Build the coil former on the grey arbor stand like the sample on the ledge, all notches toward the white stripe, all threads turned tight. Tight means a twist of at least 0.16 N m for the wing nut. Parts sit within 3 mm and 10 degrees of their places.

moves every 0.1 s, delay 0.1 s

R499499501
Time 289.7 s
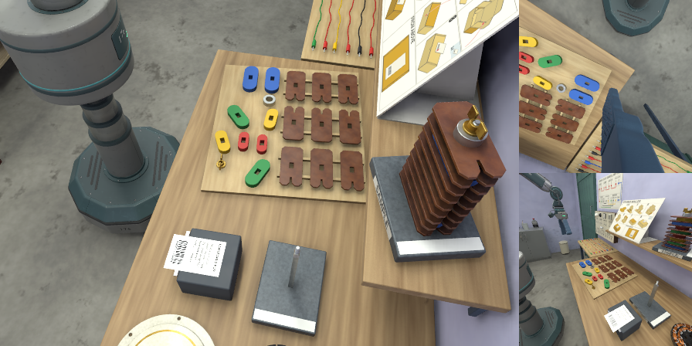C556 R467639488499600500493500600090e388525504

B501497500
B502488500
R499499499 B505476500
B508464500
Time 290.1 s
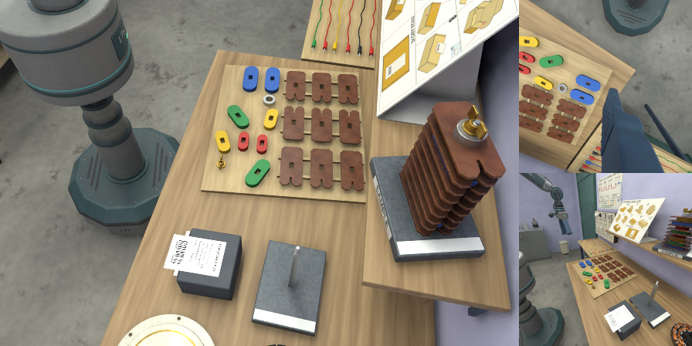C556 R468639486499600500493500600090e389525502

B510454501
B512445501
B513437501
B515433500
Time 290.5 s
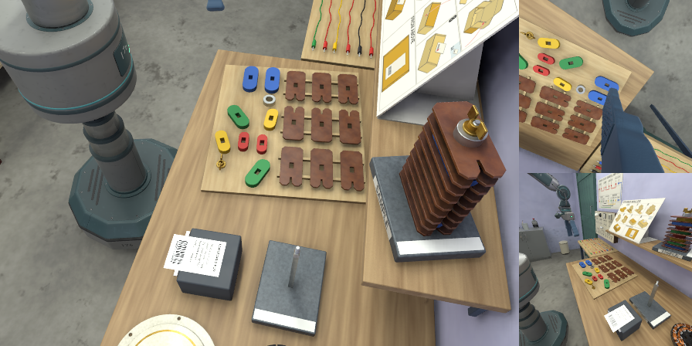C556 R474639463499600500493500600090e395525479

B515431500
B515431500
B514434501
B513439501
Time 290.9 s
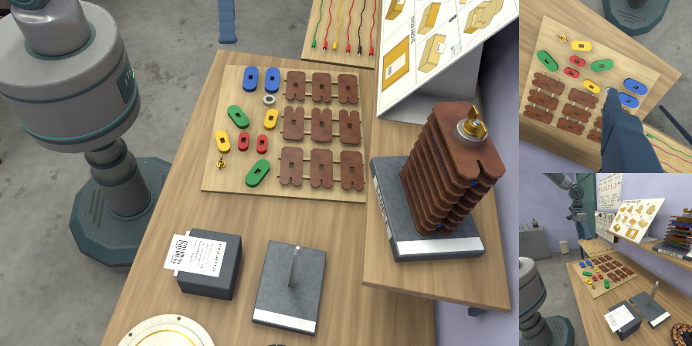C556 R481639439499600500493500600090e401525458

B511447501
B509456500
B507467500
B505479500
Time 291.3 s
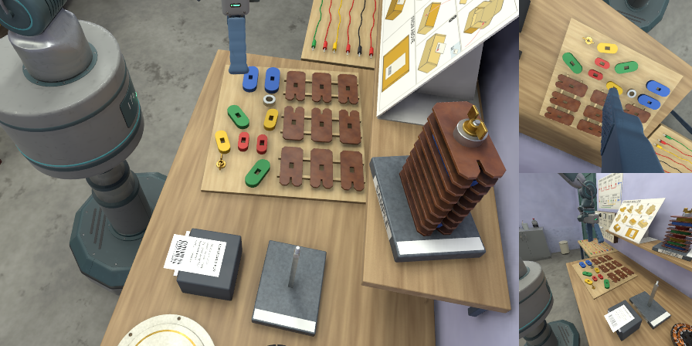C556 R487639419499600501493499600090e407525437

hold
hold
hold
hold
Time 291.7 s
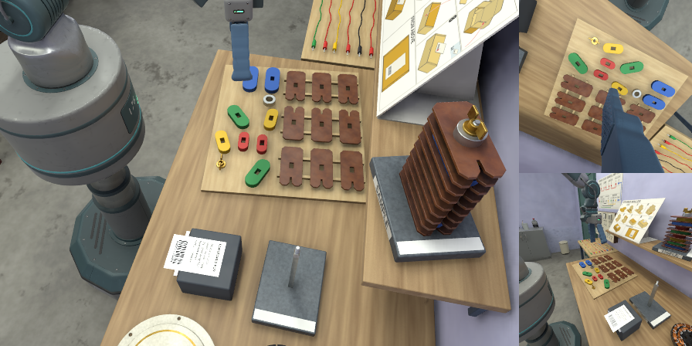C556 R488639416499600500493500600090e409525432

hold
hold
hold
R499498501
R499493499500502497500
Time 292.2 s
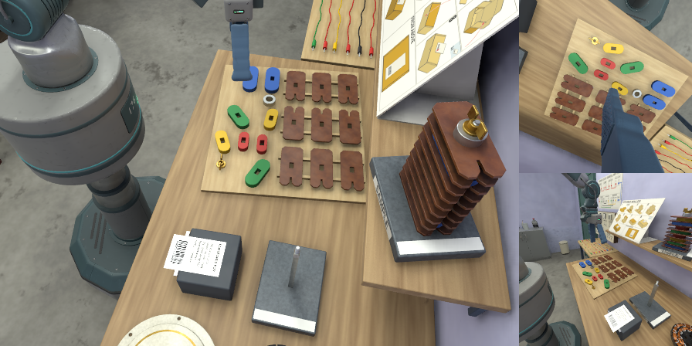C556 R488639416499600500493500600090e409525432

R500486498499505494500
R499475495498510489500
R500466493496514484500
R501459490493518479500
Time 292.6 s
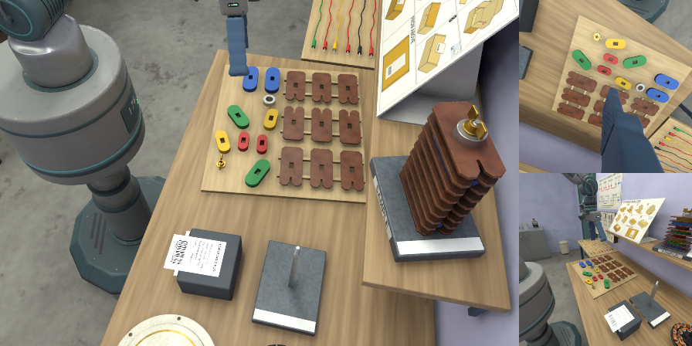C556 R488635415506600499500501600090e402523433

R501458489491520476500
R501464488489521476500
R501473487487521477500
R502483488487518480500
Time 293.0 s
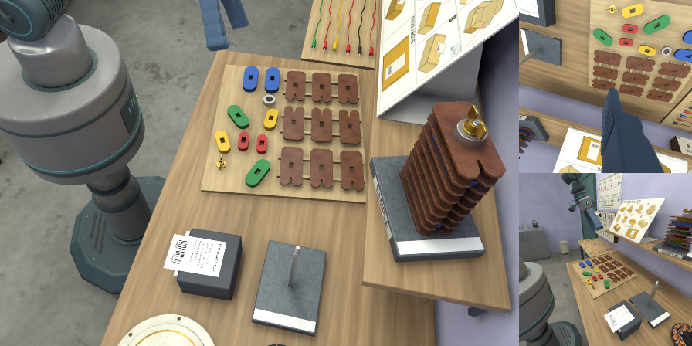C556 R489619410534592482528508596090e381521437

R501490490488515483500
R500494492491511488500
R499496495493507492500
hold
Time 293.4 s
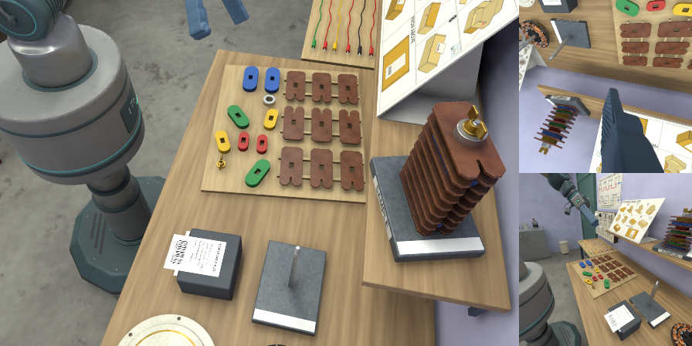C556 R490615406548578459550514585090e374521438

R498498499499501498500
hold
hold
hold
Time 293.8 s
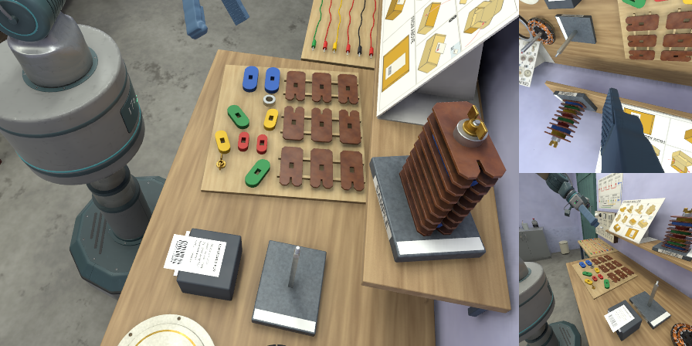C556 R490614405550575456553514583090e374521438

hold
hold
R498498500
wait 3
R500504505500497501475
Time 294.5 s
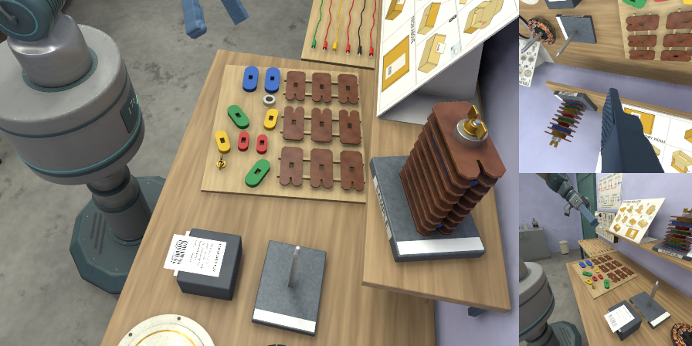C556 R489614405550575456553514583090e374521438

R501510511501493502500
R503519520503488504500
R504526527504482505500
R506534535504477507500
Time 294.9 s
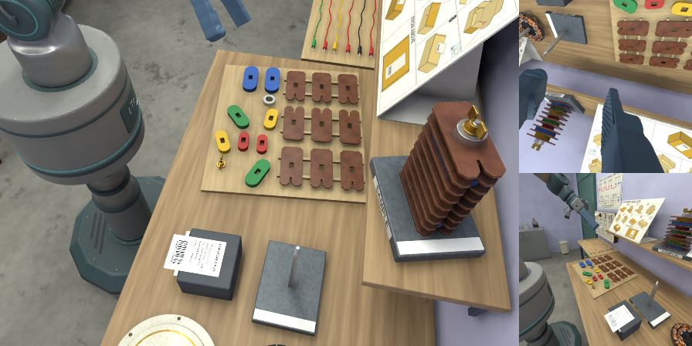C556 R491619410551578463543514589065e375521438

R507539540504474509500
R507542543504472510500
R507542543503471510500
R506542543502471510500
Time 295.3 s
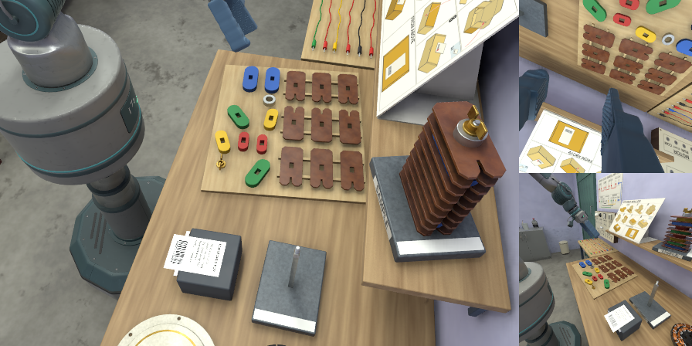C556 R494635426550585486507513599065e385521437

R505542543501471510500
R505542543500471510500
R505542543499471510500
R505542543498471510500
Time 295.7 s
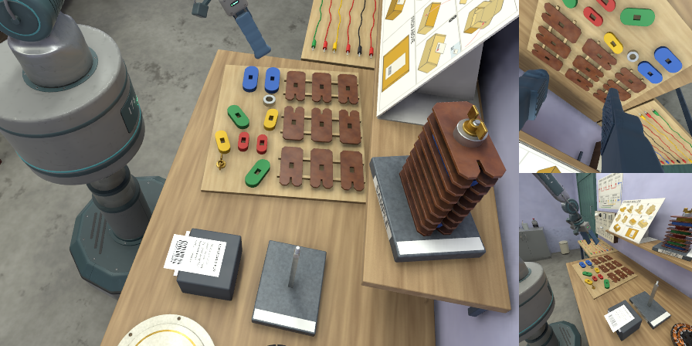C556 R496655445538593505461510592065e408524439

R504542542497471510500
R504541542496470510500
R504541541495470509500
R505541540494471508500
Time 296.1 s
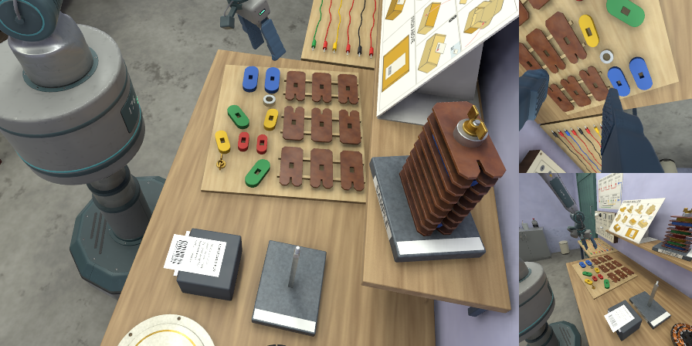C556 R498670459523597511431508572065e423530443

R505542539494471507500
R504543535493471507500
R503544529492471506500
R502542519492474504500
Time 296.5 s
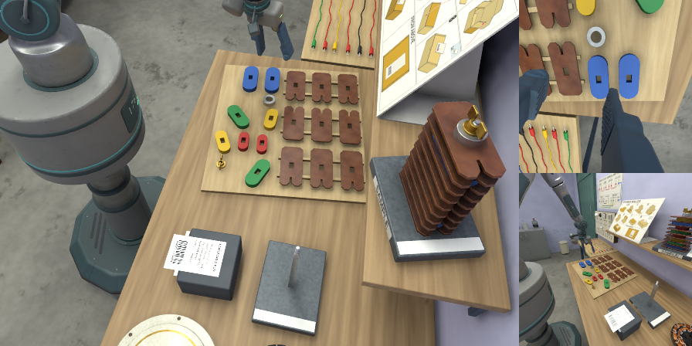C556 R501690475507600506406504533065e445546456

R500537510493479502500
R499526502496485501500
R499517500497490501500
hold
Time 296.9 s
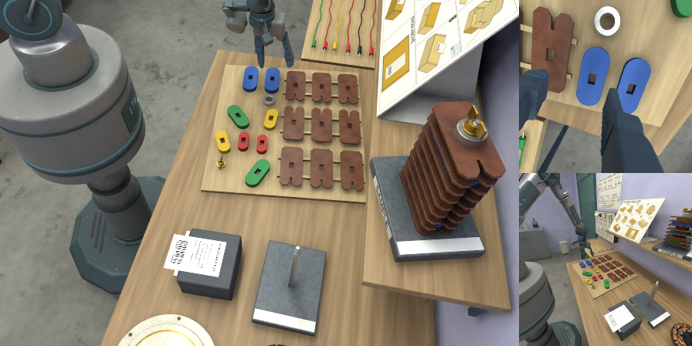C556 R501702478503600500400503509065e452555462

R499502499
hold
hold
hold
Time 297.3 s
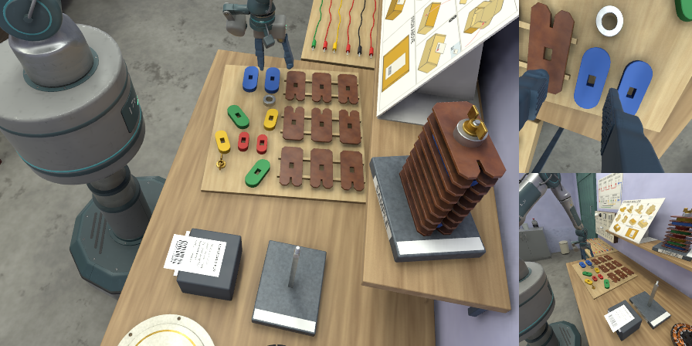C556 R501703477503600499400503509065e453556462

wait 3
R500499498
hold
hold
R499498500
hold
R504502499
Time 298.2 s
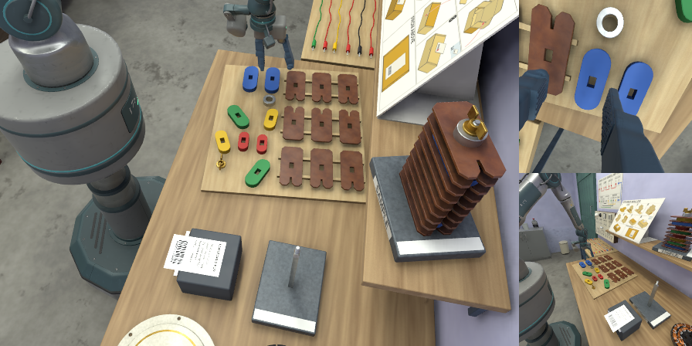C556 R501702477503600499400503509065e453556462

R514510497
R519517496
R516520496
R508517498
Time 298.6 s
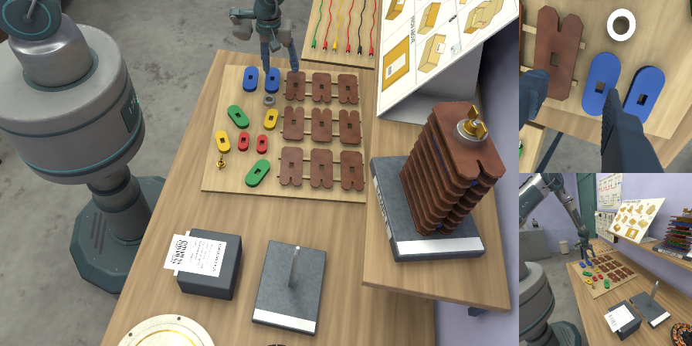C556 R506706477502600499400502509065e457560462

R502512499
R497506498
R491502496
R486501495
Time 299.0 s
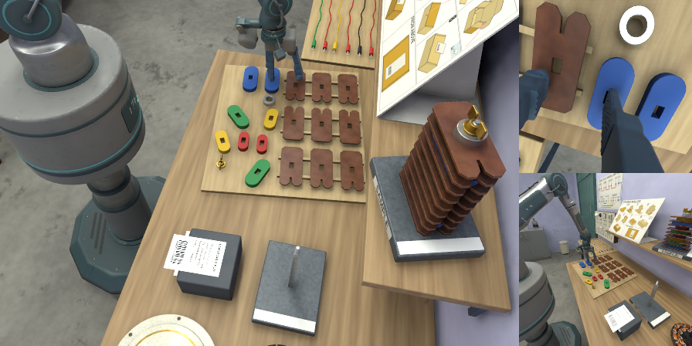C556 R508712476502600500400502509065e460565462

R486501495
R488496495
R493486496499500500500
R501481498495500500500
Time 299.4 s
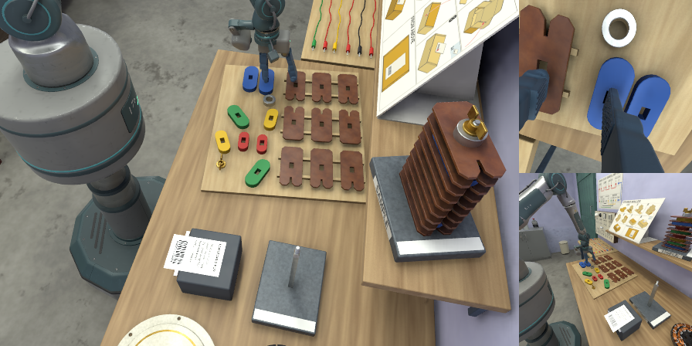C556 R503712474502600500400502509065e459563462

R507484497488500501500
R513490495480500502500
R518491492473501503500
R522490490468501503500
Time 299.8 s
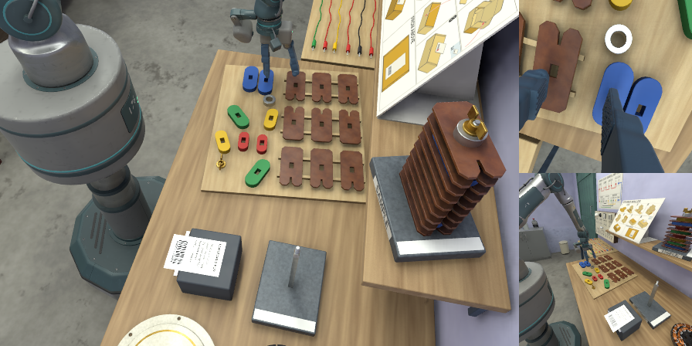C556 R507706473501598481400502508065e457564468

R524488490465501503500
R523488491467501502500
R519489492471501502500
R514491493477500502500
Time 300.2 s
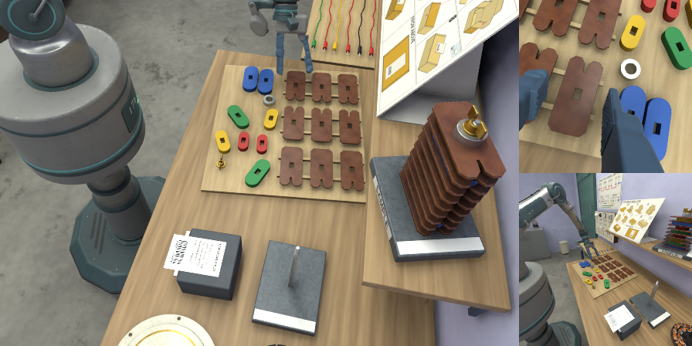C556 R516702470497583445400502509065e461576478

R508494495484500501500
R504496497491500500500
R501497498496500500500
hold
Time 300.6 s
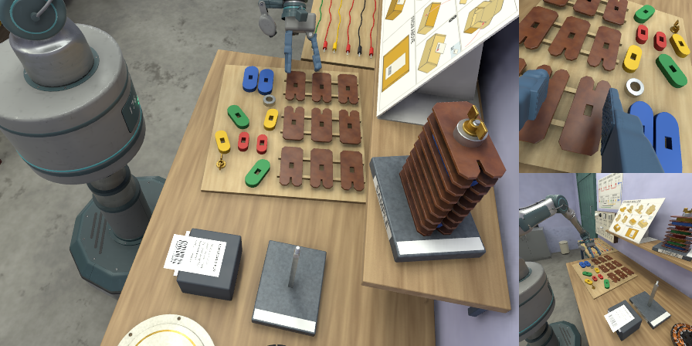C556 R520700468495568427400502509065e464588483

hold
hold
R500509498
R501519496
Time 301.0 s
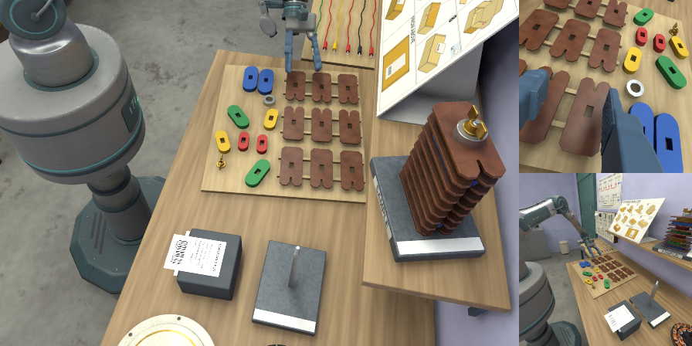C556 R520700468495567426400502509065e464589484

R501524496
R500519498
R499513499
R498507499
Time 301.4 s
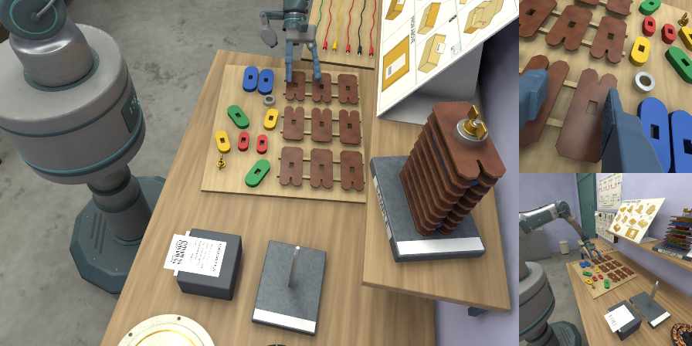C556 R521709467495567426400502509065e466595484

R492503499
R485502500
R485498500500500502500
R487495499500500503500
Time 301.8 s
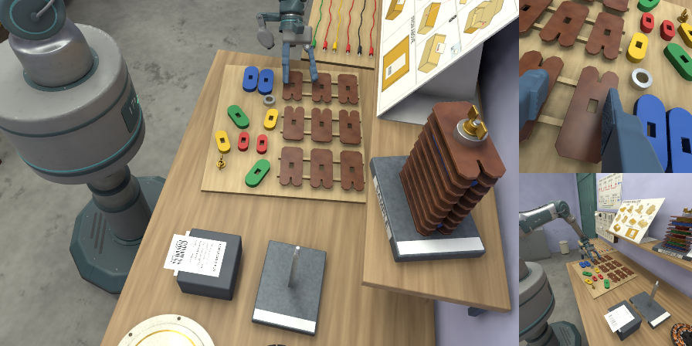C556 R518709468495567426400502508065e466595485

R488493497501500506500
R486495496501500507500
R489502497501500505500
R494508498
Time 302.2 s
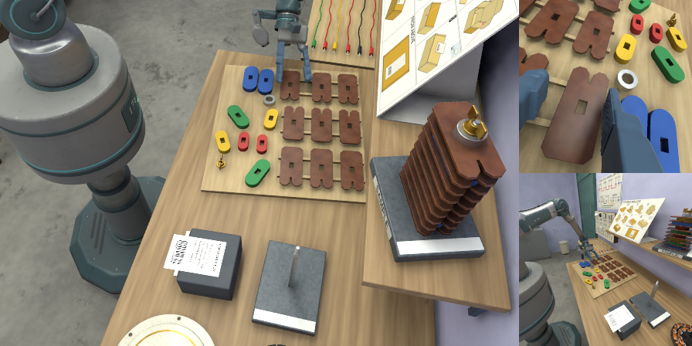C556 R513708467490567426401494508065e465592485

R498509499500500501500
R499506499
hold
hold
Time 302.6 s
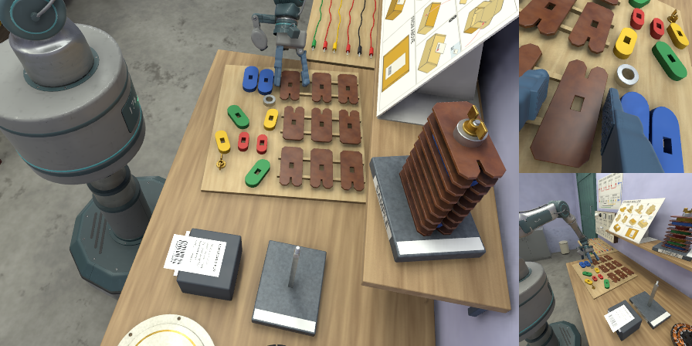C556 R512712467489567426401493508065e466595485

R499498499500500500480
R500499499
hold
R499499499
hold
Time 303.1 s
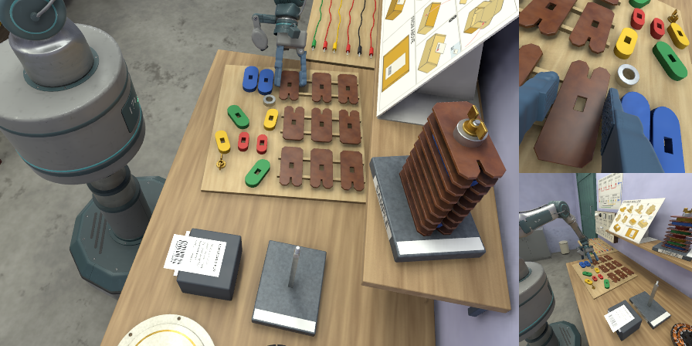C556 R513712467489567426401493508055e466595485

hold
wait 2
R499488497
R498477493
R497470480
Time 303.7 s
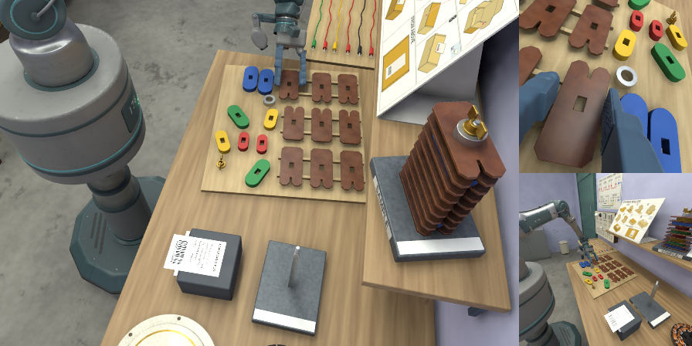C556 R513709466489566426401493508054e465594485

R494472466500501500500
R493474454500502500500
R493476448500502500500
R493476446500502500500
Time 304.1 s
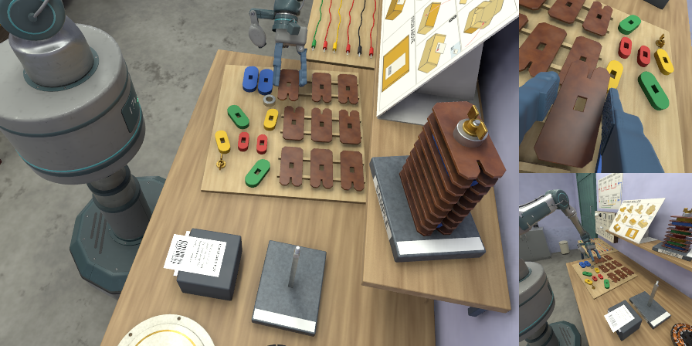C556 R511699452488567427401493509054e464581477

R492476446499502500500
R492476446499502500500
R492476446499502500500
R492476446
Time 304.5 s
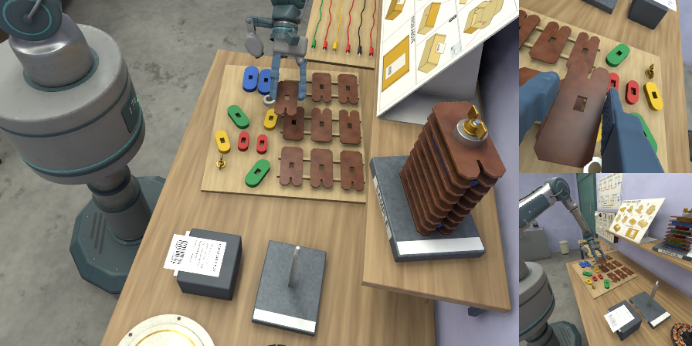C556 R508690431486567427401493512054e463570464

R492476446500502500500
R492476446499502500500
R492476446499502500500
R492476447
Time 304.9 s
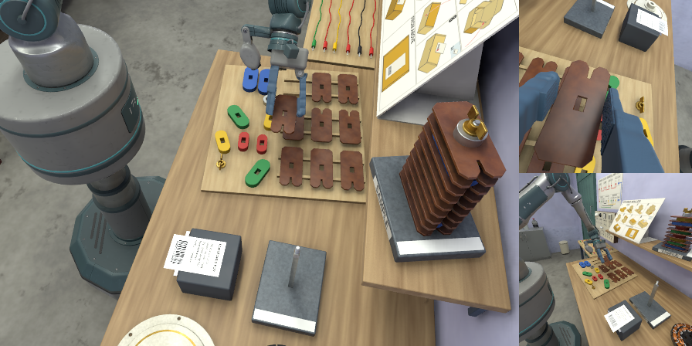C556 R505681409485567427401493514054e460561450

R492476447499502500500
R492476447
R492476446499502500500
R492476447
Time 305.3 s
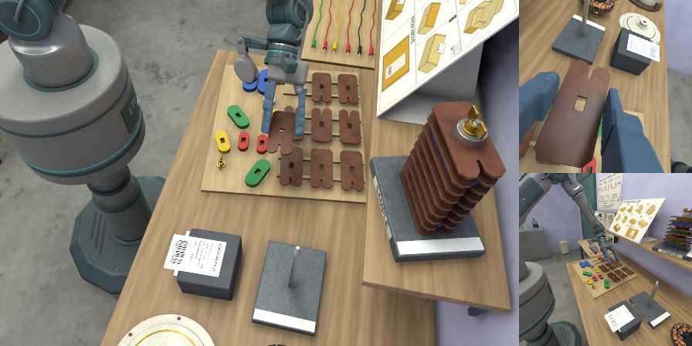C556 R502672387483567428402493517054e455554437

R492476447499502499500
R492478447
R492480446499501500500
R492485445500501500500
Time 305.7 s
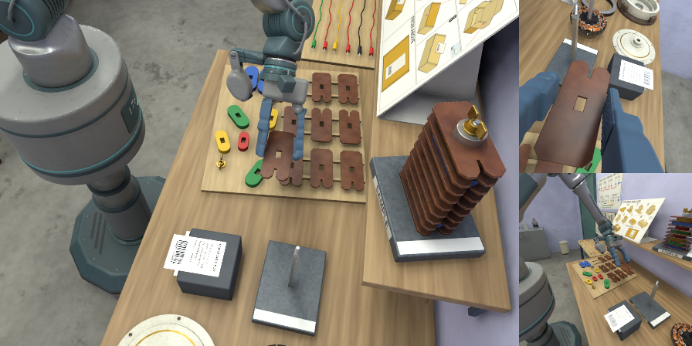C556 R499663366481567428402493519054e449549426

R492490447500502500500
R493496456
R495500469499501500500
R497500485
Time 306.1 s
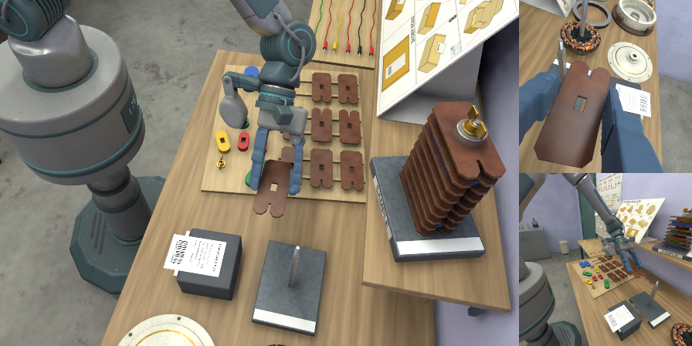C556 R497660346479568429403493521054e446549415

hold
hold
hold
hold
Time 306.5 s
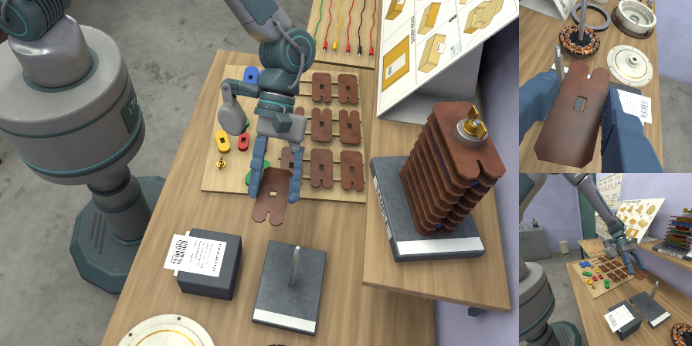C556 R496661343479567429403493521054e446549413

hold
hold
R499499503
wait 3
R502499493
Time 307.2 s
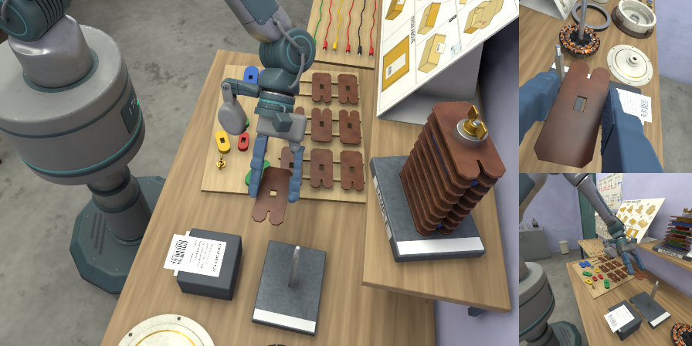C556 R496661344479567429403493521054e447549413

R506499484
R512500472
R515499464
R516500461
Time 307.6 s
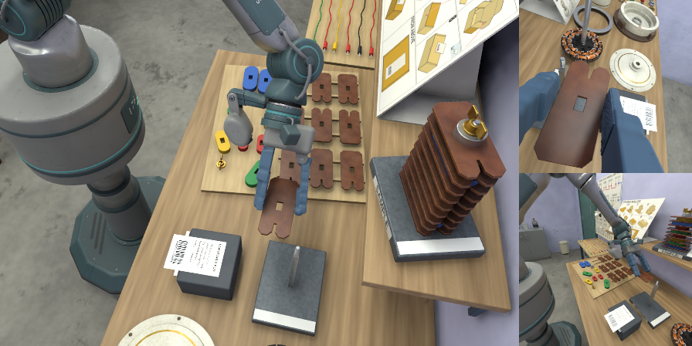C556 R500661336479567429403492522054e448552410

R515499462
R512499471
R509498480
R504498491
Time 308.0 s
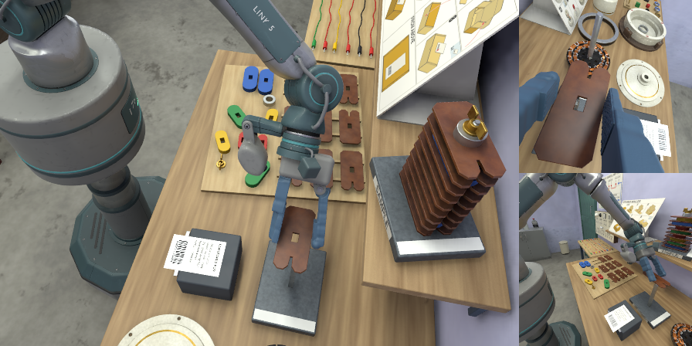C556 R506662321479567429403492522054e452560401

hold
R499498501
hold
hold
R499505500
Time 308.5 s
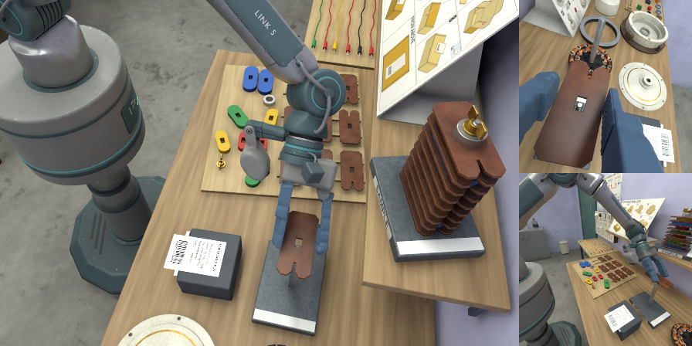C556 R507662320479567429403493521054e452561401

R498512499
R498517499
R499517500
R499517501
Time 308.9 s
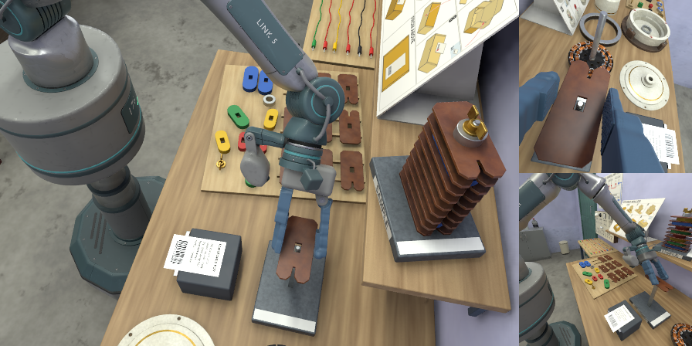C556 R507666319479567429403493521054e454563400

R499520501
R499527501
R499534501
R499538501
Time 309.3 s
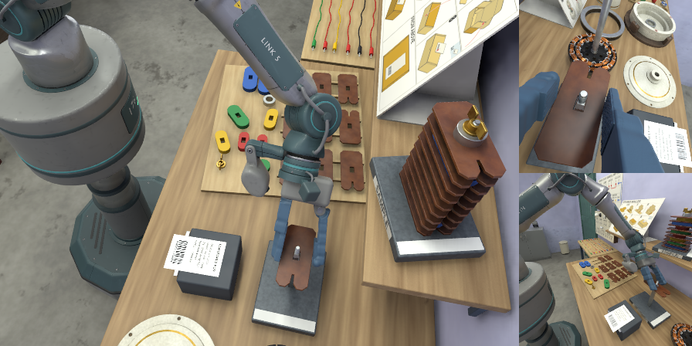C556 R507675319479567429403493521054e457568398

R499539501
R499539501
R499539501
R499538501
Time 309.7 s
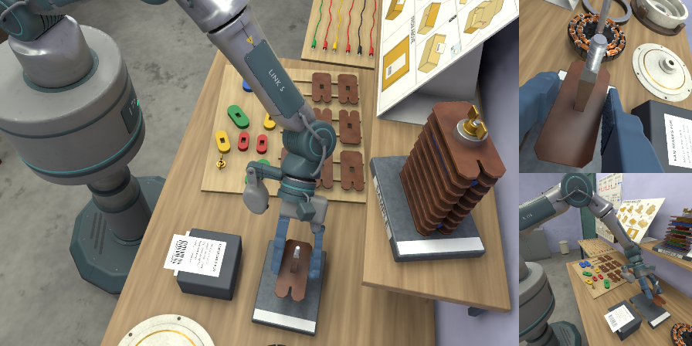C556 R507692319479567429403493522054e462579396

R499537501
R499529501
R499520501
R499511501
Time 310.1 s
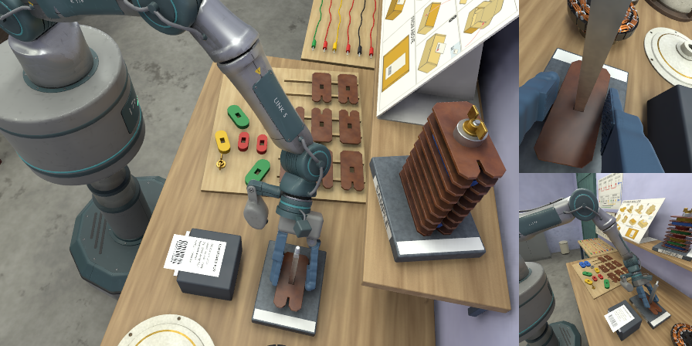C556 R507707319479567429403493522054e466590394

R499507501
hold
R499505501
hold
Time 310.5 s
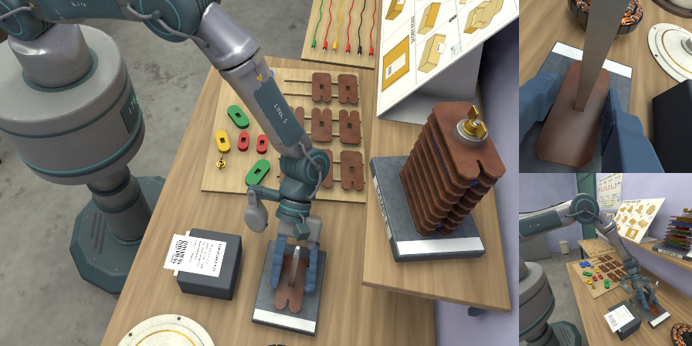C556 R507709319479567428403493521054e467592393

hold
R499503501500500500510
R499501501500500500509
hold
hold
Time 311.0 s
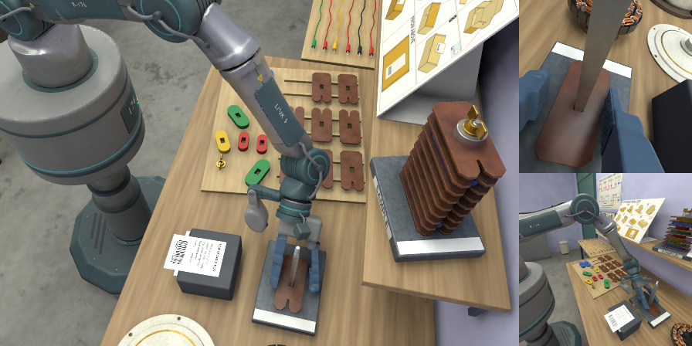C556 R507709319479566428403492522064e467592393

hold
hold
R499494508
R500488517
R502482534
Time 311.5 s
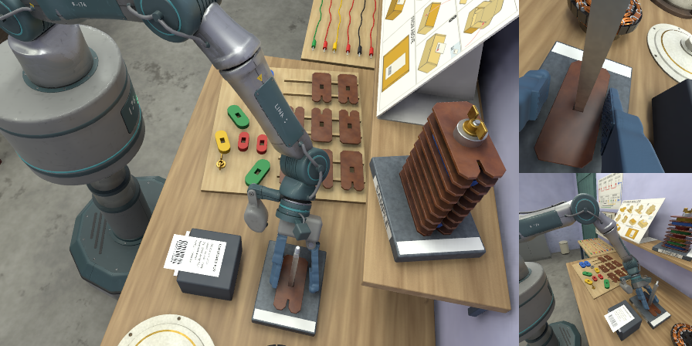C556 R507709320479566428403493521064e467592394

R503481547500500499487
R501485556500499499500
R497492557
R493496558500499500500
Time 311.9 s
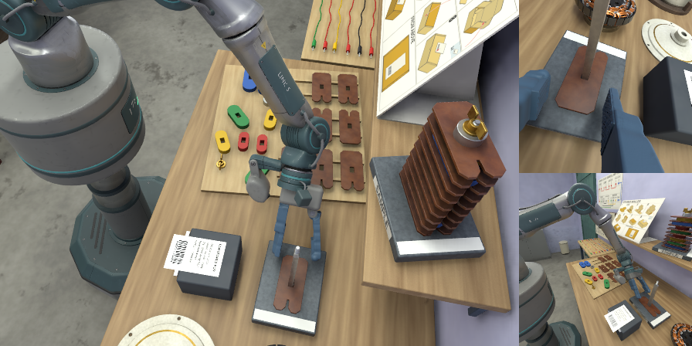C556 R508703339481567428402494520051e468581407

R493497559500499499500
R492498559501499499500
R492498559501499499500
R493498559
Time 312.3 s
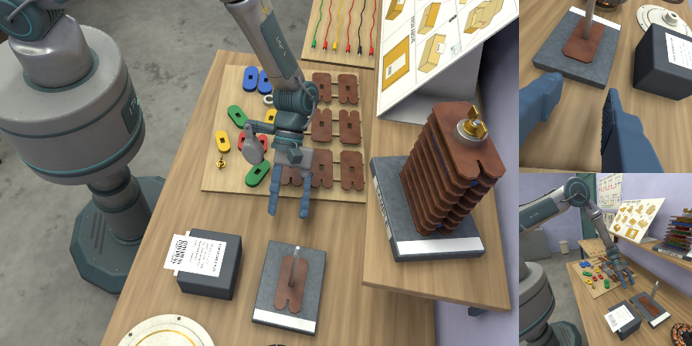C556 R506702360483567427402495518051e469577418

R493498559500499499500
R493498559
R492498559500499500500
R493498559500499500500
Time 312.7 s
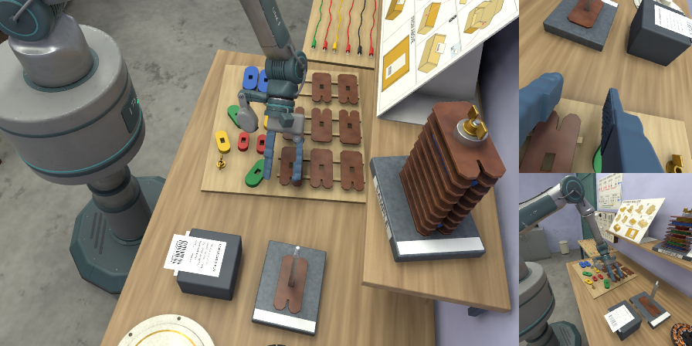C556 R503701383485567427401497517051e469573433

R493498559501499499500
R492498559501499499500
R492498558
R493498558500499499500
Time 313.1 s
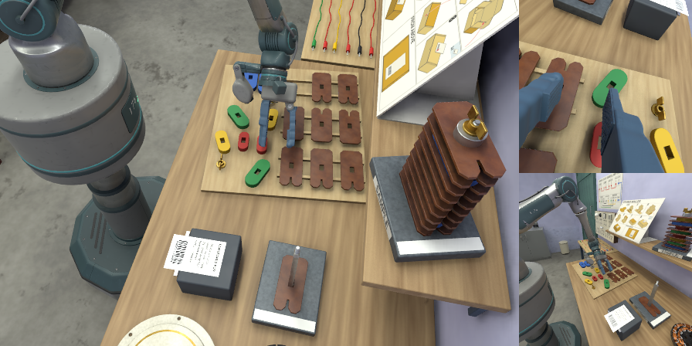C556 R501701406488567427401498514051e467571449

R494498559
R493498559500499499500
R493498558501499499500
R492498557501498500500
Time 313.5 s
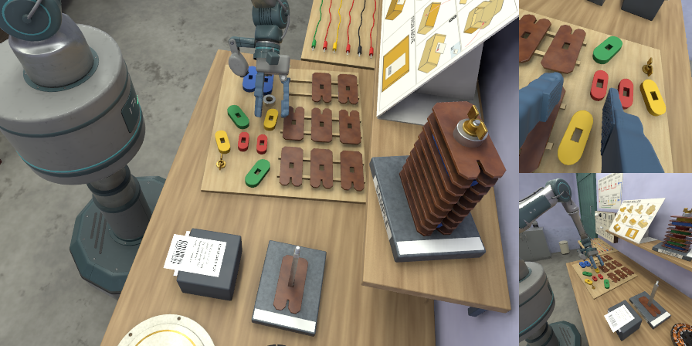C556 R498700430490566426401499513051e464572465

R492498558
R492498558500499500500
R493498558501499499500
R493498557501499499500
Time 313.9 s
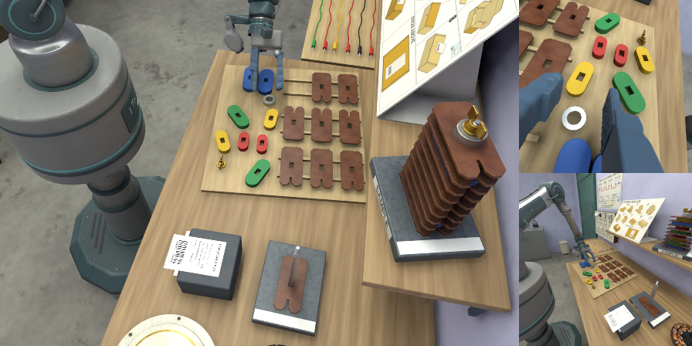C556 R495699453492566426401500510051e459573480

R493498554501499499500
R494499544
R496499532500499500500
R498498516
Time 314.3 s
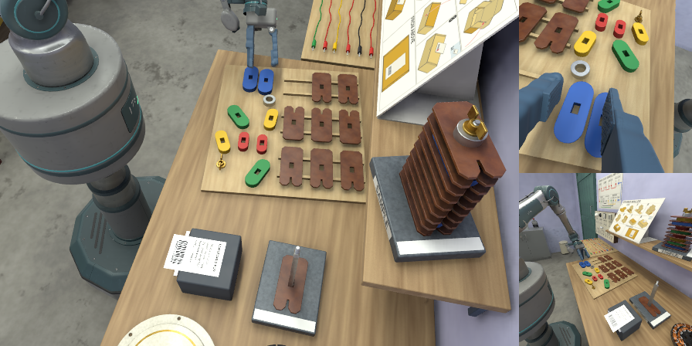C556 R493699475495567426400502509051e453577491

R499499505
R499499499
hold
hold
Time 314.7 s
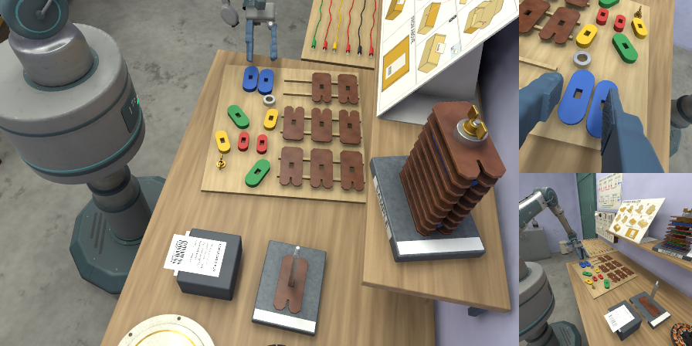C556 R493699479495566425400501508051e452578494

hold
hold
R500498497
hold
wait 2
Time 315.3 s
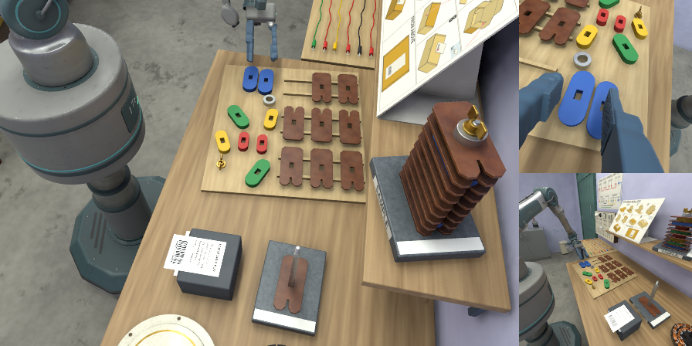C556 R493699479495567426400501508051e452578493

R498509499
R497519499
R498524499
R499519500501500499500
R499513499
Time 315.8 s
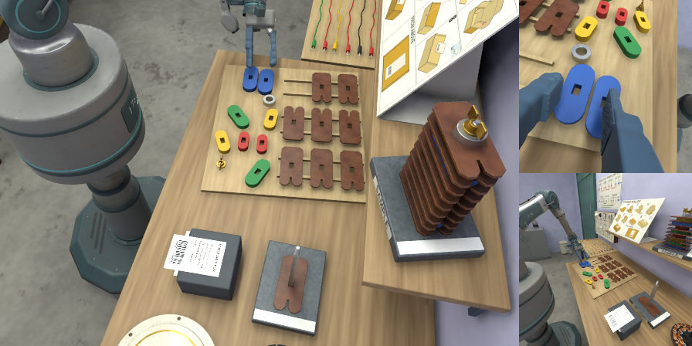C556 R493705479495566425400501508051e454583495

R498508499
R493504500
R486502502
R478502503
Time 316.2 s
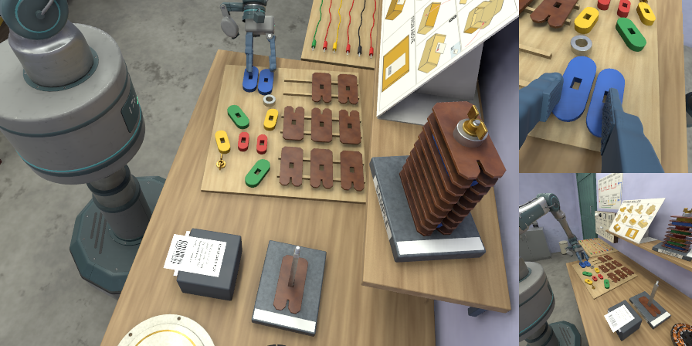C556 R492709479495567426400502508051e455585496

R476502503
R478502503
R481501501
R483498497
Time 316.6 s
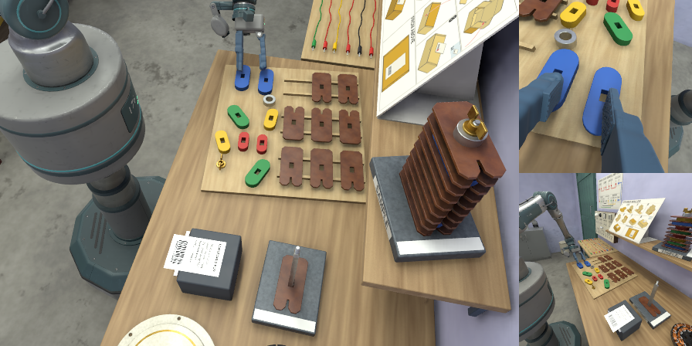C556 R484709481496567426400502508051e451583498

R482495492500501501500
R480494487500501502500
R478496486
R485506490
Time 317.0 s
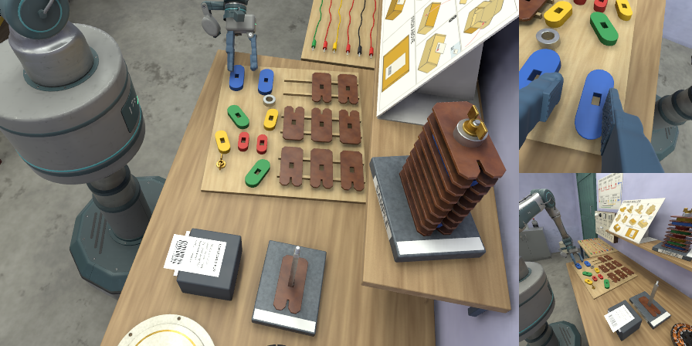C556 R477708478495567426400501508051e449579499

R493514495
R498515498
R499508499
R499503499
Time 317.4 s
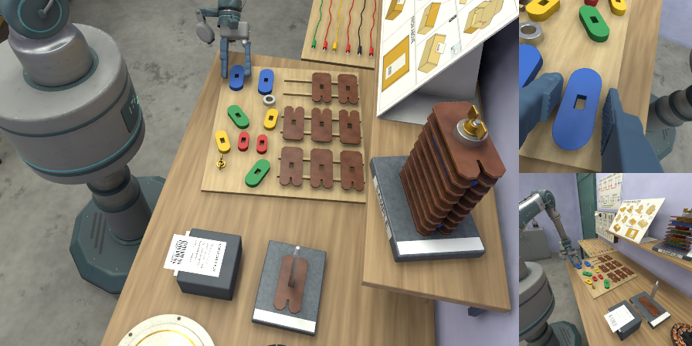C556 R474712476494567426400500509051e449581499

R499503499501500500480
hold
hold
hold
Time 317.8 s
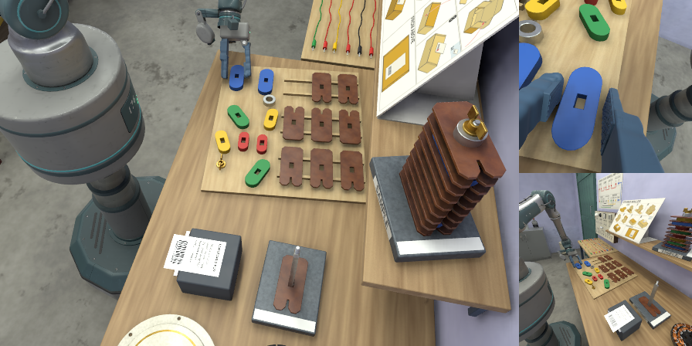C556 R474712476494567426400500509045e450582499

hold
hold
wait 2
R499492498
R500482493
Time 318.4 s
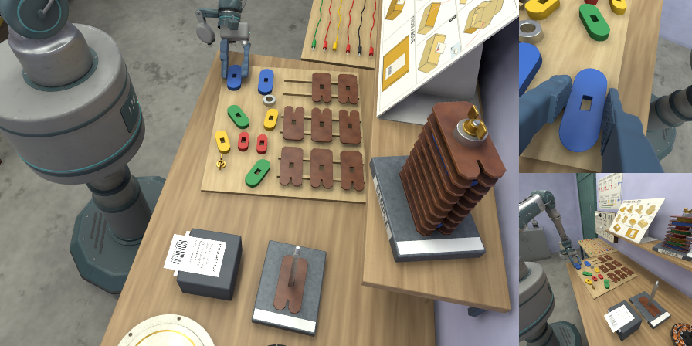C556 R474712476494567426400500509041e450582499

R504474479500501500500
R506474464
R510477453
R511479448500501500500
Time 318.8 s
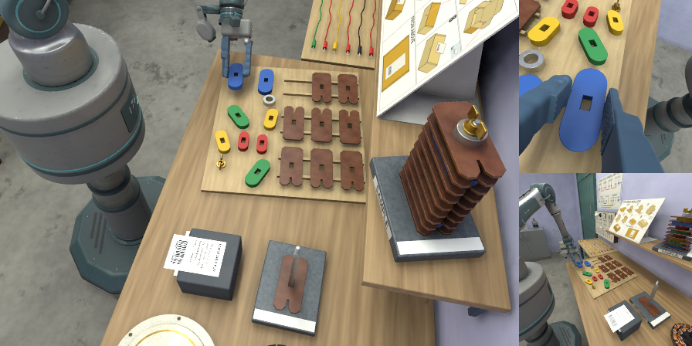C556 R476703466493567426400500510041e450574493

R511480446
R511480445499501500500
R511481445499501500500
R511481445499502499500
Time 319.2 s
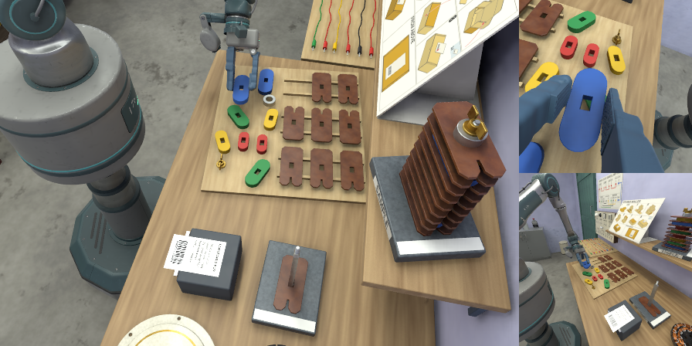C556 R481695442491567427401499511041e454563474

R511481445
R511480445
R512480446499501500500
R512481445
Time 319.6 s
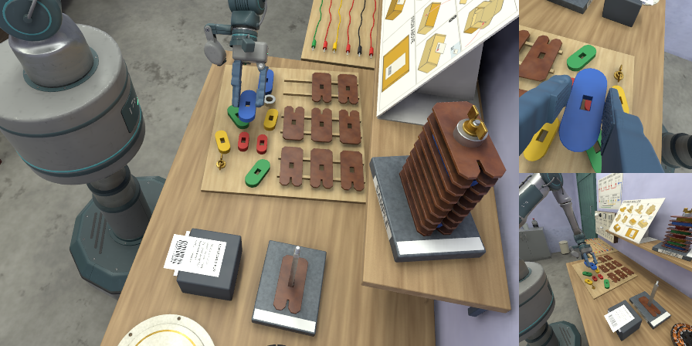C556 R485689423490568427401500513041e455558462

R512481445499501500500
R511481445
R511480446499501499500
R511480446
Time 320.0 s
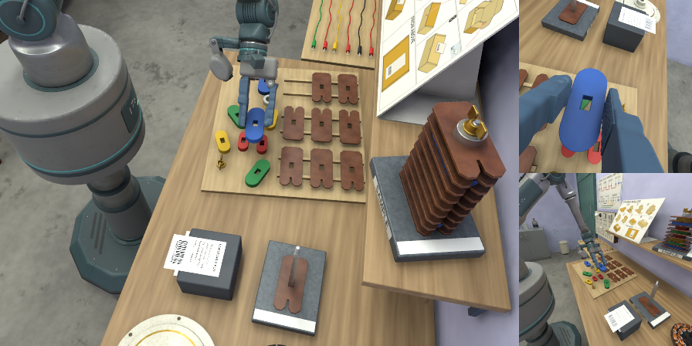C556 R490682401489568427401499515041e454554447

R512480446499501499500
R512480446499501500500
R512480446499501500500
R512480446
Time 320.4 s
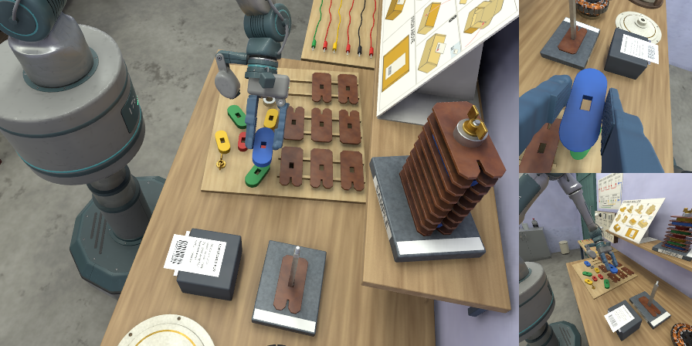C556 R495675380487568427401499517041e452551433

R511480446499501499500
R511480446
R512480446499501500500
R512480447499501500500
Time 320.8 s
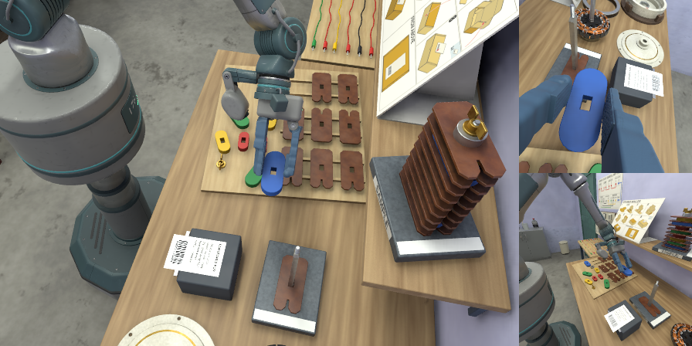C556 R499667358486568428402500518041e450550421

R512481447
R511483446499501499500
R511488446
R511493448499501500500
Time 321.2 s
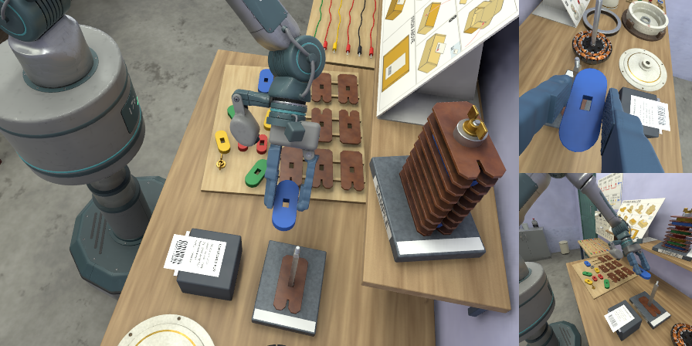C556 R504661336485568428402500521041e449552411

R510498457
R507501469
R503501485
R501499496499500499500
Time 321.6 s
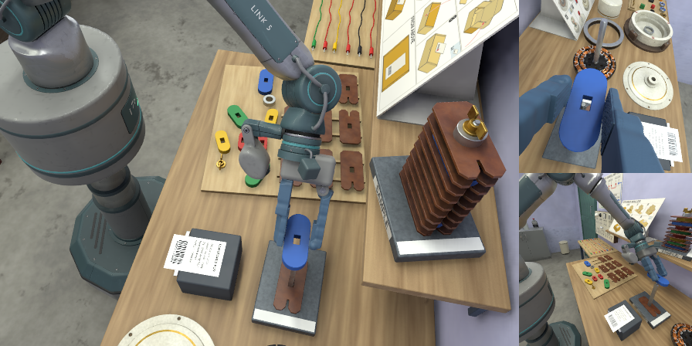C556 R508661320484567428402499521041e451559402

hold
hold
hold
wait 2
R499498503
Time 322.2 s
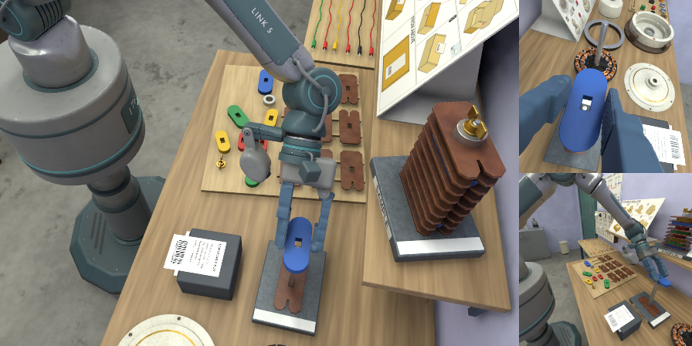C556 R508661319484567428402500521041e451559401

hold
hold
R498498501
hold
hold
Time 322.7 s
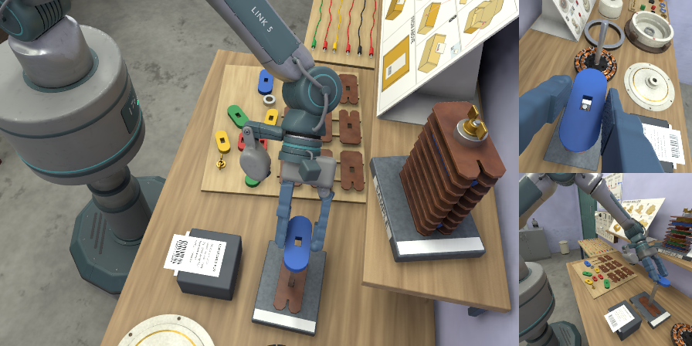C556 R508661320484567428402500521041e451559401

R499502501500503500500
R499507501500505500500
R499512501
R499514500
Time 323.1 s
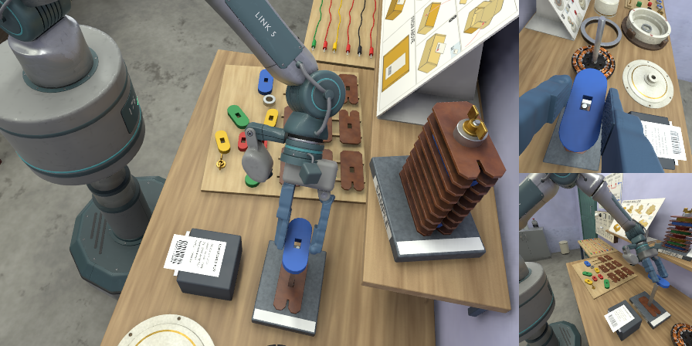C556 R508664320481567429403500526041e453562400

R499516501
R499518501
R499525501
R499532501
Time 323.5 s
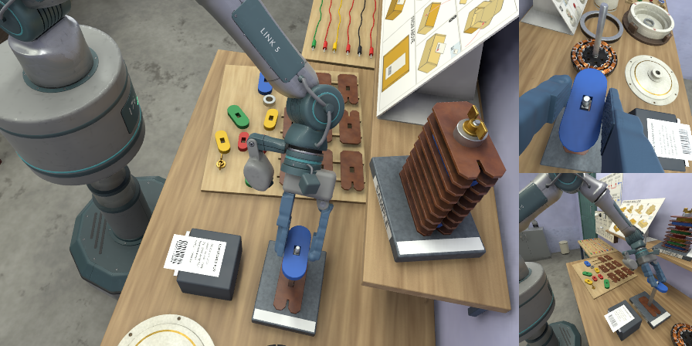C556 R508671320481567428403500526041e455565400

R499538501
R499539501
R499539501
R499539501
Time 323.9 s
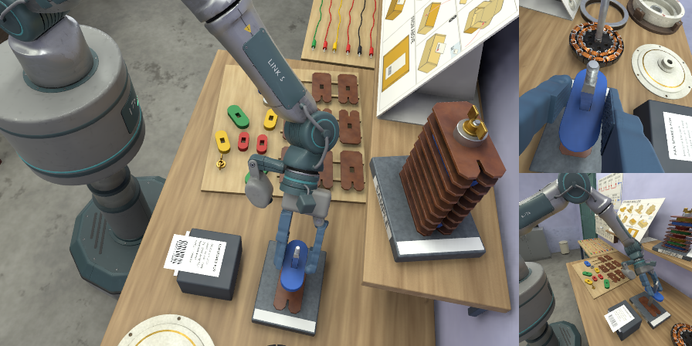C556 R508687320480567428403500526041e460574397

R499539501
R499538501
R499530501
R499521501
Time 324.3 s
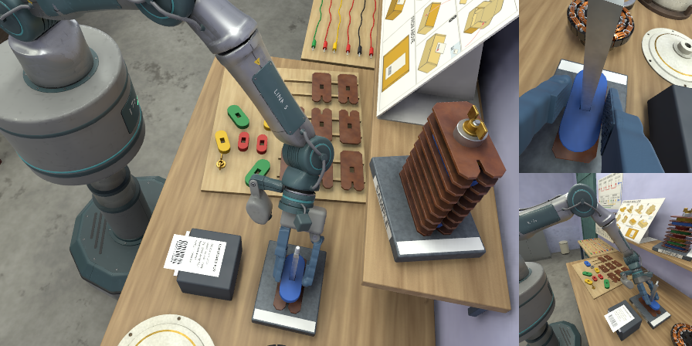C556 R508703320480567428403499526041e465586395

R499512501
R499507501
R498503501
hold
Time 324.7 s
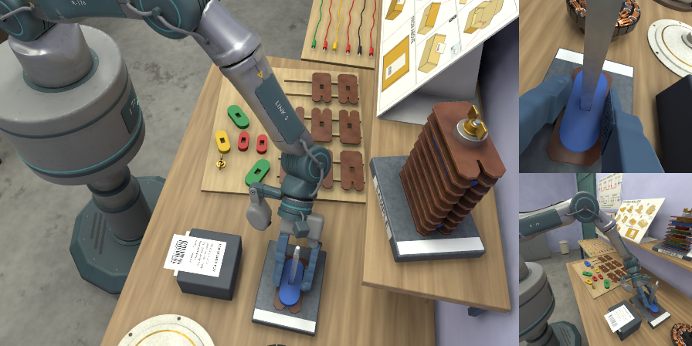C556 R508708320481567428403500526041e466591394

hold
R499499501500501500510
R499498501500501500509
hold
hold
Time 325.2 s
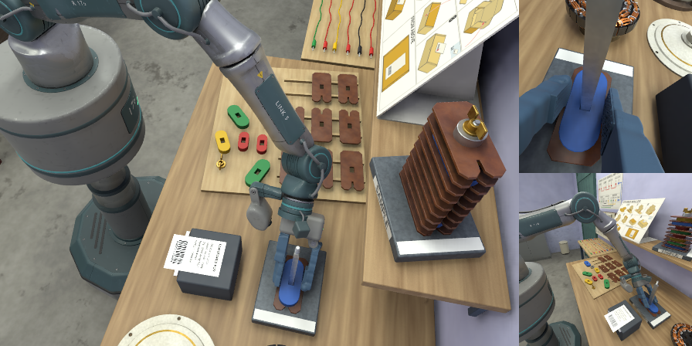C556 R508708320480567428404500527045e466591394

hold
hold
hold
R499492507
R500486515
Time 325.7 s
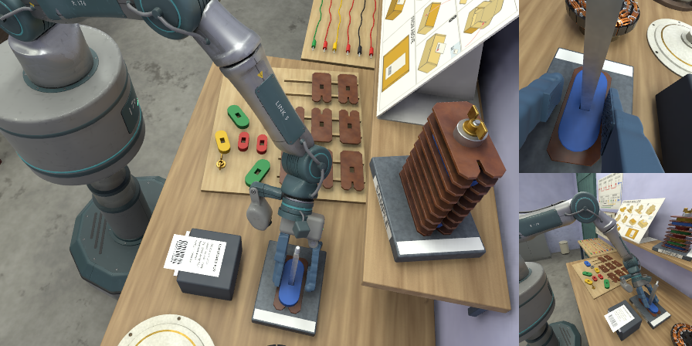C556 R508708320480567429404500526050e466591394

R505481530
R511483541499499500515
R519487548498498501500
R523493548497497502500
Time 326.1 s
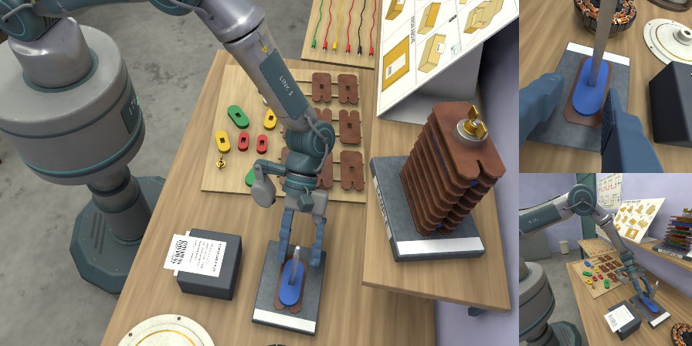C556 R512702332481566428403500525050e467585401

R526498547496497502500
R526500547496497502500
R527499547496496502500
R527499547496496502500
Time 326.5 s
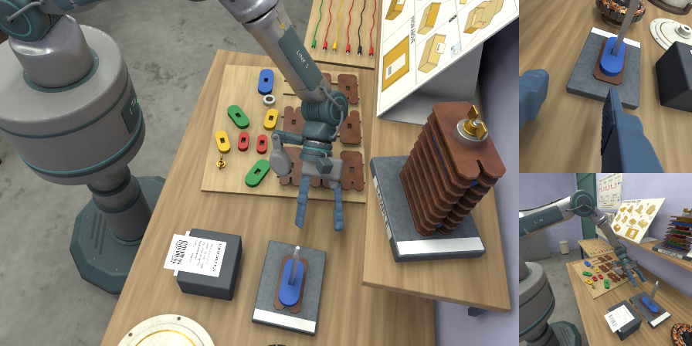C556 R522701351483562423402499521065e473587414

R527499547495496501500
R527500547495496501500
R527499547496496501500
R526500547496496502500
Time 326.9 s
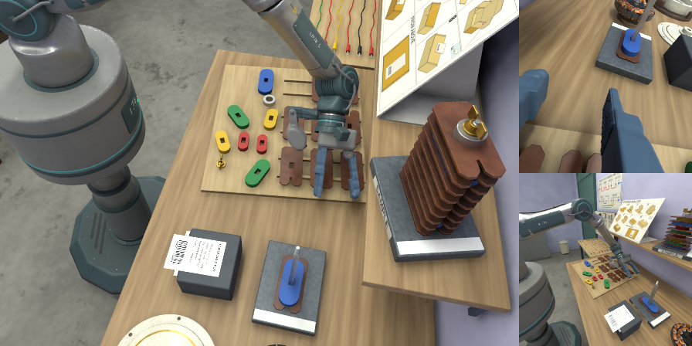C556 R535701372486556418401497515065e478596430

R526499546496495502500
R525499544495496501500
R520499535496497501500
R513500525498498500500
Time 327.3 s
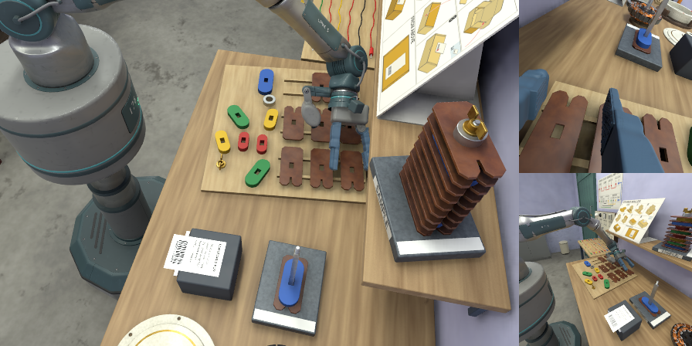C556 R545701388489551415401496510065e480603440

R507499512499498500500
hold
hold
hold
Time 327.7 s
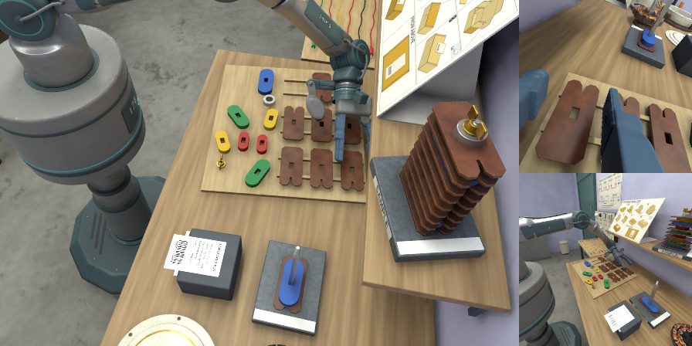C556 R548702393491550414400496508065e480608444

hold
hold
R499498499
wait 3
R499509498
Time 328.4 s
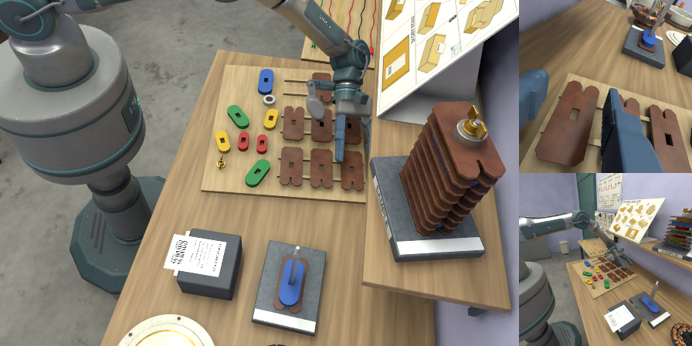C556 R548702392491550414400496508065e480608444

R499519497
R499524497
R499519499
R499512500
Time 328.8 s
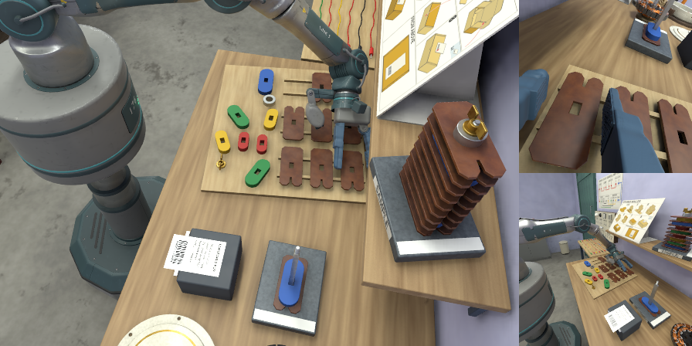C556 R548709391490550414400496509065e481613443

R498507500
hold
hold
hold
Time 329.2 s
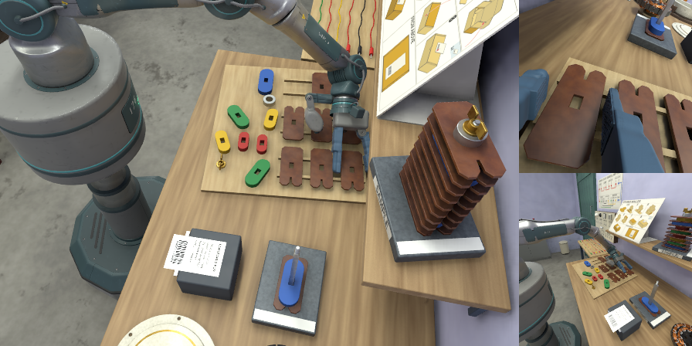C556 R548712391491550414400496508065e481617443

R499499501500500500480
hold
hold
hold
hold
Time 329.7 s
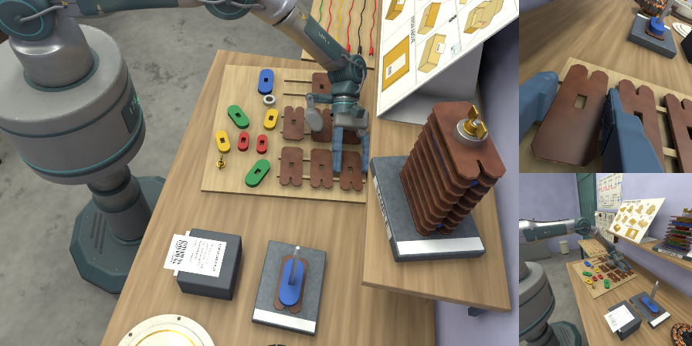C556 R548712391491550414400496508055e481617443

hold
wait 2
R498487500
R495475500
R486462502500501499500
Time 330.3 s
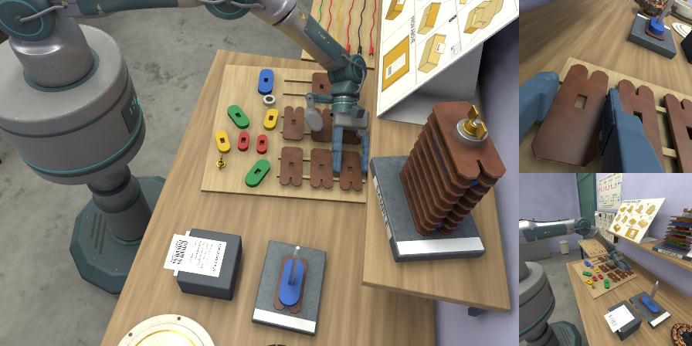C556 R548710391491550414400496508055e481612443

R476458501500502500500
R469455494500503500500
R466456483
R468460469500504501500
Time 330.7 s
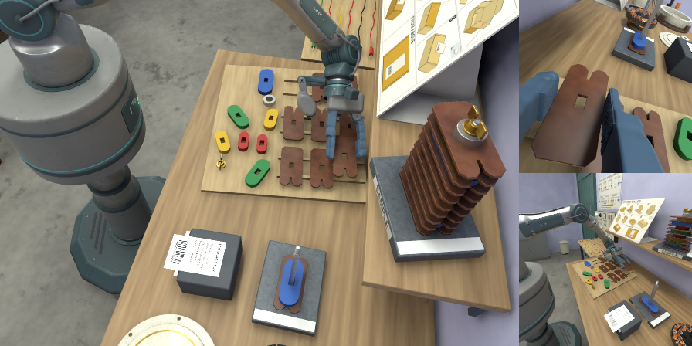C556 R538693390490550414401496510055e476590442

R473465458500504501500
R477470450
R479473448500503500500
R479473448499503500500
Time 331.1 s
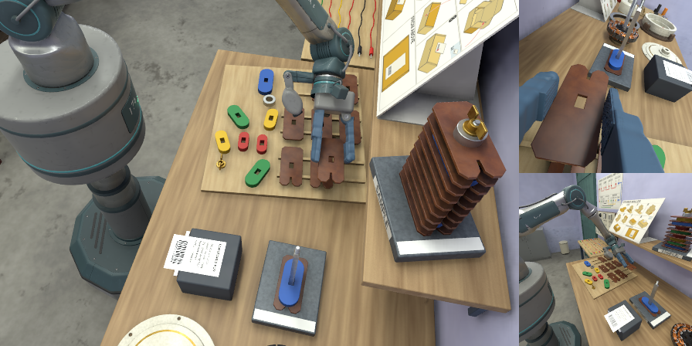C556 R529682376487550415401496513055e472579434

R480473449499503500500
R480473449499502500500
R480473449500502500500
R480475449500502500500
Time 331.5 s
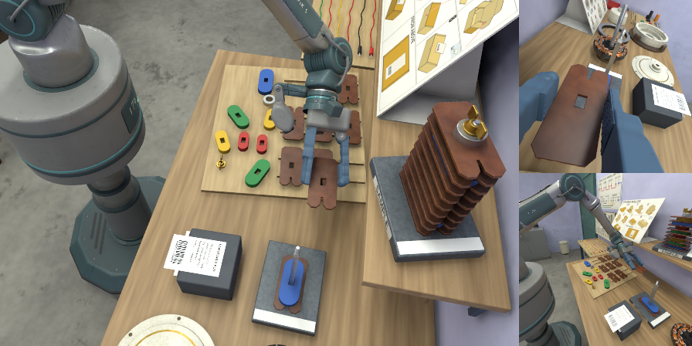C556 R521671355484550415401496516055e466570422

R479477449499502500500
R477482448499502500500
R476487450499502500500
R479494459499502499500
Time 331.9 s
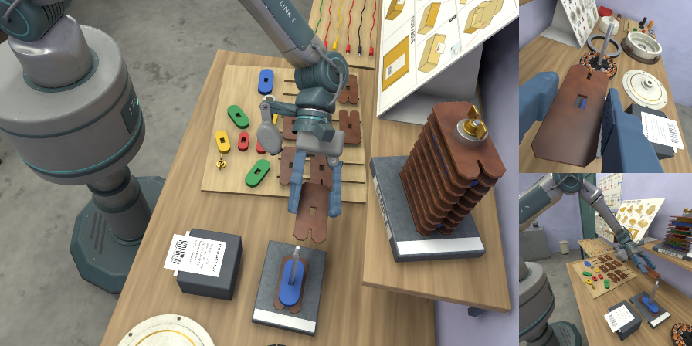C556 R513663334481550416402495519055e460565411

R484499471
R491501486
R496499496500500500500
hold
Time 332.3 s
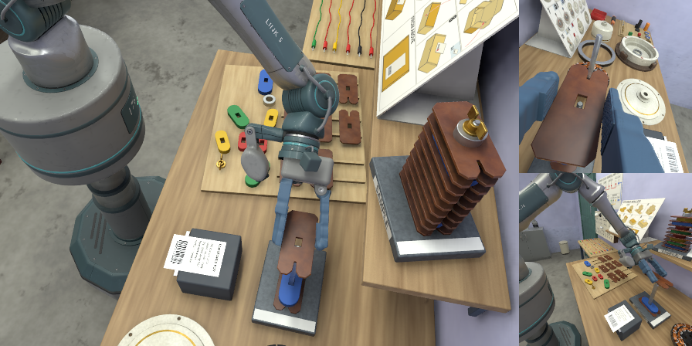C556 R507663320480550416402496521055e456564404

hold
hold
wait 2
R499499502
hold
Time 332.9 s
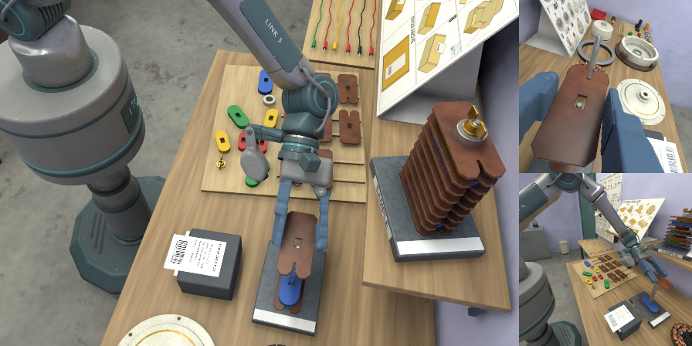C556 R507663320480550416402496521055e456564404

hold
hold
R499503499500501500500
R499509497500502500500
R499514497
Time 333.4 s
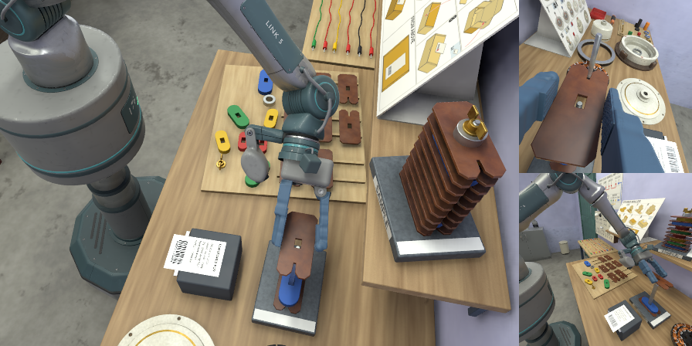C556 R507664320479550416403496522055e457565403

R498515499
R498515501
R499517502
R499523501
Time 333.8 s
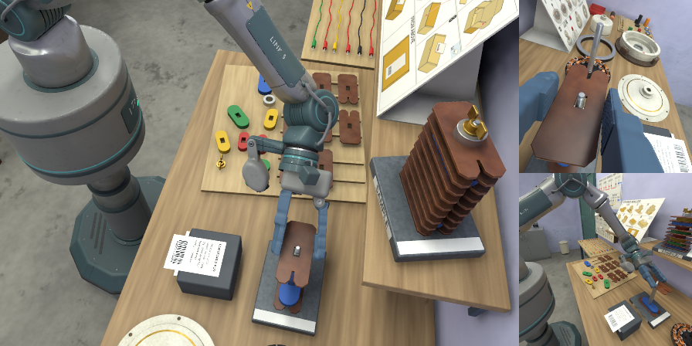C556 R507671320478550416403496523055e460571402

R499531501
R499535500
R499536501
R499536501
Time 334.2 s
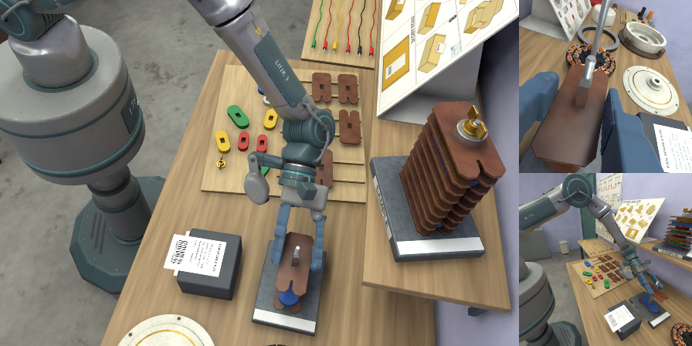C556 R507685320478550416403496523055e464580400

R498536501
R499536501
R499534500
R499527501
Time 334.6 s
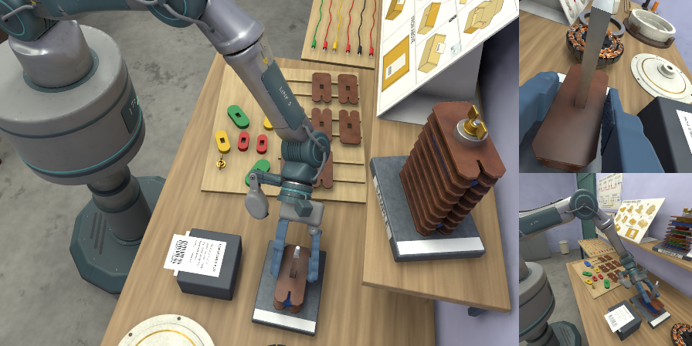C556 R507699320478550416403496523055e468589398

R499517501
R499509501
R499505500
R499502501
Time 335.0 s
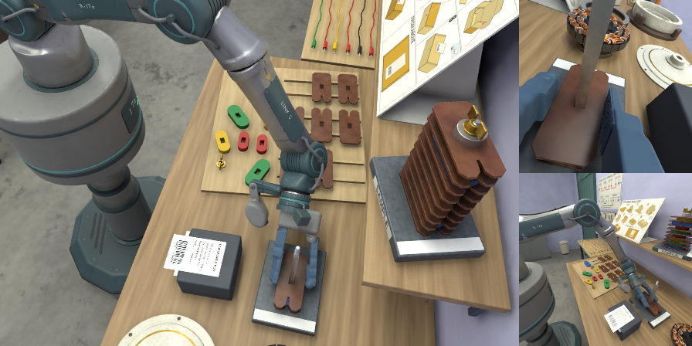C556 R507706320478550416403496523055e470596397

hold
hold
R499499501500500500510
R499498501500500500509
hold
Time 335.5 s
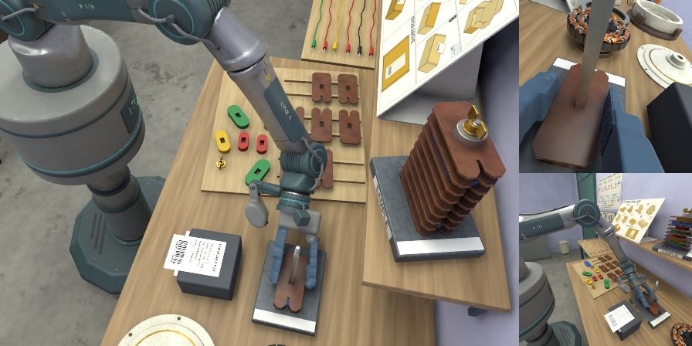C556 R507706320478550416403496523055e470596397

R499497500
hold
hold
R499498501
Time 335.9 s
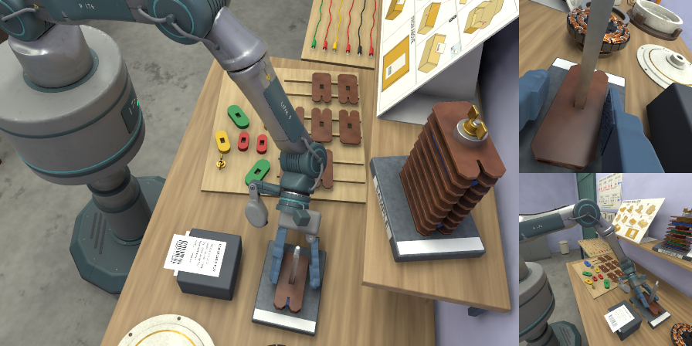C556 R507706319478550416403496523064e470596397

hold
hold
R499492507
R499486516
R501481531500501500500
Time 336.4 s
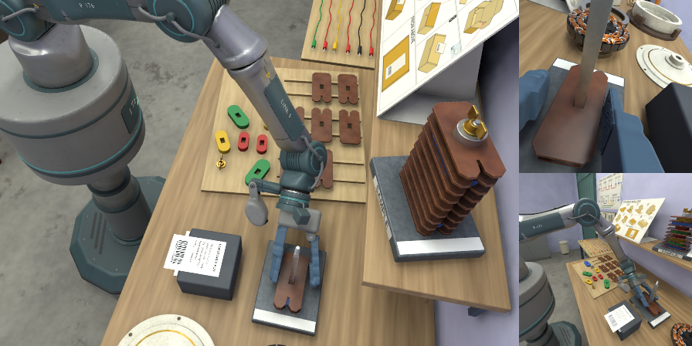C556 R507703322478550416403496523064e470593399

R502483544501502500482
R497489553503504499500
R490496555504507498500
R484500555505509498500
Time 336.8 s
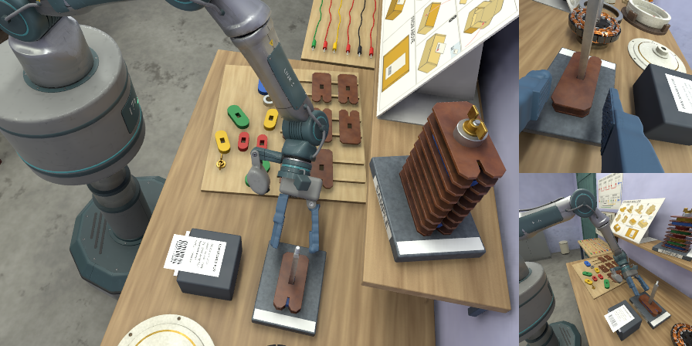C556 R506699341475553419404497527046e471586410

R483503555505509498500
R482503556505509497500
R481503556505510497500
R482503556505510497500
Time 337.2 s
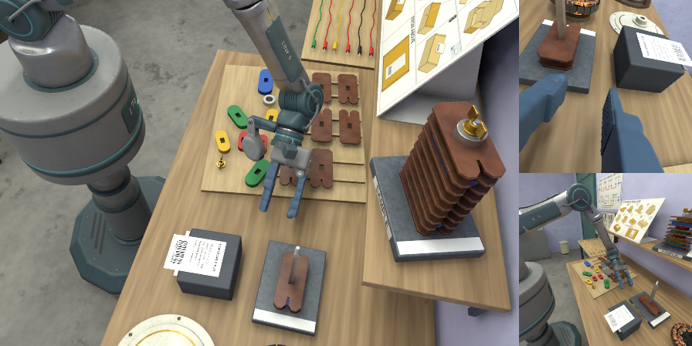C556 R500700360469558424407498537046e471582418

R482503555505510497500
R483503555505509497500
R483503552505509497500
R486503541504507498500
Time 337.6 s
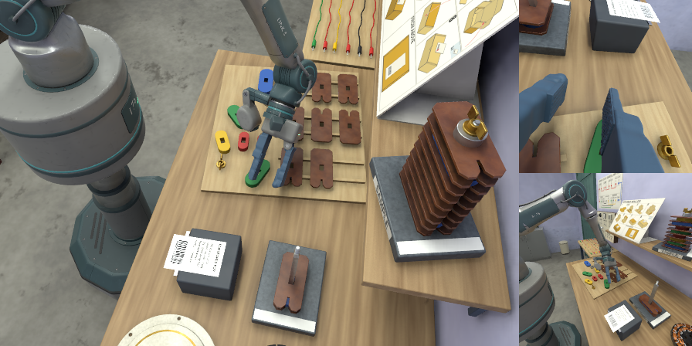C556 R494702382463564432412500548046e471577429

R490501528503505498500
R494500515502503499500
hold
R499500501501501500500
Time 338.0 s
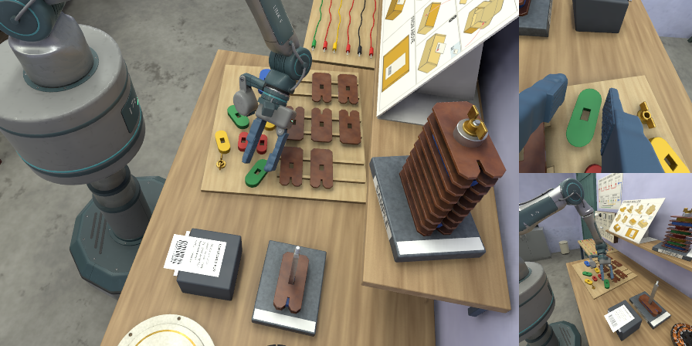C556 R490702392461566436415500553046e470575435

hold
hold
hold
R498509501
R497519501
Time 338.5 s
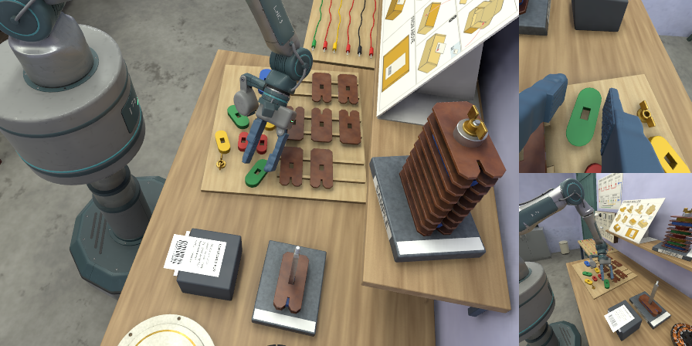C556 R490702392460567437415500553046e470575435

R497524501
R498520500
R499514500
R499508500
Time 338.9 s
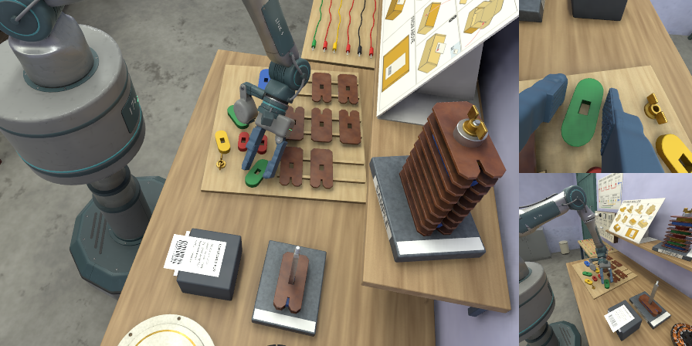C556 R490711392460567437415500553046e473582435

hold
R499502501500500500480
hold
hold
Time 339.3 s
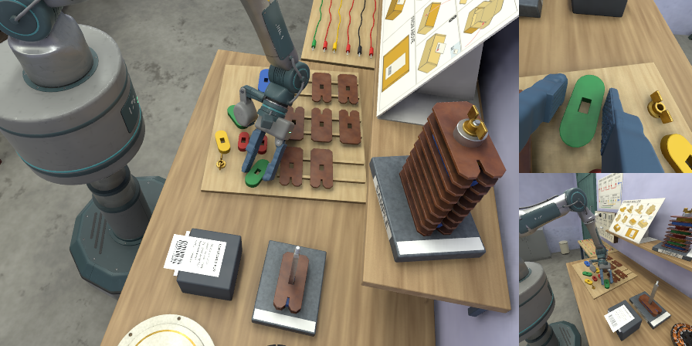C556 R490712392460566437415500553046e474584435

R499502500501500499500
hold
hold
hold
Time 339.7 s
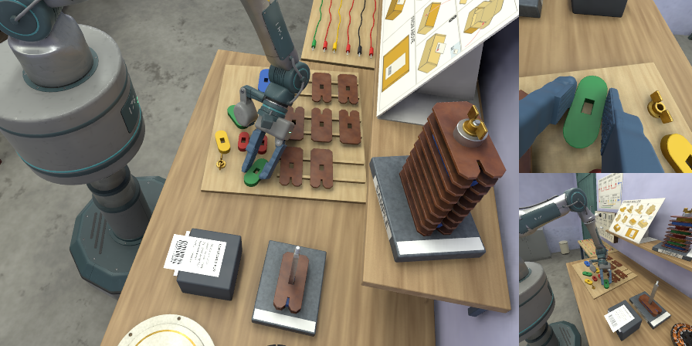C556 R490712392460566437415500553036e474583435

hold
R500491499
R501479496
R503467484500498500500
R505463471500496500500
R508461460500494500500
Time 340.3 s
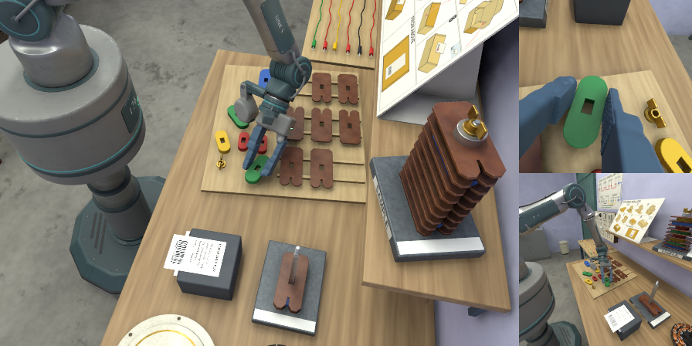C556 R491706390461567437415500552036e471578433

R511461455499493500500
R512461453499493500500
R512462453499494500500
R512461454499494500500
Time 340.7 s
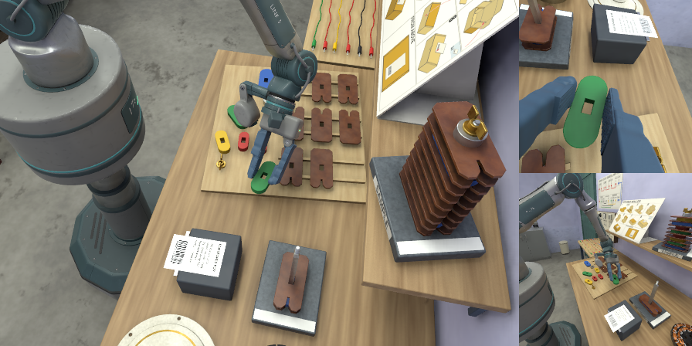C556 R495691372467567434411500545036e465567424

R511461454499493500500
R511461454499493500500
R511462454499493500500
R512463453499493500500
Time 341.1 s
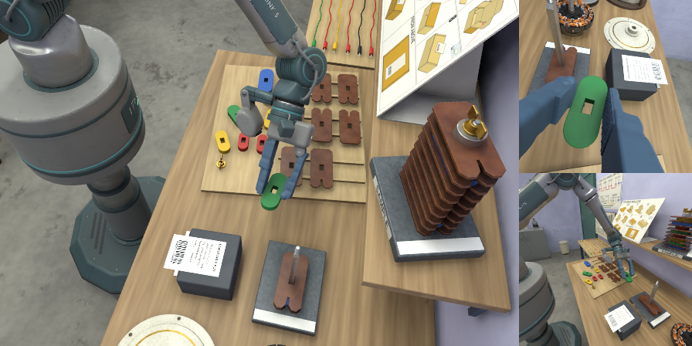C556 R501674351473568431407499536036e456559413

R512465452499493500500
R513471450499493499500
R513479449499493499500
R510490457499494500500
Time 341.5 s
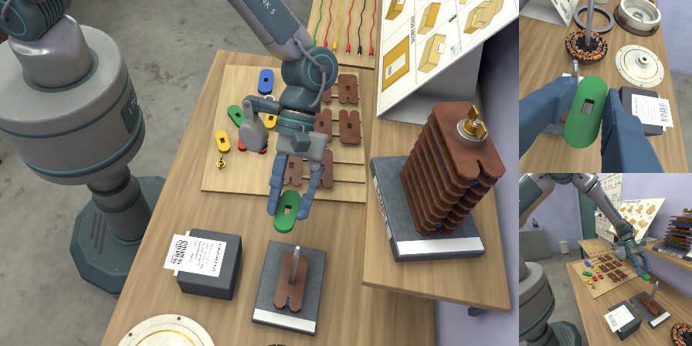C556 R506663334479568429404499528036e452557408

R507497469499495500500
R504500485
hold
hold
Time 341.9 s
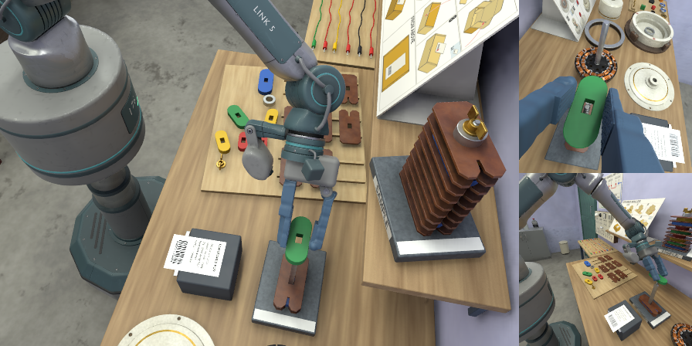C556 R509661319484567428402499521036e452560401

hold
hold
R498505499
R497512497
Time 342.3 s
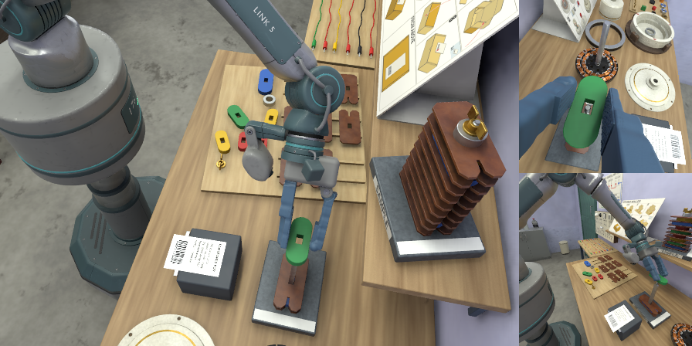C556 R509661320484567428402500521036e452560401

R497516497
R499517499
R499519501
R499522501
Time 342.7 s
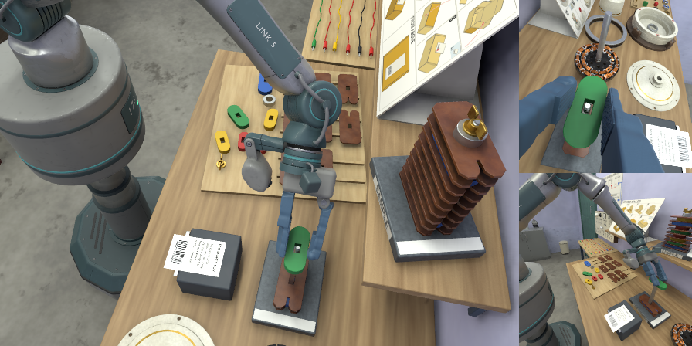C556 R509668318484567428402500521036e453563400

R499529501
R499536501
R499541501
R499541501
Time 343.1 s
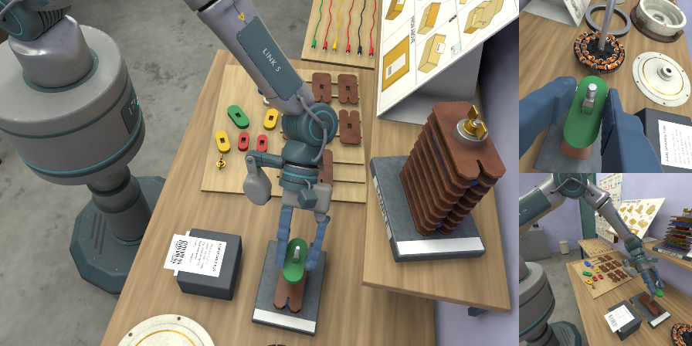C556 R509681318484567428402499522036e458570397

R499540501
R499538501
R499530501
R499522502
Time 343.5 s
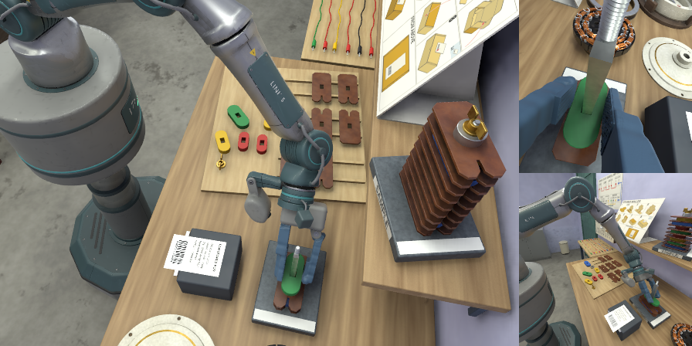C556 R509698318484567428402499522036e463581395

R499513502
R499508501
hold
hold
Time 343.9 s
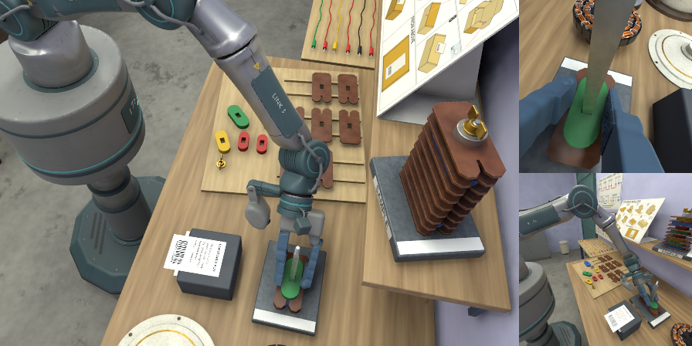C556 R509703318484567427402500521036e465587394

R498499501500500500510
R498498501500500500509
hold
hold
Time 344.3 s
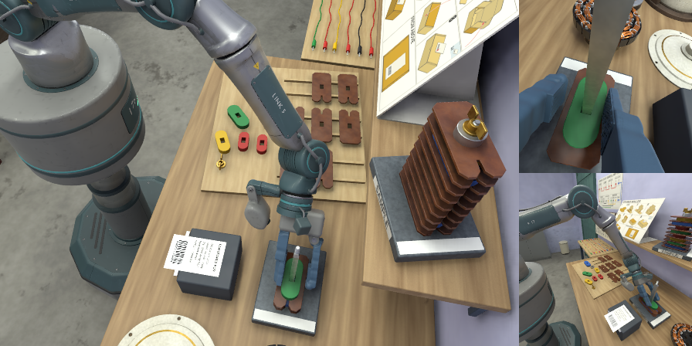C556 R509703318484567427402500521045e465586394

hold
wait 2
R499492508
R500486517
R505481533
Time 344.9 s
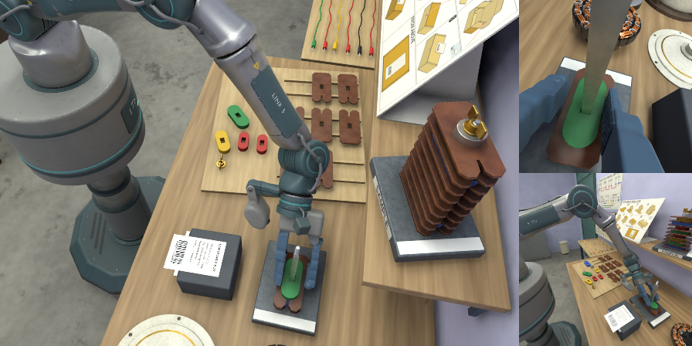C556 R509703319484567428402500521045e465586394

R509483545500499500520
R513490554500498501500
R513498556500498502500
R514502556501497502500
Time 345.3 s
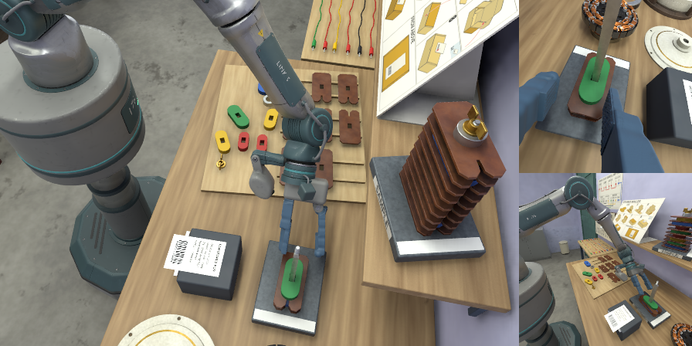C556 R512697335485567427402500520064e466579404

R514503556501497502500
R514504556501497501500
R514505556500497502500
R514504556500497502500
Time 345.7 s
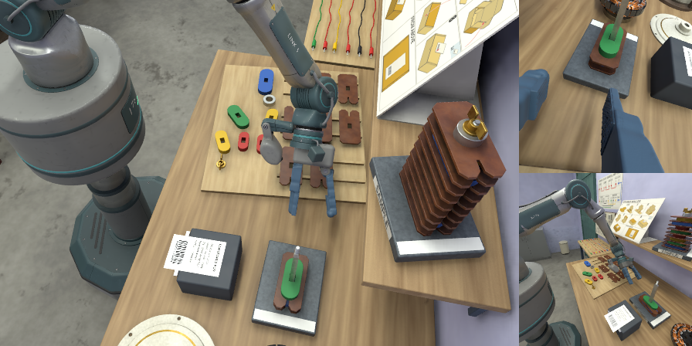C556 R518699358487567427401497515065e470579418

R515504556501497502500
R515504556501497501500
R514504553501497501500
R511503544500498501500
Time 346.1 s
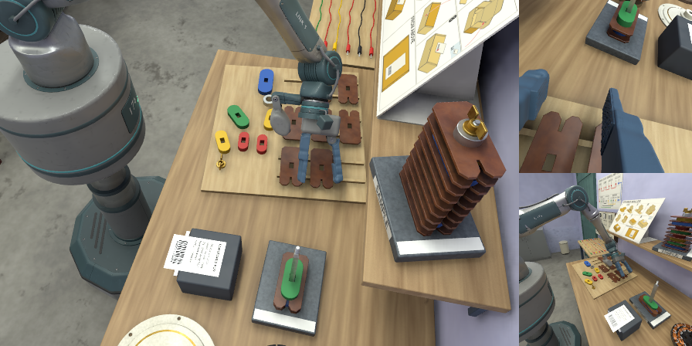C556 R525701380488567426401494511065e473582432

R507502531500498501500
R503501516
hold
hold
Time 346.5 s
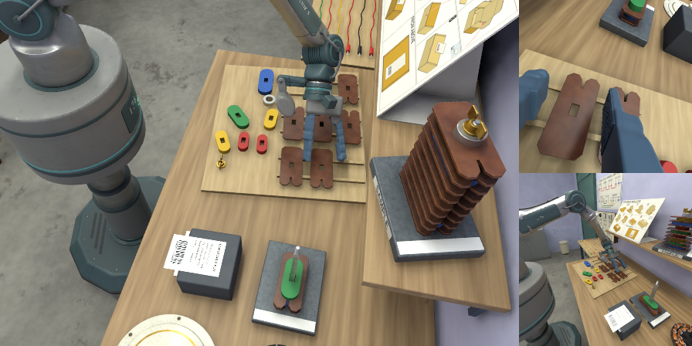C556 R528702394489566426401493508065e475585440

hold
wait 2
R499499499
hold
hold
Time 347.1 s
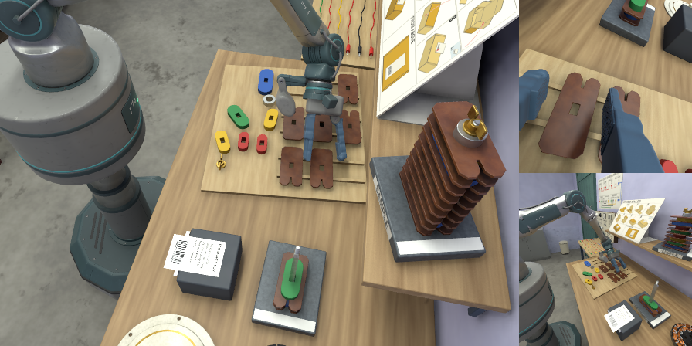C556 R528702394489567426401493508065e475585440

hold
R500508500
R500518500
R500523499
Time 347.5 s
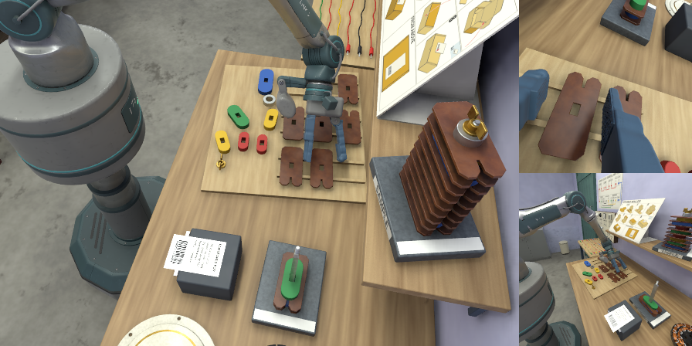C556 R528704393489567426401493508065e475586440

R500519500
R499512500
R499507500
hold
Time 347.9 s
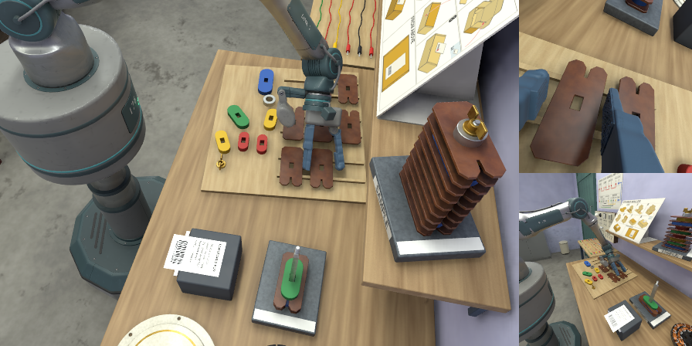C556 R529712393489566426401493508065e477593440

hold
hold
R499499501500500500480
hold
hold
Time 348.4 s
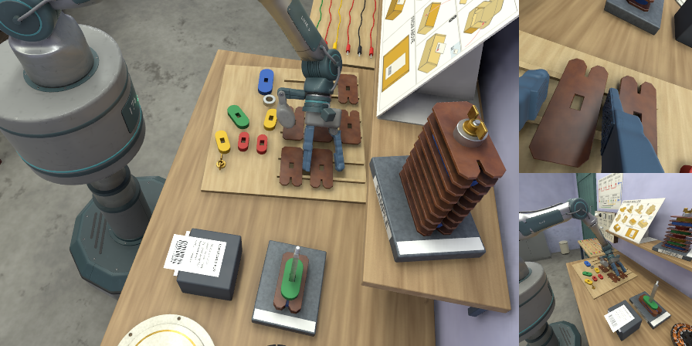C556 R529712393489567426401493508065e477593440

hold
hold
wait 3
R498487500
R495475500
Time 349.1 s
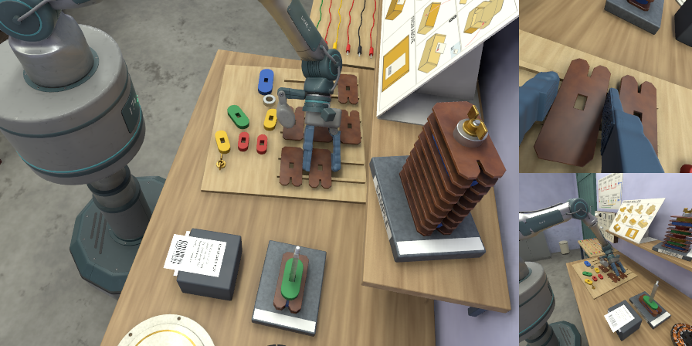C556 R529712393489567426401493508055e477593440

R487464502500501500500
R478460502500502500500
R473456494500502500500
R472455482500503500500
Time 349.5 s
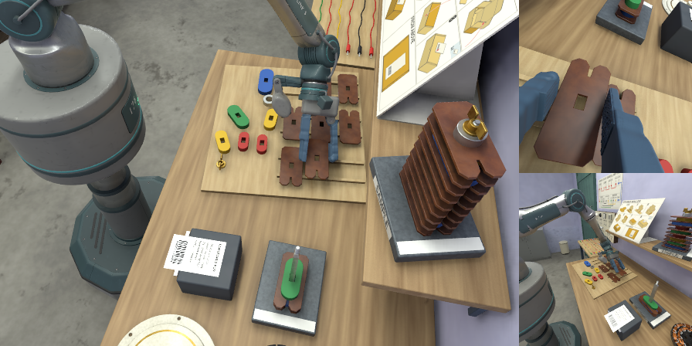C556 R524700394489567426401493509055e473581440

R476459467500504501500
R483464456
R489469450500503501500
R492471448499503500500
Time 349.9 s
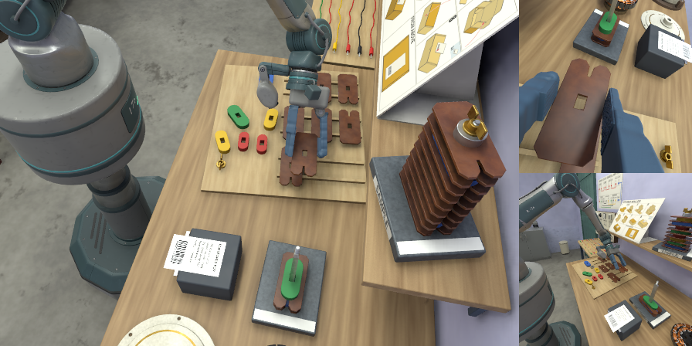C556 R515683380486567427401493512055e463564430

R494472447
R494473447499502500500
R494473448499502500500
R494473448499502500500
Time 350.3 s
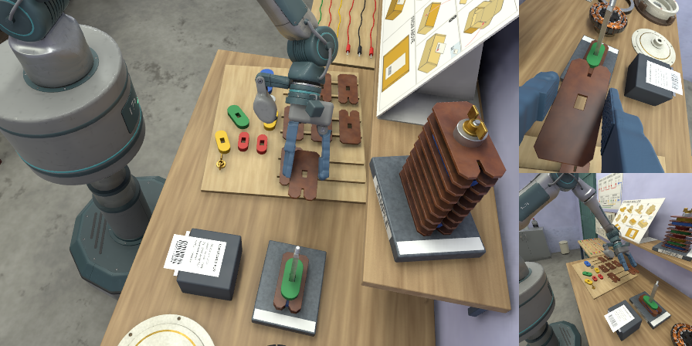C556 R513674361484567428401493516055e459561421

R493474448499502499500
R492476447499502499500
R490482446499502500500
R490487447499502500500
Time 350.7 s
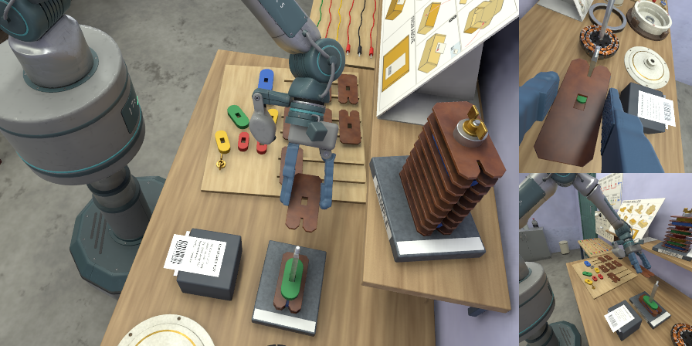C556 R511664340482567428402493519055e454558411

R490495457499502500500
R491499470
R494501485
hold
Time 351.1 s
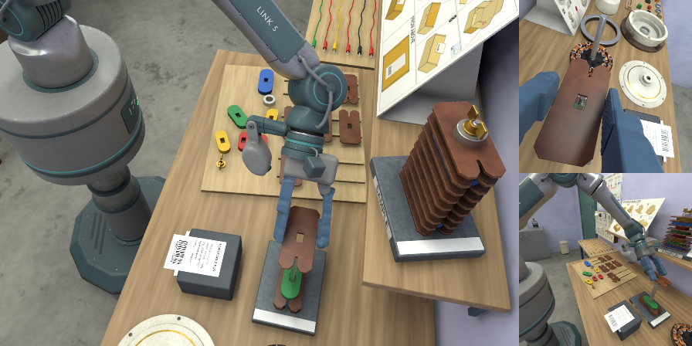C556 R507662321479567429403493521055e452560402

hold
hold
hold
hold
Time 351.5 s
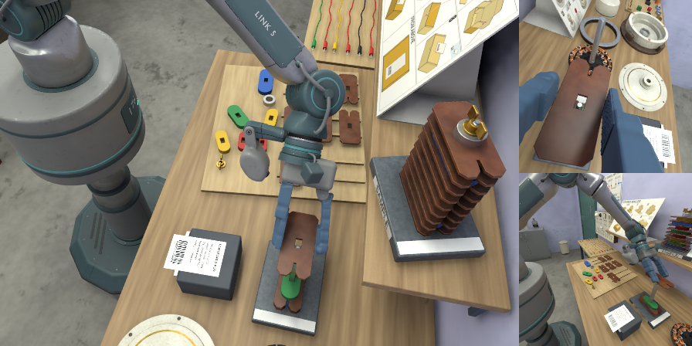C556 R507662320480567428403493521055e452561401

R499498502
hold
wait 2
R498505500
R498512500
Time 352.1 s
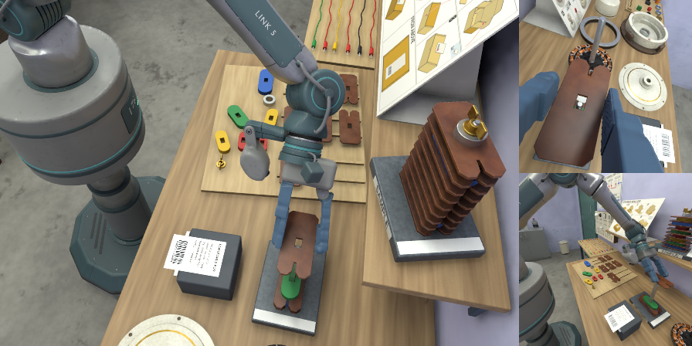C556 R507662320480567428403493521055e452561401

R499516500
R499516500
R499516501
R499519501
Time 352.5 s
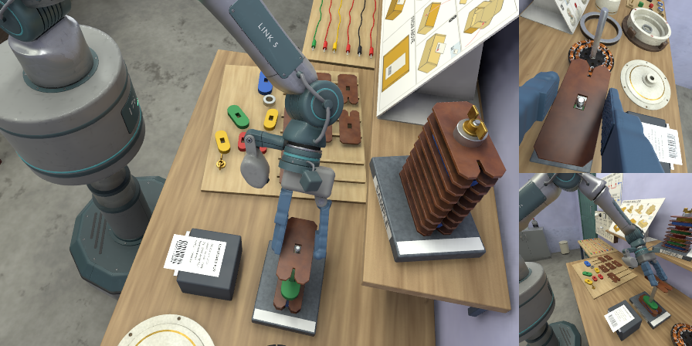C556 R507669320479566428403493521055e455565399

R499526501
R499533501
R499538501
R499538501
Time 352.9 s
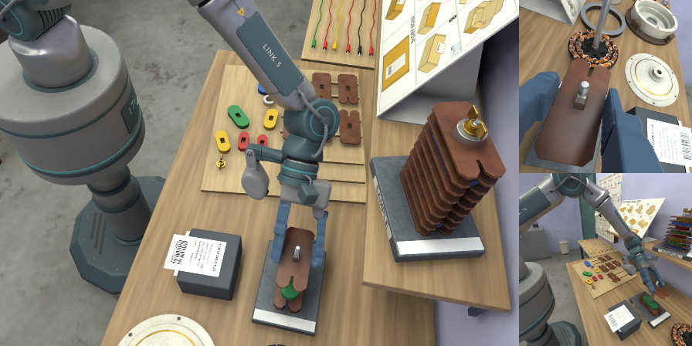C556 R507679320479567428403493521055e458570398

R499538502
R499535501
R499528501
R499519501
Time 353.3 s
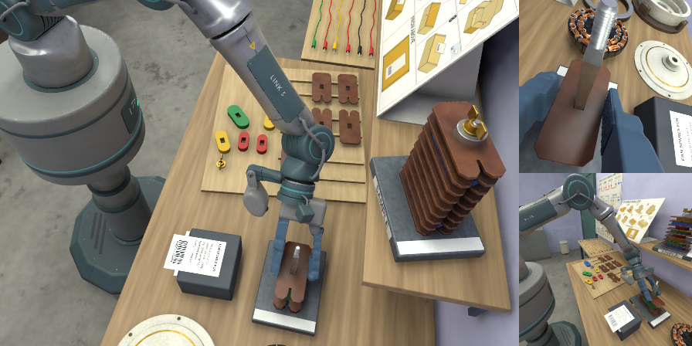C556 R507696320479566428403493521055e464583395

R499510501
R499506501
R499502501
R499500501
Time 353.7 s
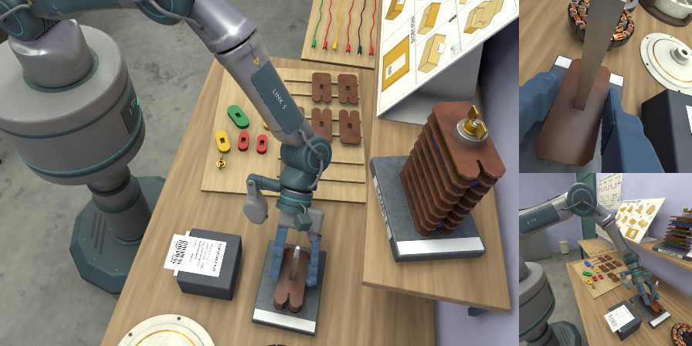C556 R507701320480566428403493521055e465585395

hold
hold
R499499501500500500510
R499498501500500500509
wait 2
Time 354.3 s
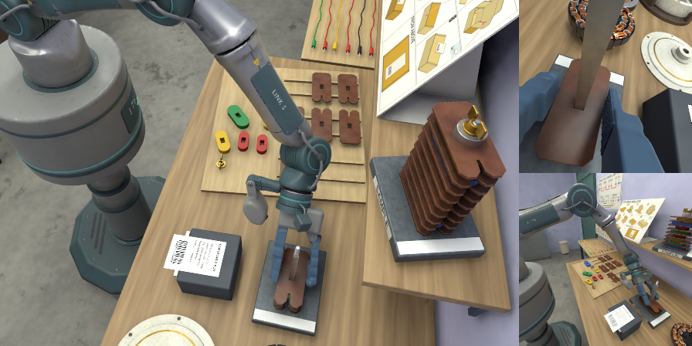C556 R507702320480567428402493521056e465585395

hold
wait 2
R499491508
R499484518500501500500
R500479533501503500500
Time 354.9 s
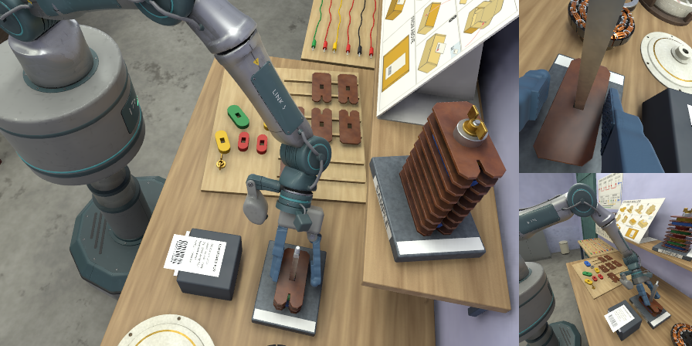C556 R507700321480567428402493521064e464582397

R498481543503507499473
R490484545505515498500
R480489542507523497500
R473493543510531495500
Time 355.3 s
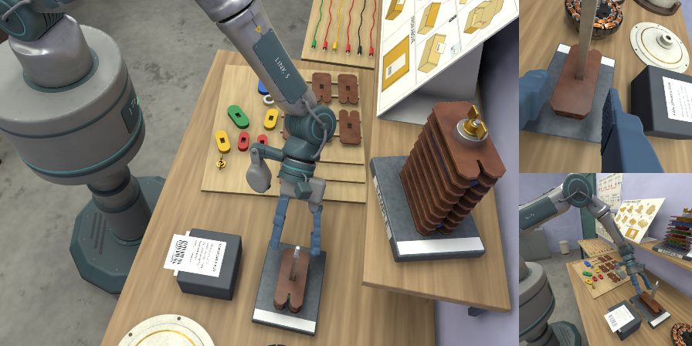C556 R506693335474569433405494530063e464577403

R473494547511535493500
R478496550510538492500
R485498550509539492500
R491501549507540492500
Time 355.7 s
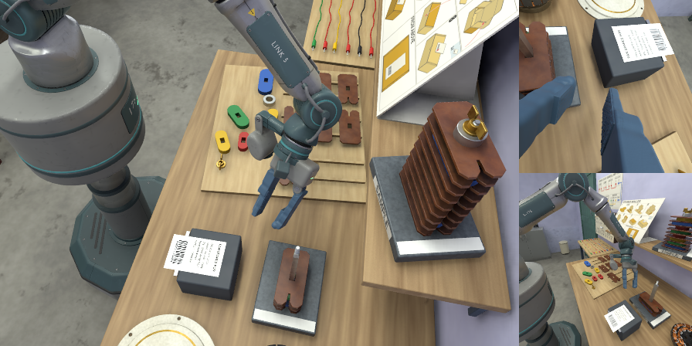C556 R496691353456579458427496568037e462572405

R494502548505540491500
R497503548504540492500
R499503548503540493500
R502504548501541495500
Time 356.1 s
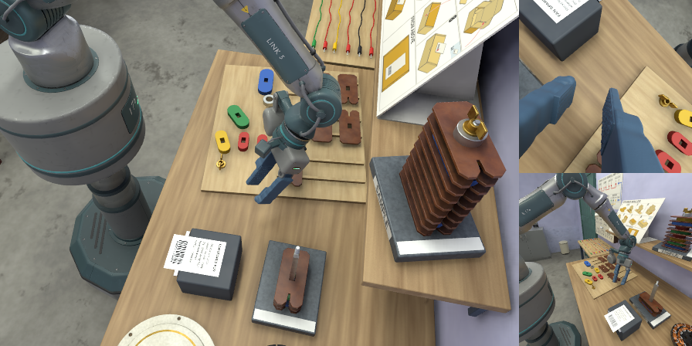C556 R494692372451587489472497596037e461570405

R504505548500541497500
R506506548500541499500
R507507547501540501500
R508507546502540503500
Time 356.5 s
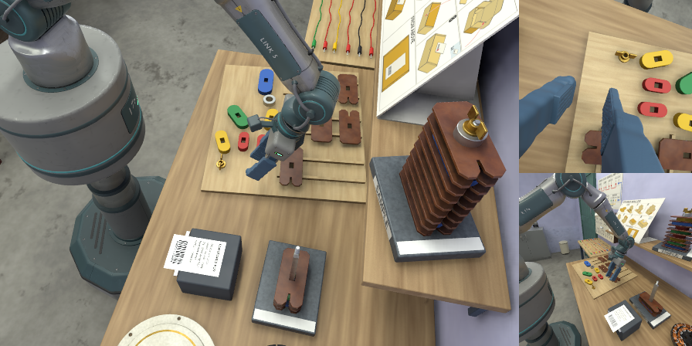C556 R496694391457589514527498596037e461569406

R509507545504540504500
R511507545505540505500
R512507545507540505500
R512507545509539505500
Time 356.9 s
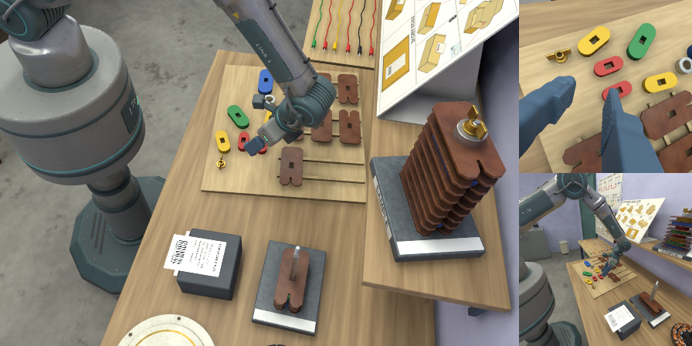C556 R500698409466586538573499568037e462570407

R513506543511539505500
R514506542512538504500
R514506541513537502500
R512505536512533501500
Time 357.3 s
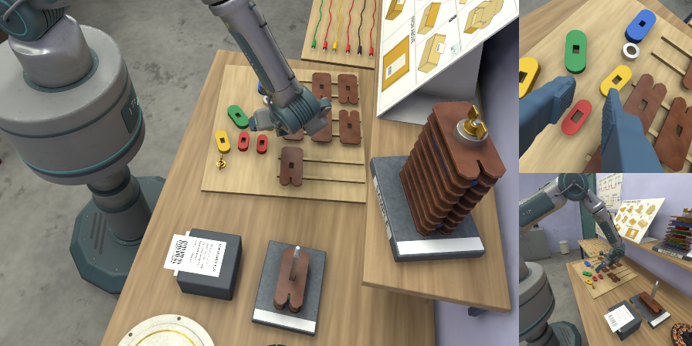C556 R505700427487578562598500521037e463572406

R510504528510528500500
R507502519507520499500
R504502513505513499500
hold
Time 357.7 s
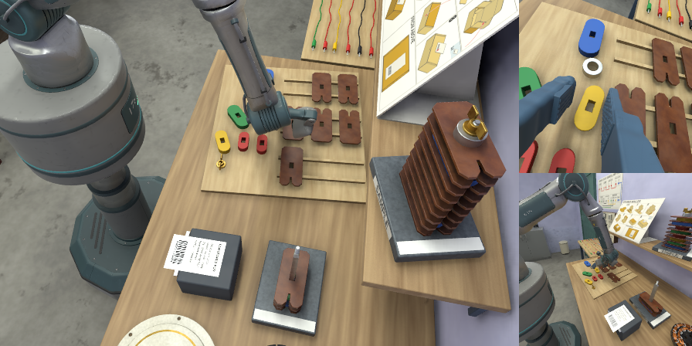C556 R510702439512569572599500483037e463572407

R500500503
hold
R499499501500501500500
hold
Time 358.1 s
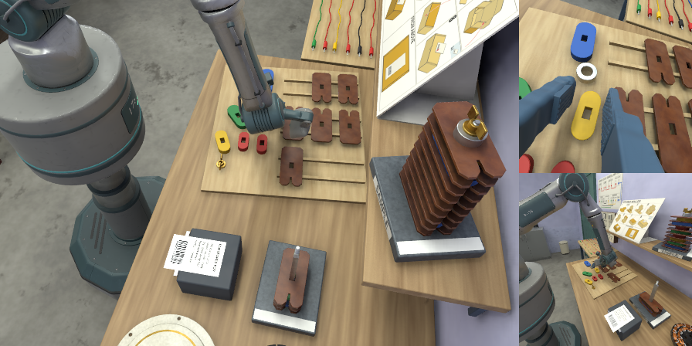C556 R510703440516567572598500478037e463572407

hold
R500508501
R501518501
R501523501
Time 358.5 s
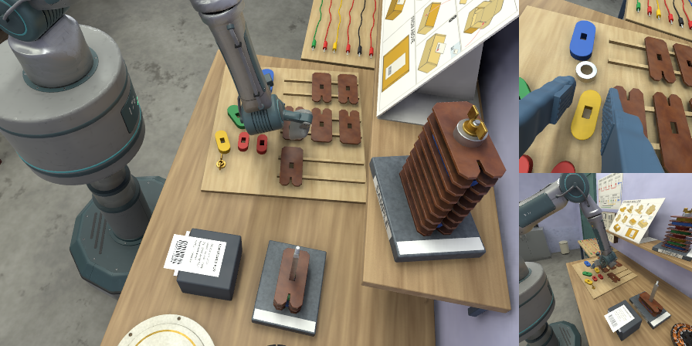C556 R511707440517567572597501477037e465575406

R500519501
R499513501
R498507501
R499502501
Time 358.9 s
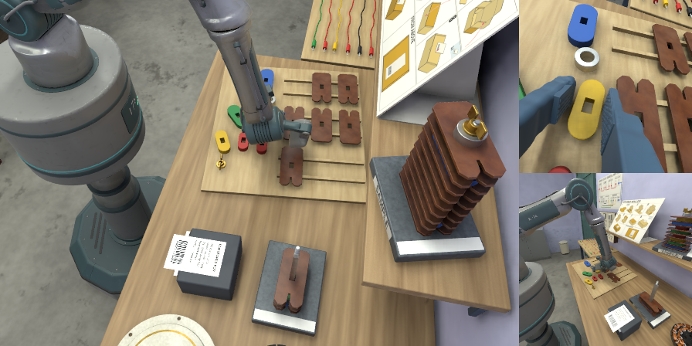C556 R511712440517567573597500477037e467580405

hold
R499501501500500500484
hold
hold
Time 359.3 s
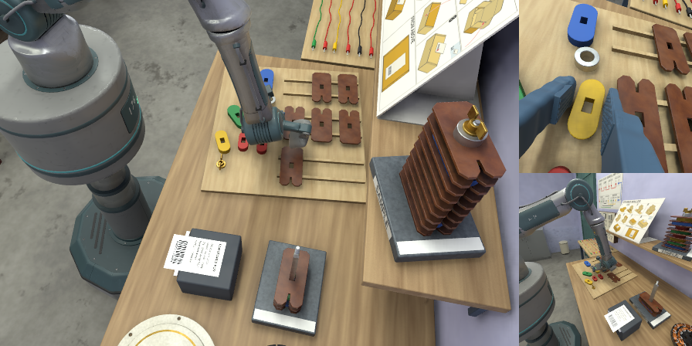C556 R511712440517567573597500477032e467581405

hold
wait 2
R498491500
R497480499499498500500
R493474493499492500500
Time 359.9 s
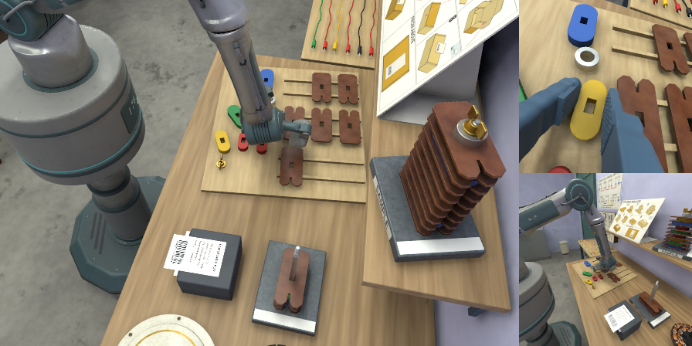C556 R511712440517567573597500477031e467580405

R488475486499484500500
R482477475498476500500
R478478468497470500500
R474477463496465500500
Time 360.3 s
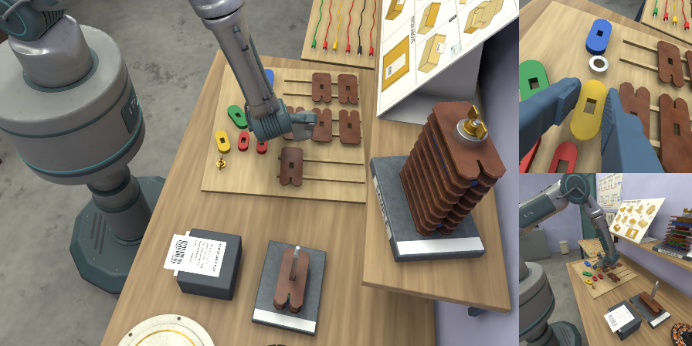C556 R507702435503568573600499496031e463574404

R473475460496462500500
R474474458497461500500
R475474457497461500500
R477475456497461500500
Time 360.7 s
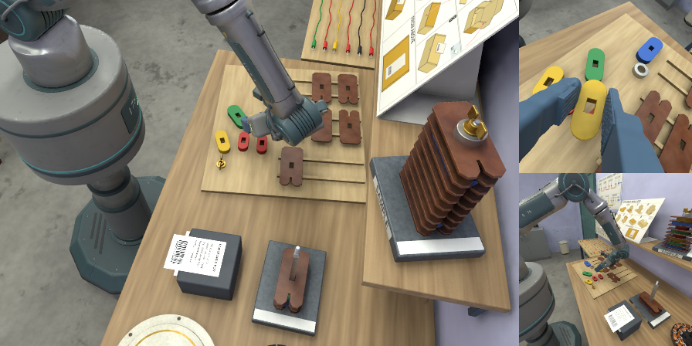C556 R497693419469571563589499545031e461573402

R480475456497460500500
R483476455498460500500
R486476454499460500500
R490477452499461500500
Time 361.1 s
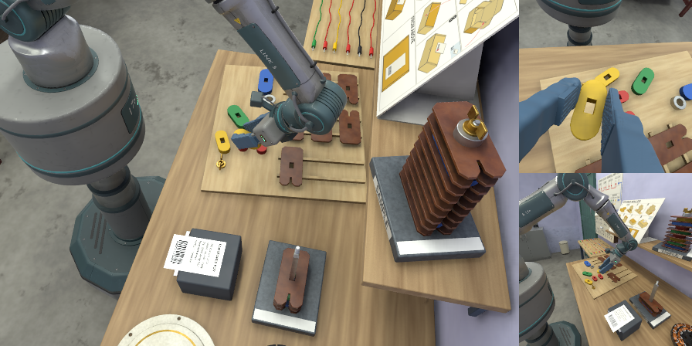C556 R489683401443573537554499584031e461571404

R493478452499461501500
R497478452498461501500
R500479451498460501500
R504479450498460501500
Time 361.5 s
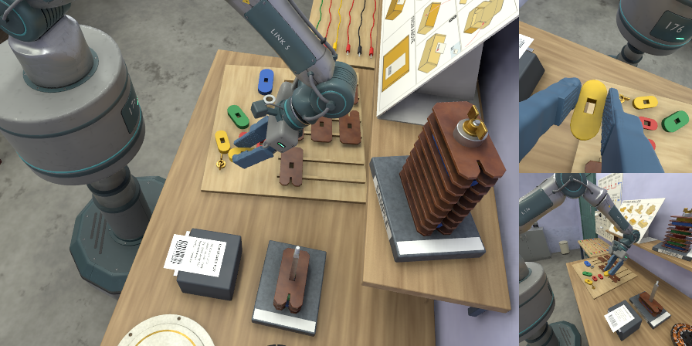C556 R487675381432573503504499600031e461569406

R507480450499460502500
R511481449498461502500
R515482449497461502500
R517482449497461502500
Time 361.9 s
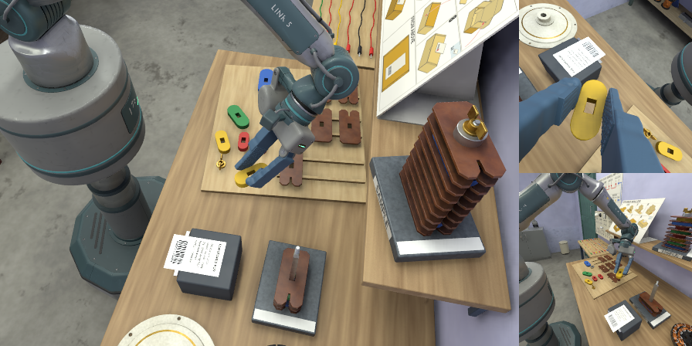C556 R489668361439572467452499588031e458563409

R519482450497460502500
R520483450497461502500
R522485452496464501500
R526490454497471500500
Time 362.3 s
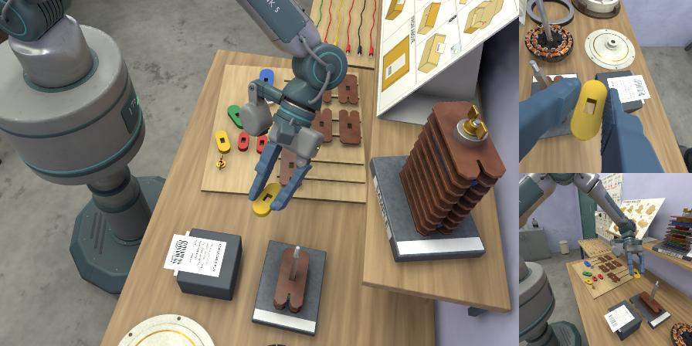C556 R497662340462569438414499551031e452557408

R527496457498479500500
R525501465498488500500
R519504475
R510502488499498499500
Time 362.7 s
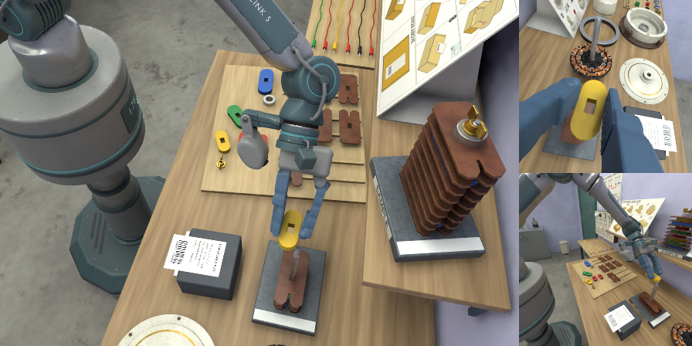C556 R507660323482567428403499523031e451558403

hold
R499498501
hold
hold
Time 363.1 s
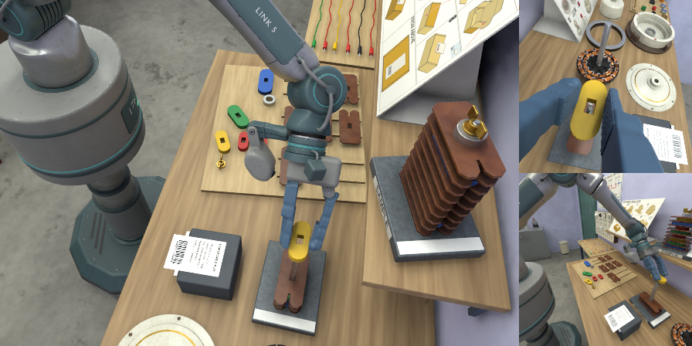C556 R510661320484567427402500522031e452560401

hold
R497504499
R496510498
R496515498
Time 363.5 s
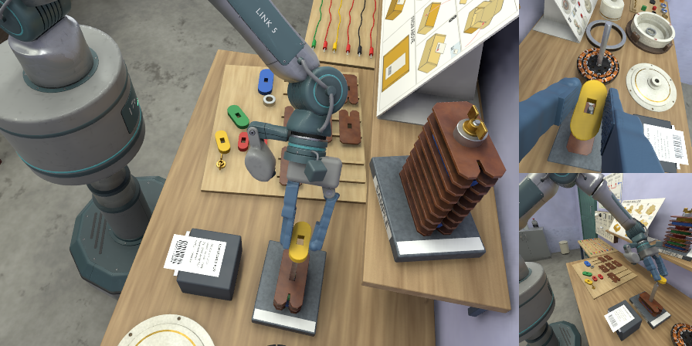C556 R510662319484567428402500522031e452561401

R498516500
R499516501
R499518501
R499525501
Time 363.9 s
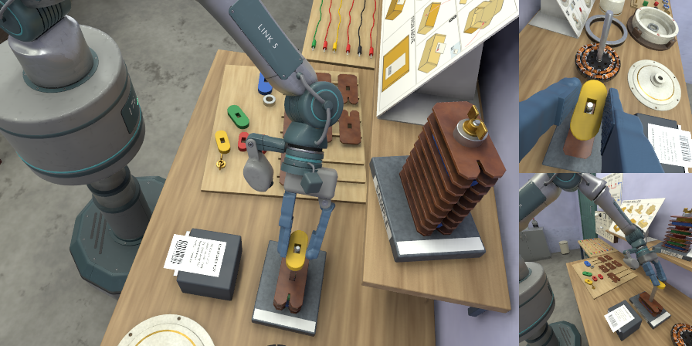C556 R509669318484567428402500522031e454564399

R499532501
R499536501
R500537501
R499536501
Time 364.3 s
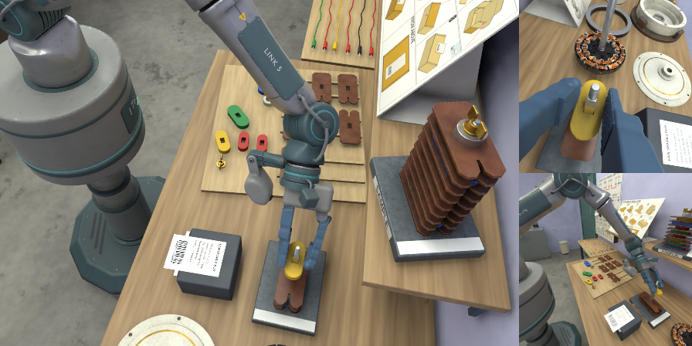C556 R509681318484567428402500522031e458572397

R499535501
R499526501
R499518501
R499510501
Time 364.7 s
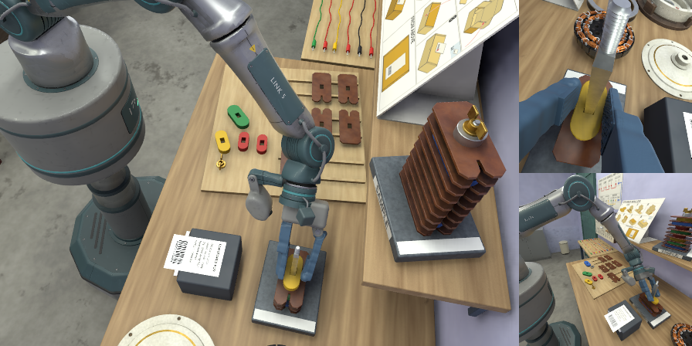C556 R510696318484567427402500522031e463582395

R499507501
hold
hold
R499499501500500500510
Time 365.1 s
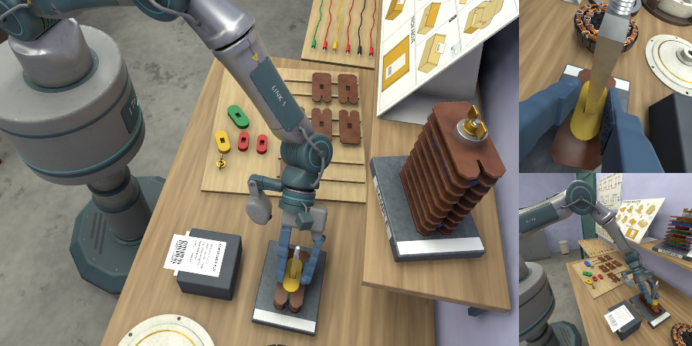C556 R510699318484567427402500522031e464584395

R499498501500500500509
hold
hold
hold
hold
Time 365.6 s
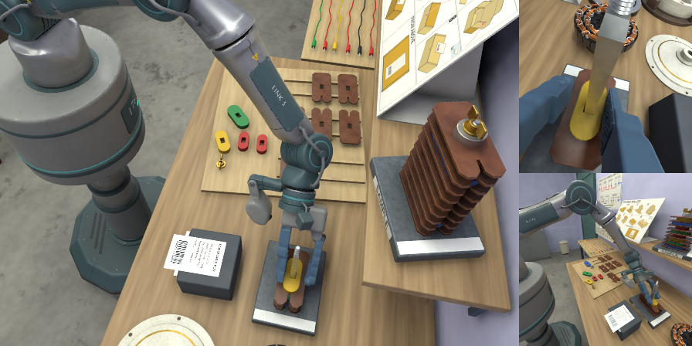C556 R509699318484567427402500522040e464583395

hold
R499492508
R500486518
R503481534
R504484546500500501525
R503492554500498501500
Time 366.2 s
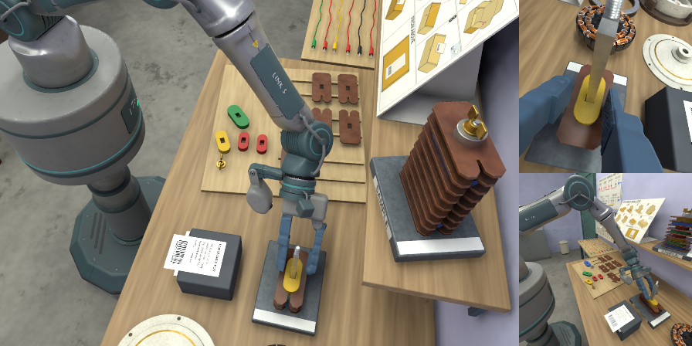C556 R510695325484567427402500522040e463579399

R500501557501497502500
R498506557501497502500
R498508558501498502500
R498509558500497502500
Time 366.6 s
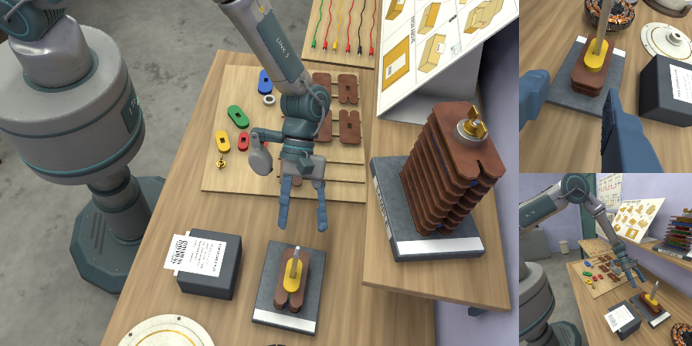C556 R511694347486567427402498518065e466574411

R498508558500497502500
R497508557501497502500
R497508557501497502500
R497509557501497502500
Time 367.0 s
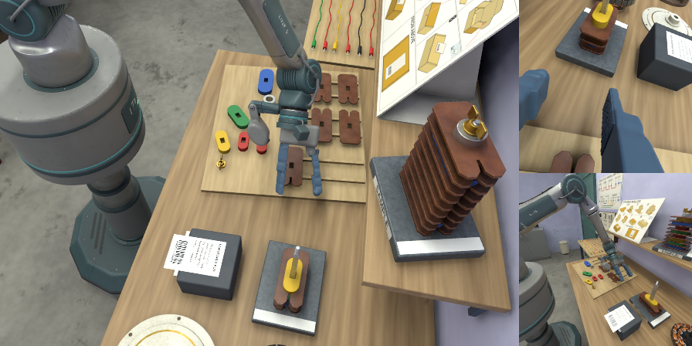C556 R511698370487566426401496514065e468574425

R498509555501497501500
R498507545501498501500
R498504532501498501500
R498502516
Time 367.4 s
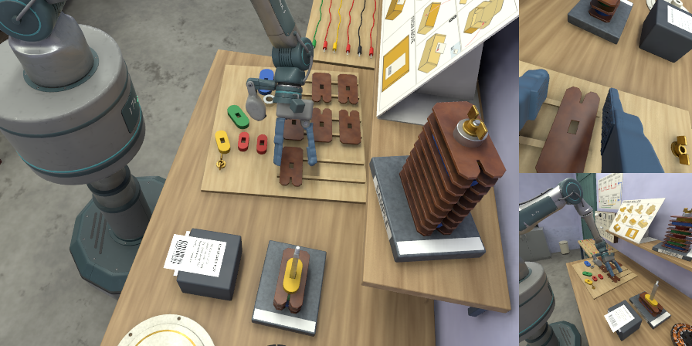C556 R510701391489567426401494509065e470575439

hold
R499499500
hold
hold
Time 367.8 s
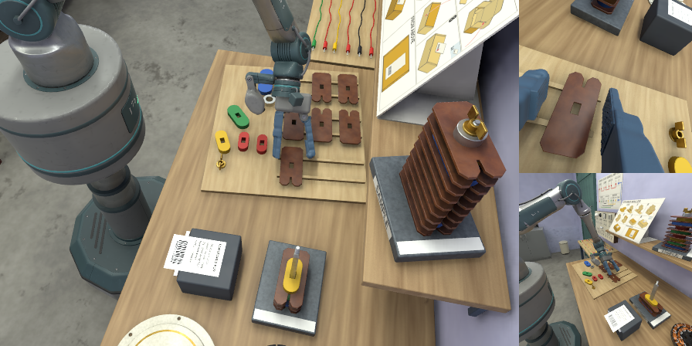C556 R510702395489567426401493508065e470575441

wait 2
R499499499
hold
R499499499
hold
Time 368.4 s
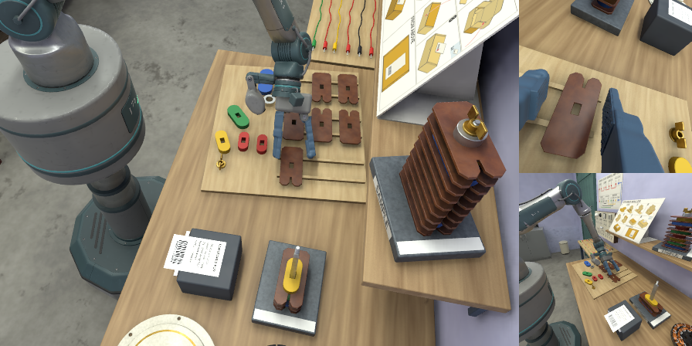C556 R510702395489567427401493508065e470575441

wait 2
R499509499
R499519499
R499523499
R499519500
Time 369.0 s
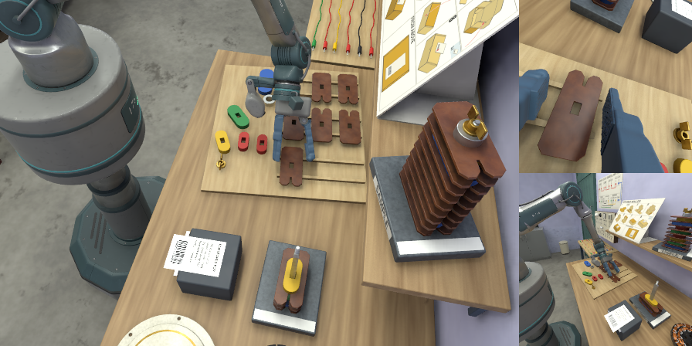C556 R510707395489567427401493508065e472580441

R499512500
R499507500500500500500
R499502500
hold
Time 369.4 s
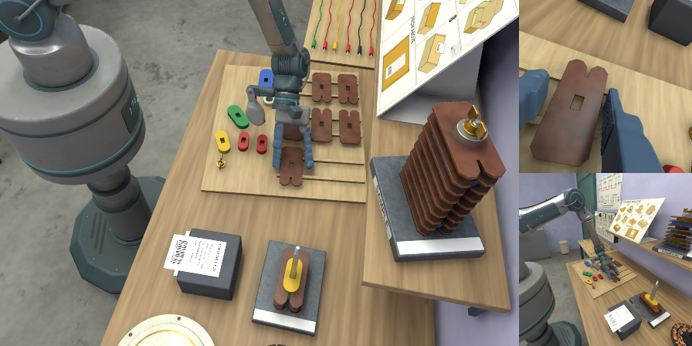C556 R510712395489567426401493508065e474583441

hold
R500499500500500500480
hold
R499499500
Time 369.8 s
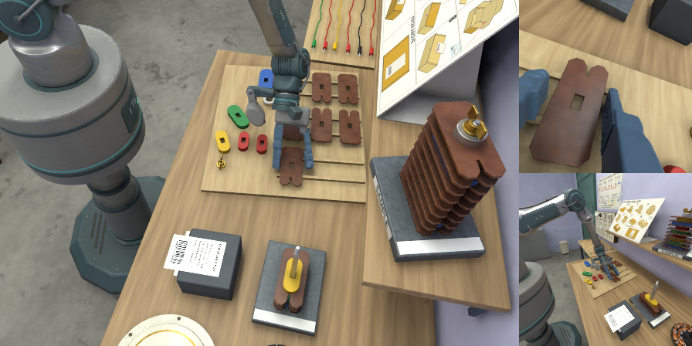C556 R510712395489567426401493509065e474584441

hold
hold
hold
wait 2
R499487499
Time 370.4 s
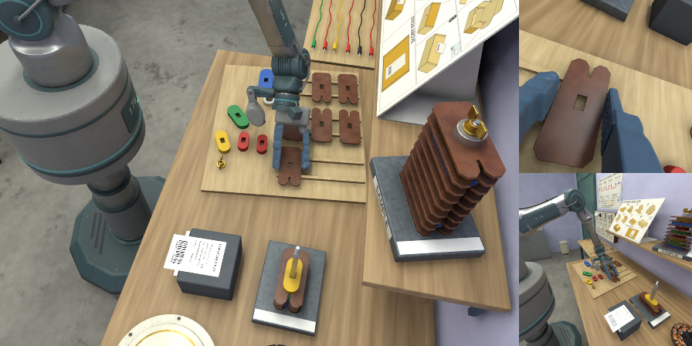C556 R510712395489567426401493509055e474584441

R499475495
R498464484500501499500
R497462471500502500500
R497460461500502500500
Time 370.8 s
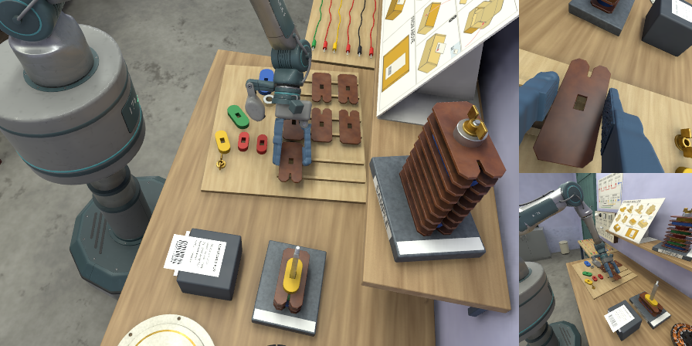C556 R510702391489567427401494509055e471577439

R498460455499503500500
R497459454499503500500
R497460454499503500500
R497459454499502500500
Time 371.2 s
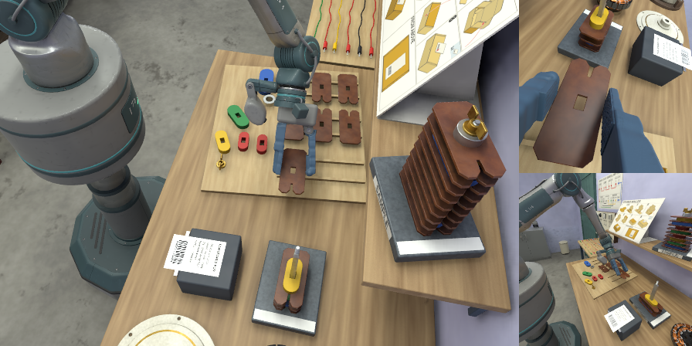C556 R509687373486567427401493513055e464566428

R497459454499502500500
R497459454499502500500
R497461453499503500500
R497466451499503500500
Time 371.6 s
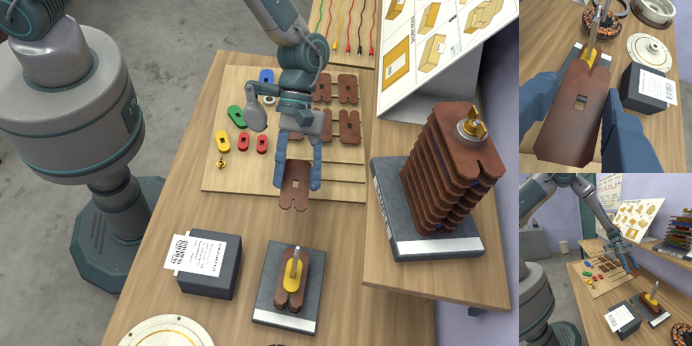C556 R508671354484567428401493516055e457558419

R497472448499503500500
R496481444499502500500
R496489444499502500500
R497497453499502500500
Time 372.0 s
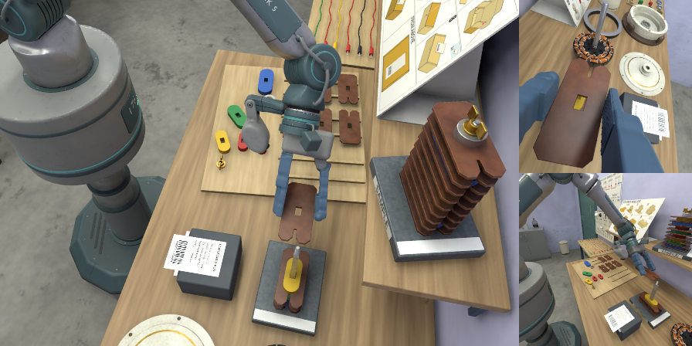C556 R507662332480567429402492520055e452557409

R498500467
R499501484499500499500
hold
hold
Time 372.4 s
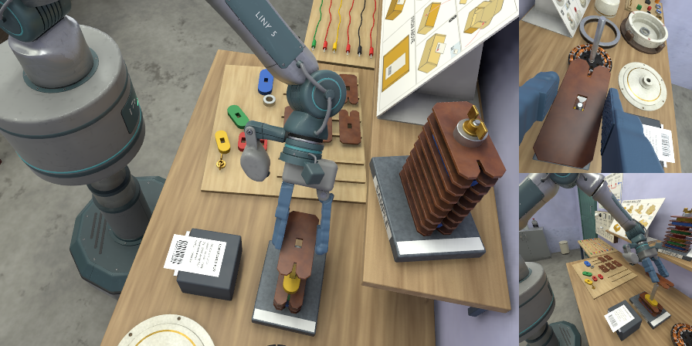C556 R507662320480567429403493521055e452561401

hold
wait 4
R498498502
hold
hold
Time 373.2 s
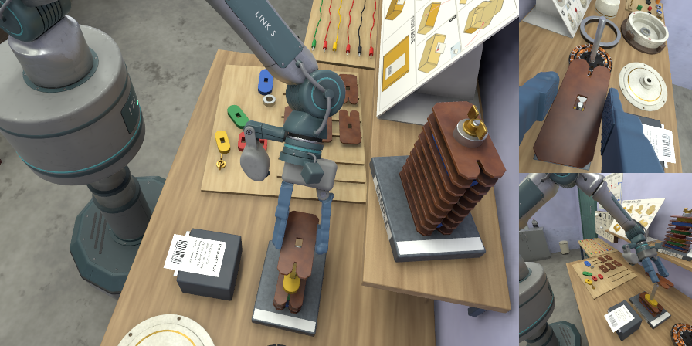C556 R507662320480567428403493521055e452561401

hold
R499505499
R499512498
R499517499
R499518501
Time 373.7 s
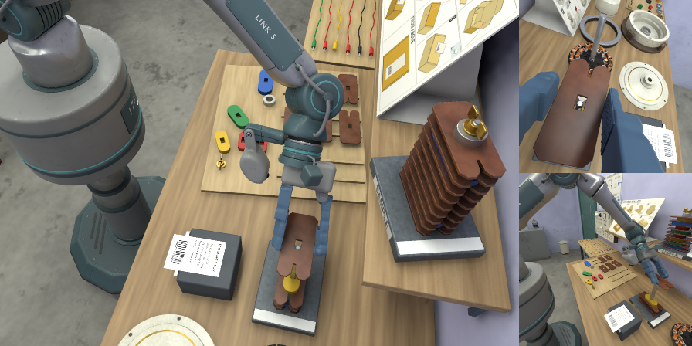C556 R507665320480567428403493521055e453562400

R499519502
R499523501
R499530501
R499537501
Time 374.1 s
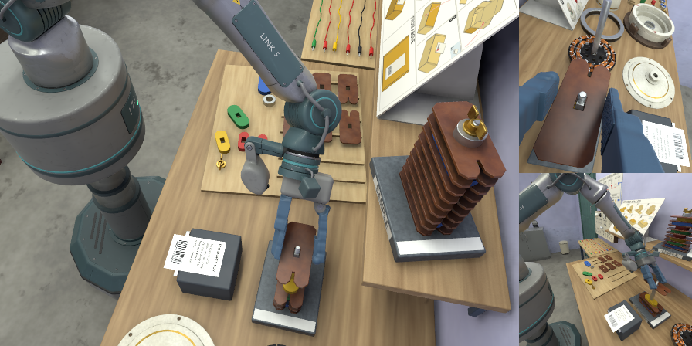C556 R507673319480567428403493521055e456567399

R499540501
R499538501
R499531501
R499521501
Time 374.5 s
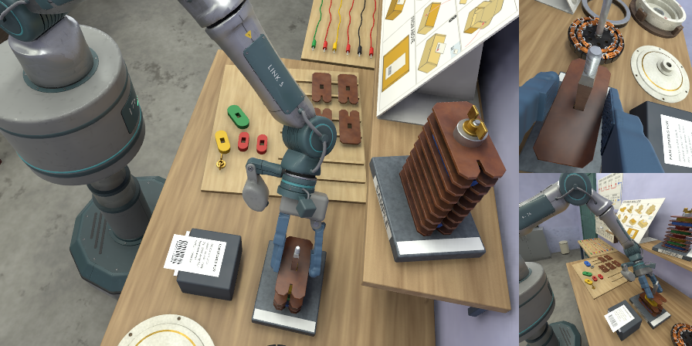C556 R507689319479567428403493521055e461577396

R499513501
R499508501
R499504501
hold
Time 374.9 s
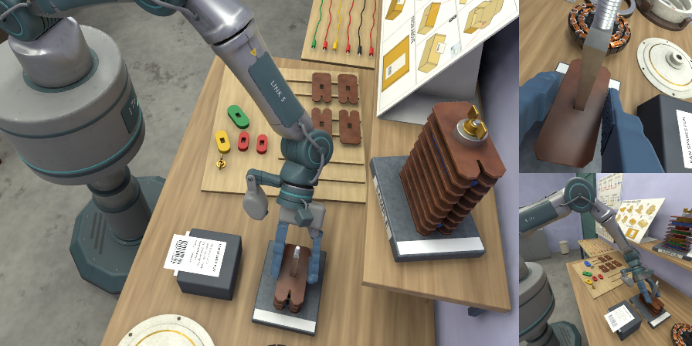C556 R507697319480567428403493521055e463582395

hold
R499498501500501500510
R499498501500500500509
R499498501500500500500
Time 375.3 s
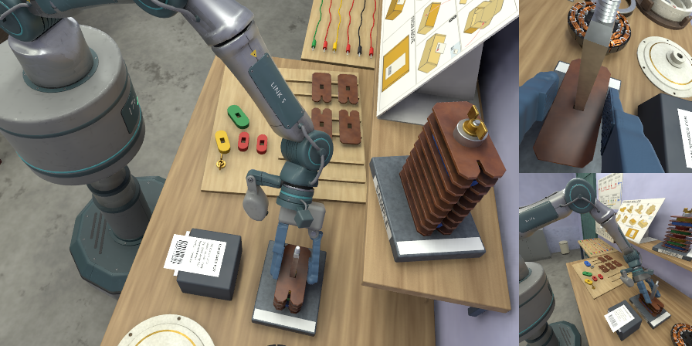C556 R507697320479567429403493522061e463582395

hold
hold
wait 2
R500491508
R500485519
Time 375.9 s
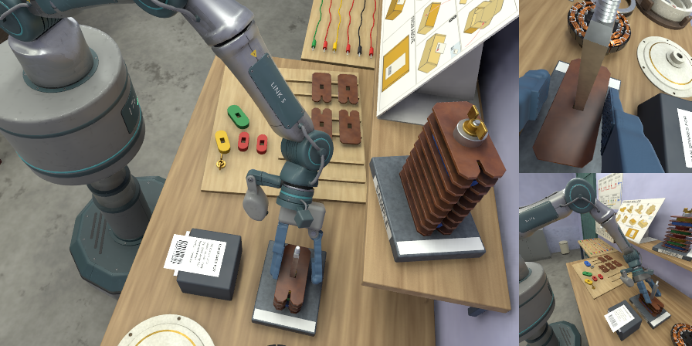C556 R507697320479567429403493522064e463582395

R502481536
R502485550500499500472
R498493558500498499500
R493502560500498499500
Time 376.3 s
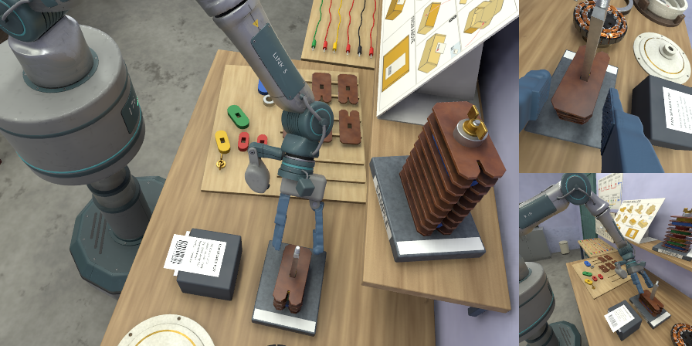C556 R508691335481567428402494520056e463575403

R489508559500498499500
R489510559500497499500
R488509560500497499500
R488509560500497499500
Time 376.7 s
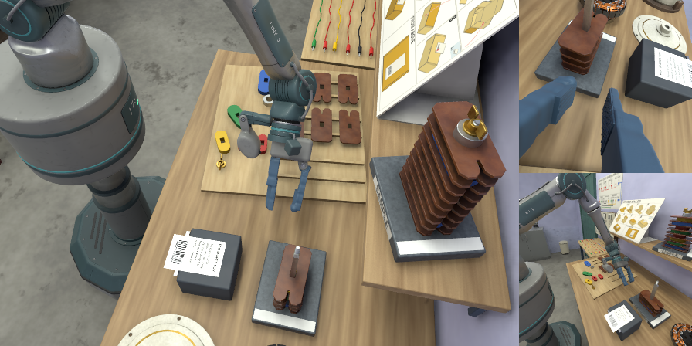C556 R504694358485567427401496516036e464570416

R488509560500497499500
R489510560501497499500
R489510560501498498500
R489510560501498498500
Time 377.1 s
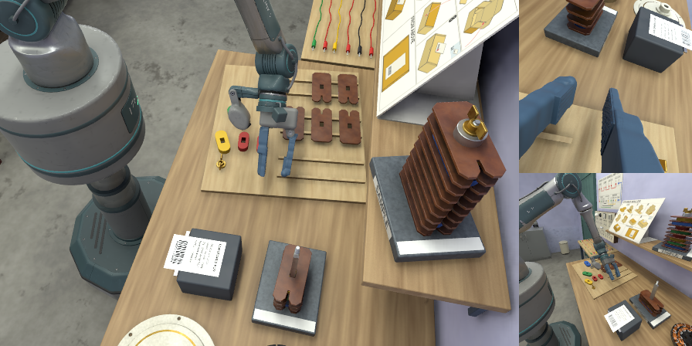C556 R500698382490567426401498511036e466568431

R488509560500497499500
R489509557500497499500
R491508547501498499500
R493506534501499500500
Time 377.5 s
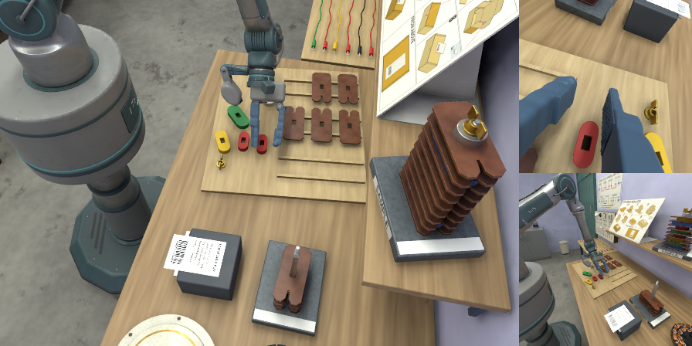C556 R496701406495566425400500507036e466569448

R495503518
hold
hold
hold
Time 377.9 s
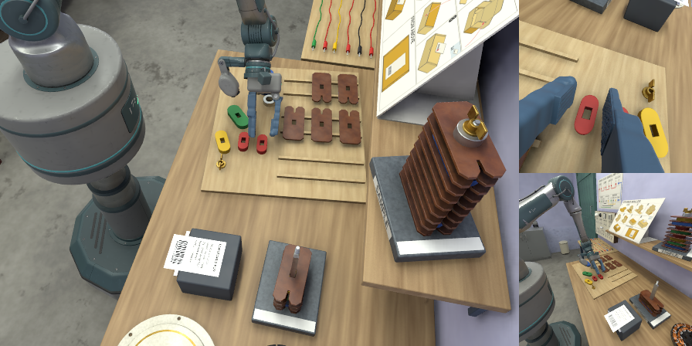C556 R495703412495567426400500507036e466570454

hold
hold
R500499499
hold
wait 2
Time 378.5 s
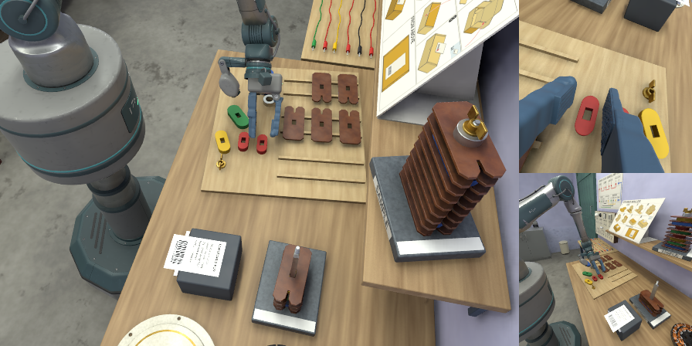C556 R495703412495567426400500507036e466570454

R498509499
R497519499
R498524499
R499520500
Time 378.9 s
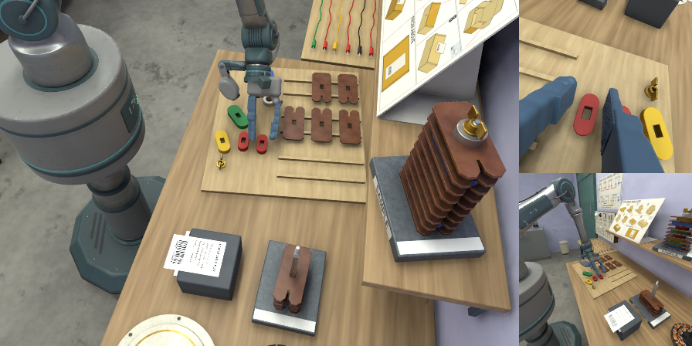C556 R495707412495567426400500507036e467573454

R499513500
R499507500
hold
R499502500501500499480
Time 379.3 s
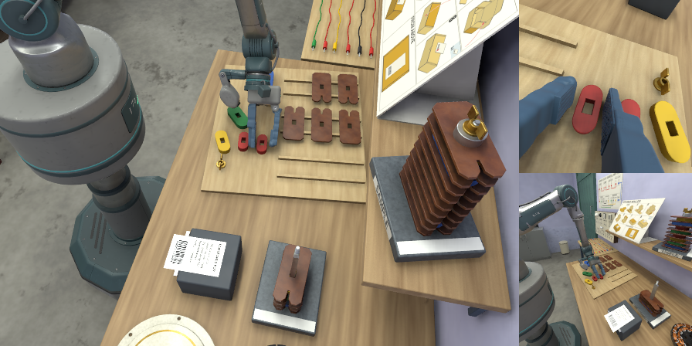C556 R495712412495566425400500507036e470578455

hold
hold
hold
hold
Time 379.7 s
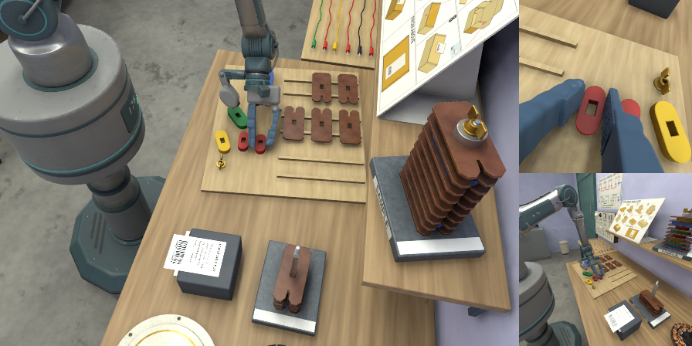C556 R495712412495567426400500507026e470578455

hold
R499492499500500500490
R500481495
R501471483500501500500
R503468471
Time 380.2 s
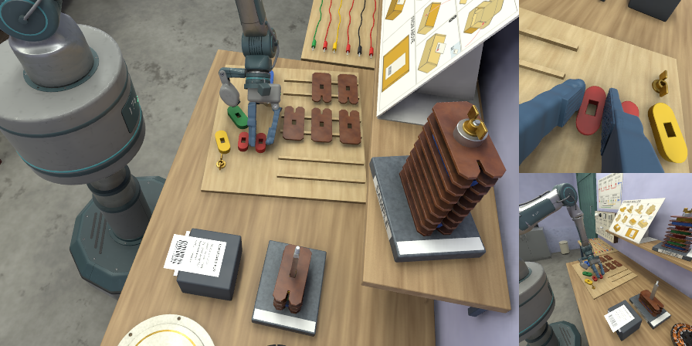C556 R495710411495567426400500506026e469576454

R506468459500502500500
R507469454500502500500
R507470451499503500500
R507470451
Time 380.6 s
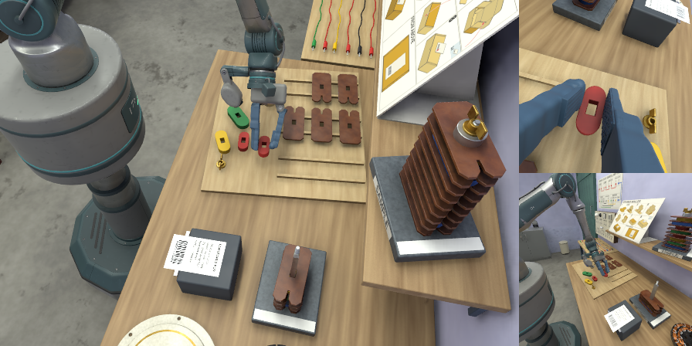C556 R497697397493567427400500509026e464566443

R507470452499502500500
R507469452499502500500
R507469452499502500500
R507470452499502499500
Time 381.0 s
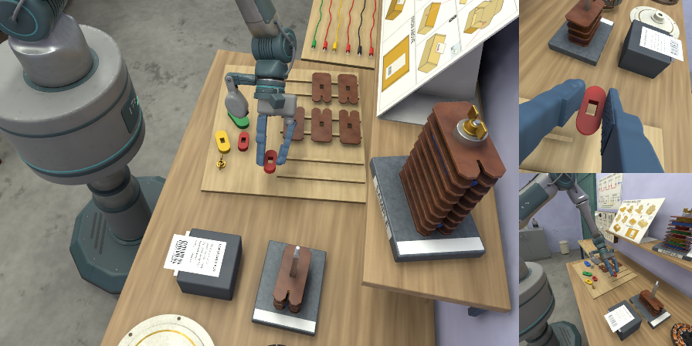C556 R501684375490567427401499513026e458558427

R507470453499502499500
R507470453499502500500
R507469453499502500500
R507470452499502500500
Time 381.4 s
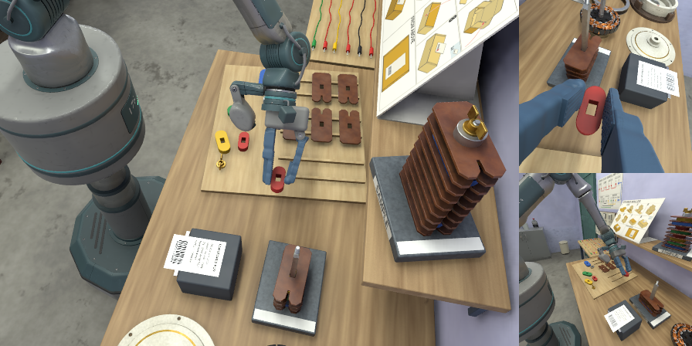C556 R504674358489567427401500515026e454555419

R507471452499502500500
R508474451500502500500
R508480450499503499500
R507486450
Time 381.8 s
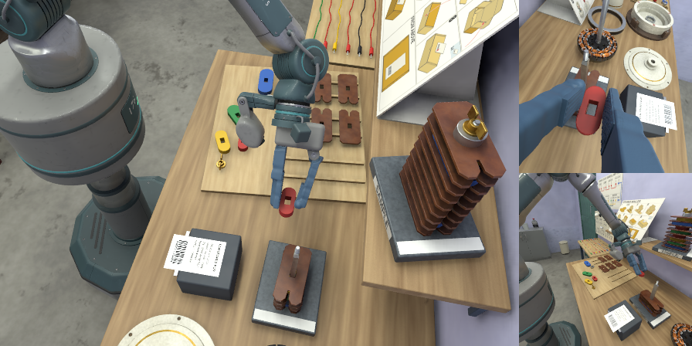C556 R507664338486567427402499518026e451555410

R506494459499501500500
R504498471499501500500
R502500486
hold
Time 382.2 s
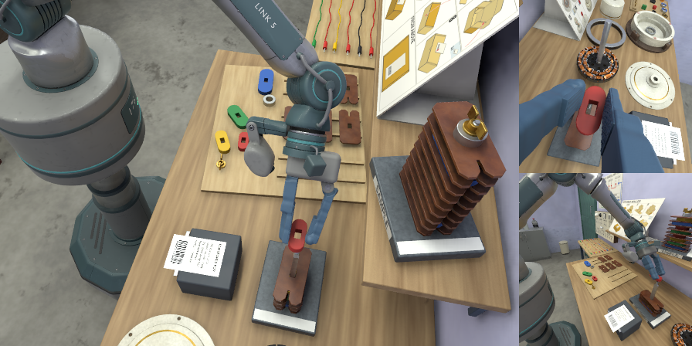C556 R510661321484567428402499521026e452560402

hold
hold
hold
hold
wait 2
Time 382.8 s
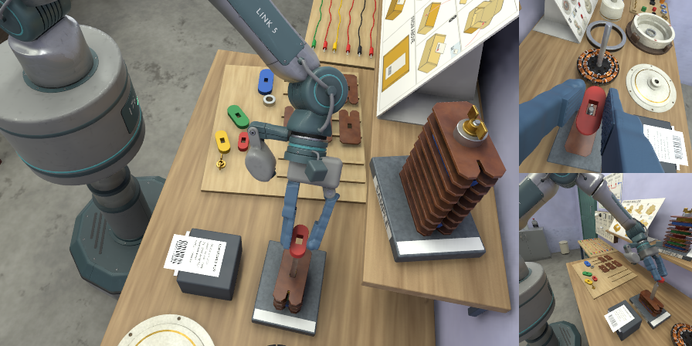C556 R510661319484567427402500521026e452561401

R498498502
hold
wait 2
R499504498
R498511495
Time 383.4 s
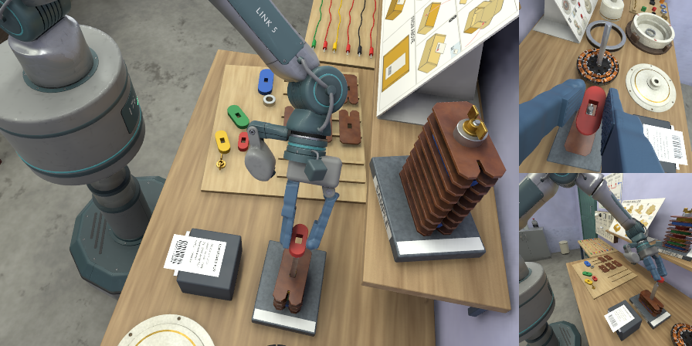C556 R510661319484567427402500521026e452560401

R498516496
R499517499
R500518501
R499521502
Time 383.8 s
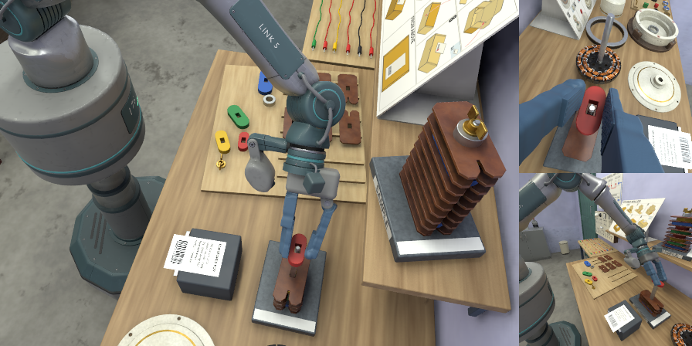C556 R510668318484567427402500522026e454564399

R499528501
R499535501
R499539501
R499538501
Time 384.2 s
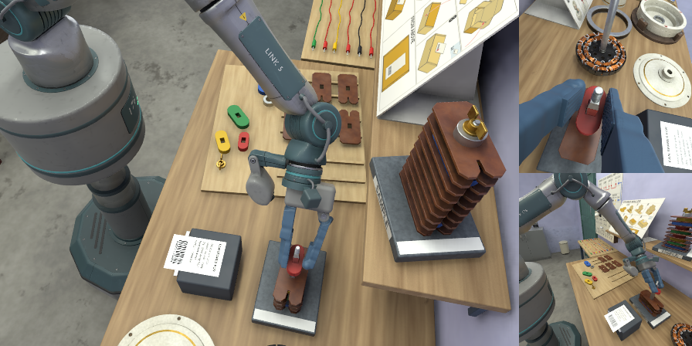C556 R510681318484567427402500522026e458571397

R499530501
R499521501
R499512501
R499508501
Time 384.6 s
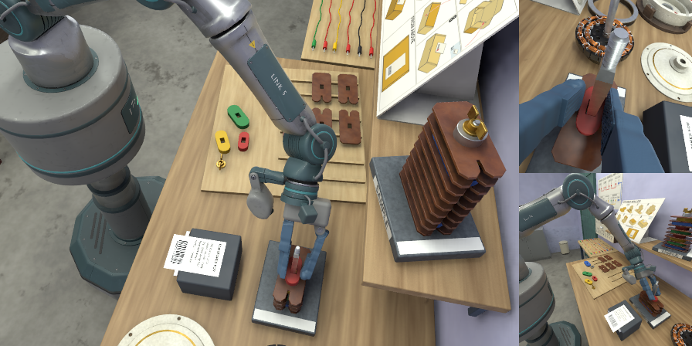C556 R510692318484567427402500521026e462579395

hold
R499500501
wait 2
R499499501500500500510
R499498501500500500509
hold
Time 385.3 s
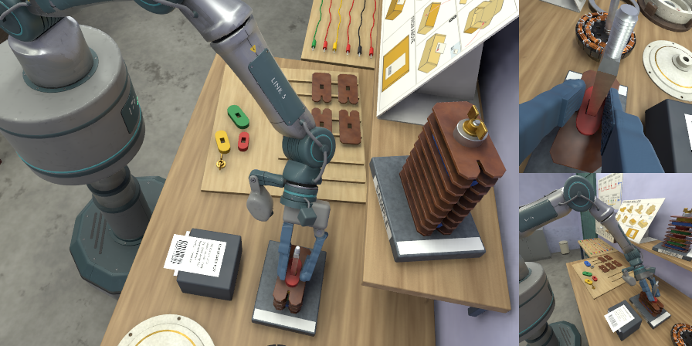C556 R510694318484567427402500521026e463581395

hold
hold
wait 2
R499489508
R499479517
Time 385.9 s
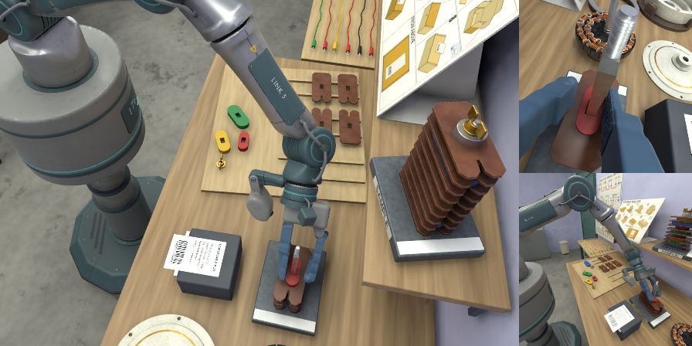C556 R510694318484567427402500521035e462580396

R500468531
R498466542500500500530
R489473550500501500500
R478484552501502500500
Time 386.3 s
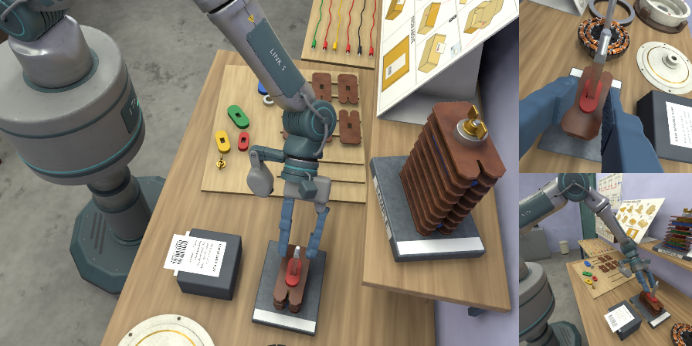C556 R510684329484567427402500521035e460571402

R469492552501507500500
R466494552501512500500
R465496553501520501500
R467497553501528501500
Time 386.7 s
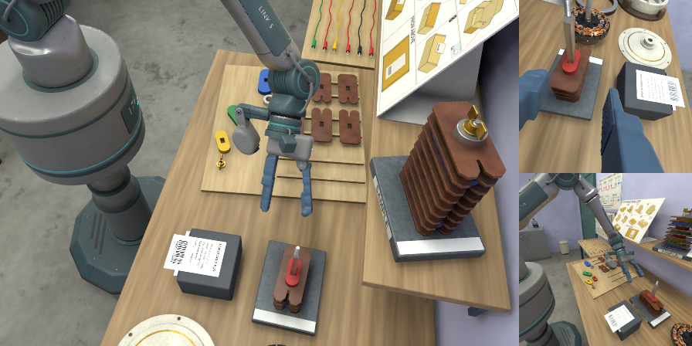C556 R500679349479567429404501528065e457560413

R471498549501535502500
R475500546501539502500
R480501543502541501500
R484502543502541501500
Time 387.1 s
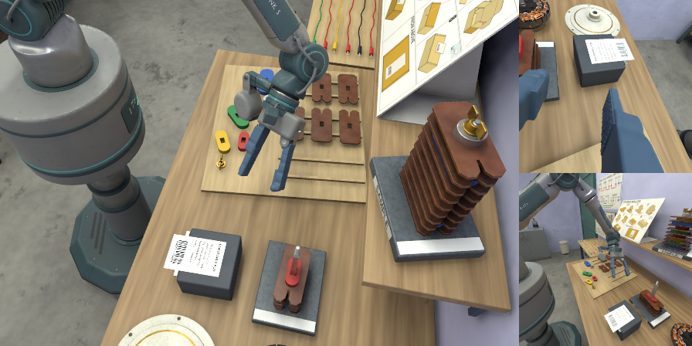C556 R489678369451567444425500566065e460562419

R488502542502541501500
R492504542502542501500
R497505541502542500500
R502507540502541500500
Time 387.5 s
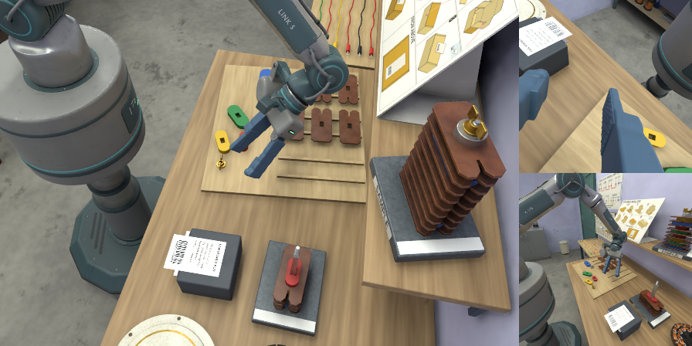C556 R484680387427567485479498598065e465571414

R507507540502541500500
R511509540502541500500
R517510538502542499500
R522512537502542499500
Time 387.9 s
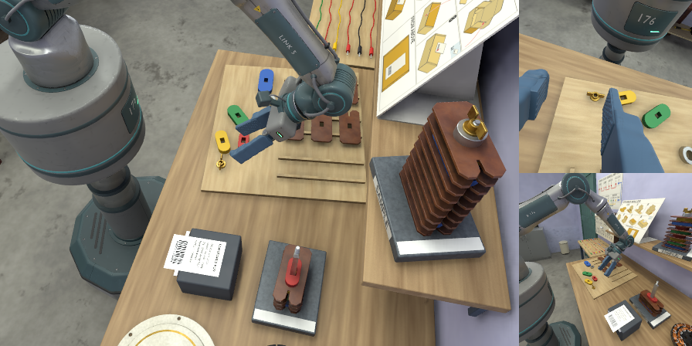C556 R487682401429567521527497596065e466575409

R527513535502541499500
R530514534502541499500
R534515533502541498500
R538516532501541498500
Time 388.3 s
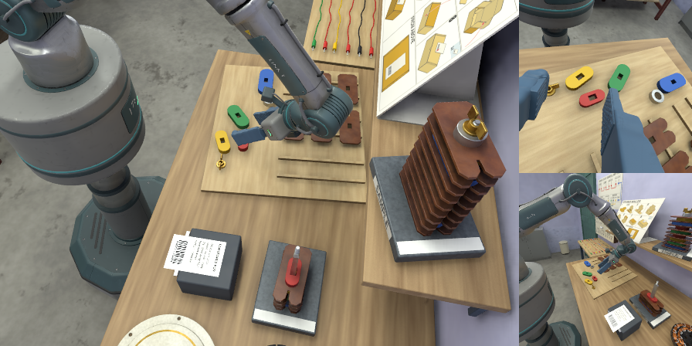C556 R497688415452567557574496568065e465578404

R543518531501540498500
R546519531501538498500
R546519529501532498500
R542518526500526498500
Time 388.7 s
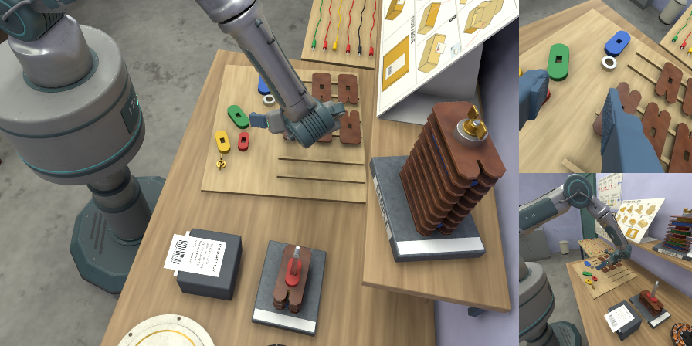C556 R516696430493566574599494515065e466579404

R533514519500518499500
R521509512500512499500
R510504506
R503500502500503499500
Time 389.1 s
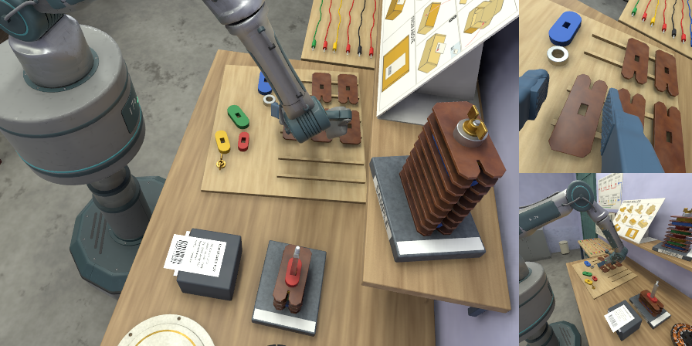C556 R528702436509566574600494493065e468582407

hold
hold
hold
R500509502
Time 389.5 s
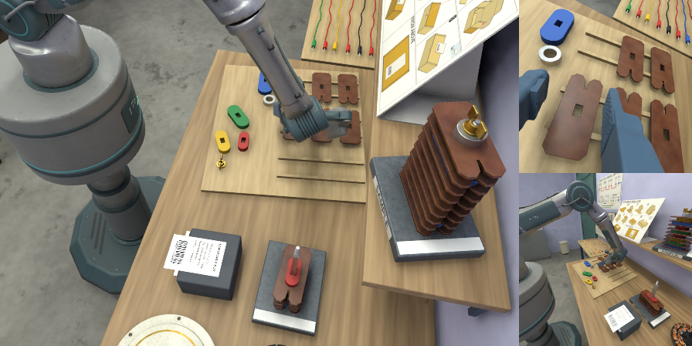C556 R528702436511566574599493492065e468582407

R501519502
R501523502
R501519501
R499513501
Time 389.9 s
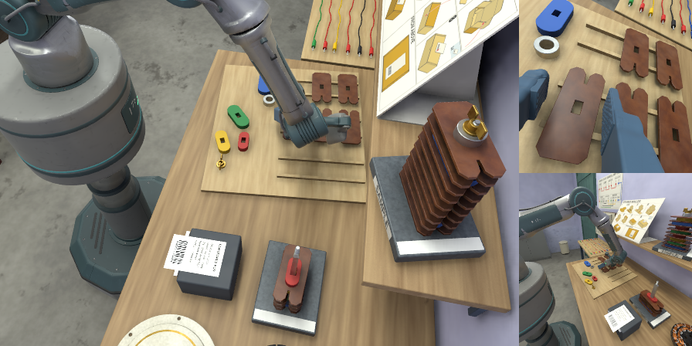C556 R529708437511566574599494492065e470587407

R499507501
hold
hold
R499499501499500500480
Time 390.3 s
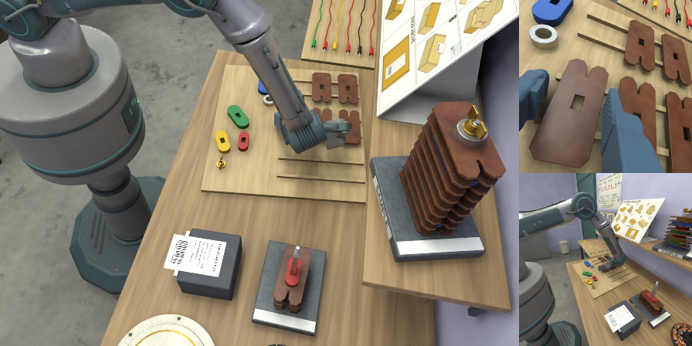C556 R529712437511566574599493492065e471590406

hold
hold
hold
hold
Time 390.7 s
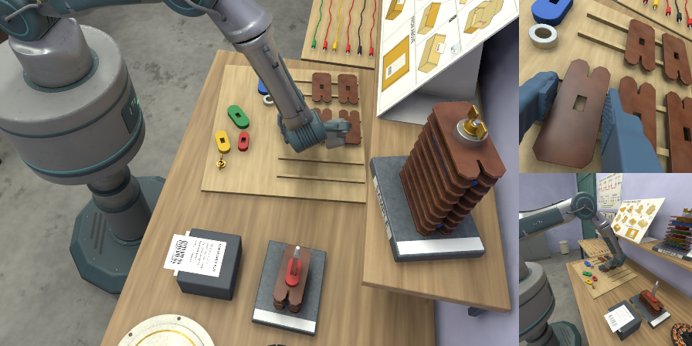C556 R529712437511567574599493492055e471590406

hold
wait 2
R497488500
R494477498500498500500
R481471494500494500500
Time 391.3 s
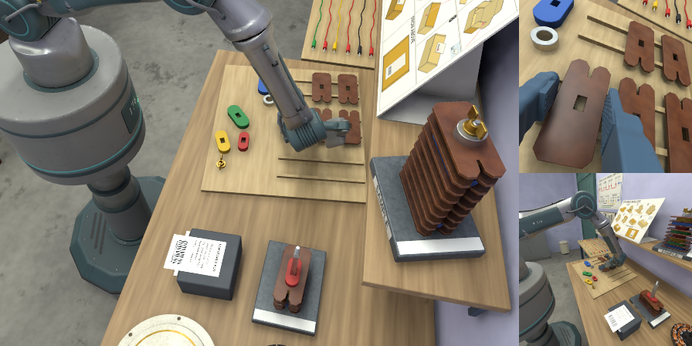C556 R528708437510567574599493492055e470586407

R467474489499489500500
R455476484499485500500
R449477481499481500500
R446477477499476501500
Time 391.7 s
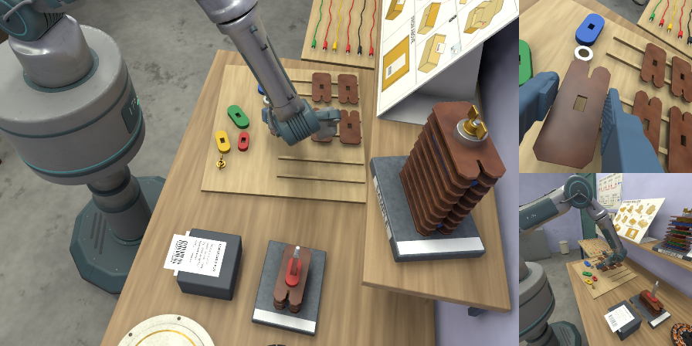C556 R515700432500568574599492507055e466578404

R447477474499471501500
R449476469498467501500
R452475465498463500500
R458475461498461500500
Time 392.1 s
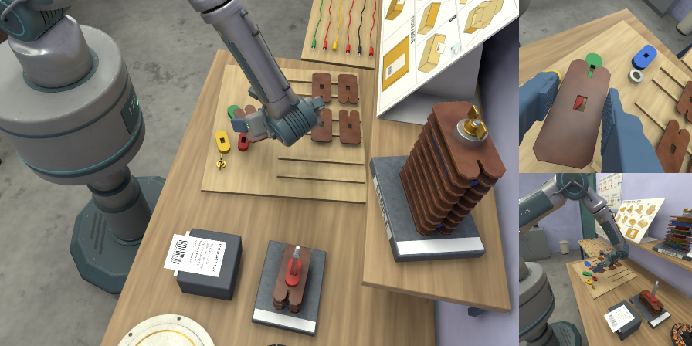C556 R493689418468569565586492551055e459570401

R464476458498460500500
R472477456498460500500
R478478454498459500500
R484479452499459501500
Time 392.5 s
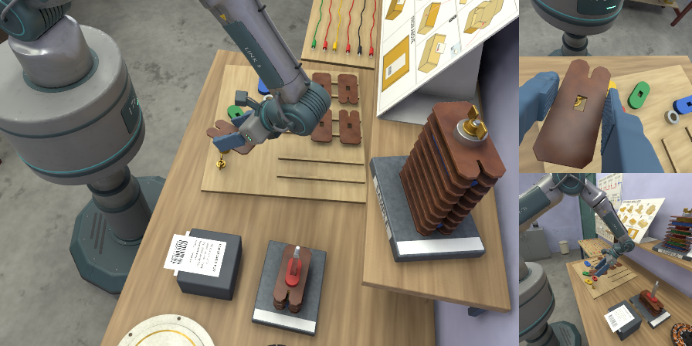C556 R482681403443571542553492584055e458567402

R490479451499459501500
R496480450499460501500
R502481449498460501500
R508482448498460501500
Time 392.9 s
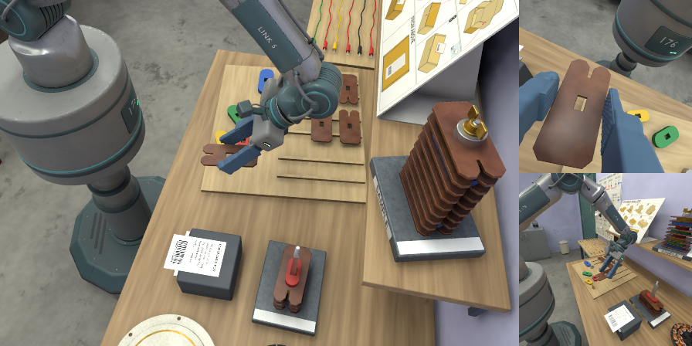C556 R479674383430571506501492600055e458565406

R513482447499459501500
R517482447499459501500
R519483446498459502500
R523483446497459501500
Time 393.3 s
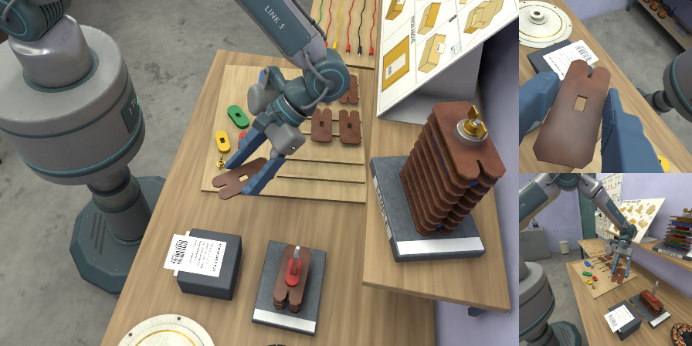C556 R485667361436570468449492585055e457562408

R525484447497460501500
R527484448497461501500
R527486449497463501500
R529490451498469500500
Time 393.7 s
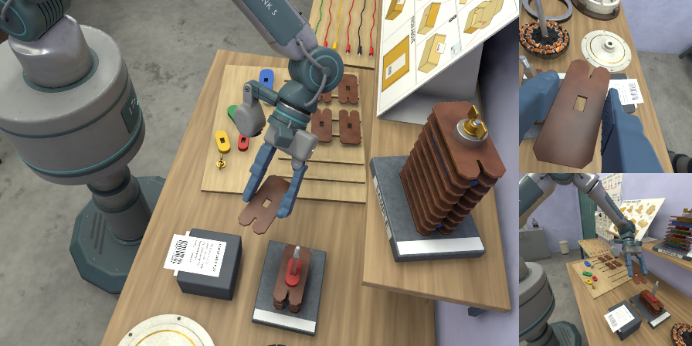C556 R495662340460568438412492547055e453558408

R529496454498477500500
R525502462498487499500
R518504473499494499500
R510502486
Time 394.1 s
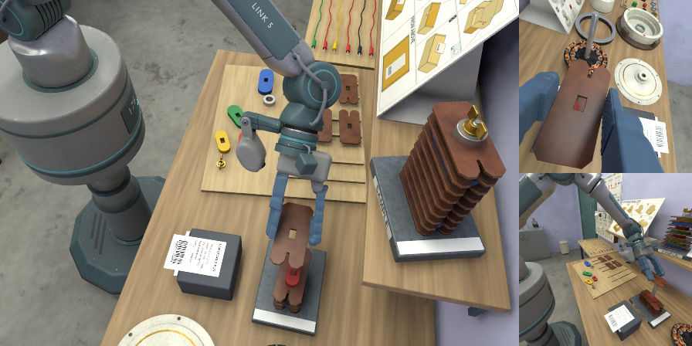C556 R505662322478567429403493523055e451559403

hold
R500498501499499500500
hold
R499499501
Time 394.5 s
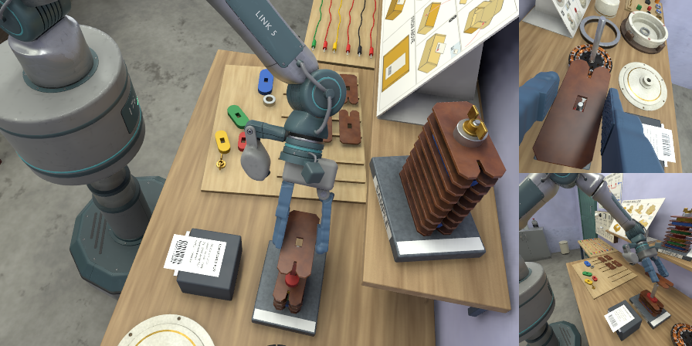C556 R507662320479567428403493521055e452561401

hold
hold
R498504499
R497510498
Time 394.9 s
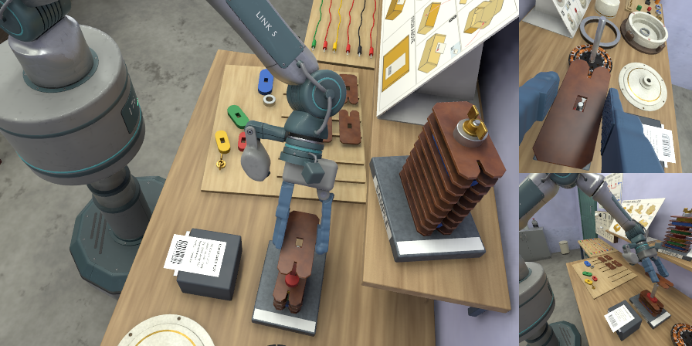C556 R507662320479567428403493521055e453561401

R498515498
R499515500
R499516501
R499518502
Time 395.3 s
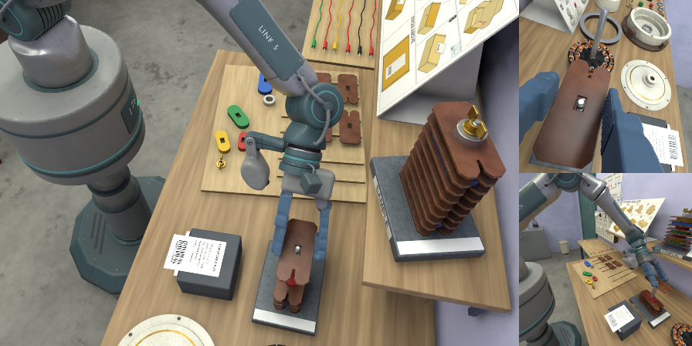C556 R507670319479566428403493521055e455565399

R499525501
R499531501
R498536501
R499534501
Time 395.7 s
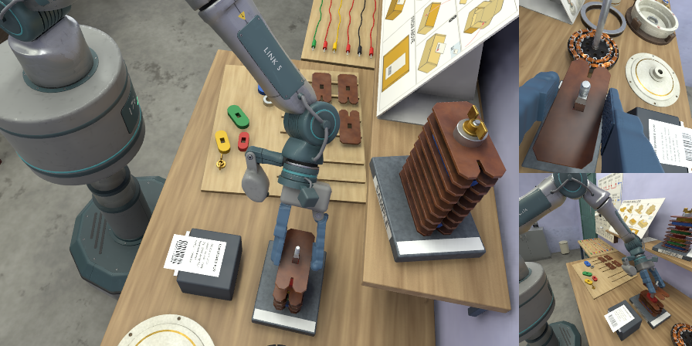C556 R507682319479566428403493522055e459572397

R499526501500499499500
R499516501
R499509501
R499506501
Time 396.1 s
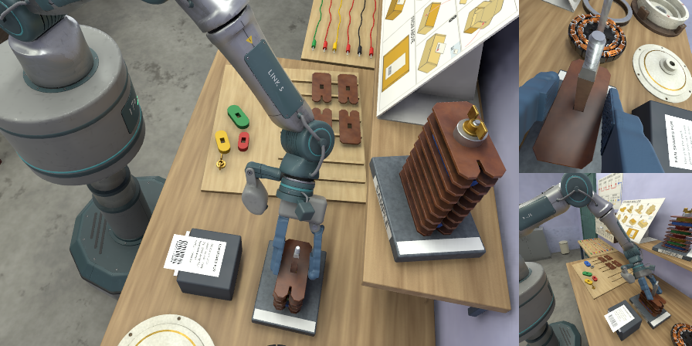C556 R507690319480567428402493521055e461577396

R499503501
hold
hold
hold
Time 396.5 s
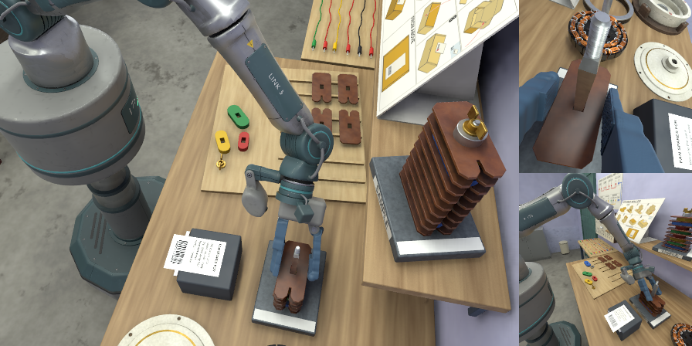C556 R507692319480567428402493521055e462578396

R499498501500500500510
R499498501500500500509
hold
hold
hold
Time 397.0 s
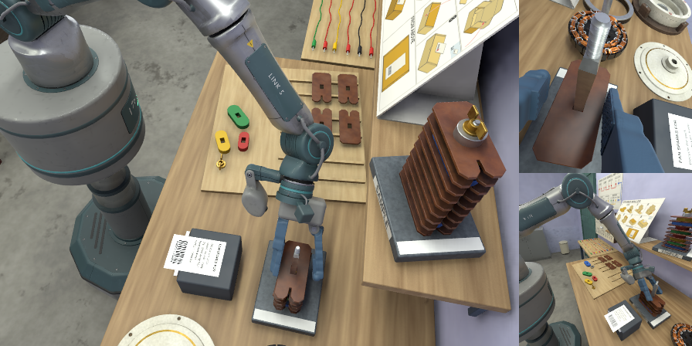C556 R507692319480567428402493521064e462578396

R499498501
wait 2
R499492508
R499486516
R501482532500499500500
R501484544500498500482
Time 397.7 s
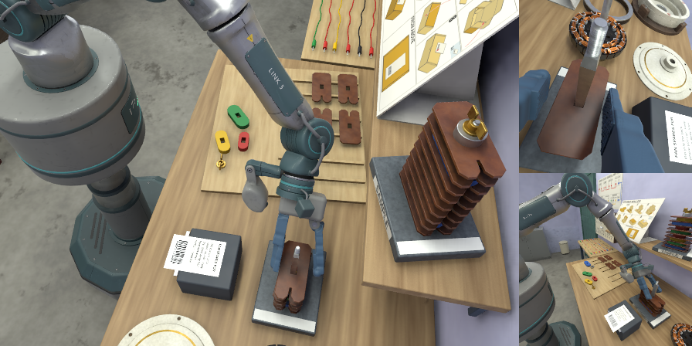C556 R507690322480567428402493520064e461576398

R497492553500495500500
R491500554500492499500
R486506554500490499500
R485508553500489499500
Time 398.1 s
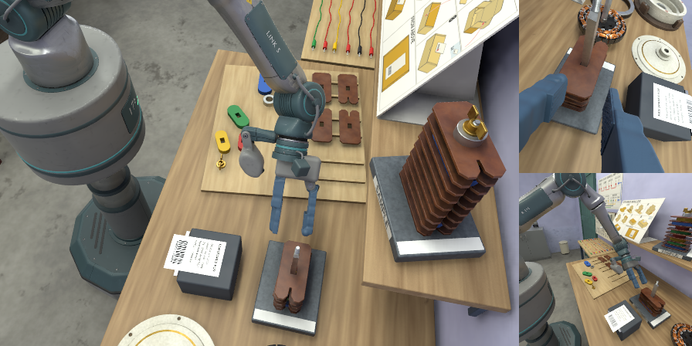C556 R506686341486567427401494514046e460567408

R484509554500489500500
R484509554501489500500
R485509554501489499500
R485509554501489499500
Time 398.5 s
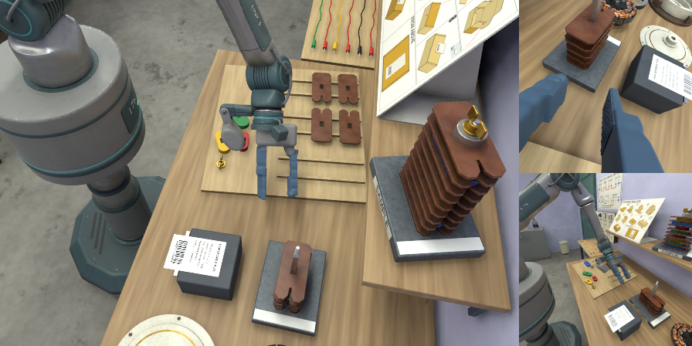C556 R500690362498566425400495498046e460561420

R485509554500489499500
R484509554500489499500
R484509554501489499500
R484509554501489499500
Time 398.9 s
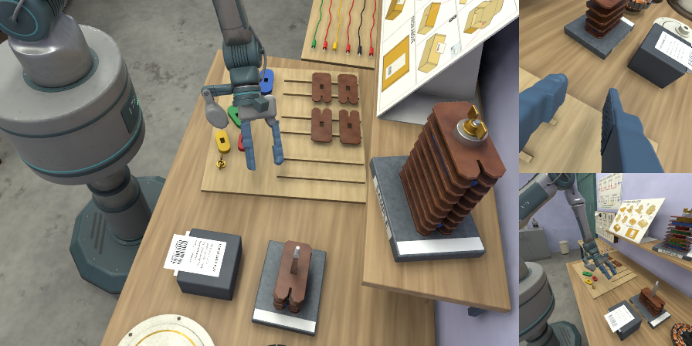C556 R494694384512566426402497482046e460559434

R485509554501489500500
R485510554501489500500
R485509554501489499500
R484509554501489499500
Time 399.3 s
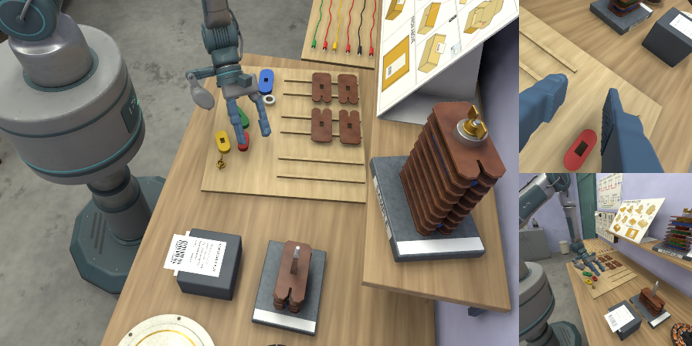C556 R488698406524567429406498467046e460560450

R485509553501489499500
R486509549501490500500
R489507539501492500500
R492504527501494500500
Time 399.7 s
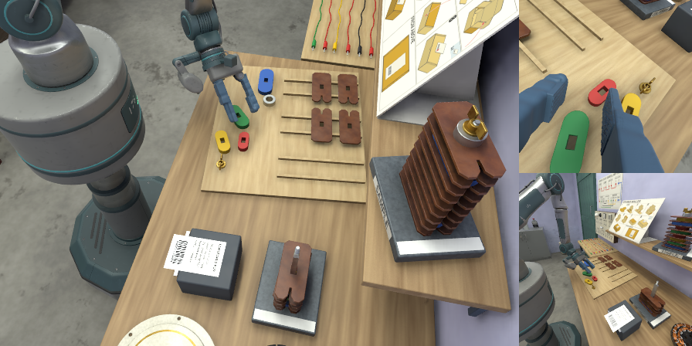C556 R482701427535566434412500453046e457563469

R496502513
hold
hold
R499499499
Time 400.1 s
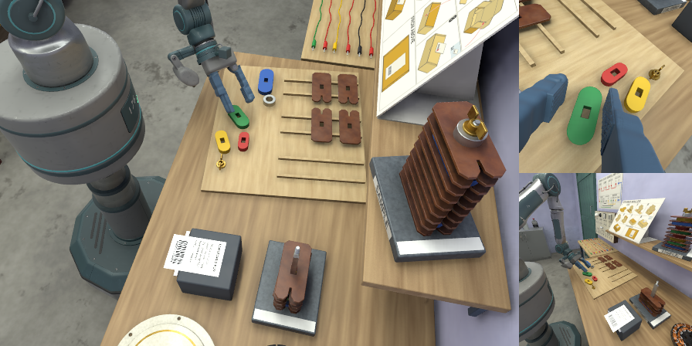C556 R480703434539567436415500448046e455565475

hold
hold
hold
R500499498
hold
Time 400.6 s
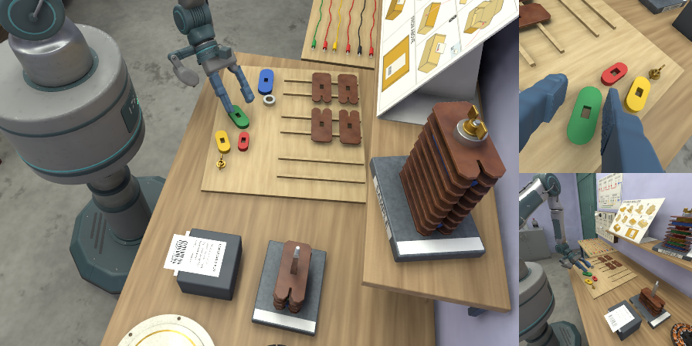C556 R480703434538567436415500448046e455564475

hold
R499499499
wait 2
R498510498
R497519497
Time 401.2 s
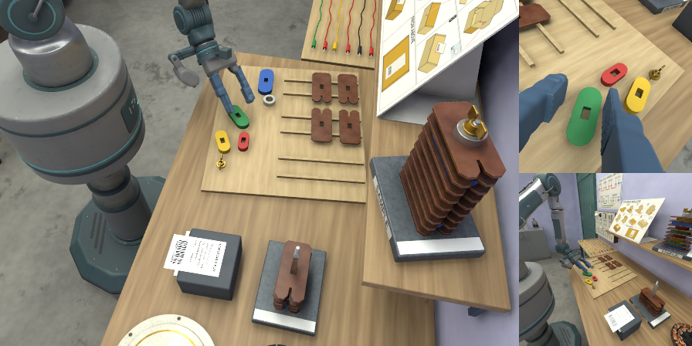C556 R481703434538567436414500448046e455564475

R498523497
R499519498
R499514499
R499508499
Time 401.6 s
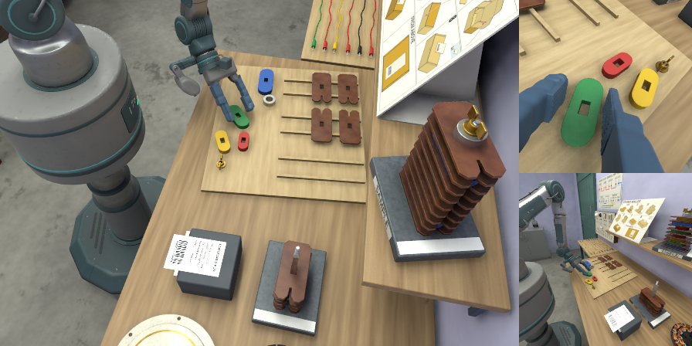C556 R480712433538567436414500448046e460574477

hold
R499503499501500500480
hold
hold
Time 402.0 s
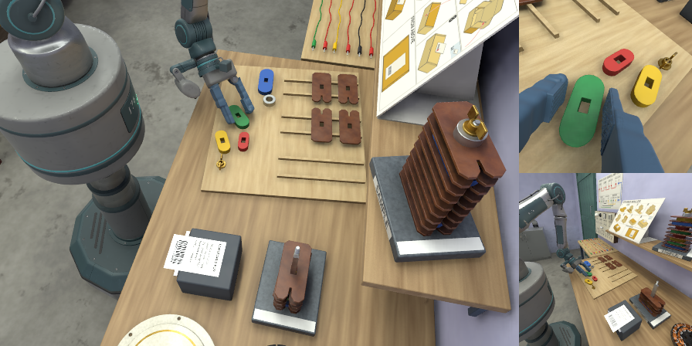C556 R480712433539566436414500448046e460575478

hold
hold
hold
hold
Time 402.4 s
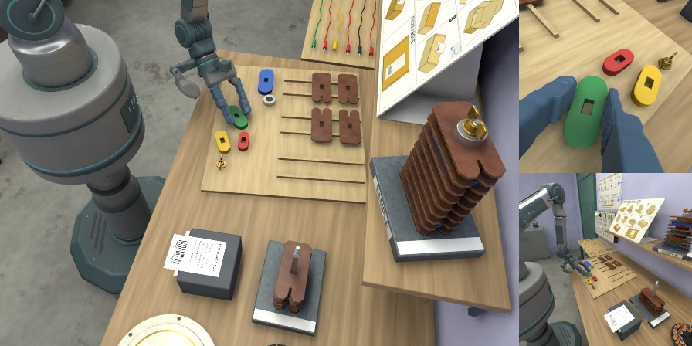C556 R480712433539566436414500448036e460575478

hold
R499493498
R500482494
R503473482500503500500
R506472469500506500500
R510473458500508500500
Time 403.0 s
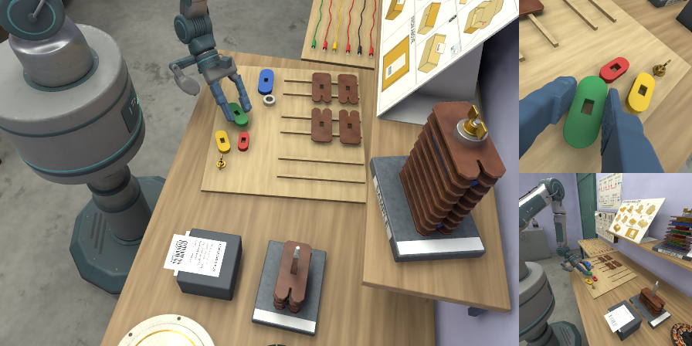C556 R481707431538567436414500449036e458568473

R512474452500509500500
R512475449499510500500
R512475449499510500500
R512475449499510499500
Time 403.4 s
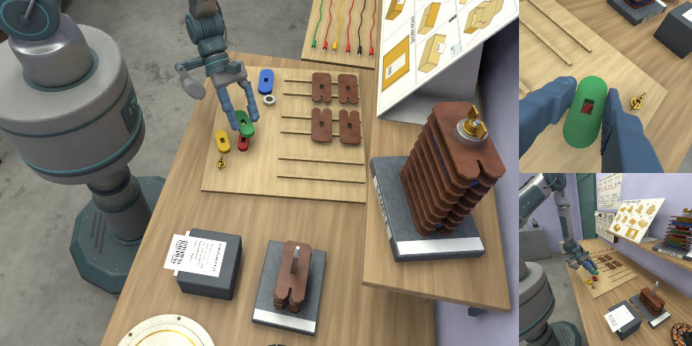C556 R485697413529568432408500460036e457558455

R512475450499510499500
R511475450499510499500
R512475450499509500500
R512475450499509500500
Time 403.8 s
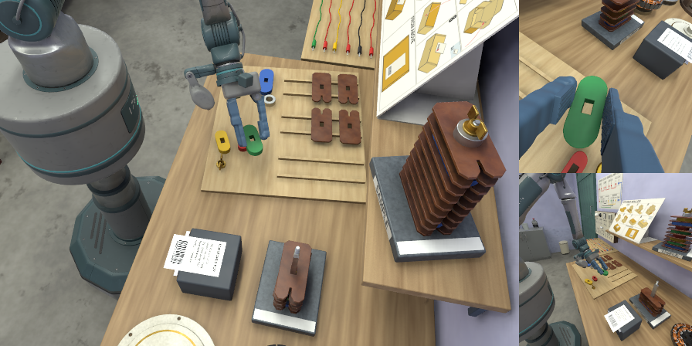C556 R490687392520567429404500473036e453552438

R512475450499510500500
R511475451499510499500
R511475451500510499500
R512474451500509499500
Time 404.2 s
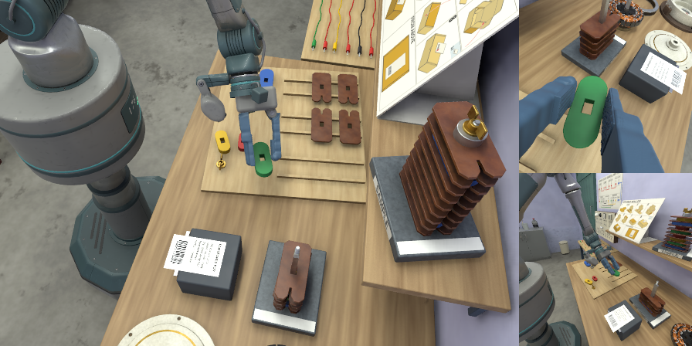C556 R496677369509567426401500488036e448548424

R512474451499509500500
R512475452499509500500
R511476452499510500500
R512476451499510500500
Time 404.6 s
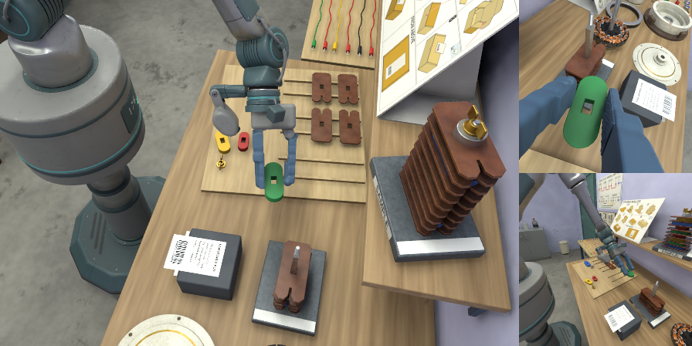C556 R501669352500567426400500500036e447548417

R511479451499509500500
R512485451499509499500
R511491452499509499500
R509497461499507500500
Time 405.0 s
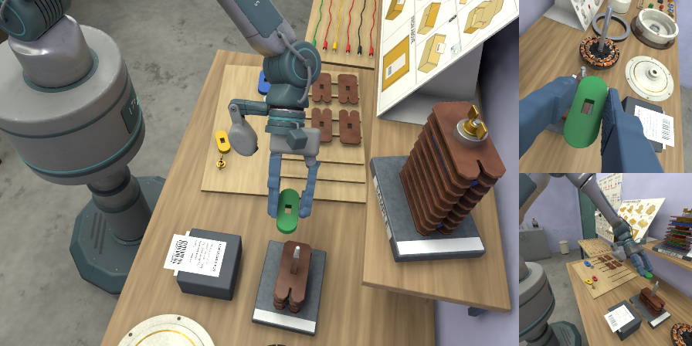C556 R506661331490567427401500514036e448553408

R506500474499505500500
R503500488
hold
hold
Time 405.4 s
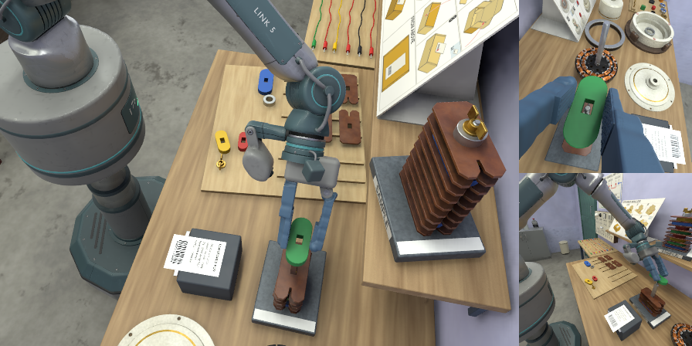C556 R509661319484567428402499522036e452560401

hold
hold
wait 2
R499498502
R498498503
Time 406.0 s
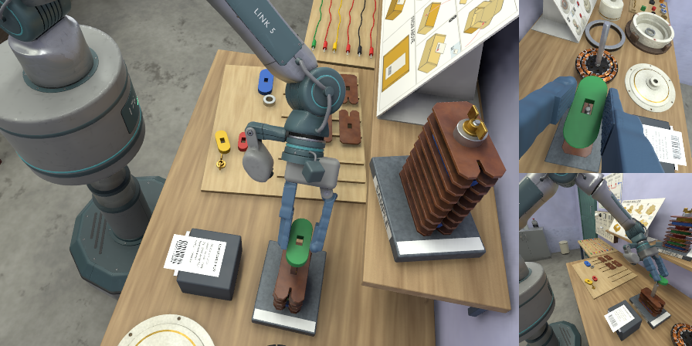C556 R509661319484567427402500521036e452560401

hold
hold
hold
R499504498
R498509496
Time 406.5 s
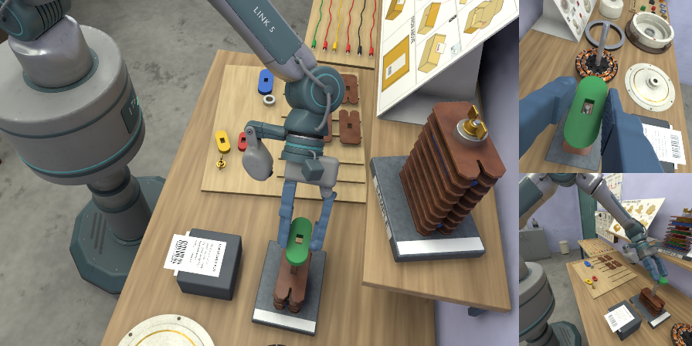C556 R509661320484567427402500521036e452560401

R498514496
R499515499
R499516501
R499516502
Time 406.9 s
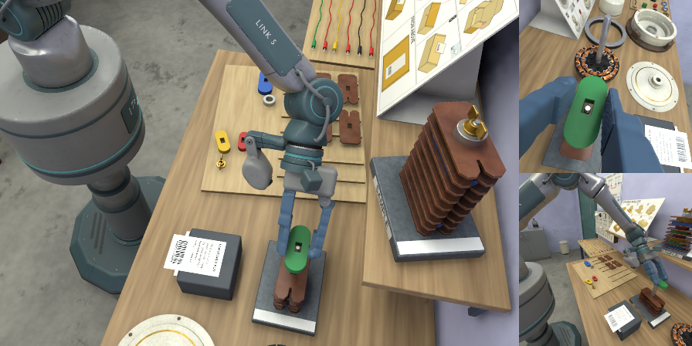C556 R509667318484567428402499522036e453563400

R499523501
R499530501
R499534501
R499533501
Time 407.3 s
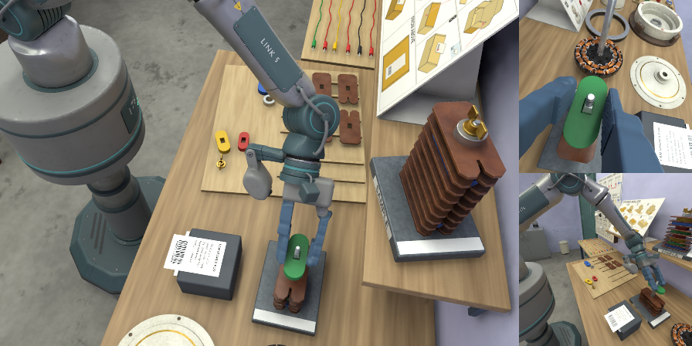C556 R509678318484567428402499522036e458571397

R499525501
R499516501
R499508501
R499506501
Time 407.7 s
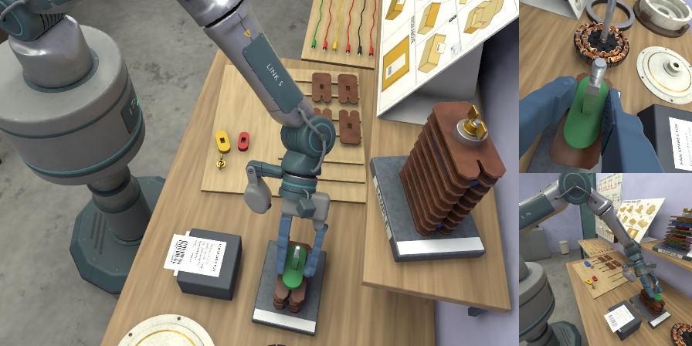C556 R509687318484567427402500521036e460575396

R499503501
hold
hold
R499499501500500500510
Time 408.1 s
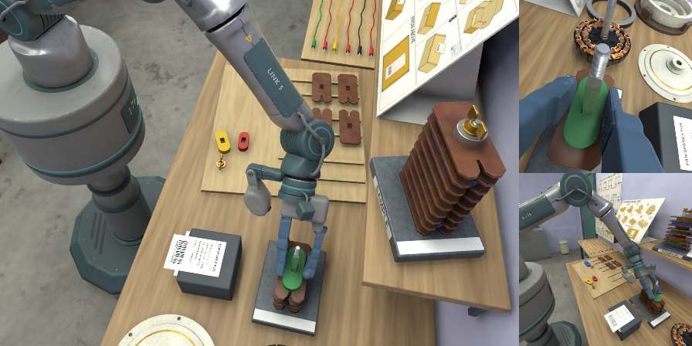C556 R509689318484567427402500521036e461577396

R499498501500500500509
hold
hold
hold
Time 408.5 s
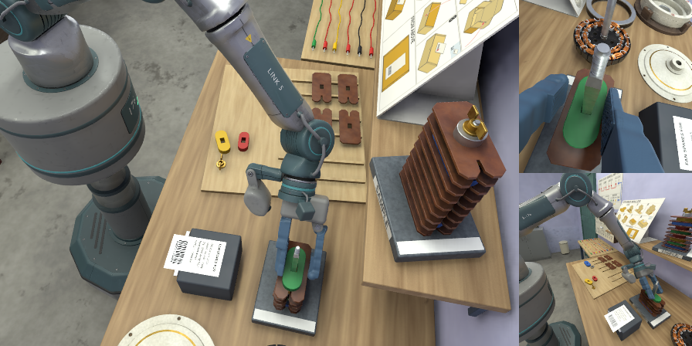C556 R509689318484567427402500521045e461577396

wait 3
R499492508
R500485518
R504481535
R507484547500500500520
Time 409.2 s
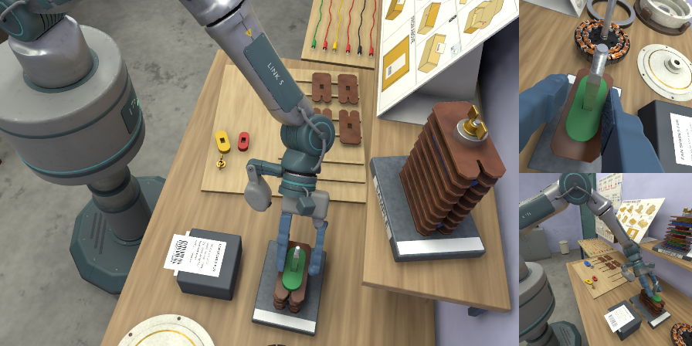C556 R509687321484567427402500521045e460574398

R511492555500499500500
R511500557500499500500
R511505558500499500500
R510506558501499500500
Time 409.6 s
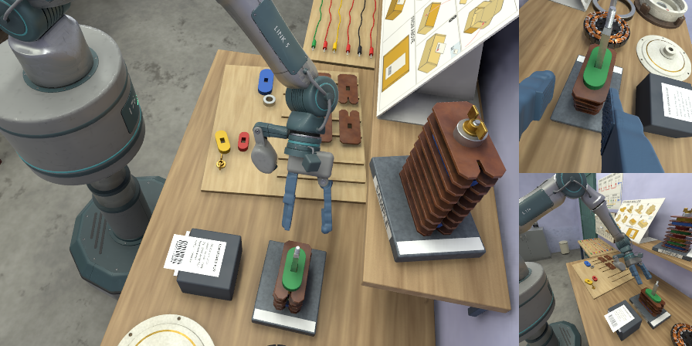C556 R513683341485567427402500520065e462569410

R510507559501499500500
R511507558500498500500
R511507558500498500500
R511506558
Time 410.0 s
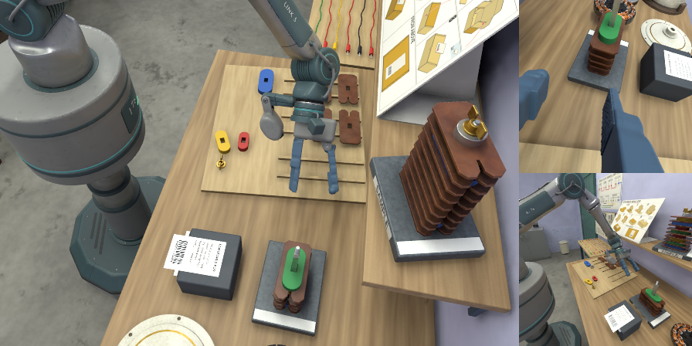C556 R518686365487567427402500518065e466570423

R511506558501499499500
R511506558
R511506558500498500500
R511507558500498500500
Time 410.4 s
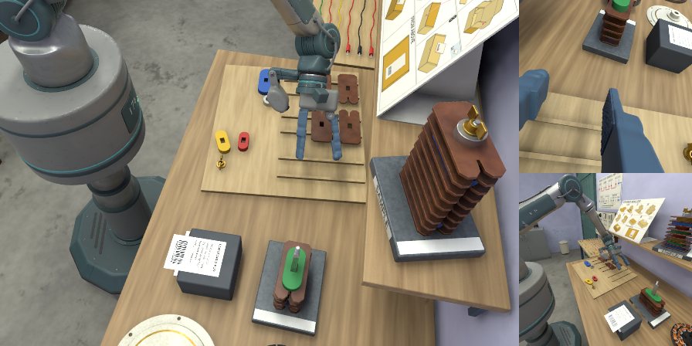C556 R523689388489567426401501516065e469573437

R511507558
R510506557501499500500
R511506557501498500500
R511506557
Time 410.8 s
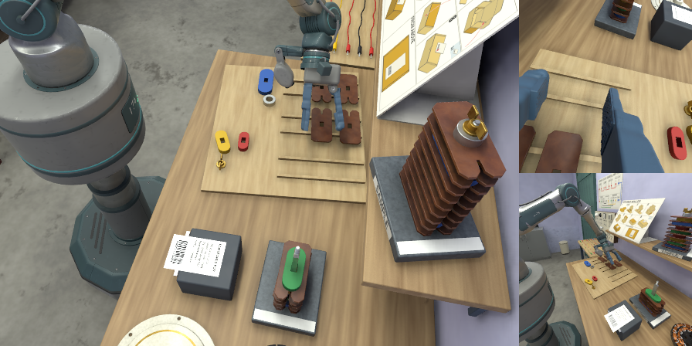C556 R528692414490567426401501514065e471579454

R511507557500498499500
R511507557
R510506556501498500500
R511506556501498500500
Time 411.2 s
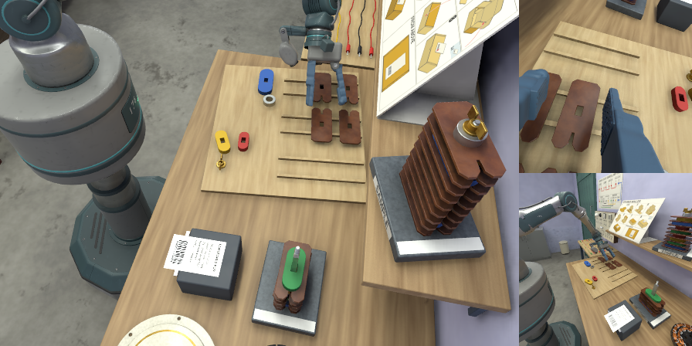C556 R532695435492566426401501512065e471586464

R511506556
R510506554500498499500
R508505544
R505503531
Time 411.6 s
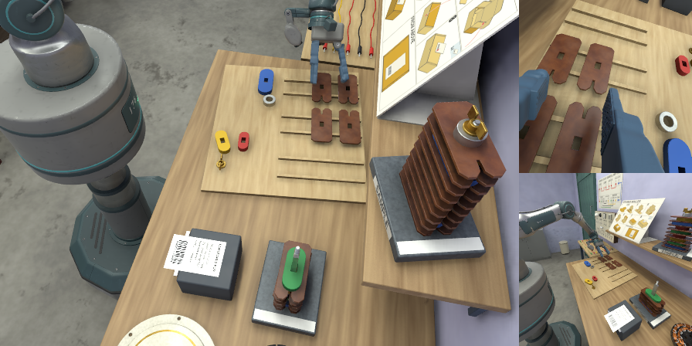C556 R538699460494567426400502509065e470600478

R503501515
hold
hold
hold
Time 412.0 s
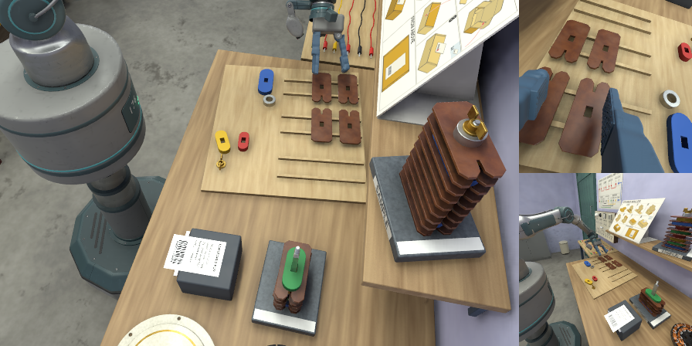C556 R539699466495567426400502509065e470603480

hold
hold
R499499497
hold
hold
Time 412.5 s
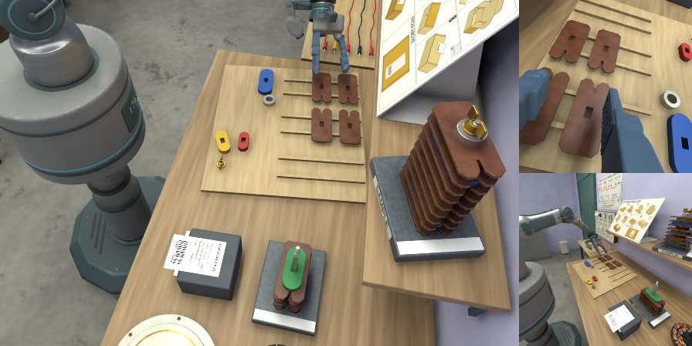C556 R539699466495567426400502509065e470603480

hold
R500509499
R501519498
R501523498
R500519499
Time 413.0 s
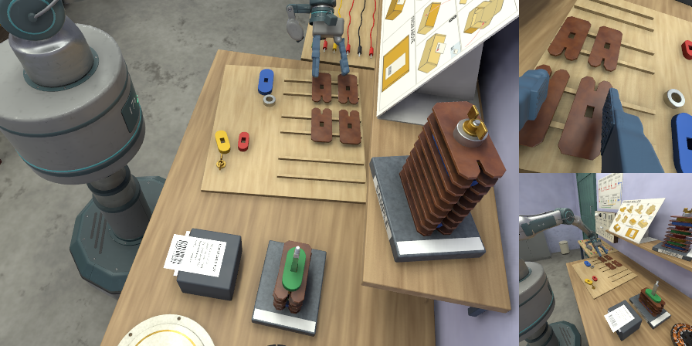C556 R540703466495567426400502509065e471607480

R499513499
R498508499
R492503499
R485501500
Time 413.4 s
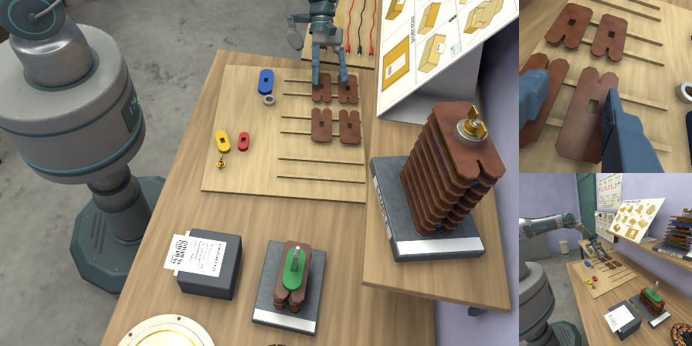C556 R540709466495567426400502509065e472612481

R484498500501500502500
R488495499501500504500
R488494497501500506500
R486497496500500507500
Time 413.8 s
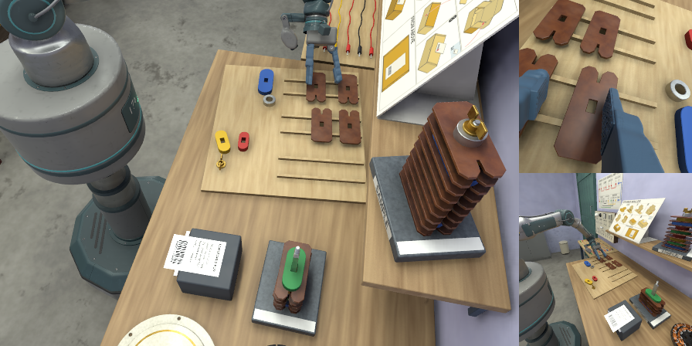C556 R535709466494567426400500508065e471608481

R489503497500500505500
R494508498
R498508499
R499505499
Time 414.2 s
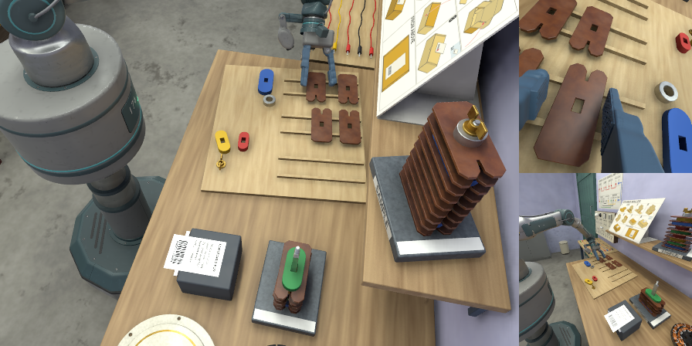C556 R532711465489566426401493508065e471608481

R499502499
R499500499
hold
R499498499500500500480
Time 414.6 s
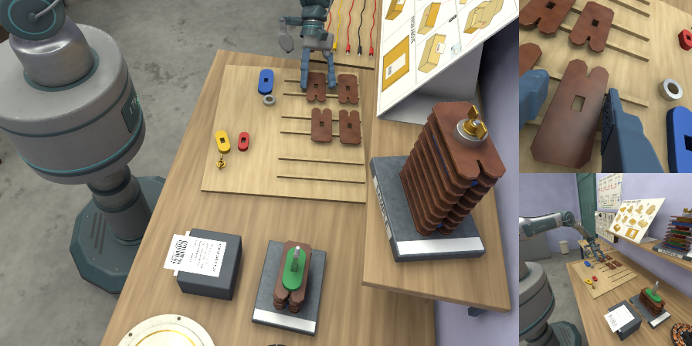C556 R532712465489566426401493508065e471609481

R499498499
hold
hold
hold
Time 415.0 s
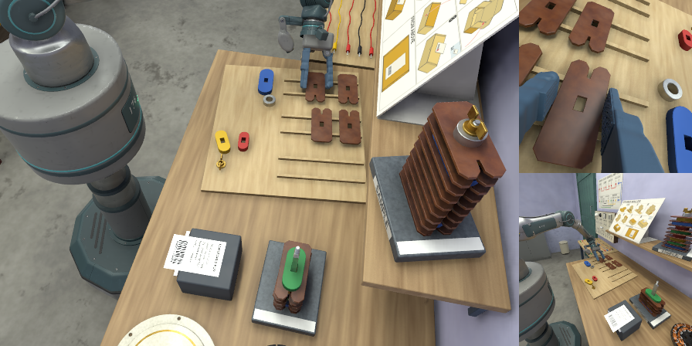C556 R532712465489566426401493508055e471609481

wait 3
R498488497
R498478493
R496472480
R493474466501501500500
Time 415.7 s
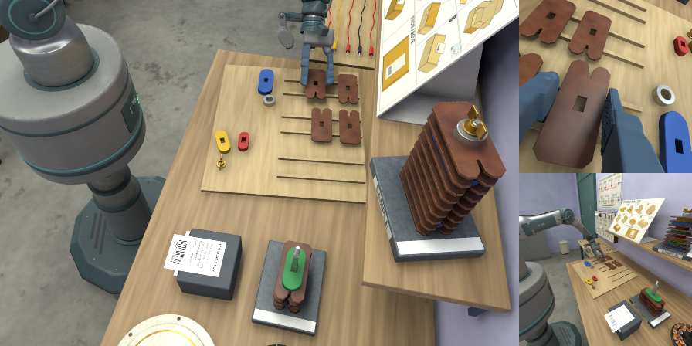C556 R531707464489566426401493508055e471605480

R491477453500502500500
R491479448500502500500
R490480446500502500500
R490479446
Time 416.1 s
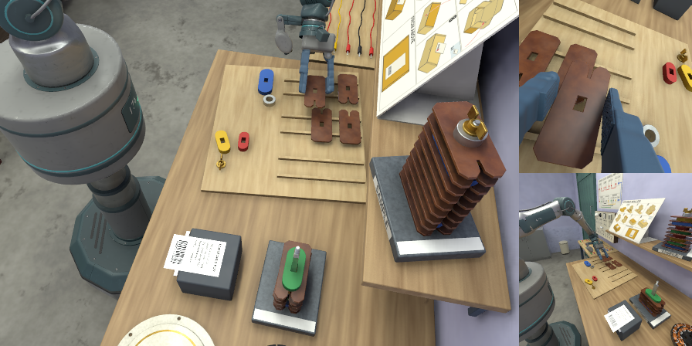C556 R528698445488567427401493510055e471591471

R490480445499502500500
R490480445
R490480446500502500500
R490479446
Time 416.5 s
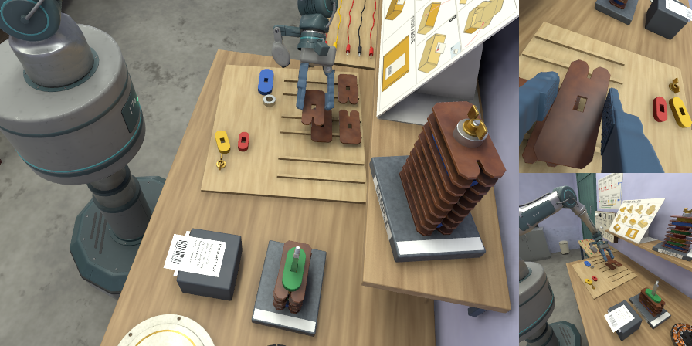C556 R524691423486567427401493512055e470579459

R490480446500502500500
R490480446
R490480446499501500500
R490480446499501500500
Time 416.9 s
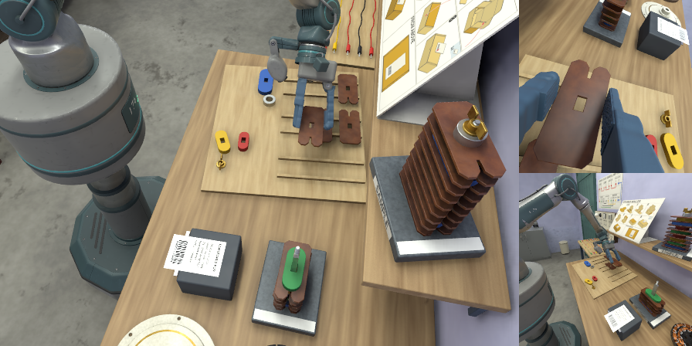C556 R521683402485567428401493514055e467570446

R489480446499502500500
R490480447
R490480447499501500500
R490480447499501500500
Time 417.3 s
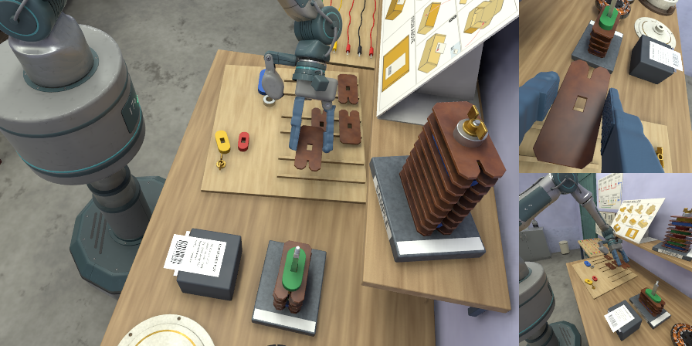C556 R517676380483567428402493516055e463563433

R490479447499502500500
R489479447
R489480447
R490480447499501500500
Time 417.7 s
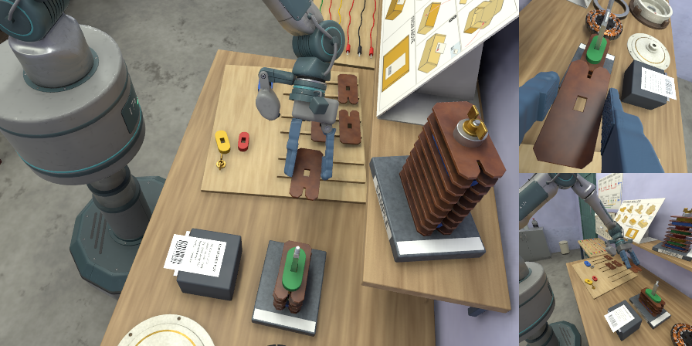C556 R513668358482567428402492518055e458559421

R490481447
R490483447499502500500
R489488446
R490493448500501499500
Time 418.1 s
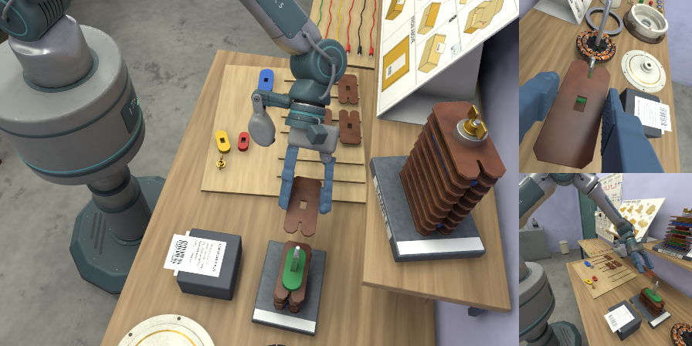C556 R510662336480567428402492520055e454558411

R491497457
R493500470499501500500
R496501486
hold
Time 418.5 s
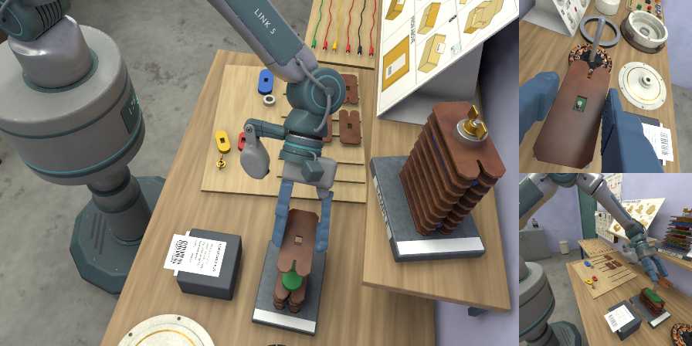C556 R507662320479567429403492522055e452560401

hold
hold
hold
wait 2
R499498503
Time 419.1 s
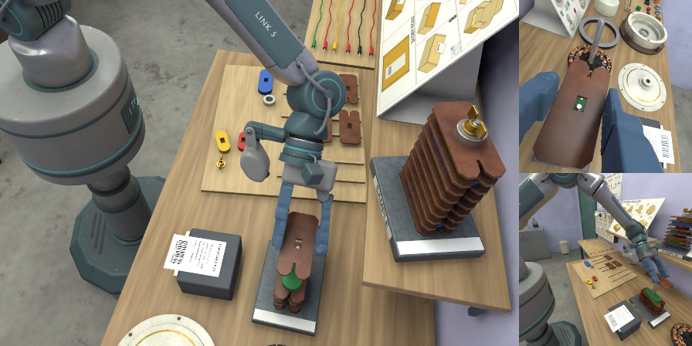C556 R507662319479566428403492522055e452561401

hold
hold
hold
R498506500
R498512499
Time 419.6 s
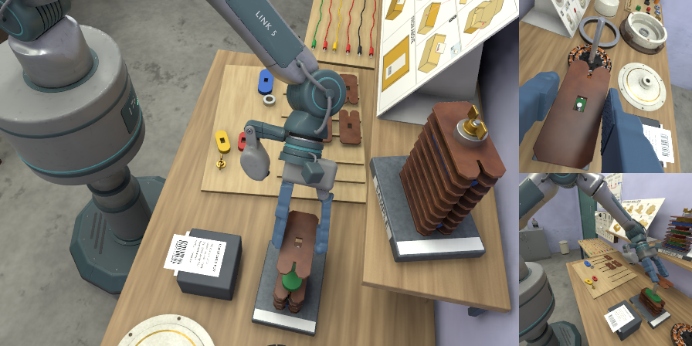C556 R507662320479566428403492521055e452561401

R499517499
R499516500500499499500
R499518501
R498521501
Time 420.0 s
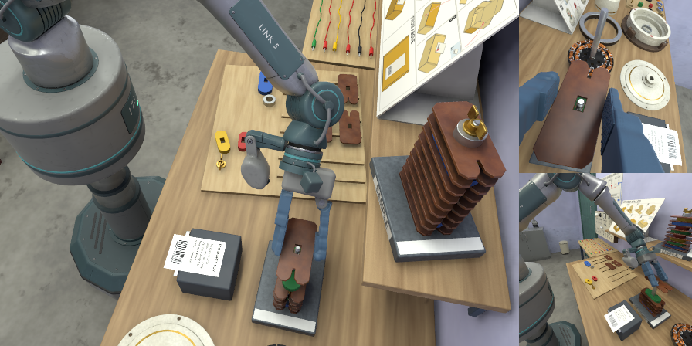C556 R507668319479567428403493521055e454564400

R499529501
R499534501
R499530501
R499520501
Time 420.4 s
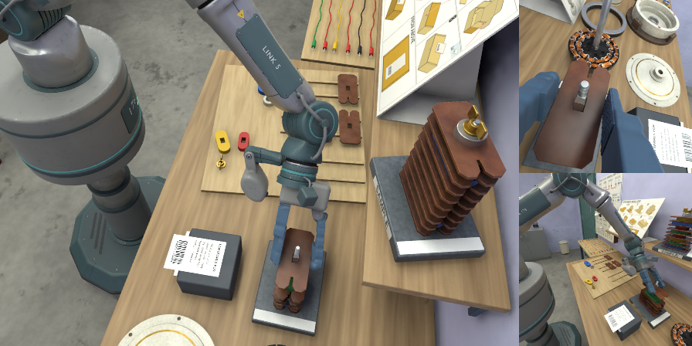C556 R507680319480567428402493521055e458571398

R499512501
R499507501
R499503501
hold
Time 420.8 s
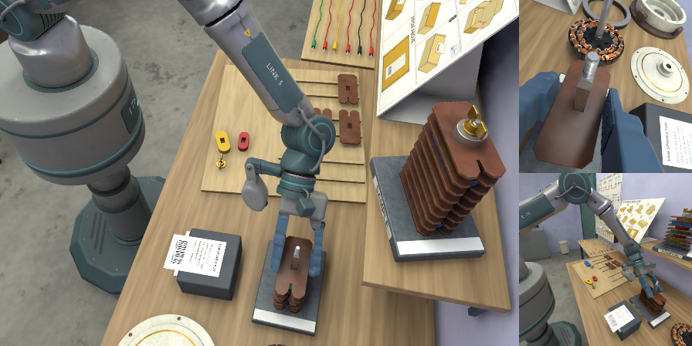C556 R507687319480567428402493521055e460575396

hold
R498499501500501500510
R499499501500501500509
R499498501500500500500
hold
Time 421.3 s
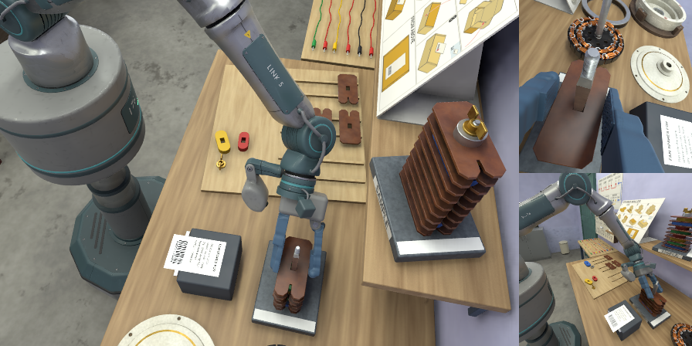C556 R507687319479567428403493522055e460575396

hold
hold
hold
hold
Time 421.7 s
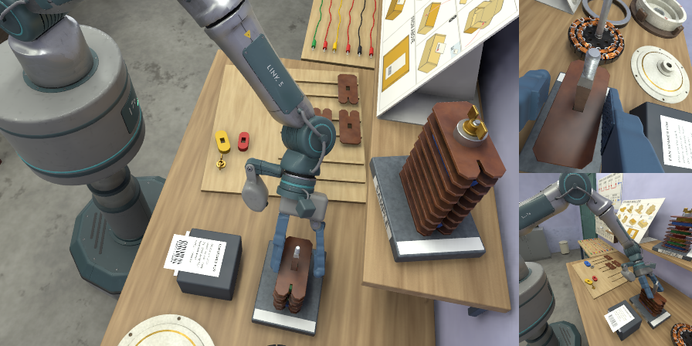C556 R507687319480567428402493521064e460575396

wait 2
R499492508
R499486517
R501483534
R501486546500500500472
R496495554500499499500
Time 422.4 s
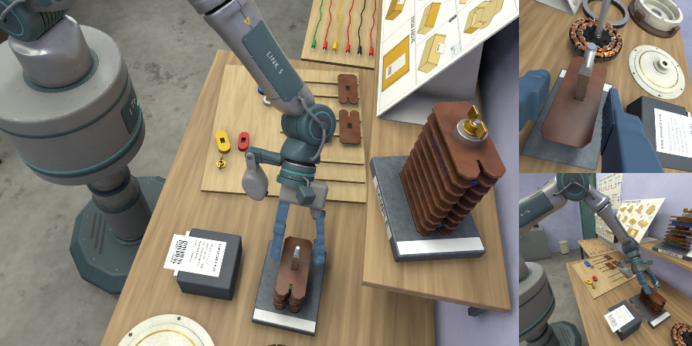C556 R507683325480567428402493521064e460571400

R489505555500498499500
R484512555500498499500
R483514554500498499500
R483514554500498499500
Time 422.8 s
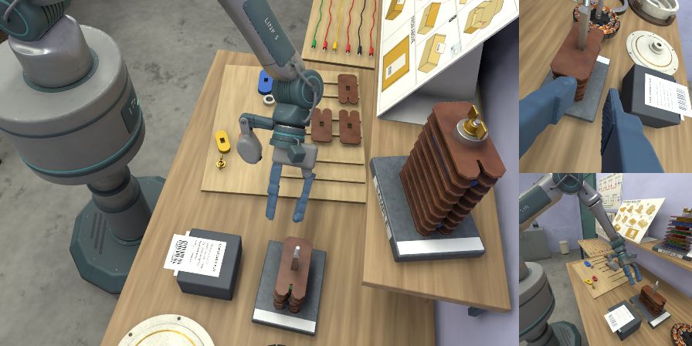C556 R503685350483567427402495518036e460564415

R482514554500498499500
R482515555501498499500
R483514554501498499500
R483514554500498499500
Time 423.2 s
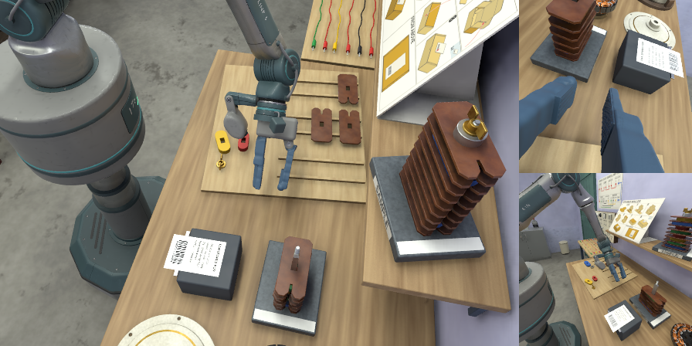C556 R497690369487566427401496515036e461563424

R483514554500498499500
R483515555501498499500
R483515554501498499500
R482515554501498499500
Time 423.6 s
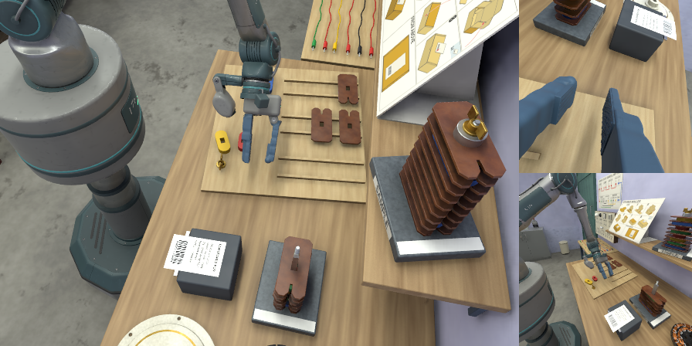C556 R491696390490566426401498511036e463564438

R483514551501498499500
R486511542
R490508530501499500500
R494505516
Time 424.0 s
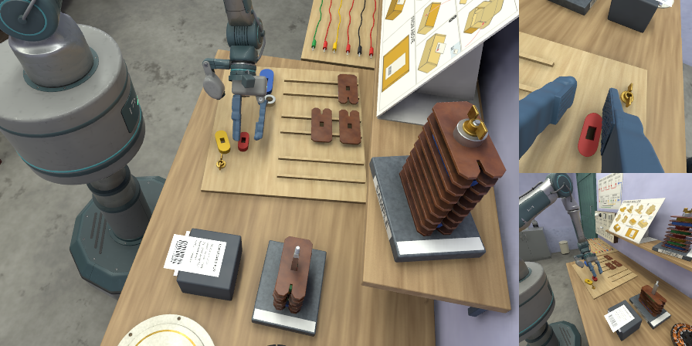C556 R484701410494567426400500508036e464567454

hold
hold
hold
hold
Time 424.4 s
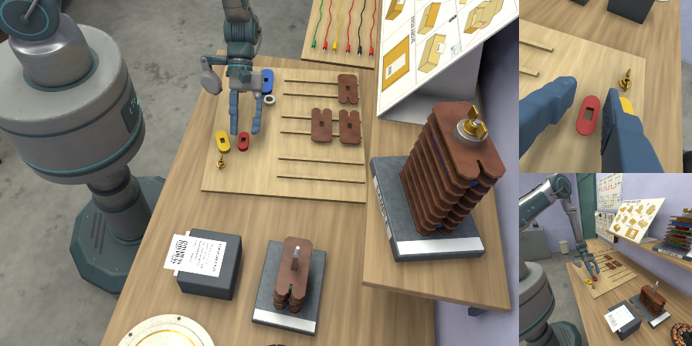C556 R483703414494567426400500508036e463567457

hold
hold
R500499499
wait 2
R499499499
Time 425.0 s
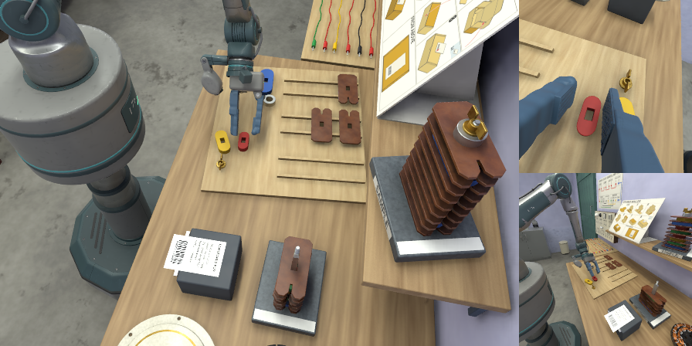C556 R483703414494567426400499508036e463567457

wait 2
R497509500
R496518500
R496522500
R498519500
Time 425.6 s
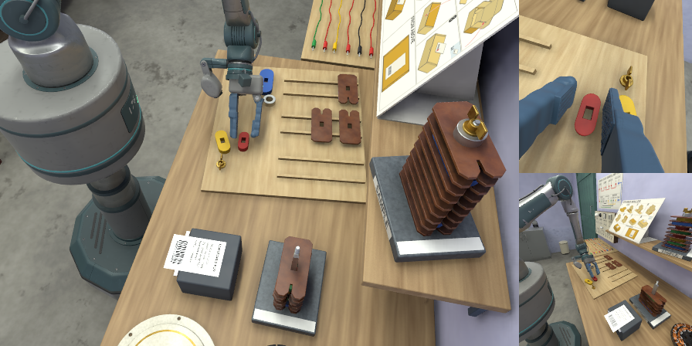C556 R483707414494567426400499508036e465571457

R498513500500500499500
R499507500
R499502500
R499502500500500500480
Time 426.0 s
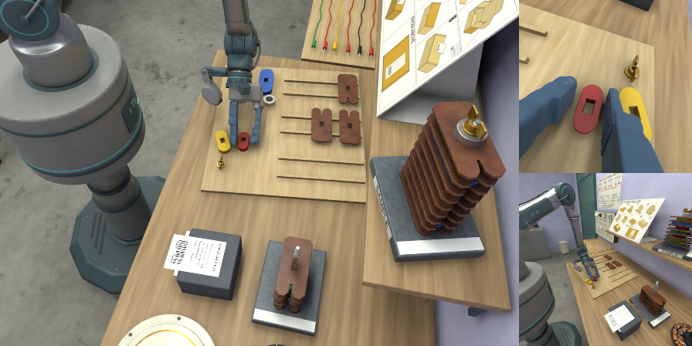C556 R482712414494567426400500508036e468576458

hold
hold
hold
hold
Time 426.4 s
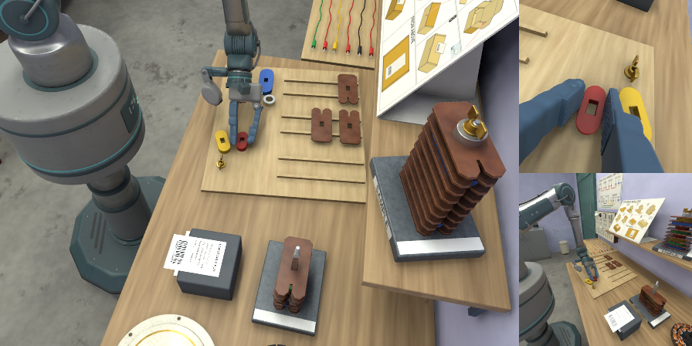C556 R482712414494566425400500508026e468576459

hold
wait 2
R499492498
R500480494501501500500
R504470482
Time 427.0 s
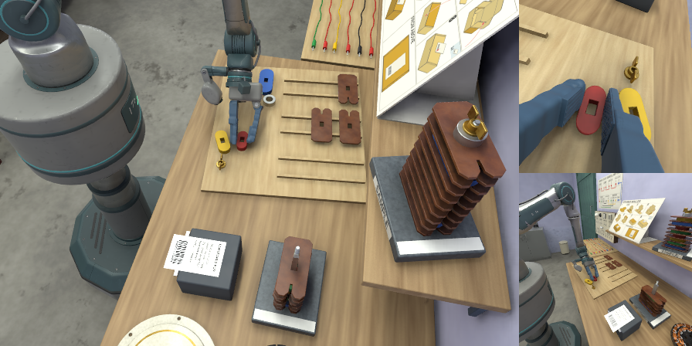C556 R483711414494566426400500508026e468575458

R508468469500502500500
R511469457
R513470452499502500500
R513470450499502500500
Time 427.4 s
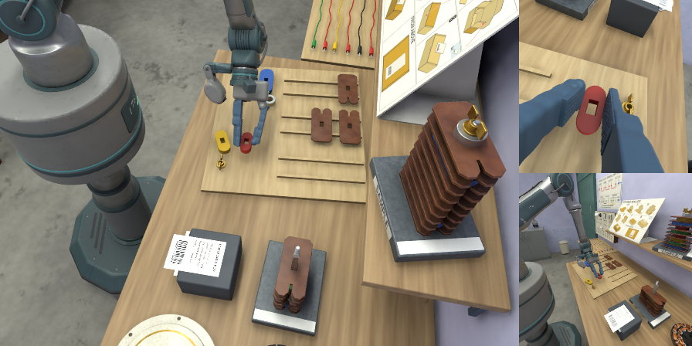C556 R486699401492567426401500510026e464565448

R514470451
R514470451499502499500
R514470451
R514470451499502500500
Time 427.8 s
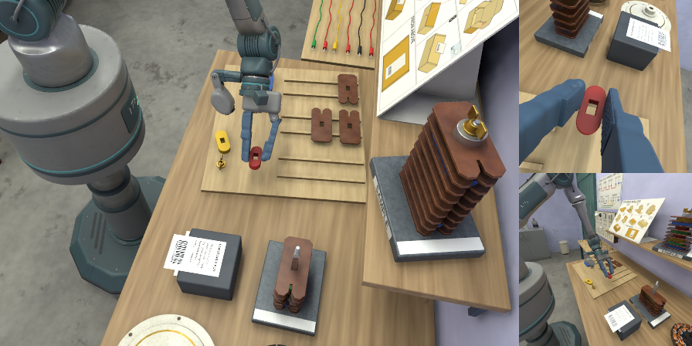C556 R492687381490567427401500513026e459558433

R513470451499502500500
R513470451
R513470451499501499500
R514470452499502500500
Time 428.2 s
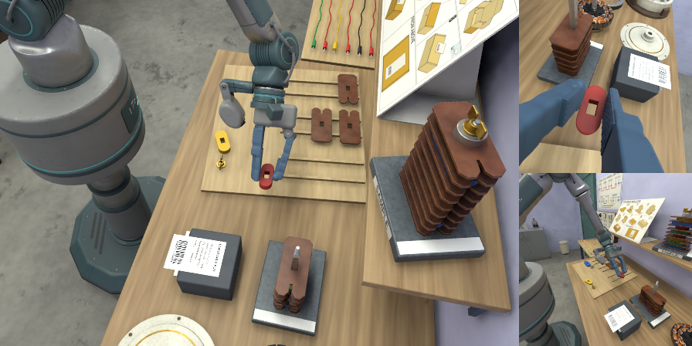C556 R498676361488567427401500516026e454554422

R514470452499502500500
R514471452499502500500
R513473450
R514480449499502499500
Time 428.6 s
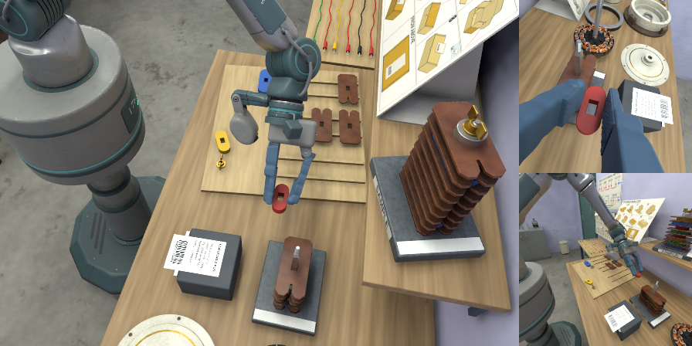C556 R505664338485567427402499519025e450554410

R514486449
R512494458499501500500
R508499470499501500500
R504500486
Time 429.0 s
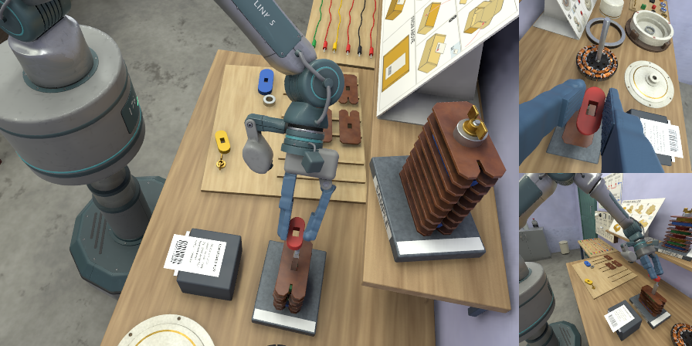C556 R510661322484567428402499521025e451558403

hold
R499498501
hold
hold
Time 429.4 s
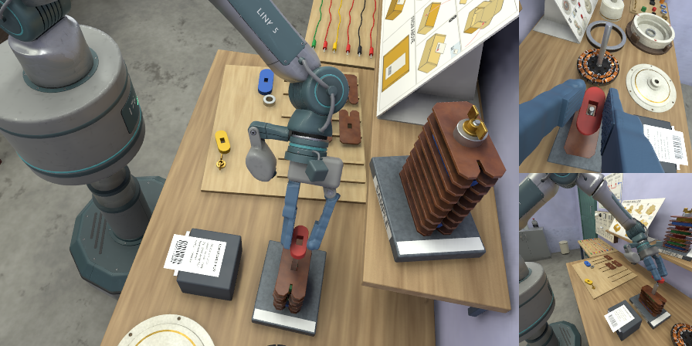C556 R511661319484567427402500521025e452561401

hold
hold
R498498503
hold
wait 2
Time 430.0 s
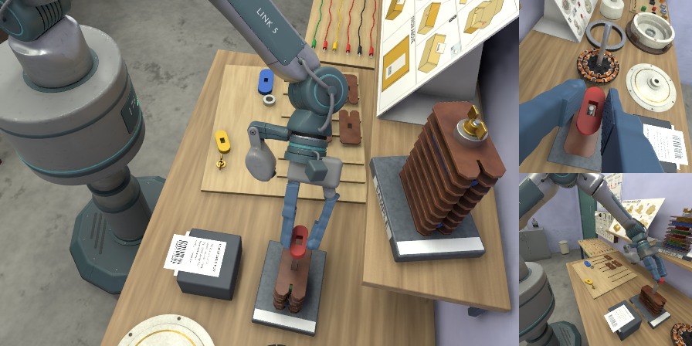C556 R510661320484567427402500521025e452561401

R498504498
R497509495500501500500
R498514496
R499515499500501500500
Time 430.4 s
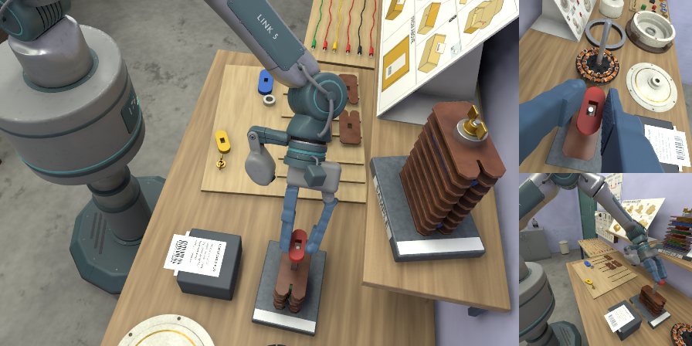C556 R510664318483567428403500522025e453562400

R499516501
R499519501
R499526501
R499532501
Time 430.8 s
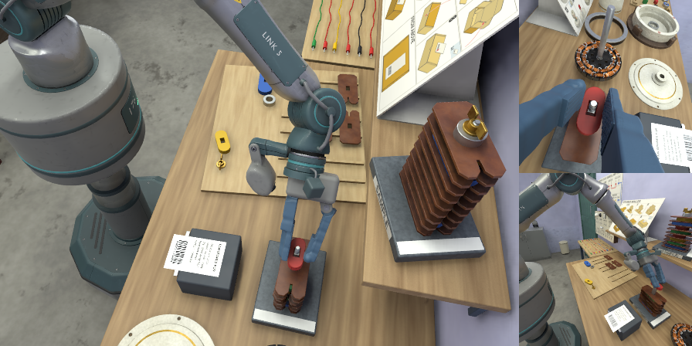C556 R510672318483567428403499523025e456566399

R499529501
R499520501
R499511501
R499507501
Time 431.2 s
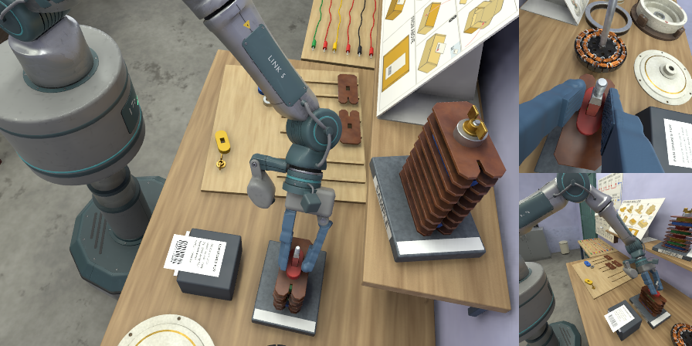C556 R510683318482567428403499523025e460574397

R499503501
hold
hold
R499500501500500500510
R499499501
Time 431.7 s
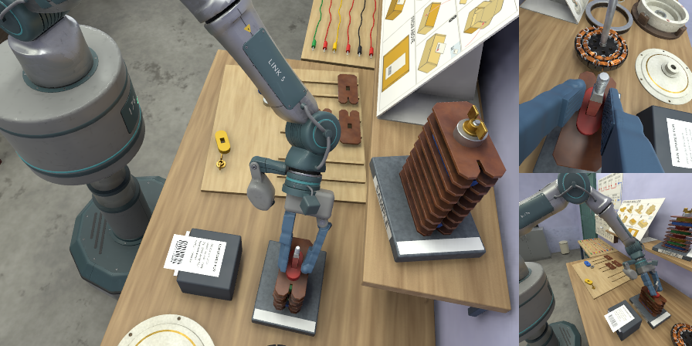C556 R510684318483567427403500523025e460574397

R499498501
hold
hold
hold
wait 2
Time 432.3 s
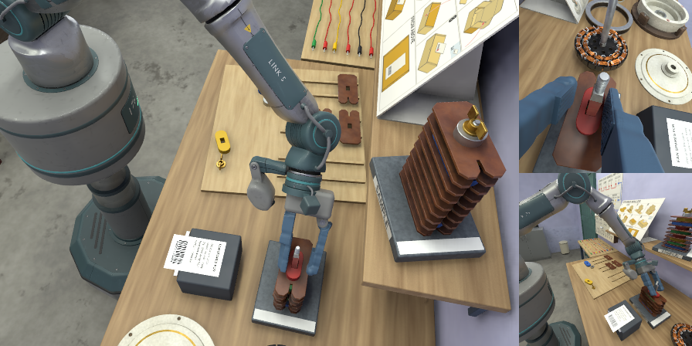C556 R510684318483567428403499523035e460574397

R499492509
R500485518
R500480533501503499500
R498482541501507499529
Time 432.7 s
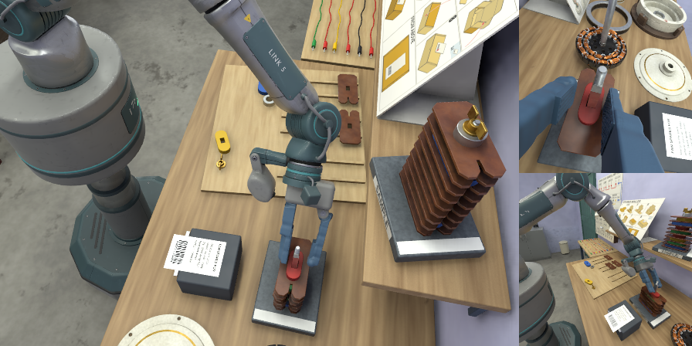C556 R510680322483567427403500523035e459572399

R490488542502515499500
R479496538504523499500
R469500538506532498500
R465502542506537498500
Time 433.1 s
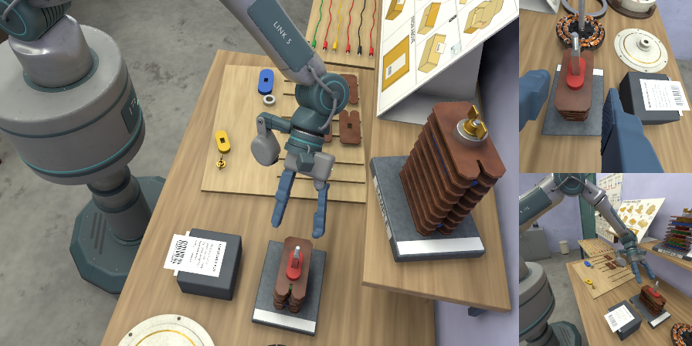C556 R505677338468570436411500545064e460568406

R467502545505539498500
R471503545504540498500
R475503544504541497500
R478504543504541497500
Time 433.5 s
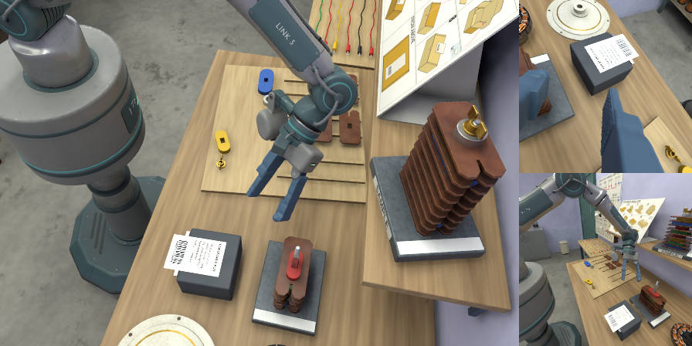C556 R493678356443574464446500584064e461569406

R483504542503541498500
R487505542502541499500
R492505542502541500500
R495505541502541501500
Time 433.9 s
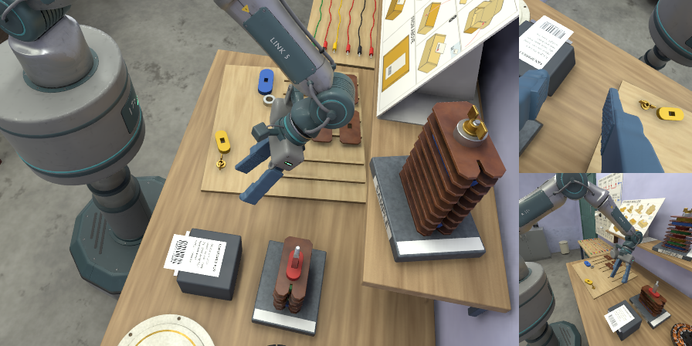C556 R487680372436576500499499600064e461571403

R501506540502541503500
R505507538503540504500
R510507537505540505500
R513507536506540505500
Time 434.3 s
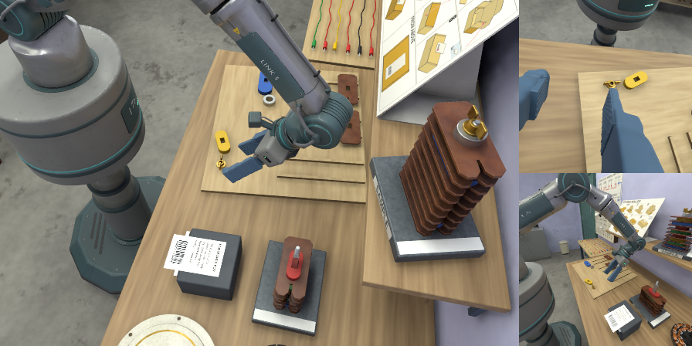C556 R489682388442573536551498586064e460573398

R518508535507540505500
R522508534509539504500
R528508533510539503500
R533509533511538503500
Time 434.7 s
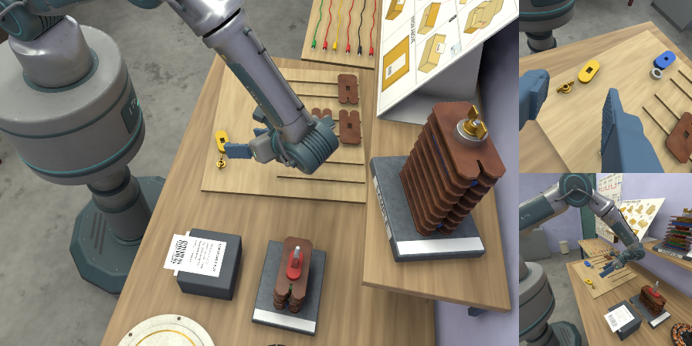C556 R497686402466565568588497548064e459577393

R537511532512536502500
R540512531512533501500
R544512531509525499500
R547514531505516499500
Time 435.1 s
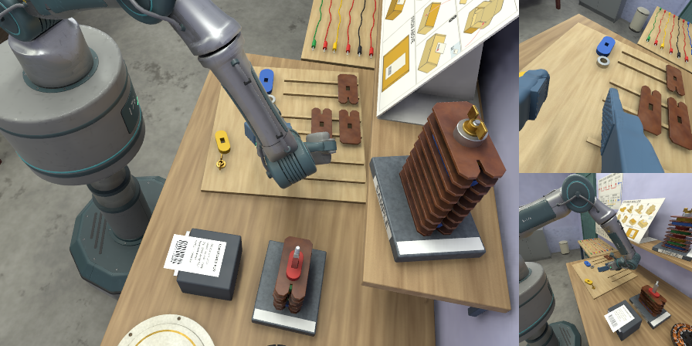C556 R512690414500552585600497502064e460581390

R551515531502508499500
R551516530
R550515529
R548515527
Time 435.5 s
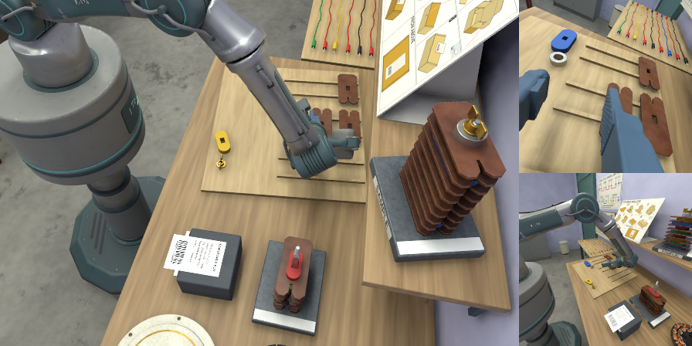C556 R534698428508550586600497493064e470595398

R540512522
R530509516
R516504509
hold
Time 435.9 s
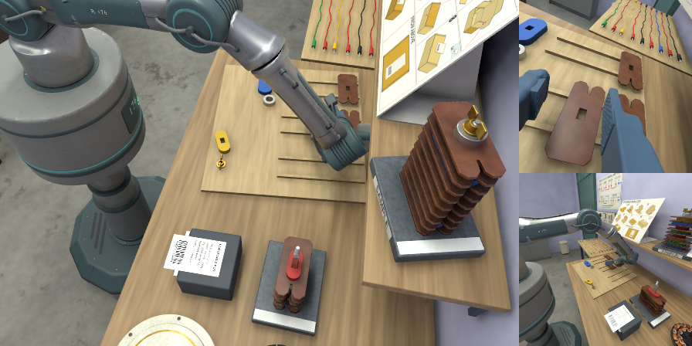C556 R547702434508550586600497493064e474606403

hold
hold
hold
hold
hold
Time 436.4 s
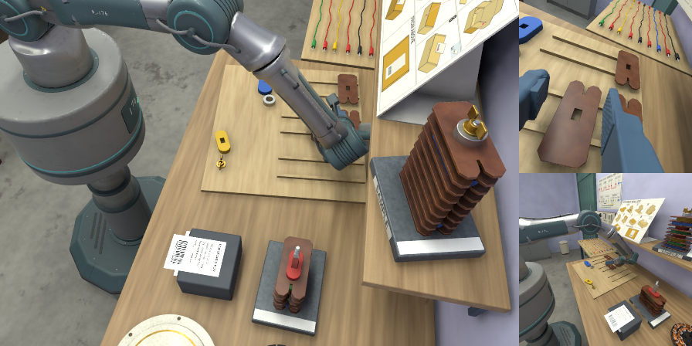C556 R548702435509550586600496492064e474606403

R499499500
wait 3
R500508503
R501517504
R500522504
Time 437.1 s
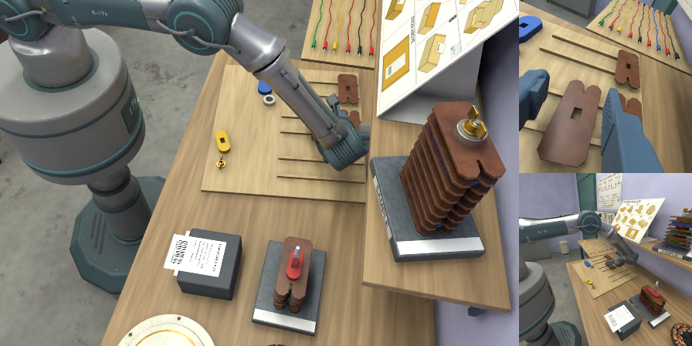C556 R548703434509550586600496492064e475607403

R500518502
R499512501
R499506501500501500500
R499502501
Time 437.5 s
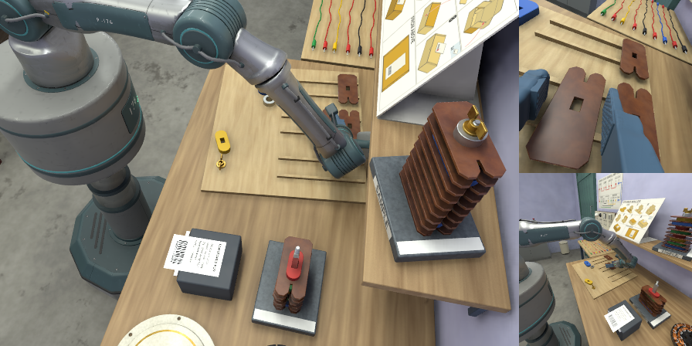C556 R548711435509550586600496492064e476615403

hold
hold
R499498500500500499480
hold
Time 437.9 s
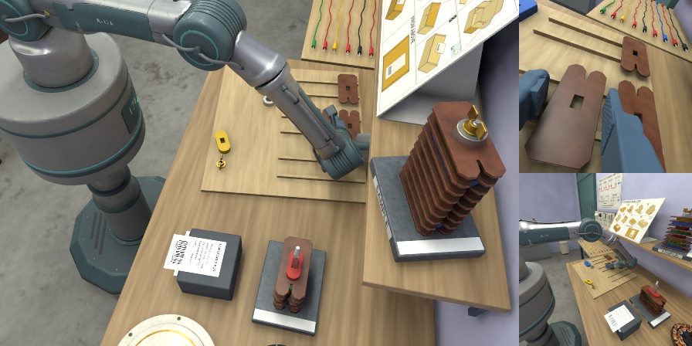C556 R548712435509550586600496491064e476615403

hold
R498499501
hold
hold
hold
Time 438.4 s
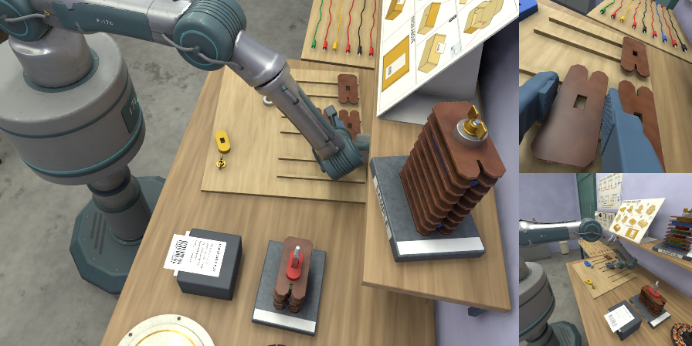C556 R548712435510550586600495491055e475615403

R497488500
R494477497
R484470486
R472472475
R462475467500498501500
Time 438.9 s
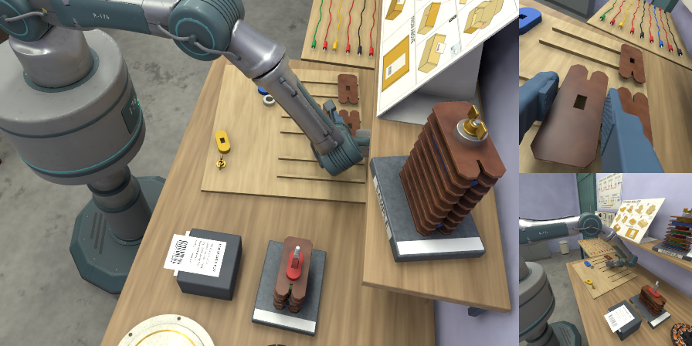C556 R546705433510550586599495491055e474607402

R456477466499495501500
R452480467498492501500
R450481469496488500500
R450483471494479500500
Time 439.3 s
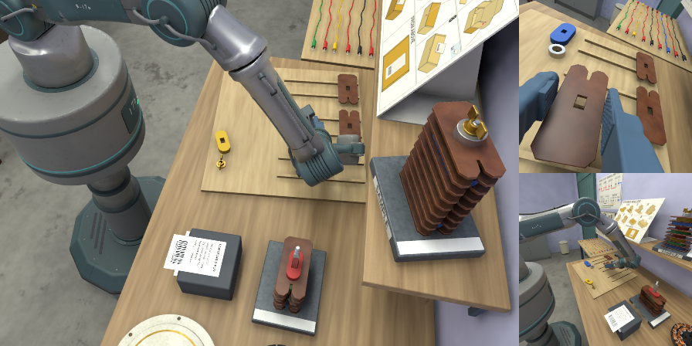C556 R527695418505551586600495497055e465591392

R451483473492471500500
R453485473491465499500
R454485473491462498500
R455486472492461497500
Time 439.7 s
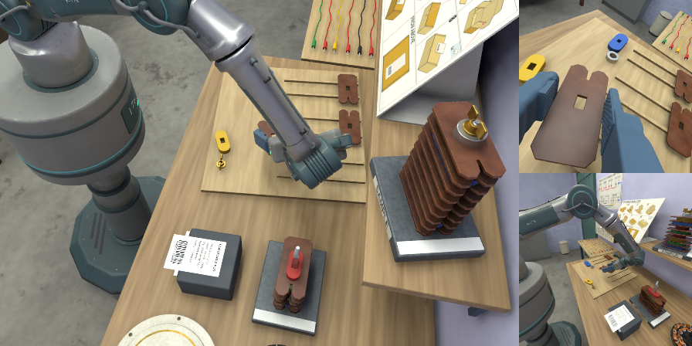C556 R510690408479559578595495530055e463586391

R457485472492460497500
R458485470494460496500
R460484469495460496500
R464484468497460497500
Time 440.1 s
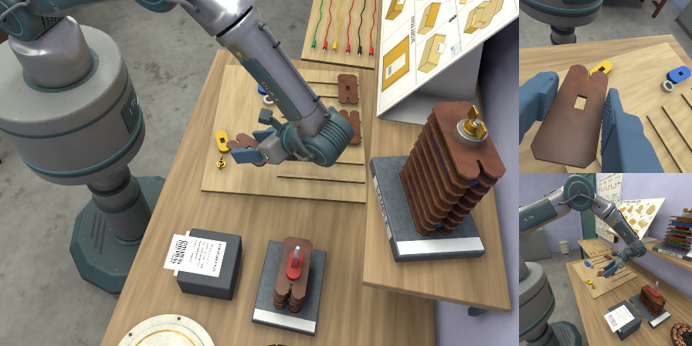C556 R491684395445568547561494579055e461576397

R469483467497459499500
R474483466498459500500
R478483466499459501500
R485483464499459502500
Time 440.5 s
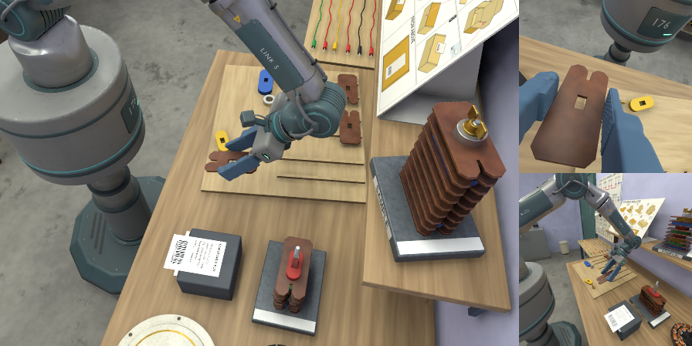C556 R480679383431571515517495598055e459569402

R492483463498459504500
R499483462497460505500
R504483461496460506500
R511483460495460506500
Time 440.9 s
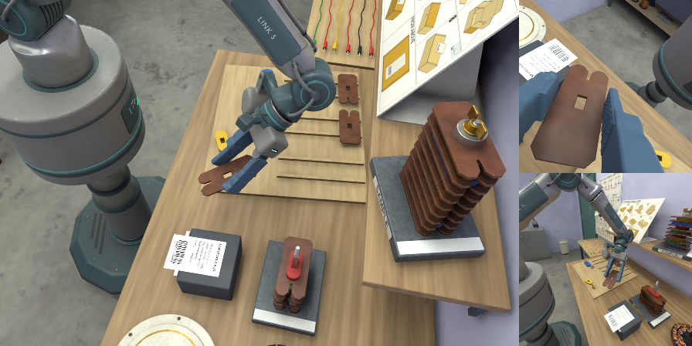C556 R476673368431568476463495593055e457562408

R519483459494460506500
R527482458493462506500
R532482456492464505500
R537482455492468504500
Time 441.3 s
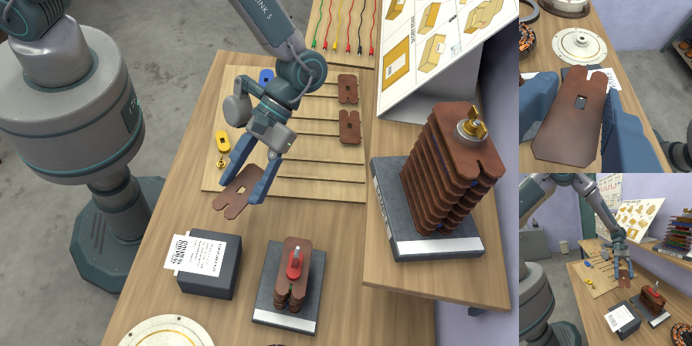C556 R483667351449560438421495561055e454558412

R540483455493473502500
R540488454494480501500
R537494454495486500500
R529500461497492500500
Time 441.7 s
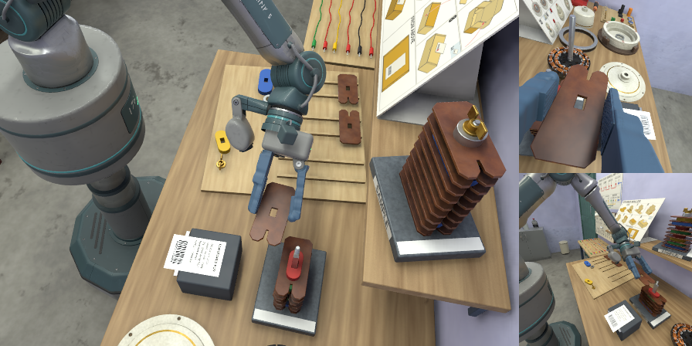C556 R498661333473552419404495529055e454558409

R520502472498495500500
R510501485
hold
hold
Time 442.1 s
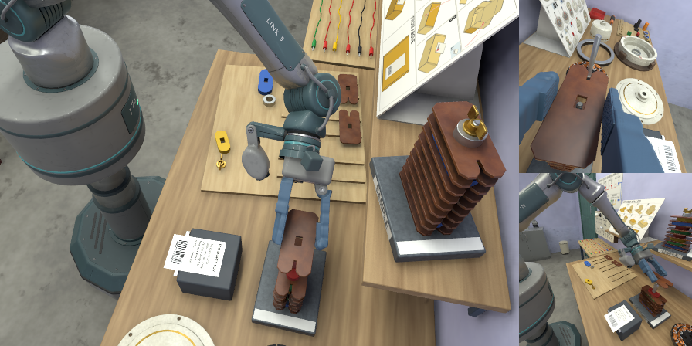C556 R507662320479550416402495522055e457564404

hold
hold
R498505499500501500500
R496511497500502500500
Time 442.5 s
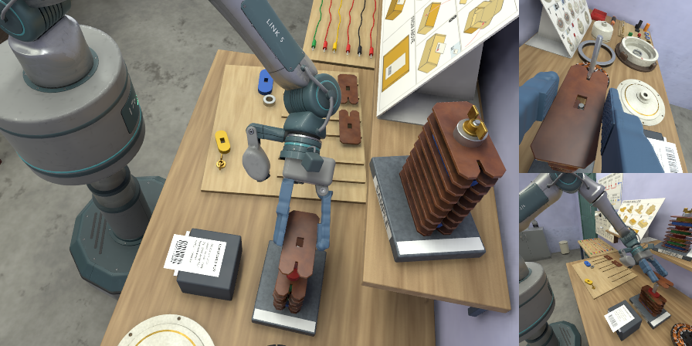C556 R507662320479550416402495521055e457565404

R496515498
R498514500
R499514501
R500516501
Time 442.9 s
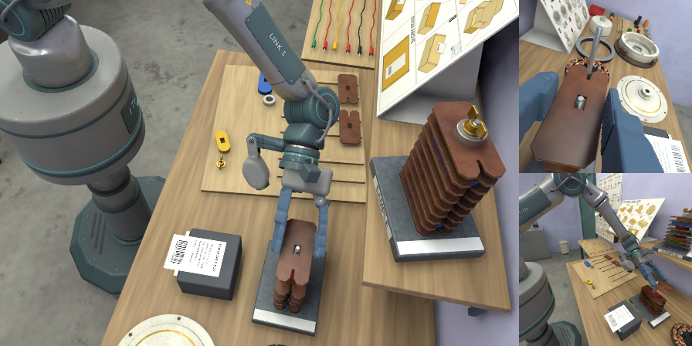C556 R507669319478550416403495523055e459568402

R499522501
R499527501
R499523501
R499516501
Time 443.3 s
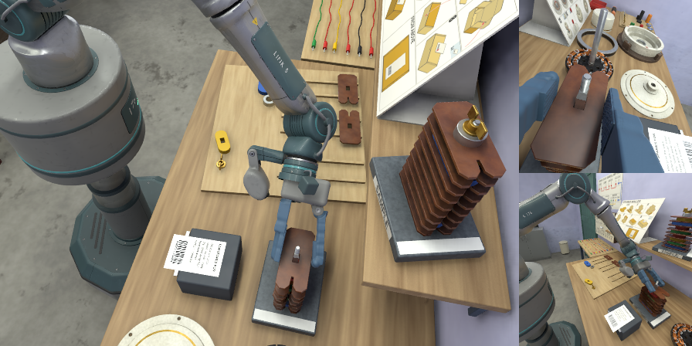C556 R507678319478550416403495523055e462574401

R499509501
R499506501500500499500
hold
hold
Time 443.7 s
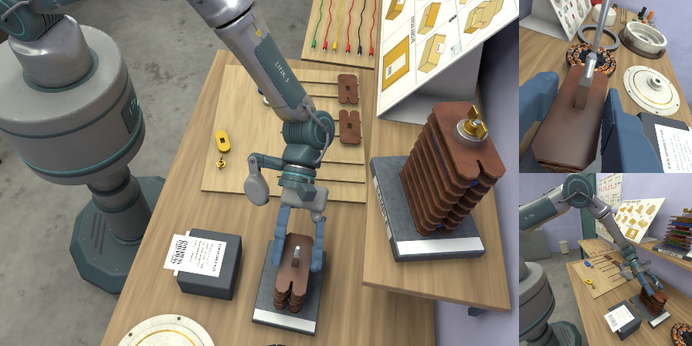C556 R507682319478550416403496523055e464578400

R499500501500500500510
R499499501500500500509
hold
hold
hold
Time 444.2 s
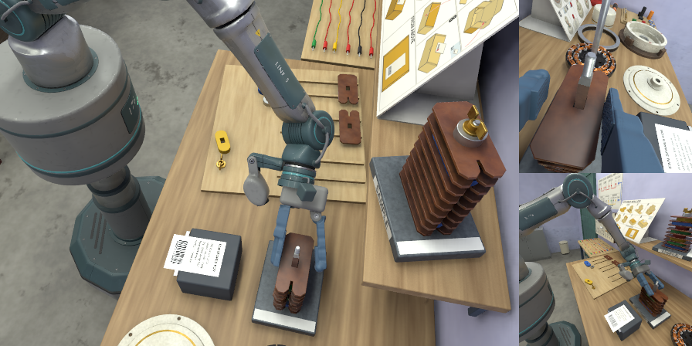C556 R507682319478550416403496523064e464578400

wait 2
R499491508
R500485518
R502482535
R504485549501500500487
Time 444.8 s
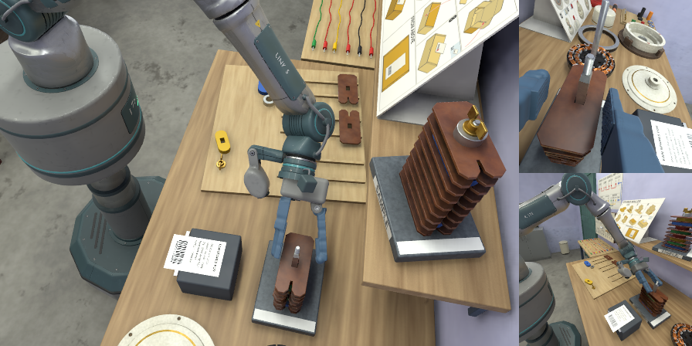C556 R507679324478550416403496523064e463576402

R502494557502499500500
R497502559502499499500
R494509559502499499500
R493511560502499499500
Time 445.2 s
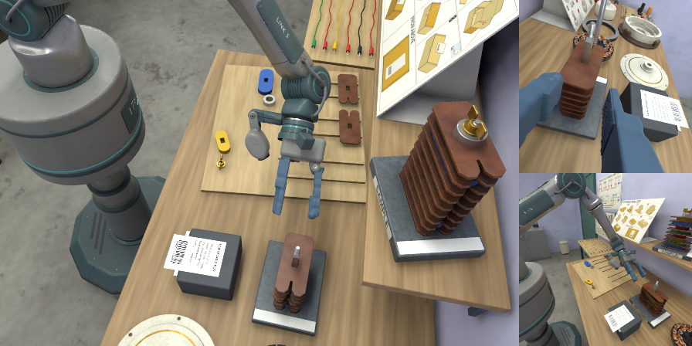C556 R508678346480552417402497521051e463569414

R493511560503499499500
R493511560503499499500
R493511560503499499500
R493512560503499500500
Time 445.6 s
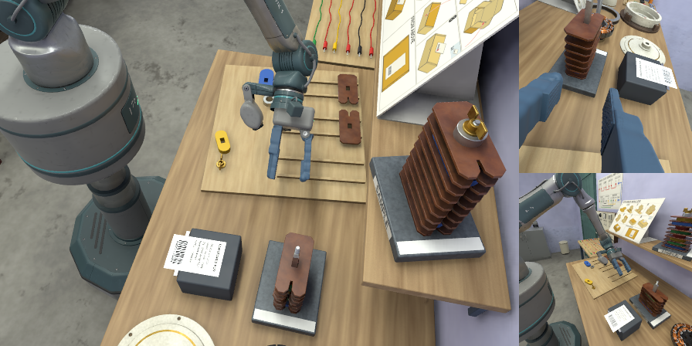C556 R505683373483555418402498518051e465567430

R494511560503499499500
R493512559503499499500
R493512559503499499500
R493512560503498500500
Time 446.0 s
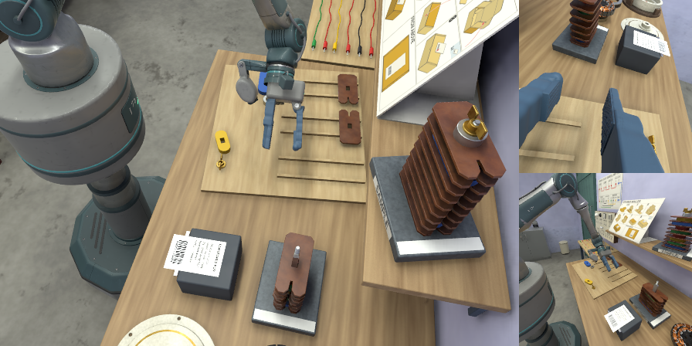C556 R503687393485557419401498517051e465567441

R494511560504498499500
R493511560
R493511559503499499500
R494512559503499500500
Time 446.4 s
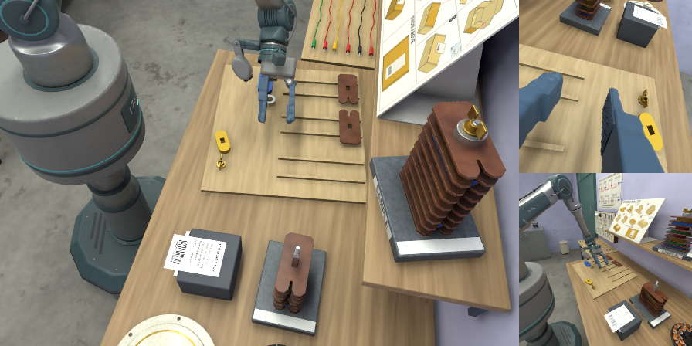C556 R501692417488560421401499514051e464568456

R494512559504499500500
R494512559504499499500
R493511559504498499500
R493511559503498499500
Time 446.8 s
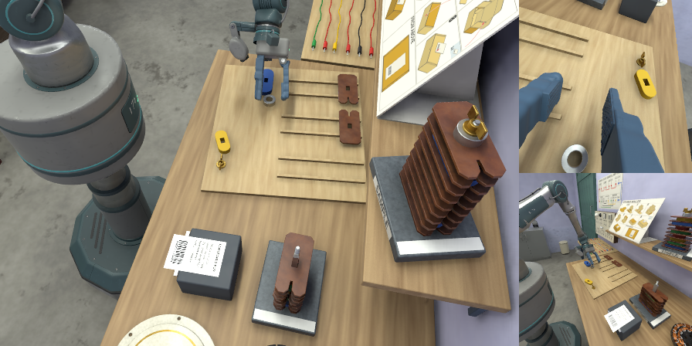C556 R498697444491563423401499511051e461573475

R494511558503499499500
R494511556503499499500
R495509546503499500500
R496506533503499500500
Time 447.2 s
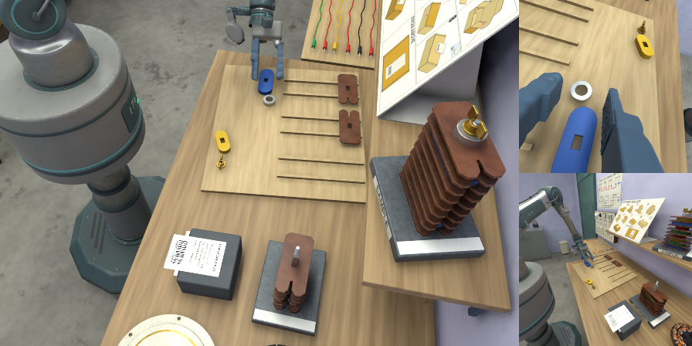C556 R496701464493565425400500510051e458577485

R498503517
hold
hold
hold
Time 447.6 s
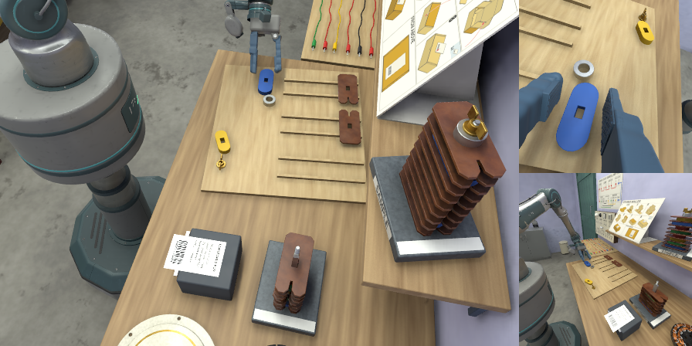C556 R495703471493567426400500509051e456580490

hold
hold
R499499498
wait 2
R500498499
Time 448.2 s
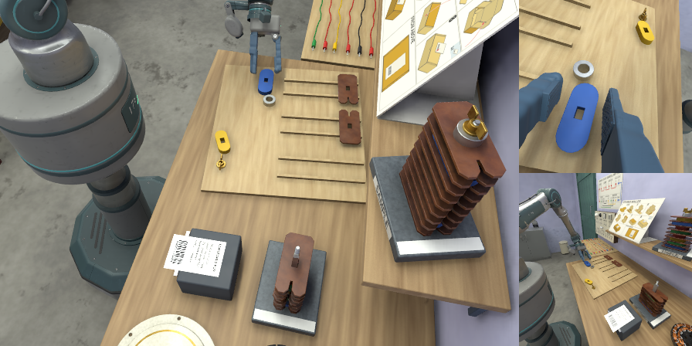C556 R496703471493567426400500509051e456579489

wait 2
R500509499
R501519499
R501524499
R500520499
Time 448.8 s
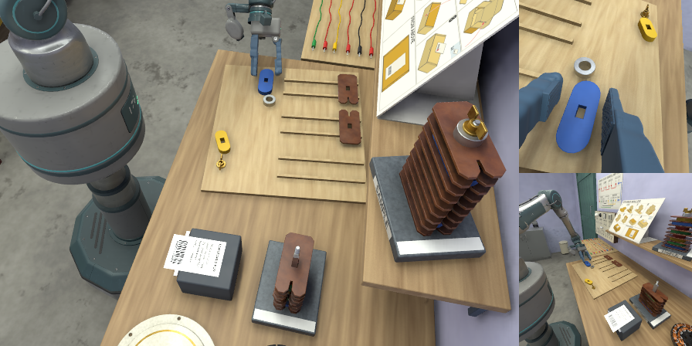C556 R496706470493567426400500509051e458583490

R499514499
R499507499
R499502500
hold
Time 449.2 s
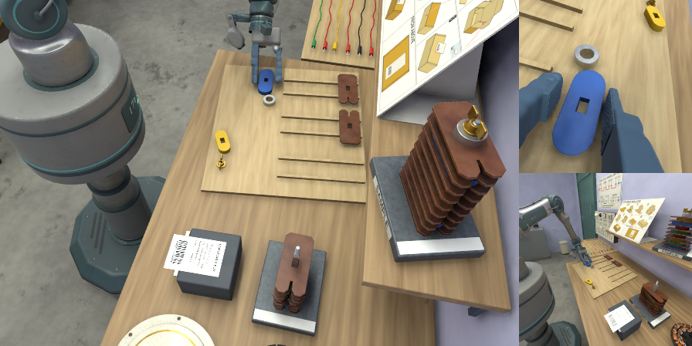C556 R496712470493567426400500509051e459588491

R499502500500500500480
hold
hold
hold
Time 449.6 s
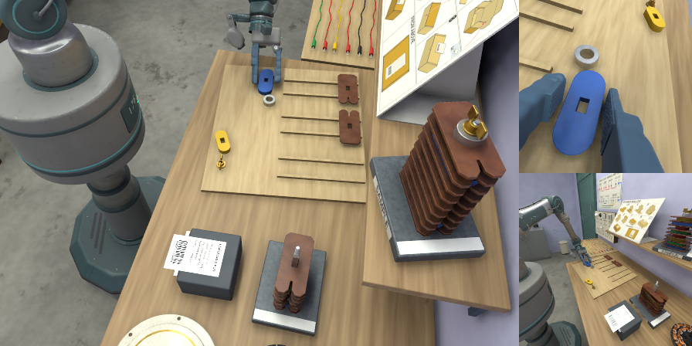C556 R496712471493566425400500509041e459588491

hold
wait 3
R499491497
R500480493
R501472478501501499500
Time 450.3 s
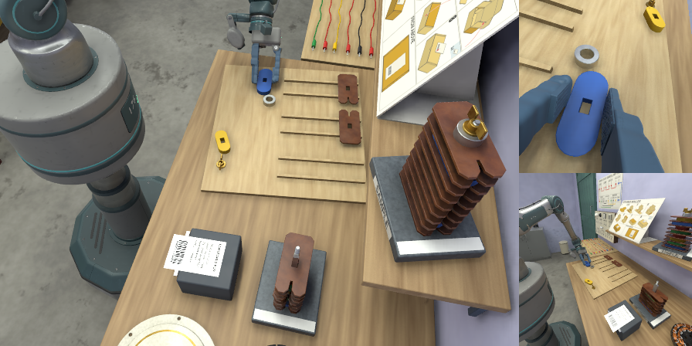C556 R496712470493566425400500509041e459588491

R501473463
R503476450500502500500
R504478446
R504479444
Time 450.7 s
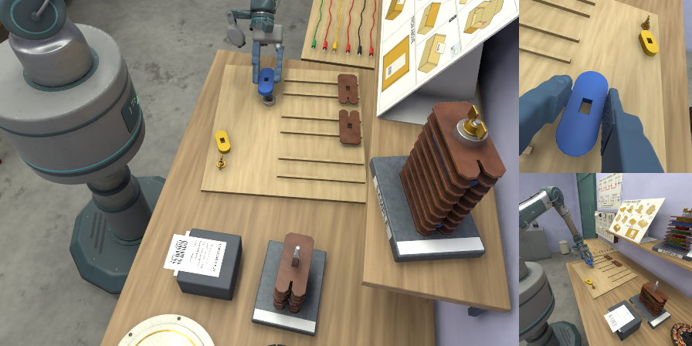C556 R497702458492567426401500510041e459576482

R503480444499501500500
R503479444499502500500
R504479444
R504479443
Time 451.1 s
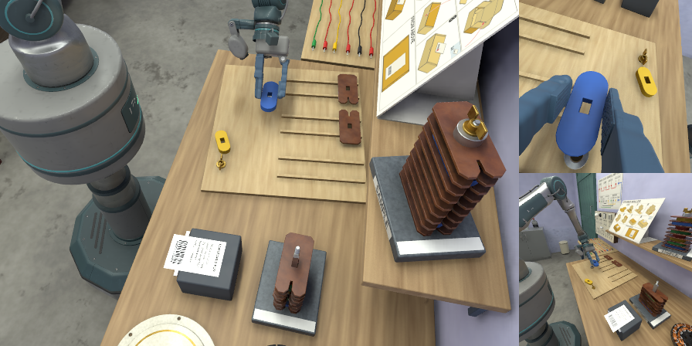C556 R499693433490567426401500513041e460566463

R503479443499501500500
R504479444
R504479444499502499500
R504479444
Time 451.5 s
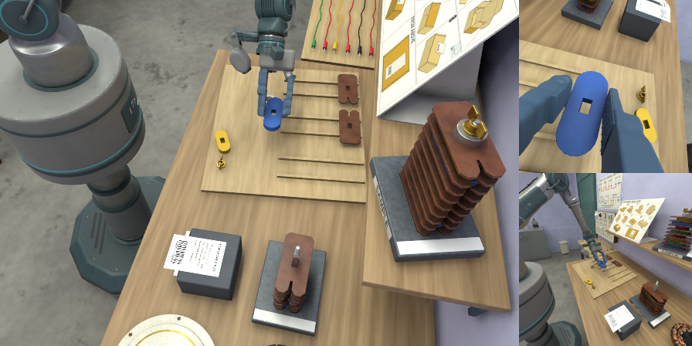C556 R501686413489567427401500514041e460561452

R504479444499501500500
R504479444499501500500
R504479444
R503479444499501500500
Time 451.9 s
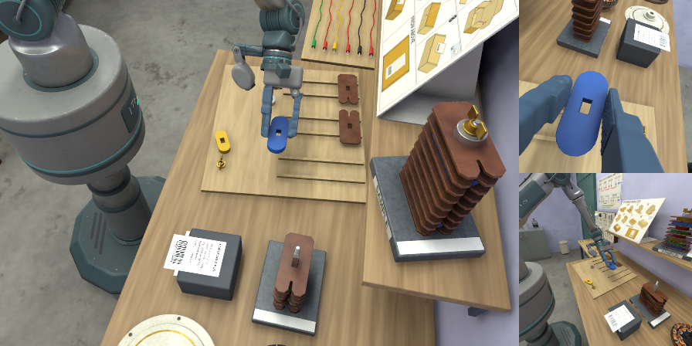C556 R503679391488567427401500516041e457556438

R503479445
R504479445500501500500
R504479445499501499500
R504479445499502499500
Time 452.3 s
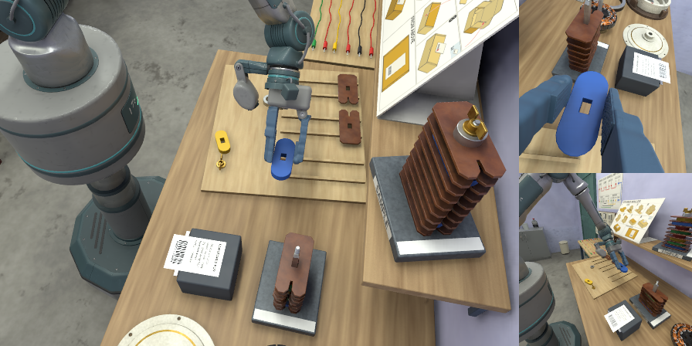C556 R504671368487567427402499517041e454553425

R504479446
R504480445499501500500
R503482445
R503487444499501500500
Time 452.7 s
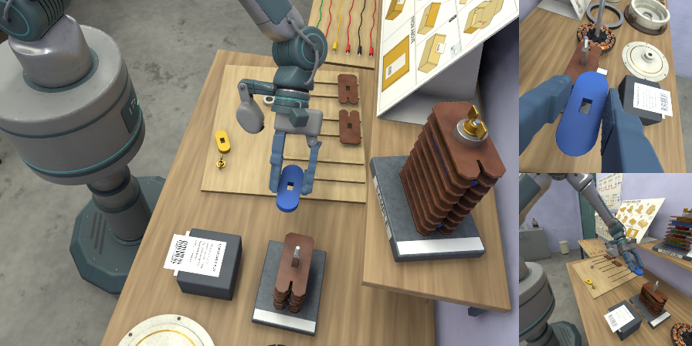C556 R506663345485567427402500520041e451553414

R504491446
R503497455
R502500469499500499500
R501501485
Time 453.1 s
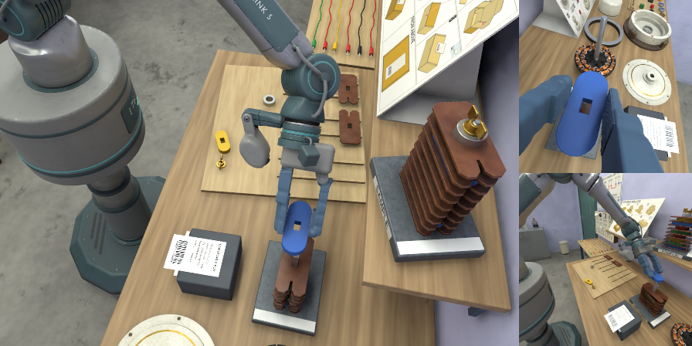C556 R508660324484567428402499521041e451557403

hold
hold
R499499502
hold
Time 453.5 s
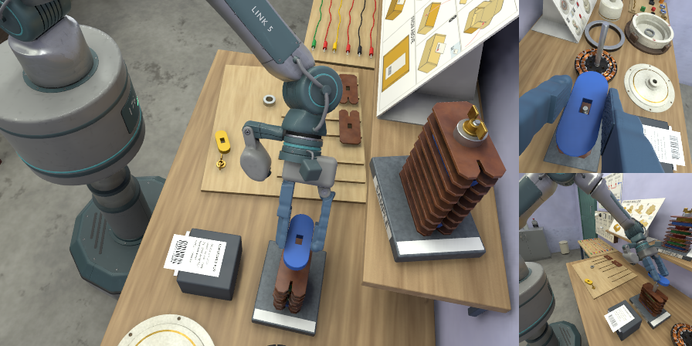C556 R509661319484567427402500521041e451559401

hold
hold
R499498503
hold
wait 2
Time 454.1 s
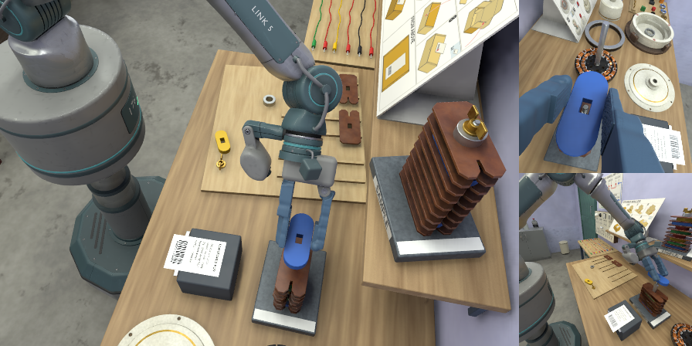C556 R509661320484567427402500521041e451559402

R498504497
R497509495
R498513496
R499513499
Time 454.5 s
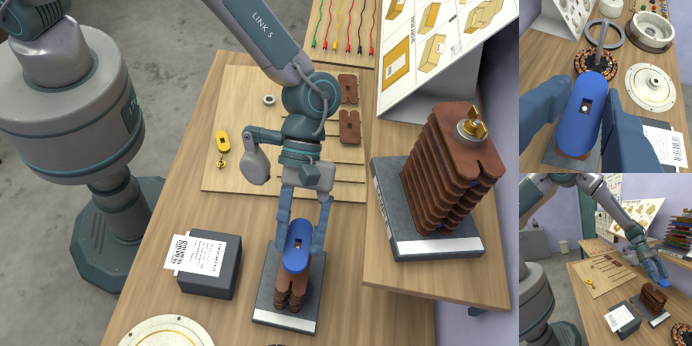C556 R508664318484567427402500521041e452560400

R499514501
R498516501
R499520501
R499524501
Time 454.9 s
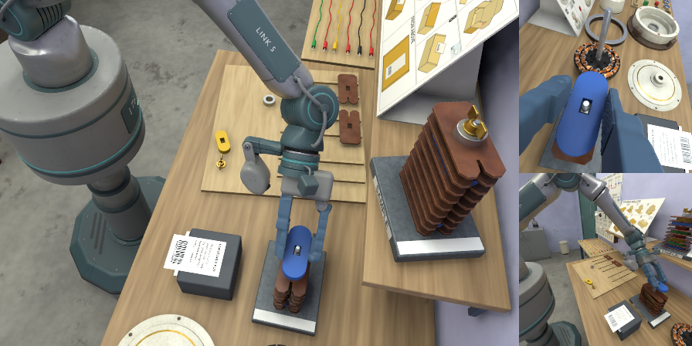C556 R508672318484567427402500521041e455565399

R499521501
R499514501
R499508501
R499505501
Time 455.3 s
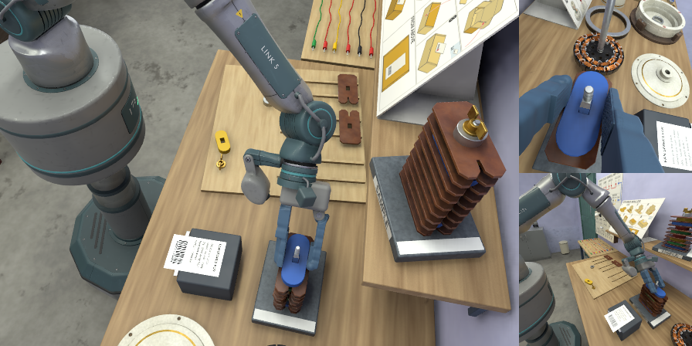C556 R508678318484567427402500521041e457569398

R499502501
hold
hold
R498499501500500500510
R498499501500500500509
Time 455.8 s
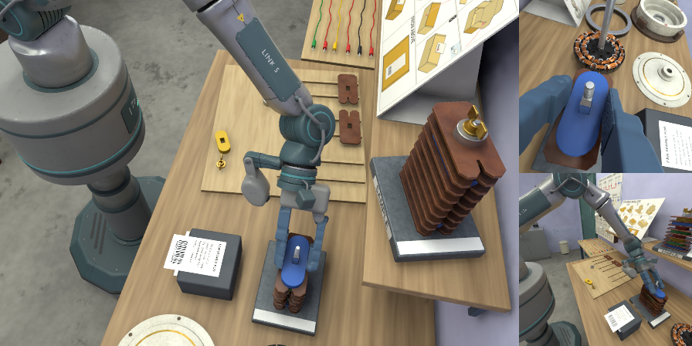C556 R508680318484567427402500521041e457570397

R499498501
R499498501
hold
hold
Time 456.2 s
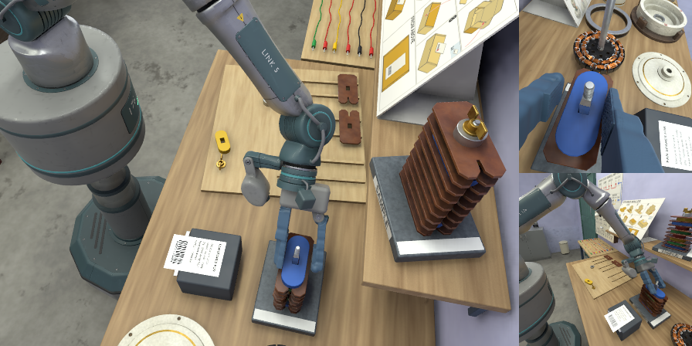C556 R508680318484567427402500521050e457570397

R499492508
R499485517
R501481532501502499500
R501482541503506499515
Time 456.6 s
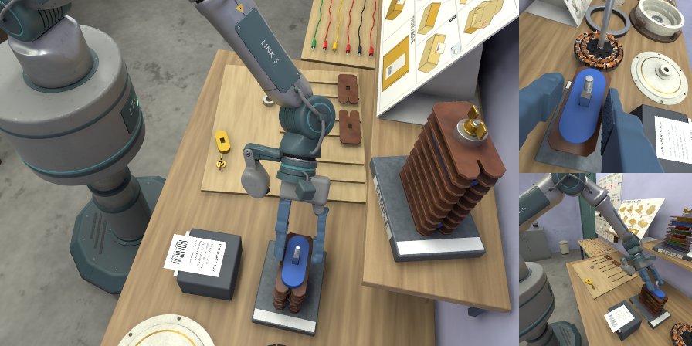C556 R508677322484567427402500521050e457568399

R496490540507513498500
R489499533511520497500
R483505532514527494500
R480507535515531492500
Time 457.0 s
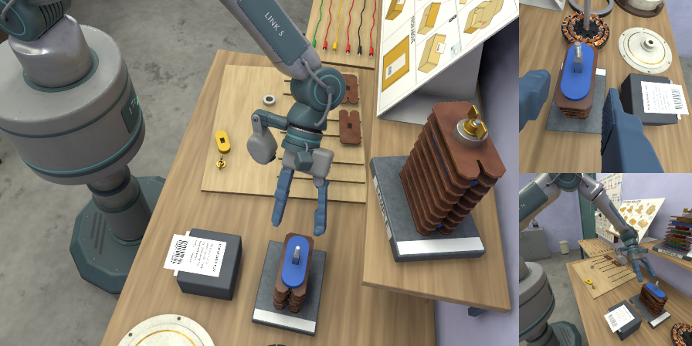C556 R506674337473574439408500540065e456563405

R480506539515534490500
R481506539513535488500
R484506539511536487500
R485507539510536487500
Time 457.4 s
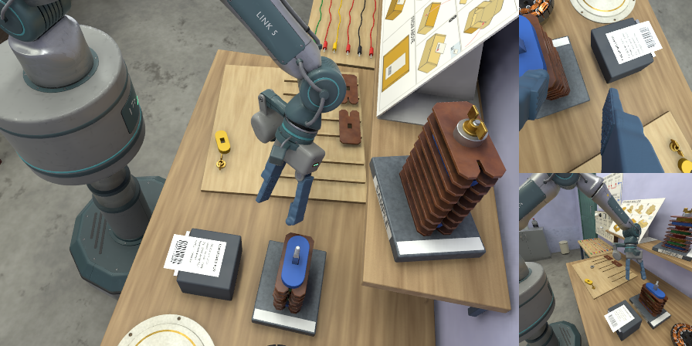C556 R498677354464589472441502581065e453560404

R488507539508536487500
R490507538506537488500
R493506538503538489500
R495507537502538490500
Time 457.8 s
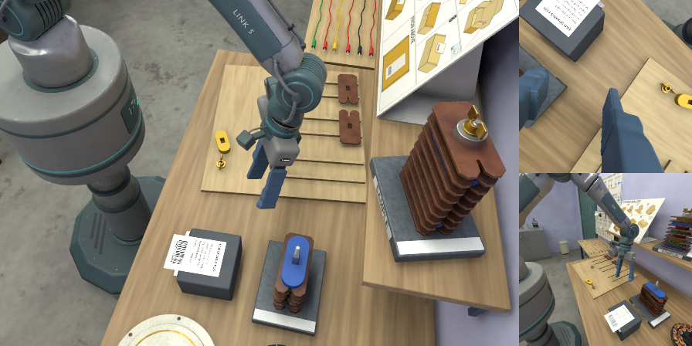C556 R495680368470595493482501598065e450556404

R498506537501538492500
R501507536500538495500
R506507535500539498500
R509507535501538499500
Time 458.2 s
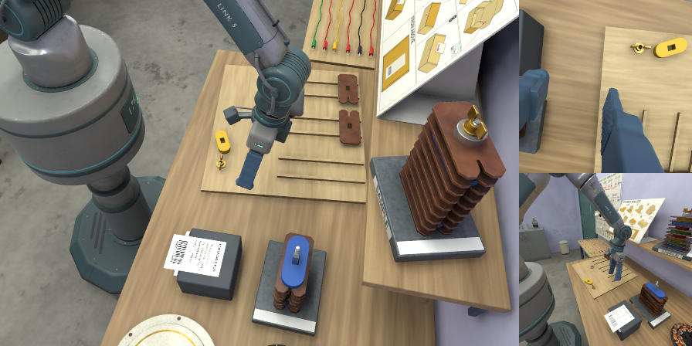C556 R495683382479598506535502594065e447552406

R512507534503538501500
R515507533504538503500
R520507532506538504500
R523508532508537505500
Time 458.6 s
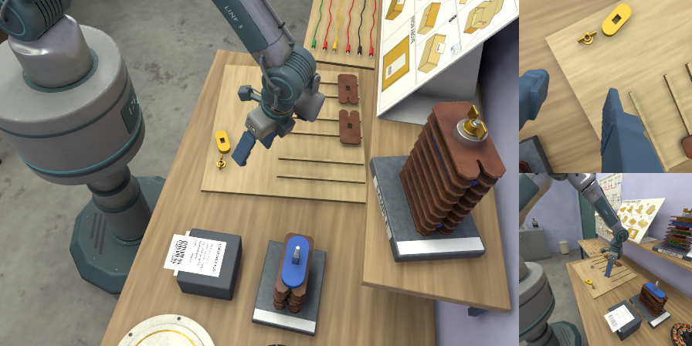C556 R500686395483597519578501563065e450554408

R526507531511536504500
R530507530513536503500
R533506528514536502500
R536506527516535500500
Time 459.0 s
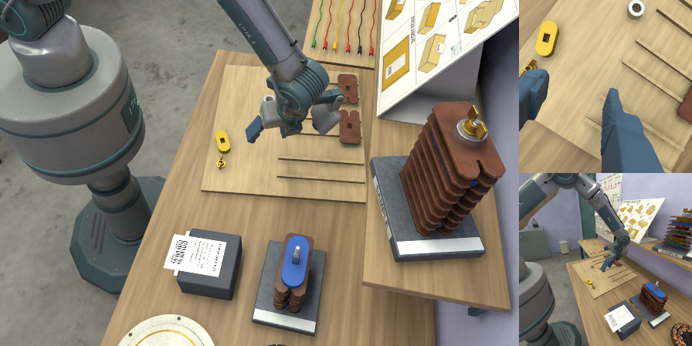C556 R512690407492592539599502516065e455561407

R539507526517535498500
R542506525517534496500
R544506524517533494500
R544505523516532492500
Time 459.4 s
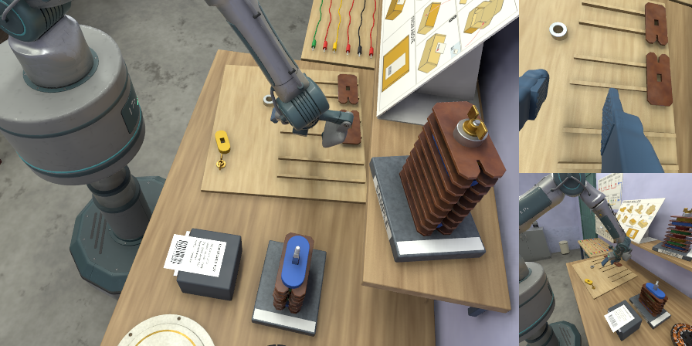C556 R531693419521579558593502464065e460569405

R546506521513527492500
R548507521509520493500
R551508522505512495500
R550508522503506496500
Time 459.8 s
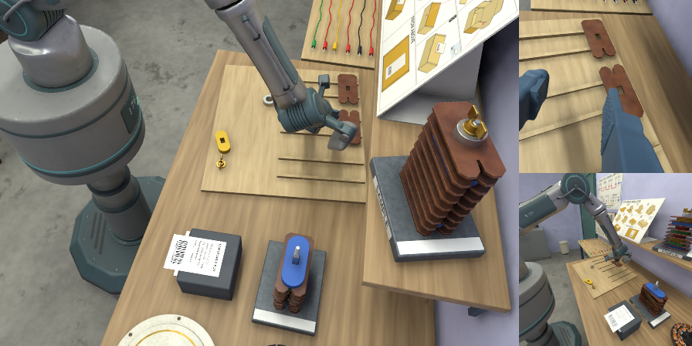C556 R547696426543569559579503439065e464574407

R541506519
R529504514
R515501507
R505500503
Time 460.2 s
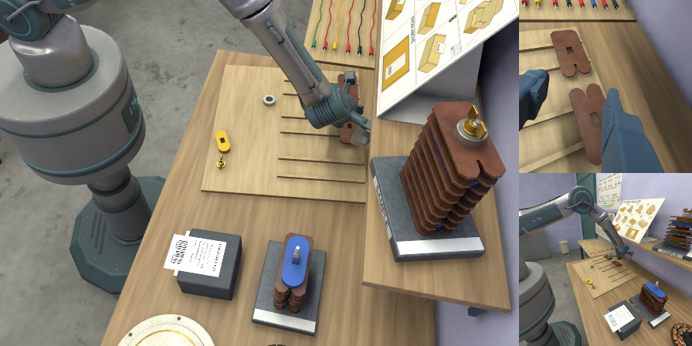C556 R563699433546567559578503437065e471584412

hold
hold
hold
R499509500
R500519500
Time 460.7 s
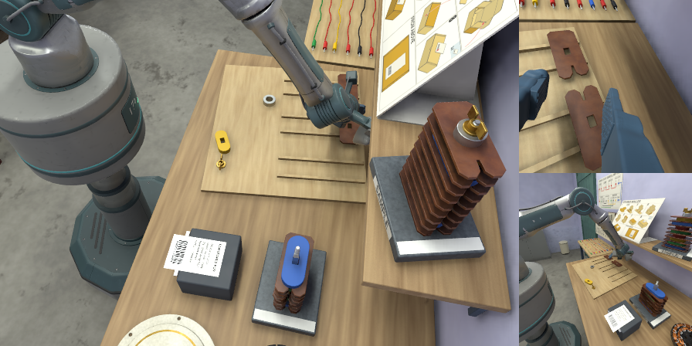C556 R563700433546567559578502437065e471585412

R500524500
R500519500
R499513500
R497508500
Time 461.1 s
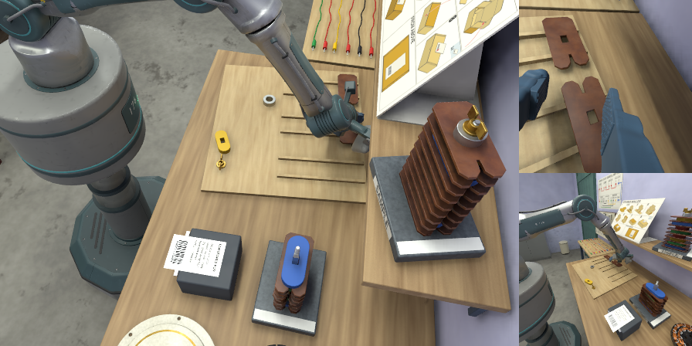C556 R564708433546567559578502437065e474592412

R490504501
R481502502
R473502504
R470502504
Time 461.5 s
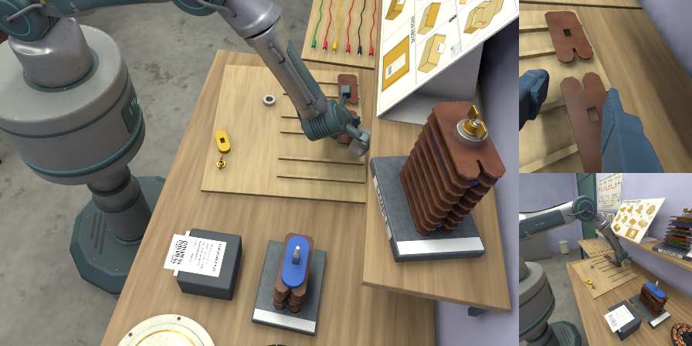C556 R561710433547566559578501437065e473592411

R470502504
R470502504
R473502504
R476501504
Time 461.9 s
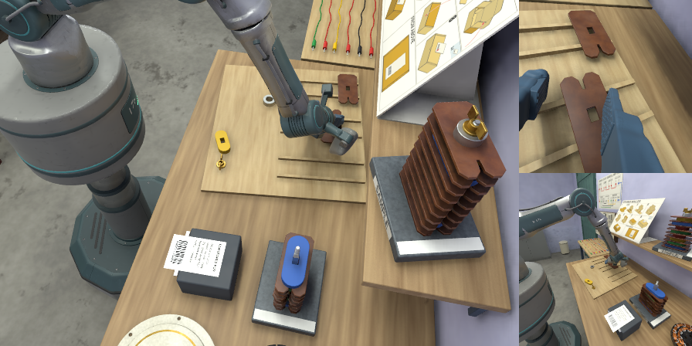C556 R550710434547566558577501436065e471586410

R485497503500499501500
R493492502500497500500
R500491501501492498500
R502494501503486497500
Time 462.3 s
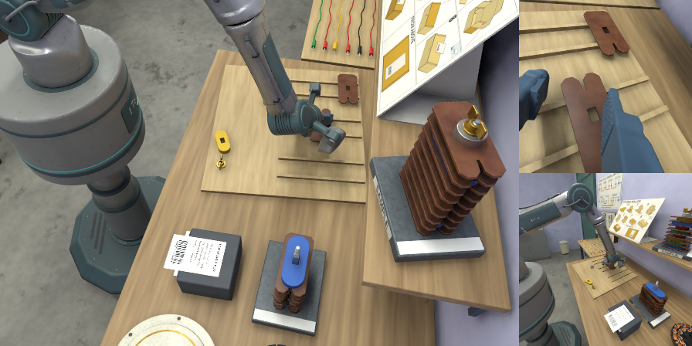C556 R544709435546566559578501438065e469582410

R504498502505479495500
R505498502507474494500
R504498502508472494500
R503498501508474495500
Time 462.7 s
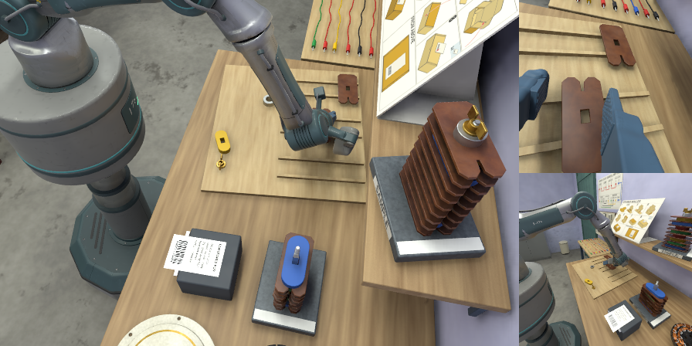C556 R546707435532559574592499460065e472592406

R502498501506480496500
R501500501505486497500
R499505502503493498500
R499512502
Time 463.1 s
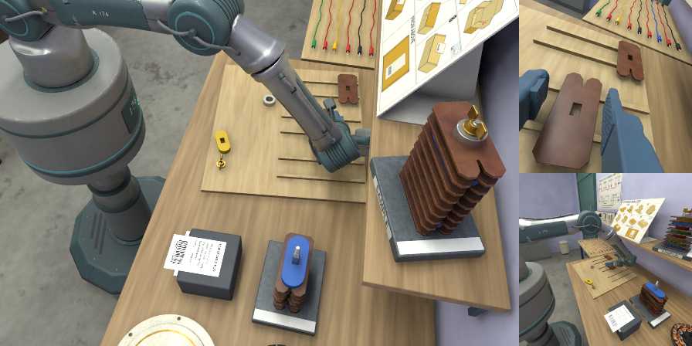C556 R548707435511551585599496489065e475608403

R499511502
R499508501500500500480
hold
hold
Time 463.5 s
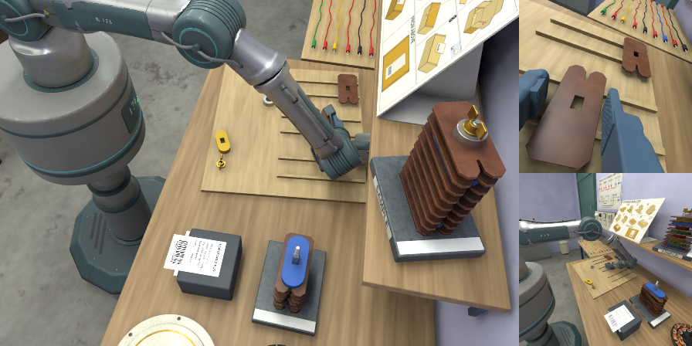C556 R547712435510550586600496491065e475614403

hold
R499499501
hold
hold
R497488500
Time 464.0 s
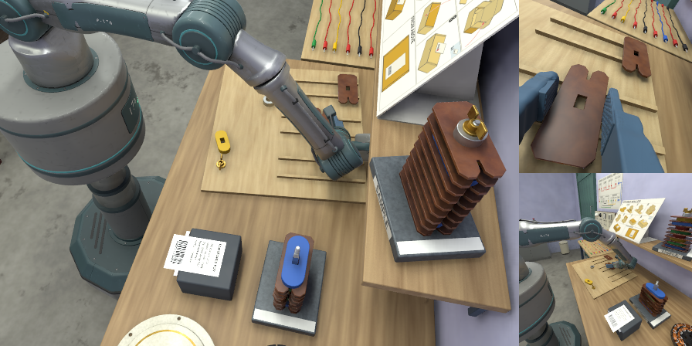C556 R548712435510550586600496491055e475614403

R494477496
R485469485
R474470474
R464472466500499500500
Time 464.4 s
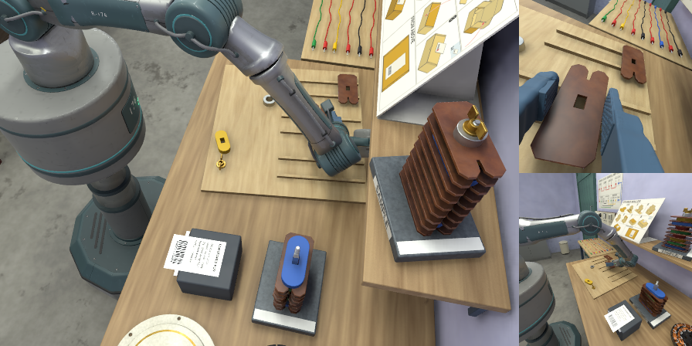C556 R542702429510550586599496491055e472603399

R458474465500498500500
R453477468499495501500
R450478471499491501500
R448479474497482501500
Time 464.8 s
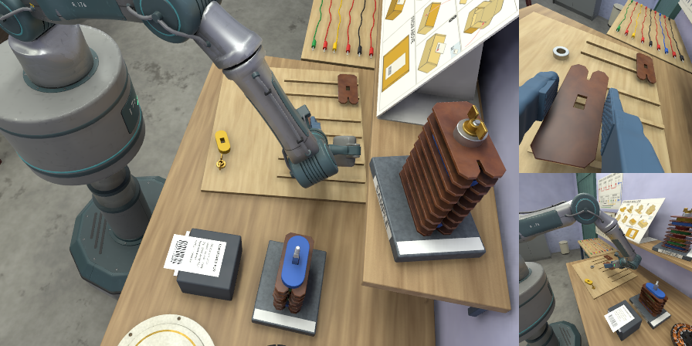C556 R527694418507551586600495494055e466592393

R447480475496473500500
R446481475495465500500
R443481474495461500500
R442480473495460499500
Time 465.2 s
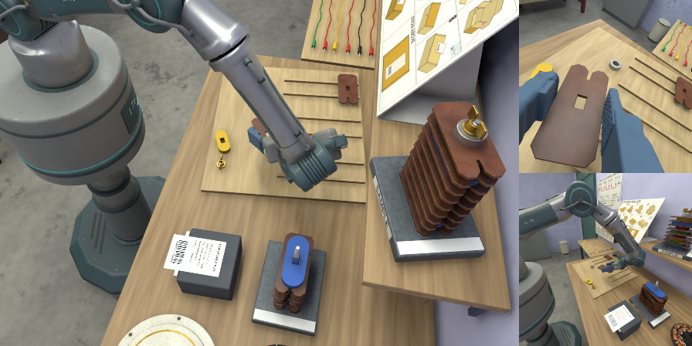C556 R506687407477555580595495531055e462585390

R443480472495459498500
R446480471496459498500
R449480470496459499500
R454480469497459499500
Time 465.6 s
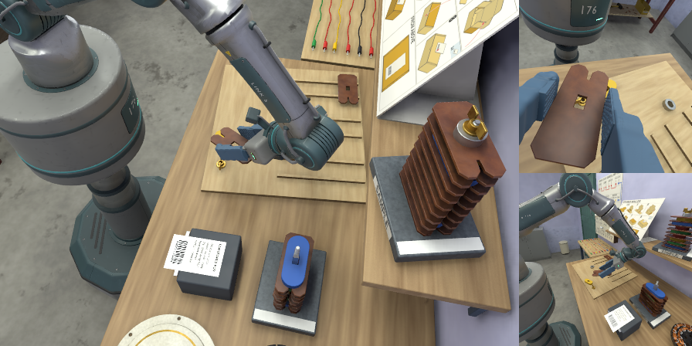C556 R484679396442561554565495576055e460577394

R459480467498458499500
R468480465499458500500
R477481463499458501500
R488482461499459502500
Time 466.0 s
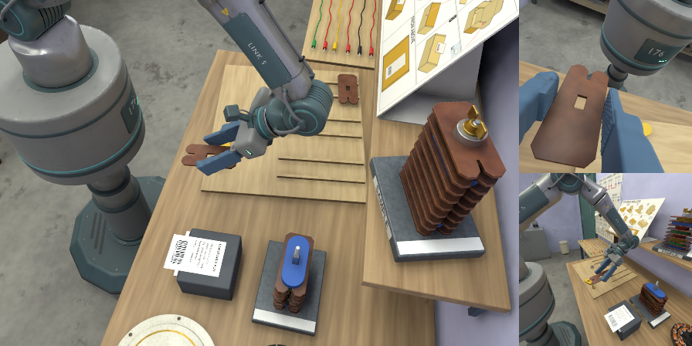C556 R469672382423563514514495599055e457566401

R497483460499459502500
R510484457498459503500
R523485455497459503500
R535486454497459503500
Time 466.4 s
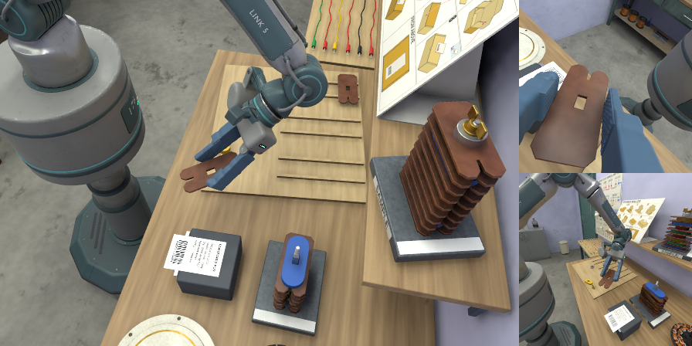C556 R471665363428560465453495588055e455559409

R542487454496460503500
R547489457496464503500
R551490461495468502500
R553491463495471502500
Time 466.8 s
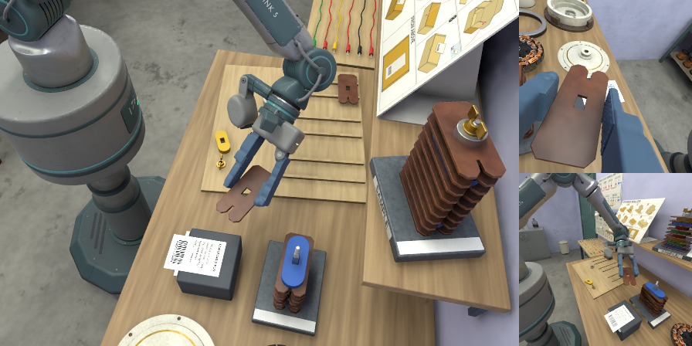C556 R487662347448556436420495560055e455559411

R553492463495472501500
R543496459496475501500
R530500456497480500500
R513503460498487500500
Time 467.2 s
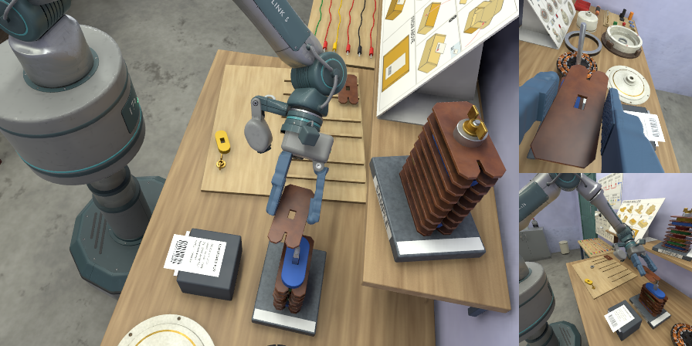C556 R506660331472551419405495529055e457562410

R502504469
R497503484
R498500494499499499500
hold
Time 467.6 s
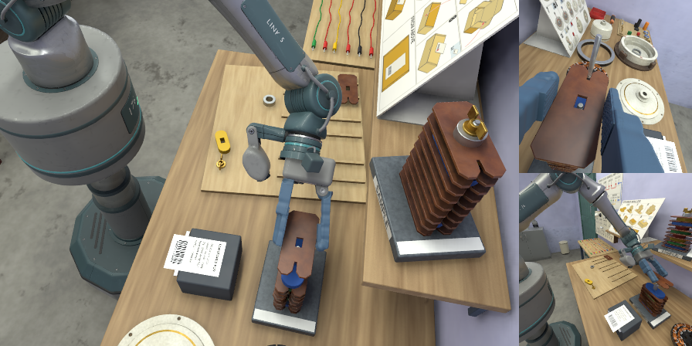C556 R507662320479550416402495522055e457565404

hold
hold
R498505499500501500500
R497512498
R497516498
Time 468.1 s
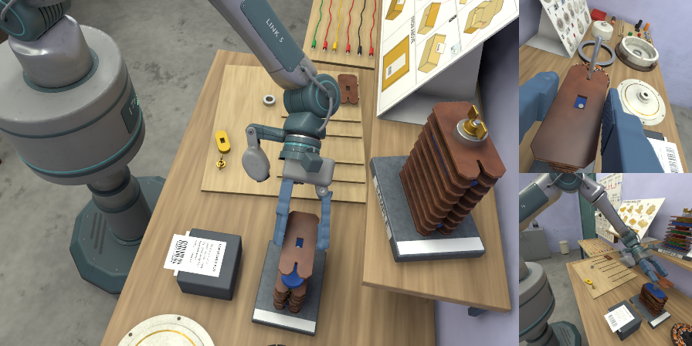C556 R507663320479550416402496522055e457565403

R498516500
R498517501
R499517501
R499517501
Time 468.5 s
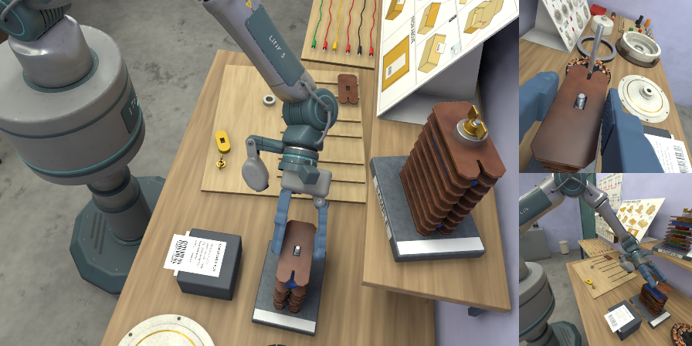C556 R507670319479550416403496522055e459569402

R499515501
R499511501
R499507501
R499503501
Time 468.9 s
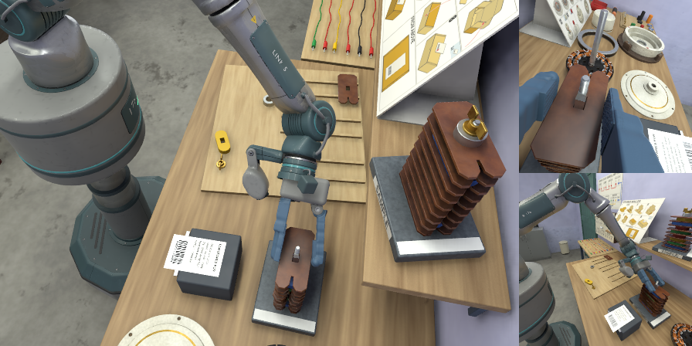C556 R507677319479550416403496522055e462574401

hold
hold
R499499501500500500510
R499498501500500500509
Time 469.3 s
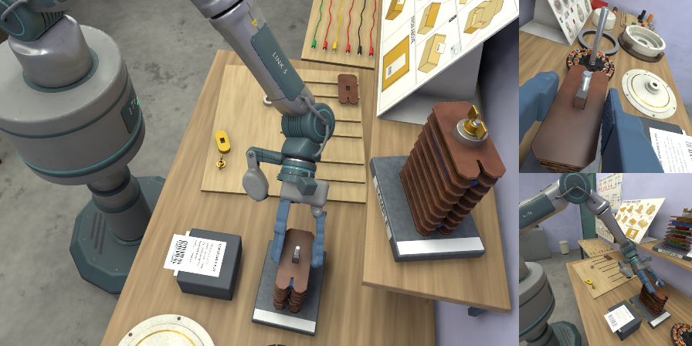C556 R507678319479550416403496522055e462574401

hold
hold
hold
hold
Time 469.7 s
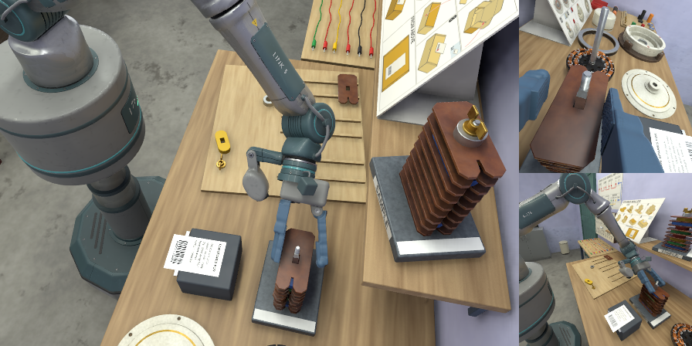C556 R507678319479550416403496522064e462574401

hold
R498492507
R499486516
R501483532
R501486544501499500477
R494496550502496499500
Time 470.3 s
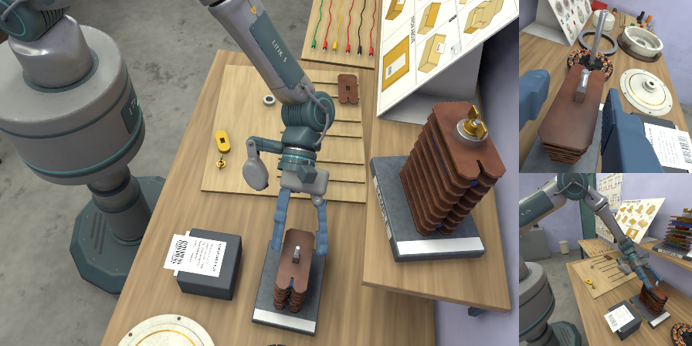C556 R507674325479550416402496522064e461570404

R485507549503494499500
R478516548503493499500
R477518548503493499500
R476519548504492499500
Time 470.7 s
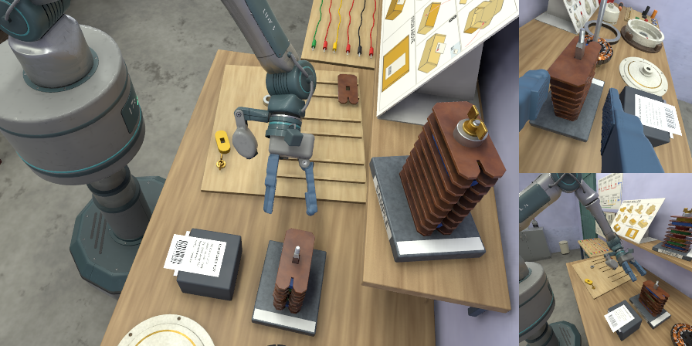C556 R503675345486553416401497514061e459563415

R477519548504492499500
R476519547504492500500
R477519548504492500500
R477518548504493500500
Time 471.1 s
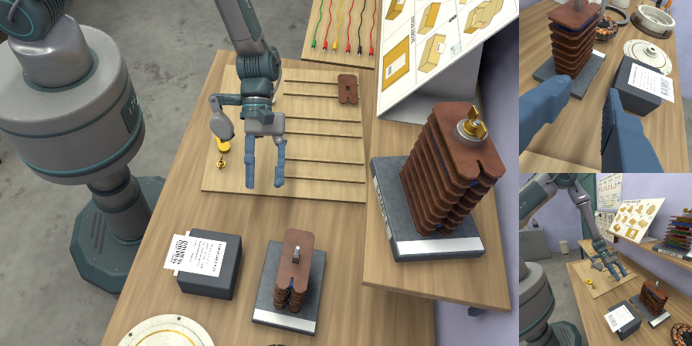C556 R493683364497556418400498502041e459559424

R477519548504493500500
R476519547504492500500
R476519547505492500500
R476519548505492500500
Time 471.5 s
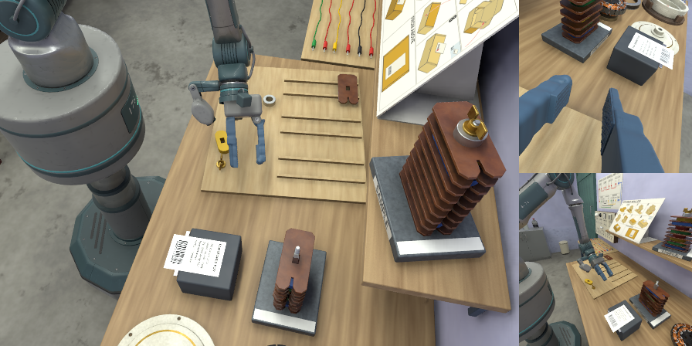C556 R484691383506560420400498491041e460559435

R477519548504492500500
R477519547504492500500
R478518544504493500500
R482514535503494500500
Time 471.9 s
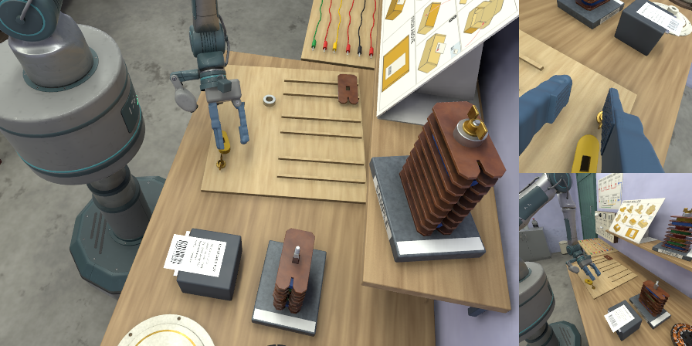C556 R474700404516565426402500478041e461563454

R488510525503496500500
R494505512502498501500
R498501504
hold
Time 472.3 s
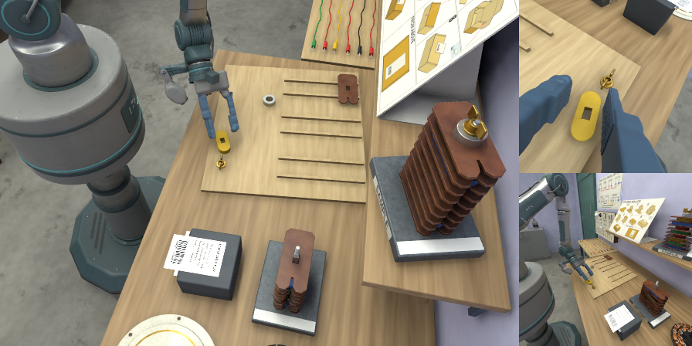C556 R470703413520566428404500473041e461565461

hold
hold
R499499499
R499499498
hold
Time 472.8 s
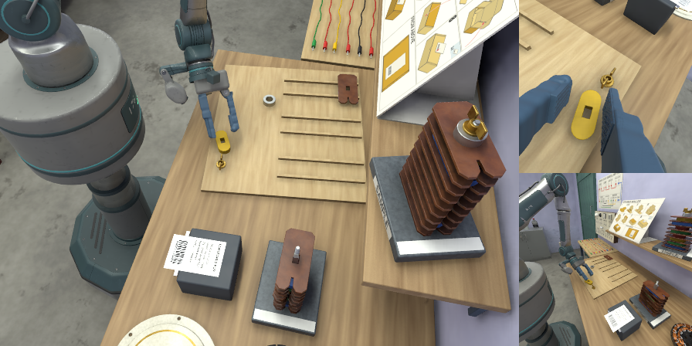C556 R470703413519567428404499473041e461565461

hold
hold
R499509499
R498518499
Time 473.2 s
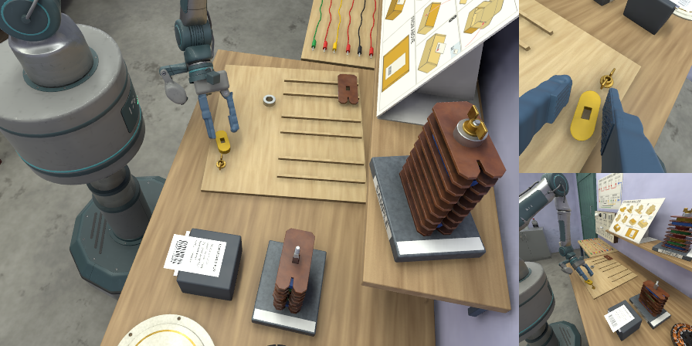C556 R470703413519567428404499473041e461565460

R498522499
R499518499
R499512500
R499507500
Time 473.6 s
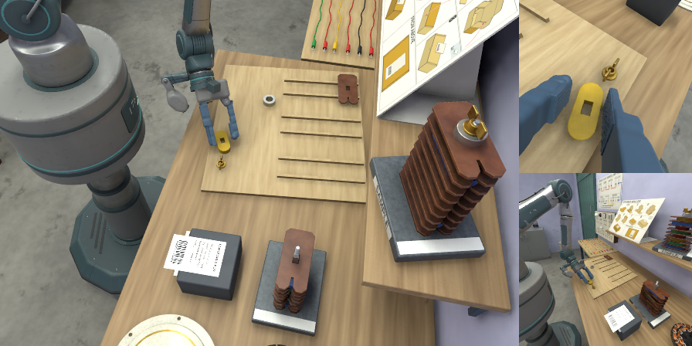C556 R470711412519567428404499473041e466573462

hold
R499503499501500500480
hold
hold
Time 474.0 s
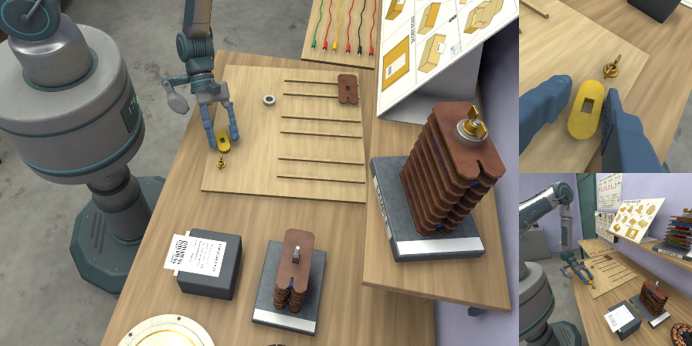C556 R470712412520566428404500473041e467575462

hold
hold
hold
R499492498500500500490
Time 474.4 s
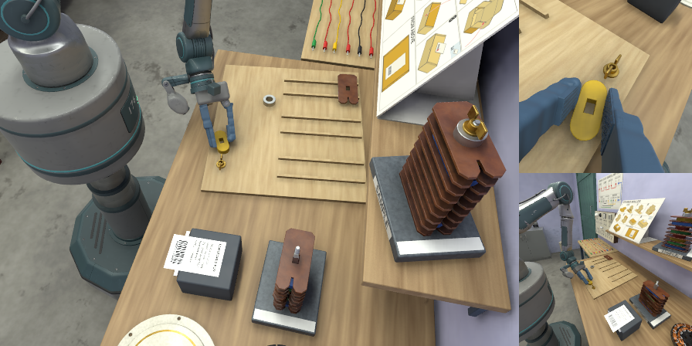C556 R470712412520567428404500473031e466575462

R501480494500501500500
R506470481500503500500
R512468468500505500500
R517469457500506500500
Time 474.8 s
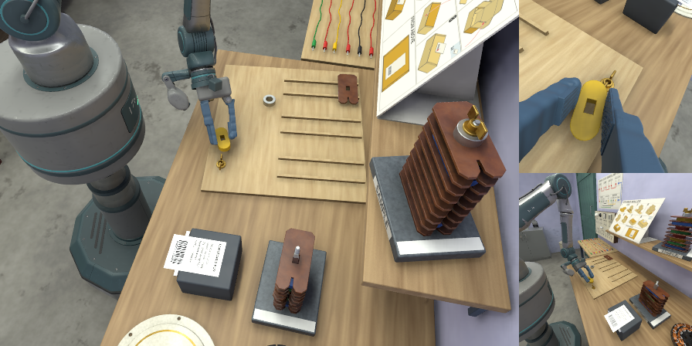C556 R471704408518567428403500476031e463568458

R519470452500507499500
R520470451499507499500
R520470451499507500500
R520470452499507500500
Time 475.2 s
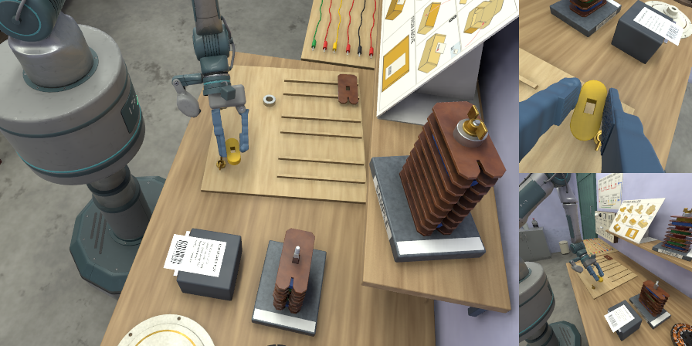C556 R479693389511567427401500485031e457556439

R520470452499507499500
R520470452499507499500
R520470452499508500500
R520469452499508500500
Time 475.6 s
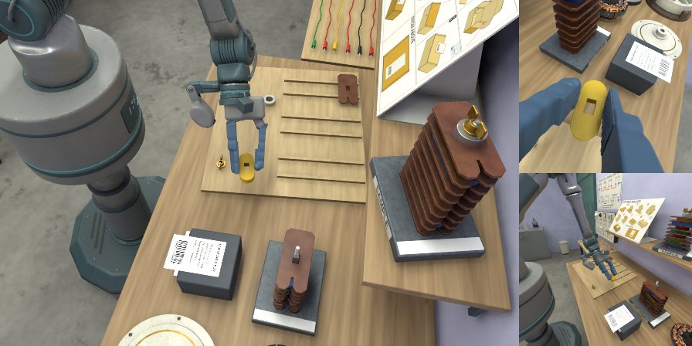C556 R488682369503567426400500495031e451550426

R520470453499507499500
R520470453499507499500
R520470453499507500500
R520471452499507500500
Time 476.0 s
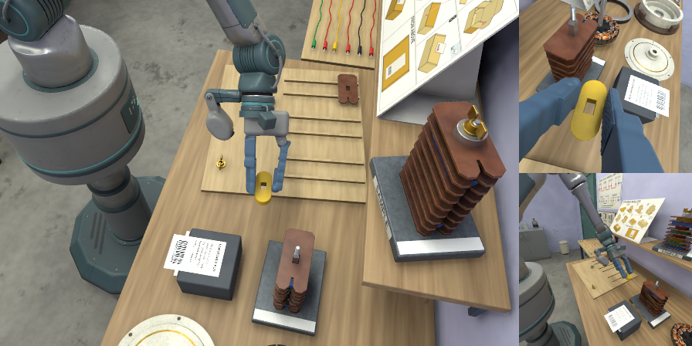C556 R496670350495567426400500506031e447549416

R520474452499507499500
R521479450499507499500
R521486451499507500500
R517494460499505500500
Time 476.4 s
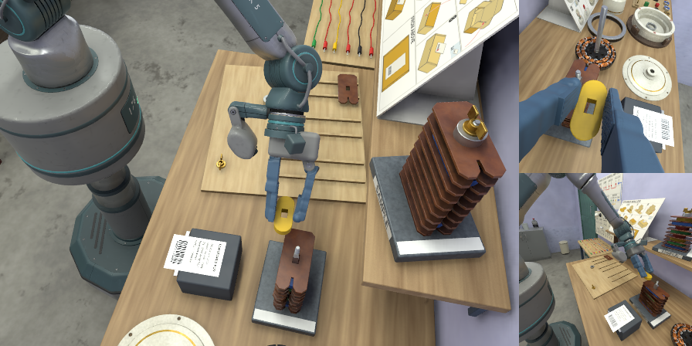C556 R505661330487567427401499517031e448553408

R512499472499503499500
R505500487499501499500
R501499496
hold
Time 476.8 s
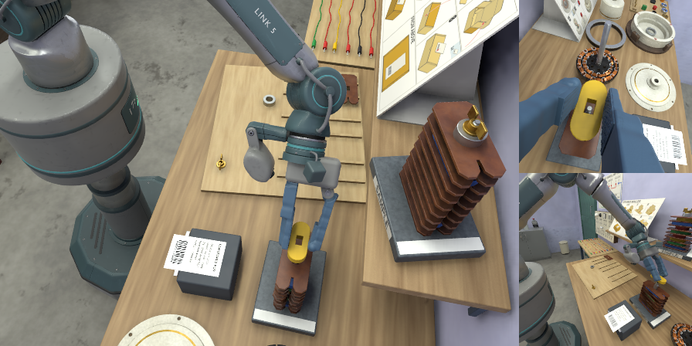C556 R510661319484567428402500521031e452560401

hold
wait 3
R498498503
hold
hold
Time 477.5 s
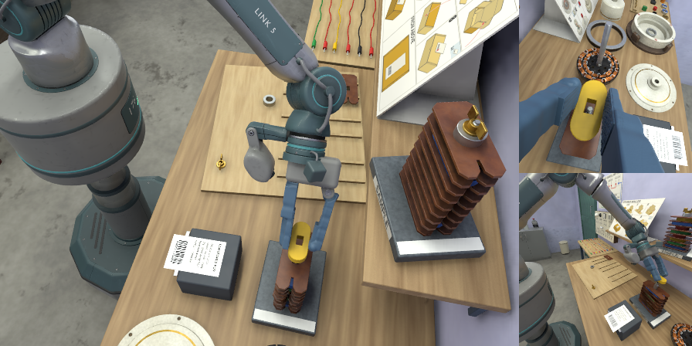C556 R510661319484567428402500521031e452560401

hold
R498504498
R498510496
R498515497
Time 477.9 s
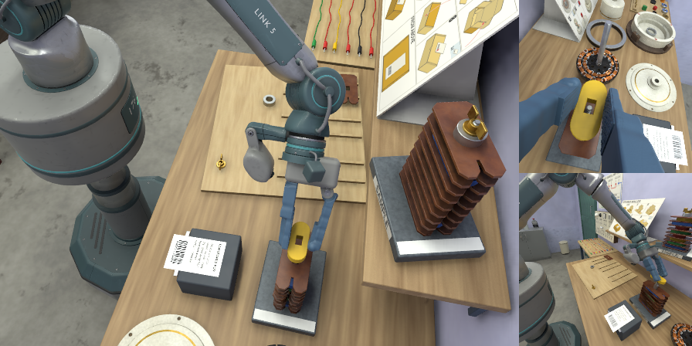C556 R510662319484567428402500521031e452560401

R499515499
R499516501
R499515501
R499515501
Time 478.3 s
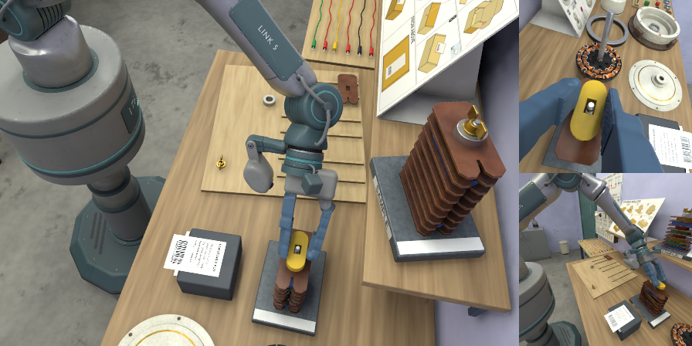C556 R510670318484567428402500521031e455565399

R499512501
R499509501
R499507502
hold
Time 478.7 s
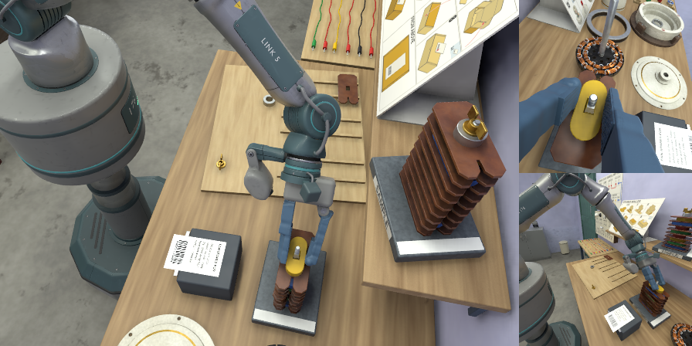C556 R510675318484567427402500521031e456567398

hold
hold
R499499501500501500510
R499498501500501500509
hold
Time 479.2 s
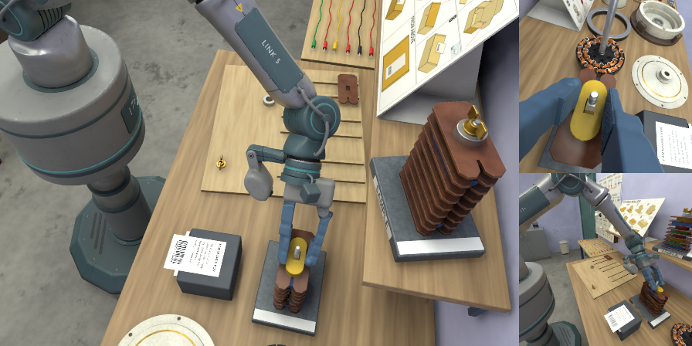C556 R510675318484567428402500521031e457568398

hold
hold
R499498500
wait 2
R499492508
R500485518
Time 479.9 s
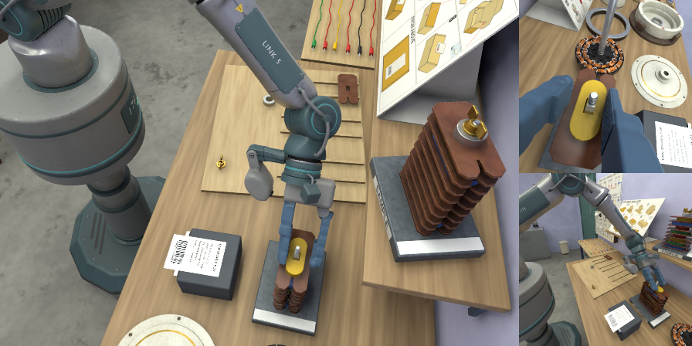C556 R510675318484567428402500522040e457568398

R503482535500499500500
R505485547500498500525
R506494555500497500500
R504503557500496500500
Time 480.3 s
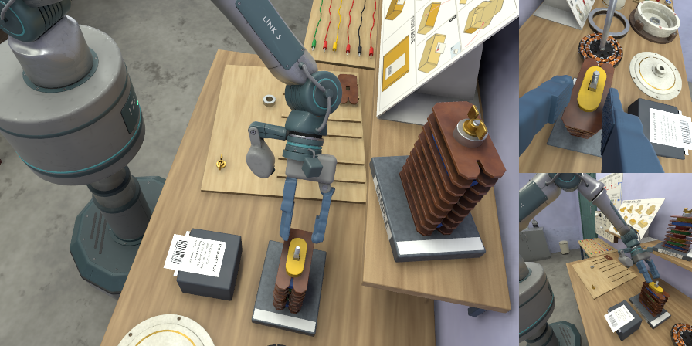C556 R512669333485567427402500520046e456561408

R502510558500495500500
R502511558500494500500
R502512558500494500500
R502512557501495500500
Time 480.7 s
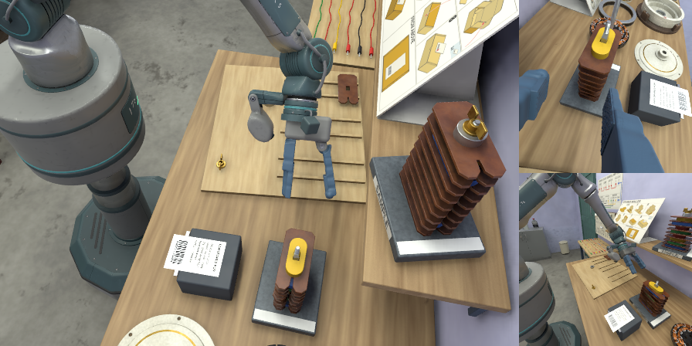C556 R513673353490567426401500513065e457559418

R502512557501495500500
R503511557501494500500
R503512558500494500500
R504512558500494500500
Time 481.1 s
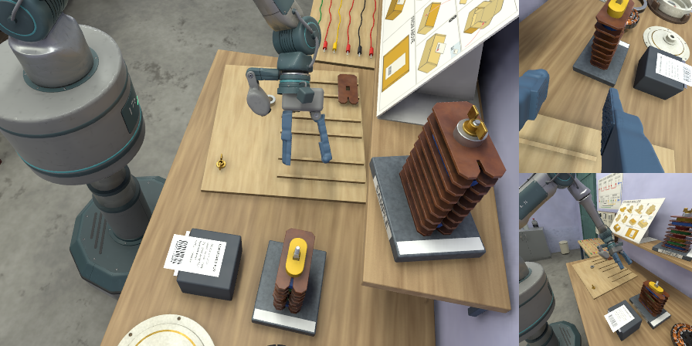C556 R514678379497567426400500504065e459559433

R507512557501494500500
R512512556501494499500
R517512554501494499500
R522512553501494500500
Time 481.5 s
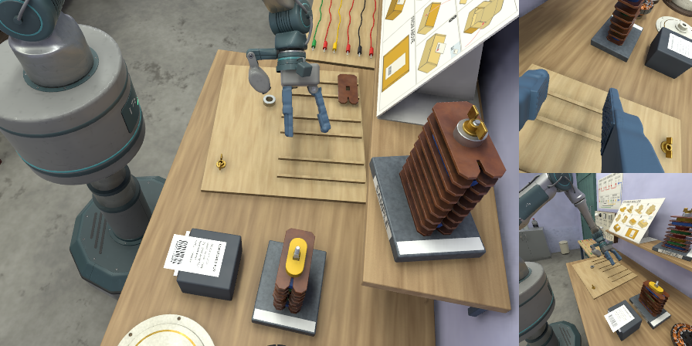C556 R517683399503567425400501497065e461561443

R526511551501494500500
R529511549500494500500
R530510548500494500500
R531510547500494499500
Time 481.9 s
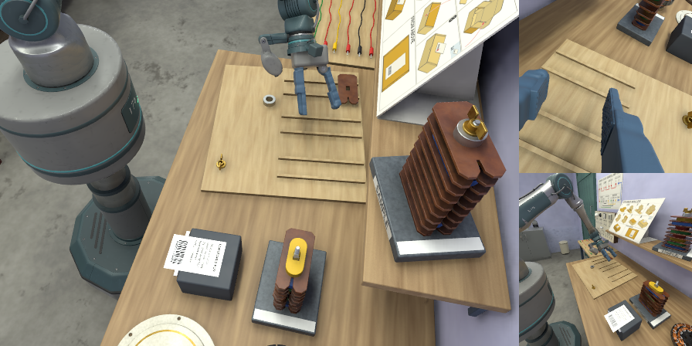C556 R528688420509567426401501488065e465569456

R532510547501493499500
R531511547501493499500
R532510547501493499500
R531510547500494499500
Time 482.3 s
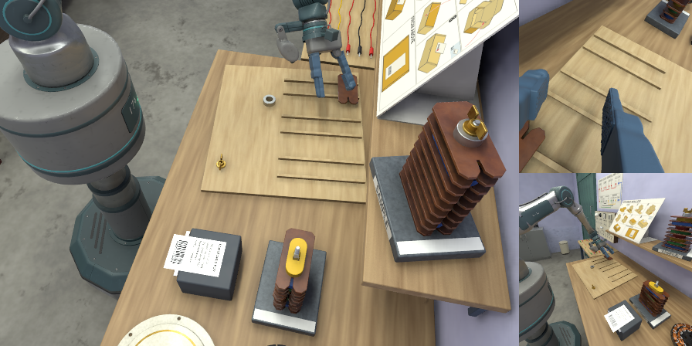C556 R541693439515567427402501480065e468580466

R532510546500494499500
R530510545500494499500
R524508536501494499500
R517505525
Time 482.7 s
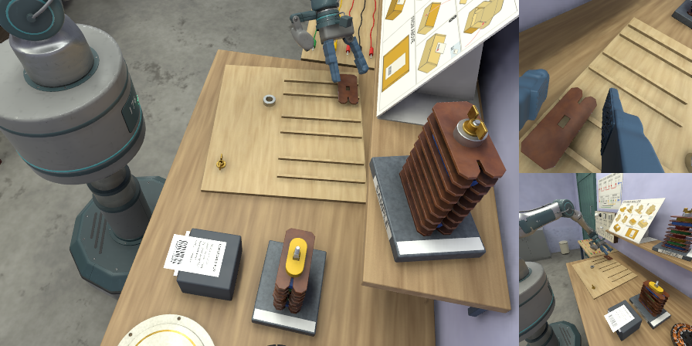C556 R554697458521566428404501473065e470595476

R509502511
R503500503500499500500
R499499498500499500500
hold
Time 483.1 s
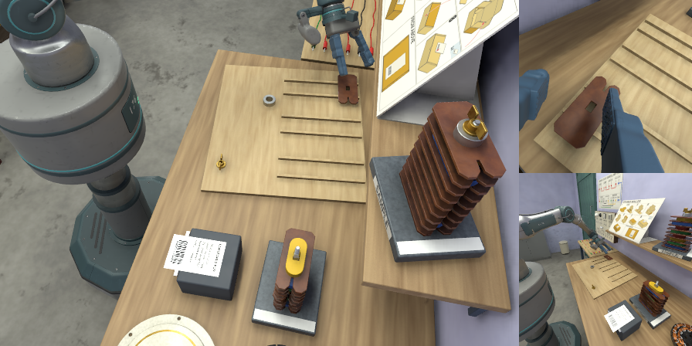C556 R559699465523567429405501469065e471602479

hold
R501509498
R503519496
R502524496
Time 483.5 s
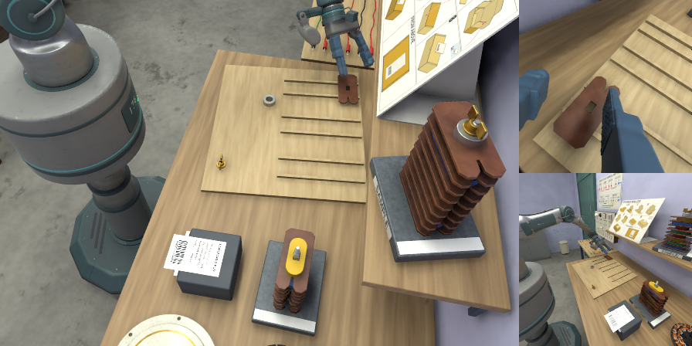C556 R559700465524567430405502469065e471603479

R501519497
R499513499
R498508499
R492503500
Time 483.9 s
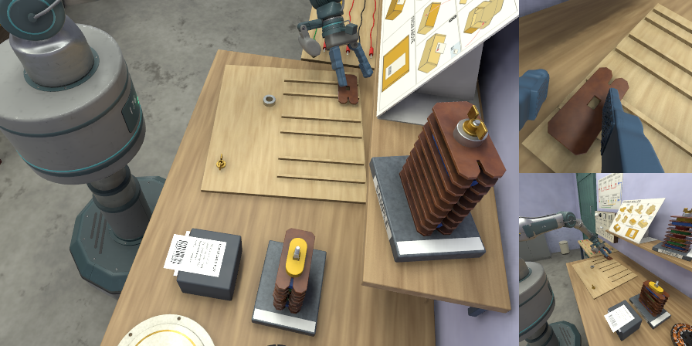C556 R560709464524567429405501469065e472611479

R485502500
R478502501
R476502501
R478502501
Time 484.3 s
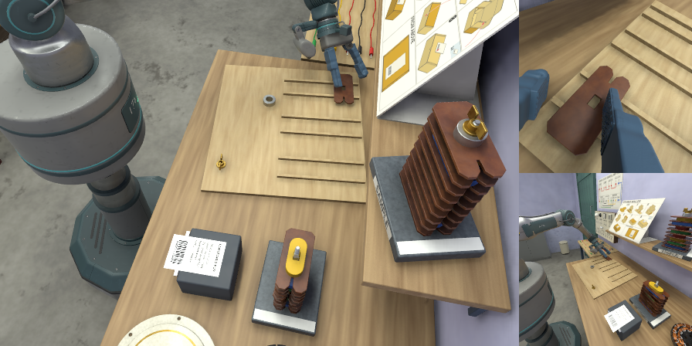C556 R555710465524567429405502469065e471607480

R481501500
R487496499501501501500
R493492499503502502500
R496493499508504503500
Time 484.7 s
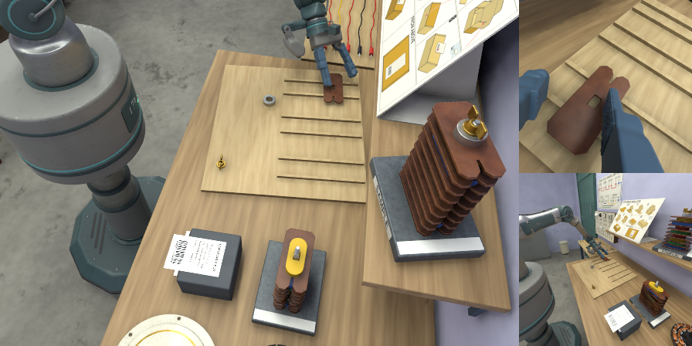C556 R549710465524567430405502469065e470601481

R496497500513506505500
R493501500520509507500
R493502501525512508500
R492502501530515508500
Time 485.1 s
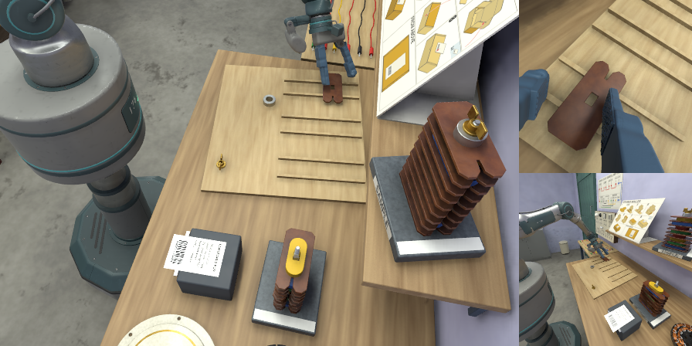C556 R547709466512582443402500479065e471594473

R492502503533516508500
R492501503532516506500
R494500503528514504500
R495500502522511502500
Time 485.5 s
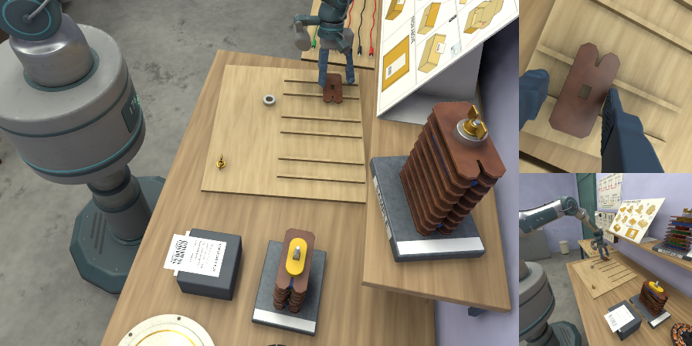C556 R544710467496597476400495497065e473589463

R497500502516508501500
R497506501509505500500
R498512500504502500500
R498513500
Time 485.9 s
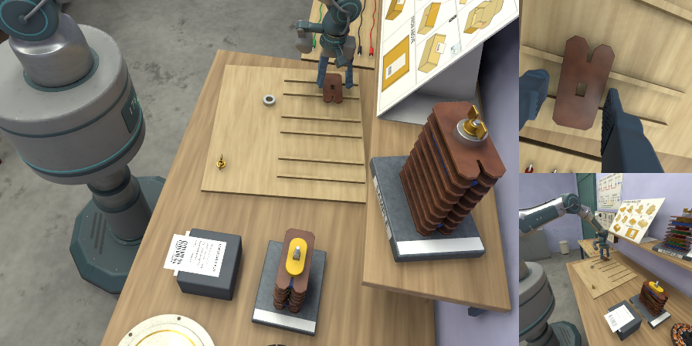C556 R543711468493600499401493508065e474587455

R499507500500500500480
R499502500500500500500
hold
hold
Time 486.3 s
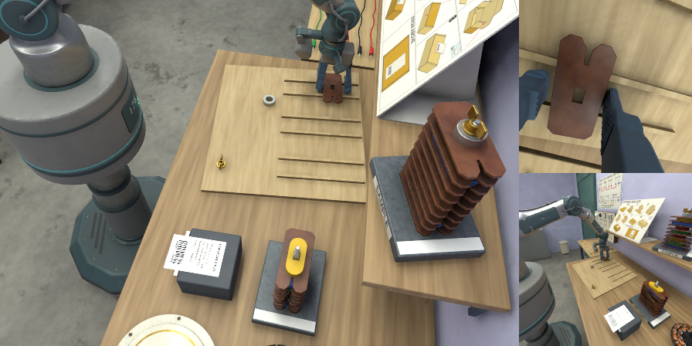C556 R543715468493600500401493508064e475590455

hold
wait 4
R499499499
R498499498
hold
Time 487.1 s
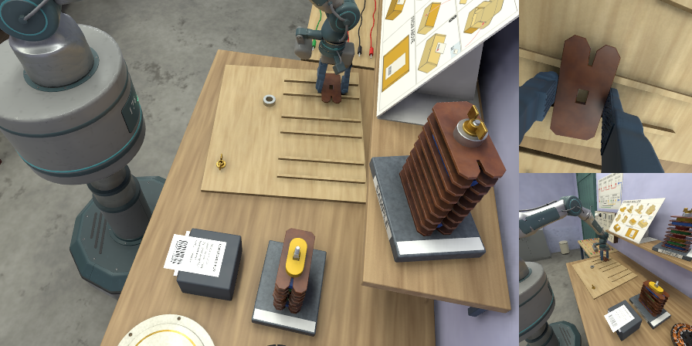C556 R543715468493600500401493508055e475590455

hold
hold
R499488497
R498478493
R495471480
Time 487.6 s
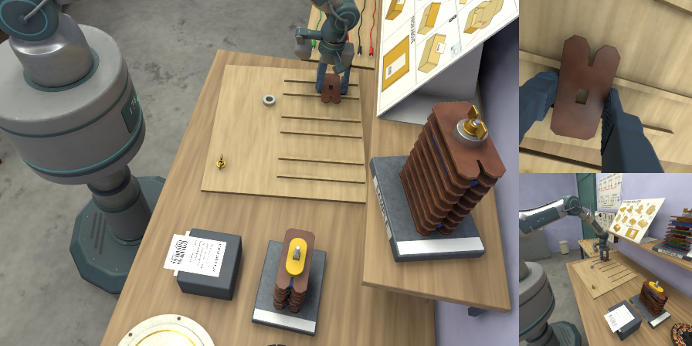C556 R543715467493600500401493508055e474589454

R490474465500501500500
R488477453
R487479447500502500500
R486480446
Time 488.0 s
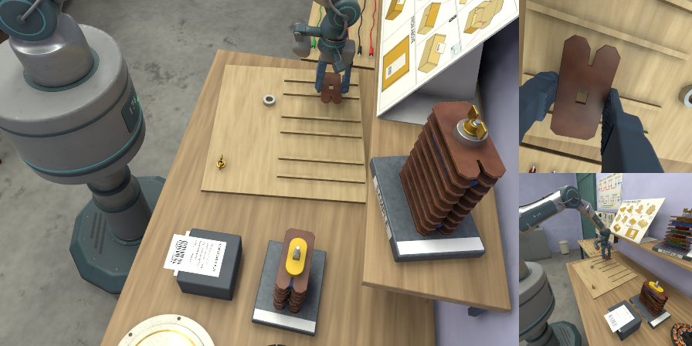C556 R540704455493600501401493509055e471578447

R486480446
R485480446499501501500
R486480445499502501500
R486480446
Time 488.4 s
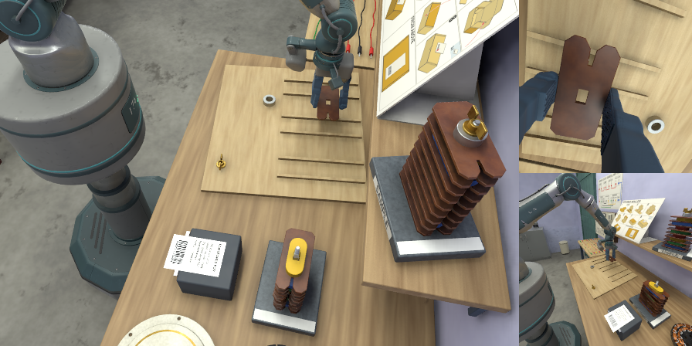C556 R535697434494600501401493511055e467569435

R486480446499502500500
R485481447
R486480446
R486480447500501501500
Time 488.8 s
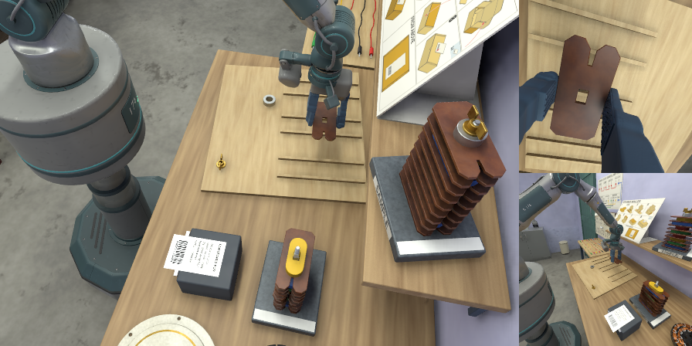C556 R528688409493600501401493513055e460562421

R486480447500502501500
R486481447499502500500
R485480447
R485480447499501500500
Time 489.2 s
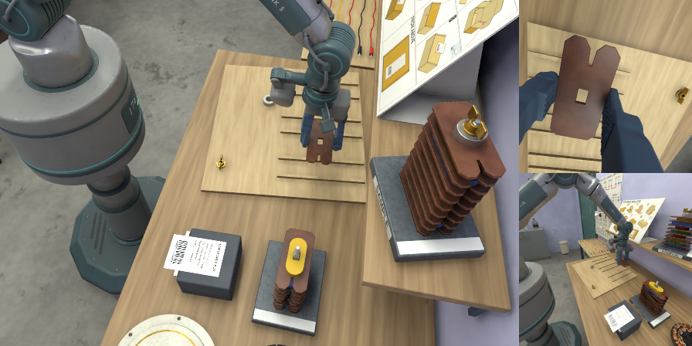C556 R523681387493600502401493515055e454559410

R485480447
R486480447499502500500
R486480447
R486480447499502500500
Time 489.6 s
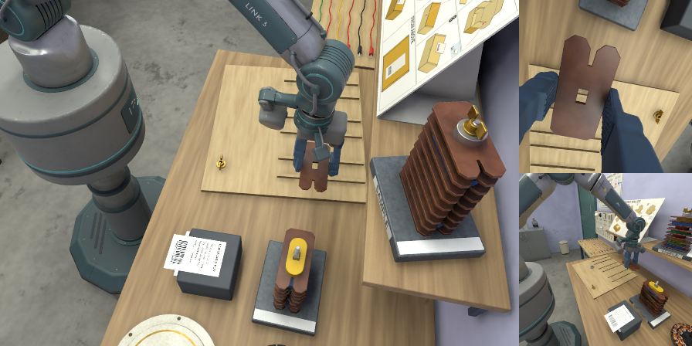C556 R519674368493600502402493517055e451558403

R486480447
R485482447
R485484447499501500500
R485488446499502500500
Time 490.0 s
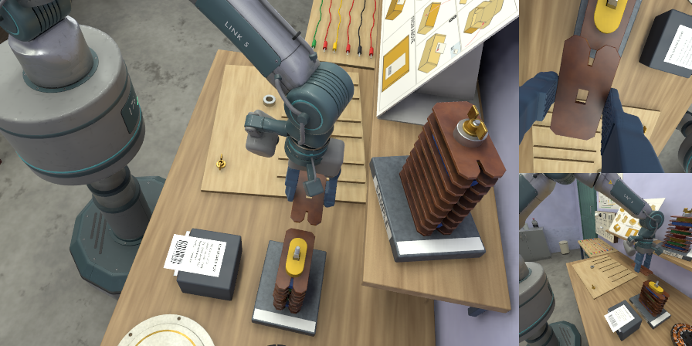C556 R513667346493600502402493518055e447560393

R486492448
R488499457500501500500
R491501469499501500500
R495501485
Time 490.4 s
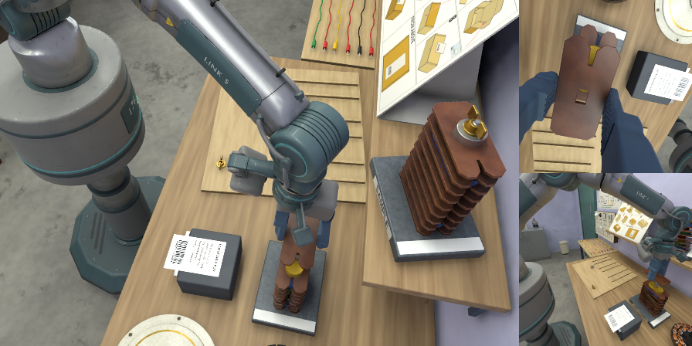C556 R508664325493600502402493520055e444566382

R497499496
hold
R499498501500500500500
hold
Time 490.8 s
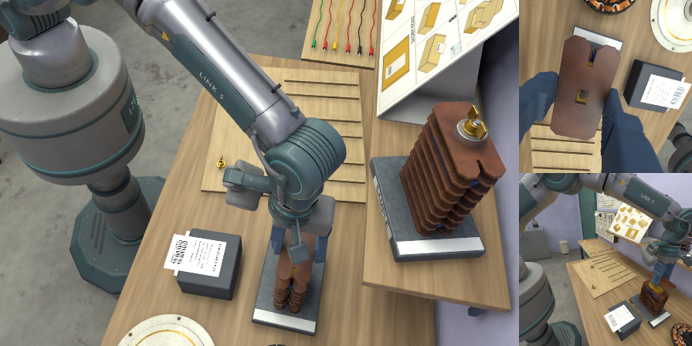C556 R507665321493600501402493521055e444568380

hold
R499504505
R500510508
R500515507
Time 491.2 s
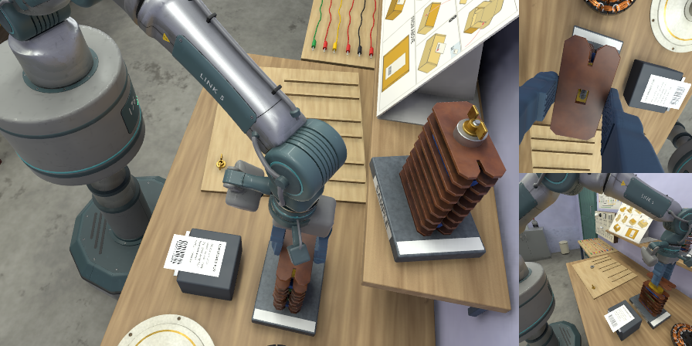C556 R507666321493600502403493521055e444568380

R500515503
R499515501
R498513501
R498510501
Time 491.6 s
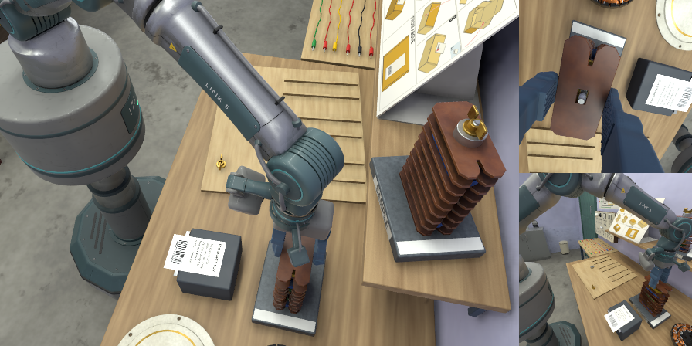C556 R508672323493600502403493521055e446570380

R499506501
R499503501
hold
hold
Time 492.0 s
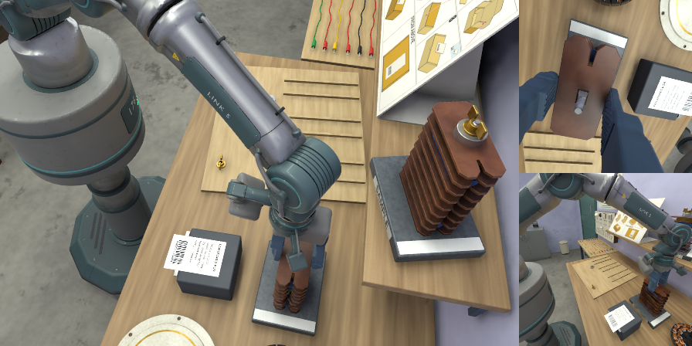C556 R508676323493600501403493521055e446572379

hold
hold
R499499502
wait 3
R499499502500500500510
R499499502500500500509
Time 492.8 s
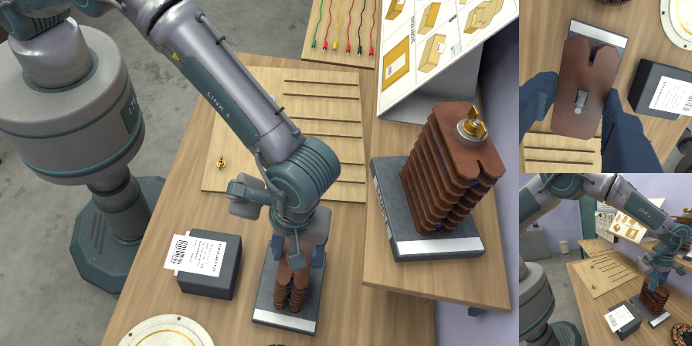C556 R508676323493600501403493521055e446571380

hold
hold
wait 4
R499491508
R499485518
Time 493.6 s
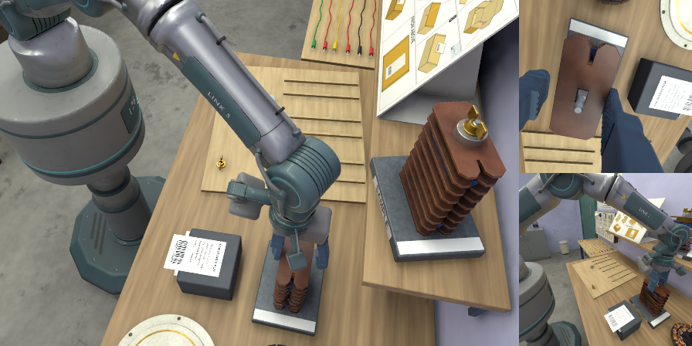C556 R508676324493600502403493521064e446571380

R502482535
R503486548500500500481
R503496556
R498506557500500499500
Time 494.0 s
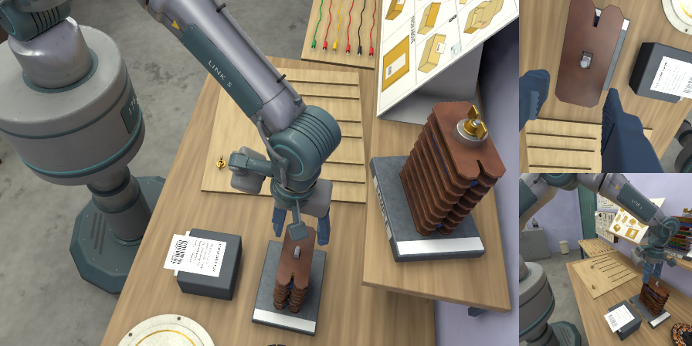C556 R509671338493600501403493521062e445560390

R495514557
R494515556
R495516557501500499500
R495515557
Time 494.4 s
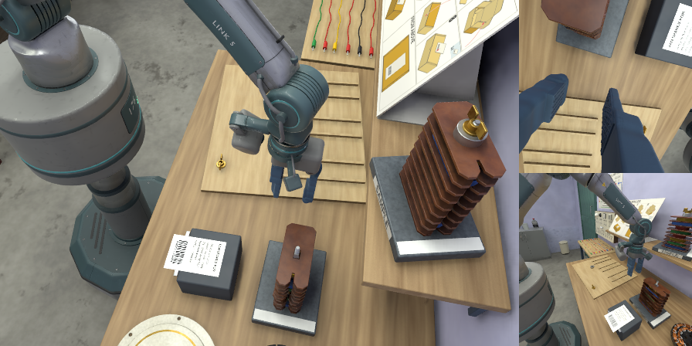C556 R508676358494600501402494521045e445555398

R494515557
R494515557500500499500
R495516557
R495515557
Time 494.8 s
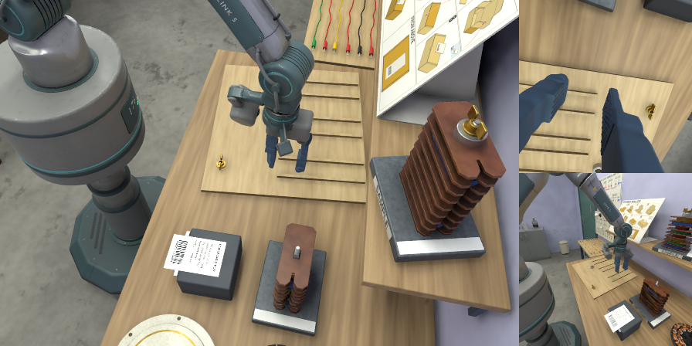C556 R505683383496600500402496521045e447550411

R495515556501500499500
R494515557501500498500
R494516557
R495516557
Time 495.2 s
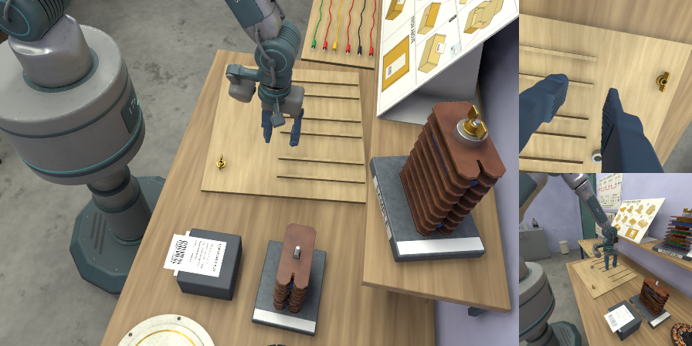C556 R504689403497600500402497521045e449550419

R495516557501500499500
R495516557
R494515557
R494515557500500499500
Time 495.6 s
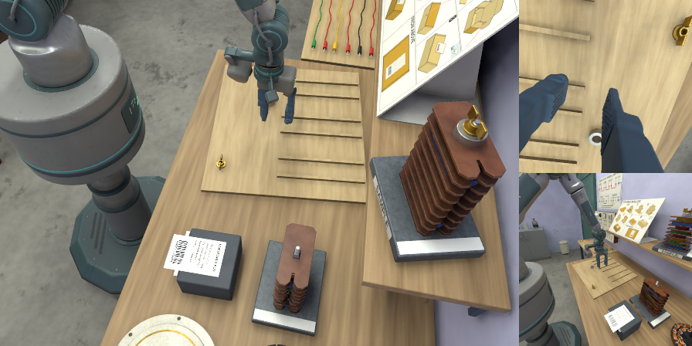C556 R502697429498600500402498522045e453552434

R494516557
R495515554501499499500
R496512544
R496508532501500499500
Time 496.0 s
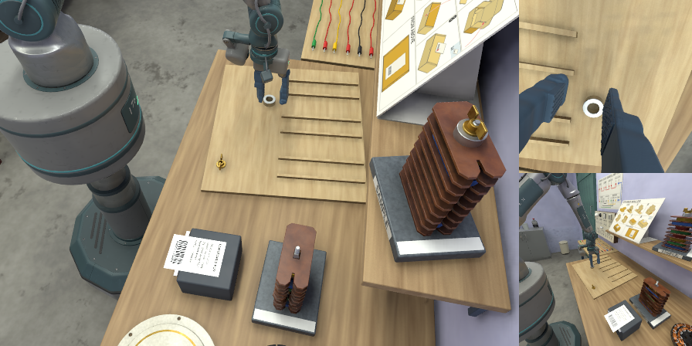C556 R500703448499600499402499521045e455554445

R498504517
hold
hold
hold
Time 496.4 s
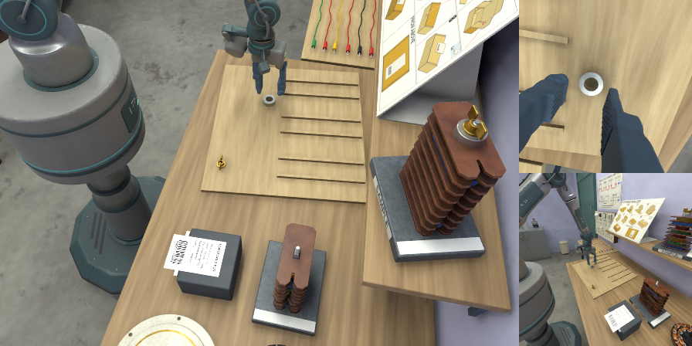C556 R499706457500600499402500521045e456556450

hold
hold
R500499499
hold
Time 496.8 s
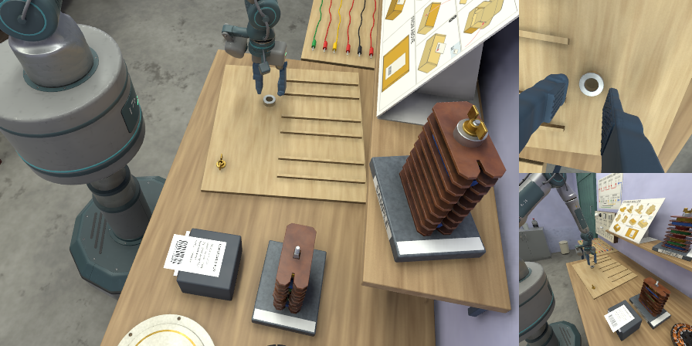C556 R499706457500600500402500521045e456556450

hold
R499498499
hold
hold
R499509500
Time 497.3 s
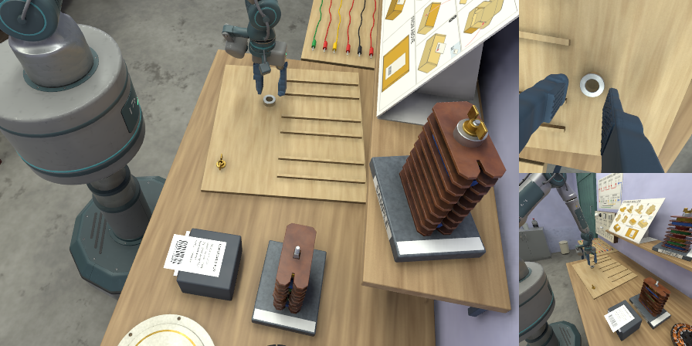C556 R500705457500600500402500521045e456556450

R499519499
R499524499
R499520499
R498513500
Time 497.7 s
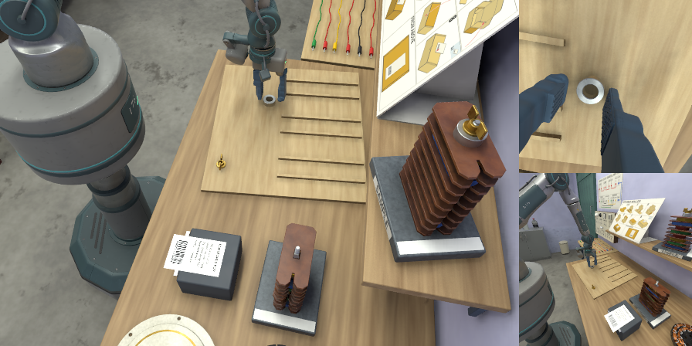C556 R500712456499600500402499521045e460561450

R499507500
hold
hold
R499501500
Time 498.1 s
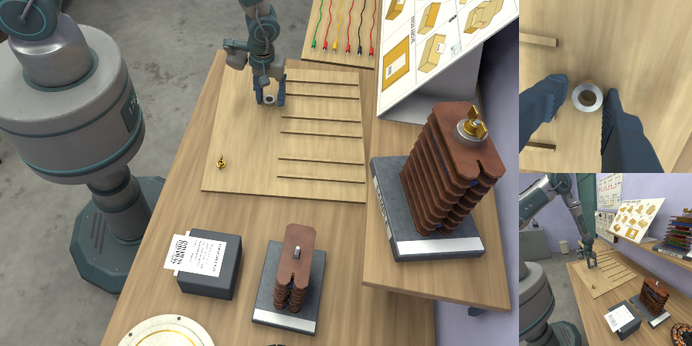C556 R499715456499600500402499521045e462563451

R499501500500500499480
hold
hold
hold
hold
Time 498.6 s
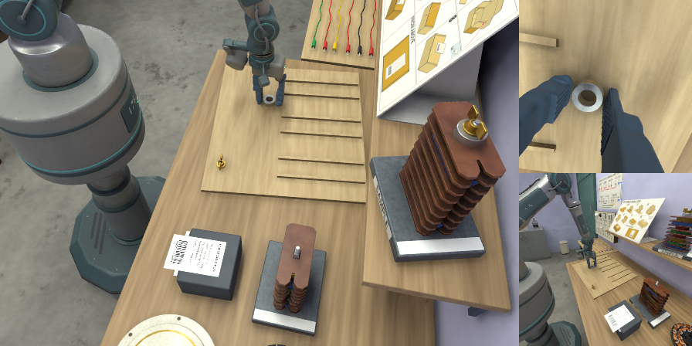C556 R499715456500600500402500521035e462563451

hold
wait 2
R499491498
R500480494
R501472480
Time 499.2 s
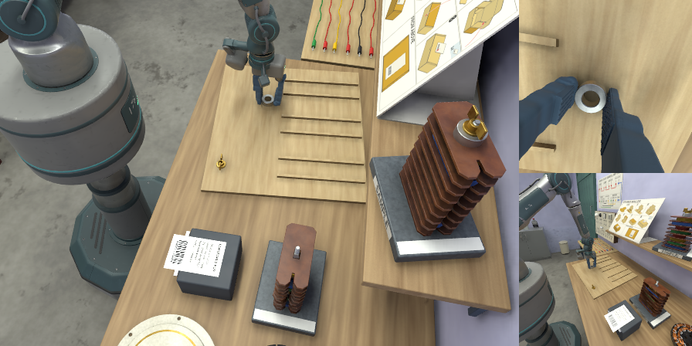C556 R499714456500600500402500521035e460561450

R501472466
R503475453
R503477447
R503478445
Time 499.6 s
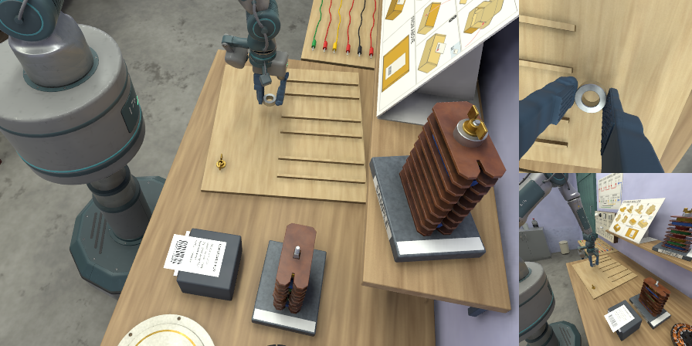C556 R501703442500600501402500521035e455554438

R503477445
R503477446
R503478446
R504478446
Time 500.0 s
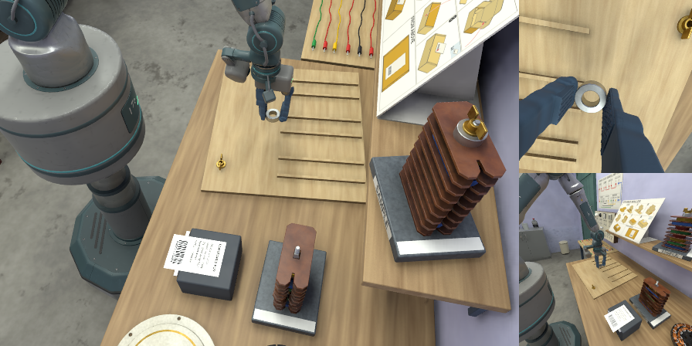C556 R502696423500600501402500521035e451550429

R503478446
R503477446
R503477446
R503478446
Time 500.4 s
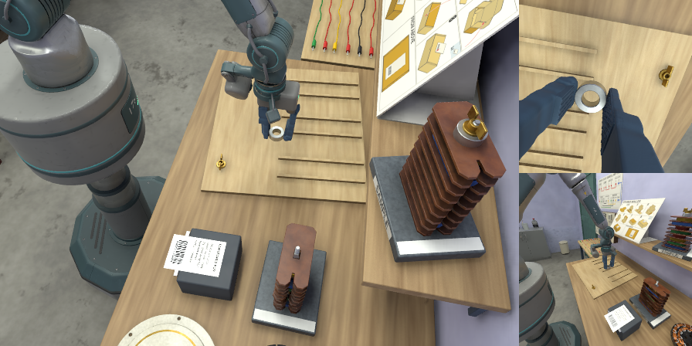C556 R504687401500600501402500521035e446548417

R503478447
R503478447
R503477447
R503478447
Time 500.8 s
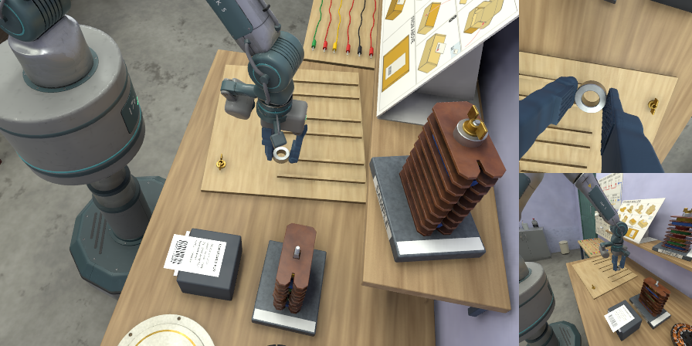C556 R505679379500600501402500521035e443548408

R503478447
R503478447
R503478447
R503478447498500500500
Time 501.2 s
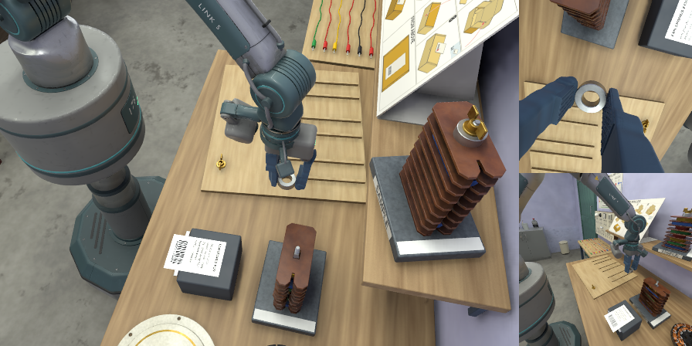C556 R507671357500600501402500521035e441551398

R503481446
R503486446499500500500
R502492447
R502498456
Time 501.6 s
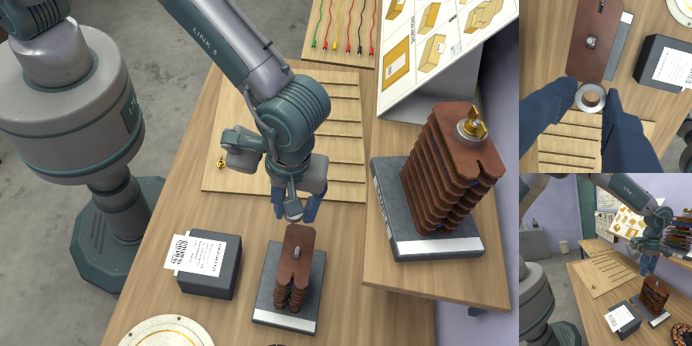C556 R509664335500600501402500521035e441558388

R501500469
R500501485
hold
R499498501
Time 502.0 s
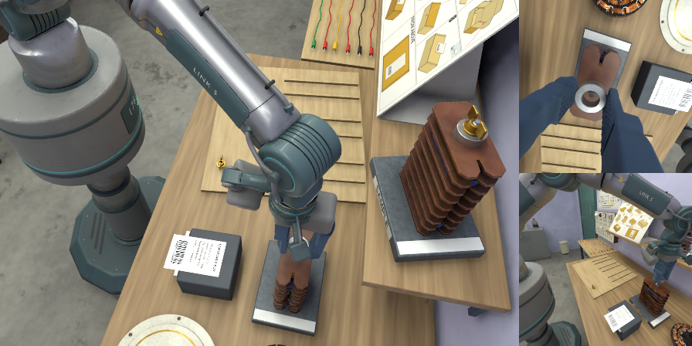C556 R510664321500600501402500521035e443566381

hold
hold
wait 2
R499498502
R499498503
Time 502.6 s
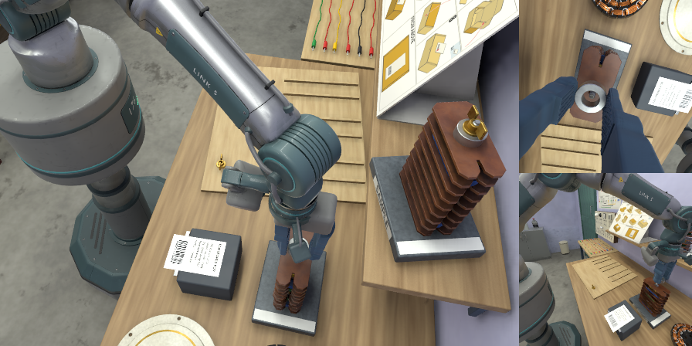C556 R510664321500600500402500521035e443566381

hold
hold
hold
R499504503
R499509506
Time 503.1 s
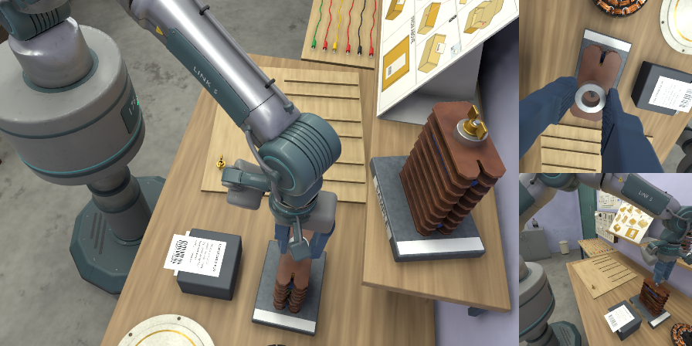C556 R510664321500600500402500521035e443566381

R499513506
R499513503
R499512501
R499511501
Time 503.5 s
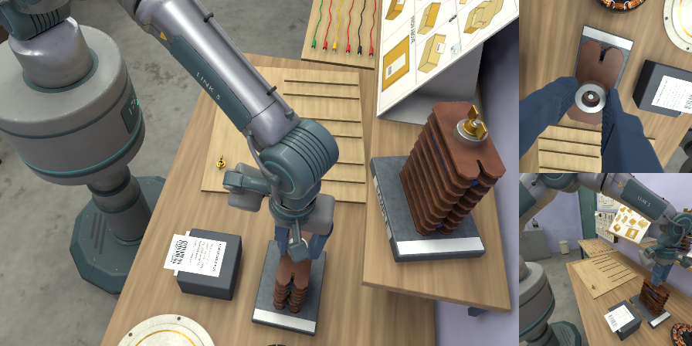C556 R510669323500600500402500521035e444567381

R499508501
R499506501
hold
hold
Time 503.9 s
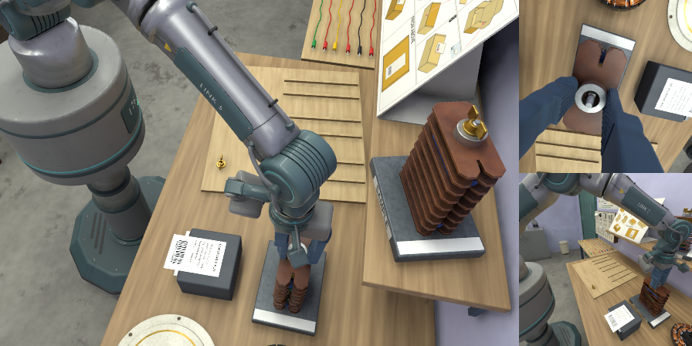C556 R510673322500600500402500521035e445569380

hold
R499499501500500500510
R499498501500500500509
hold
hold
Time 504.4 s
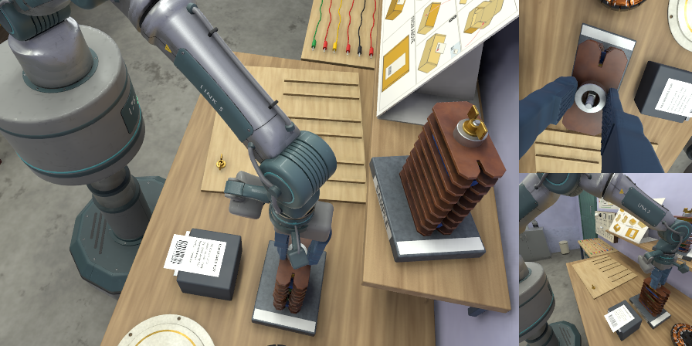C556 R510673322500600500402500521041e445569380

hold
hold
hold
R497485502
R495473504500501500500
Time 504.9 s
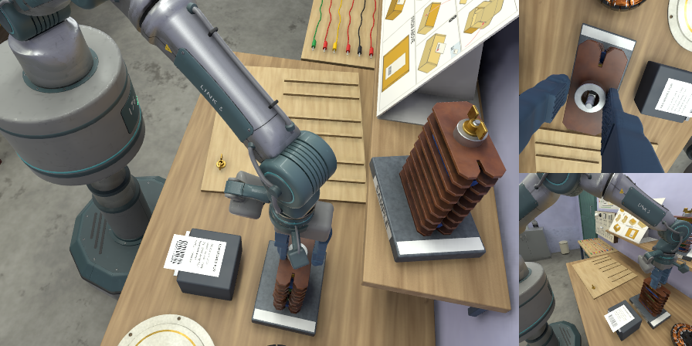C556 R510673322500600500402500521044e445569380

R491471513500505500500
R487482525500510500507
R483497538500516500500
R480509547500520500500
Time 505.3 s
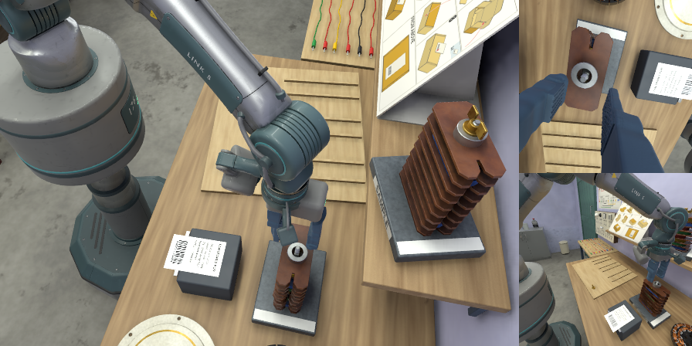C556 R506665331500600500406500534051e440558387

R477517552500522500500
R477518553501523500500
R476518553501523500500
R477518553501523500500
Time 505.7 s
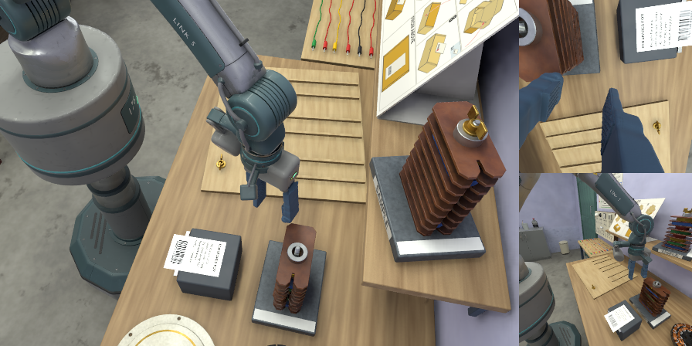C556 R498671349500600500419500558051e437550394

R477518554501522500500
R477518554501522500500
R477518553501523500500
R477517553501523500500
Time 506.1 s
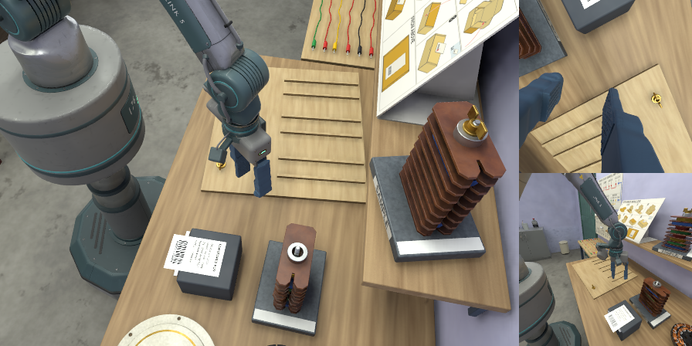C556 R488680373500600499444501583051e434543405

R476518553501523500500
R477518553501523500500
R477522552501523500500
R479525549501524500500
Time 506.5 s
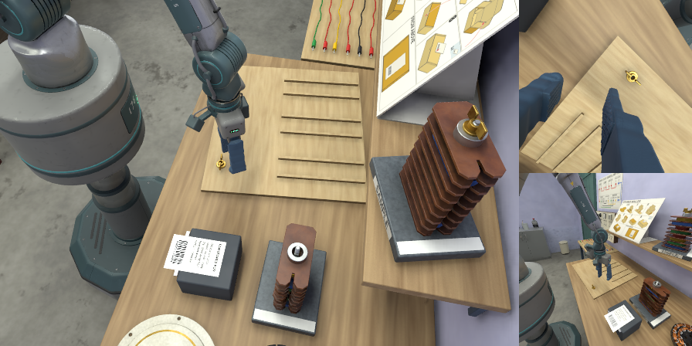C556 R480687392500600499470501595051e435541411

R483532538501523500500
R488535526501522500500
R494531514501516500500
R497522506501511499500
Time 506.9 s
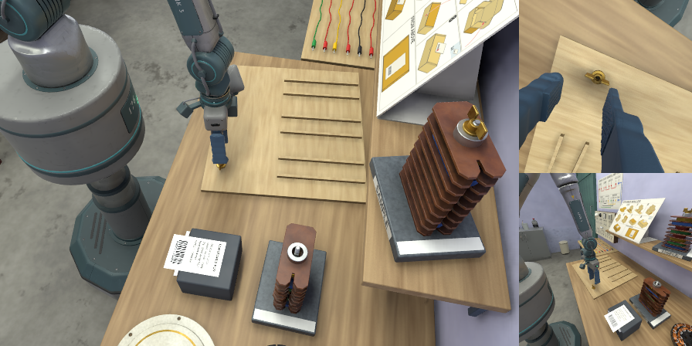C556 R474702406499600500503500600051e445547416

R499510502
hold
R499498501500500500500
hold
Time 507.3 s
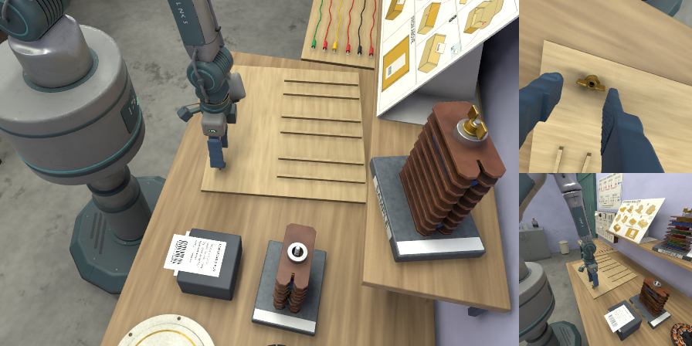C556 R473705406500600500508500600051e447549415

hold
hold
R499509501
R499519502
R499523502
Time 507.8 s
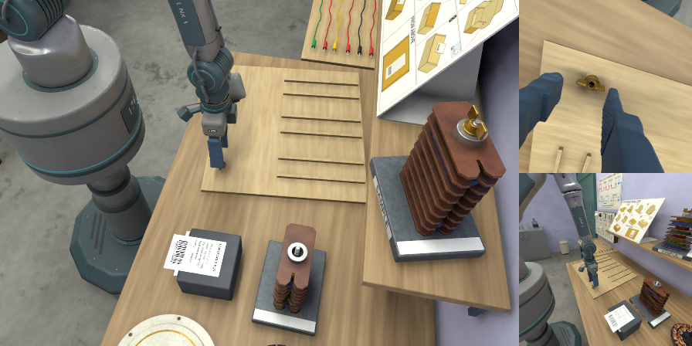C556 R473705406500600500508500600051e448550415

R500519502
R499512501
R499507501
hold
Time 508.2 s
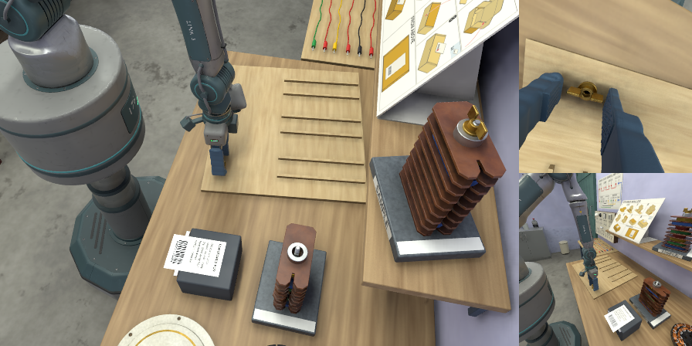C556 R473714407499600500508500600051e454556413

hold
hold
R499499501500500500480
hold
hold
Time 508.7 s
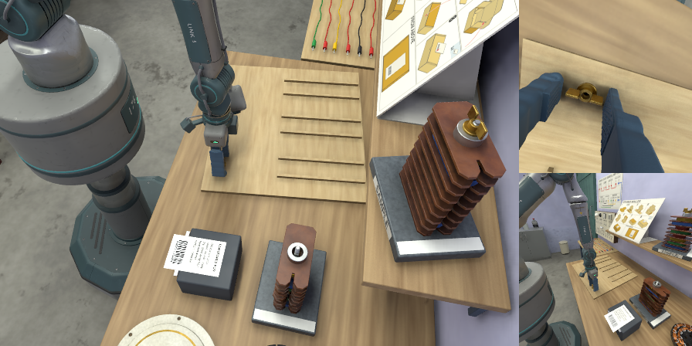C556 R473715407500600500508500600051e454557413

hold
hold
hold
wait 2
R500488499
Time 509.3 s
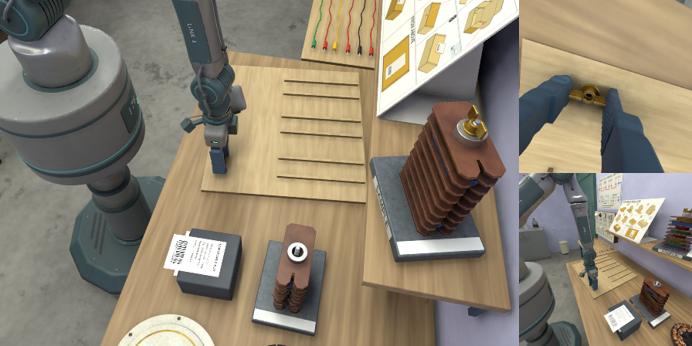C556 R473715407500600500508500600040e454557413

R502478496
R507470487
R512469476500501500500
R519469465500502500500
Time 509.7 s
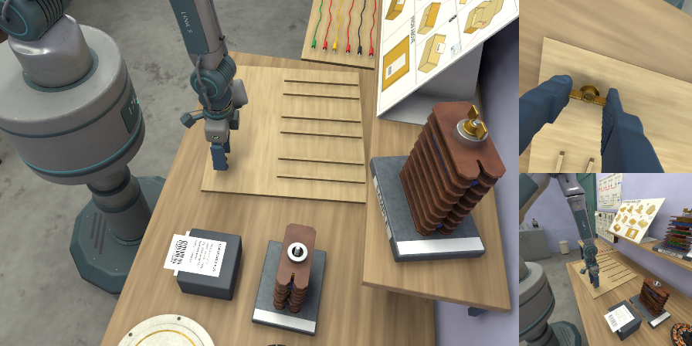C556 R476706403500600500508500600040e449552413

R521470460
R523470458499502500500
R523469458499502500500
R523470459499502500500
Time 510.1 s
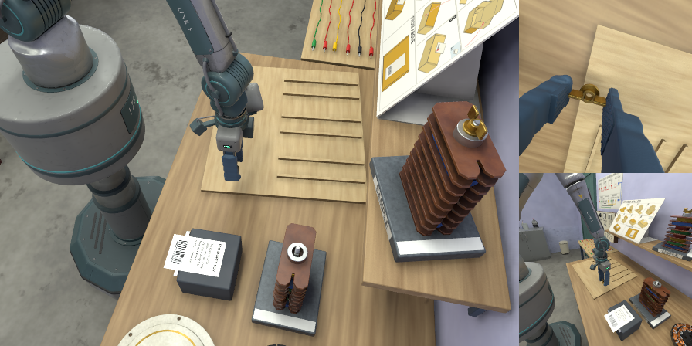C556 R485695387500600501511499599040e442547408

R523470459499502500500
R523470458499502500500
R523470458499502500500
R522471459500502500500
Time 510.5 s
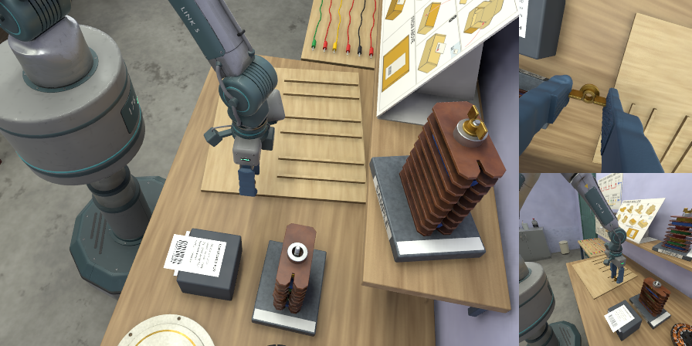C556 R494683370500600500513500599040e439547403

R523470459500502500500
R523470459499503499500
R523470459
R523472458499502500500
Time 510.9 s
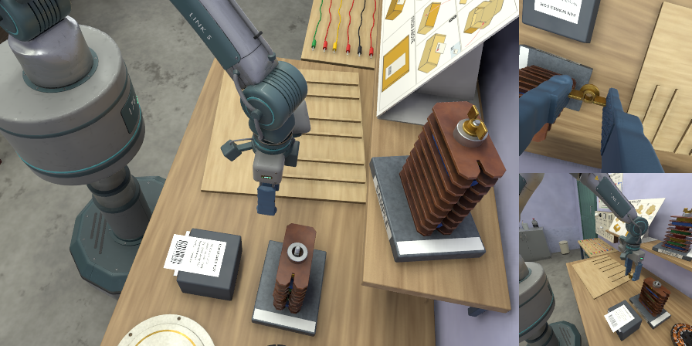C556 R505670351500600500517500599040e440552396

R524474457500502500500
R524481455500503500500
R524487456
R520495464499502499500
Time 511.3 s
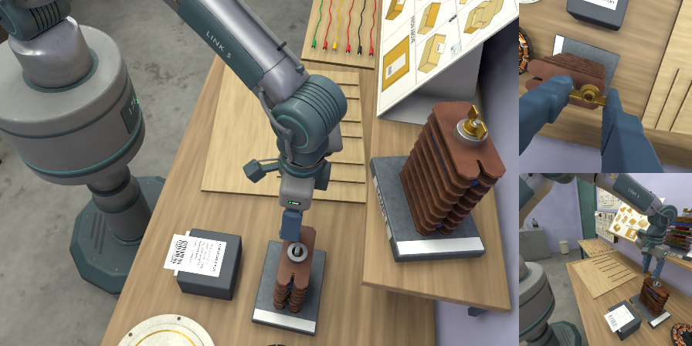C556 R514663335499600501520499598040e444559389

R514500475
R506501488
R501499496
hold
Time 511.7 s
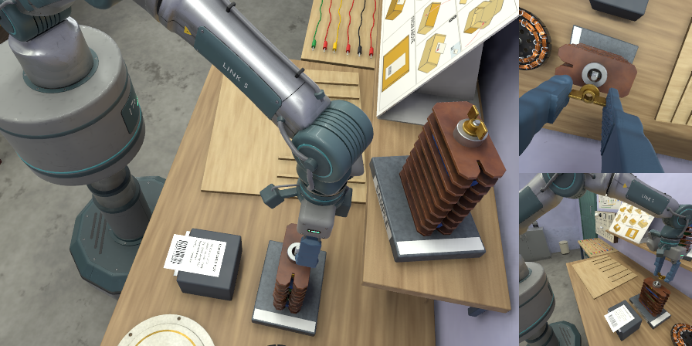C556 R520663325500600501521499598040e448570383

hold
hold
R493501502
R487503504
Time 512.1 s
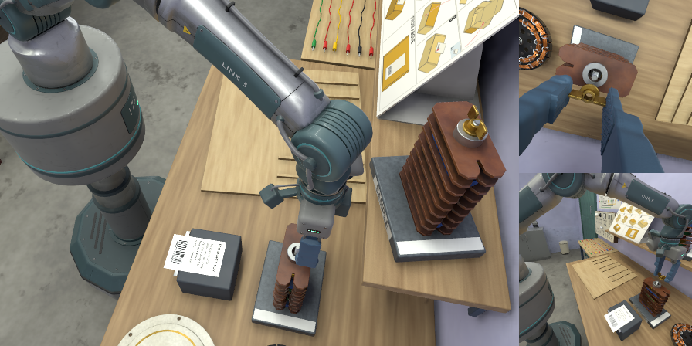C556 R520663325500600500521500598040e448570383

R487504504
R491505503
R496506502
R498506501
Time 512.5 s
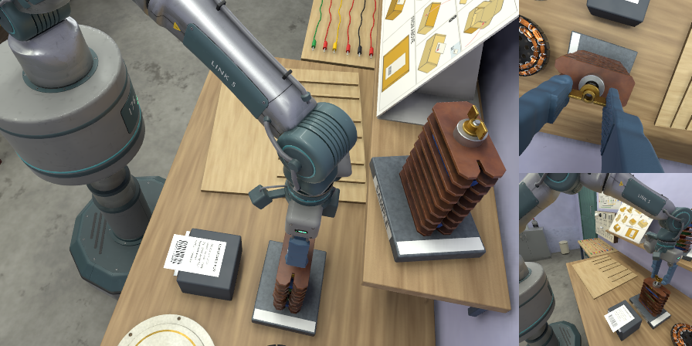C556 R516665326500600500521500598040e446567383

R499505501
R499504501
hold
R499500501
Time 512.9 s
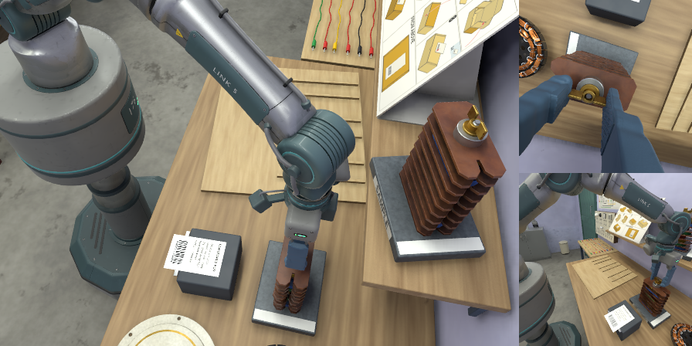C556 R516668326500600501521499598040e447568383

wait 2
R501499500499517500500
R504499499500533500500
R505499497500542500500
R504499497500540500511
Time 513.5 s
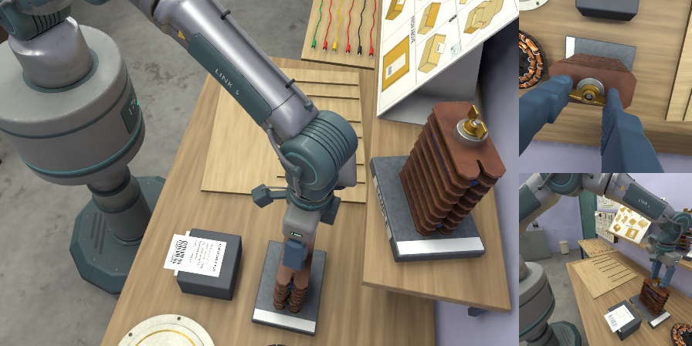C556 R517668326500600501542500591040e447569382

R502499498500526500500
R500499500500511500500
hold
hold
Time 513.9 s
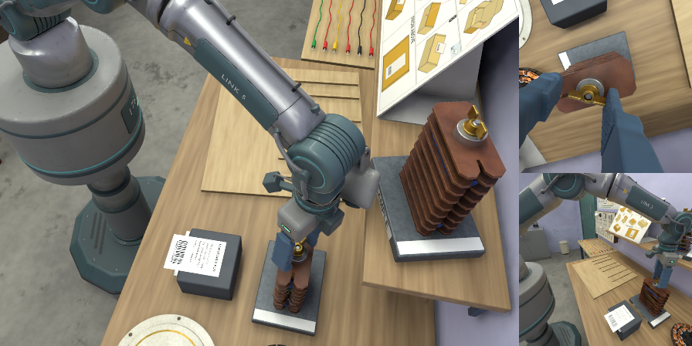C556 R518668325499600501573500568052e448572382

R500497502
R501494504
R495492510
R487492515
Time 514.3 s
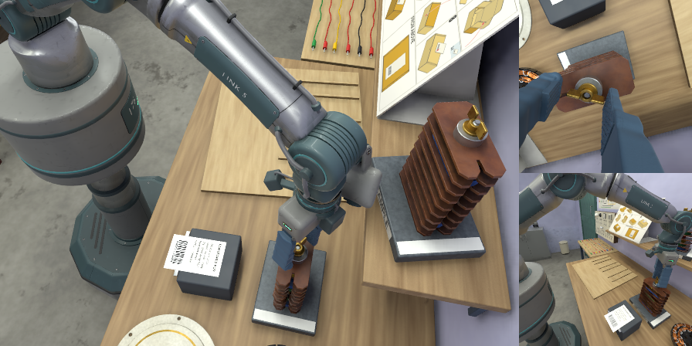C556 R519667325500600500573500569052e449571382

R483493508
R487496497500498500500
R503499483500488500500
R519499477500477500500
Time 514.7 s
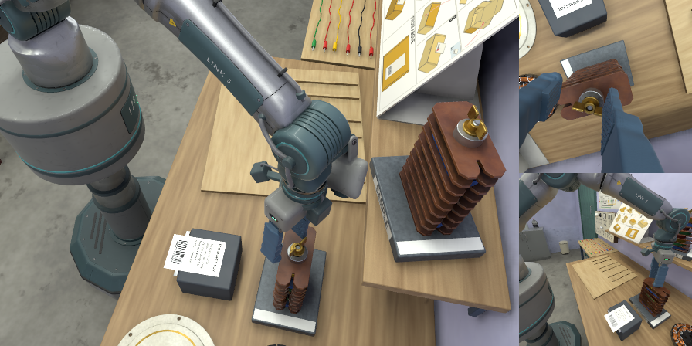C556 R514666327500600500571500570052e445565384

R522499476499471500500
R512499479499470500500
R497498483499470500500
R486497487499470499500
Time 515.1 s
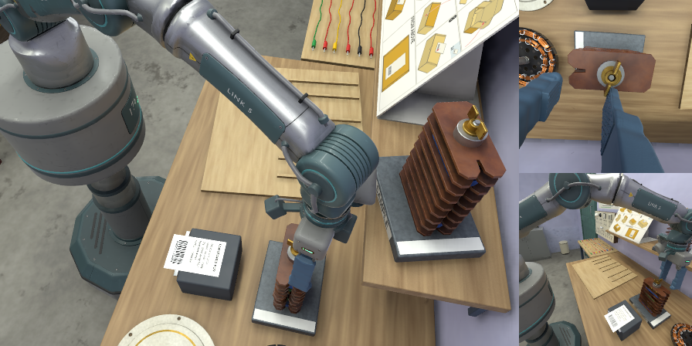C556 R521666318500600500539500592052e450578378

R476498493500470500500
R471498501500471500500
R474498509500471500500
R482498515500472500500
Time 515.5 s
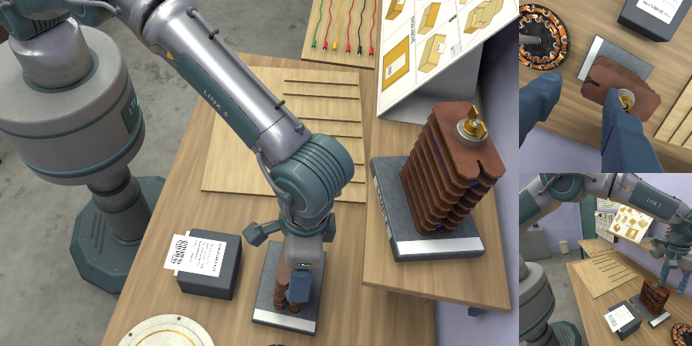C556 R512666315500600500498500600052e446573377

R494499521500481501500
R505499524
R519499522
R530499516
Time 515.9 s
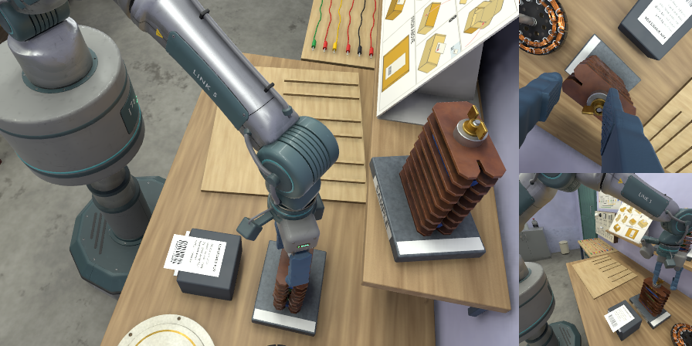C556 R511666323499600500476500597052e444567382

R533499502
R524499489
R507499480
R493498477
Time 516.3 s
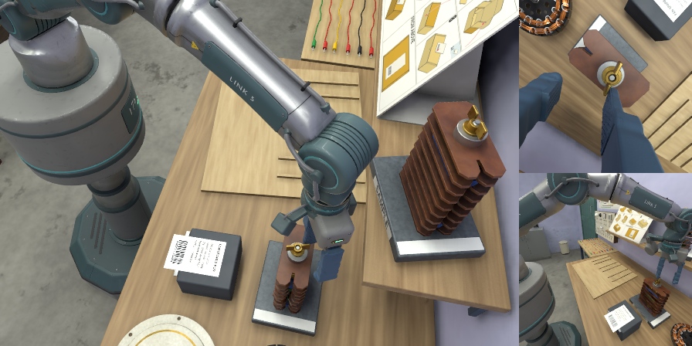C556 R522666322499600500476499597052e450575381

R478498480
R469498488
R468498501
R475498513
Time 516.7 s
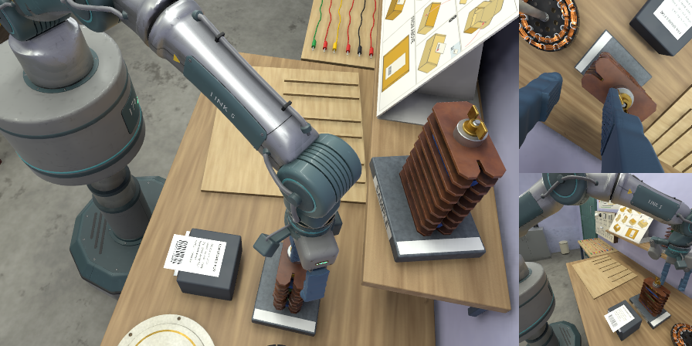C556 R514666315500600500476500597052e447575377

R488498522
R503498525
R519498522
R530499515
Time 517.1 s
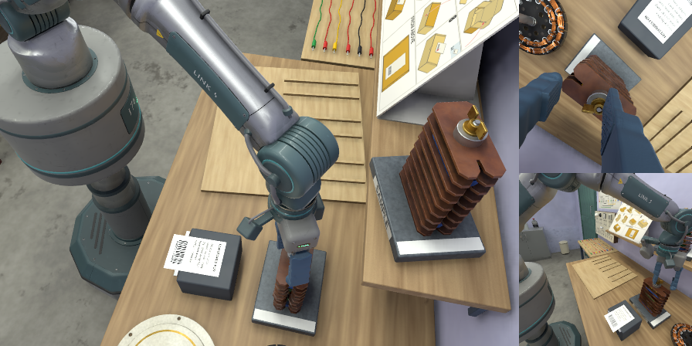C556 R510666322500600500477500597052e443566381

R531499502
R523499489
R507498480
R494498477
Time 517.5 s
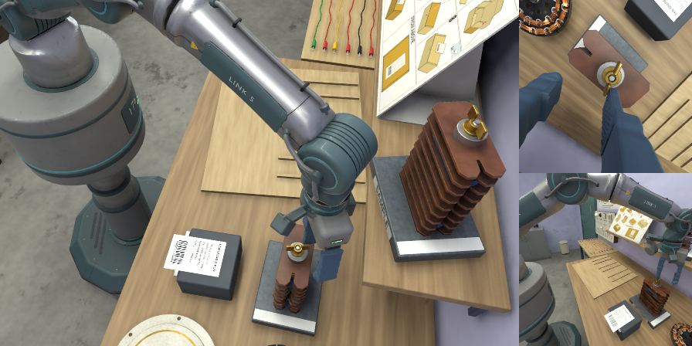C556 R522666322499600500476499597052e450575381

R479498480
R469498488
R467498501
R474498514
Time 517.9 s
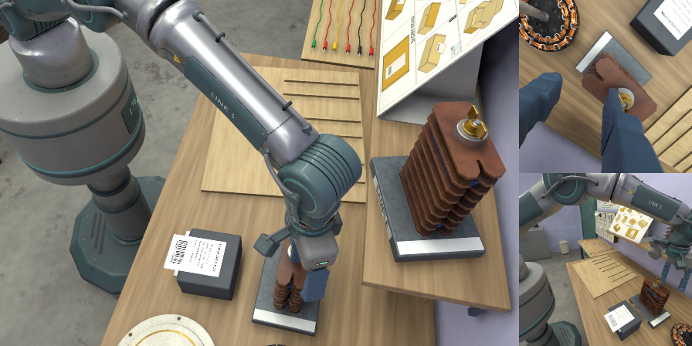C556 R514666315500600500476500597052e447575377

R489498523
R504498525
R519499521
R529499514
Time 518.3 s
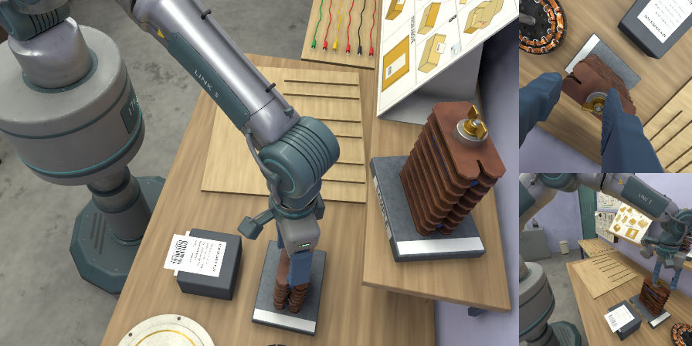C556 R510666322500600500477500597052e443566381

R532499502
R524499490500497499500
R509498483500484499500
R498497482500469499500
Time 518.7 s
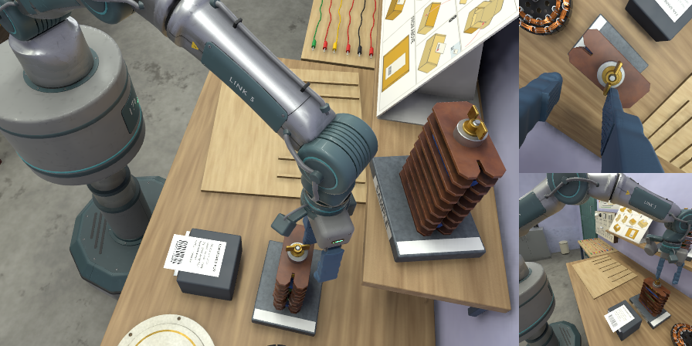C556 R522666321499600500469499595052e450577380

R488498483500460499500
R481499485499459500500
R478498490499459500500
R479498498499459500500
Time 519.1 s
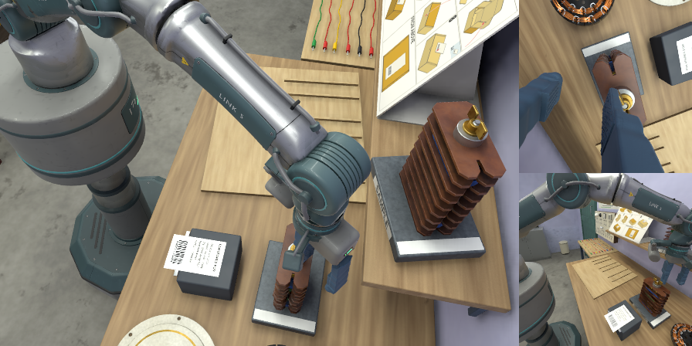C556 R517666315500600500428500569052e449578377

R483498508500458500500
R487498516500458500500
R493498519499459501500
R498499517499462501472
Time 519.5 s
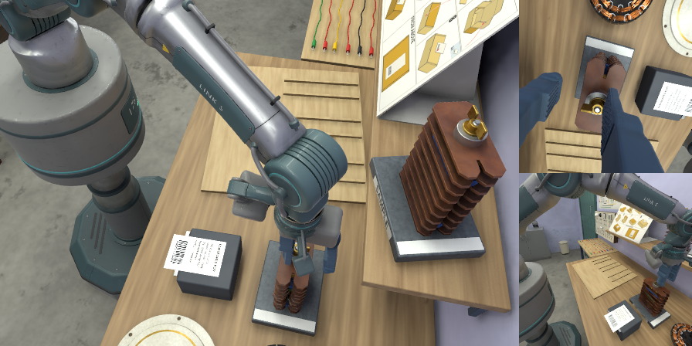C556 R512666318501600500402501518052e445570378

R500505512500475501500
R500509505
R499508502500498500500
hold
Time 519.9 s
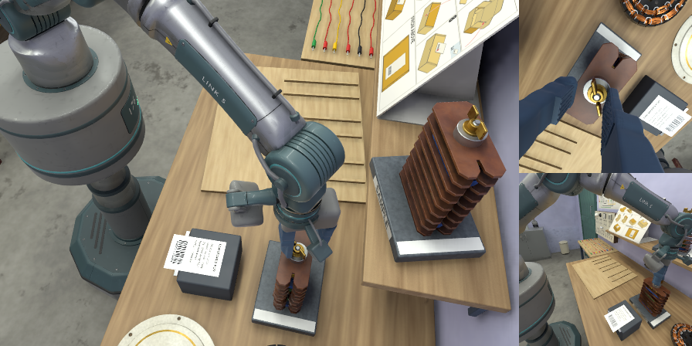C556 R511669322499600500401499488024e445569380

hold
hold
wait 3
R500498502500515499500
R499498504500530499500
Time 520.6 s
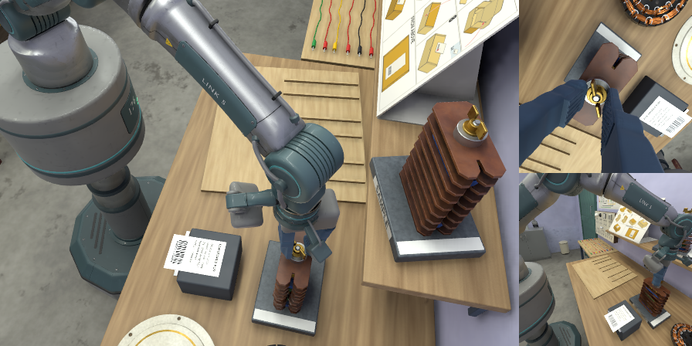C556 R511669322499600500401499488024e445569380

R500498505500539499500
R501498506500540500500
R501498505501539500500
R502498504501537499500
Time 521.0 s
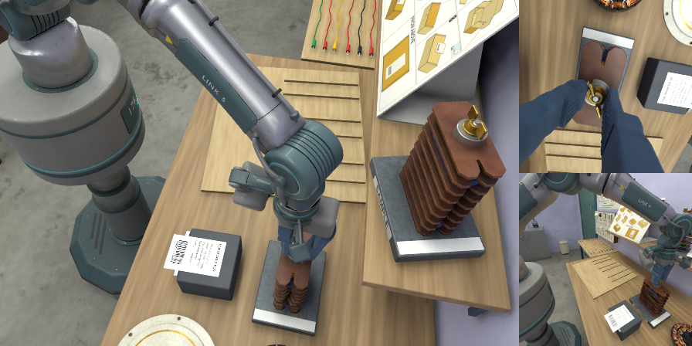C556 R512669323499600500409500541024e445568381

R503498503500531499500
R502498502500524499500
R502498502500520499500
R502498501500518499500
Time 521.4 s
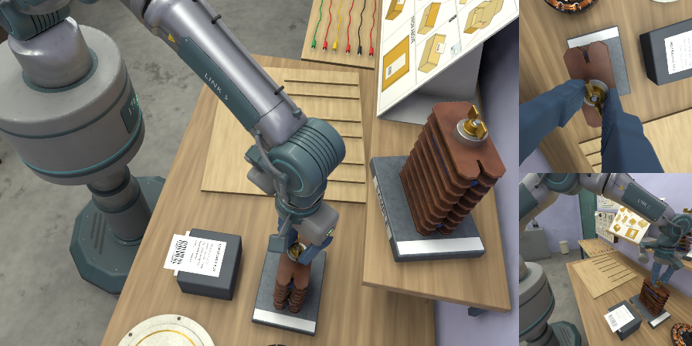C556 R512669324499600500429500571025e445568382

R502498501500512500500
R501499499
hold
R500499499500501499496
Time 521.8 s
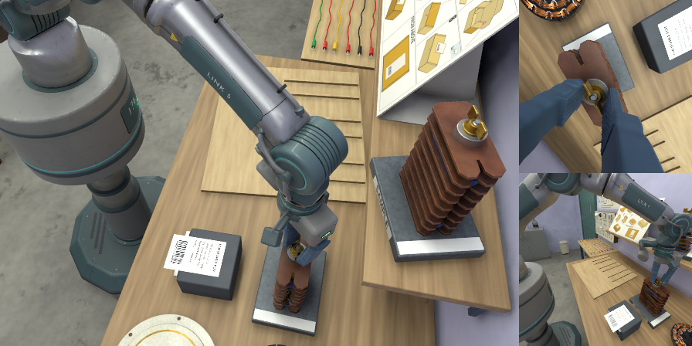C556 R513669325499600500441499581027e446569382

hold
hold
hold
hold
R499499499499494499526
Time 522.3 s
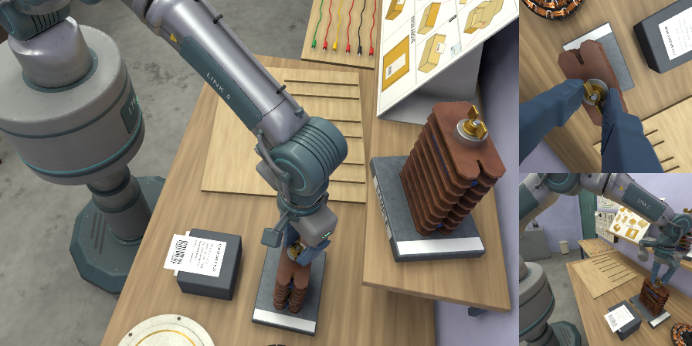C556 R513669325499600501441499581026e446569382

R498497499499487499500
R497488499500489500500
R495477500500495500500
R489468502
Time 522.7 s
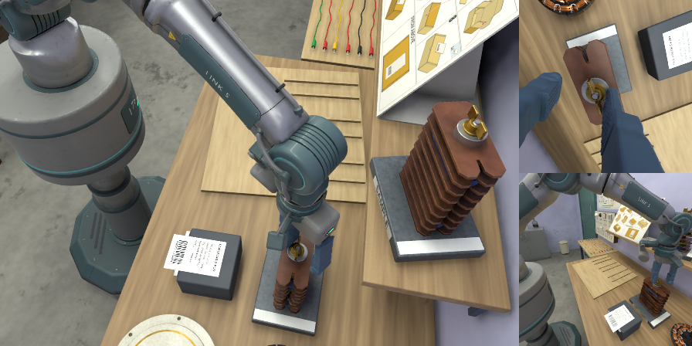C556 R512666324500600500431499572052e445566382

R480464505500500500538
R469464507
R463465508500500500500
R466471508
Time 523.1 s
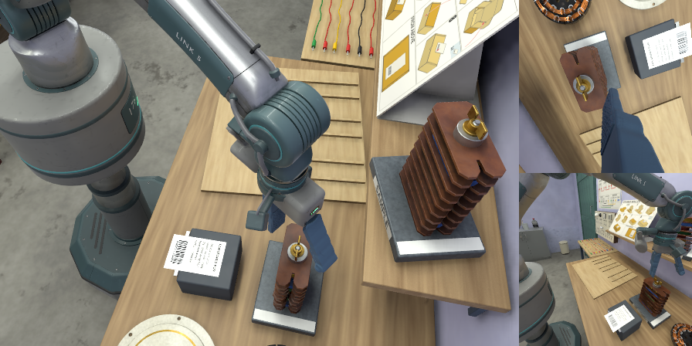C556 R504654326500600500431500572090e439558385

R474479506
R486490503
R495496502
hold
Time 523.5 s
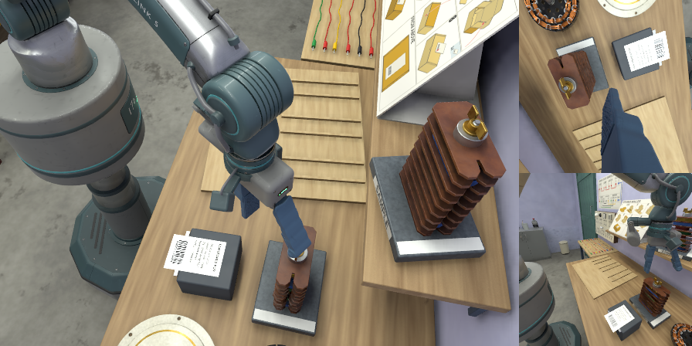C556 R495647327500600500431500572090e430548389

hold
hold
hold
hold
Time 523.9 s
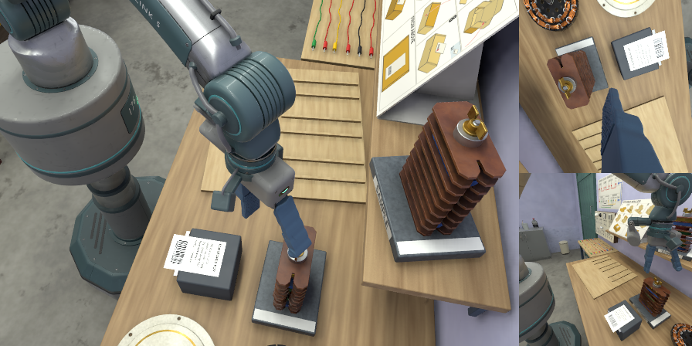C556 R495647328500600500431500572090e431548389

hold
hold
hold
hold
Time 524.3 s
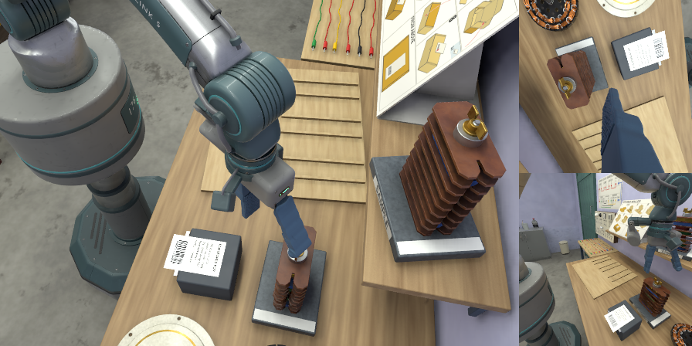C556 R495647328500600500431500572090e431548389

done
